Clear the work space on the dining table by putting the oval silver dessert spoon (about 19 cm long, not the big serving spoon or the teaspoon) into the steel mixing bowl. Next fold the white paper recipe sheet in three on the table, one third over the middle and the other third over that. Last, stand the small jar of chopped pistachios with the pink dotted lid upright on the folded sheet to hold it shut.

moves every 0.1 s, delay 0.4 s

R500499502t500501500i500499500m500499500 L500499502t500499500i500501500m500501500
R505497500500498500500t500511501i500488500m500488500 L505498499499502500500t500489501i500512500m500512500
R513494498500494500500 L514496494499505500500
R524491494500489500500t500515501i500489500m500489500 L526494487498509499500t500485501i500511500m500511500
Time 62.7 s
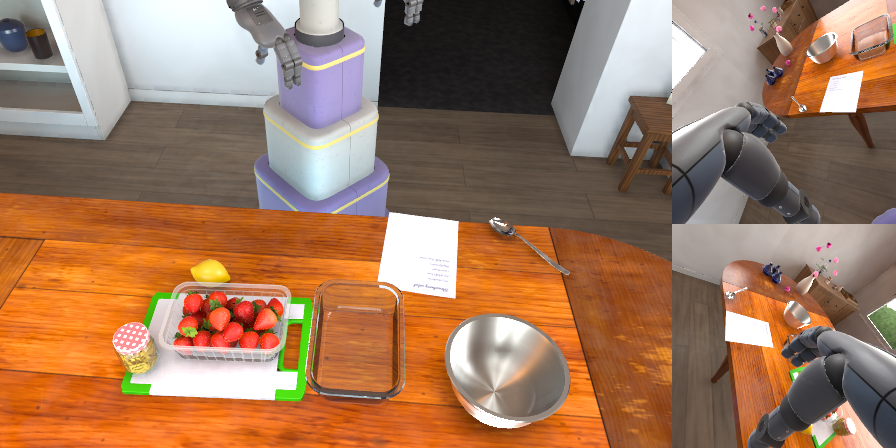C545 R468627474500600500564500423082t517489604i526592607m507592607e387557515 L527619524500600500435500576083t517511604i526408607m507408607e557579605

R534488491500485500500t500513500i500489500m500489500 L536492481497513499500t500487500i500511500m500511500
R539486490500483500500t500513500i500488500m500488500 L541492479497515499500t500496500i500502500m500501500e537484497
R540485490500483500500t500505500i500488500m500488500 L543491479497515499500t500486499i500511499m500506499e537481496
R540485490500483500500t500504500i500495500m500495500 L542491479496515500500t500497500i500505500m500505500e535480497
R540485490500483500500t500503500i500496500m500496500 L541491480496515500500
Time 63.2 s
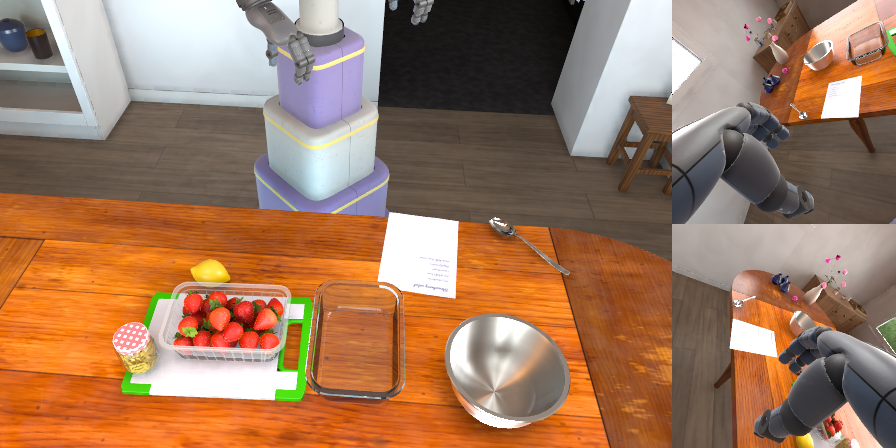C545 R476625472500600500573500431060t517503606i526579607m507579607e389557510 L535618519501600498443502582060t517497606i526421607m507421607e562578604

R540485490500482500500 L542490479496515499500t500494500i500506500m500503500
R539485490500482499500t500501500i500497500 L541491479497515499500t500502500i500501500m500501500
R539485490500482499500t500508499i500493498m500496499 L541491479497515499500t500502500
R540486490500483500500t500501500i500500499m500500499 L541491479497515499500
R539486490499483500500i500501500m500501500 L540491479496515499500
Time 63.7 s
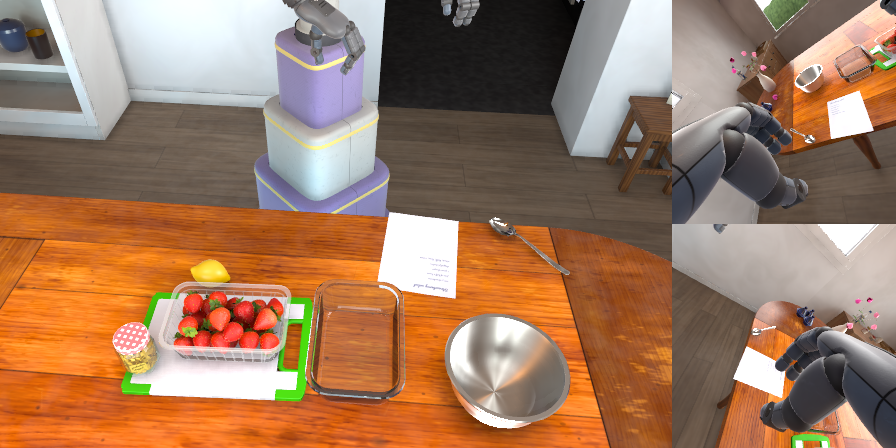C545 R497618465499600500591501458038t517513606i526567607m507567607e404558493 L557613507501600491469508595043t517488606i526430607m507430607e581568602

R537486491499484500500 L539492480496514499500
R536486491500484499500 L535492483497512499500
R537486490500483500500 L527492486498510500500e510474480
R535487491500484500500 L518494491498507500500e506481484
R528489493500487499500 L508497497
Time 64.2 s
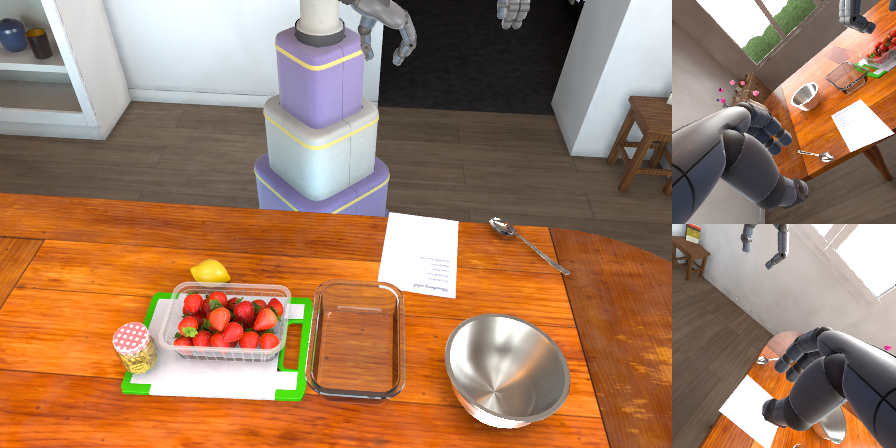C545 R519611459500600500599500489033t517516605i526565606m507565606e424557481 L579609494500599486497514599043t517489606i526431607m507431607e593555596

R517492496499492499500 L500498501
R507495500499497500500
hold
R499499501500500500500
hold
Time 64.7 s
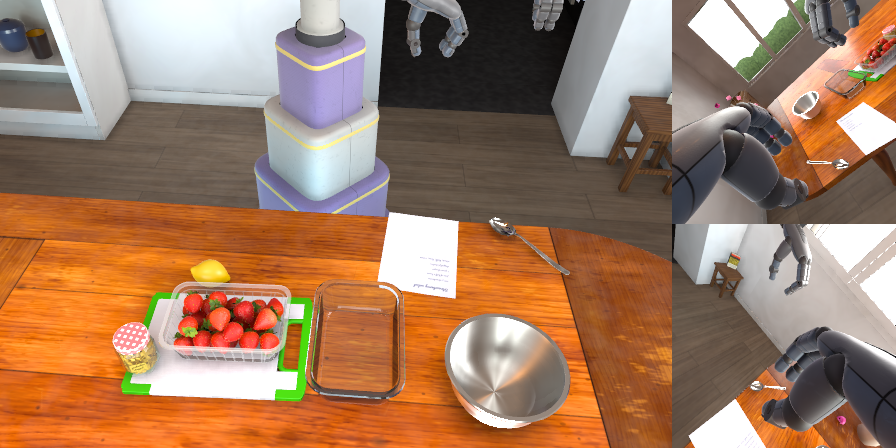C545 R537605453500600501599500517035t517515606i526565607m507565607e446553476 L591607488498598482510518598043t517489606i526430607m507430607e598544589

hold
hold
hold
R498498502 L498498503
hold
R498498502 L498498502
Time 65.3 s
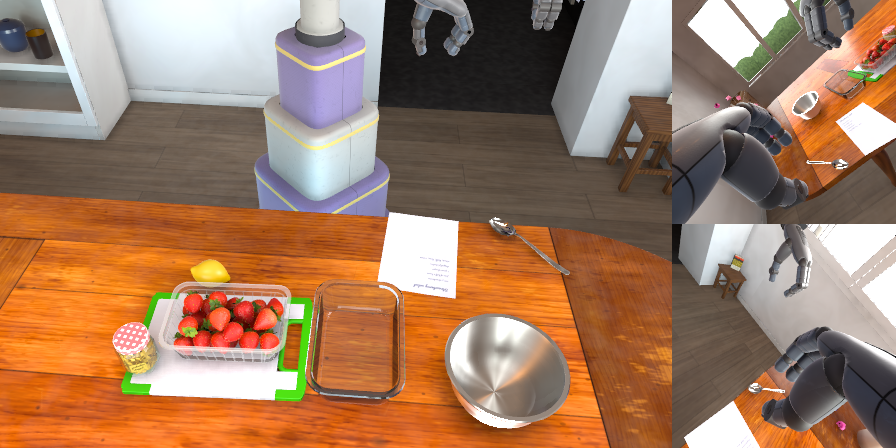C545 R538605453500600500598500518035t517515606i526565607m507565607e449552476 L590607488498598483510517598043t517489606i526430607m507430607e598544589

hold
hold
hold
Re502496497
Re501490493
Re501486490
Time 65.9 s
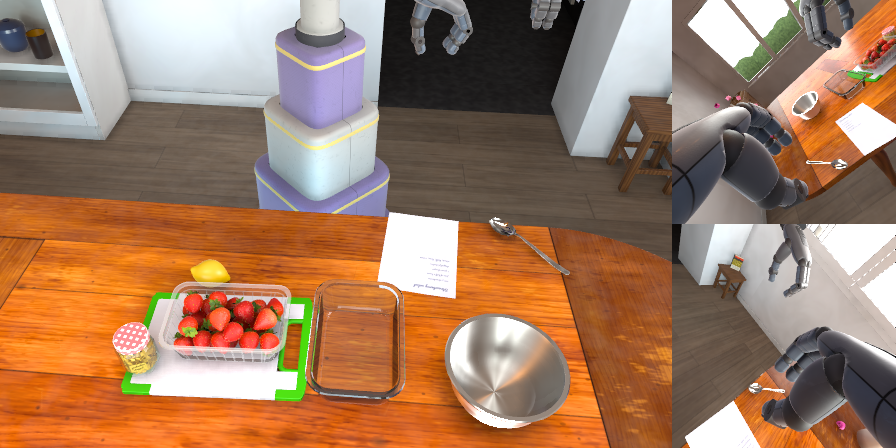C545 R537604453500600500598500518035t517515606i526565607m507565607e448552476 L590607488498598483510517598043t517489606i526430607m507430607e598544589

Re501484489
Re502484490
Re502484491
Re503485491
Re504485492
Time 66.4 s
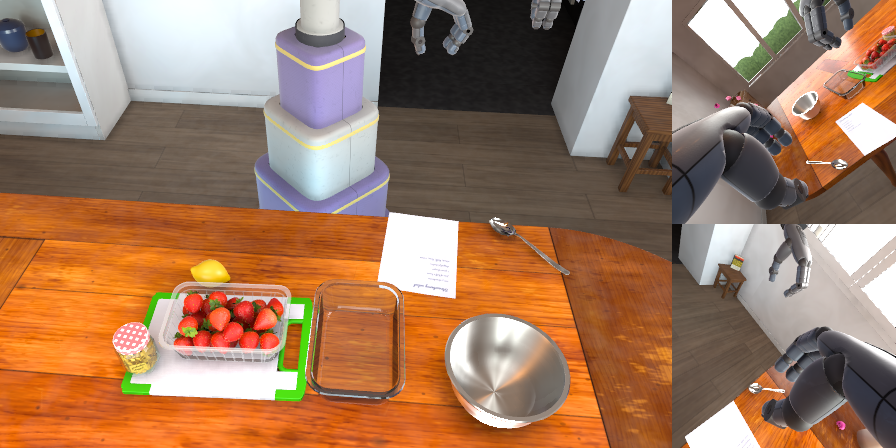C545 R537604453500600500598500518035t517515606i526565607m507565607e448549473 L590607488498598483510517598043t517489606i526430607m507430607e598544589

Re505485493
Re506484493
R499499502e506487494
Re504493497
hold
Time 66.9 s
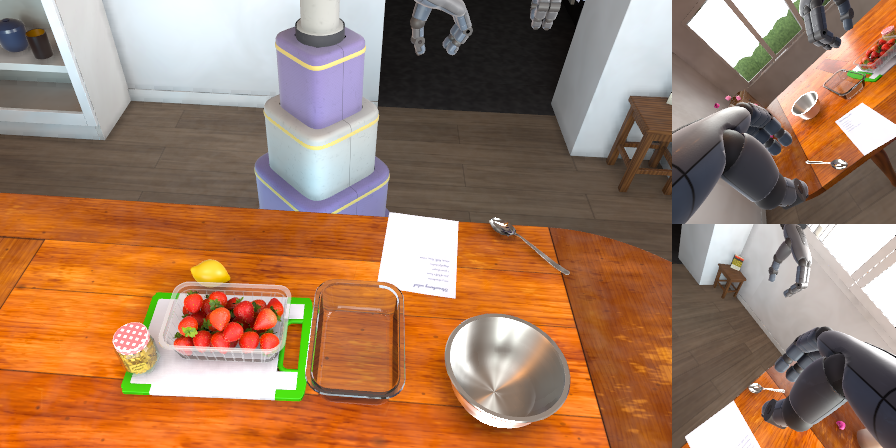C545 R537604453500600500598500518035t517515606i526565607m507565607e448540468 L590607488498598483510517598043t517489606i526430607m507430607e598544589

hold
hold
R499500501 L499499502
R499503501e501511503 L499503502e497508500
R500508502e500520505 L499508501e496516500
R499513502e500525504 L499513501e496522500
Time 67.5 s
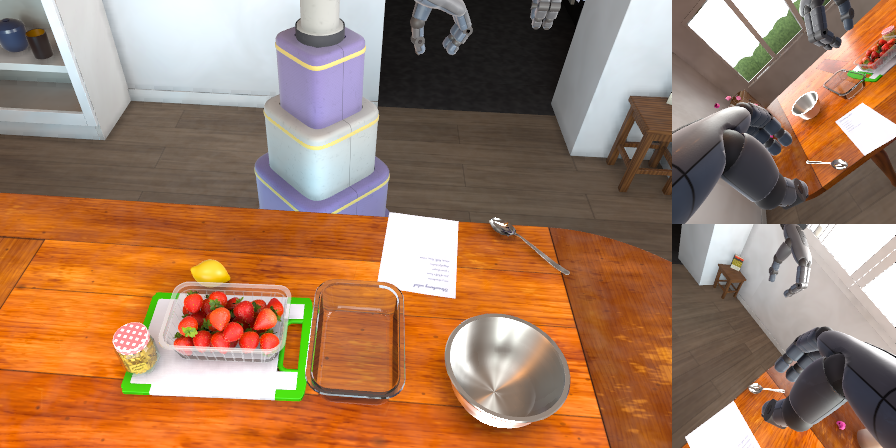C545 R537604453500600500598500518035t517515606i526565607m507565607e449535466 L590607488498598483510517598043t517489606i526430607m507430607e598544589

R499517501e501528504 L499517501e497525500
R500521501e501531505 L499521501e496527500
R500524502e503532506 L499524501e495529499
R499524502e503531505 L499524502e495528499
R499521501e502527503 L499521502e496525499
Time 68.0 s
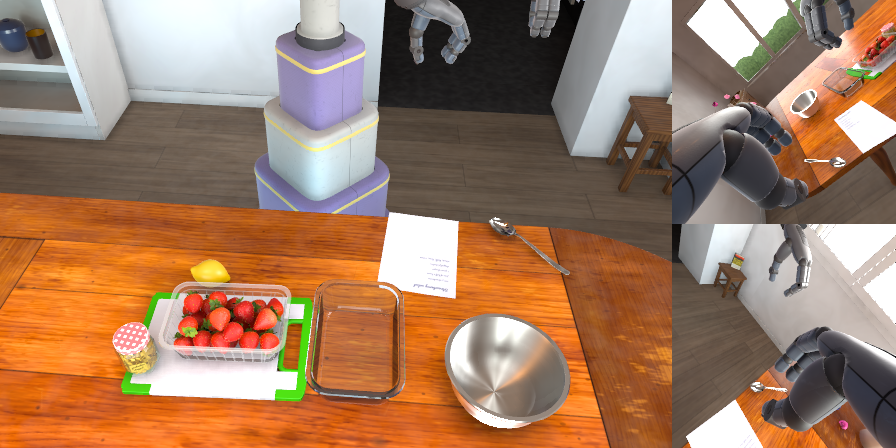C545 R537609453500600500598500518035t517515606i526565607m507565607e448542467 L590612488498598483510517598043t517489606i526430607m507430607e597550590

R499519501e502525502 L499519501e497523499
R500517501e502524502 L499518501e498522499
R500519502e502524502 L499519501e498522499
R499518501e502523501 L500518502e499522499
R499518501e502523501 L499518502e499523499
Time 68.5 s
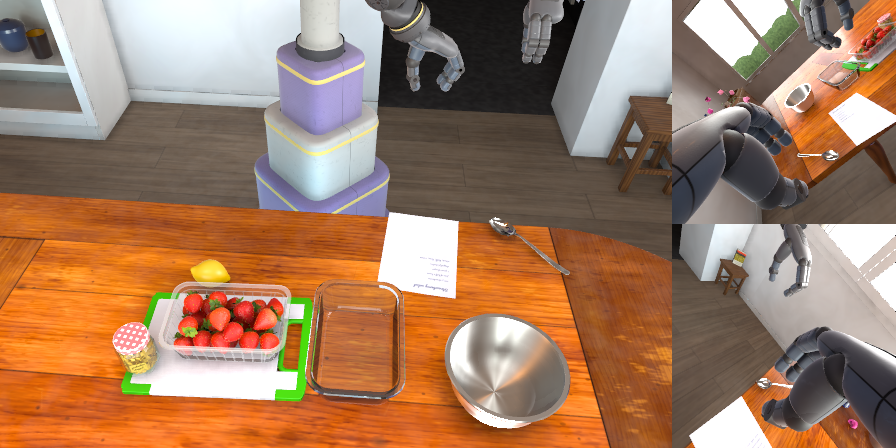C545 R537622453500600500598500518035t517515606i526565607m507565607e448558469 L590625488498598483510517598043t517489606i526430607m507430607e595565590

R499518501e502524501 L499519501e498523499
R500519502e502524502 L499519501e498523498
R500518501e502524501 L500517501e499522499
R500519501e502524501 L499518501e499523499
R499519502e502524501 L499519502e499523499
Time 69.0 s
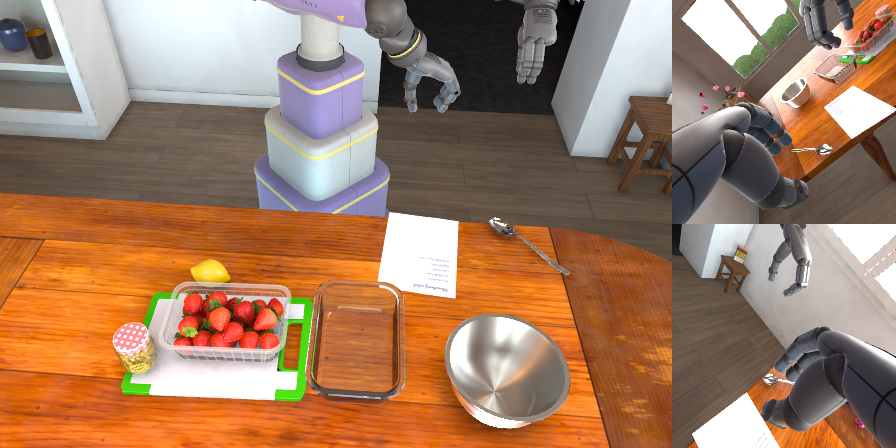C545 R537633453500600500598500518035t517515606i526565607m507565607e447570470 L590636488498598483509517598043t517489606i526430607m507430607e594577591

R499517501e502523501 L499518501e499522499
R499518501e502523501 L500518501e499522498
R500518501e502523500 L499518501e500522499
R500520501e502524500 L499519501e500523499
R499519501e502524500 L500519501e500524499
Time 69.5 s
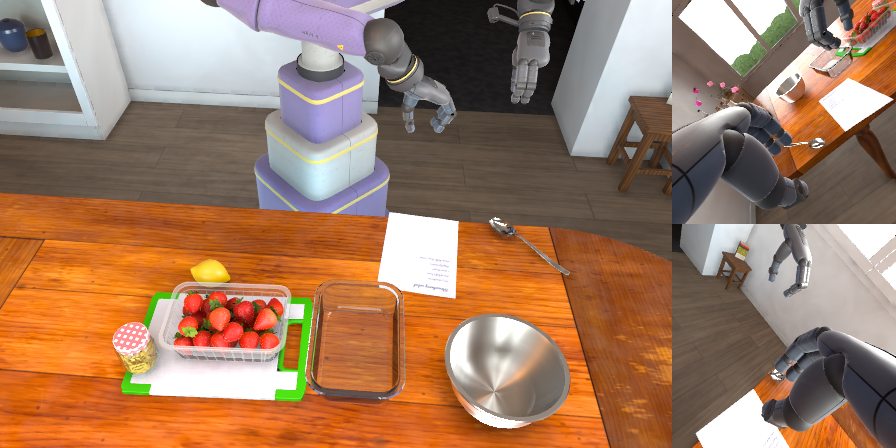C545 R537644453500600500598500518035t517515606i526565607m507565607e447584471 L590647488498598483510518598043t517489606i526430607m507430607e594590591

R499519502e501525501 L499520501e499524499
R499518501e502524501 L499519501e499524499
R500519501e502524501 L499518502e499524499
R500518501e502524500 L499517502e500523499
R500517502e501524500 L500517501e500523499
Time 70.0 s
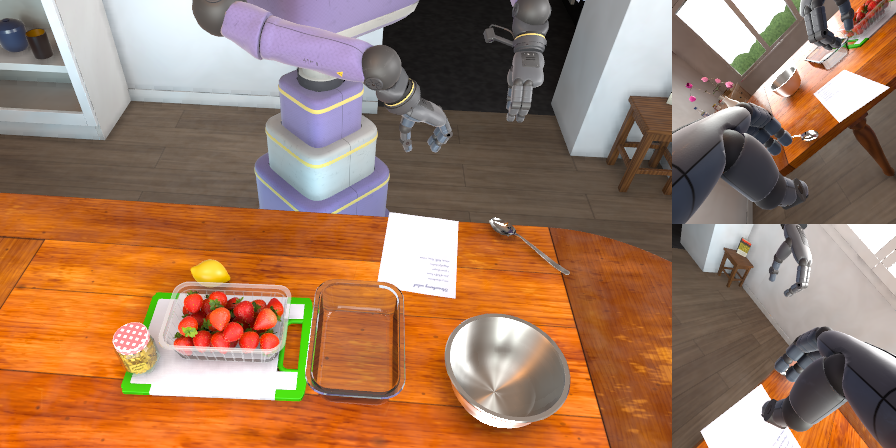C545 R537655453500600500598500518035t517515606i526565607m507565607e447596471 L590658488498598483510518598043t517489606i526430607m507430607e594603591

R499514501e501523499 L500515501e501523499
R499511501e500521499 L499511501e501521500
R499506501e501515501 L499506501e500515499
Re502508502 Le498507499
hold
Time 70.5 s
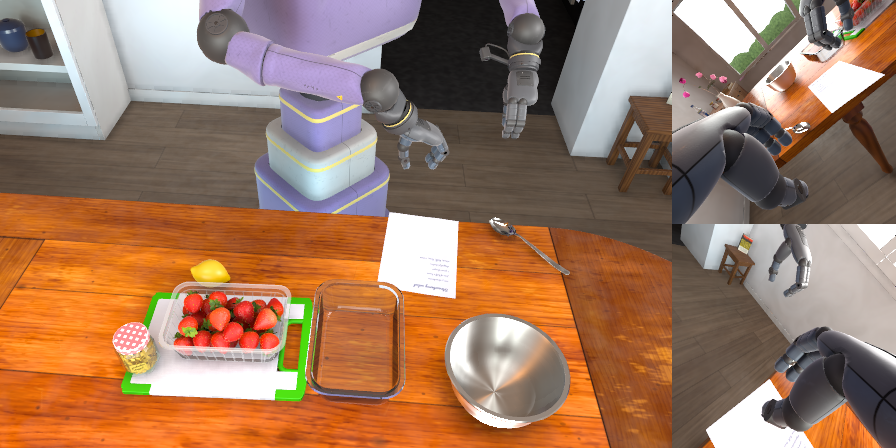C545 R537666453500600500598500518035t517515606i526565607m507565607e447609471 L590668488498598483509518598043t517489606i526430607m507430607e594616592

L499499501
hold
hold
R500499501
hold
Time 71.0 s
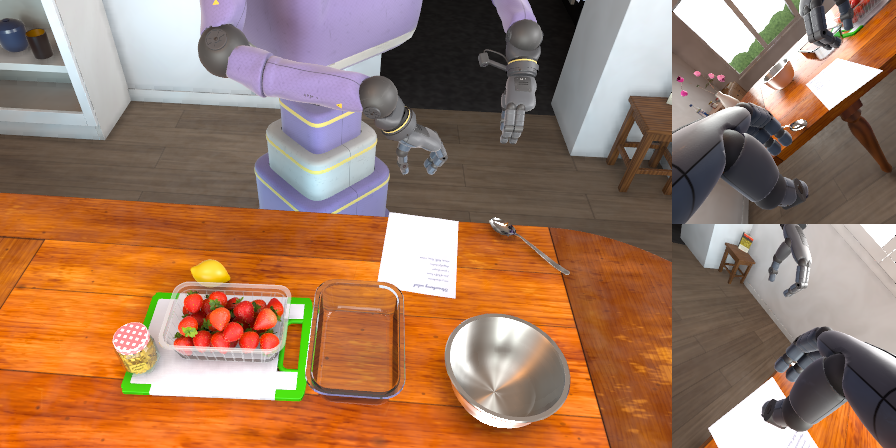C545 R537668453500600500598500518035t517515606i526565607m507565607e446616471 L590671488498598483510518598043t517489606i526430607m507430607e594622592

hold
R499498501e501503498 L500498501e501503499
Re501505497 Le503506499
Re500506497 Le503507499
Re500506497 L499498501e503506499
Re500507496 Le504508499
Re500508495 Le505509499
R500498501e500509495 Le505510499
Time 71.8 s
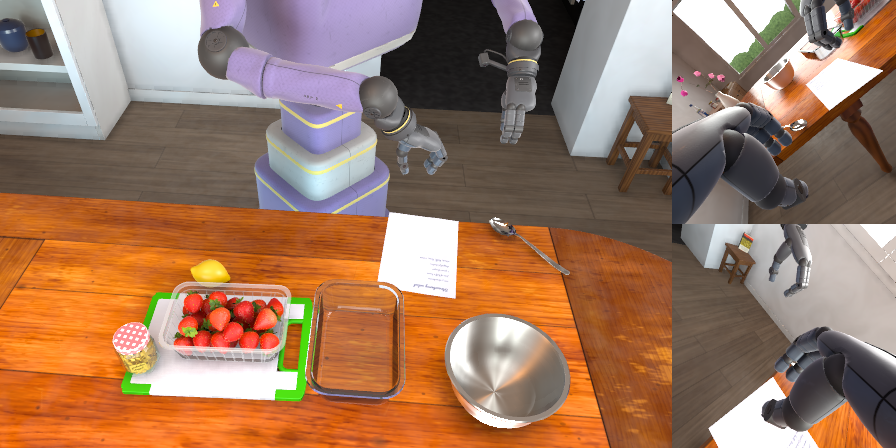C545 R537668453500600500598500518035t517515606i526565607m507565607e446617471 L590671488498598483509518598043t517489606i526430607m507430607e594623592

Re500510495 Le506511499
Re500512494 L500498501e506512499
Re500512493 Le507513498
Re500513493 Le507514498
Re500514493 Le507515497
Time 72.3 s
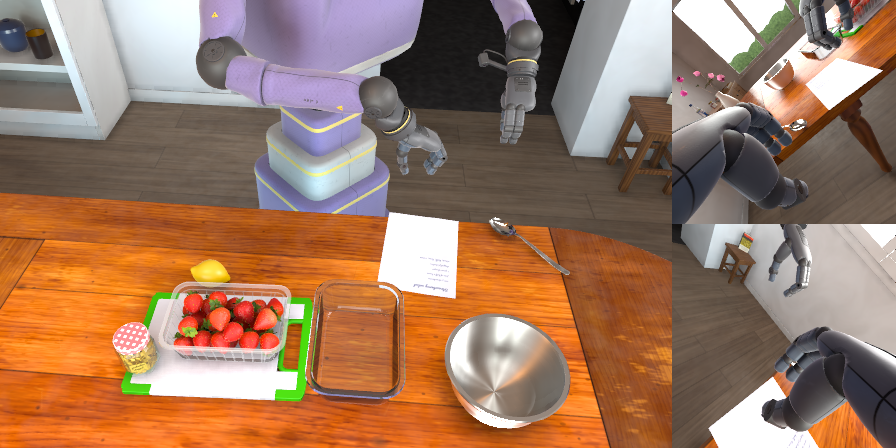C545 R537668453500600500598500518035t517515606i526565607m507565607e445621468 L590671488498598483510518598043t517489606i526430607m507430607e597628593

R499498501e501514492 Le508515497
Re501514492 L499498501e508515496
Re502514492 Le508515496
Re502514492 Le508515495
Re502514492 L500498501e508515495
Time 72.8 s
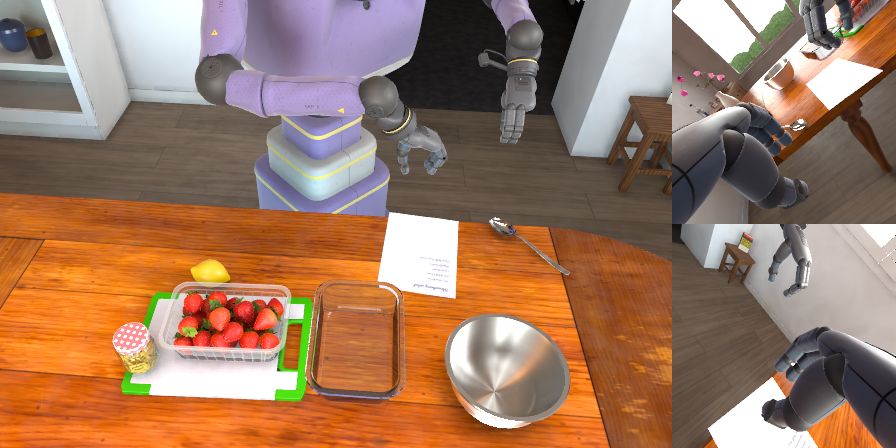C545 R537668453500600500598500518035t517515606i526565607m507565607e444628465 L590670488498598483509518598043t517489606i526430607m507430607e600636593

Re503514492 Le508515494
Re503514492 Le508515494
Re503514492 Le508515494
Re504514492 Le508515493
Re504514492 Le508515493
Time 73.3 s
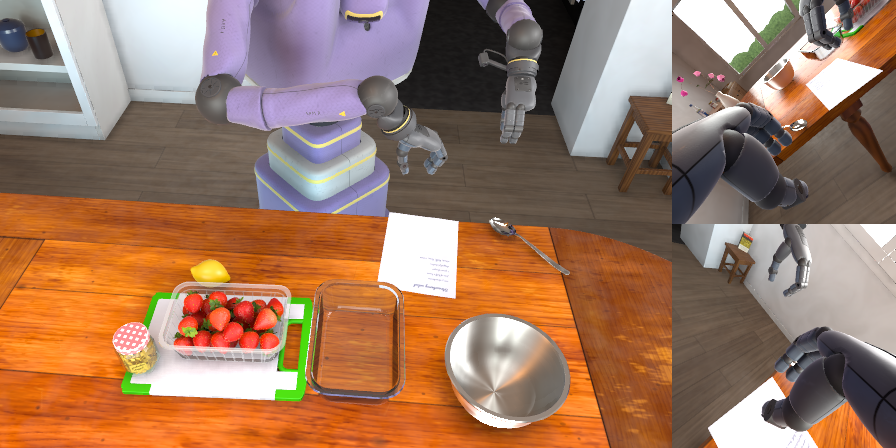C545 R537668453500600500598500518035t517515606i526565607m507565607e444635461 L590670488498598483509518598043t517489606i526430607m507430607e605644591

Re505514492 Le508514492
R499499501e505514492 Le508514492
Re505514491 Le508514491
Re506514491 L499499500e508515490
Re507514491 Le508515490
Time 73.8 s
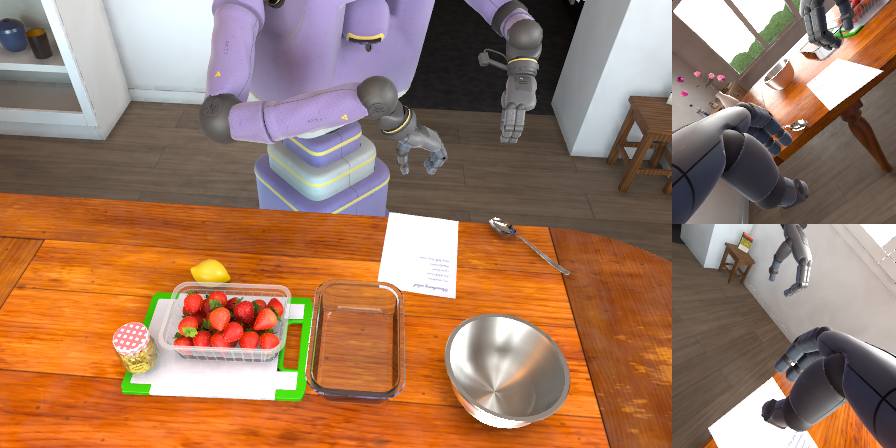C545 R537668453500600500598500518035t517515606i526565607m507565607e444643456 L590670488498598483509518598043t517489606i526430607m507430607e609652589

Re507514491 Le508514490
Re507514491 Le508514490
Re508514491 Le508514490
Re508514491 Le508513489
Re508513491 Le508513489
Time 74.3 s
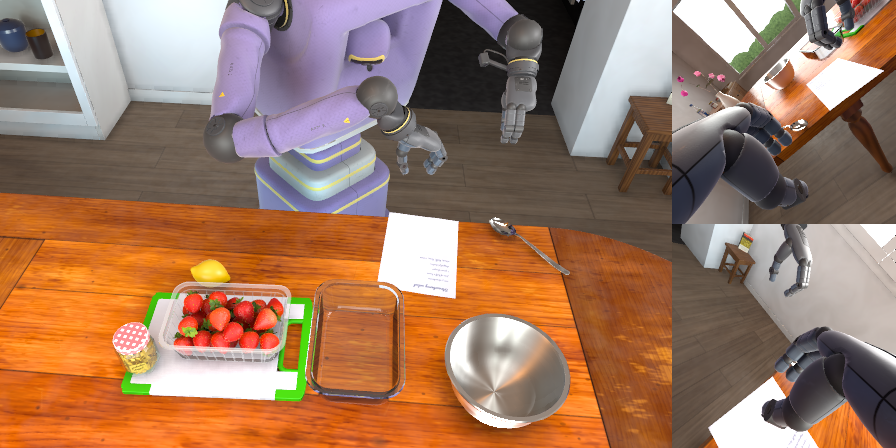C545 R537668453500600500598500518035t517515606i526565607m507565607e446650451 L590670488498598483509518598043t517489606i526430607m507430607e614660584

R499499501e509513491 Le508513488
Re509513491 Le508513488
Re508511492 Le507511490
R500499501e507509494 L499500501e505508492
Re507507495 Le504507493
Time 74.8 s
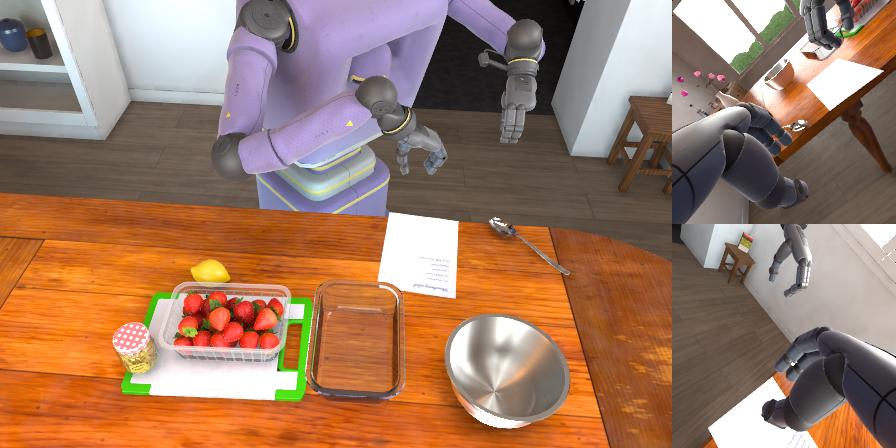C545 R537668453500600500598500518035t517515606i526565607m507565607e449658446 L590670488498598483509517598043t517489606i526430607m507430607e618668579

R500500501e506507495 L500499501e503507493
Re505506496 Le503506494
hold
R499499501e504504498 L499500501e501504497
R499500501e504504498 Le501504497
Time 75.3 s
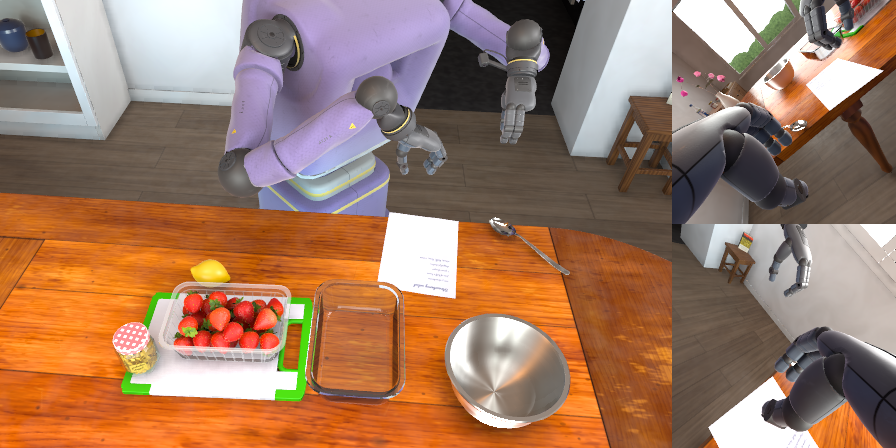C545 R537668453500600500598500518035t517515606i526565607m507565607e453663442 L590670488498598482509518598043t517489606i526430607m507430607e622673574

hold
R500499501
hold
hold
hold
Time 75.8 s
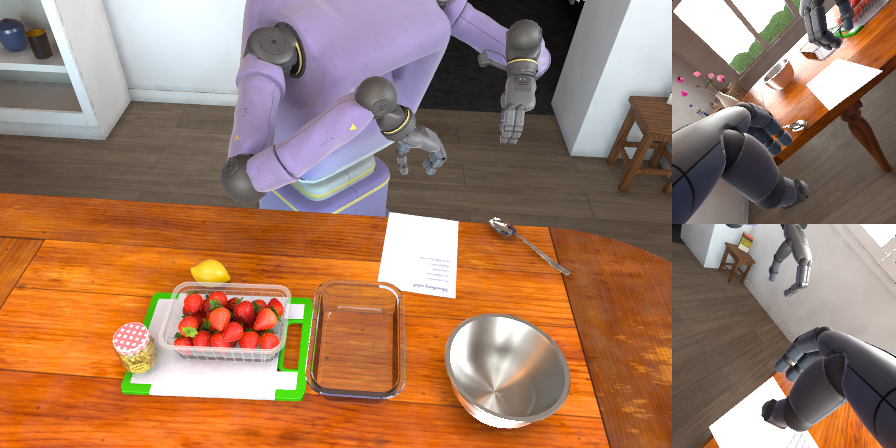C545 R537668453500600500598500518035t517515606i526565607m507565607e454665441 L590671489498598483510517598043t517489606i526430607m507430607e623675572

Re498495499
Re493486497 L500499501
Re490480496
Re490478496
Re491479497
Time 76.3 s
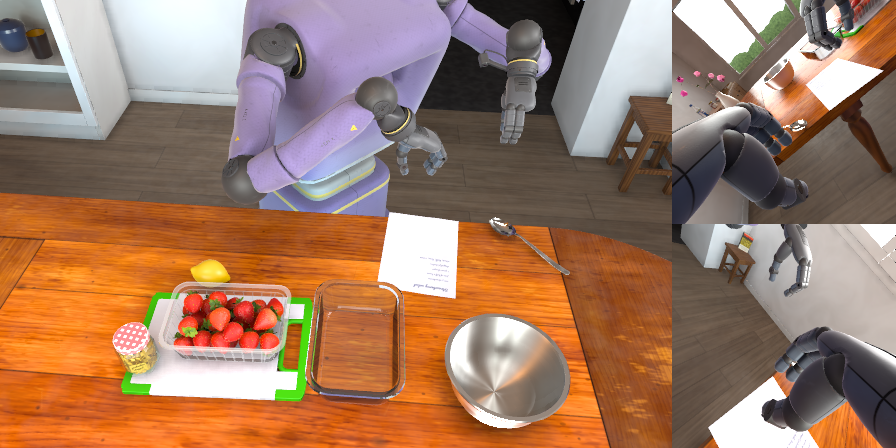C545 R537668453500600500598500518035t517515606i526565607m507565607e454665441 L590671488498598483510518598043t517489606i526430607m507430607e623675572

R499499501500500500500e492479498
Re493480499
Re494481500
Re495481500
R500499501e496481500
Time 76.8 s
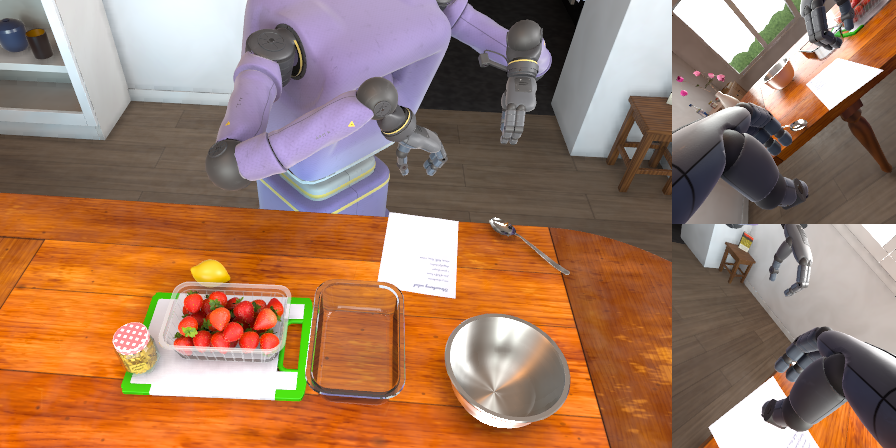C545 R537668453500600500598500518035t517515606i526565607m507565607e448655439 L590671488498598483509517598043t517489606i526430607m507430607e623675572

Re498486500
hold
hold
hold
R499498501
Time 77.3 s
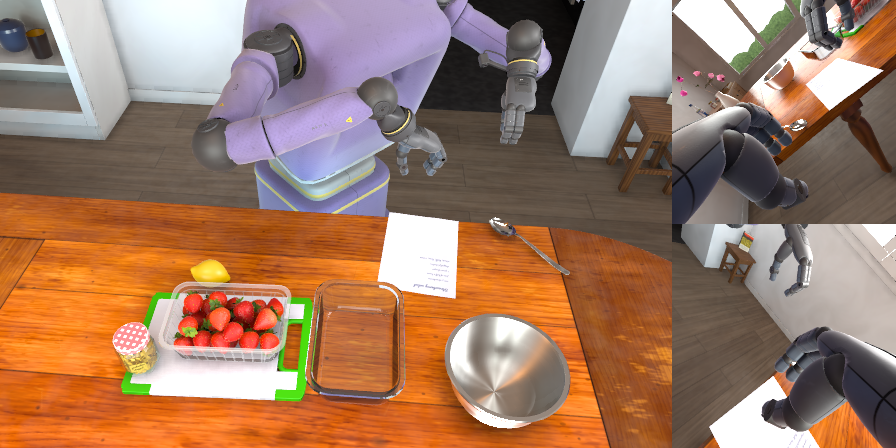C545 R537668453500600500598500518035t517515606i526565607m507565607e444644439 L590671488498598483509517598043t517489606i526430607m507430607e623675572

L499498501
Re504505497 Le502503495
R500498501e506508496 L500498501e504506491
Re506510495 L500498501e505508489
Re506510494 L499496501e506508488
R499497502e507512494 Le507509486
Re508513493 Le507510485
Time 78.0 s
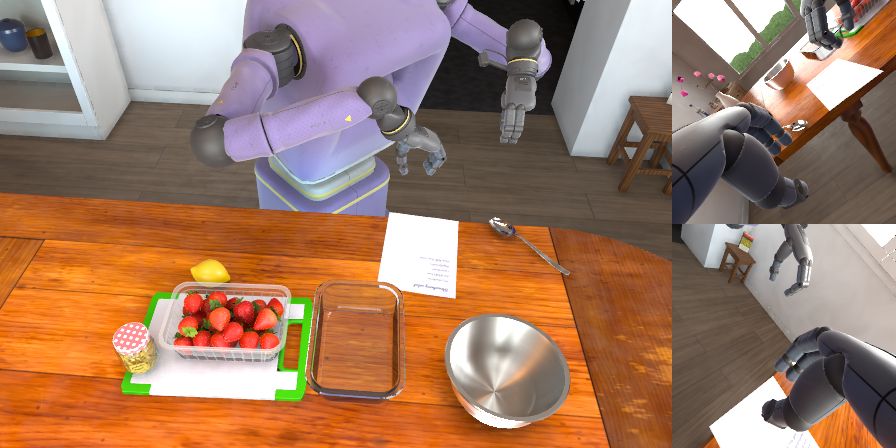C545 R537668453500600500598500518035t517515606i526565607m507565607e444643439 L590670489498598482509518598043t517489606i526430607m507430607e624675571

Re508514493 Le507509484
Re509514492 Le507509484
Re510514492 Le507509484
Re510514492 Le507509484
R500499501e509513493 Le506508485
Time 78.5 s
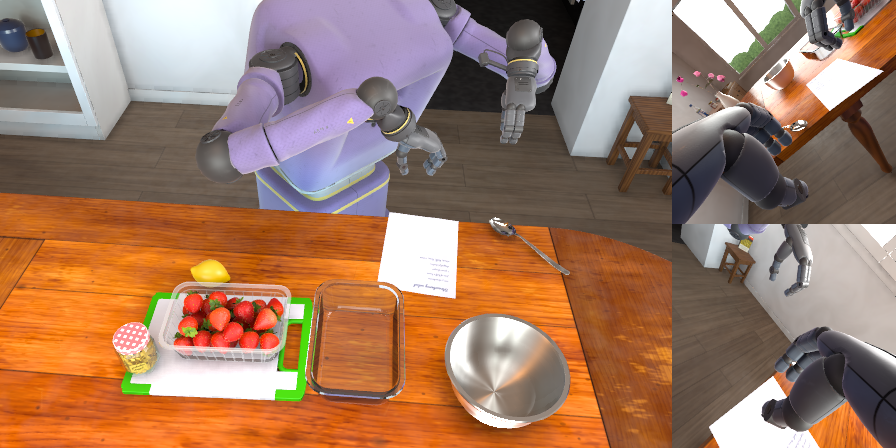C545 R537668453500600500598500518035t517515606i526565607m507565607e446649436 L590670488498598483509517598043t517489606i526430607m507430607e627680564

Re509511494 L500499501e505507487
Re508510495 Le504506489
R499499501e507509495 Le503506491
Re505506497 L499499500
R500500500 L500500500
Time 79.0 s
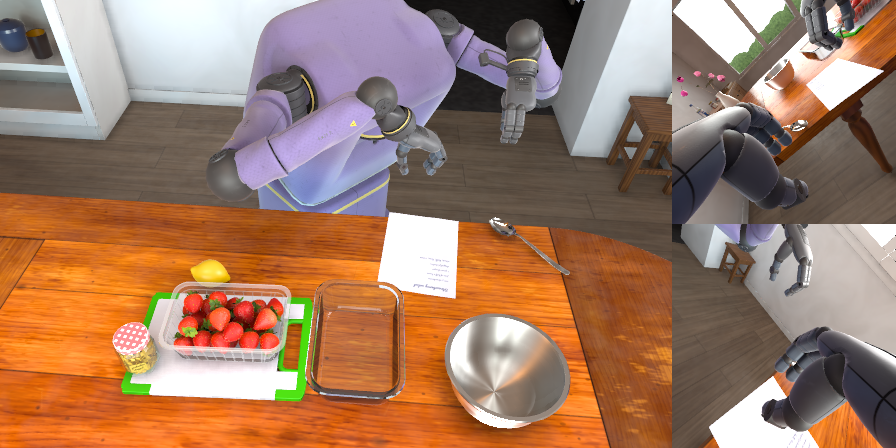C545 R537668453500600500598500518035t517515606i526565607m507565607e450656432 L590670488498598483509517598043t517489606i526430607m507430607e631684556

L500500501
hold
hold
R500499501
L500499501
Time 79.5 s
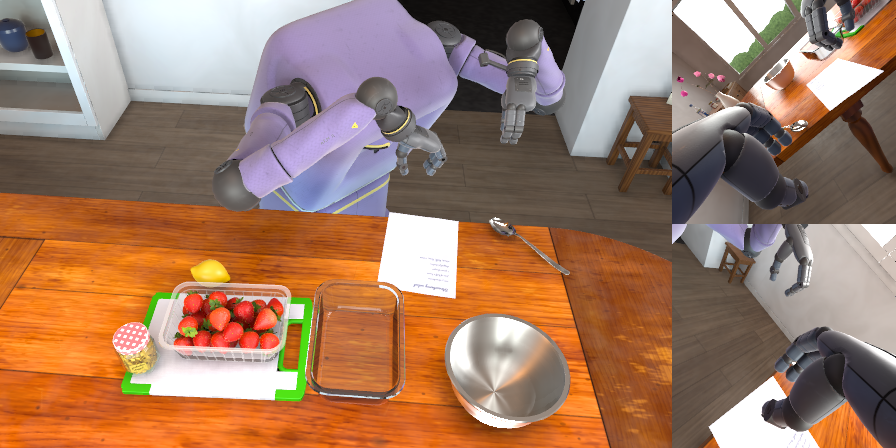C545 R537668453500600500598500518035t517515606i526565607m507565607e452659430 L590670488498598483510518598043t517489606i526430607m507430607e632686551

R502499500500499500500
R511501497500496500500
R523504494500493501500
R535506489500489501500
R542507486499486500500
R546507485499485499500
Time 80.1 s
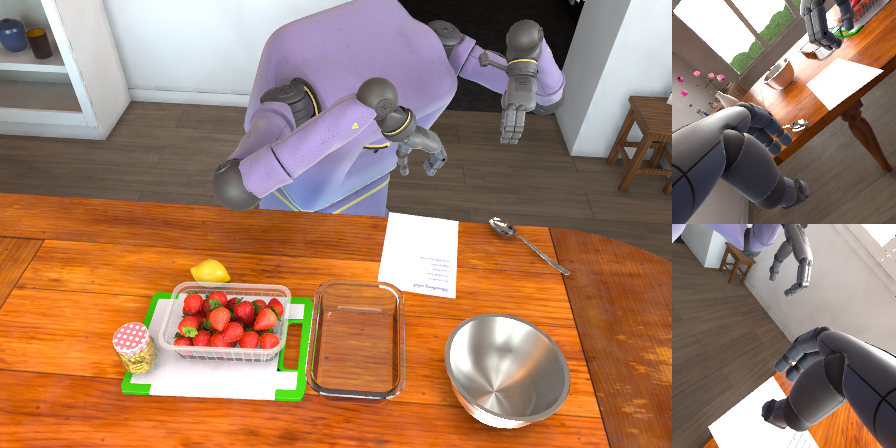C545 R538668453500600500598500519035t517515606i526565607m507565607e452659430 L590671488498598483510517598043t517489606i526430607m507430607e632686552

R546507486500485499500
R546507486500485500500
R545508485500486500500
R543509486499487500500
R540510487499489499500e548497517
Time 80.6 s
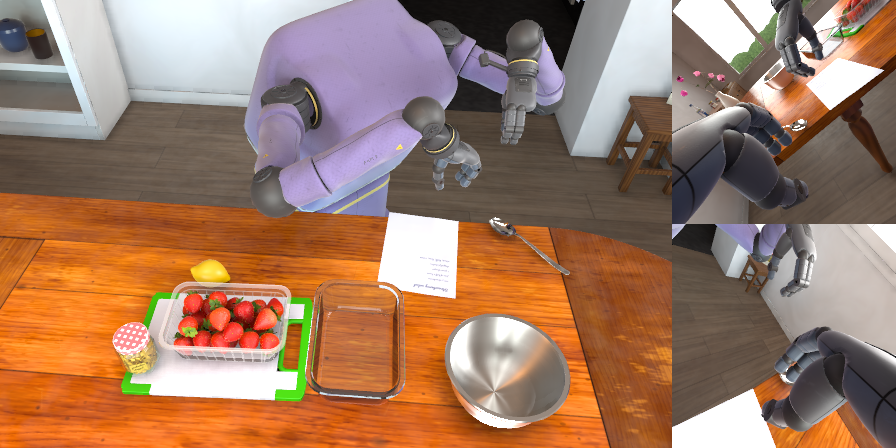C545 R556672446500600500592500539035t517515606i526565607m507565607e472661428 L590671488498598483509517598043t517489606i526430607m507430607e632686551

R537512488499494499500e542496518
R532513489
R524511492
R514507495
R506503498
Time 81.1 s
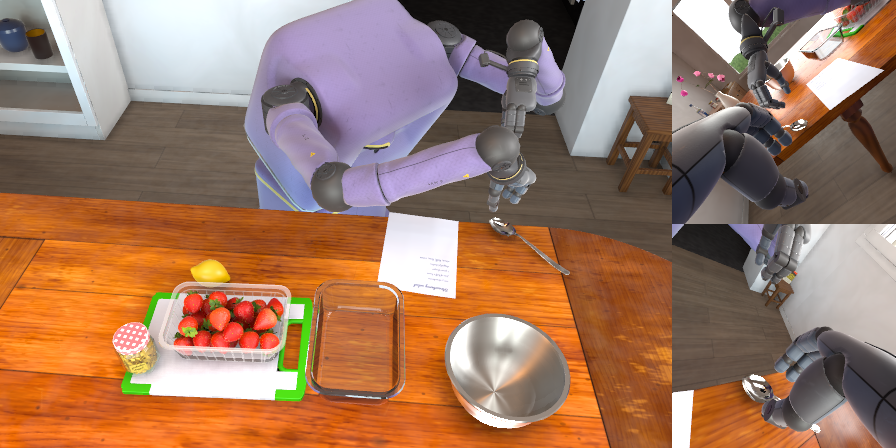C545 R580677438499600500579501561035t517515606i526565607m507565607e498662434 L590671488498598483509517598043t517489606i526430607m507430607e632686551

R501500500500500500500
hold
hold
R498505500
R497512500
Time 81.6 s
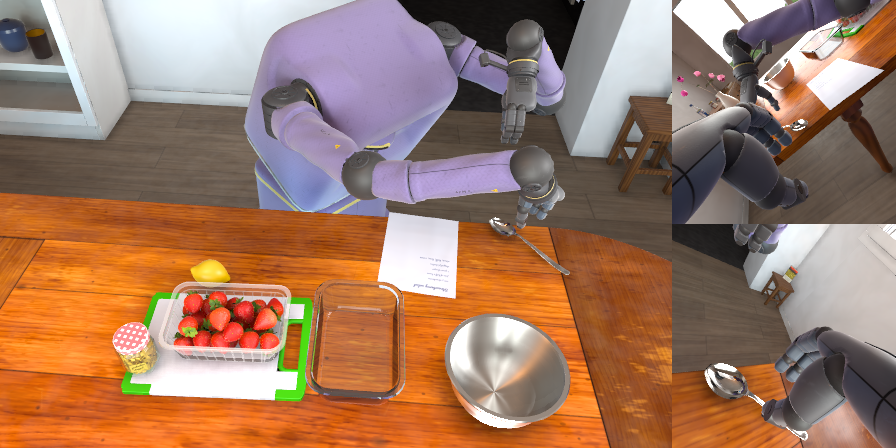C545 R592683434499600500579501562035t517515606i526565607m507565607e510661440 L590671489498598483509518598043t517489606i526430607m507430607e632686551

R497521500500499500500
R497525500
R497525500
R498520500
R499515501
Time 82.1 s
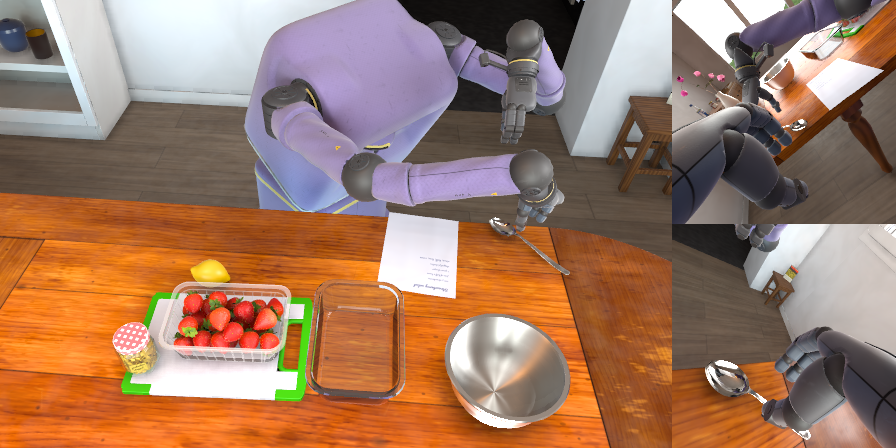C545 R592685434499600500578501562035t517515606i526565607m507565607e510663440 L590671488498598483510518598043t517489606i526430607m507430607e632686551

R499511502
R498507501
R498506501i500501500m500501500
hold
hold
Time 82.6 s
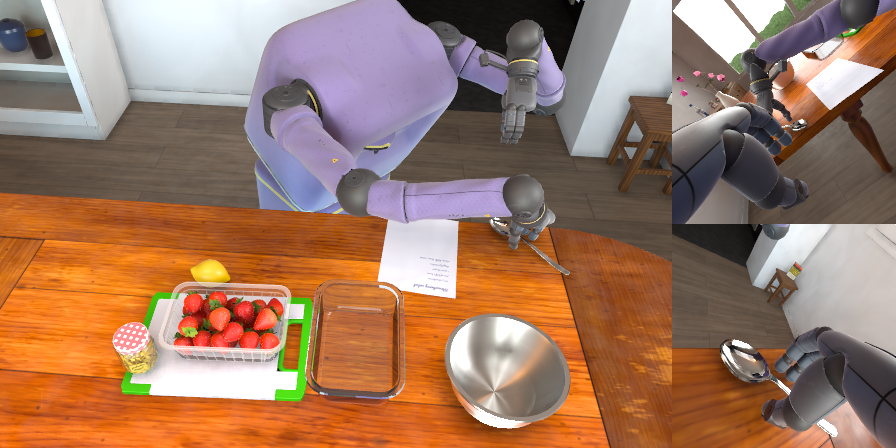C545 R591697433499600500578501563035t517515606i526565607m507565607e508670438 L590671488498598483509517598043t517489606i526430607m507430607e632686551

R498503500t500505500i500496500m500496500
R498500500
R498499501
R499499501t500505500i500496500m500496500
Ri500496500m500496500
Rt500505500i500496500m500496500
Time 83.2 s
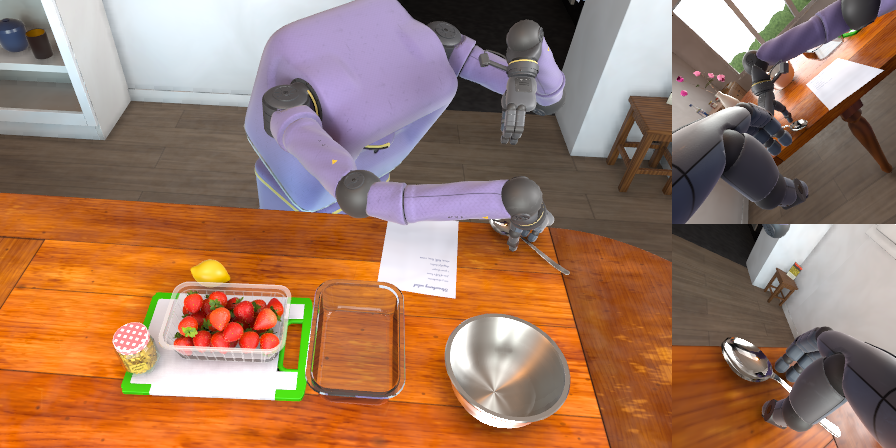C545 R591698433500600500578501563032t517516606i526564606m507564606e508671438 L590671488498598483510517598043t517489606i526430607m507430607e632686551

Rt500505500i500496501m500496501
Rt500505500i500496501m500496501
Rt500505500i500495500m500495500
Rt500505500i500494500m500494500
Rt500505500i500494500m500494500
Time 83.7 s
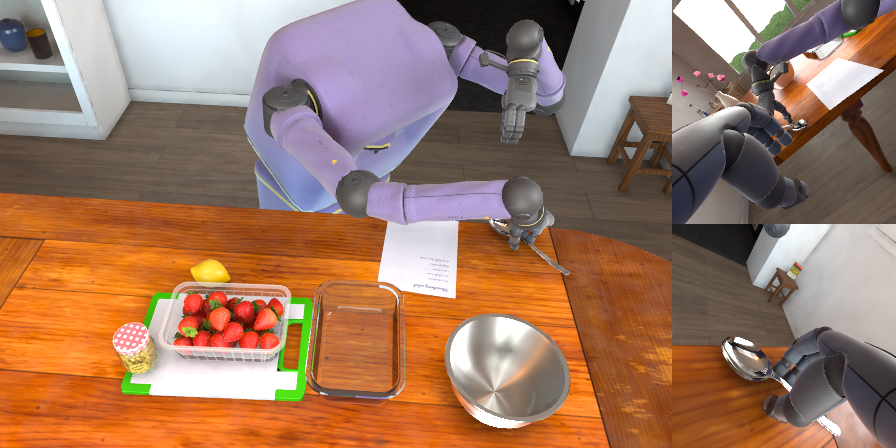C545 R591698433499600500578501563021t517520606i526557606m507557606e508671438 L590671488498598483509518598043t517489606i526430607m507430607e632686551

Rt500506500i500495500m500495500
Rt500506500i500494500m500494500
Rt500506500i500495500m500495500
Rt500507500
R499499501t500508498i500497498m500498499
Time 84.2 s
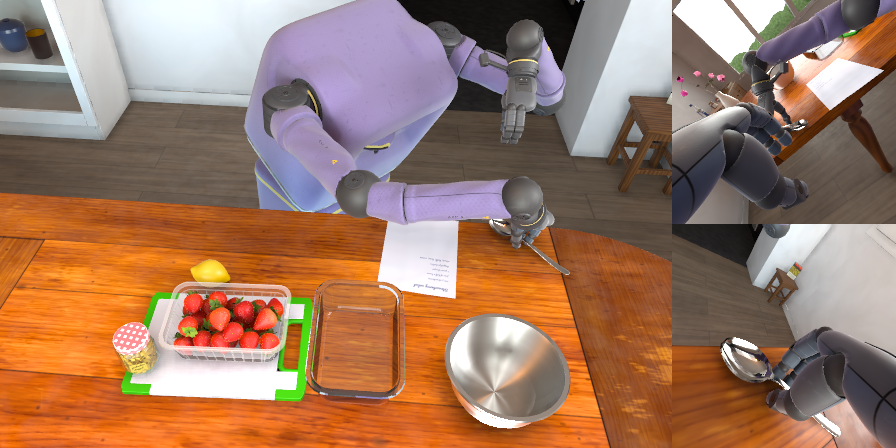C545 R591698433499600500578501563007t517527606i526550607m507550607e508671438 L590671488498598483510518598043t517489606i526430607m507430607e632686551

R499496502t501516493i500492495m500496497
R499491502t503523488i500486491m500492495e502494502
R496485503503504501500t503521489i500486491e500491500
R492481504507509504500
R490482505509511506500t502515493i500489494m500495498
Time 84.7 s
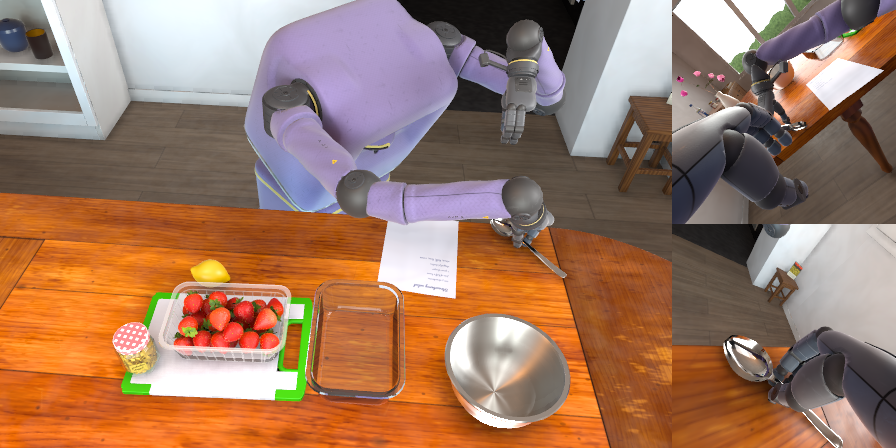C545 R591698433499600500578501563000t517533606i526545607m507545607e508671438 L590671488498598483510518598043t517489606i526430607m507430607e632686551

R489482506509512506500t501508497i500493497m500498499
R489482506510512506500t501505498i500495498m500499500
R490479505510512506500t501506498i500495498
R491469505509513504500
R490457506507514503500m500498499
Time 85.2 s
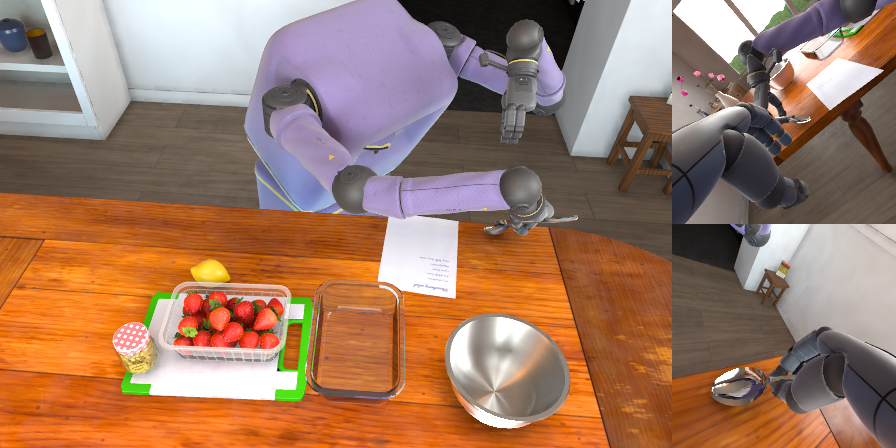C545 R588690435494599510585500552000t517538604i526543605m507543605e506667437 L590671488498598483510518598043t517489606i526430607m507430607e632686551

R489451505507514502500
R491452505507513502500e495477501
R493461504505511502500t501509497i500494497m500497499
R495472503504508501500t502511496i500492496
R497485502t502513494i500491495m500496498
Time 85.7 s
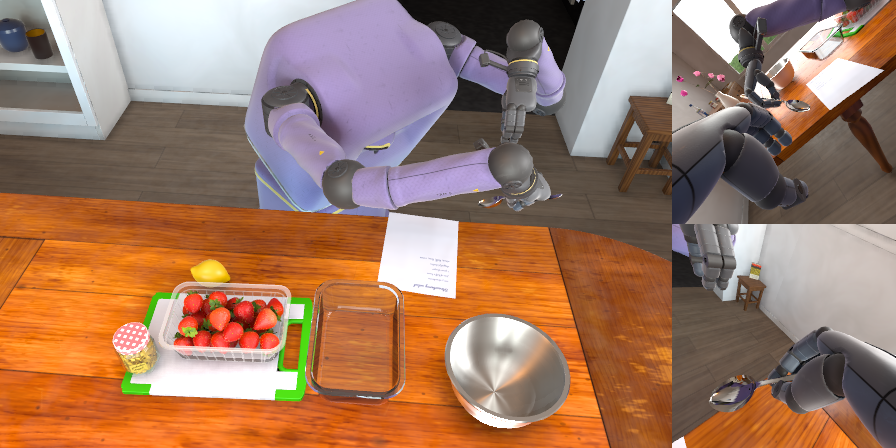C545 R583674438491595528595500530000t517537604i526543606m507543606e501662435 L590671488498598483510517598043t517489606i526430607m507430607e632686551

R498494501501501500500t501507497i500495497m500498499
Ri500494497
hold
R499499500500501500500
R497499495499504500500
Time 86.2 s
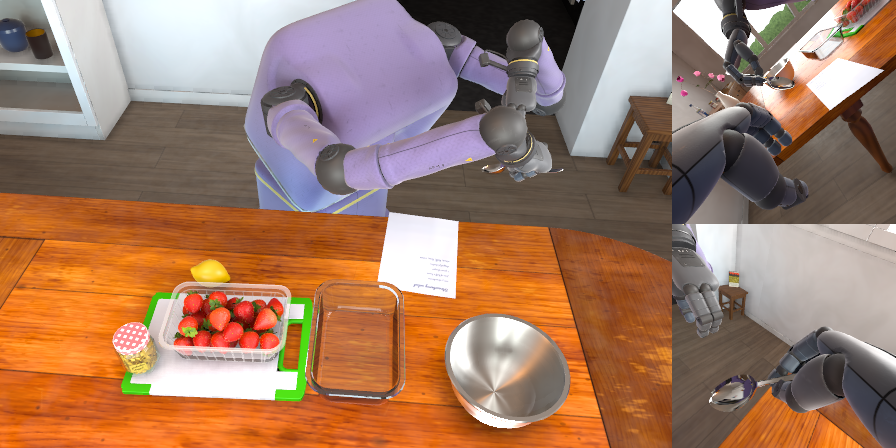C545 R581659439494593537599500516000t517538604i526543606m507543606e498653435 L590671488498598483509517598043t517489606i526430607m507430607e633686551

R495499489499508499500
R492499481499513498500
R490499475499517498500
R489499472499518498500
R490498472498519498500
R490499473498519498500
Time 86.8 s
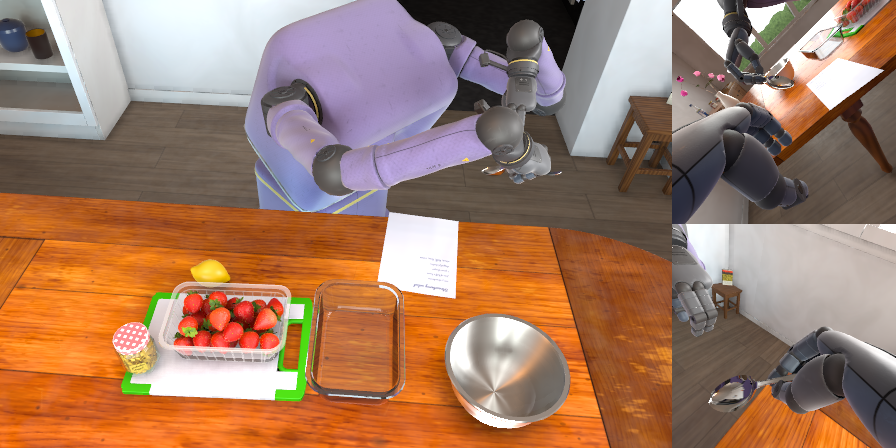C545 R580659437496593537600500510000t517537604i526543606m507543606e496654434 L590671488498598483510518598043t517489606i526430607m507430607e633686551

R490498473499518497500e482499496
R490499473499518497500
R490498473498519498500
R490499473498519498500
R490498473498519498500
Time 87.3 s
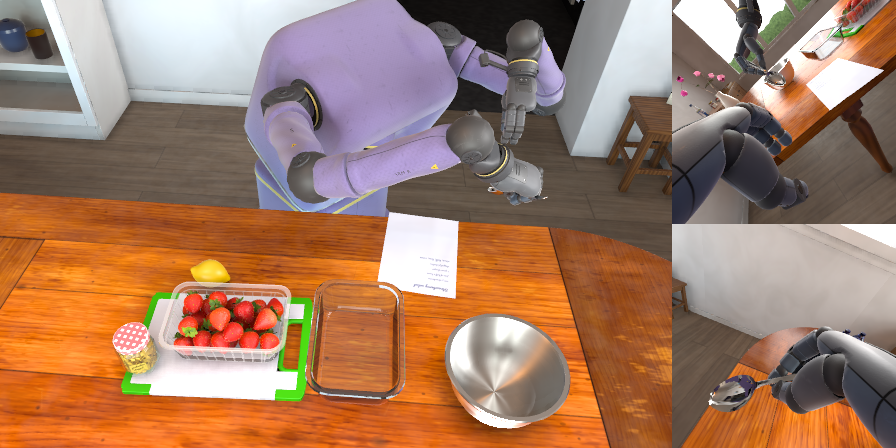C545 R575659422512594533597496476000t517537604i526543606m507543606e484655431 L590671488498598483510518598043t517489606i526430607m507430607e633686551

R490498474499518498500
R490498474499518498500
R491499473498519497500
R491499473498519497500
R490499474499518498500
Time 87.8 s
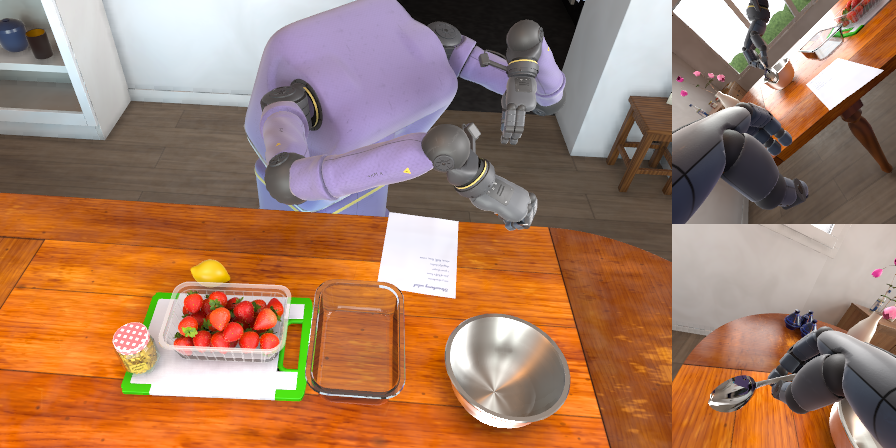C545 R570659406526594524583491445000t517537604i526543606m507543606e475654429 L590671488498598483510517598043t517489606i526430607m507430607e633686551

R490498474499518498500e499496501
R491498474498519498500
R491498474498519498500
R491500473498519498500
R491499474498518498500
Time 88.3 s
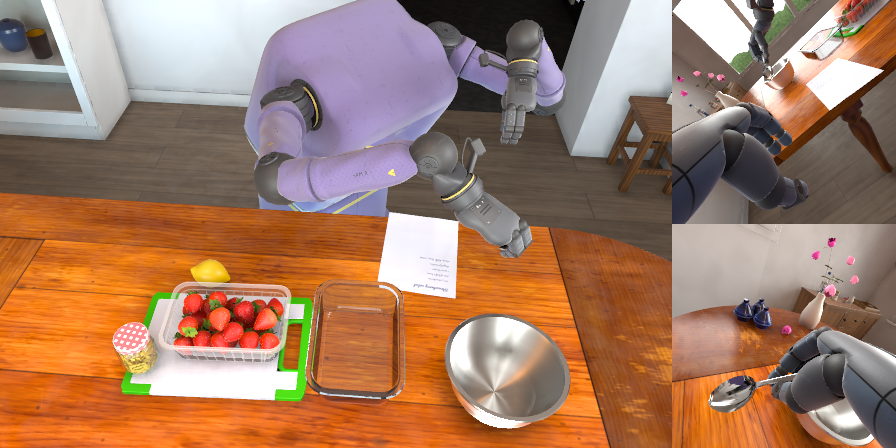C545 R565659391536593511559487420000t517537604i526543606m507543606e471654429 L590671488498598483510517598043t517489606i526430607m507430607e633686551

R491498474499518498500
R491498474499519498500
R492498474498519498500
R492498474498518498500
R491498474498518497500
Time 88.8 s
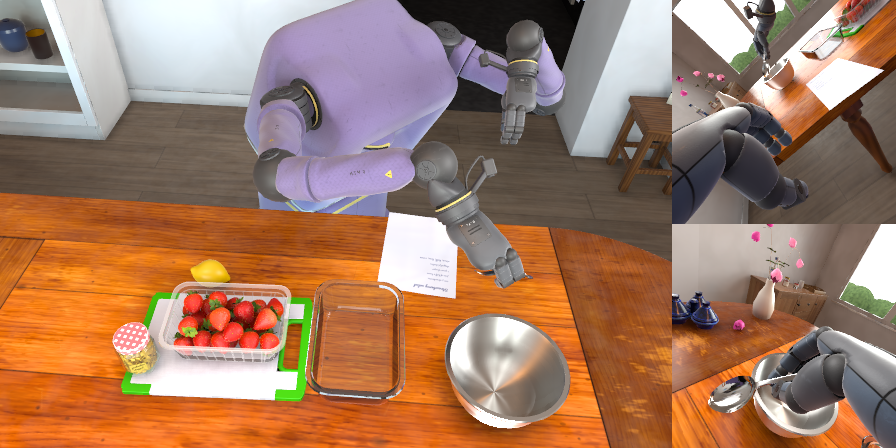C545 R560659375541591495527482405000t517537604i526543606m507543606e471652430 L590671488498598483510517598043t517489606i526430607m507430607e632686551

R491498475498518498500
R493499480499515498500
R495498486499511499500
R497498493499506500500
hold
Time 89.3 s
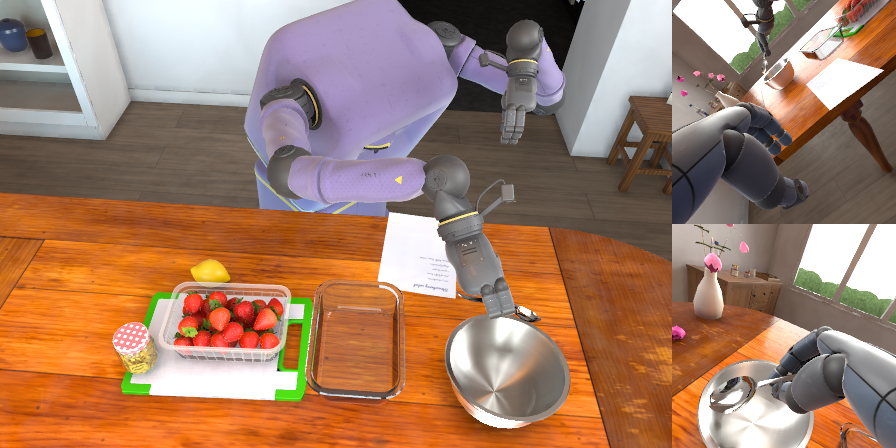C545 R555659360540589479493480402000t517537604i526543606m507543606e478651430 L590671488498598483510517598043t517489606i526430607m507430607e632686551

hold
hold
R499499502
R499500502
R500507503e500501500
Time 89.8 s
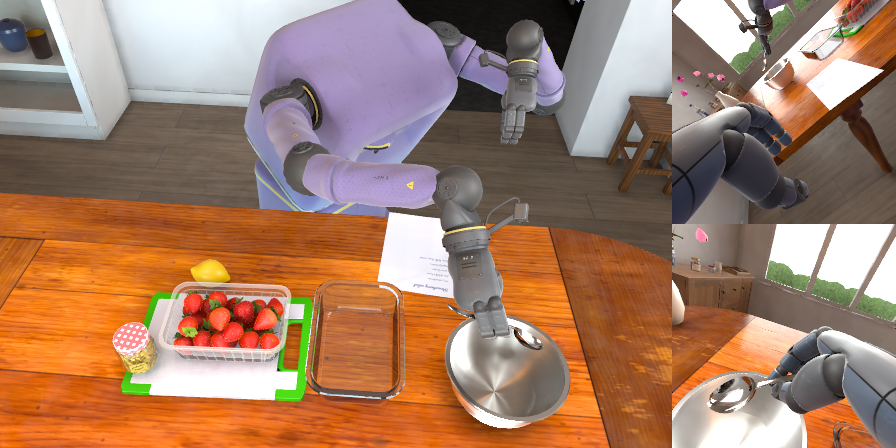C545 R553659353537588471476479405000t517537604i526543606m507543606e484650432 L590671488498598483510517598043t517489606i526430607m507430607e632686551

R500515504e496507498
R500524504e495513496
R500531503
R500533502501500502500
R499533502
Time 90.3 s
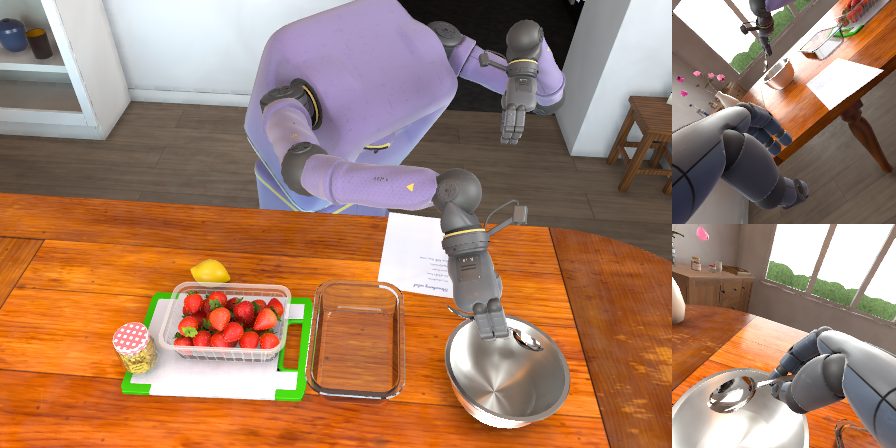C545 R554662353537588471476479405000t517537604i526543606m507543606e483650432 L590671488498598483510517598043t517489606i526430607m507430607e632686551

R500528502500501502500
R499522501500501501500
R499515502
R499509502
hold
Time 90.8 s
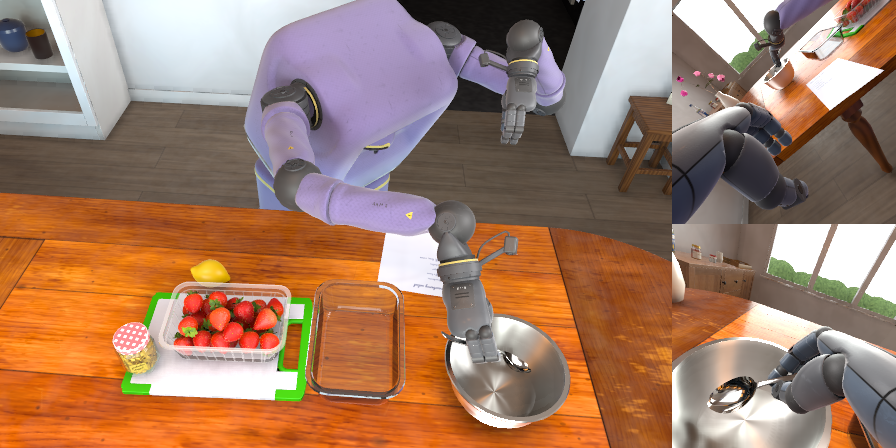C545 R554679354535589471476479405000t517537604i526543606m507543606e480658429 L590671488498598483510517598043t517489606i526430607m507430607e632686551

R500499501
hold
hold
R499498502
hold
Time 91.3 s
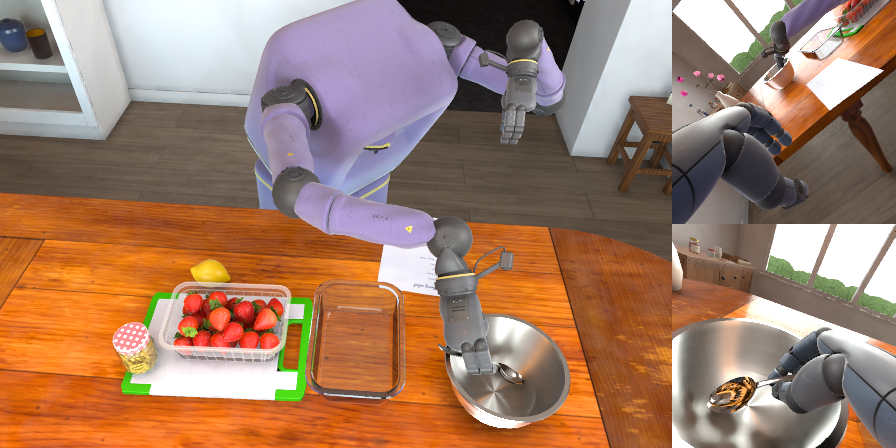C545 R554685354534589471476479405000t517537604i526543606m507543606e479662429 L590671488498598483510517598043t517489606i526430607m507430607e632686551

Rt501505498i500497498m500500499
Rt500493501i500508501m500510501
Rt500480501i500519501m500516501
Rt500476502i500521501m500519501
Ri500517500m500515500
Rt500491500m500510500
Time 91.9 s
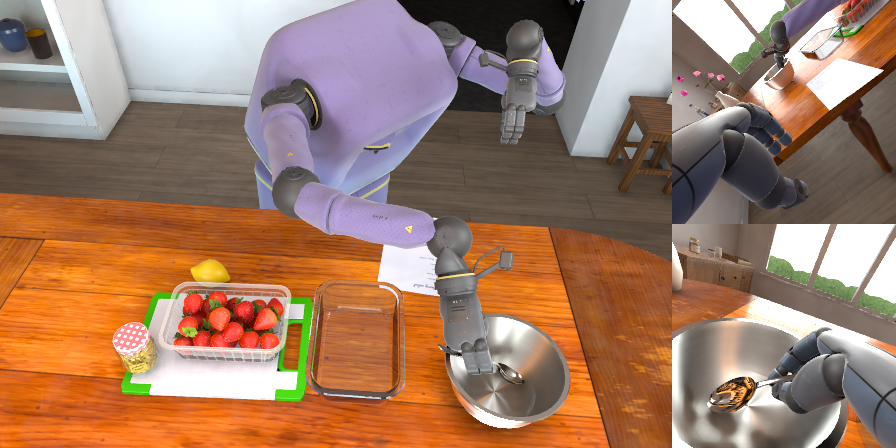C545 R554685354534589471476479405000t517537604i526543606m507543606e479662429 L590671488498598483510517598043t517489606i526430607m507430607e632686551

hold
Rm500502500
hold
hold
hold
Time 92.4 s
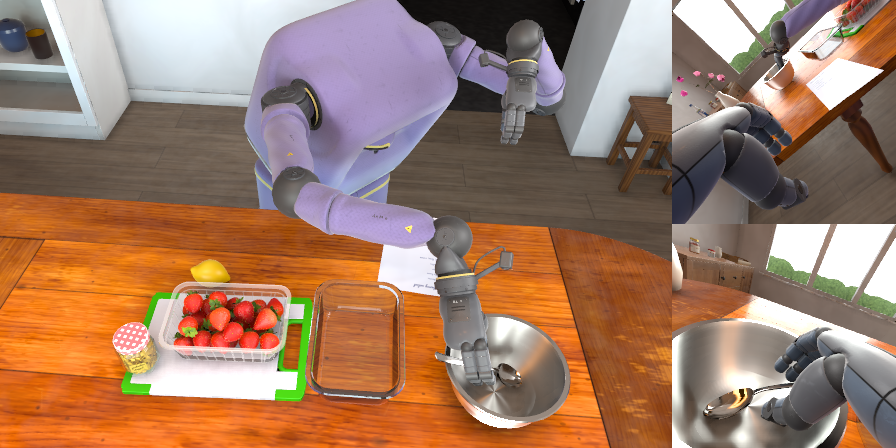C545 R554685354534589471476479405037t517514606i526566607m507566607e479662429 L590671488498598483510517598043t517489606i526430607m507430607e632686551

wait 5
R499496502
R497491504
R494484506
R492478507e495489501
R492469507
R493458506
R495452507
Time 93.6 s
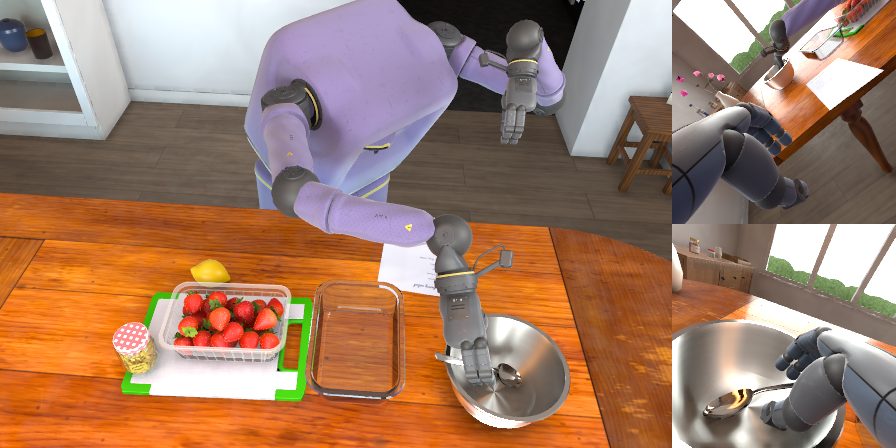C545 R553684354534589471476479405040t517513606i526568607m507568607e478661429 L590671488498598483510517598043t517489606i526430607m507430607e632686551

R495451507
R492461510500497502500
R489477514500491504500
R486491518501486505500e478497499
R484500520501483506500
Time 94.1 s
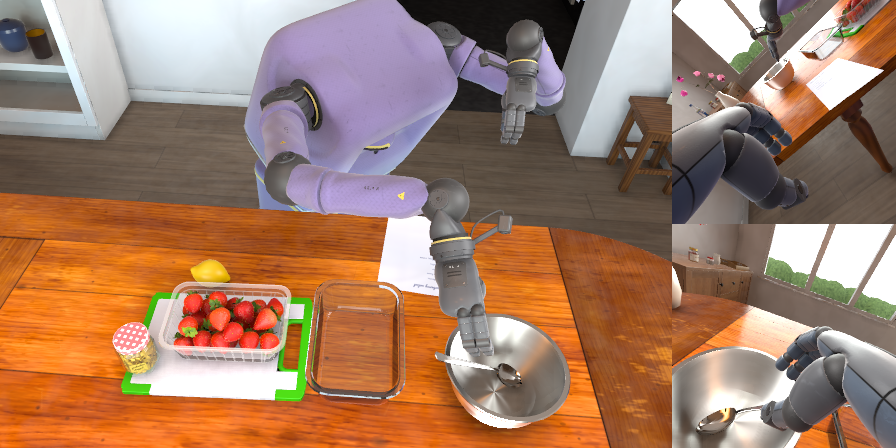C545 R550666357534589471476479405040t517513606i526568607m507568607e476653430 L590671488498598483510517598043t517489606i526430607m507430607e633686551

R483504523501482507500
R483507524501482507500
R482507525501482507500
R482508525502482507500
R482507525502482507500
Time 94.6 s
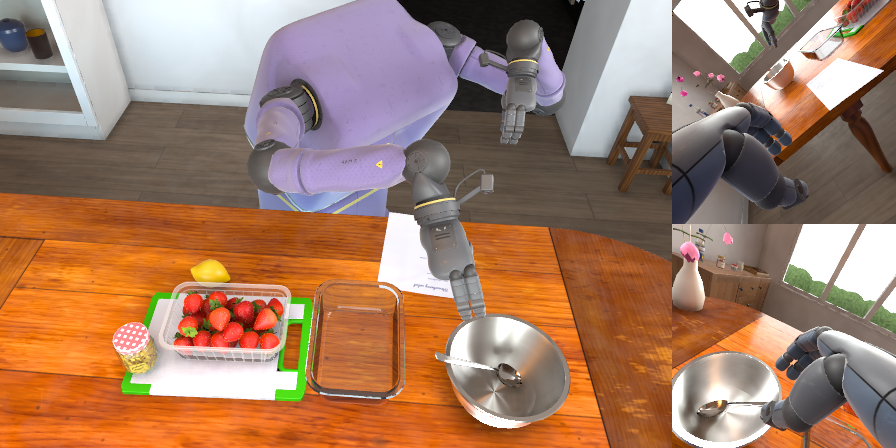C545 R544656365532592478495479402040t517513606i526568607m507568607e467649430 L590671488498598483510518598043t517489606i526430607m507430607e632686551

R482508525501482507500
R482507525501482507500e480503504
R483508525502482507500
R483507525501482507500
R482508524501482507500
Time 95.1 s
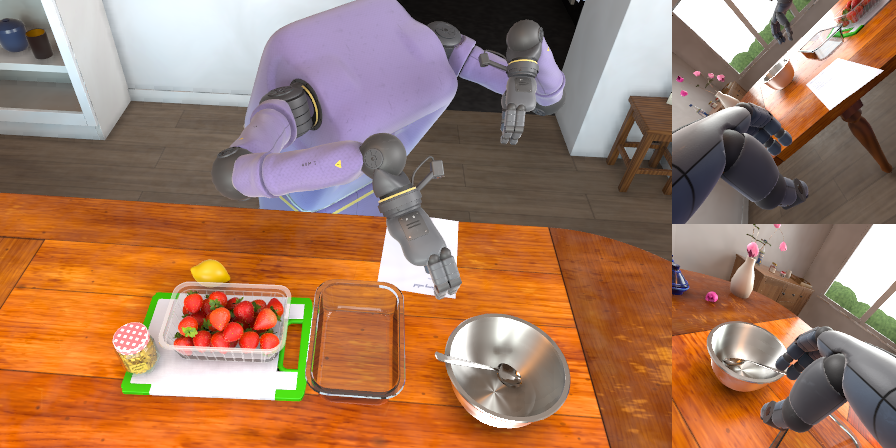C545 R534661378525596490530482406040t517513606i526568607m507568607e451653431 L590671488498598483510517598043t517489606i526430607m507430607e632686551

R482507525501482507500
R483507525502482508500
R483507525502482508500
R483508525501482507500
R482508525501482507500
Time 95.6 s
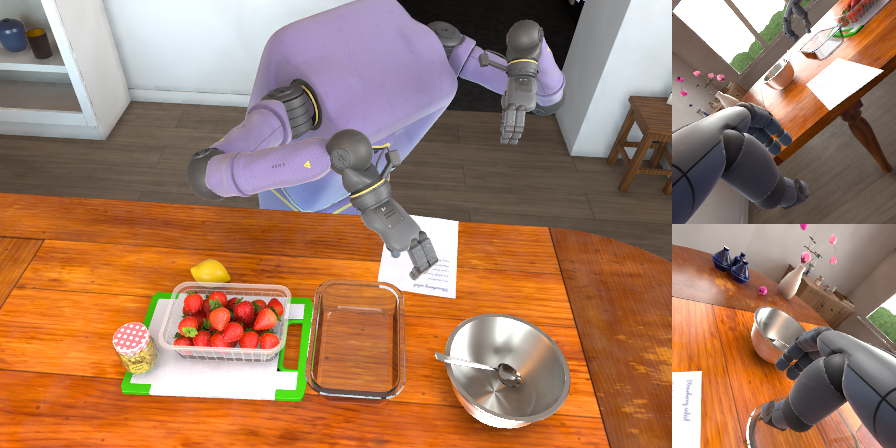C545 R525666391514599498562490422040t517513606i526568607m507568607e439656434 L590671488498598483510517598043t517489606i526430607m507430607e632686551

R483507525501482507500
R483507525501483507500
R483508526501483507500
R485507523501484506500
R488505517501488505500
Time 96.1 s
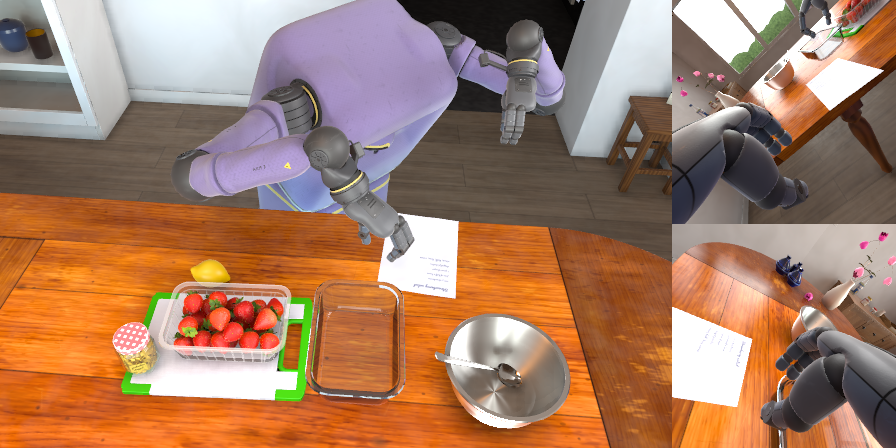C545 R515671405500600503585502447040t517513606i526568607m507568607e432660437 L590671488498598483510517598043t517489606i526430607m507430607e632686551

R492502511501492504500
R497500506
hold
hold
hold
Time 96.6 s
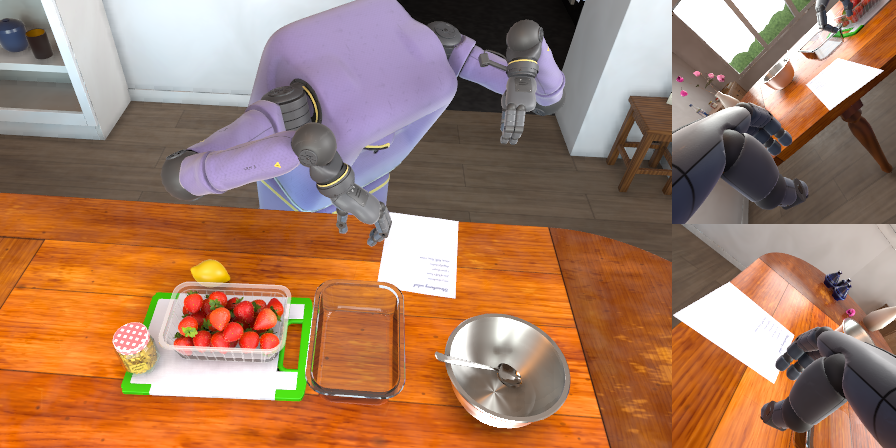C545 R507676416488599503596513474040t517513606i526568607m507568607e426662440 L590671488498598483510517598043t517489606i526430607m507430607e632686551

R500498501
hold
R501497501
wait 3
Rt502513500i500513500m500513500
Rt502517499i500514500m500514500
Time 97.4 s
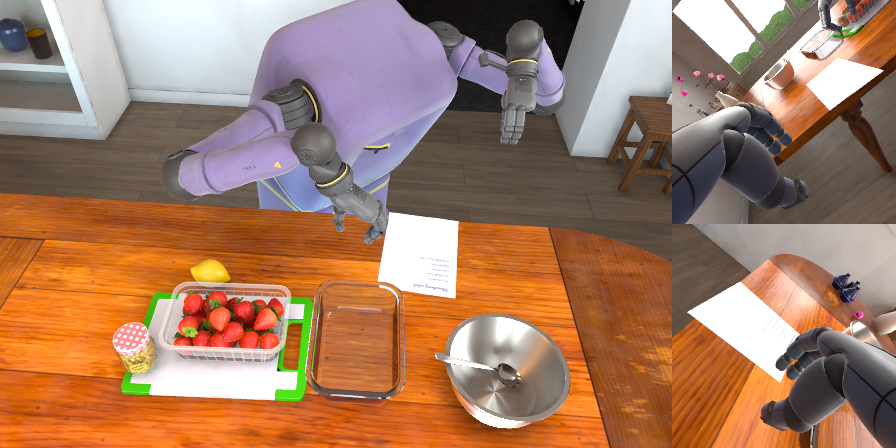C545 R506676417486599503596514477040t517513606i526568607m507568607e427662440 L590671488498598483510517598043t517489606i526430607m507430607e632686551

Rt502520497i500514500m500514500
Rt503520495i500514498m500514498
Rt503518495i500514498m500514498
Rt502514496i500514497m500514497
Ri500512496m500512496
Rt501504498i500510497m500510497
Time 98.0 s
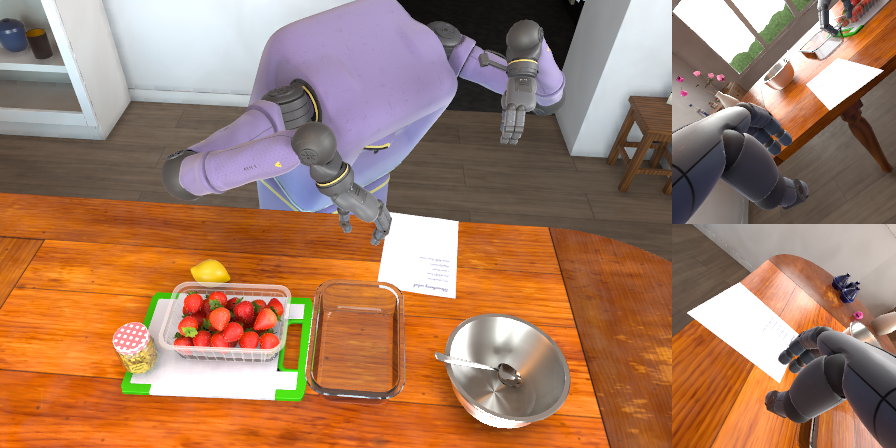C545 R506676417486599503596514477038t518528605i526581607m507581607e427662440 L590671488498598483510517598043t517489606i526430607m507430607e632686551

Ri500507498m500507498
Ri500505499m500505499
Ri500505499m500505499
Ri500505498m500505498
R500500501i500505498m500505498
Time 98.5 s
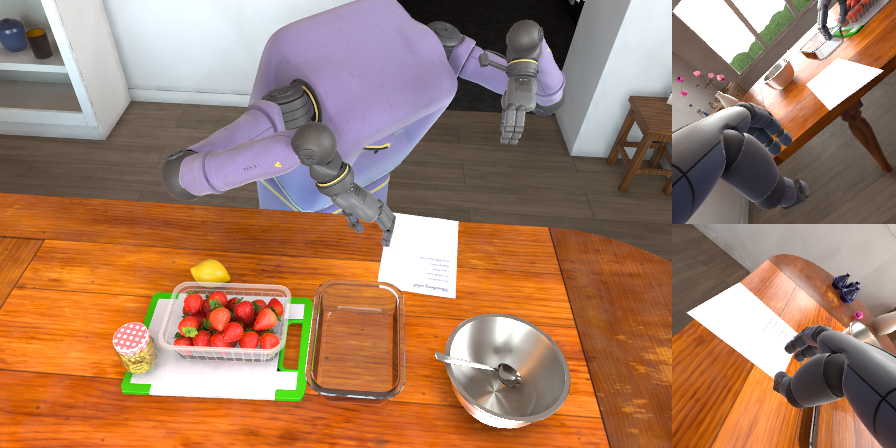C545 R506676417486599503596514477039t521547600i526601602m507601602e427662440 L590671488498598483510517598043t517489606i526430607m507430607e632686551

R500507502t498501499i500505498m500505498
R499517502t495500500i500503499m500503499
R498528502t494499500
R498535501t495498501
R499533502t497498501
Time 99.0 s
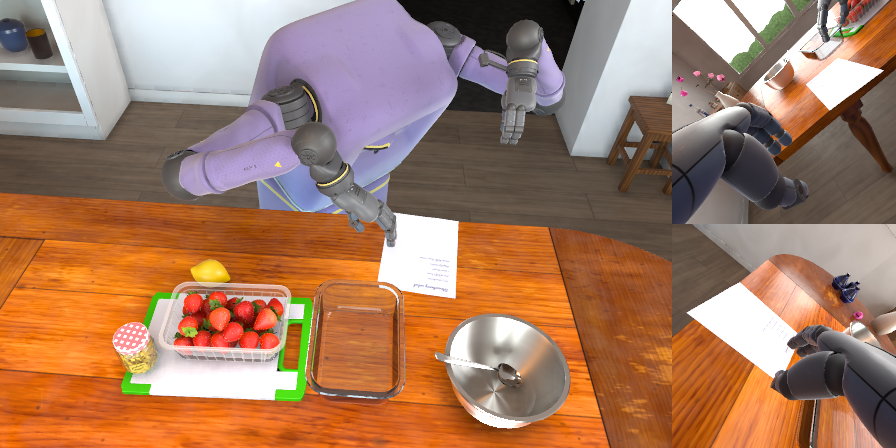C545 R506676417486599503596514477046t522547599i526609600m507609600e427662440 L590671488498598483510517598043t517489606i526430607m507430607e632686551

R499527502t498498502
R500519501t498497502
R500513501t499497502
R500508501t499496502
R500504501
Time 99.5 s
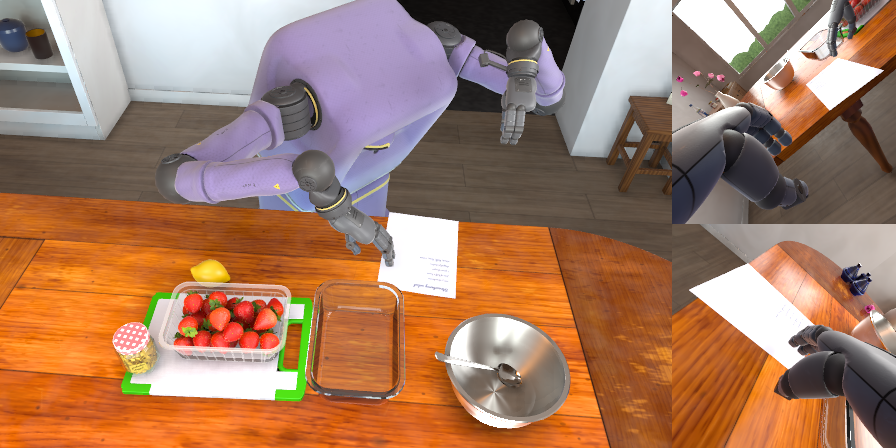C545 R505691418486599503596515477051t516546599i526612599m507612599e422666442 L590671488498598483510517598043t517489606i526430607m507430607e632686551

R500503501
hold
Rt502501500
Rt505503499
Rt507505498i500499501m500499501 L499499500
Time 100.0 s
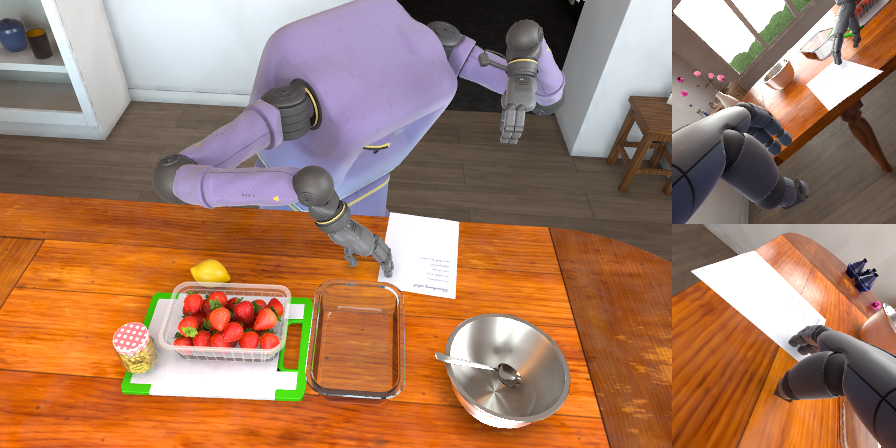C545 R505698418487599502596514477055t514541602i526613599m507613599e420668444 L590671488498598483510518598043t517489606i526430607m507430607e632686551

R504502502t506505496e507496495 L495504496498500500500e502501504
R509502503501499502500 L490511490495500500500e502503506
R516502503501498502500i500498501m500498501 L484518484492500501500e498514502
R520503504501497502500 L479524479491500501500
R522503504501497502500t498501500 L477526476490500501500
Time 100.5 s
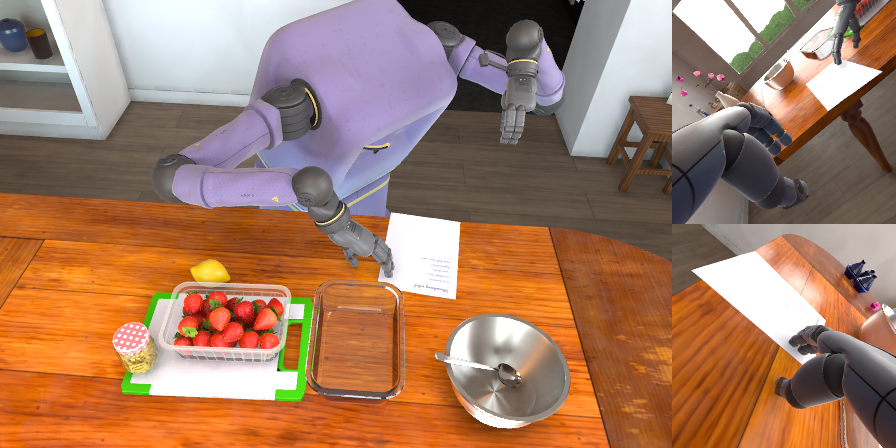C545 R506698418488599502596513477053t518544602i526613599m507613599e420668444 L590671488498598483509517598043t517489606i526430607m507430607e632686551

R522503505501497502500t496501499 L477526476489500501500
R522503505501497503500t495500500i500501500m500501500 L477526477489499501500
R522502505500497503500t495498501 L478525478490499501500
R522503504500497503500t497498501i500502500m500502500 L482521482491500501500
R522503504501497502500t498497501 L487515487494500500500
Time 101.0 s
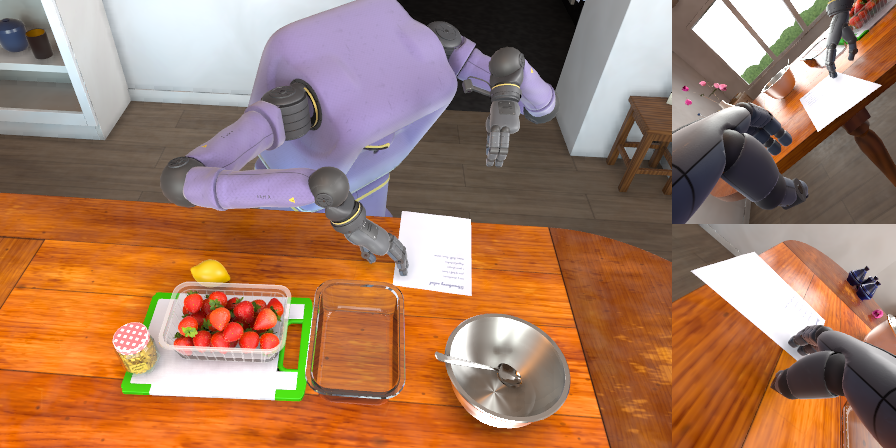C545 R514698418488599502597512480049t521547599i526612599m507612599e426666440 L581681478497595470509531595043t517489606i526430607m507430607e630694550

R518502504501497502500t498497502i500499501m500499501 L493507493497500500500
R513502504i500498500m500498500
R507502503t499498501i500501498m500501498
Rt499497502i500501498m500501498
Rt500498501i500498500m500498500
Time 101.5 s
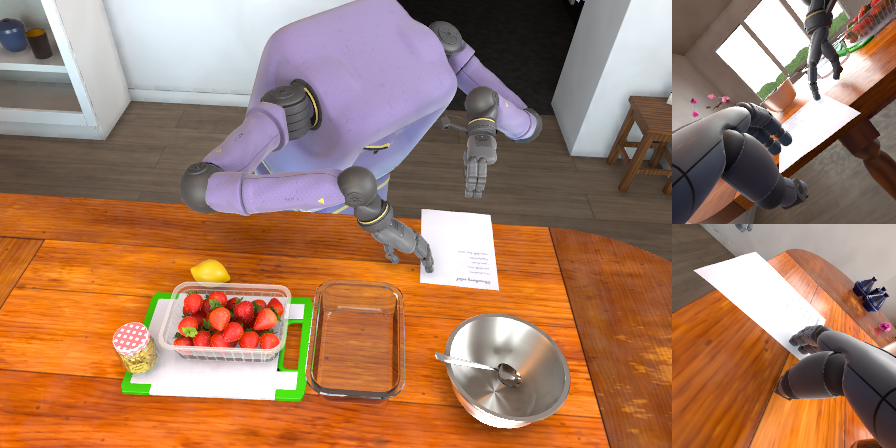C545 R526698420488599501598512485053t515546599i526615598m507615598e436665434 L570694467496589454508546589043t517489606i526430607m507430607e622707548

R500501502t500499501i500495503m500495503
Rt499496502i500492505m500492505
Rt499494502i500493505m500493505
Rt500498501i500495505m500495505 L501499501
Rt502502499i500495504m500495504 L501499500
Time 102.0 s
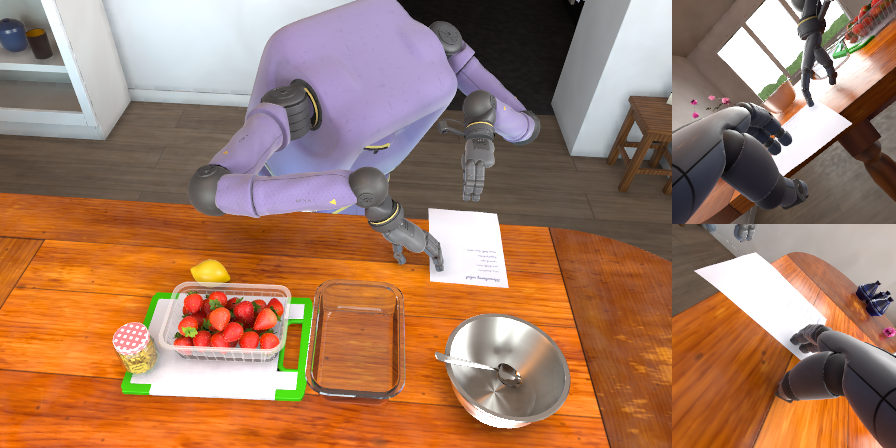C545 R529698420488599501598512486058t513542602i526615596m507615596e440665433 L570694466496589454508547588043t517489606i526430607m507430607e621708548

Rt504505499i500496504m500496504
Rt506506498i500496503m500496503
Rt507507496i500497502m500497502
Ri500500499m500500499
Ri500504496m500504496 Lt502488500i500486500m500486500
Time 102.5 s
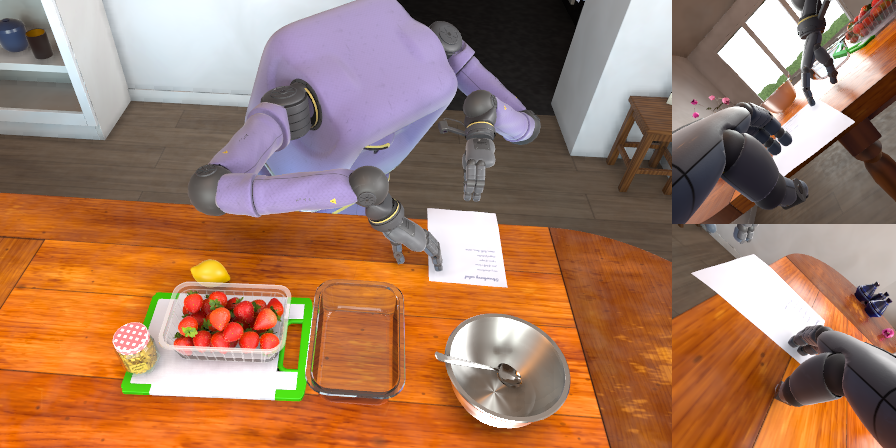C545 R530698420488599501598512486057t513539604i526612600m507612600e440665433 L570694466496589454508547588043t517489606i526430607m507430607e622708548

Ri500504496m500504496 Lt502480500i500482500m500482500
Ri500504495m500504495 Lt503476497i500482499m500482499
Rt498501499i500500498m500500498 Lt503476494i500482496m500482496
Rt494499500i500496502m500496502 Lt503480493i500483495m500483495
Rt493498501i500494506m500494506 Li500486496m500486496
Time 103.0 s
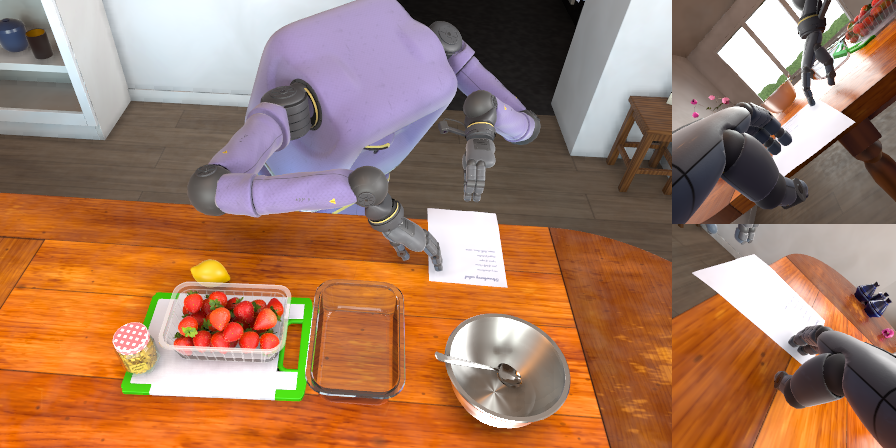C545 R529698420488599501598512486050t522547600i526613599m507613599e440665433 L570694466496589454508546588044t517487606i526427607m507427607e621708548

Rt494497501i500496505m500496505 Li500491497m500491497
Rt497497502i500496505m500496505 Li500493498m500493498
Rt499497502i500494505m500494505 Lt500499500i500494498m500494498
Rt499497502i500492506m500492506 Li500495498m500495498
Rt498496502i500491505m500491505 Li500495498m500495498
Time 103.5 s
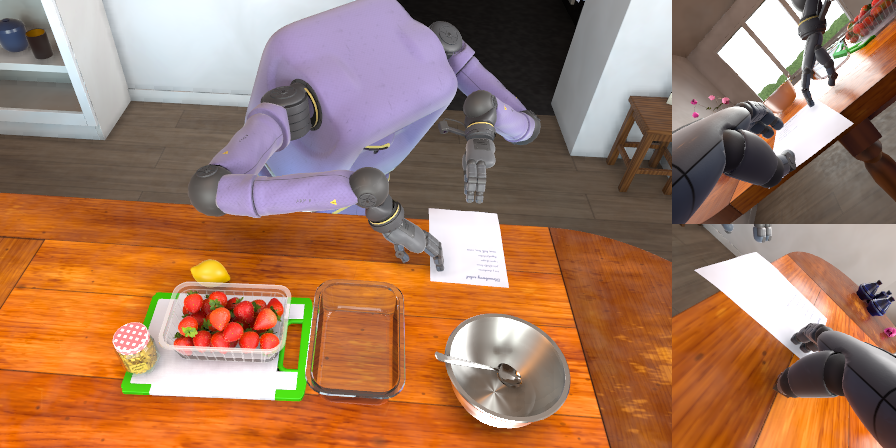C545 R530699420488599501598513486053t517547599i526616596m507616596e440665433 L570694466496589454508547588041t521455600i526399603m507399603e621708548

Ri500495502m500495502
Rt500498501i500500499m500500499 Lt498500500
Ri500502497m500502497 Lt496501500
Rt502502499i500502497m500502497 L500503501499500500500
Rt504504498 L501510500498500500500t497501501
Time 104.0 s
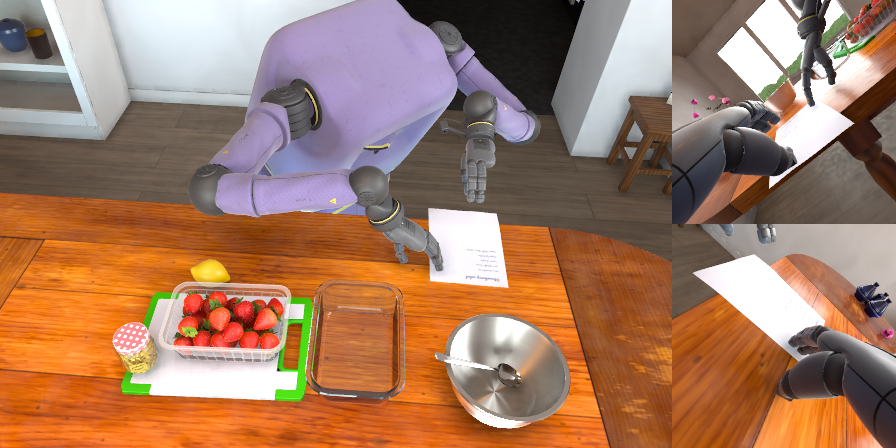C545 R530698420489599501598511486055t513542602i526613600m507613600e440665433 L570694466496589454508547588048t522453599i526390599m507390599e621708548

Rt506506497i500499501m500499501 L502519499497501500500
Rt508507495i500497503m500497503 L503526498496501500500t499502501
Rt507504497i500496505m500496505 L502525494496501500500t500503501
R500501501t503502498i500495504m500495504 L501518489497501501500t500502501
Rt500499500i500495504m500495504 L499508484498501501500
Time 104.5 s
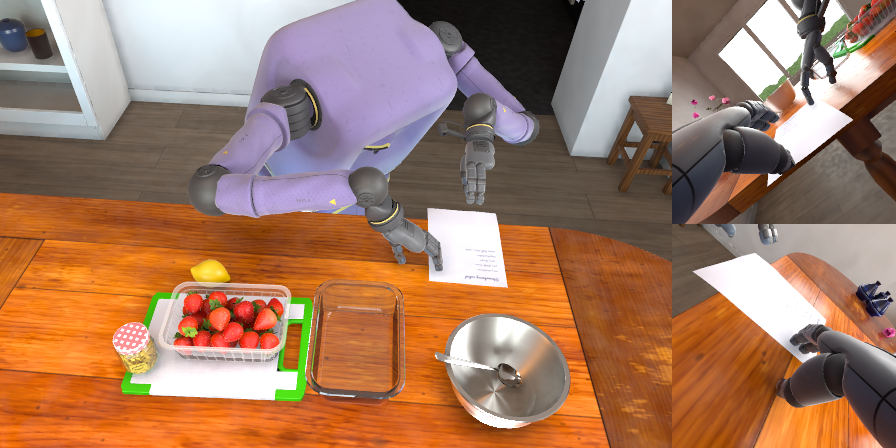C545 R529698420488599501598512486056t515543602i526614597m507614597e440665433 L570696466496588453508548588051t518454599i526387599m507387599e621710550

Rt497500500i500494504m500494504 L498501482
Rt495500500i500495503m500495503 L498493484501500499500t499501501
Rt494499500 L498485490503500499500
Rt495498501i500499500m500499500 L499479493505500500500e503479482
Rt497497501i500501498m500501498 L500477494506500500500
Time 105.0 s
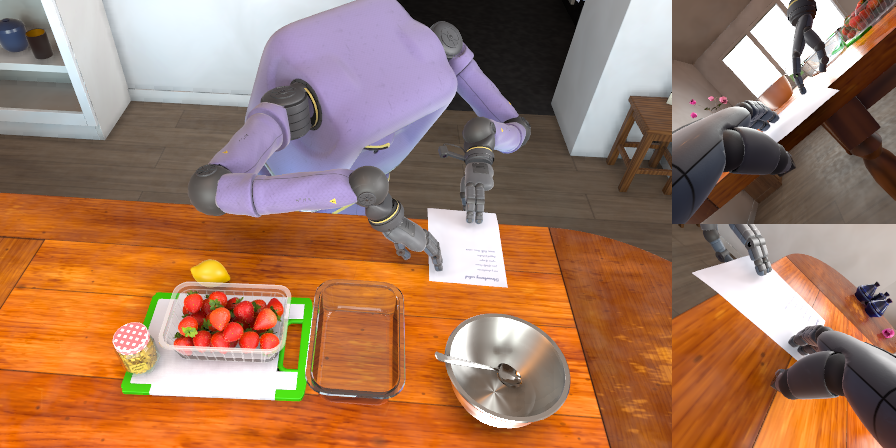C545 R530698420488599501598512486049t522548598i526613600m507613600e440665433 L571707461494585448509553585053t517456601i526387599m507387599e619717554

Rt498497502i500503497m500502497 L499480493505500499500
Rt498497502i500501498 L499487493503500499500t500499499
L499492495502500500500t501498499
Rt499497502i500498502m500498502 Lt504496497
Ri500496504m500496504 Lt506496497
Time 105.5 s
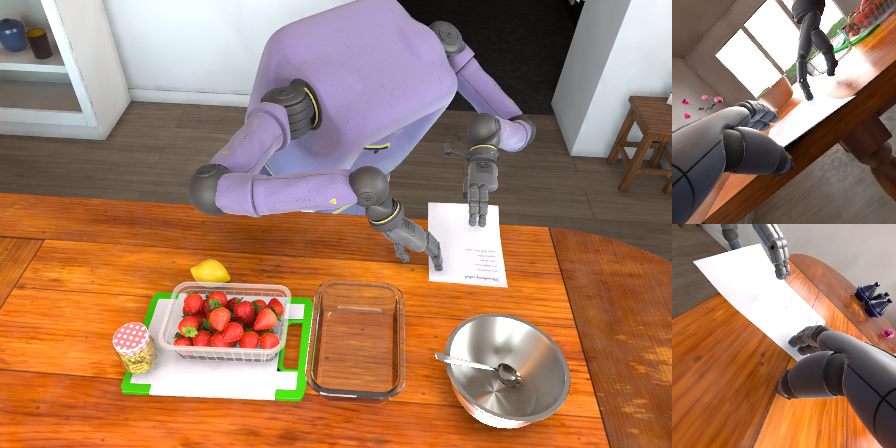C545 R530698420488599501598512486051t515546599i526613599m507613599e440665433 L570700454495588454510547588054t516457602i526387599m507387599e618709545

Ri500495504m500495504 Lt504498498
Rt500498501i500495504m500495504
Rt500499500i500495504m500495504
Rt501501500i500495504m500495504 Lt497499499
Rt503503499 Lt496499500i500505503m500505503
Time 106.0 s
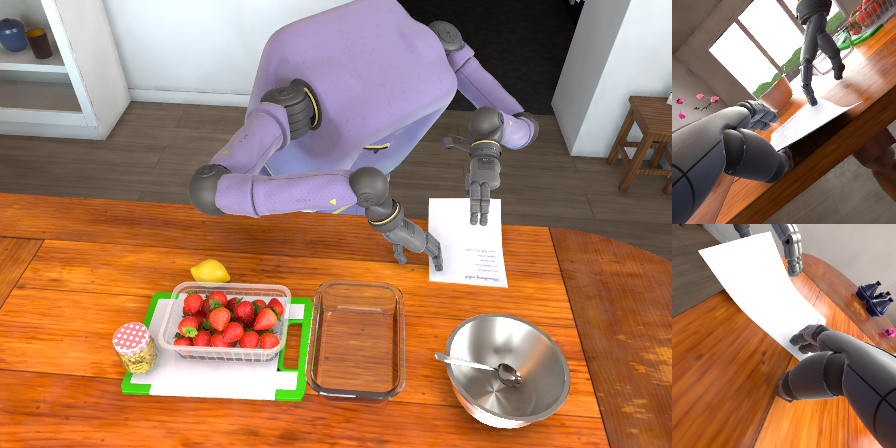C545 R529698420488599501598512486056t513542602i526614598m507614598e440665433 L570696452495590457510543590050t520453599i526387599m507387599e618705541

Rt506505498 Lt497500500i500517508m500517508
Rt507506496i500497501m500497501 Lt499501501i500517508m500517508
Rt505504497i500500499m500500499 Lt500502501i500518506m500518506
Ri500503497m500503497 Lt500502501i500518504m500518504
Ri500502497m500502497 Lt498503502i500518503m500518503
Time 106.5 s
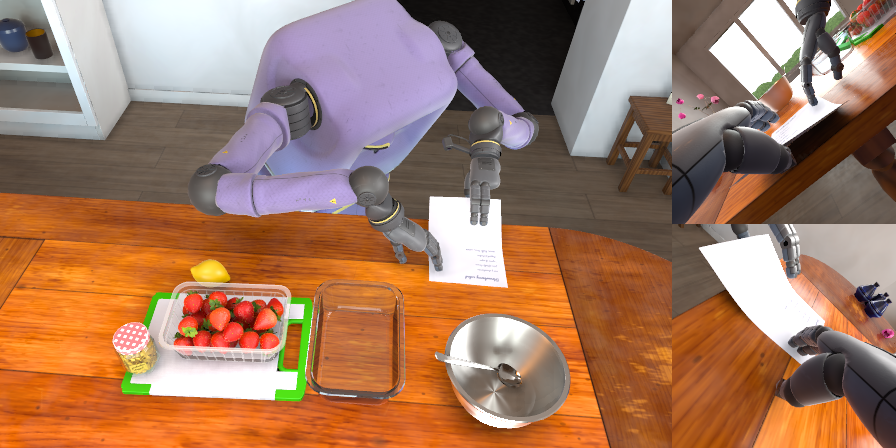C545 R530698420489599501598511486054t515542602i526612600m507612600e440665433 L570697452495590457510544589048t519452598i526388599m507388599e618705541

Rm500500499 Lt499501501i500518501m500518501
Ri500498501m500498501 Lt504498499i500518500m500518500
Ri500496504m500496504 Li500518498m500518498
Ri500496505 Li500515497m500515497
Ri500495504m500495504
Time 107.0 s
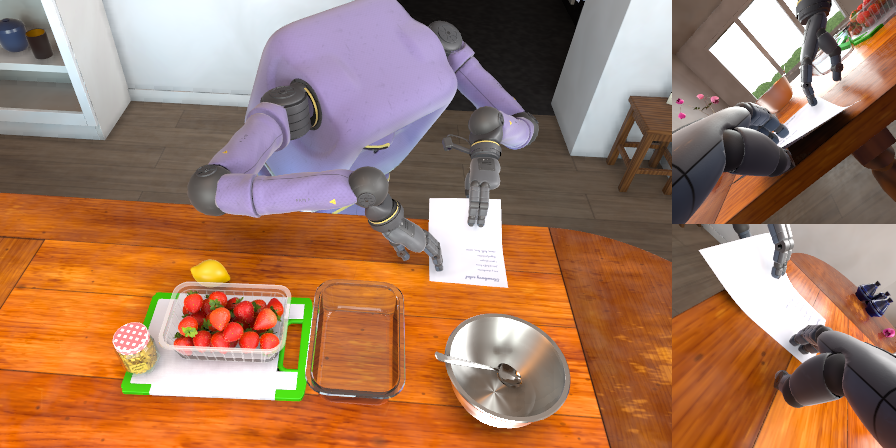C545 R529698420488599501598512486051t522548599i526615597m507615597e440665433 L570697452495590457510543590022t518454600i526417609m507417609e618705541

Ri500494505m500494505
Ri500494504m500494504
Rt499500500i500493504m500493504
Rt497501500i500496502m500496502
Rt496501499i500499500m500499500 L500497499503500500500
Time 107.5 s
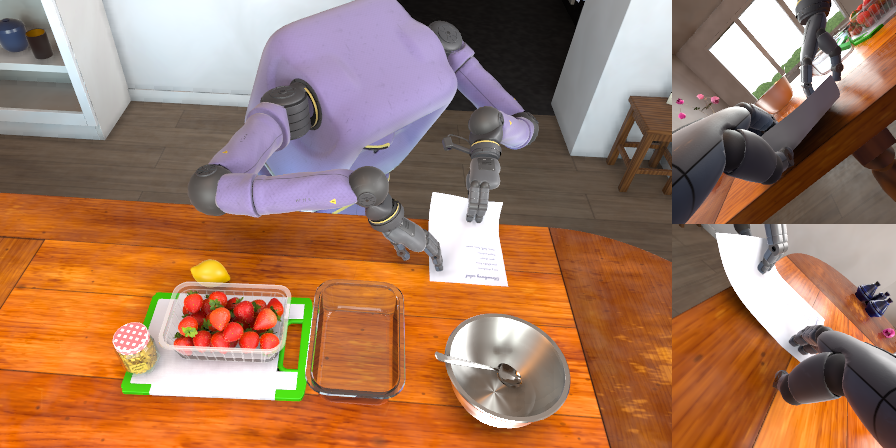C545 R530698420488599501598512486050t522548599i526614599m507614599e440665433 L570697452495590457510544589000t521453599i526439608m507440608e618705541

R498504501t495501499i500501498m500501498 L500495496507500499500
Ri500502497m500502497 L500491493511500499500
Rt499500500 L499490491515500499500
L499490490517500498500
Rt499500500i500498502m500498502 L499491491517500498500
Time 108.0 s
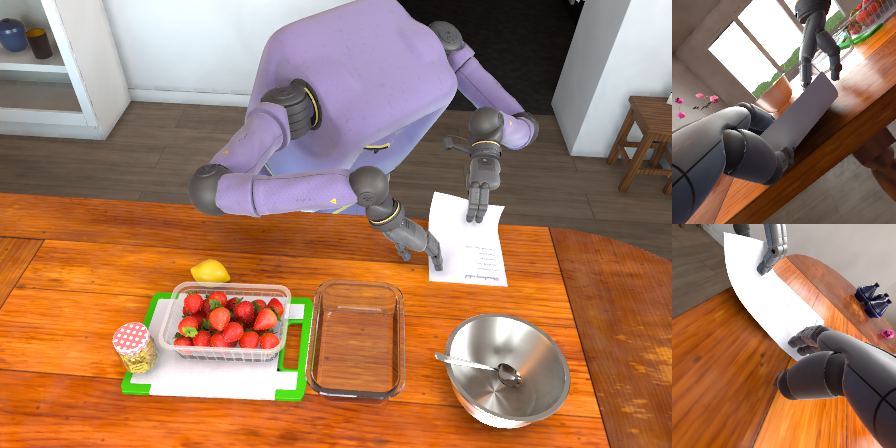C545 R530698420489599501598511487048t519548599i526612600m507612600e440665433 L570697452495591459510542590000t522453599i526440607m507440607e617704540

Ri500496505m500496505 L499493492517500498500
L499495492517500498500e486469481
Ri500495504m500495504 L499496492517500498500e487465483
Ri500494504m500494504 L499496492517500498500e483465484
Ri500494503m500494503 L499497492517500499500e479466485
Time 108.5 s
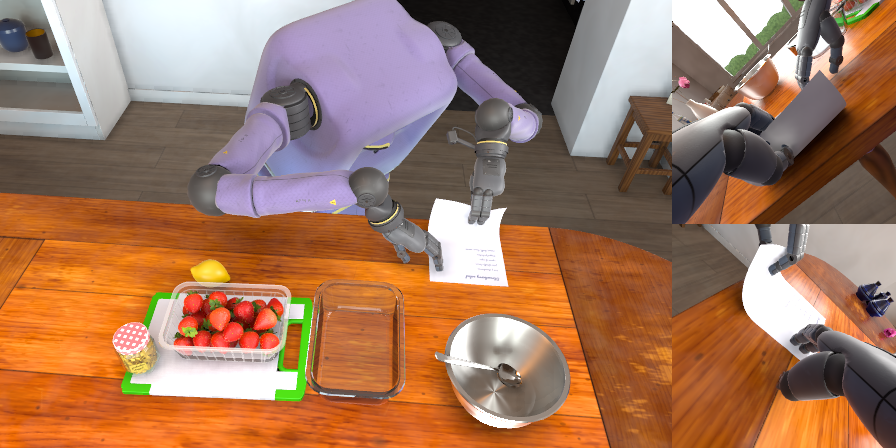C545 R529698420488599501598512487050t516549598i526614597m507614597e440665433 L569693447498599485511516598000t521453599i526441607m507441607e613690529

Ri500497501m500497501 L499497493517500499500e474468485
Ri500501498m500501498 L500498492516500498500e468471485
Ri500502497m500502497 L500499492514500498500e463474485
Ri500501498m500501498 L499501489e468482489
Ri500499500m500499500 L500505487499499500500e481491493
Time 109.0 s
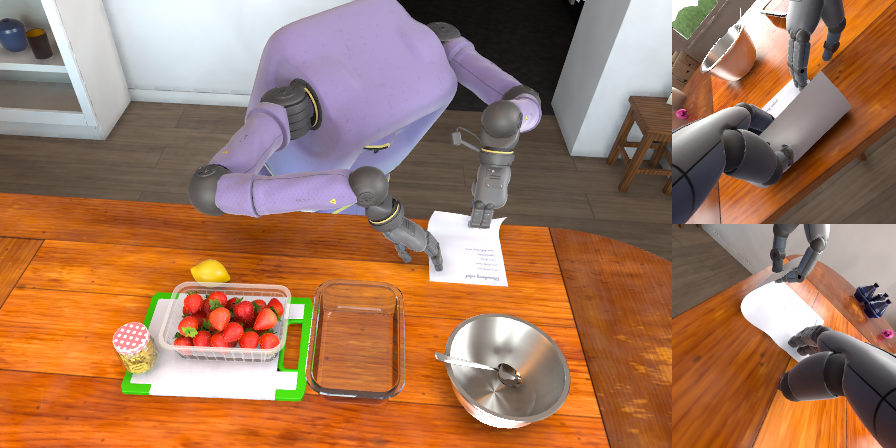C545 R530698420489599501598511487048t515549598i526612600m507612600e440665433 L569691444502598518511482598000t521453599i526441607m507441607e604672520

Ri500497503m500497503 L501505489494499500500e497499500
Ri500496505m500496505 L500503495492500501500e511504504
Ri500495505m500495505 L500502500494500501500e513505505
hold
Ri500495503m500495503
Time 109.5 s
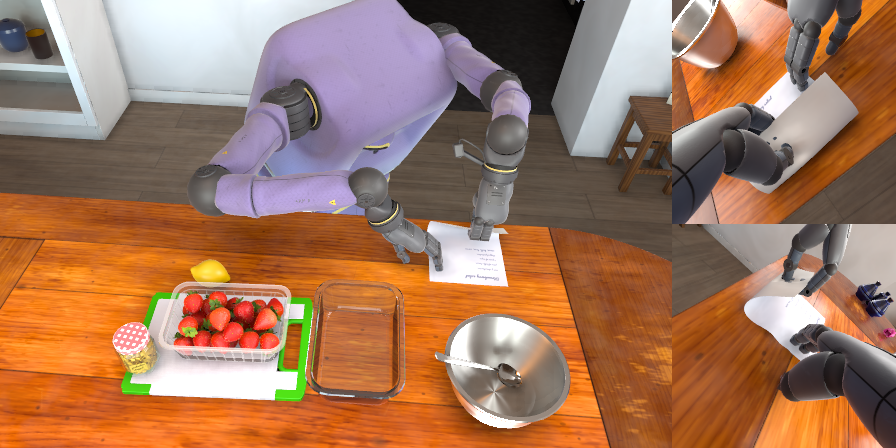C545 R529699420488599501598512487050t515549598i526614597m507614597e440665433 L568692438504593535510465593000t521453599i526441607m507441607e589660514

L499499502
Ri500497501m500497501
Ri500500499m500500499
Ri500501498m500501498 Li500494500m500494500
Li500488500m500488500
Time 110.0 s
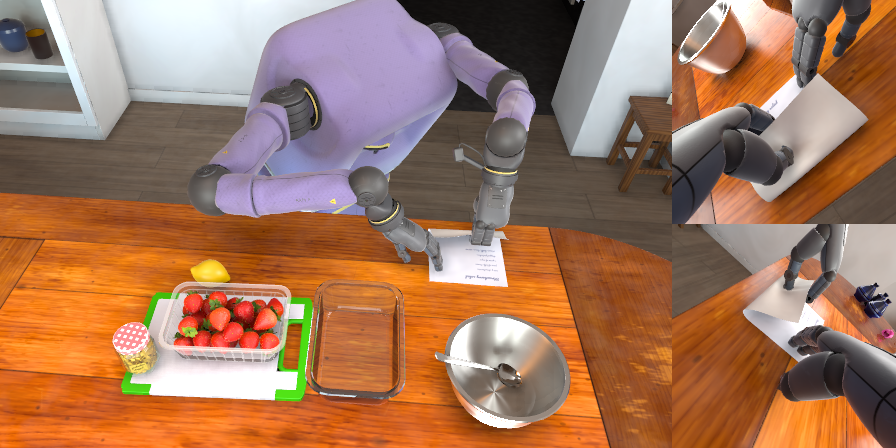C545 R530698420489599501598511487048t515549598i526612600m507612600e440665433 L568694436503596528510472595000t521453599i526441607m507441607e593661515

Rm500499500 Li500482502m500482502
Ri500498502m500498502 Li500482501m500482501
Ri500497503m500496503 Li500482499m500482499
Ri500495505m500495505 Li500482498m500482498
L500499501i500482496m500482496
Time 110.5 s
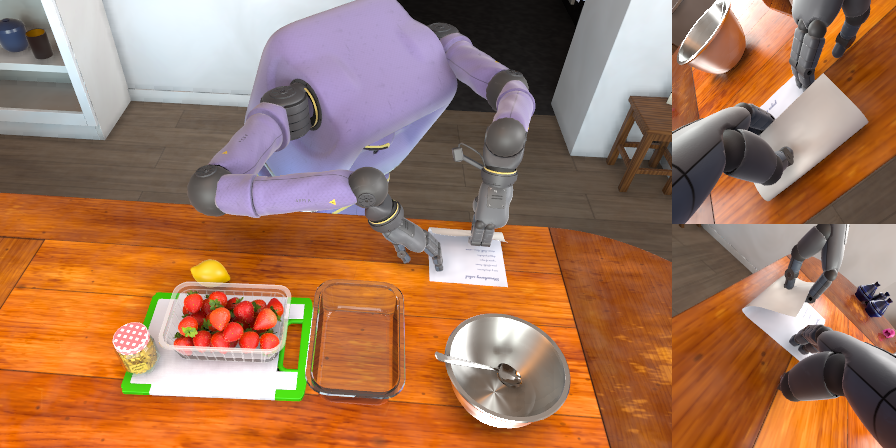C545 R530698420488599501598512487049t515549598i526614598m507614598e440665433 L568694436503596528510472595001t522453599i526436607m507436607e593661515

Ri500494504m500494504 Li500482495m500482495
Li500484494m500484494
Ri500496502m500496502 Li500488495m500488495
Ri500498500m500498500 Li500491496m500491496
Ri500501498m500501498
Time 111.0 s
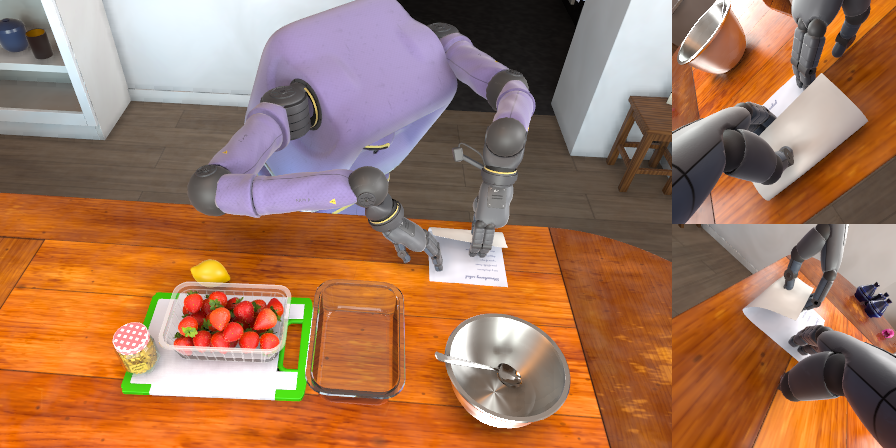C545 R530698420489599501598511487048t515549598i526613600m507613600e440665433 L568694436503596528510472595030t522452599i526407607m507407607e593661515

Ri500501498m500501498
hold
Ri500499501m500499501 L500499502499500500500t498500500
Ri500497503m500497503 L500500502496500500500t497501501
Ri500495505m500495505 L500501502492500500500t497502501e517503507
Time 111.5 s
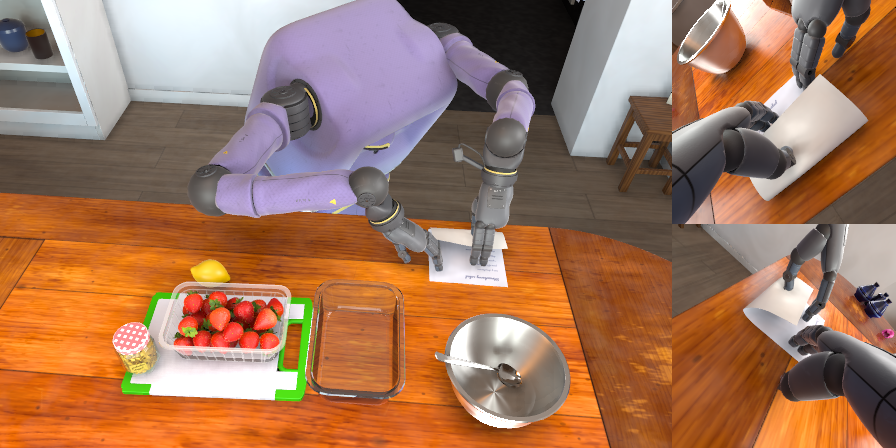C545 R530698420489599501598511487048t515549598i526613599m507613599e440665433 L568694436503596528510472595048t522452599i526388599m507388599e593661515

L500502503488500500500t497503501e525501512
Ri500495504m500495504 L499503504485500500500t497503502e528501514
R499504502i500495503m500495503 L498505504485500500500t498502501e525505514
L498505503485500500500t499502501
Ri500498501m500498501 L498505503484500500500t500502501
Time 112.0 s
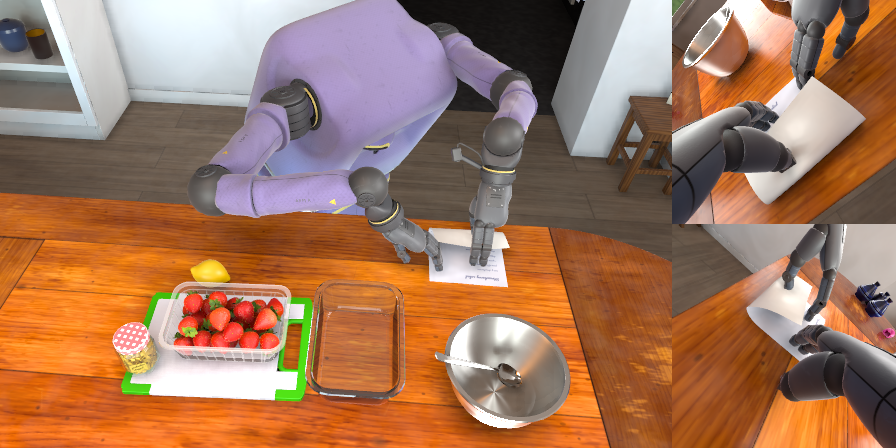C545 R530698420488599501598512487049t515549598i526613599m507613599e440665433 L568694436503597522510478597050t519453600i526387599m507387599e597662517

Ri500500499m500500499 L499505503484500500500t500501501
Ri500503497m500502497 L500506503486500500500
Ri500503497m500503497 L500505502489500500500t499500500
Ri500501498m500501498 L500505502494500500500
R500502501i500499501m500499501 L500505502498500500500t499509502
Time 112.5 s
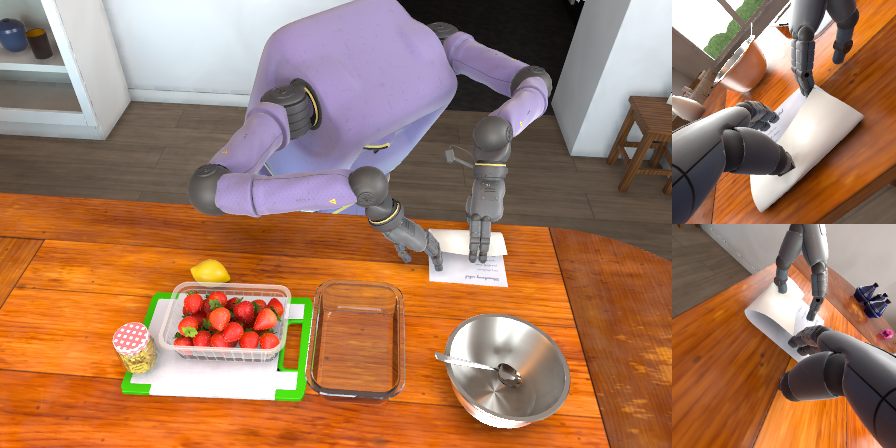C545 R530698420489599501598511486048t515549598i526612600m507612600e440665433 L567697436503600494510506599054t517457602i526387599m507387599e610664524

Ri500496503m500496503 L501505501t502511503
Ri500495505m500495505 Lt503512503
L501504501501500500500t501512503
Ri500495505m500495505 Lt499511503
R499502501i500493505m500493505 Lt499510502
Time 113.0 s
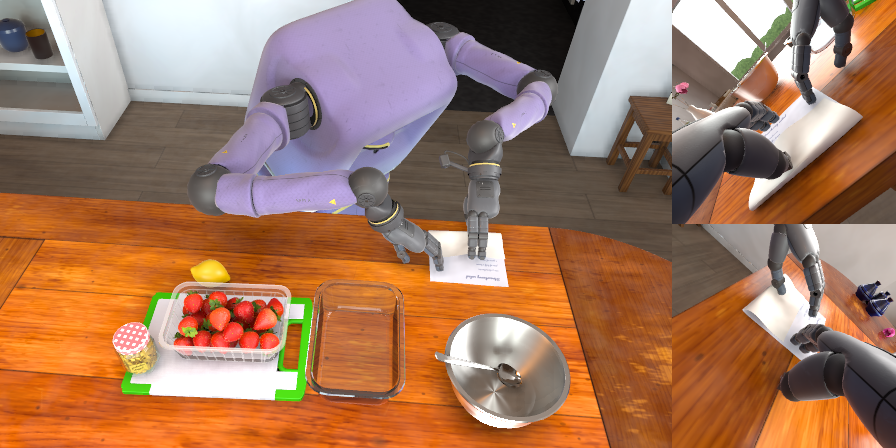C545 R529699420488599501598512486051t515549598i526615596m507615596e440665433 L567699437503597477510523597052t515455601i526387599m507387599e616668528

R499499501i500493504m500493504 Lt499508502
R498493501i500497501m500497501 Lt500504501
R498484502i500502498m500502498 Lt502498499
R500477506i500503497m500503497 Lt505492496
R503478516500503501500 Lt509486493
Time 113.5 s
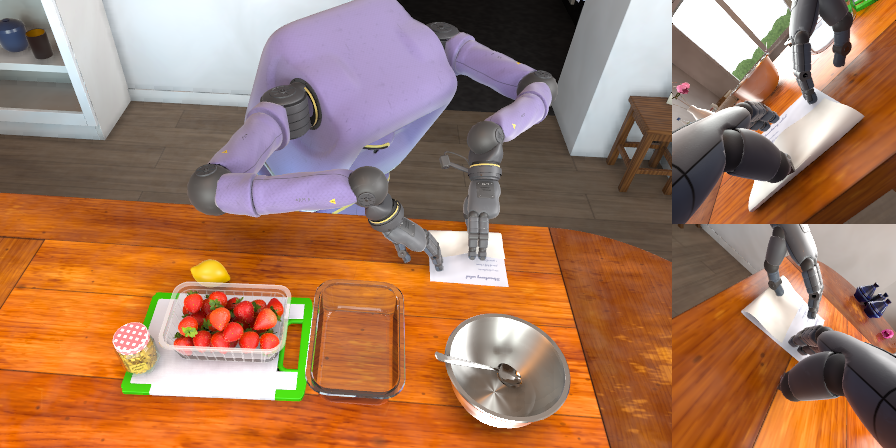C545 R530698420489599501598511486049t515549598i526613600m507613600e440665433 L567699436503597476510524597055t516458600i526387599m507387599e616669528

R505484526500506501500e507489499 Lt511486494
R506491533500508501500 Lt504498502
R506496537500510500500 Lt495504505
R506500537500511500500 Lt492507505
R506504532500510500500
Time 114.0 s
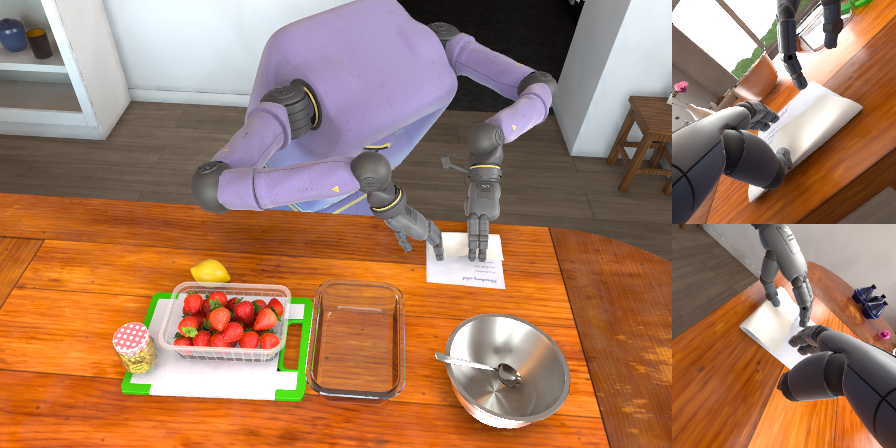C545 R530691423486599502598514485048t515549598i526613599m507613599e441662432 L567700436503597477510523597048t521451595i526387599m507387599e616669528

R504511521 Lt497503501
R502517510
R500517504 Lt499502501
R500513502 L500498501t499502501
R500509501 L501494502499500500500t499503502
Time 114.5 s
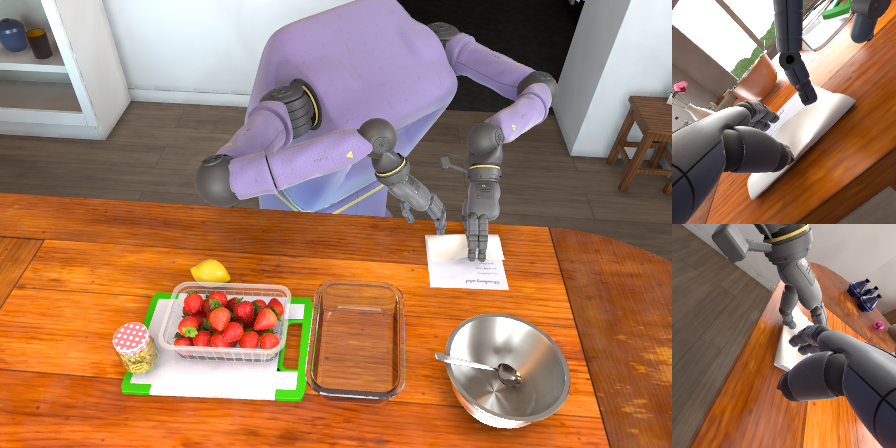C545 R533690441487599504594514468048t515549598i526613599m507613599e445658432 L567700436503597477510522597047t520450598i526387599m507387599e616669528

R500506501 L503489502498500500500t498503502
Ri500500501m500500501 L508487503497500500500t499503502
Ri500499501m500499501 L513489504t498503502
Ri500498502m500498502 L518494504t499503502e510498509
Re503498499 L518500504t499503502e509501509
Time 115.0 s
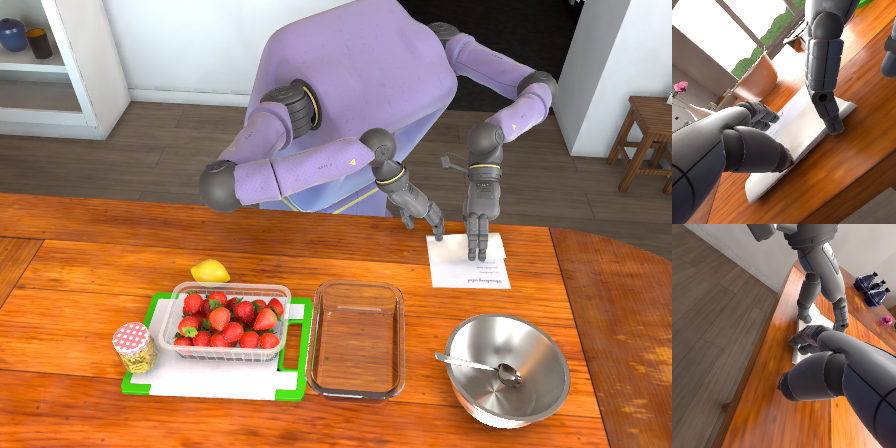C545 R534698443487599505593514467048t515549598i526613598m507613598e445661431 L567699436503597477510523597049t518452599i526387599m507387599e616669528

Ri500497502m500497502 L512507503t499503501e506506506
L504510502t499502501e503508503
L501510501t500501500e501508501
R499502501 L500506501t501499499e500506500
Ri500499500m500498500 L500506501500500500500t500508502e500505500
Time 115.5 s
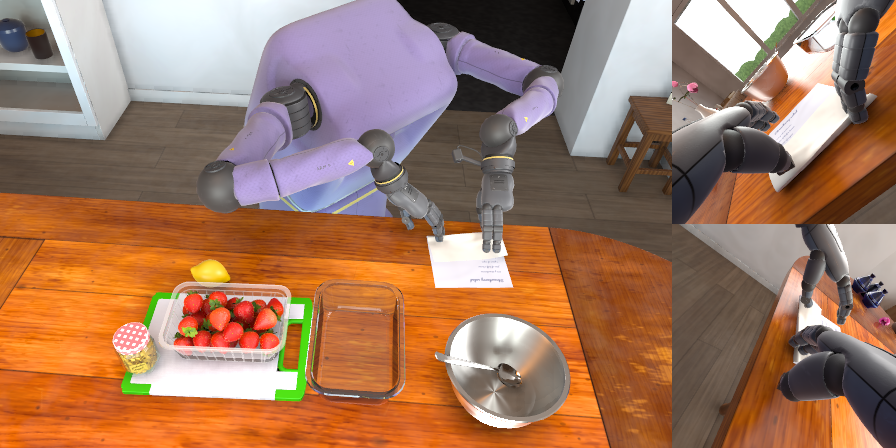C545 R534698443488599504594512467048t515549598i526613599m507613599e444661432 L574696438503597474510525596053t516456602i526387599m507387599e620667532

Rm500499500 Lt501512503
Ri500499500m500499500 Lt504512503
Lt505511502
R499501501i500499501m500499501 Lt505506501
R499496501i500499502m500499502 Lt504499499
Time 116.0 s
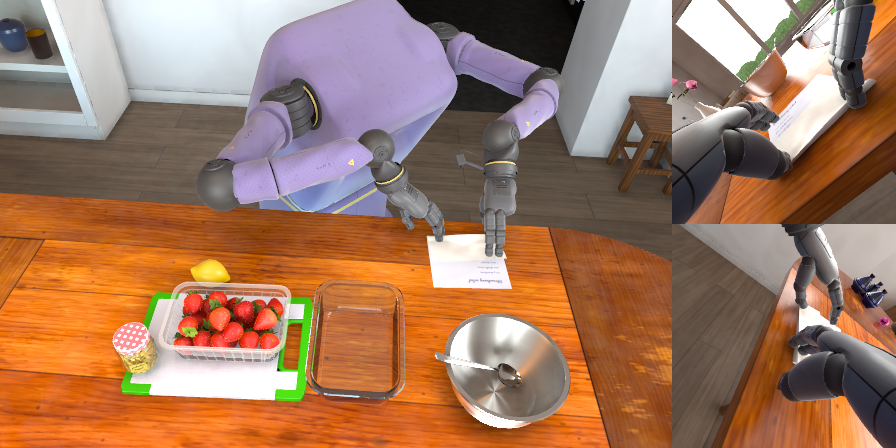C545 R534698443488599504594512467048t515549598i526612599m507612599e444661432 L575699438503596474510526596052t516455600i526387599m507387599e621669533

R500492501500501502500m500498502 Lt504492496
R502489502500505501500i500499501m500499501 Lt503487495
R503489504500510501500i500501499m500501499 Lt502486495
R504493506500515501500i500501499m500501499 Lt498497501
R506497507500518500500 L500498501t496504504
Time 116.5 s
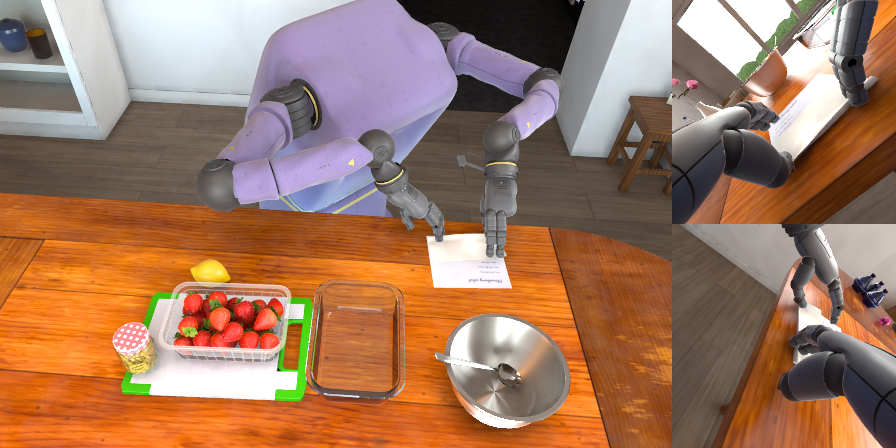C545 R534698443488599504593513467048t515549598i526613599m507613599e444661432 L576700438503596473510526596054t519457598i526387599m507387599e621670533

R506499507500519500500 Lt496507504
R506499507499518500500 Lt498505503
R506499507499518500500e519492498
R506499507500519500500e520490499 Lt500503501
R505499507500519500500 Lt500506501
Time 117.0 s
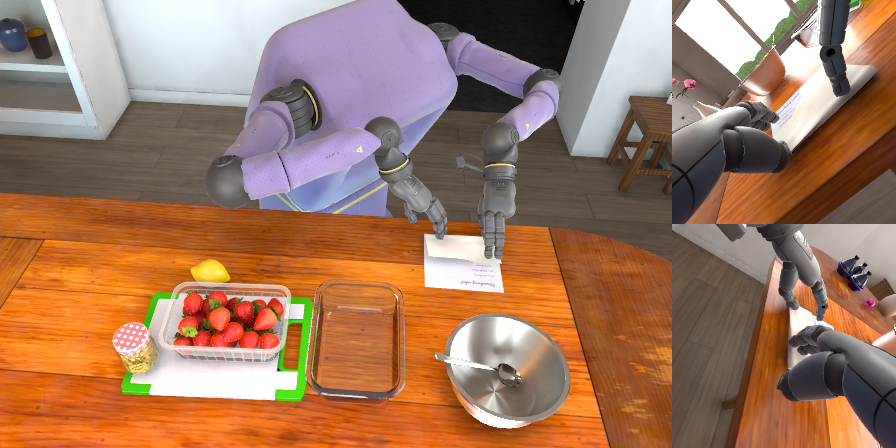C545 R536694445488599507584514448048t515549598i526612599m507612599e450658431 L575701438503597474511526596043t520446596i526387599m507387599e621670533

R505500507500517500500 Lt500505501
R503505505500511500500
R502509503500505500500 Lt500504502
R500509502
R500507501 L500498501
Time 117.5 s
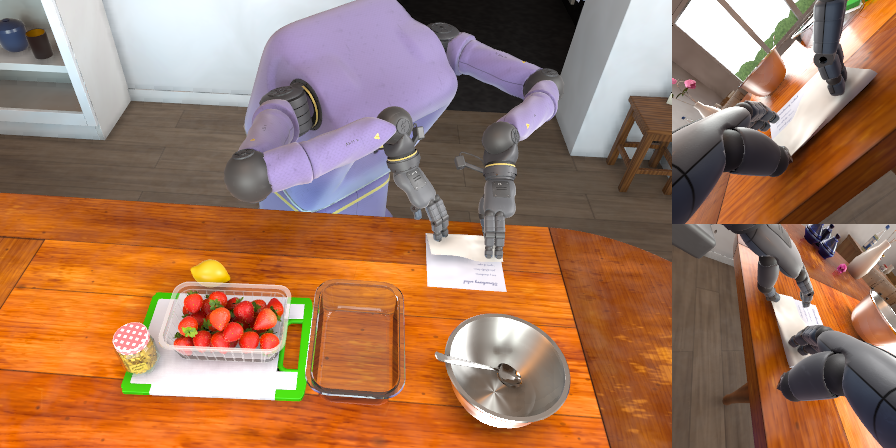C545 R539694448491599511561514422048t515549598i526613599m507613599e459653430 L575700438503597474511526596047t518450597i526387599m507387599e621670533

L500494501
L498490500500502500500t499502501
Ri500499501m500499501 L493488499500504500500t499499500
Ri500498501m500498501 L487489499500506500500t500497500
Rm500497502 L481494499499508500500
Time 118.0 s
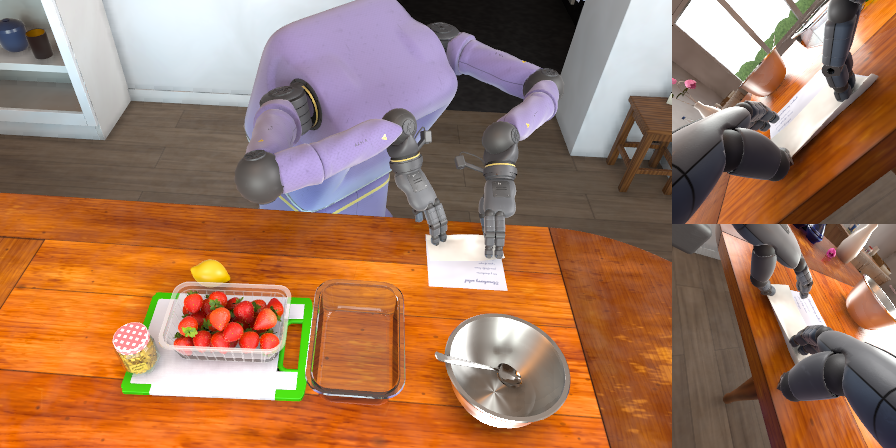C545 R540698449493599511553513416049t515549598i526613599m507613599e463654429 L575700438503597474510526596050t518453597i526387599m507387599e621670533

Ri500497502 L480499498499509500500
Ri500497502m500497502 L486506499
L495509501
Ri500497502m500497502 L498509501
L499506501t499500500
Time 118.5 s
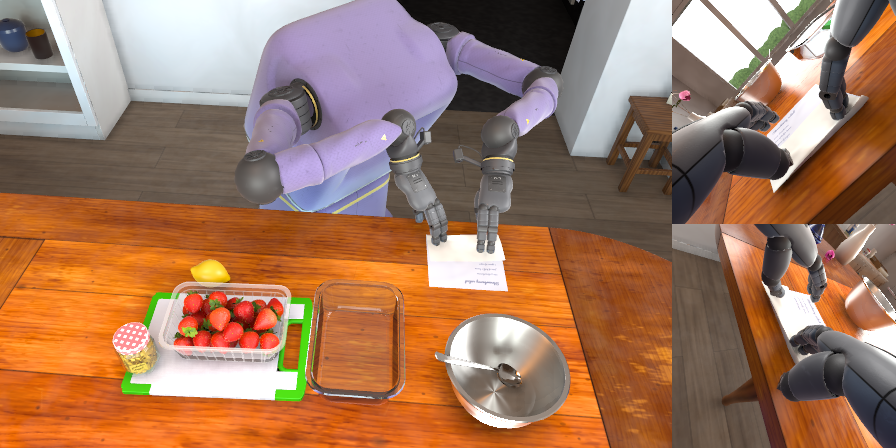C545 R540698449494599510553512416048t515549598i526613599m507613599e463654429 L570696437501596474519526595050t518453599i526387599m507387599e619668531

Ri500497502m500497502
Lt499501499
Lt499507501
Ri500497501m500497501 Lt499510503
Lt500502501
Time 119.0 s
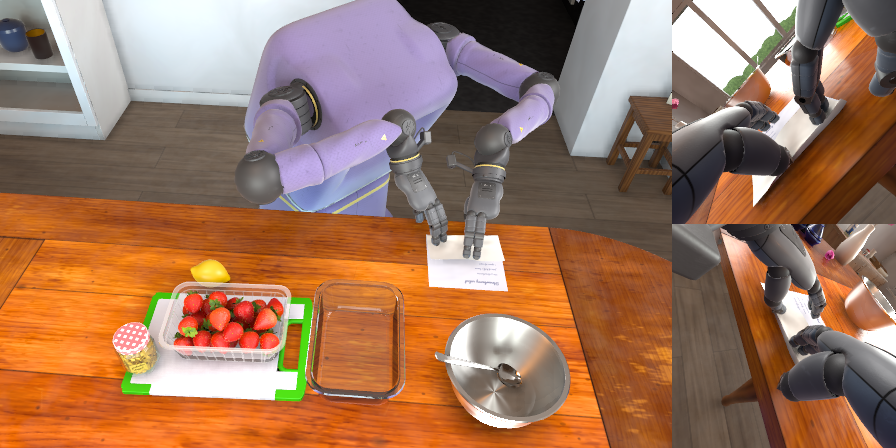C545 R541698449494599510553512416048t515549598i526612599m507612599e463654429 L566700437499596473523526594048t518451598i526387599m507387599e618671530

L501500501t501500501
Ri500498502m500498502 Lt502498499
Lt501497499
Ri500498503m500498503 Lt501498498
Lt500500501
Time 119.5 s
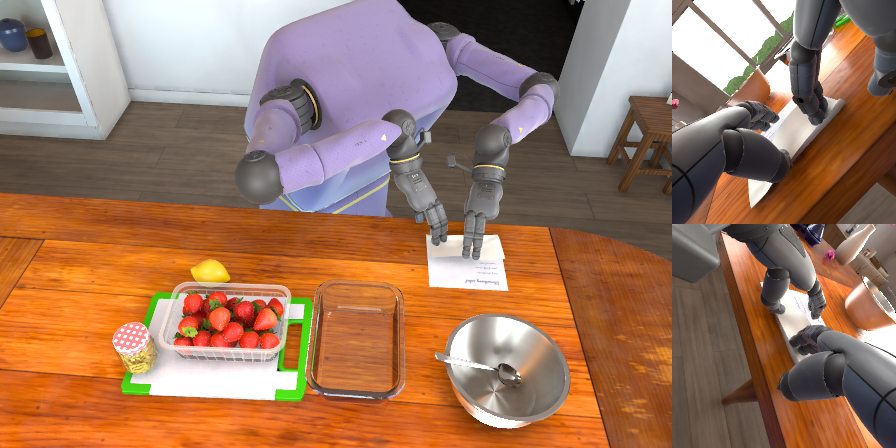C545 R541698449494599510553512416048t515549598i526612599m507612599e463654429 L566700437499596473523526594051t517454597i526387599m507387599e618671530

Lt500501502
Ri500498501m500498501 Lt500502502
R499504502502500502500i500501498m500501498 Lt500503502
Ri500504496m500504496 L500495501t499505503
Ri500504495m500504495 L500489502t498507503
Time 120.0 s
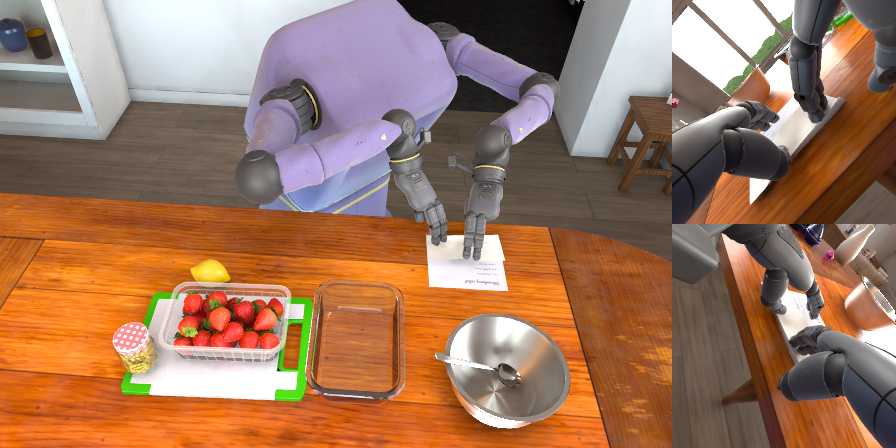C545 R540698449494599510553512416048t515549598i526613600m507613600e463654429 L567700437499596474523526594047t519450596i526387599m507387599e618671530

Ri500502497m500502497 L500482503t498504501e501489501
Ri500498502m500498502 L502475505500501500500t499499499
Ri500496504m500496504 L505478506499505500500t500497499
L508486506498511501500t501497499
R499502500501498501500 L511494507497516501500
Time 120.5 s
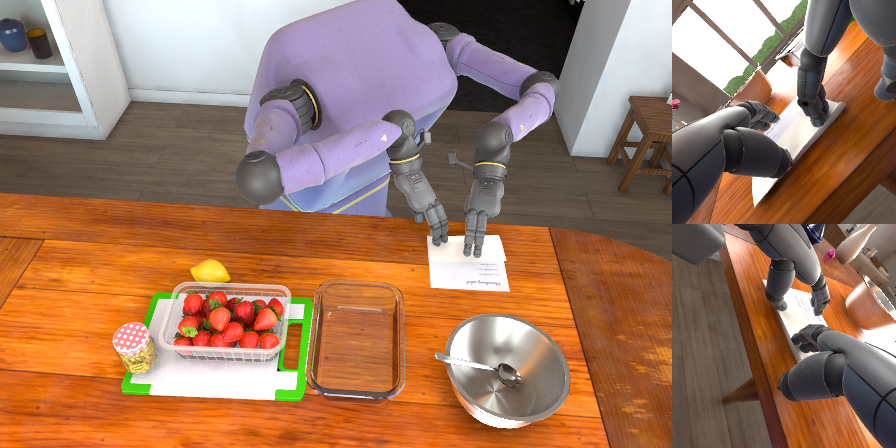C545 R540699449493599510553512416052t515549598i526617595m507617595e463654429 L567698437499596474523526594052t517455599i526387599m507387599e618670530

R497502500501494501500i500494504m500494504 L512496507496517501500
R495502500502489502500i500491506m500491506 L513497507495517500500t501499500
R493502499502485502500i500490507m500490507 L514498507495518500500
R493503497502482502500i500489506m500489506 L513498508496518501500
R492504495502481502500i500490505m500490505 L513498508496517501500
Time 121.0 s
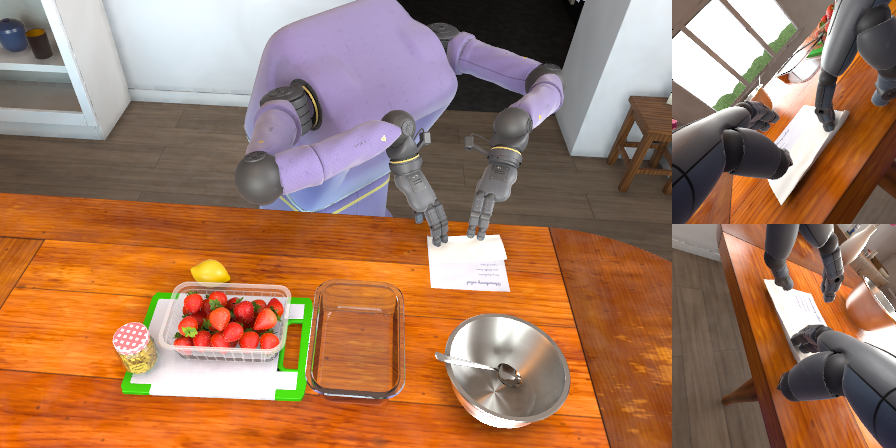C545 R540698449493599510555512417051t515549598i526616597m507616597e463654429 L570690440493596471539529587049t517452598i526387599m507387599e622667534

R492504494503482502500i500492504m500492504 L513498507496517500500
R493504493503482503500i500496502m500496502e483506502 L514498507496518500500
R493505490502481503500i500500499m500500499 L513498507496518500500t499500500
R494505488502481503500i500504497m500504497 L513498507495518500500
R495504486502482503500i500508495m500508495 L512499507495518500500
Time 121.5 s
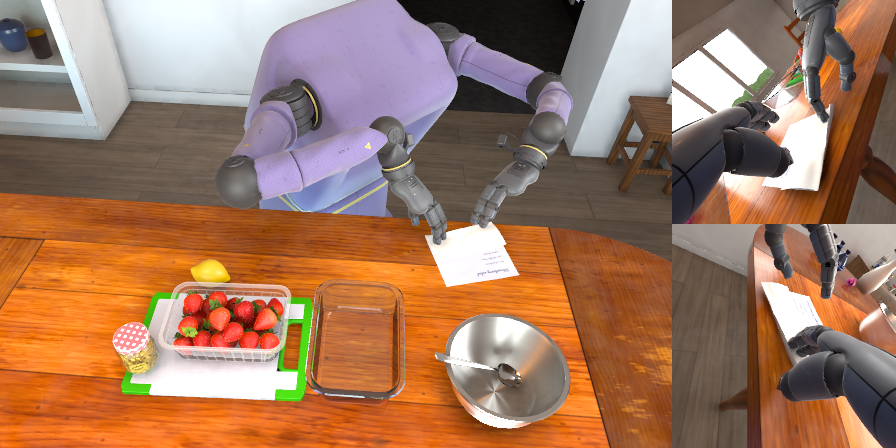C545 R537698446491599506576511435045t515549598i526609601m507609601e454657430 L577689443482593467564536568049t518452598i526387599m507387599e626675538

R496504484501482503500i500507496m500507496 L512499506496518500500
R496503483501482502500i500504498m500504498 L511499506496518500500
R497502482501482502500i500500501m500500501 L510498506496518500500
R498501483501482502500i500496504m500496504 L509499505496517500500
R499501485501483502500i500494504m500494504 L508499505496517500500
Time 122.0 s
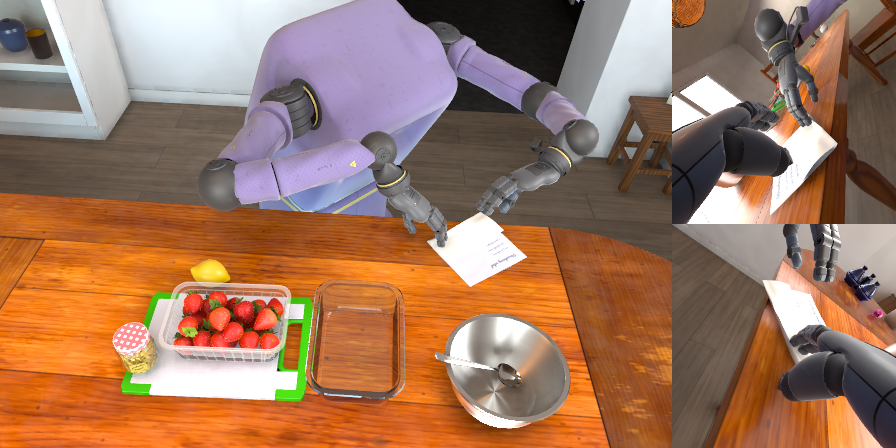C545 R535698440489599504592512464050t515549598i526615597m507615597e445660431 L584689446470590468582541540049t517452598i526387599m507387599e623680537

R499502486500483502500i500491506m500491506 L508504506497513500500
R500502486500482502500i500491505m500491505 L509512506498507500500
R501502487500482502500i500490505m500490505e513501496 L507513505
R501503487500482503500i500491505m500491505e514500496 L503506503e500500500
R501503486500482503500e515501496
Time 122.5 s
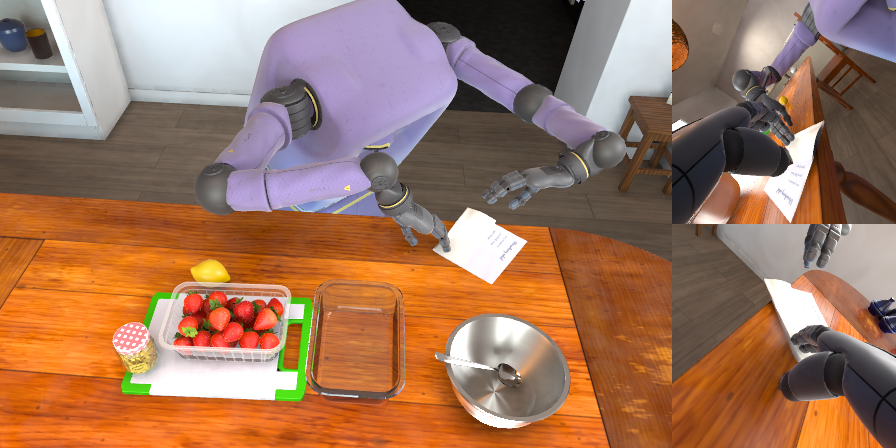C545 R534698431488599500599512496051t515549598i526616597m507616597e443663432 L589689448460587473590544508049t517452598i526387599m507387599e616678529

R502504486500483503500i500495503m500495503
R503504487499483503500i500498501m500498501
R504505487499482502500i500502499m500502499
R504505488499484502500i500505497m500505497
R503504491499489503500i500507496m500507496
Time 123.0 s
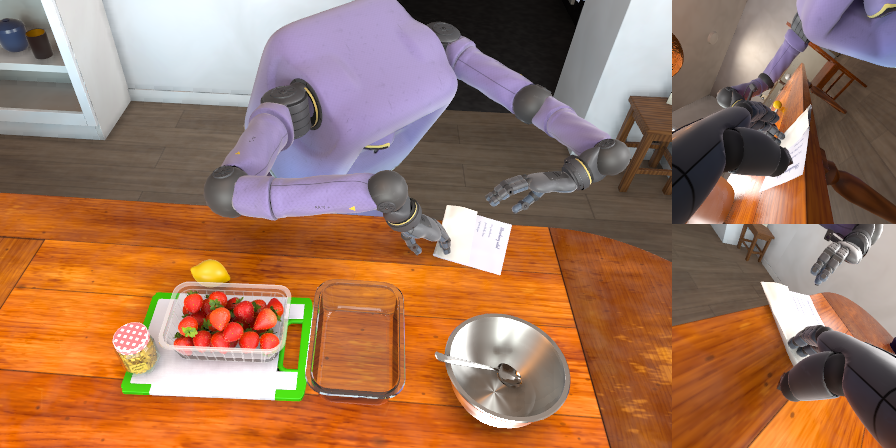C545 R536698424489599496595512529045t515549598i526609601m507609601e448663430 L592693450459587474590544504049t517452598i526387599m507387599e615677528

R502503496499493503500i500506497m500506497
R501502499i500502499m500502499
Ri500497502m500497502
hold
Ri500495503m500495503
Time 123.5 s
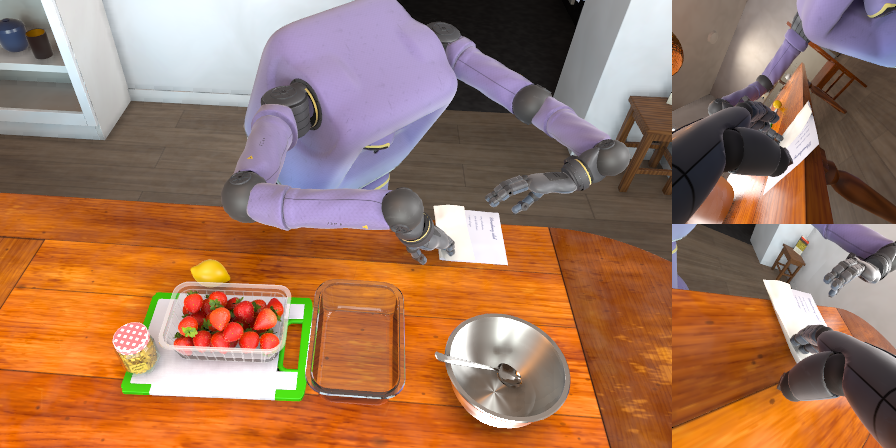C545 R538698418489599494584512552052t515549598i526616597m507616597e456665429 L592693449459587474590544505049t517452598i526387599m507387599e615678528

L499499502
L499500502
R499503500i500495503m500495503 L499506503499498502500
Ri500492505m500491505 L499514505498496504500
Ri500489507m500489507 L499523507497494505500
Ri500487507m500487507 L497526507496494506500
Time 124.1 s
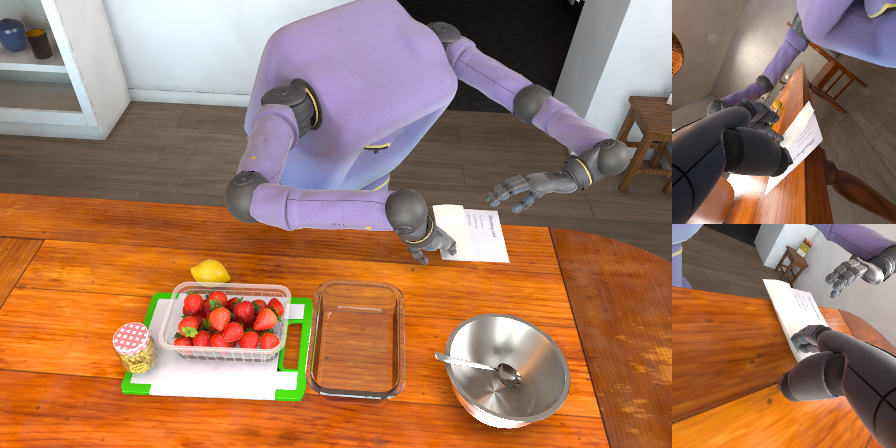C545 R538698418489599493583513554052t515549598i526616597m507616597e457665428 L592693450459587474590544505049t517452598i526387599m507387599e616678528

R497504499i500487507m500487507 L492521506497495505500
L486513504498497503500
Ri500493504m500493504 L482505502
Ri500498502m500498502 L482498501
Ri500502499m500502499 L486489500501501498500e500493496
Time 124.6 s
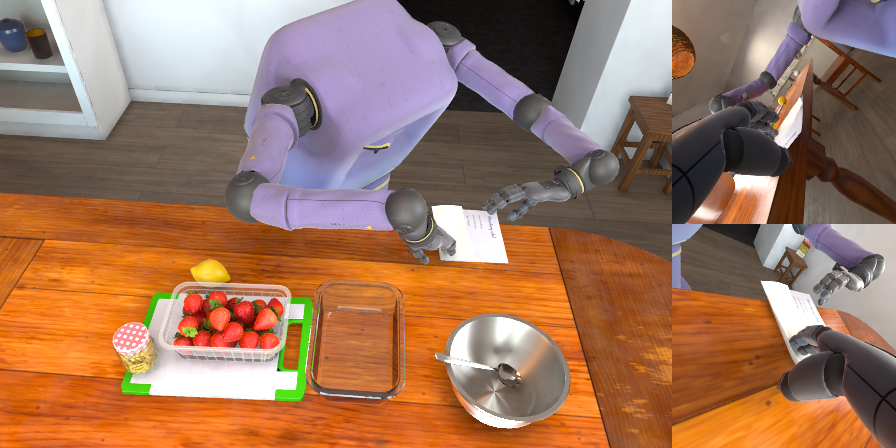C545 R539698418490599494584512554047t515549598i526612600m507612600e457665428 L591702451455583467586550509049t517452598i526387599m507387599e620689535

Ri500505497m500505497 L492483499501503496500e498485491
Ri500507495m500507495 L495482494500505496500e492481484
Ri500507495m500507495 L496485489500507496500e484478477
Ri500504497m500504497 L496489485500508496500e475476471
Ri500498501m500498501 L496493484500508496500e468472468
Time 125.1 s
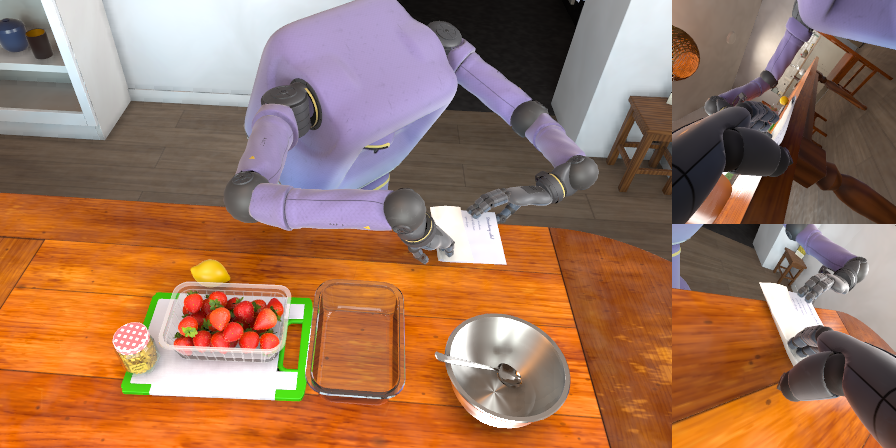C545 R538698418490599494584511554045t515549598i526610601m507610601e457665428 L583704452455582465585552511049t517452598i526387599m507387599e621694538

Ri500495504m500495504 L495494487500507497500e468472472
Ri500494504m500494504 L494494493e478481481
Ri500493505m500493505 L495495498500502499500e486489490
Ri500490507m500490507 L497497501
Ri500489507m500489507
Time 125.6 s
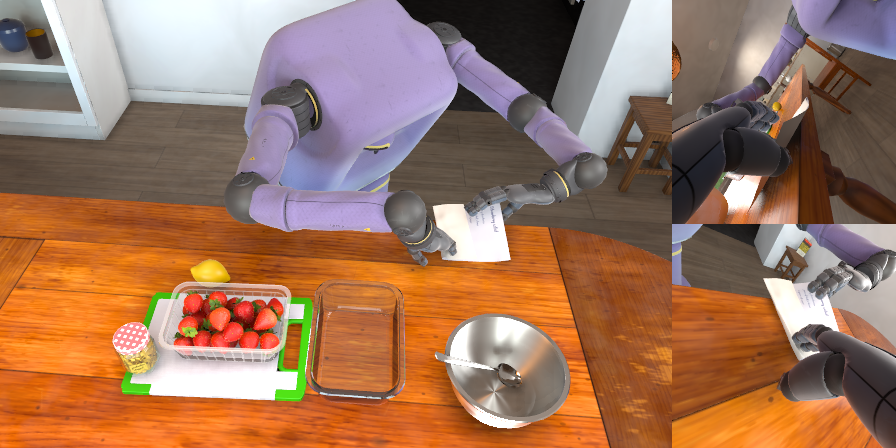C545 R538699417489599494584512553054t515549598i526618595m507618595e457665428 L581698445457585471589545500049t517452598i526387599m507387599e612681526

Ri500487507m500487507
Ri500487507m500487507
hold
Ri500492504m500492504
Ri500497502m500497502 L499499503
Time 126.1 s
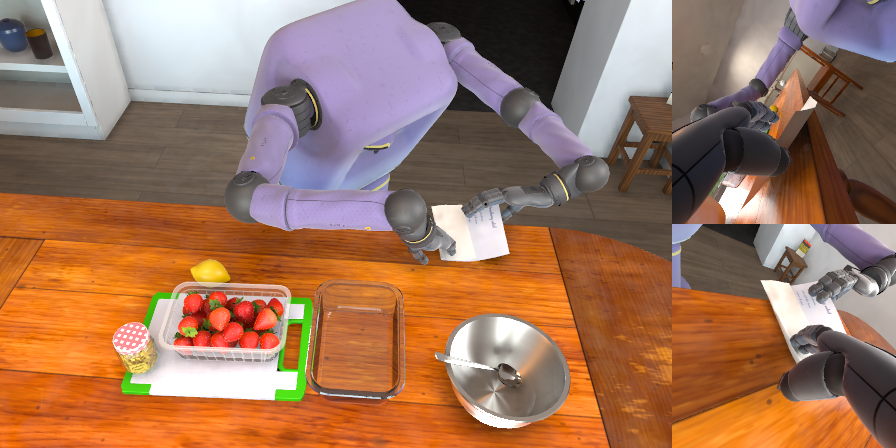C545 R538698418490599494584512553049t515549598i526614598m507614598e457665428 L579696443457586473590544496049t517452598i526387599m507387599e606676521

Ri500501499m500501499
Ri500505497m500505497
Ri500507496m500507496
Ri500507495m500507495
Ri500504497m500504497
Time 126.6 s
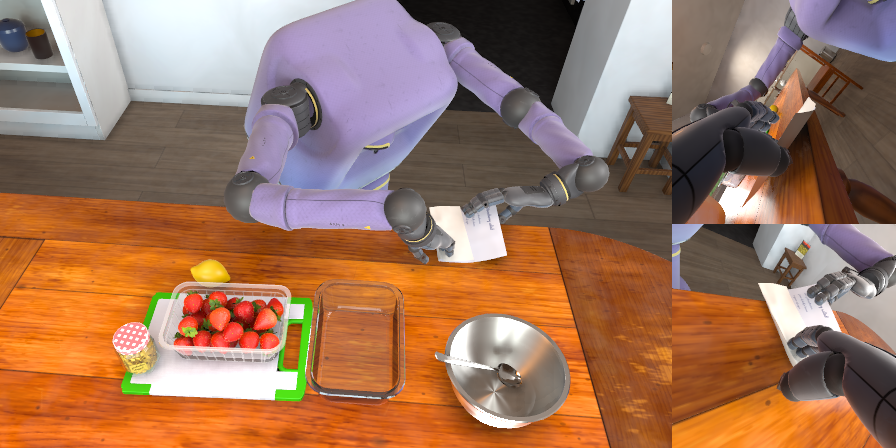C545 R538698418491599494584511554044t515549598i526609601m507609601e457665428 L579696443457586473590544496049t517452598i526387599m507387599e606676521

Ri500499501m500499501
Ri500495504m500495504
Ri500492506m500492506 Li500511505m500511505
Ri500488508m500488508 Li500517508m500517508
Ri500487508m500487508 Li500517507m500517507
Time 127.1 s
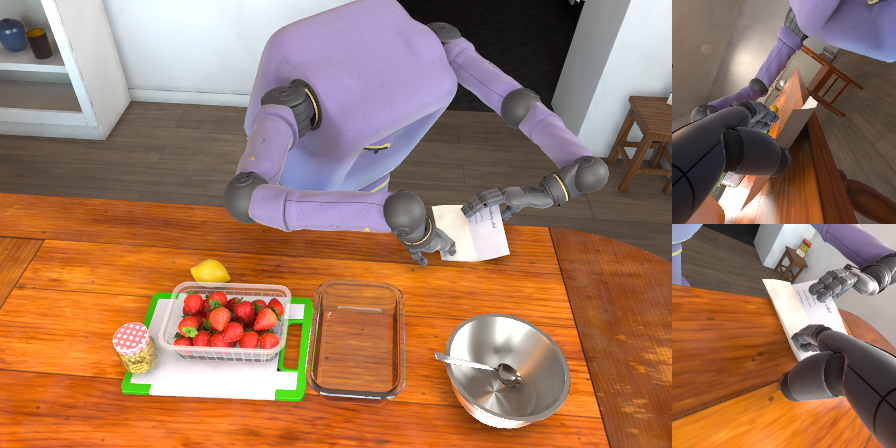C545 R538699417489599494584512553054t515549598i526618595m507618595e457665428 L579697443457586473590544496049t517452598i526387599m507387599e606676521

Ri500487507m500487507 Li500518505m500518505
Li500518504m500518504
Ri500492504m500492504 Li500518503m500518503
Ri500495502m500495502 Lt501500500i500518501m500518501
Ri500498501m500498501 Lt504501500i500518499m500518499
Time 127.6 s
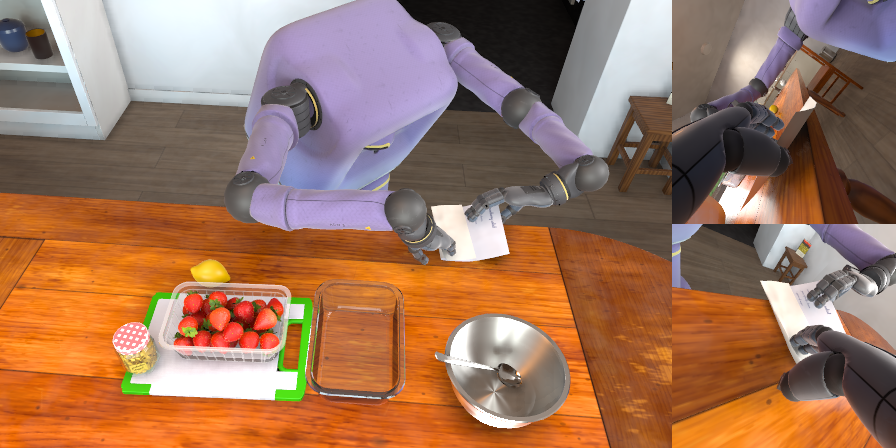C545 R538698418490599494584512554049t515549598i526613599m507613599e457665428 L579696443457586473590544496034t517452598i526402606m507402606e606676522

Ri500501499m500501499 Li500517498m500517498
Ri500503499m500502499 Li500513497m500513497
Ri500503498m500503498
Ri500503499m500503499
Ri500501500m500501500
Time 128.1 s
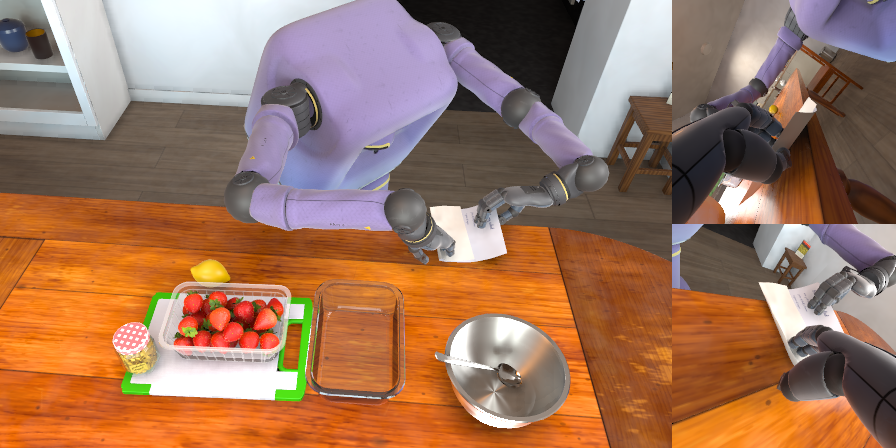C545 R538698418490599494584511554046t515549598i526610600m507610600e457665428 L579696443457586473590544496006t519452598i526430610m507430610e606676522

Ri500498502m500498502
Ri500494504m500494504
Ri500491505m500491505
Ri500491505m500491505 L500498503
Ri500490505m500490505
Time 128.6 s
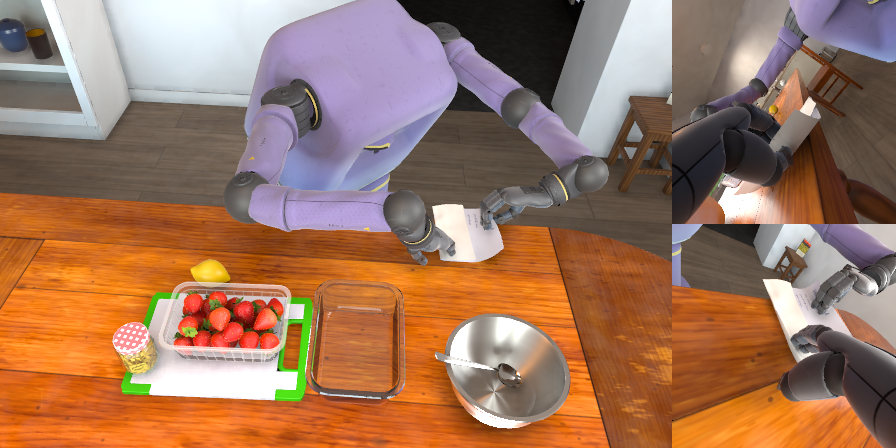C545 R538698417490599494584512553052t515549598i526616597m507616597e457665428 L579696443457586473590544496000t521452598i526441607m507441607e606676521

Ri500490505m500490505 L500499503
Ri500490505m500490505
hold
Ri500493505m500493505 Lt501499500
Ri500495504m500495504 L498497503499500497500
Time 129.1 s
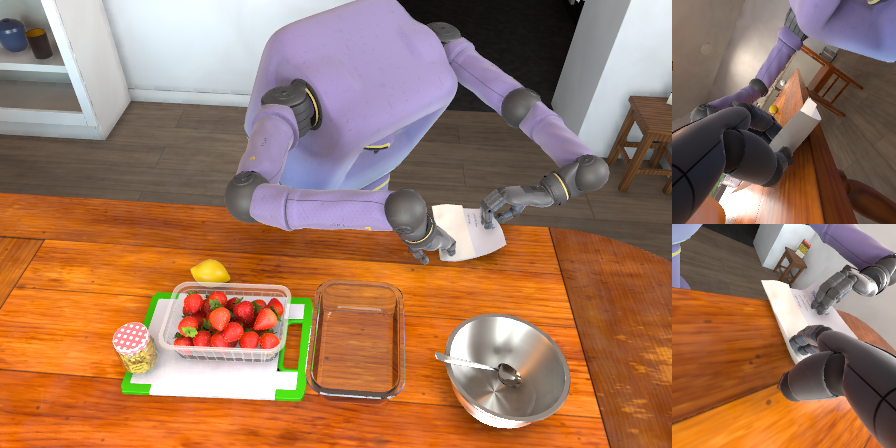C545 R538698418490599494584512554048t515549598i526612599m507612599e457665428 L579696443457586473590544496000t521453599i526441607m507441607e606676522

R497504499i500497503m500497503 L496494503499500494500
Ri500498502m500498502 L493491502500500489500e502487502
Ri500499501m500499501 L490490502500500485500e502481501
Ri500499499m500499499 L489489502499500483500
Ri500503497m500503497 L488490502499500483500
Ri500504496m500504496 L488492502500500483500e494477498
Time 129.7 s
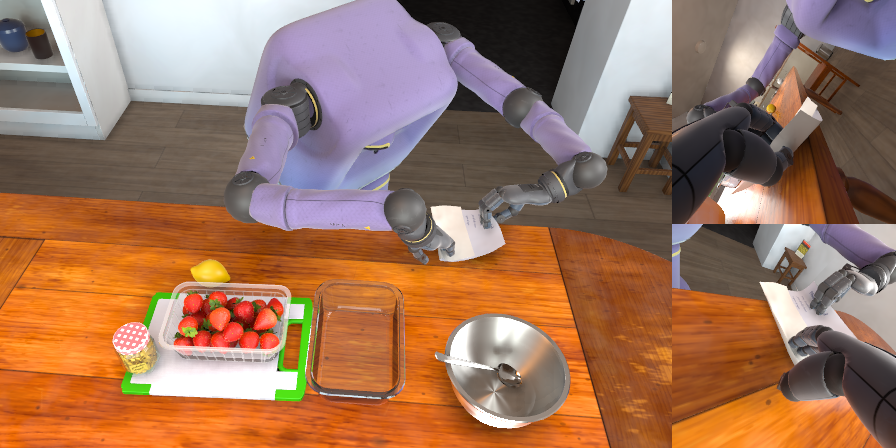C545 R538698418490599494584511554047t515549598i526611600m507611600e457665428 L579696443461588472592540496000t521453599i526441607m507441607e608676522

Ri500501498m500501498 L489493502500500483500e492473498
Ri500497501m500497501 L490494502500500483500e490477497
Ri500493504m500493504 L490496502500500483500e487482495
Ri500493506m500493506 L490497501500500483500
Ri500496505m500496505 L489496501500500483500
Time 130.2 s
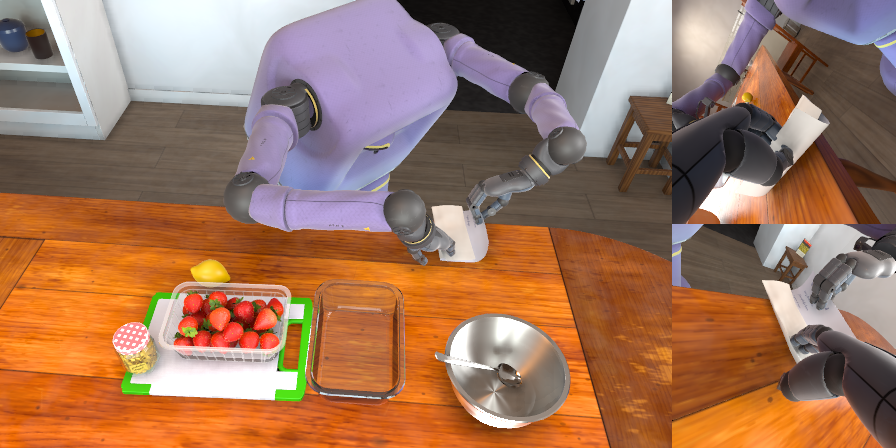C545 R538698417490599494584512553051t515549598i526616597m507616597e457665428 L574692444489595472599510496000t521453599i526441607m507441607e608665523

Ri500495504m500495504 L488499501500500485500
Ri500494505m500494505 L486500502500500487500
Ri500493505m500493505 L485502502501500495500
Ri500492505m500492505 L486504501502499503500
R499504500i500496502m500496502 L490506501502499507500
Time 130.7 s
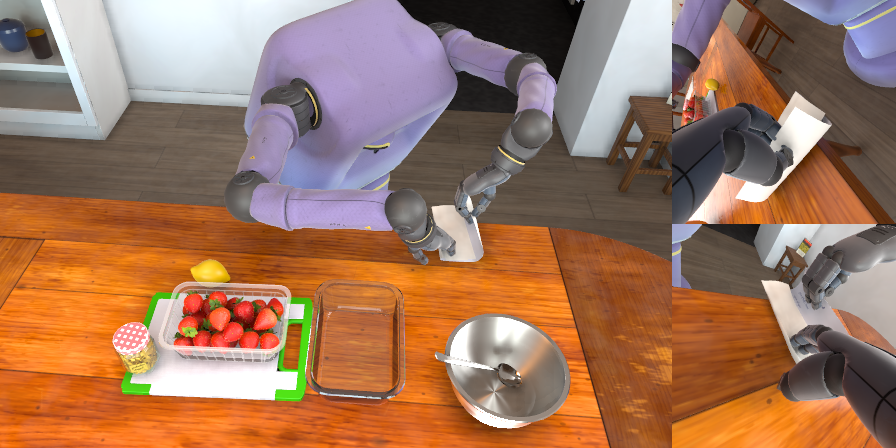C545 R538698418490599493584512553049t515549598i526614598m507614598e457665428 L569690444520594471597478496000t521453599i526441607m507441607e602653521

Ri500500499m500500499 L495504501502500508500
Ri500503496m500503496 L499501502501500506500
Ri500504496m500504496 L500499502
Ri500501498m500501498
Ri500497501m500497501
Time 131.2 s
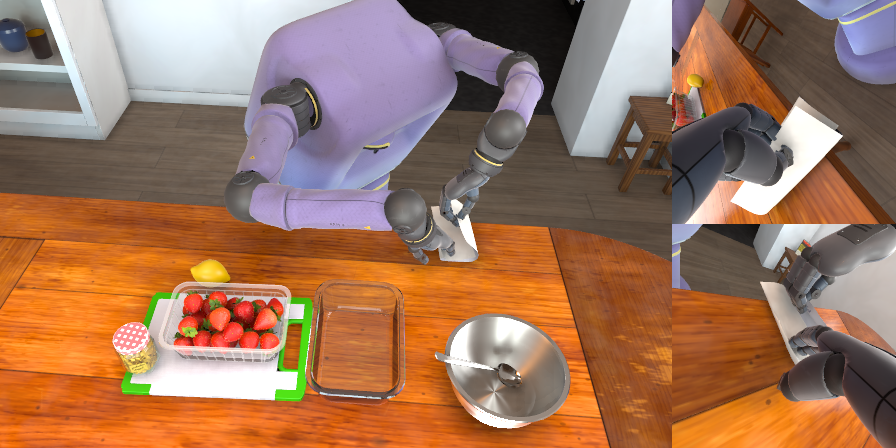C545 R538698418490599494584512554048t515549598i526612600m507612600e457665428 L562692444526593474596472496000t521453599i526441607m507441607e597653519

Ri500494505m500494505
R499501501i500495504m500495504
Ri500496505m500496505 L500499501
Ri500495505m500495505 L500500500
Ri500494505m500494505
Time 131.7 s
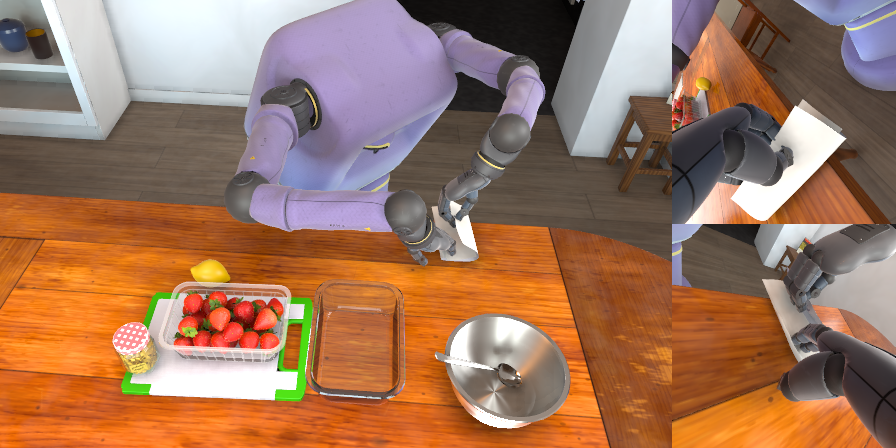C545 R538699417489599494584513553052t515549598i526616595m507616595e457665428 L562693444521594475597477496000t521453599i526441607m507441607e598654519

Ri500491506m500491506
Ri500493504m500493504
Ri500497501m500497501
Ri500501498m500501498
Ri500503497m500503497
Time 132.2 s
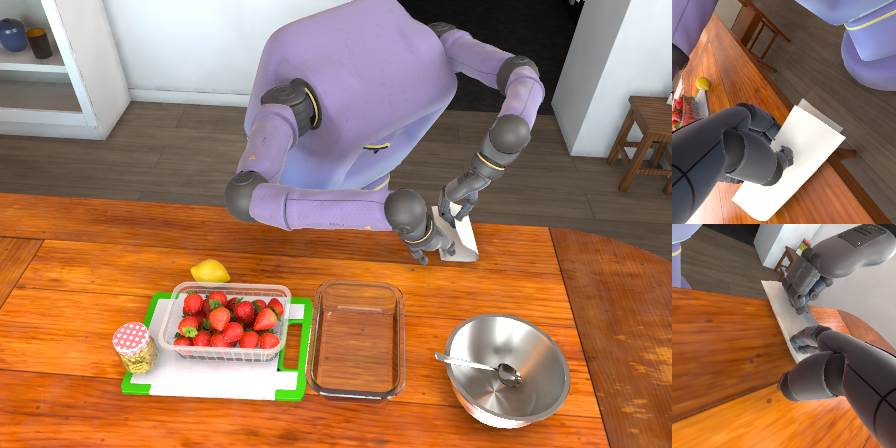C545 R538698418490599494584512553050t515549598i526614599m507614599e457665428 L562693444521594475597477496000t521453599i526441607m507441607e598654519

Ri500501498m500501498 L500499502500500504500
R500502501i500498500m500498500 L501500502501500508500
R500501501i500494503m500494503 L503501502502500510500
Ri500492506m500492506 L502500502502499510500
Ri500494505m500494505 L501500502501500507500
L501499502500500503500
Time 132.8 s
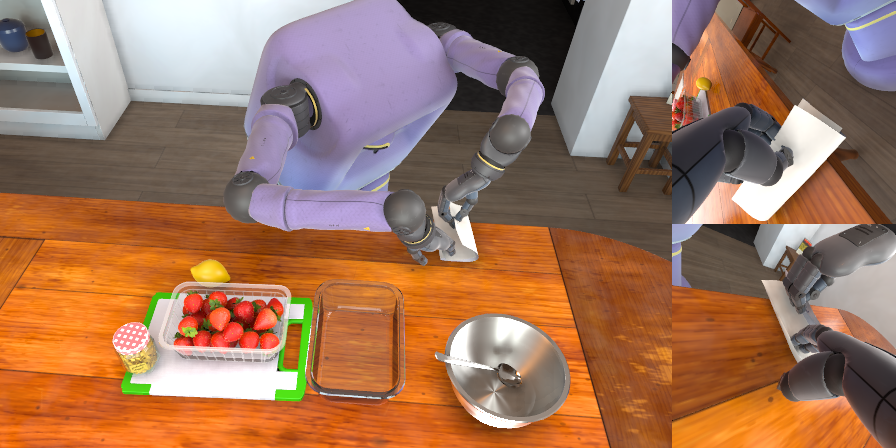C545 R538698417489599494584512553052t515549598i526616596m507616596e457665428 L561693444519595475598479496000t521453599i526441607m507441607e598655519

Ri500495504m500495504 L500499502
Ri500495504m500495504
Ri500495504m500495504
Rm500494504 Li500497499m500497499
Ri500494503m500494503 Li500489500m500489500
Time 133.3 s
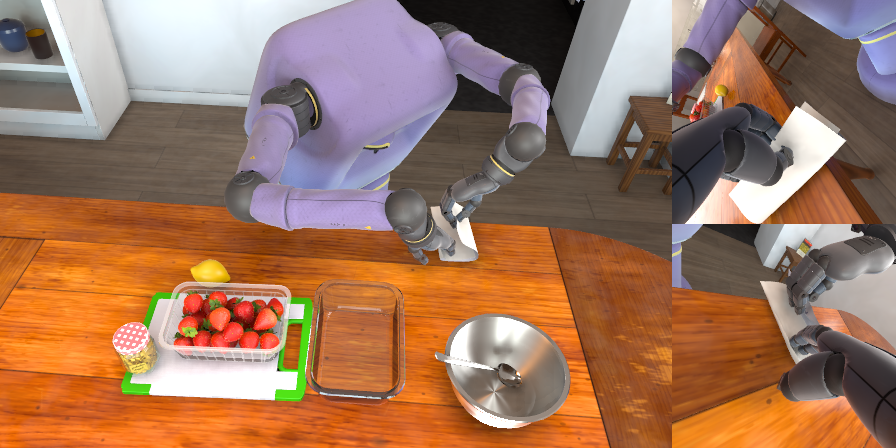C545 R538698418490599494584512554049t515549598i526613599m507613599e457665428 L562694444506597477600493495000t521453599i526441607m507441607e600659519

Ri500496502m500496502 Li500482502m500482502
Ri500499500m500499500 Li500482501m500482501
Ri500500499m500500499 Li500482500m500482500
R499503500i500501498m500501498 Li500482498m500482498
Ri500500499m500500499 Li500482496m500482496
Ri500498501m500498501 Li500482495m500482495
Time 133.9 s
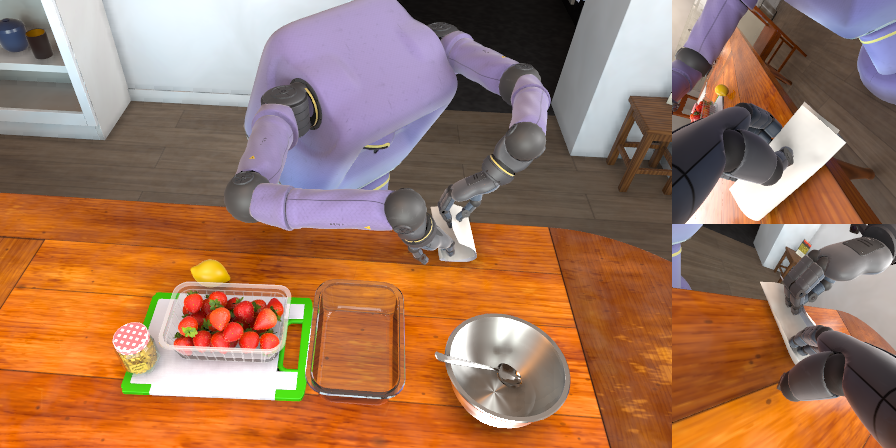C545 R538698418490599494584512554048t515549598i526612600m507612600e457665428 L562694444506597477600493496005t522452599i526431608m507431608e601659519

Ri500497503m500496503 Li500484494m500484494
Ri500495504m500495504 Li500488495m500488495
Ri500495504m500495504 Li500491496m500491496
Ri500495504m500495504 Li500494498m500494498
Ri500495504m500495504 Li500496499m500496499
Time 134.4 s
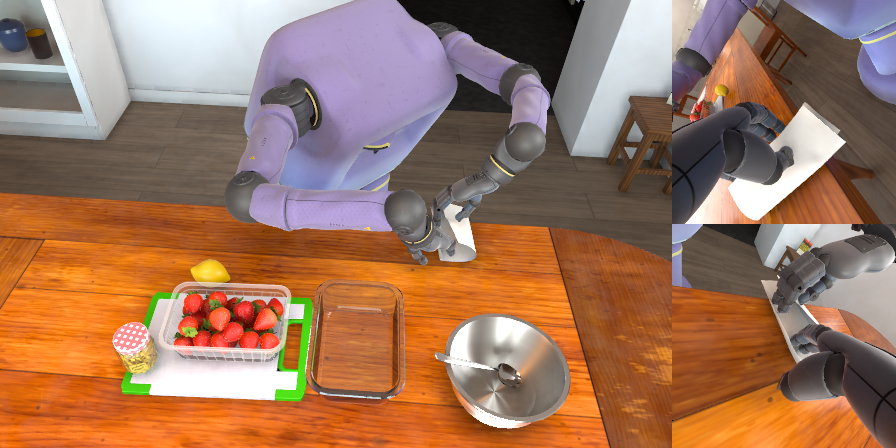C545 R538698417489599494583513554050t515549598i526614597m507614597e457665428 L562694444506597477600493496034t522452599i526403605m507403605e601659519

hold
Ri500496503m500496503 Lt498500500
Ri500497502m500496502 L500501502501500503500t496501501
R498504500i500498500m500498500 L500504503502500506500
Ri500502498m500502498 L501507504503500511500t498502501
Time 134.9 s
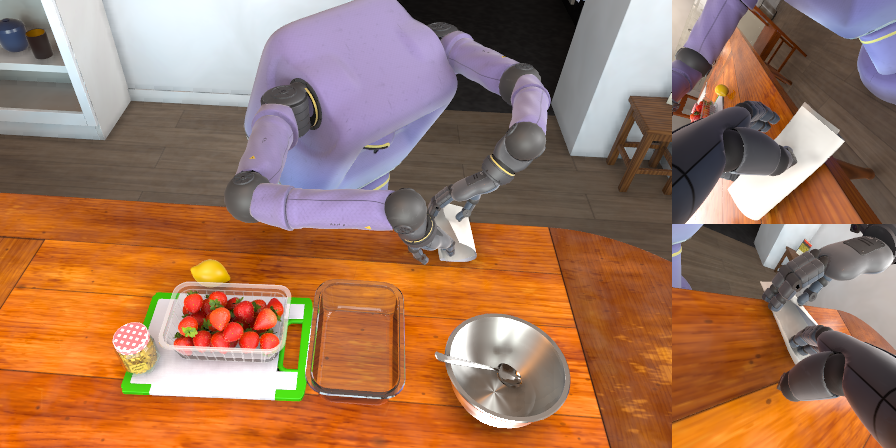C545 R538698418490599494584512554048t515549598i526612600m507612600e457665428 L562693444506597477600493496049t522452599i526388599m507388599e601659519

Ri500503497m500503497 L500509504503500514500t499503502
Ri500501498m500501498 L501509504503500515500e503518499
Ri500499500m500499500 L501508504504500514500t499502502e500515499
Ri500496502m500496502 L501507503502500509500t498503502
Ri500493505m500493505 L500505503501500504500t498505502
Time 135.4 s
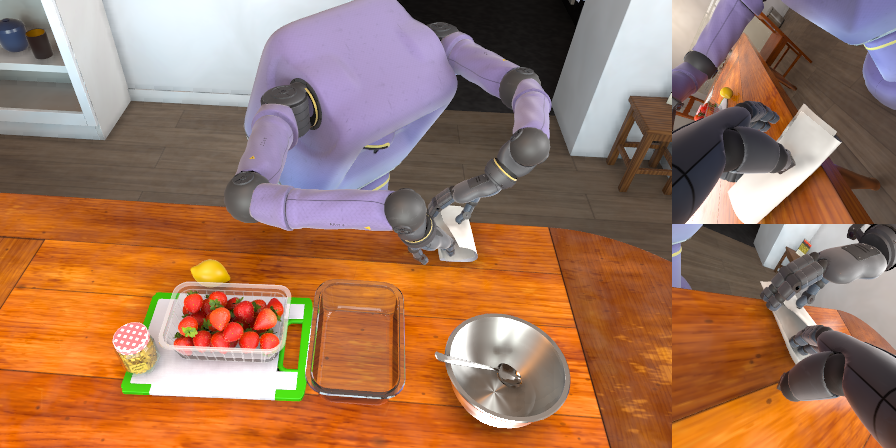C545 R538698418490599494584512554049t515549598i526613599m507613599e457665428 L562695445497598480600502496050t518453600i526387599m507387599e602663519

L500505502t497510504
Ri500496504m500496504
Ri500495504m500495504 Lt499511504
Ri500495504m500495504 Lt501511504
Lt501510503
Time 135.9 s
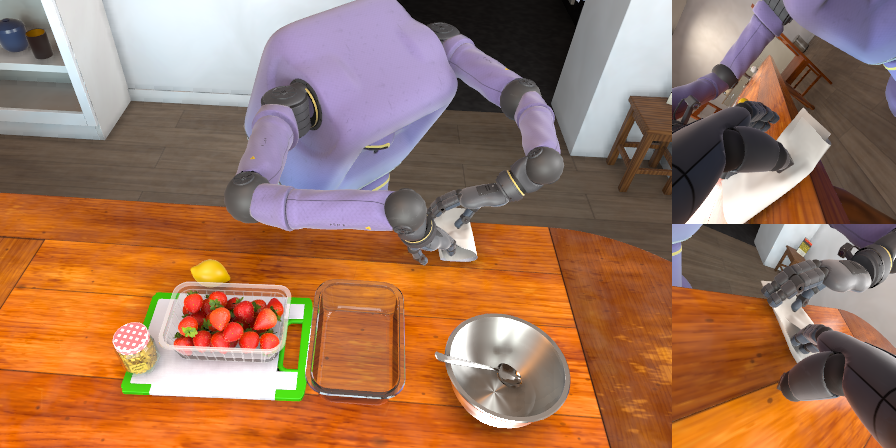C545 R538698418489599493584513553049t515549598i526614597m507614597e457665428 L562699446477596485597522496052t516455601i526387599m507387599e603669520

L500505500500500499500
L499503500t500509503
Ri500496502m500496502 L498503500
Ri500499500m500499500 L496502501
Ri500501498m500501498 L494503501
Ri500502498m500502498 L493504501
Ri500500499m500500499 L493504501t500505501
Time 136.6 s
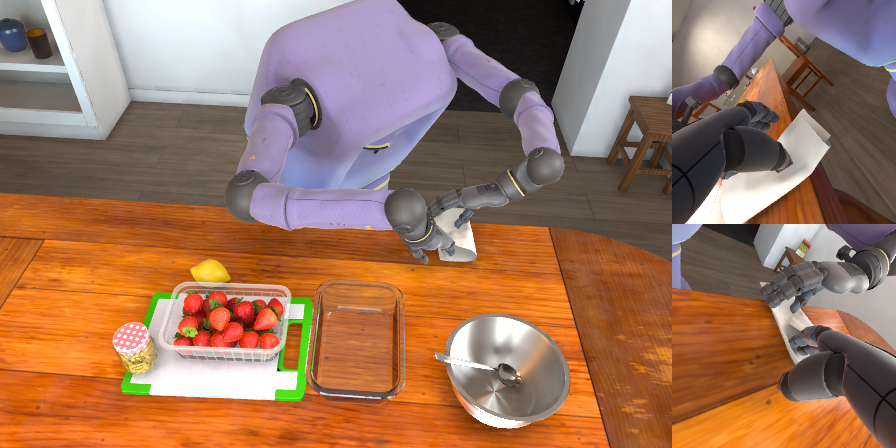C545 R538698418490599494584512554048t515549598i526612600m507612600e457665428 L562699446476596485597523496052t515455602i526387599m507387599e603669519

Ri500498501m500498501 L494504501t502505500
Ri500496503m500496503 Lt504505499
Ri500494504m500494504 Lt506506498
Ri500494505m500494505 Lt509500496
L499503502t511490491
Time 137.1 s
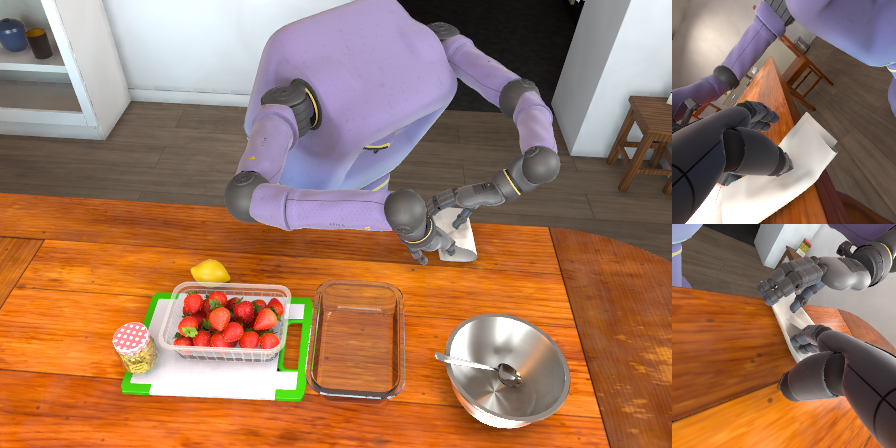C545 R538698418489599494584513554050t515549598i526615597m507615597e457665428 L559698446477596485597523496056t514460604i526387599m507387599e603669519

Ri500495505m500495505 Lt512483490
Ri500494504m500494504 Lt508487494
hold
Ri500498500m500498500
Ri500501498m500501498
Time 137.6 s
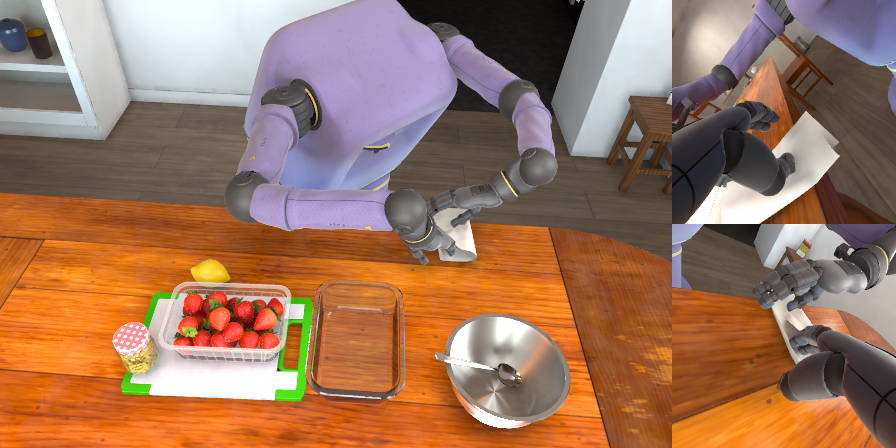C545 R538698418490599494583512554049t515549598i526613599m507613599e457665428 L559699446477596486597523496056t522459598i526387599m507387599e603670519

Ri500503497m500503497
Ri500501498m500501498
Ri500499500m500499500
Ri500496502m500496502
Ri500494505m500494505
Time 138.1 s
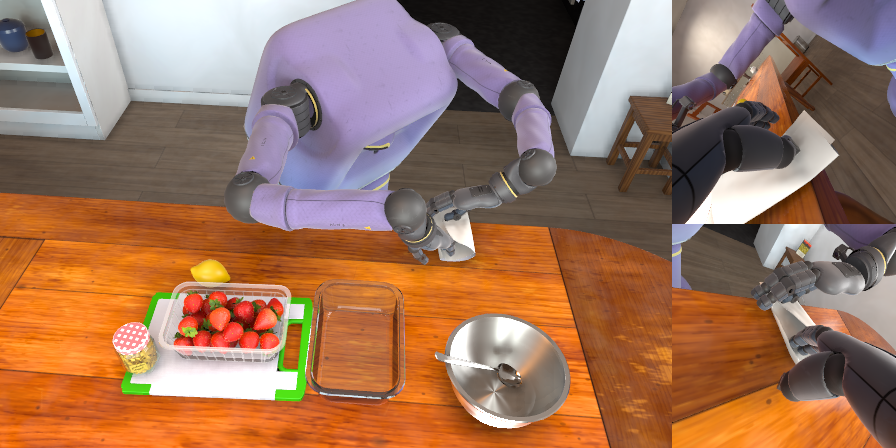C545 R538698418490599494584512554049t515549598i526613599m507613599e457665428 L558700446477596486597522496043t530446592i526387599m507387599e602670519

Ri500495505m500495505 L498498502
L497498502
Ri500495505m500495505 L496498502
R499504500i500494504m500494504 L496498502
hold
Ri500500499m500500499
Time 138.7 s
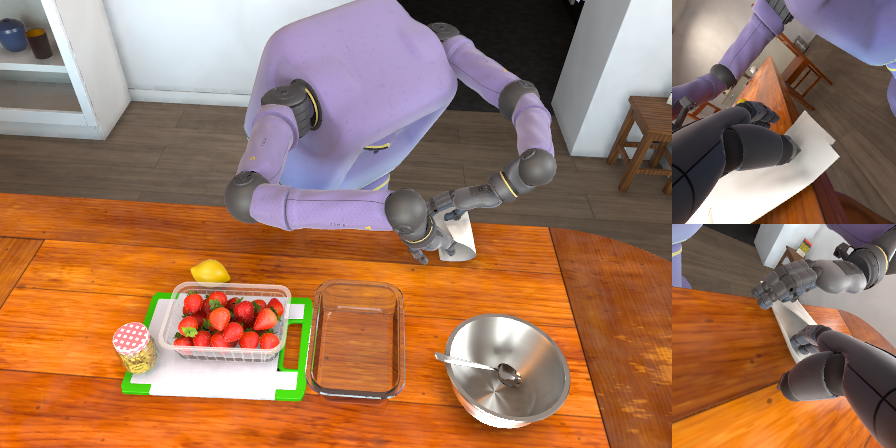C545 R538698418489599493584512554049t515549598i526614598m507614598e457665428 L558699446477596486597522496043t530446592i526387599m507387599e603670519

Ri500504496m500504496
R498503500i500504495m500504495
R499498500i500504496m500504496
R498492501i500499500m500499500
R492488502498503501500i500496503m500496503
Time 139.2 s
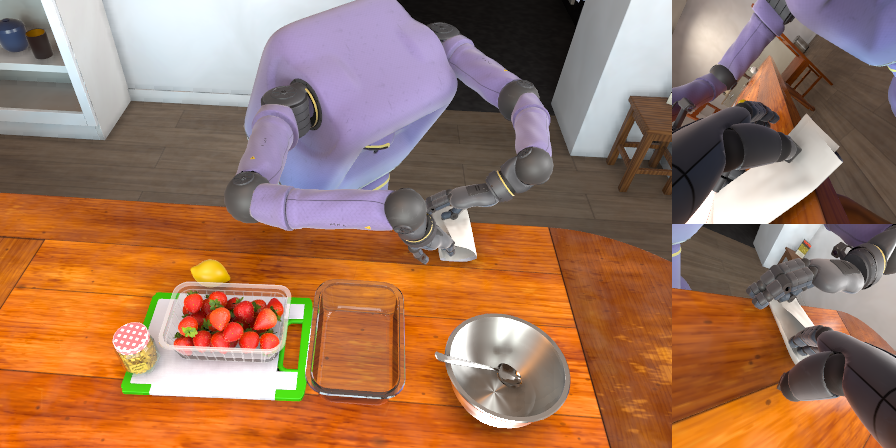C545 R538698418490599494584512554048t515549598i526613600m507613600e457665428 L557699446478596486597522496043t530446592i526387599m507387599e602669519

R486486503499507500500i500496504m500496504
R481488505500510500500e481494504
R480490507500513500500
R486489509500516500500
R493487511500518500500
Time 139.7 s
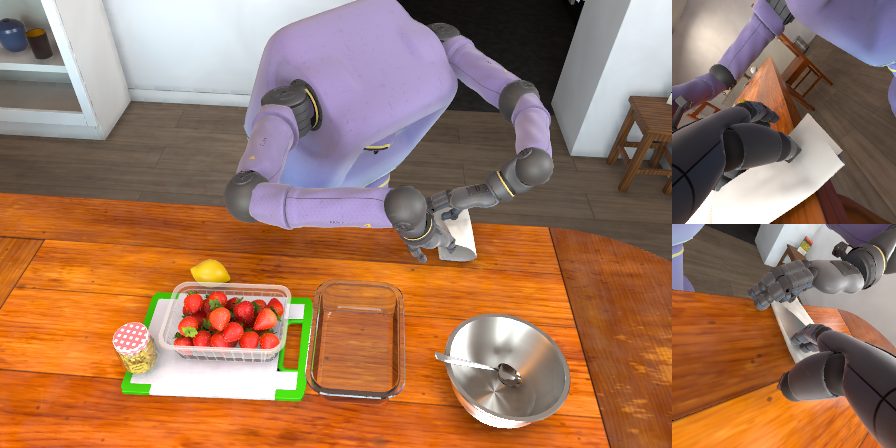C545 R536696418488599493584514552051t515549598i526616596m507616596e456664429 L557699446477596486597522496043t530446592i526387599m507387599e602669519

R497486512499518500500
R497486512500517500500
R498488511500513500500
R498491508500509500500
R499495504500505500500
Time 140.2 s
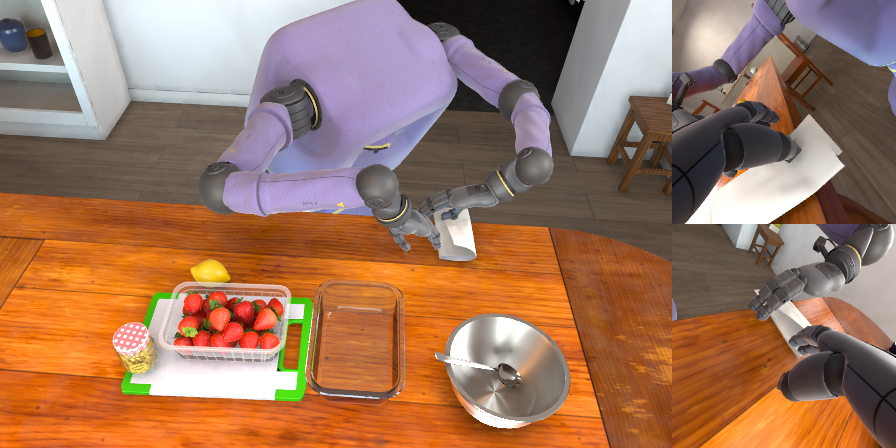C545 R529690421487599496595514529049t515549598i526613599m507613599e445661431 L557699446477596486597522496043t530446592i526387599m507387599e602669519

R500498502
hold
hold
hold
R501499502
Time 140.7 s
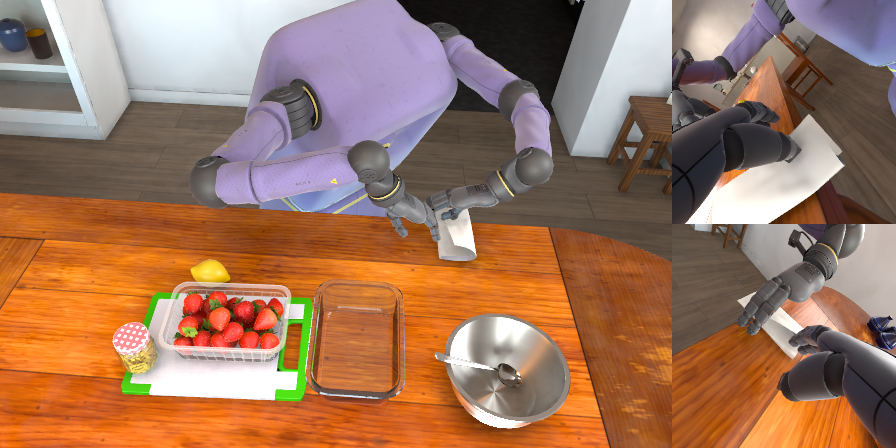C545 R527686425486599499599514507049t515549598i526613599m507613599e441660433 L557699446477596486597522496043t530446592i526387599m507387599e602669519

R504503502
R508509502
R512516502
R513519502
R509519501e509503497
R504517501
R501512501
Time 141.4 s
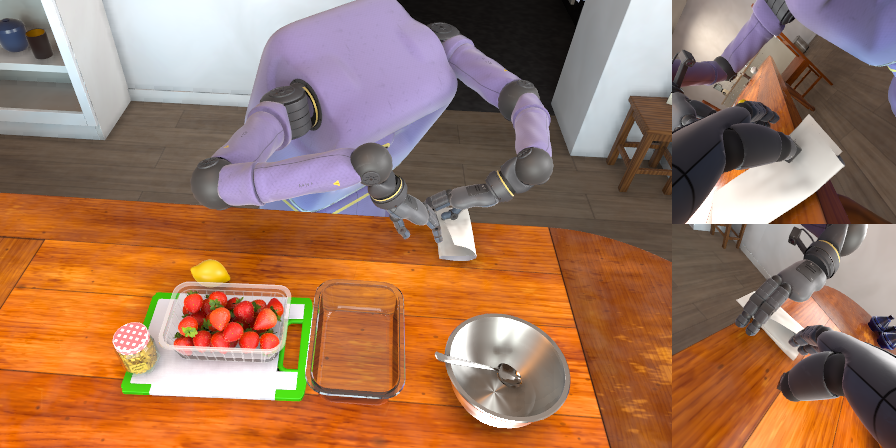C545 R529688426486599499599514508049t515549598i526613599m507613599e442660432 L557699446477596486597522496043t530446592i526387599m507387599e602669519

R500508502
Ri500499500m500499500 L503494501500500498500
R499503501 L508490500500500495500
Ri500498501m500498501 L513491500501501494500
L516495500501501495500
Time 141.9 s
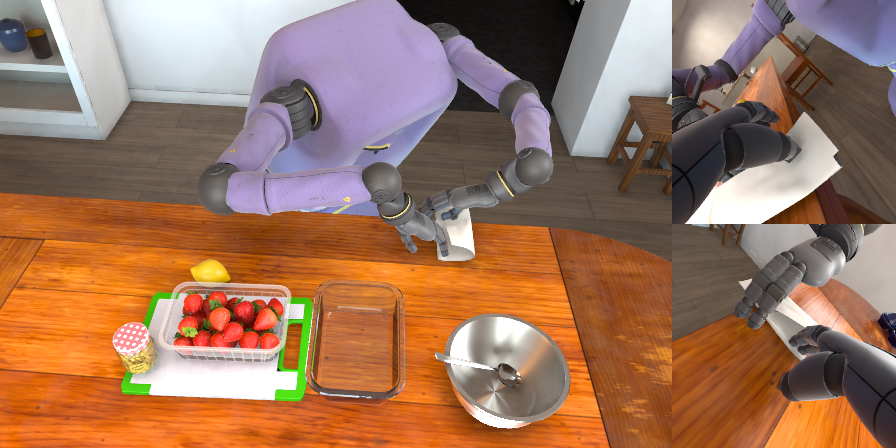C545 R533698426486599499599514507049t515549598i526614599m507614599e444663431 L557699446477596486597522496043t530446592i526387599m507387599e602669519

Ri500499501m500499501 L511497501501500497500
Ri500498502m500498502
hold
Ri500497502m500497502
Ri500496502m500496502 Lt503497499
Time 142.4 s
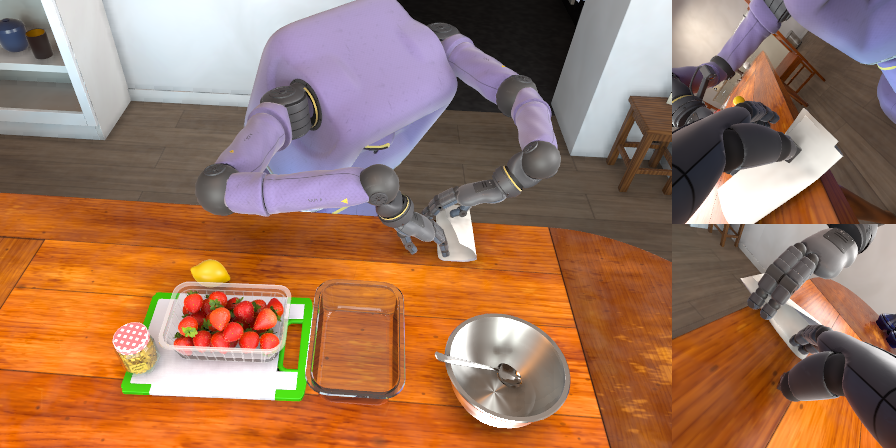C545 R533698426488599499599512508049t515549598i526614598m507614598e444663432 L562696445484598487599515495043t530446592i526387599m507387599e600666518

Ri500495502m500495502 Lt503507504
Lt503509505
Ri500498501m500498501 Lt503509505
Ri500500501m500500501 Lt502507504
R499502501500500503500 Lt502505503
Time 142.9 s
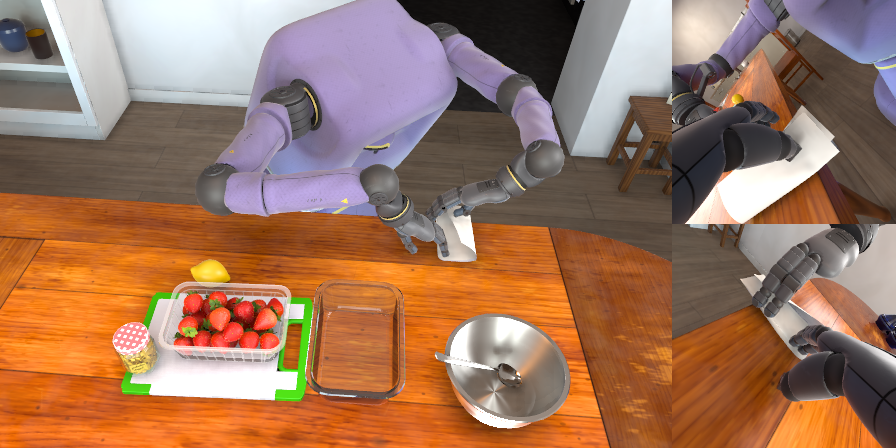C545 R534698426488599499599512508049t515549598i526613599m507613599e444663432 L563696445485598487599514496042t531445592i526387599m507387599e600665518

hold
Ri500498501m500498501 Lt501502502
Lt501502502
Ri500497502m500497502
Ri500496502m500496502
Lt501502502
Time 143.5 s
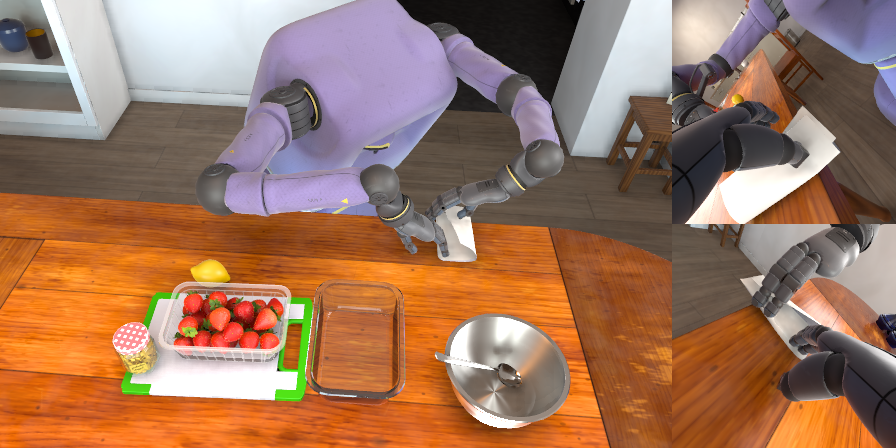C545 R533698426488599499599512508049t515549598i526613599m507613599e444663432 L563696445486598487599514496054t535457599i526387599m507387599e600665518

Ri500496502m500496502 Lt501501501
Lt501501501
Ri500497503m500497503 Lt501501501
Lt501500500
L501497502500499499500
Ri500497502m500497502 L501494503501497496500
R498504501 L501489505503494493500t501499499
Ri500498501m500498501 L500483507505491490500
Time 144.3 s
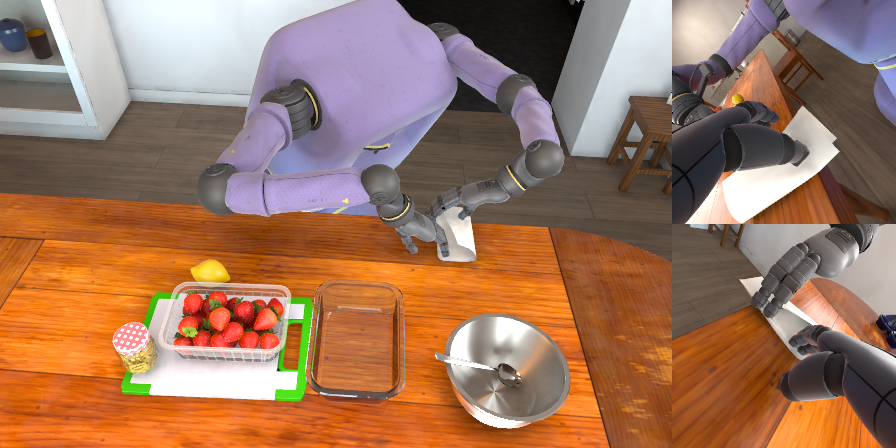C545 R534698426488599499599512508048t515549598i526612599m507612599e444663431 L563696445485598487599514496057t537460602i526387599m507387599e600665518

Ri500499499m500499499 L501480508506489488500t500498499
Ri500501498m500501498 L501479507507489487500t500498499
Ri500500499m500500499 L504480506507489488500t500498499e488475500
Ri500499501m500499501 L509481505505491490500t500498499e490480501
R500502502i500498502m500498502 L518484504503494493500t501498499
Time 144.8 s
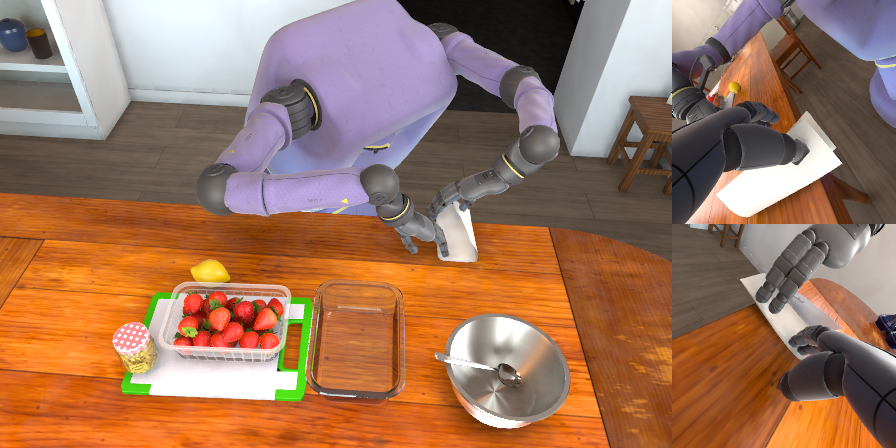C545 R534698426488599499599512508048t515549598i526613599m507613599e444663432 L564691447499600492600502507056t538459601i526387599m507387599e601660519

L526491501
Ri500497503m500497503 L528497500
Ri500496504m500496504 L523502500t501500500
Ri500496504m500496504 L515503501t501501500
Ri500496503m500496503
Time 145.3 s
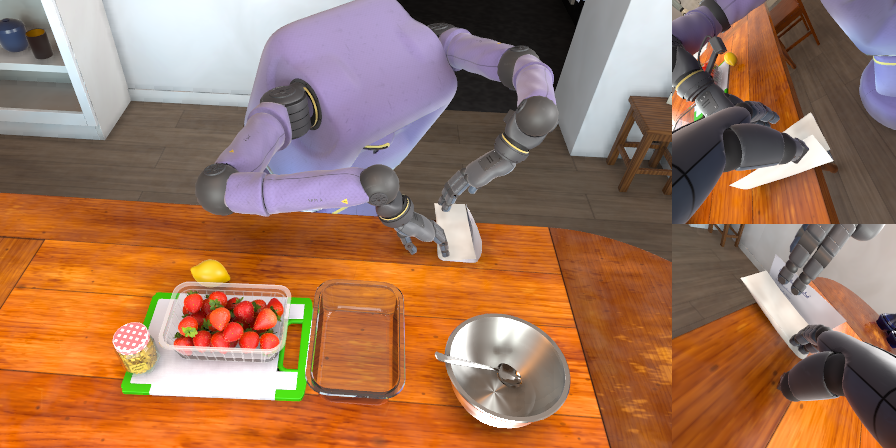C545 R533698426488599499599512508049t515549598i526614598m507614598e444663432 L570682449517598502596483522053t538456600i526387599m507387599e598649520

Ri500496502m500496502 L502499502t501501500
Ri500501498m500501498
Ri500504496m500504496
Ri500504496m500504496 L499497502t501500500
Ri500501498m500501498 L500493502
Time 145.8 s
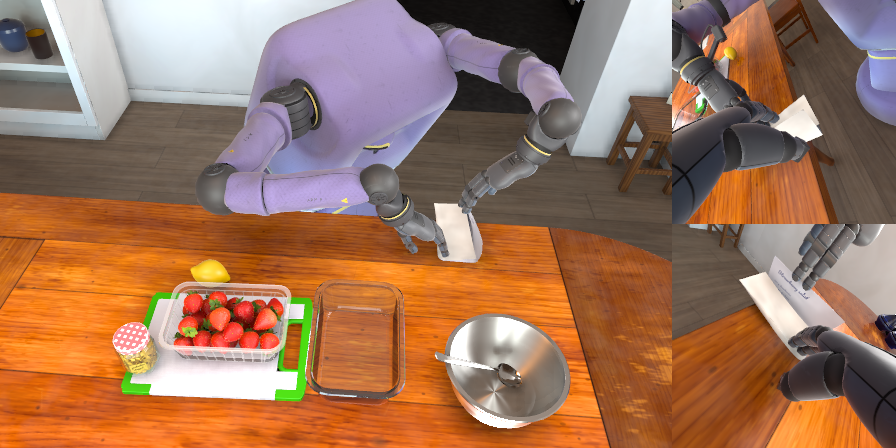C545 R534698426489599499599511508048t515549598i526612600m507612600e444663432 L579683448517599502596483521053t540456600i526387599m507387599e598650520

Ri500497502m500497502 L503489502t501501500
L508488502t501501500
Ri500496503m500496503 L514490502
R499501501i500497503m500497503 L521495502t501500500
L522504502
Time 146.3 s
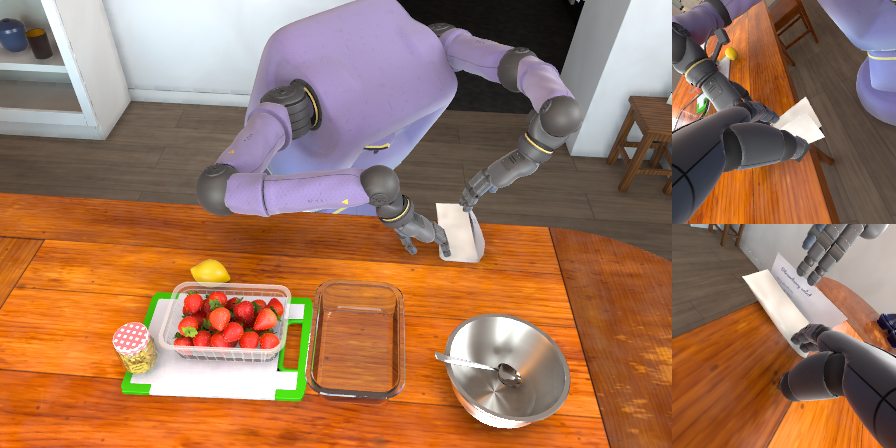C545 R533699426488599499599512508052t515549598i526616595m507616595e444663432 L579681448517598502596483521054t541457600i526387599m507387599e598650520

L516514503
Ri500497502m500497502 L506520504
L497518504
Ri500496503m500496503 L488512503t501500499
Ri500495503m500495503 L482508503
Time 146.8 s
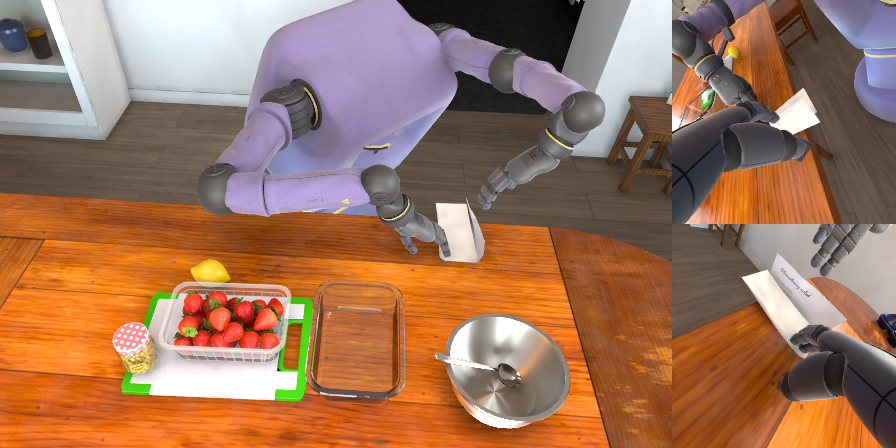C545 R534698426488599499599512508051t515549598i526616597m507616597e444663432 L588680447517599502596483521054t542457600i526387599m507387599e592649518

Ri500496502m500496502 L480507503t501499499e503502501
Ri500497502m500497502 L481508503t500498499
L483509503t500498499
L486512502t501499500
Ri500497502m500497502 L489512502t501500500
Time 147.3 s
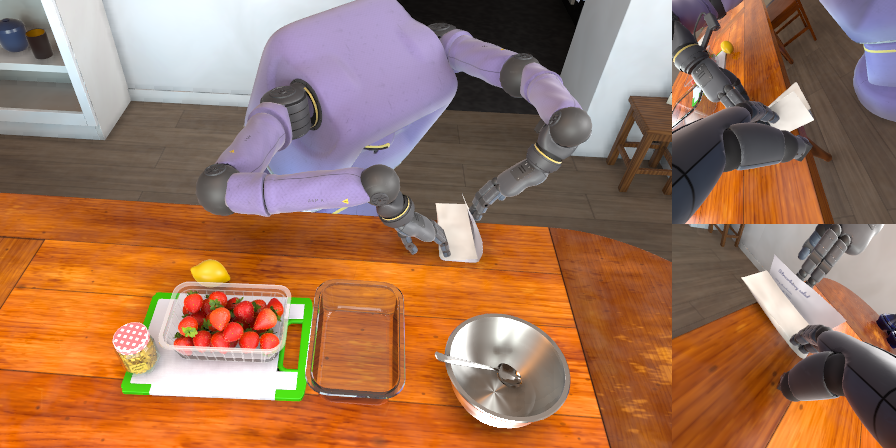C545 R534698426488599499599512508050t515549598i526615598m507615598e444663432 L584688448517598502596483521054t543457599i526387599m507387599e600654520

L492512502t501501500
Ri500495503m500495503 L495511502t502502501
Ri500497502m500497502 L498508502t501502500
Ri500496503m500496503 L500504502t501501500
Ri500498502m500498502 L500501502t501501500
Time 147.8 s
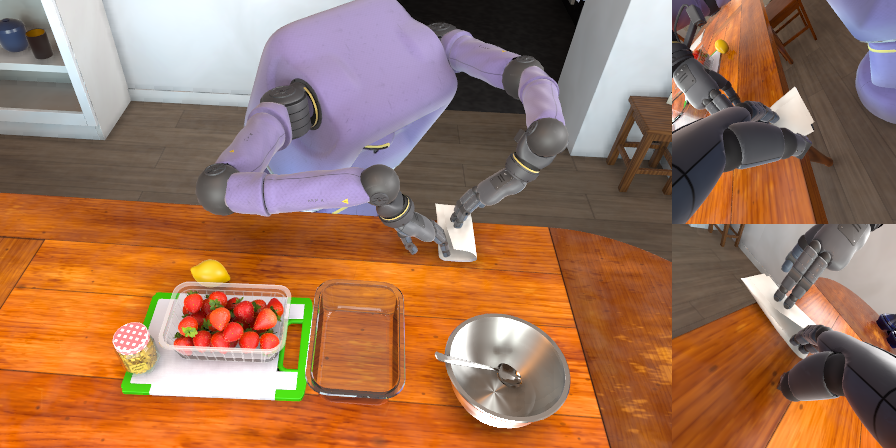C545 R534698426488599499599512508050t515549598i526615598m507615598e444663432 L576694448517598502596483521052t544456598i526387599m507387599e602655521

Ri500498501m500498501 Lt501500500
Ri500497502m500497502
Ri500496502m500496502
Lt501500500
L498500502t501500499
Ri500497502m500497502 L497500502
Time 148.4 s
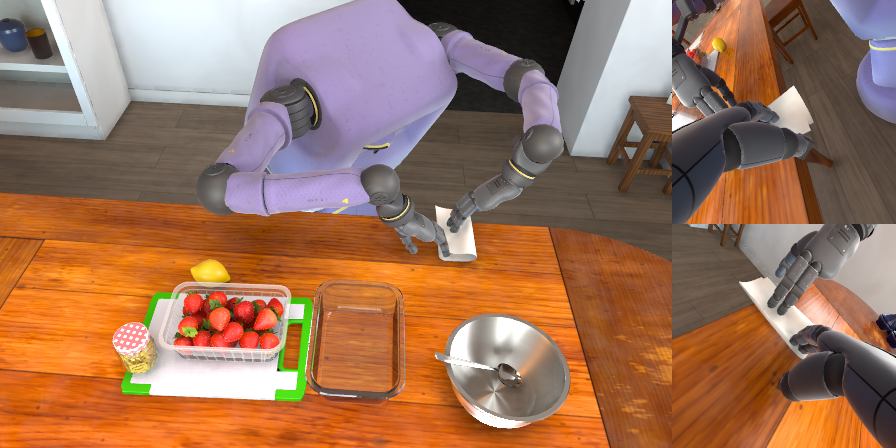C545 R534698426488599499599512508050t515549598i526615598m507615598e444663432 L575697448517599502596483522055t546458599i526387599m507387599e603657521

R498503502i500498502m500498502 L496500502
L495500501t500498499
Ri500497502m500497502 L494500501t500498499
Ri500495503m500495503 L495501502t500498499
Ri500493504m500493504 L496501502
R499503501i500492505m500491505 L497500502t501500500
Ri500491505m500491505 Lt501501500
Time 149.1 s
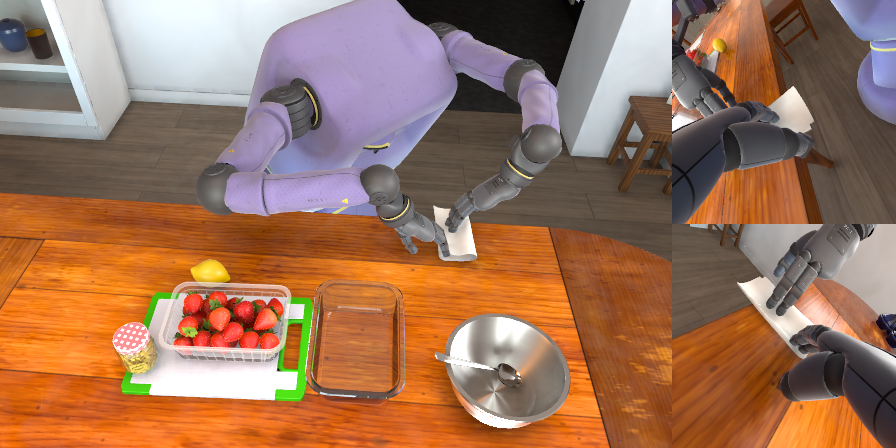C545 R534698426488599499599512507050t515549598i526615598m507615598e444663432 L574697448516599502596483522054t547457597i526388599m507388599e603657521

Lt502502501
hold
Ri500495503m500495503 L499500501
Ri500497502m500497502 Lt502502501
Ri500499501m500499501 Lt501502500
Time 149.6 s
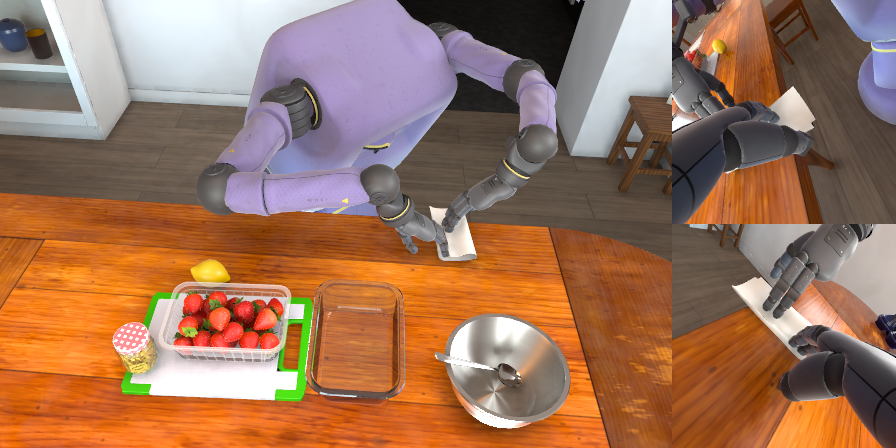C545 R534698426489599499599511508046t515549598i526611600m507611600e444663432 L572697449516599502596484522053t548456597i526388599m507388599e603657521

Ri500501500m500501500 Lt501501500
Ri500502499m500502499 L500499502
Ri500502499m500502499 L500495502t500499499
R499503502i500502499m500501499 L498490501500501499500t500499499
Ri500500499m500500499 L495487499498504498500t500499499
Ri500499500m500498500 L491486497495508496500t500498499
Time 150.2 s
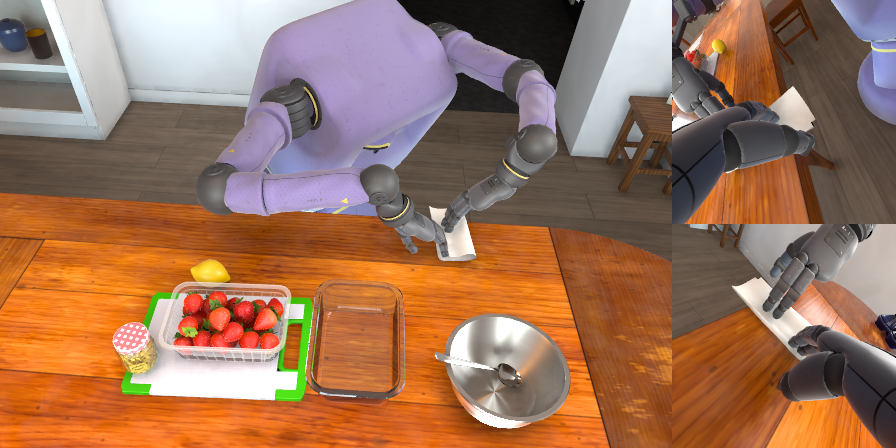C545 R534698426489599499599512508047t515549598i526612600m507612600e444663432 L572697448517599502596483521055t551458598i526388599m507388599e602657520

Ri500497501m500497501 L488487495493512495500t500498499e484491494
Ri500495503m500495503 L487490494493512495500t500498499e483491494
Ri500493505m500493505 L489493495494510496500e486495495
Ri500493506m500493506 L493495498496507497500t501500500e491501496
R499502501 L497497500t501500500e495502499
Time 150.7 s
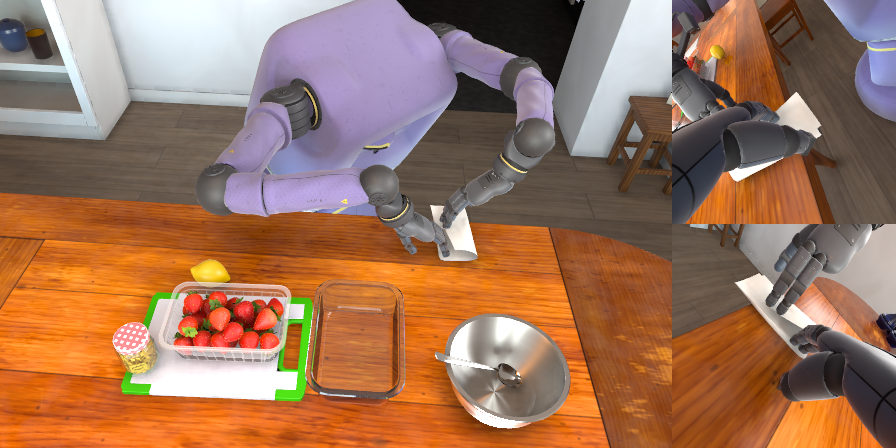C545 R533698426488599499599512507050t515549598i526615597m507615597e444663432 L570693447520598498597481516054t551457597i526388599m507388599e600655519

Ri500493505m500493505 L499498501499500500500t501501500e498502499
Ri500494504m500494504 Lt502502500
Ri500497501m500497501
Ri500501498m500501498 Lt489518508i500532507m500530507
Ri500505496m500505496 Lt468544511i500522507m500522507
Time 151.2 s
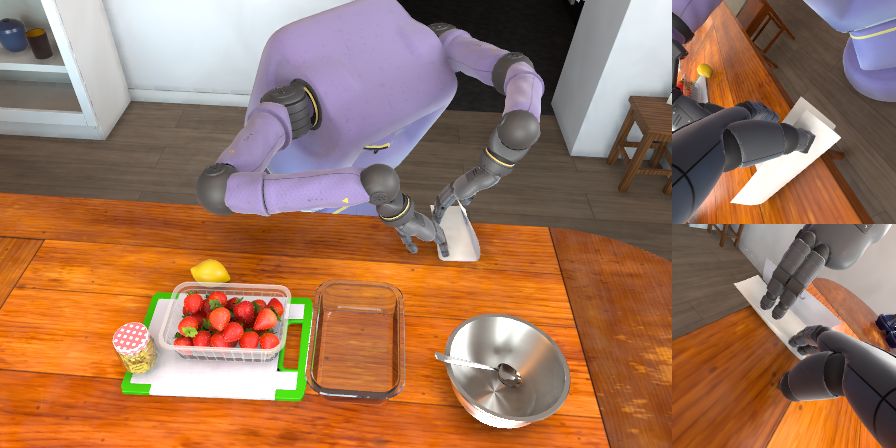C545 R534698426488599499599512507048t515549598i526612600m507612600e444663432 L565689444525596486597476503053t552456596i526388599m507388599e594652518

Ri500504496m500504496 Lt467548507i500514504m500512504
Ri500502497m500502497 Lt478534501m500500501
Ri500498500m500498500 Lt491518497m500499500
Ri500497503m500497503 Lt495509497
Ri500497504m500497504
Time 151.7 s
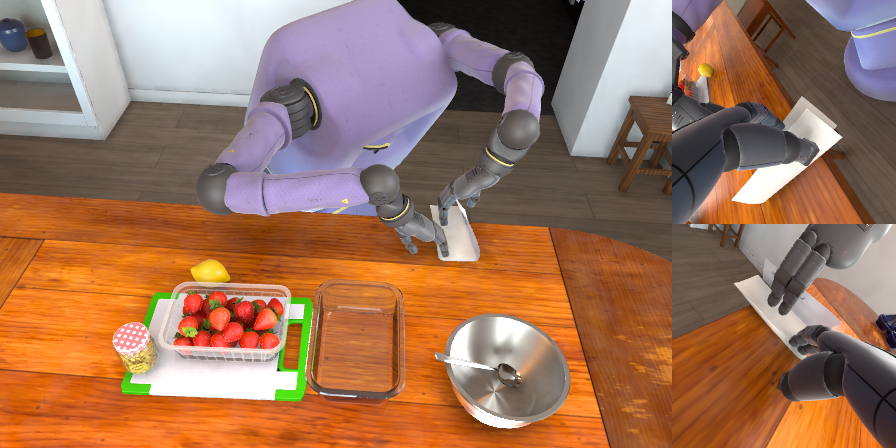C545 R533698426488599499599512508049t515549598i526614598m507614598e444663432 L565689444524596485597476503050t542474604i526408606m507408606e595652518

Ri500496504m500496504
Ri500493506m500493506 Lt499501500
Ri500490506m500490506
Ri500488507m500488507
Ri500491505m500491505
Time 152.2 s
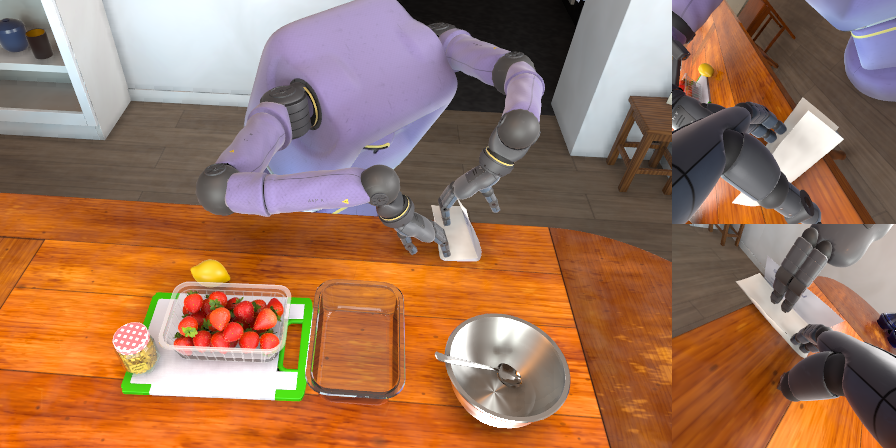C545 R533698426487599499599513507051t515549598i526616597m507616597e444663432 L565689444524596485597476503083t518510604i526408606m507408606e595652518

Ri500494503m500494503
Ri500498500m500498500
Ri500501498m500501498 Lt502490501i500509500m500509500
Ri500502497m500502497 Lt503485502i500518502m500518502
Ri500503498m500503498 Lt503473502i500518501m500518501
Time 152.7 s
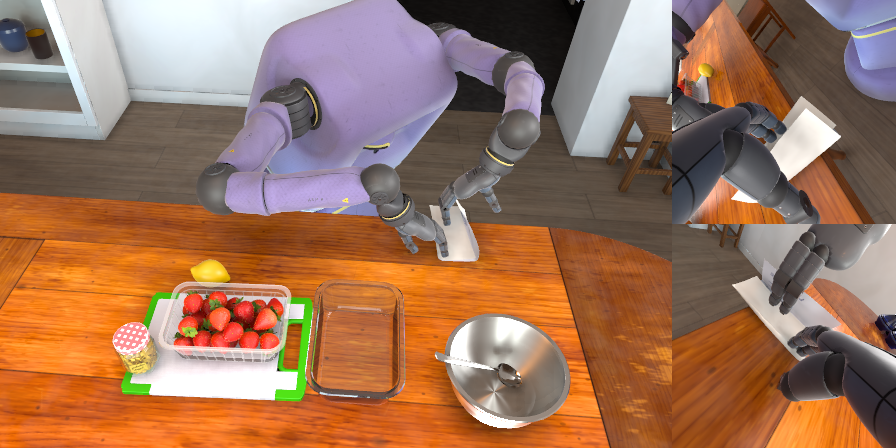C545 R534698426489599499599511508046t515549598i526610601m507610601e444663432 L565689444524596485597476503083t517511604i526408606m507408606e595652518

Ri500503499m500503499 Lt503471500i500516500m500516500
Ri500499502m500499502 Lt502474499i500515499m500515499
Ri500496504m500496504 Lt502478497i500514499m500514499
Ri500495505m500495505 Lt502486498i500512499m500512499
Ri500493505m500493505 Li500512499m500512499
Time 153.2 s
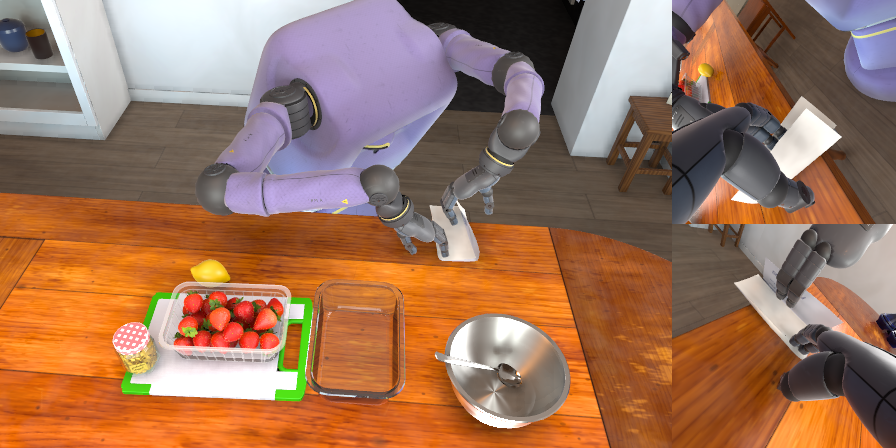C545 R533698425488599499599512508049t515549598i526614597m507614597e444663432 L565689444524596485597476503050t520491607i526425608m507425608e595652518

Ri500492505m500492505 Li500512498m500512498
Ri500495503m500495503 Li500512498m500512498
Ri500498501m500498501 Li500509498m500509498
Ri500501498m500501498
Ri500504496m500504496
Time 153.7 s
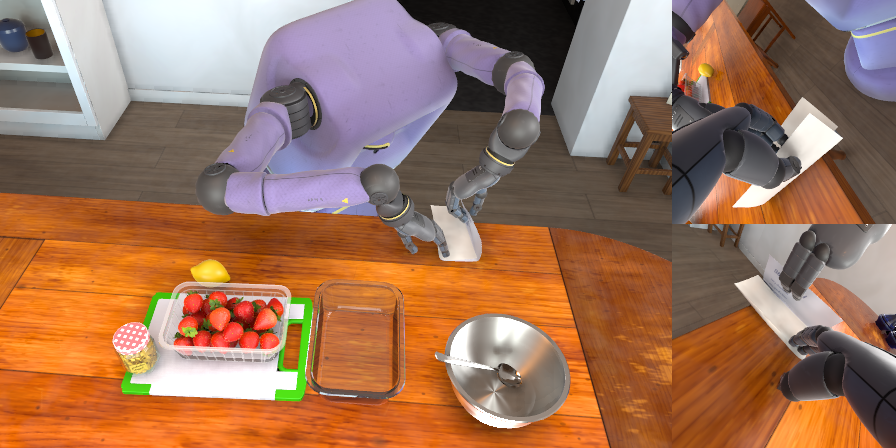C545 R534698426488599499599512508049t515549598i526613600m507613600e444663432 L565689444524596485597476503003t523465605i526446606m507446606e595652518

Ri500504496m500504496
Ri500500499m500500499 L497499502500500499500m500504498
Ri500497502m500497502 L493500502500500498500
Ri500495504m500495504 L487501502500501497500
L483503502500501495500
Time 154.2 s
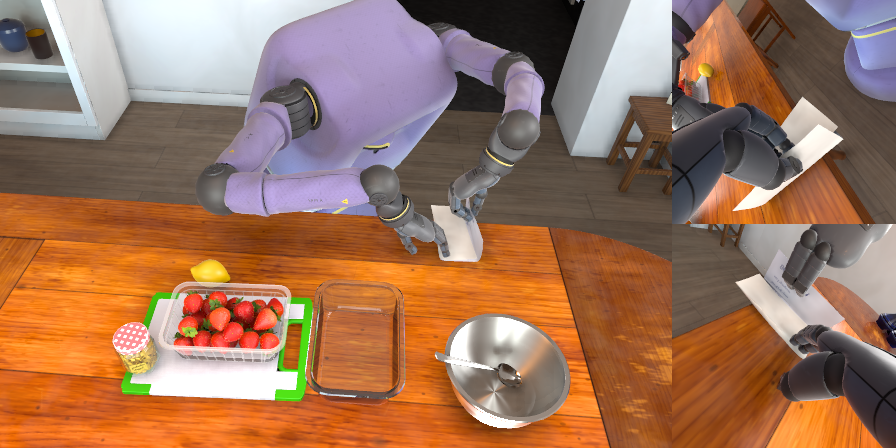C545 R533698425488599499599512508051t515549598i526616597m507616597e444663432 L565689444524596485597476503000t522467605i526453606m507453606e595652518

Ri500493506m500493506 L481507502500500495500
Ri500492506m500492506 L483511502500500496500
Ri500491506m500491506 L488513502
Ri500489506m500489506 L492512501
Ri500491504m500491504 L496510501
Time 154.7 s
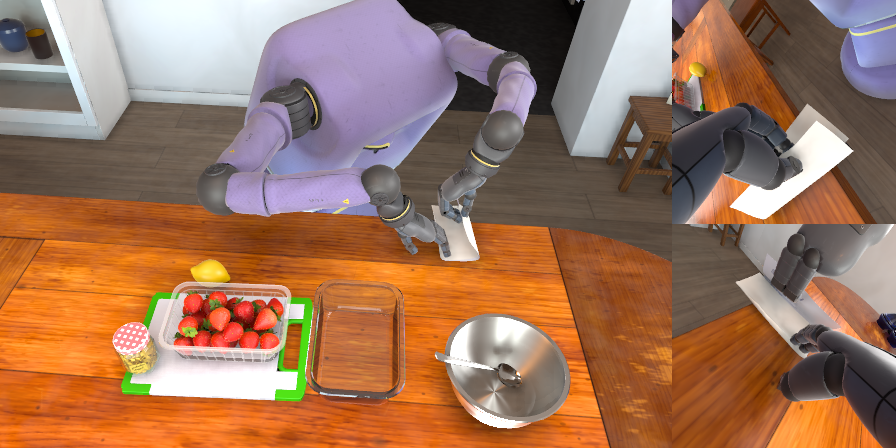C545 R534698426488599499599513507051t515549598i526615597m507615597e444663431 L559691444530594485595470503000t522467605i526453606m507453606e592651517

Ri500494503m500494503 L498507501
Ri500497501m500497501 L500504502
Ri500501499m500501499 Li500505497m500506497
Ri500503497m500503497 Li500507495m500508495
Ri500505497m500505497 Li500509494m500509494
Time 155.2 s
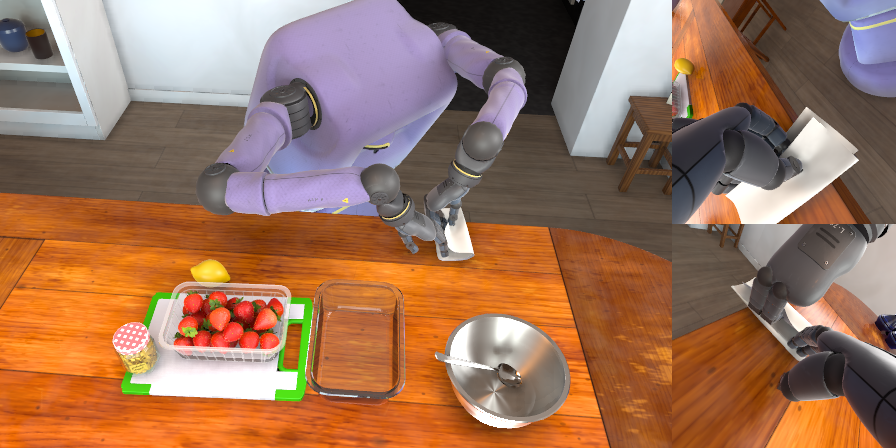C545 R534698426489599499599511508045t515549598i526609601m507609601e444663432 L555697444532593485595468503000t522467605i526453606m507453606e589654516

Ri500505497m500505497 L501500501i500510494m500511494
Ri500503499m500503499 Li500504498m500504498
Ri500500501m500500501 Li500501500m500501500
R499501502i500496504m500496504 Li500499501m500499501
Ri500492506m500492506
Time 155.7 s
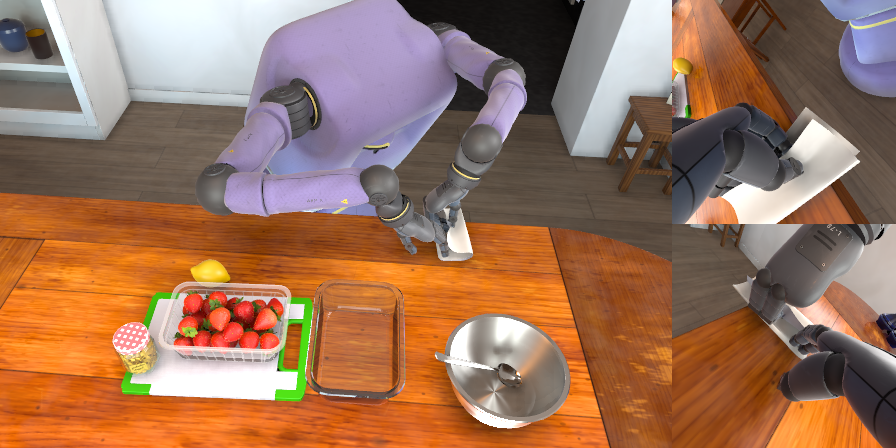C545 R533698425488599499599512508050t515549598i526614597m507614597e444663432 L554698444532594486595468503000t522469606i526457603m507457603e590654515

Ri500488507m500488507
Ri500490506m500490506
Ri500493504m500493504 L500499502
R498504501i500496502m500496502 L500499502
R498503501i500499500m500499500
R496499502500502503500i500502498m500502498
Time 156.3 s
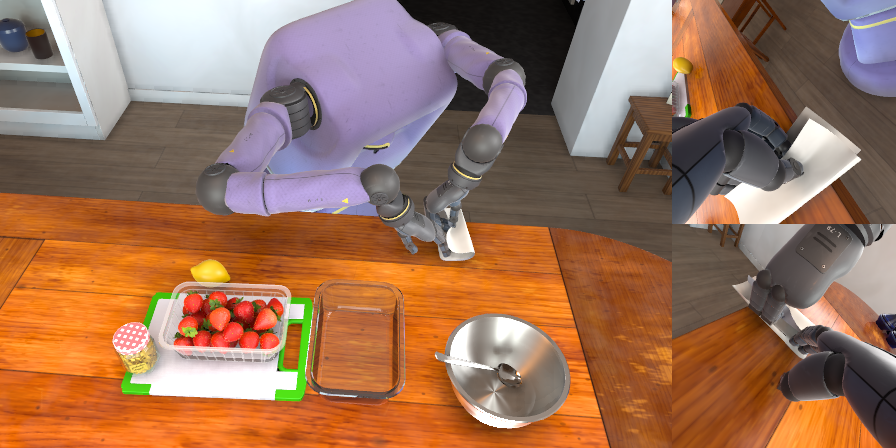C545 R534698426488599499599512508049t515549598i526613599m507613599e444663432 L555698444532594485595468503000t522470606i526457604m507457604e590654515

R493494503500503503500i500502497m500502497
R490484502499503502500i500501499m500501499 L500500502
R490475502499503501500i500499500m500499500
R494471502i500499501m500499501
R504474501
R519482501
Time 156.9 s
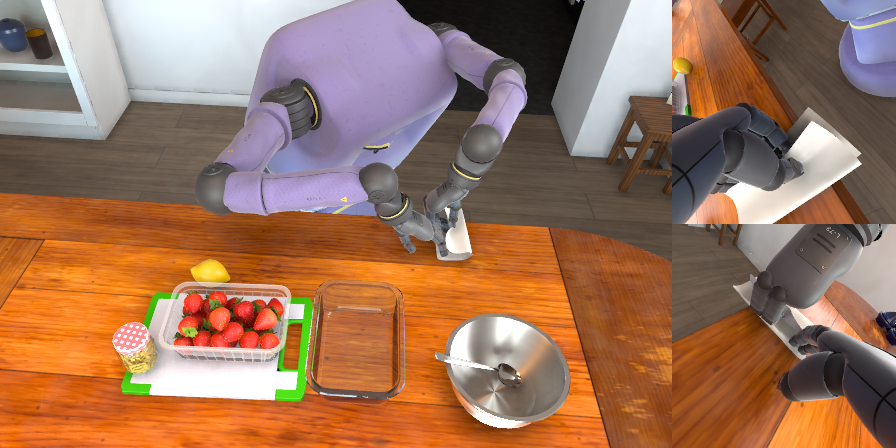C545 R532697426487599499599513505049t515549598i526613598m507613598e443663432 L554698444532594486595468502000t522469606i526456604m507456604e590654515

R530492502
R533501502
R528508502e527498495 Lm500501500
R517511502500500500500
R507509501 Lm500502499
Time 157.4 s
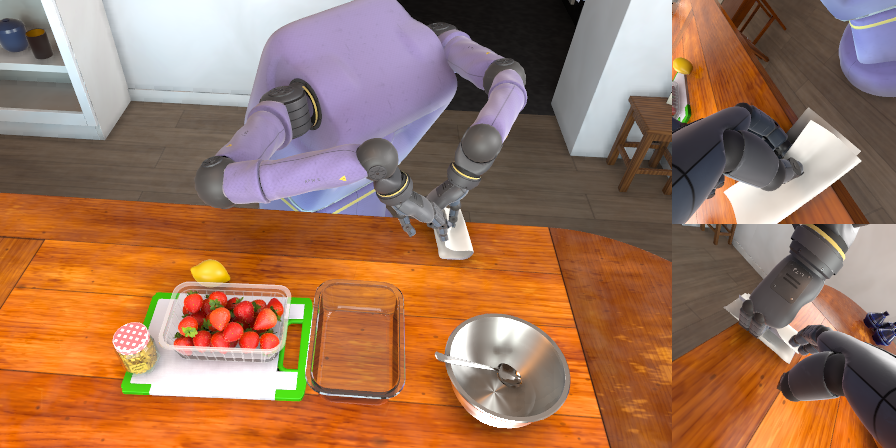C545 R533685426486599499599514503048t515549598i526613599m507613599e446658432 L554698445532594485595468503000t522469606i526457604m507457604e590654516

R502505501
hold
hold
R498502501 Lm500501500
R497506501
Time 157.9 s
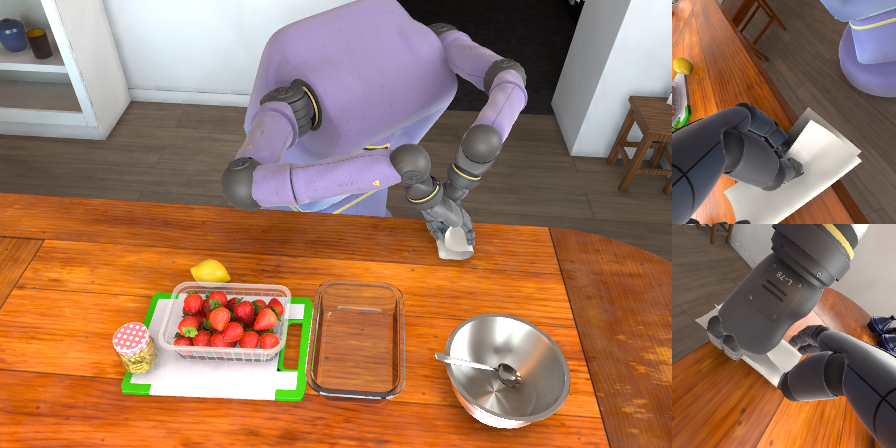C545 R545689426486599499599514503048t515549598i526613599m507613599e456658429 L554698444532594486595468502000t522469606i526457604m507457604e590654515

R499510501
R502513501 Lm500502499
R503513501
R503511502
R502508502 Lm500503499
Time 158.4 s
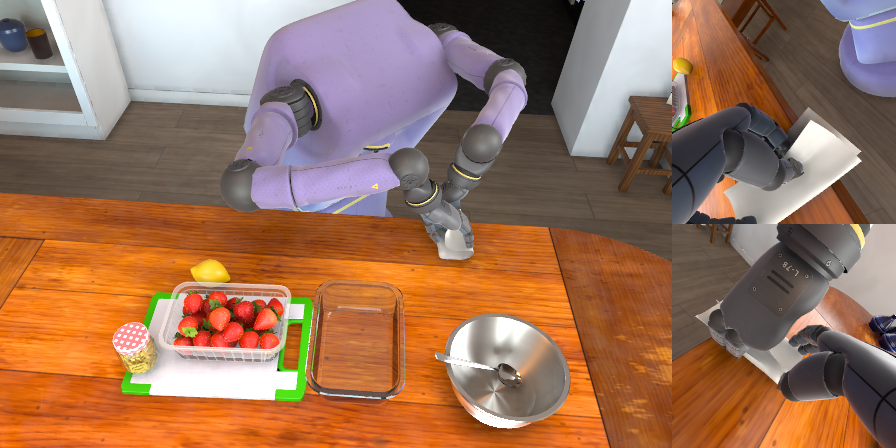C545 R544691426486599499599514503048t515549598i526613599m507613599e456659429 L554698444532594485595468503000t522469606i526457604m507457604e590654515

R501506502
Li500501500
hold
hold
hold
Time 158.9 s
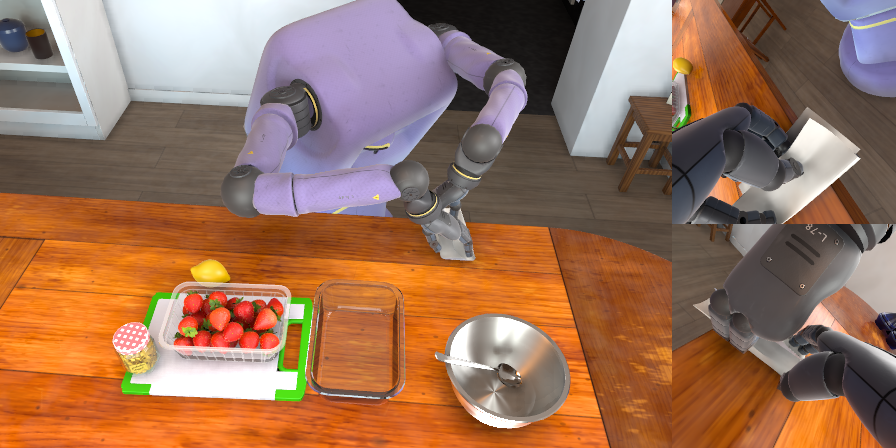C545 R546698426486599499599514503049t515549598i526613598m507613598e456661429 L554698444532594485595468503000t522470606i526457604m507457604e590654515

R500503501 L500497501t496499499i500492503m500496502
L500494501t494514499i500479503m500482503
R499503501 L500493502t494525498i500469502m500477503
L499493502t497521499i500469499m500482501
Ri500499501m500499501 L497494501t500511499i500471497m500486500
L495494501t501502500i500477496e494496500
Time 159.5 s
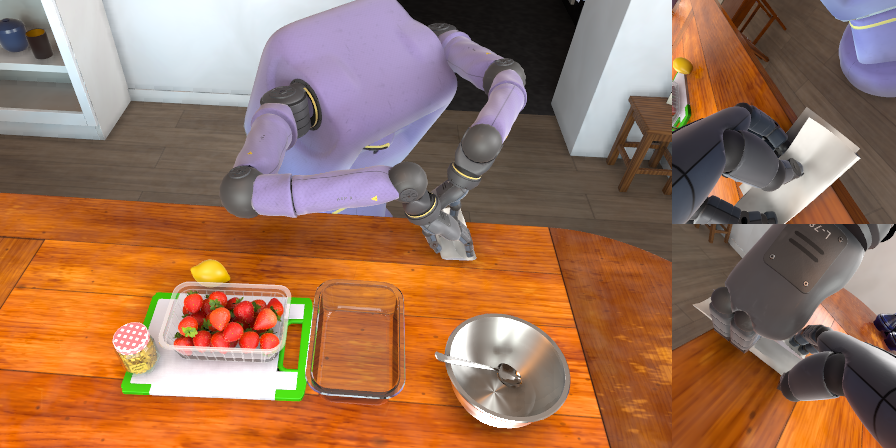C545 R546698426488599499599512503049t515549598i526613598m507613598e455662429 L554698444532594486595468503000t521470606i526456604m507456604e590654515

L494491502500499501500i500481497
L493486502500499503500m500502502
L497481501499498506500i500489499
L503478502499498509500i500501500m500507501
L513481503500497508500i500506501
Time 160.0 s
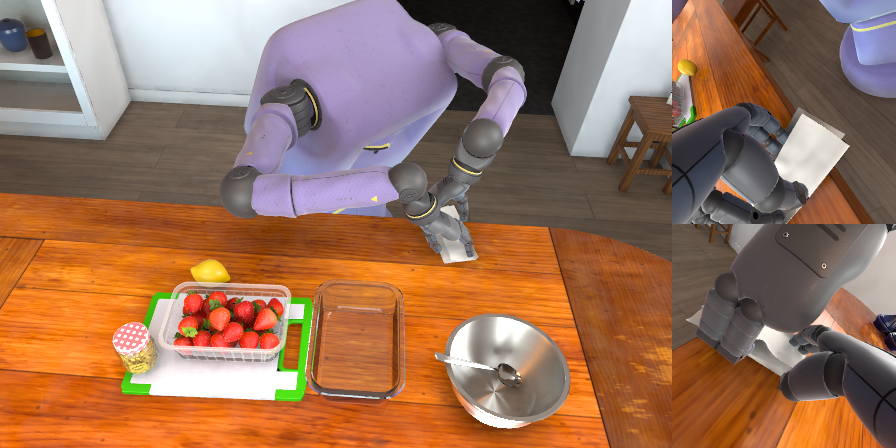C545 R546698426488599499599512503049t515549598i526614598m507614598e455662429 L554695444532594486595468503049t516491605i526427605m507427605e588652515

L520486504502497506500i500507501
L526490505502497505500i500505501
L529495505503497504500
L527502504504498503500i500501500m500501500
L521508503505498502500
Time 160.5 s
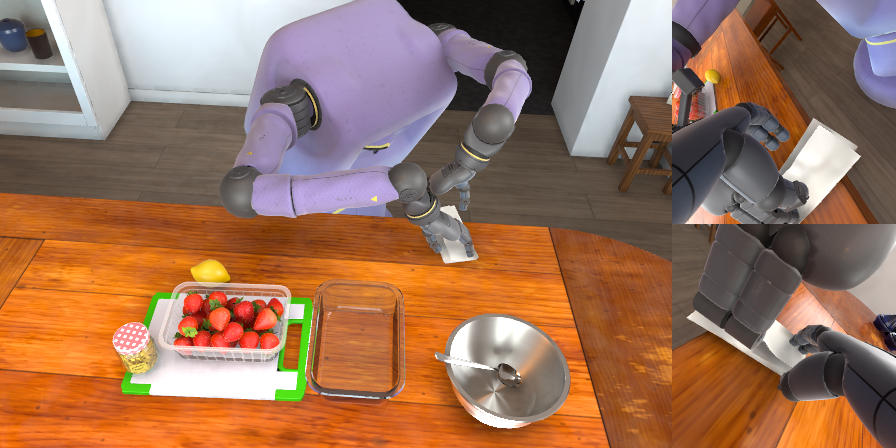C545 R546698426488599499599512503050t515549598i526614598m507614598e455662429 L554686445522596486597478506051t517491605i526424606m507424606e591650517

L515510503505499501500
L509510502504499500500
L504505502
L502501502501500500500
hold
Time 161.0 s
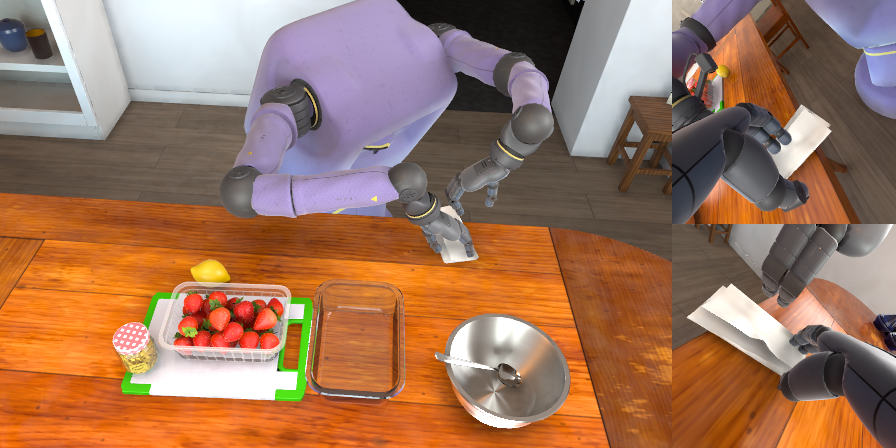C545 R546698426488599499599512503049t515549598i526614598m507614598e455662429 L567685446516599494598485510046t517491605i526429606m507429606e595652518

L499499502
hold
hold
L498503501500497500500e500499501
R499504501 L497508500500493500500e504500502
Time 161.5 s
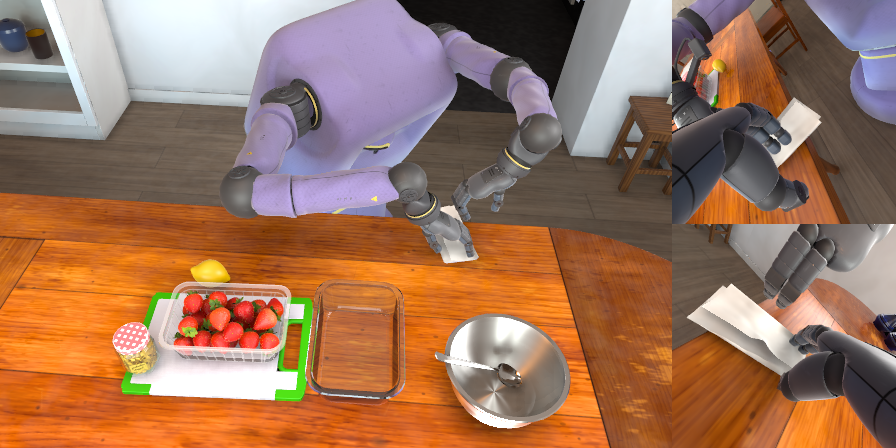C545 R546698426488599499599512503050t515549598i526614598m507614598e455662429 L570688446516599498598484510046t517491605i526429606m507429606e594654517

L498512500500492500500
L499515501500494500500
L500514501
L500512502
L500508502500499500500
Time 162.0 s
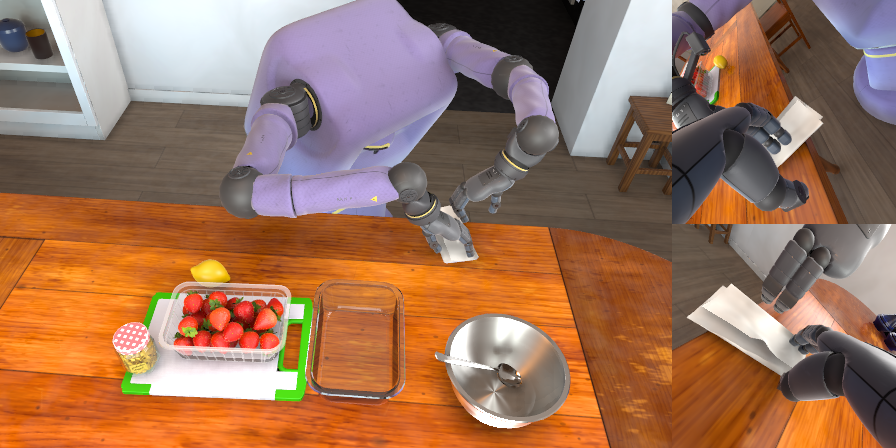C545 R546698426488599499599512503050t515549598i526614598m507614598e455662429 L569690446516599499598484514046t517491605i526429606m507429606e595654518

L501505502
hold
L501503502
L502498502
R500503500 L503490502
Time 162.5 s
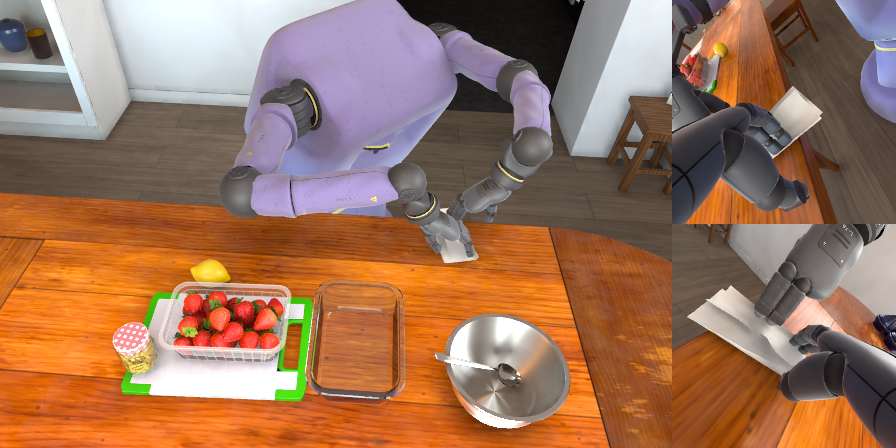C545 R546698426488599499599512503050t515549598i526614598m507614598e455662429 L569697446516599500597485520045t517491605i526430606m507430606e598657518

R499503496 L504480503i500499501m500499501
R498503492 L506472505499500500500
R497503486 L516469509497494502500e515484512
R497503482 L526468514495488503500m500501500
R498503480 L532469518494486504500i500501499
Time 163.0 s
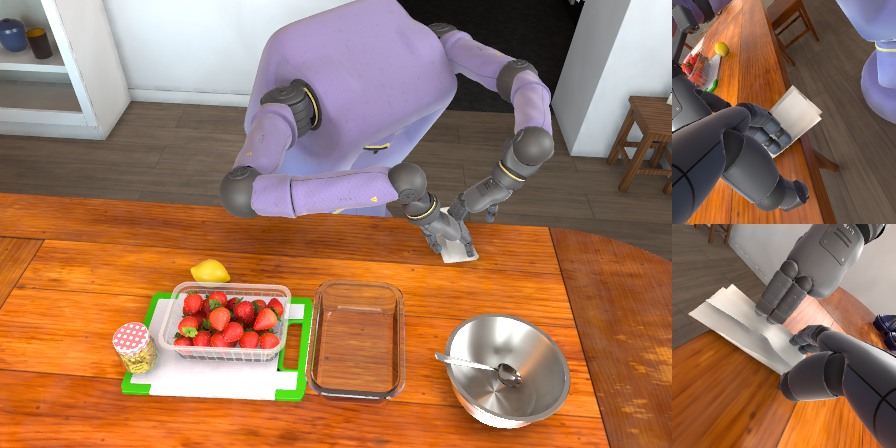C545 R546698426488599499599512503050t515549598i526614598m507614598e455662429 L569695446516599500597485520046t517491605i526429606m507429606e598656518

R498503480 L532471519494486504500
R497503484 L533471519494486504500
R497502489 L532472518494487504500e526491531
R497497493 L526476515495489503500
R497489497 L519483511497492502500
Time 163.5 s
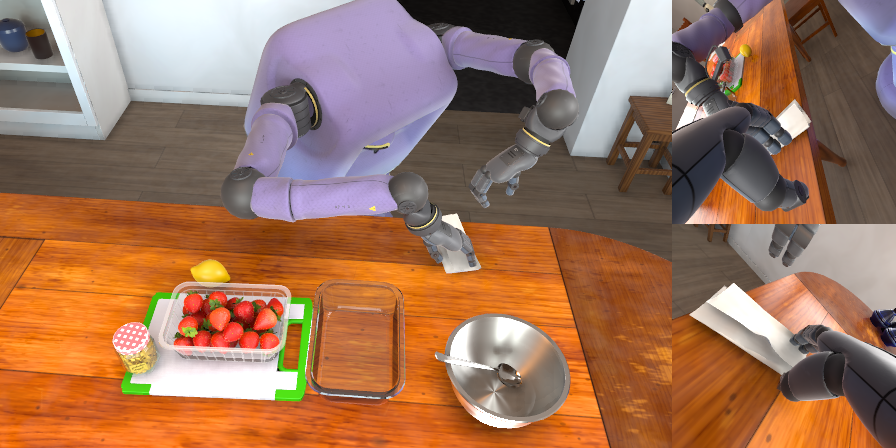C545 R545698419488599499599512503050t515549598i526615597m507615597e456663429 L579680451512599496593490534046t517490605i526429607m507429607e610648528

R496479500e506490500 L510491506499496501500
R494470500e504486501
R489463498e500486502 L499499502500500500500
R485462498e498489502
R486468498e498490502
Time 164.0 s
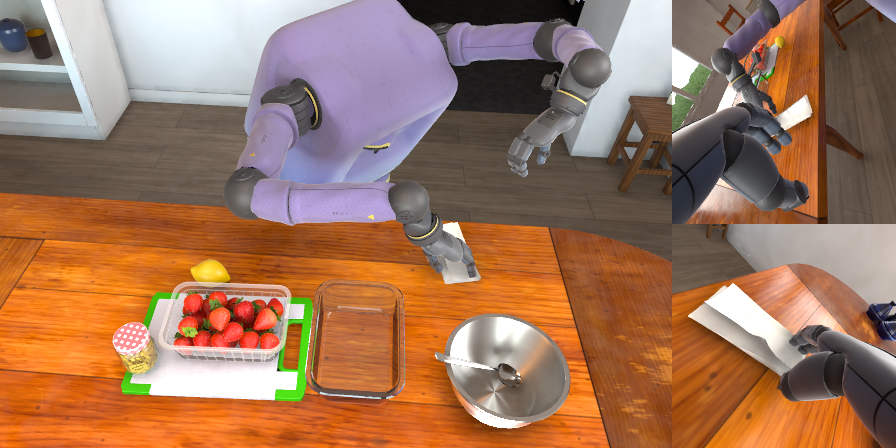C545 R544697413486599499599514503049t515549598i526613599m507613599e457662429 L594667458508599489584499554045t517490605i526430607m507430607e623643543

R490477499
R495487500
hold
hold
hold
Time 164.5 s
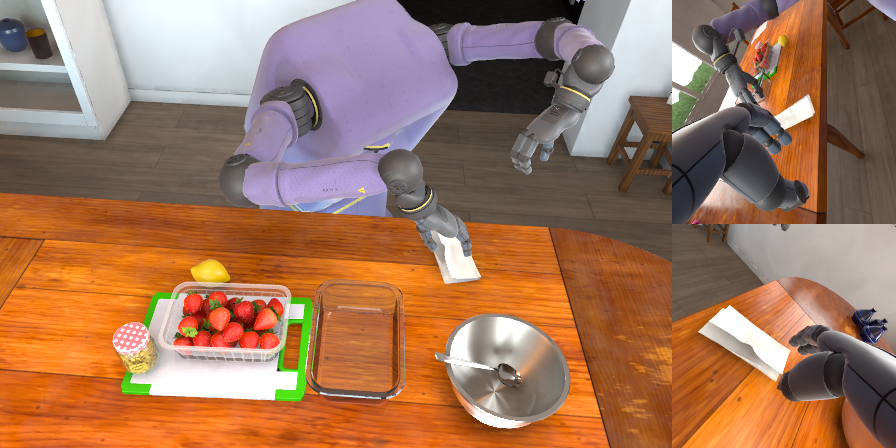C545 R539680412486599499599514503048t515549598i526613599m507613599e455655430 L595667458508599489583500555045t517490605i526430607m507430607e623643543

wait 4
R500499502
hold
R499499501
hold
R495497499500502500500t501461509i500469508m500469508
R488493496499506499500t500446508i500478508m500478508
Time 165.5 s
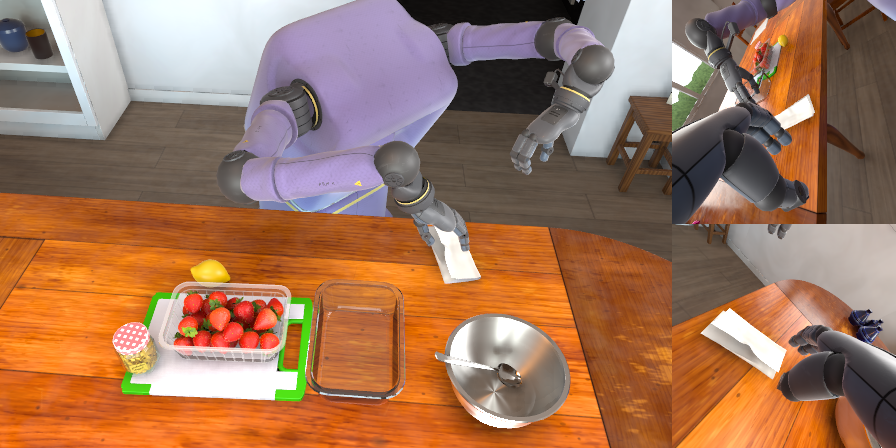C545 R537677412486599499599514503048t515549598i526613599m507613599e455654430 L595667458508599489583500555045t517490605i526430607m507430607e623643543

R477488492498511498500t500452504i500484504m500484504
R467484489498515498500t499471497
R462482486498517498500t501486497
R460481485497518498500
R460482484497519498500
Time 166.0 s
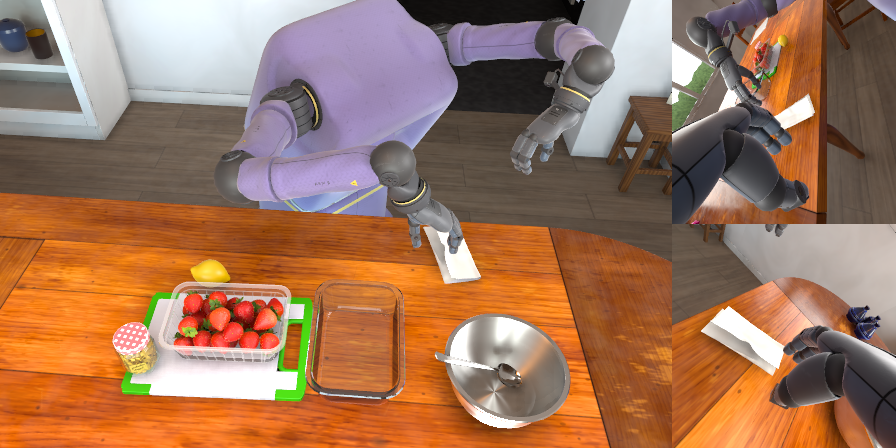C545 R535676411486599499599514499056t516520607i526592606m507592606e452655431 L595667458508599489583500555045t517490605i526430607m507430607e623643543

R460483484497519498500e476501509
R460485485497518498500e478501512
R460487485497518498500
R460490485498518498500
R461491485497518498500 L500498502
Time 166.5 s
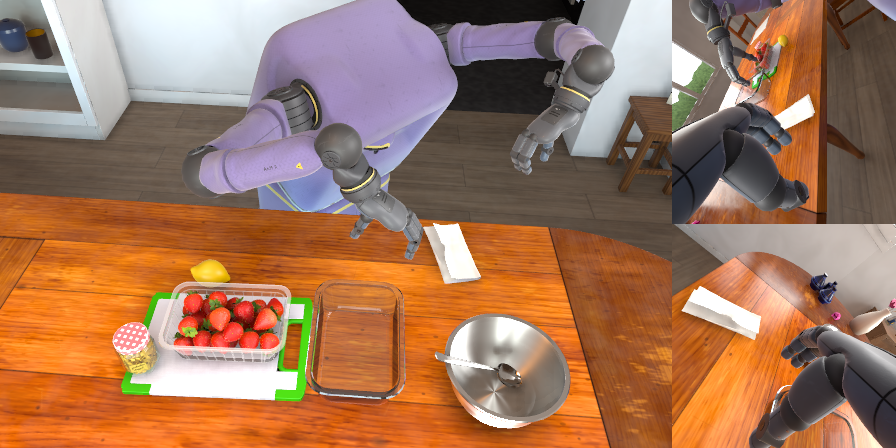C545 R515667403490600499594509467082t516491605i526590606m507590606e437656435 L595667458508599489583500555045t517490605i526430607m507430607e623643543

R460493485497519498500
R459495485497519497500
R459496484497518497500
R459497484497518498500
R460497485497519498500
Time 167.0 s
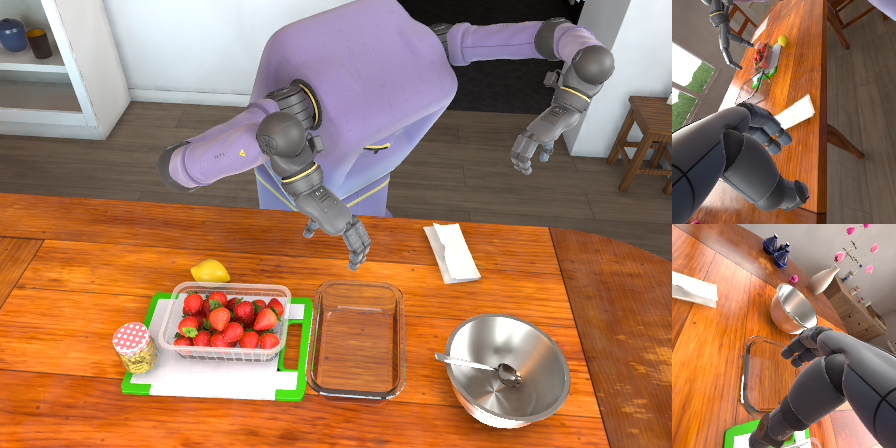C545 R493662394494600497578503437082t516490605i526590606m507590606e425658442 L595667458508599489583500555045t517490605i526430607m507430607e623643543

R460498485497519498500
R460498485497518498500
R459498484497518498500
R459498484497518498500
R460497485498519498500
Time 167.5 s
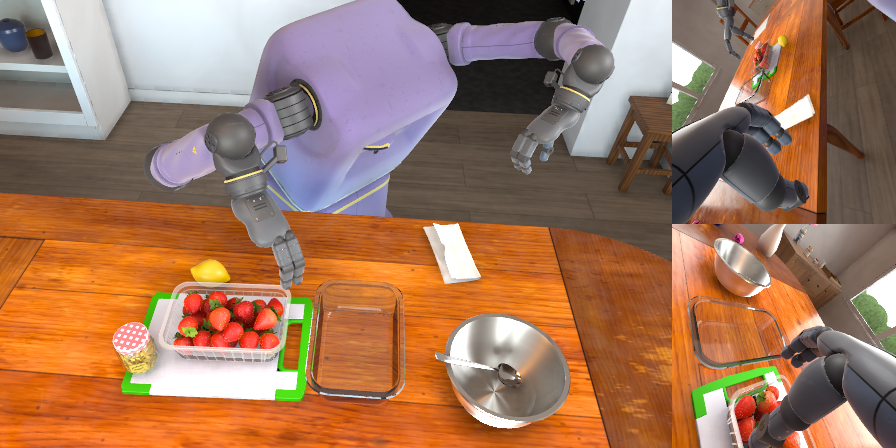C545 R471661385497600493551496414082t516490605i526590606m507590606e416663448 L595667458508599489583500555045t517490605i526430607m507430607e623643543

R460497485497519498500
R460498484497518498500
R460500485497516498500
R462503486498513499500
R463506486499509499500
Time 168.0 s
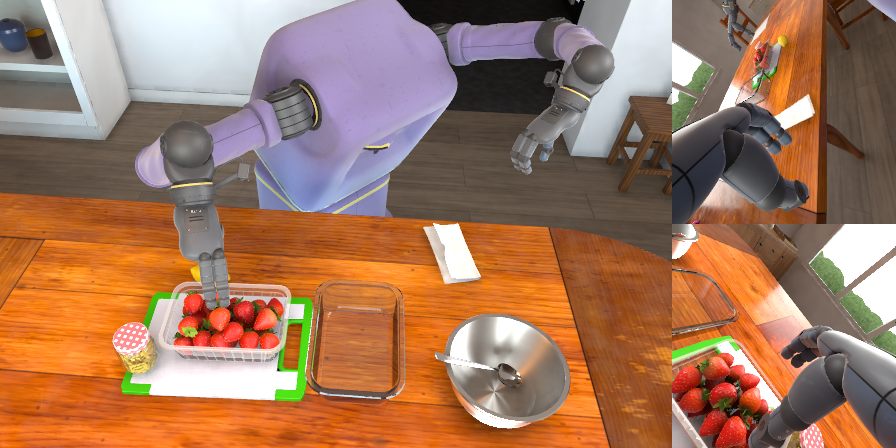C545 R448661376498599490518490402082t516490605i526590606m507590606e412666451 L595667458508599489583500555045t517490605i526430607m507430607e623643543

R464510486
R469510488499501500500
R477508492
R486504496
R494501499
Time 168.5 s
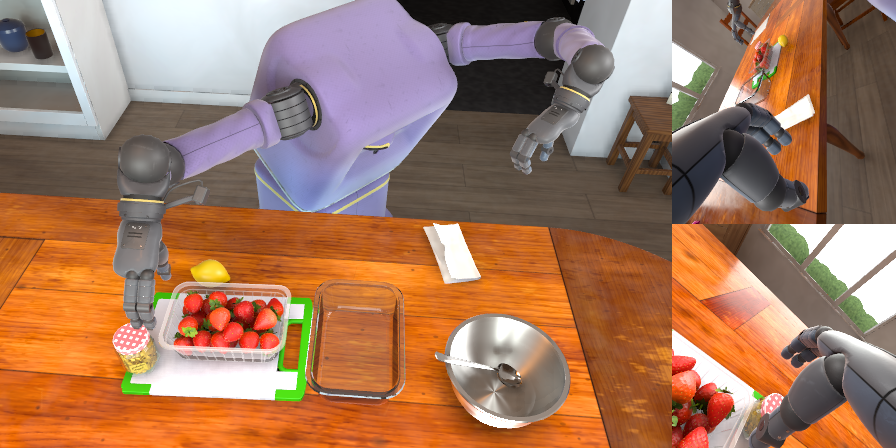C545 R427663367499599487491487401082t516490605i526590606m507590606e410667453 L595667458508599489583500555045t517490605i526430607m507430607e623643543

hold
hold
hold
hold
hold
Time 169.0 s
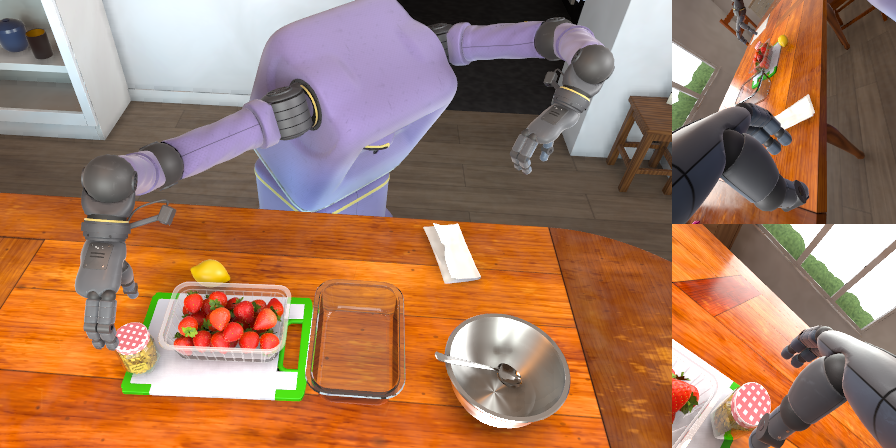C545 R416667363498599486490486401082t516490605i526590606m507590606e409668454 L595667458508599489583500555045t517490605i526430607m507430607e623643543

R500497501
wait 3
R502503502
R502510503
R502517503
R501522503
R501524502
R500524502
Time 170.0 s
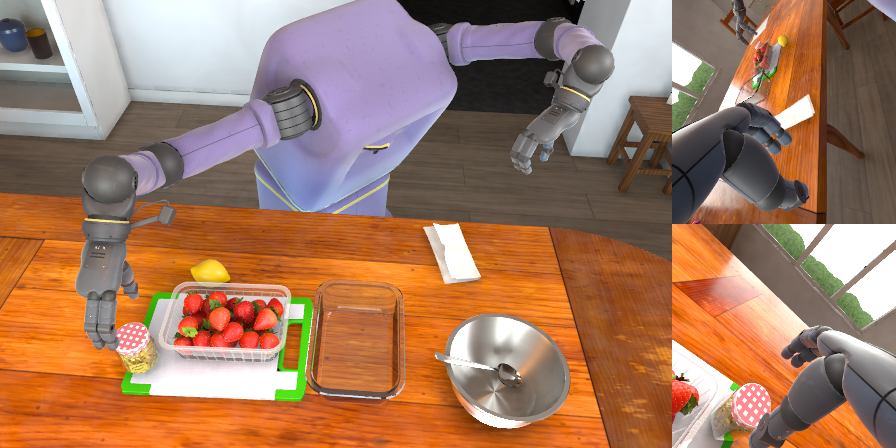C545 R416668363498599486490486401082t516490605i526590606m507590606e409668454 L595667458508599489583500555045t517490605i526430607m507430607e623643543

R500521501
R500516501
R500511501
R500506501
R500502502
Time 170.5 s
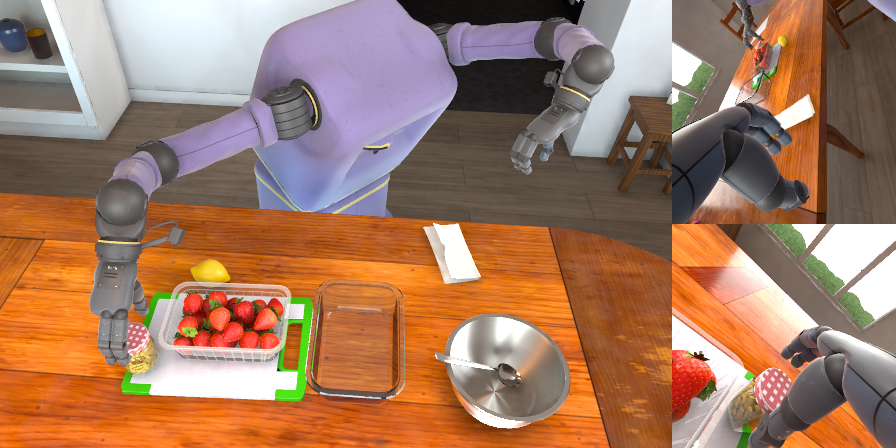C545 R417680364498599486490486401082t516490605i526590606m507590606e405671460 L595667458508599489583500555045t517490605i526430607m507430607e623643543

hold
R500498501
hold
Rt500504501i500493500m500493500
R500499502t500511501i500487500m500487500
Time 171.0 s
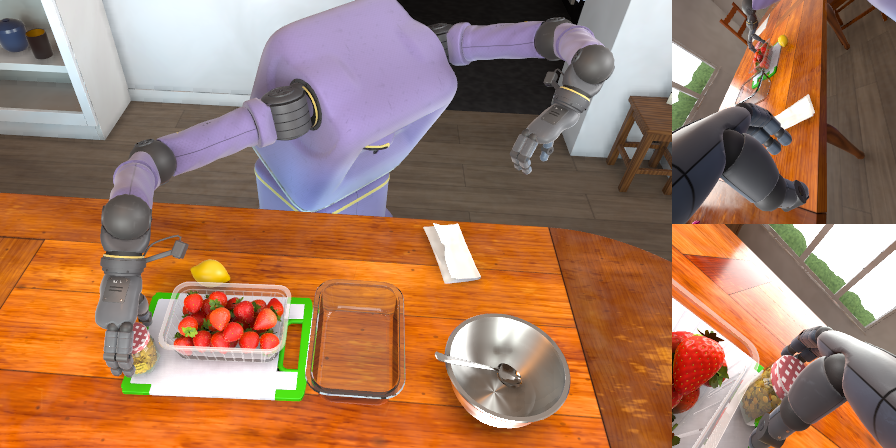C545 R417686363498599486490486401082t516490605i526590606m507590606e403672462 L595667458508599489583500555045t517490605i526430607m507430607e623643543

R500500501t500514501i500487500m500487500
Rt500512500i500488500m500488500
Rt500510500i500488500m500488500
Rt500511500i500490500m500490500
Rt500508500i500496500m500499500
Rt501519498i500491498m500497499
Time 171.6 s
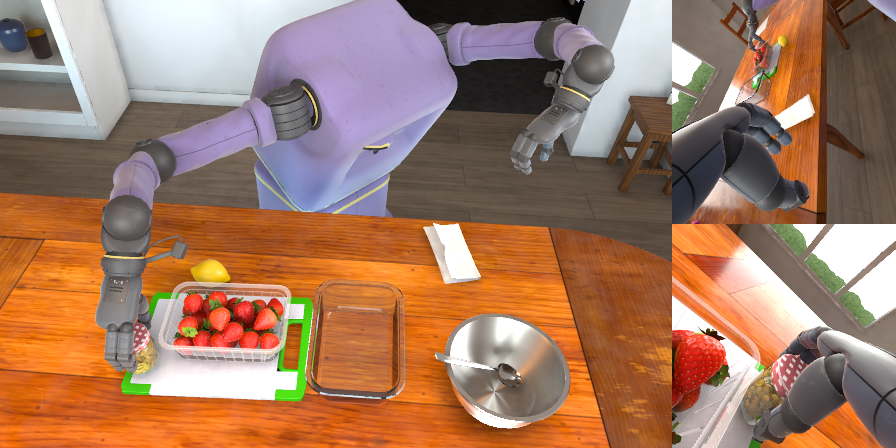C545 R417687363498599486490486401063t517500606i526579606m507579606e403672462 L595667458508599489583500555045t517490605i526430607m507430607e623643543

Rt501527497i500486497m500494499
Ri500484497m500493499
Rt500527496i500481496m500489499
hold
hold
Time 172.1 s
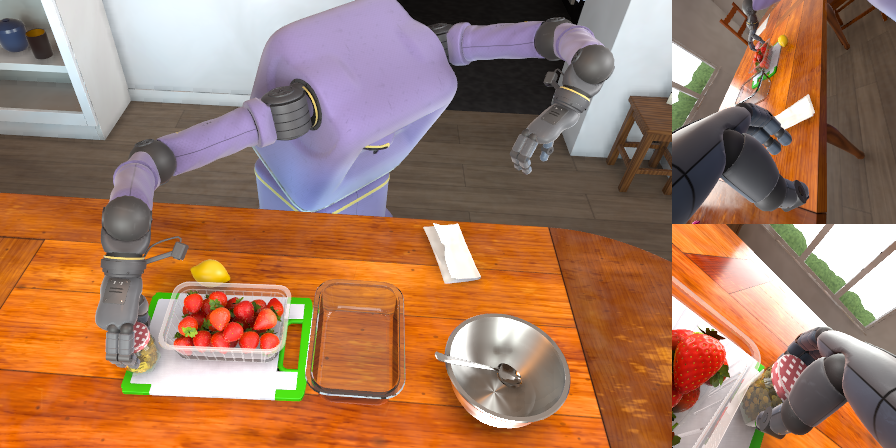C545 R417687363498599486490486401051t517506606i526573607m507573607e403672462 L595667458508599489583500555045t517490605i526430607m507430607e623643543

hold
R500497502
R500492502
R500486502
R501478501
R501472501
R501470501
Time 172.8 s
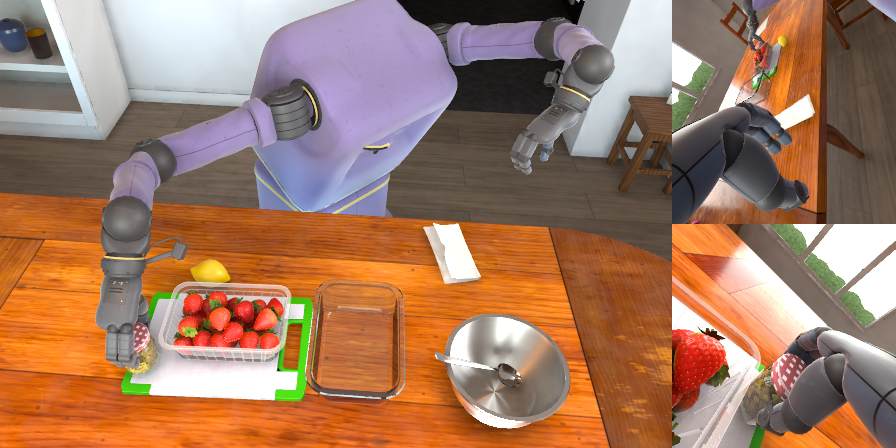C545 R417687363498599486490486401050t518507606i526572607m507572607e403672462 L595667458508599489583500555045t517490605i526430607m507430607e623643543

R500471502
R500476502
R500482501
R500490501
hold
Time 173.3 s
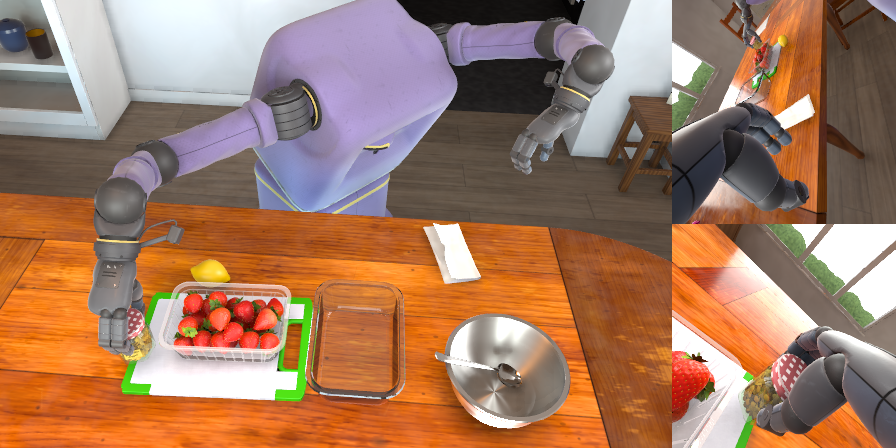C545 R417676363498599486490486401050t518507606i526572607m507572607e406670458 L595667458508599489583500555045t517490605i526430607m507430607e623643543

hold
R507490505
R516482509
R528475514t499527495m500490498
R536473519500499500500
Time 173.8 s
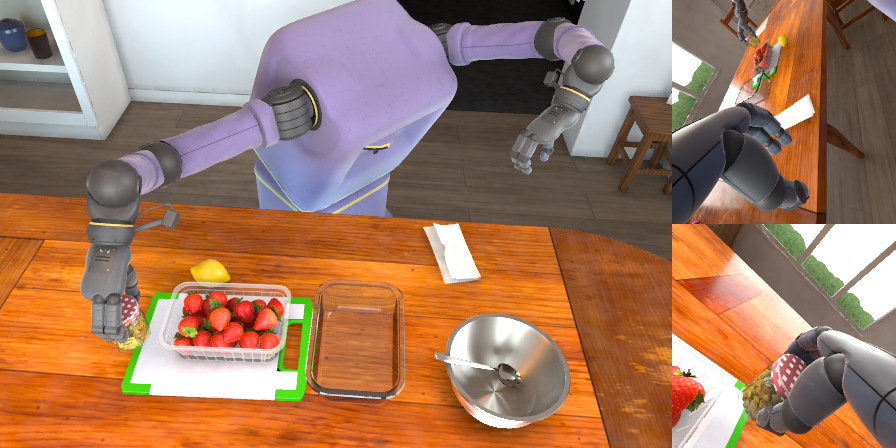C545 R417669364498599486491486401050t518507606i526572607m507572607e408668455 L595667458508599489583500555045t517490605i526430607m507430607e623643543

R541479521500496500500
R543489522500493500500
R545496523500491500500
R546499524500490500500
R546500524500490500500
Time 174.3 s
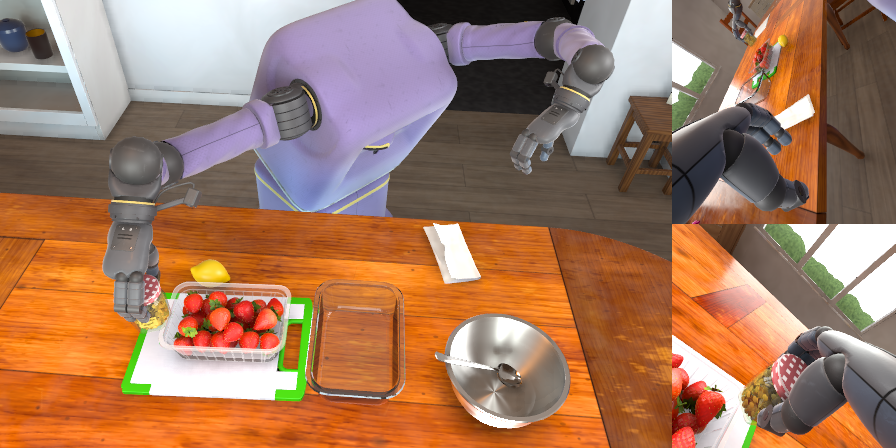C545 R428661368498599486491486401050t517507606i526572607m507572607e410667453 L595667458508599489583500555045t517490605i526430607m507430607e623643543

R547500524501490500500
R548499524501490500500
R547500524500491500500
R546500523500491500500
R546499524500491499500e514493488
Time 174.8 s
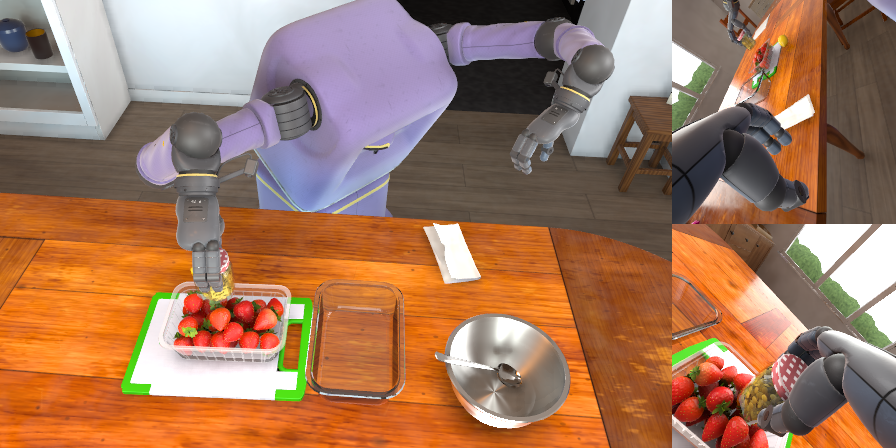C545 R452659380500599485507485401050t517507606i526572607m507572607e411666453 L595667458508599489583500555045t517490605i526430607m507430607e623643543

R547499524500491499500e516491488 Le499500498
R547500524500490500500e519491486
R547500523500490500500e522492484
R547500524500490500500e524491483
R546499524500491500500e526490484
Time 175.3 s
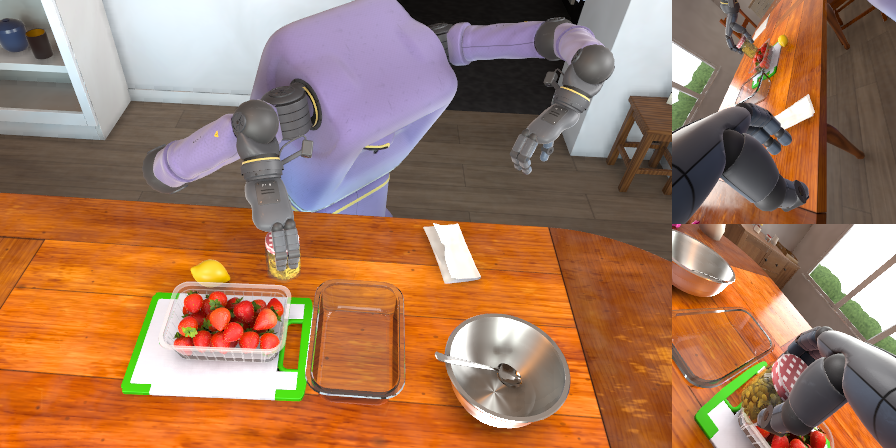C545 R478660392503599486524486404050t517507606i526572607m507572607e416664447 L595667458508599489583500555045t517490605i526430607m507430607e623643544

R547499524500491500500e530489484
R547499524500491500500e531490485
R546500523500491499500e534492486
R545502523500491499500e533492488
R544505522500492500500
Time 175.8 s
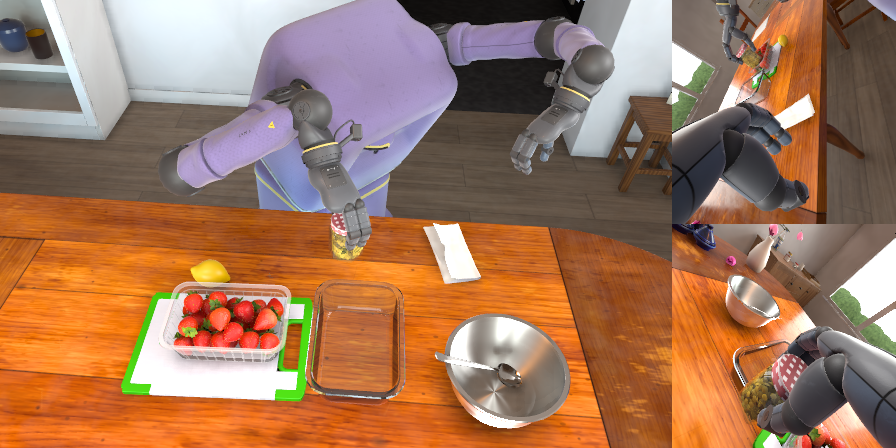C545 R504661404505599487541486410050t517507606i526572607m507572607e427659440 L595667458508599489583500555045t517490605i526430607m507430607e623643544

R539508520500495500500
R534512518
R531514516
R531516516
R531517516e530500496
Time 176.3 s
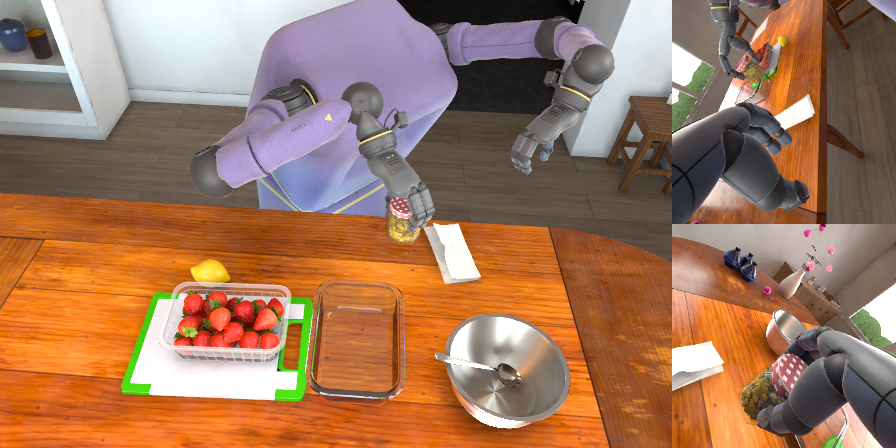C545 R529663415507599488555486418050t517507606i526572607m507572607e444654433 L595667459508599489583500555045t517490605i526430607m507430607e623642544

R529516516
R523511513
R517508510
R509504505
hold
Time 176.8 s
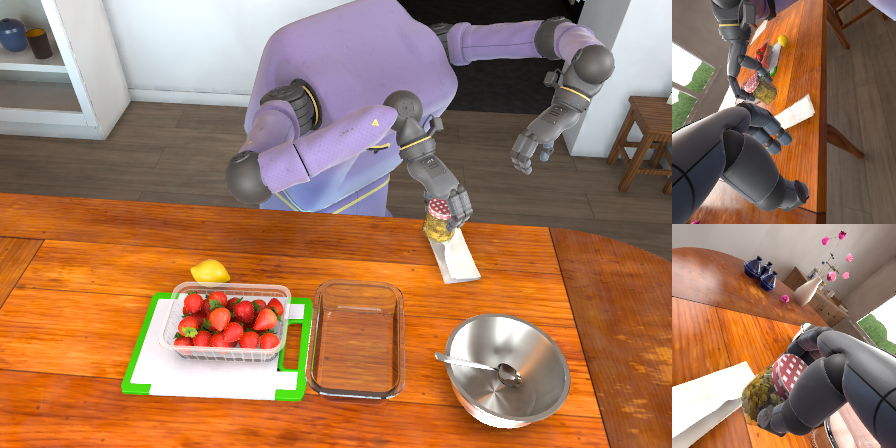C545 R547672424507599488556486418050t517507606i526572607m507572607e460654430 L595667458508599489583500555045t517490605i526430607m507430607e623643544

hold
hold
hold
hold
R499498501
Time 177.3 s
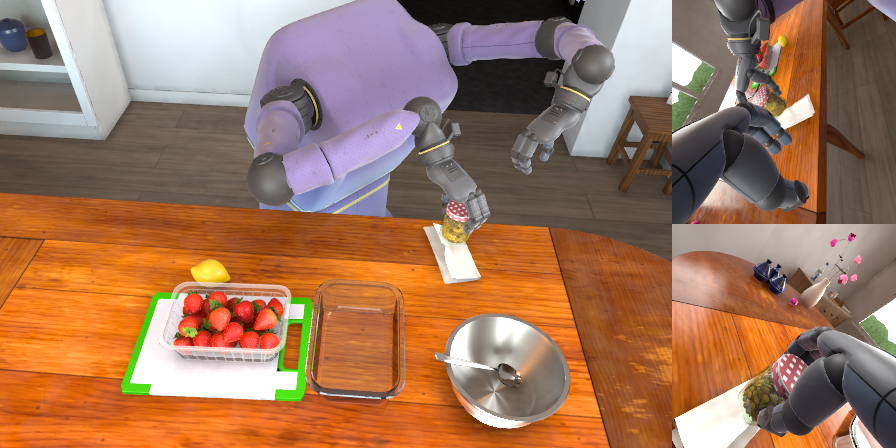C545 R555677427507599488556486418050t517507606i526572607m507572607e468654429 L595667459508599489583500555045t517490605i526430607m507430607e623643544

hold
R499498501
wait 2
R500502501
R500508501
R499514501
R499517502
R500515502
R500512501
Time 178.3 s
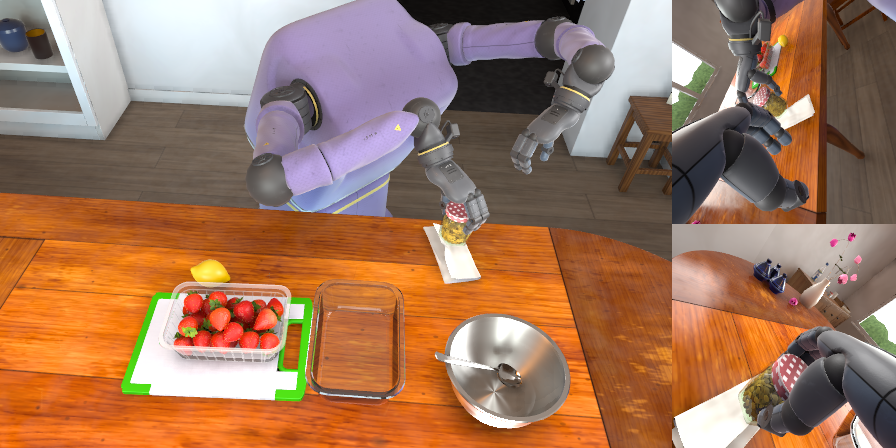C545 R555678427507599488556486418050t517507606i526572607m507572607e467655429 L595667459508599489583500555045t517490605i526430607m507430607e623643544

R499509501
R499507501
R500505501
R500503501
hold
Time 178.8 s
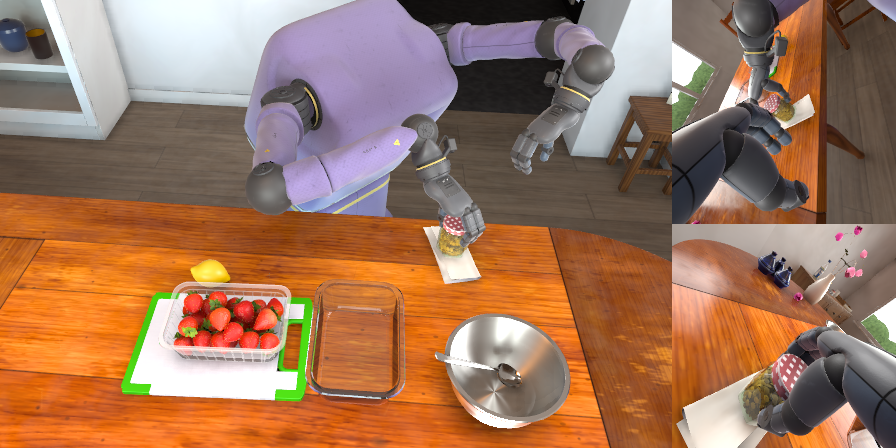C545 R555686427507599488556486418050t517507606i526572607m507572607e467659428 L595667458508599489583500555045t517490605i526430607m507430607e623643544

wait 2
Rt499514499i500491498m500495499
Rt500499500i500499500m500499500
Rt500498500i500502500m500502500
Rt500496500i500504500m500504500
Rt500491500i500510500m500511500
Rt500483497i500517500m500520499
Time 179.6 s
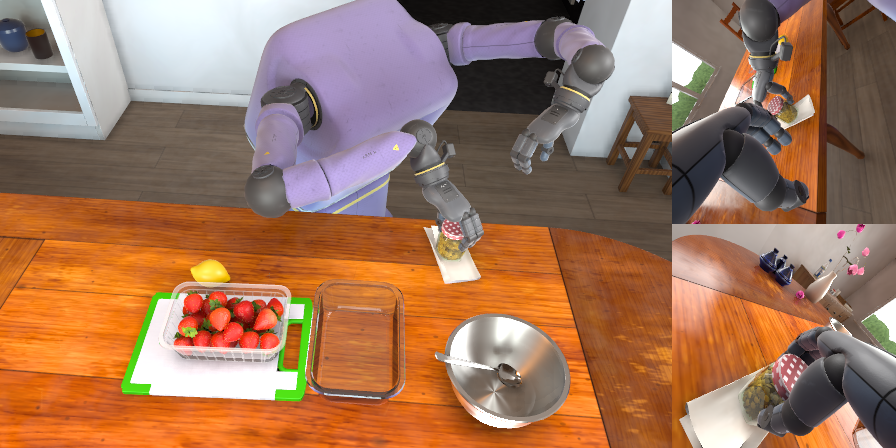C545 R555689427507599488556486418051t517506606i526573606m507573606e466661428 L595667459508599489583500555045t517490605i526430607m507430607e623643544

Rt500487498m500515500
hold
Rt500498500m500502500
hold
hold
hold
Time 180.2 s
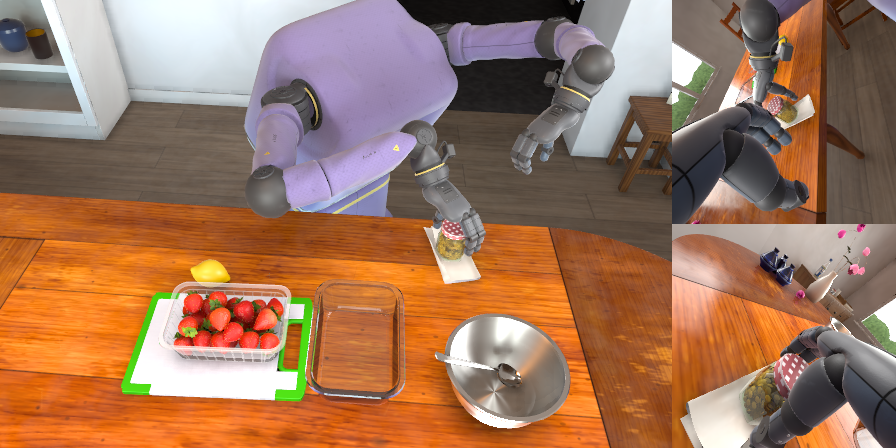C545 R555689427507599488556486418082t517490604i526590607m507590607e467661428 L595667459508599489583500555045t517490605i526430607m507430607e623643544

Rt500501500
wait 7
R500495501e500497500
R500488501e502493501
R500478501e502491501
R500470501e505488502
R498466500e502487502
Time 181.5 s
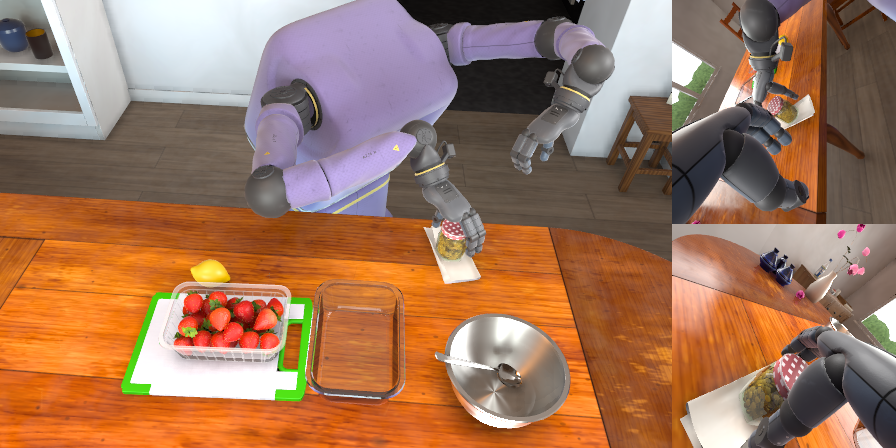C545 R555689427507599488556486418082t516489604i526592607m507592607e467661428 L595667459508599489583500555045t517490605i526430607m507430607e623643544

R495465499e501486503
R487466497
R476468493
R468470489
R466470487
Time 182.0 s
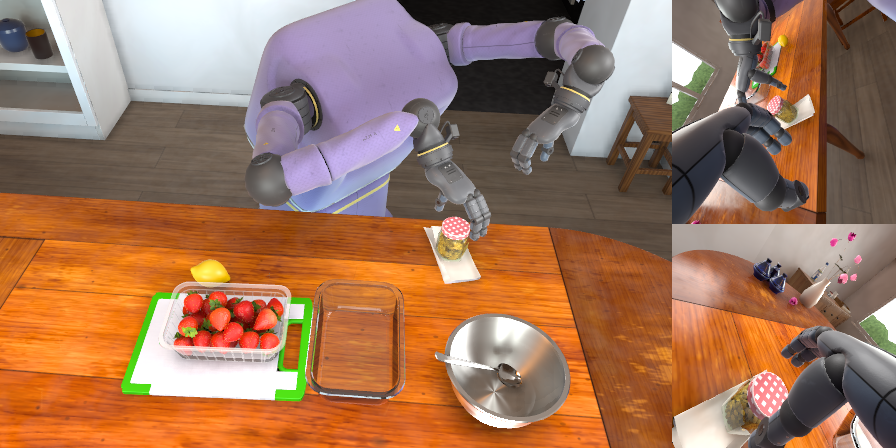C545 R554676427507599488556486418082t516489604i526592607m507592607e467655429 L595667459508599489583500555045t517490605i526430607m507430607e623643544

R466470488
R466470488
R469473489
R476479492
R486487496e493496504
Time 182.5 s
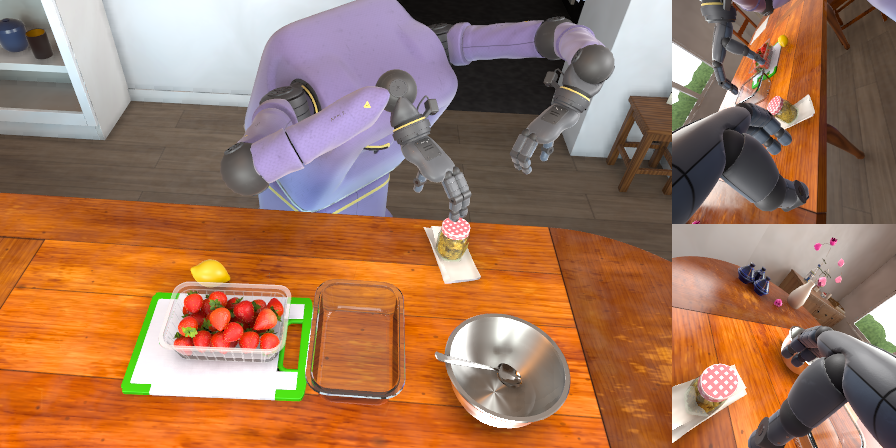C545 R540659422508599488556486418082t516489604i526592607m507592607e457650431 L595667459508599489583500555045t517490605i526430607m507430607e623643544

R495493499
R499497501
hold
hold
hold
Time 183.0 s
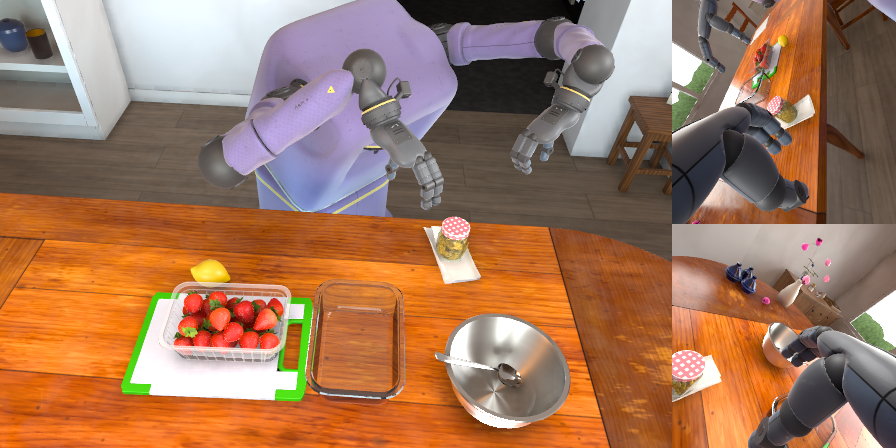C545 R528649417508599488556486418082t516489604i526592607m507592607e447649433 L595667458508599489583500555045t517490605i526430607m507430607e623643544

hold
hold
hold
hold
hold
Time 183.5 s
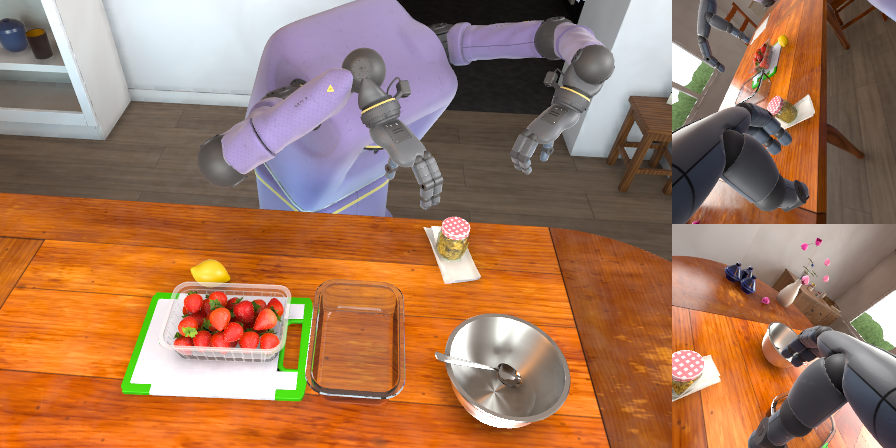C545 R528649417508599488556486418082t516489604i526592607m507592607e447648434 L595667458508599489583500555045t517490605i526430607m507430607e623643543

hold
hold
hold
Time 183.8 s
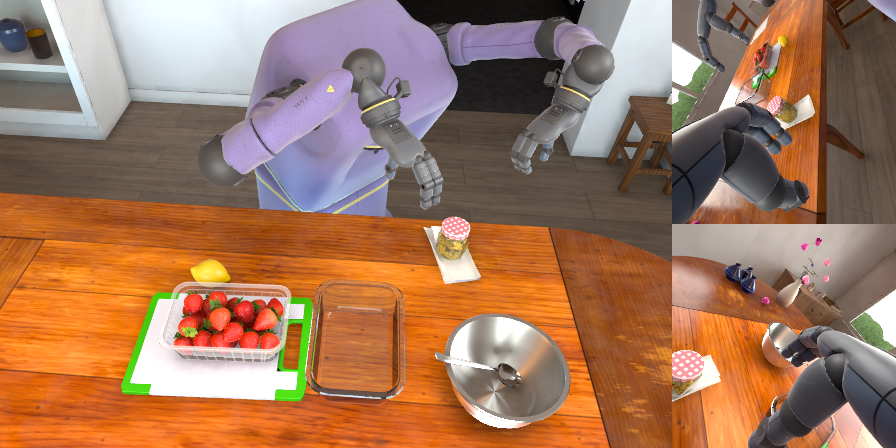C545 R528649417508599488556486418082t516489604i526592607m507592607e447648434 L595667458508599489583500555045t517490605i526430607m507430607e623643543

hold
hold
hold
hold
hold
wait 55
done
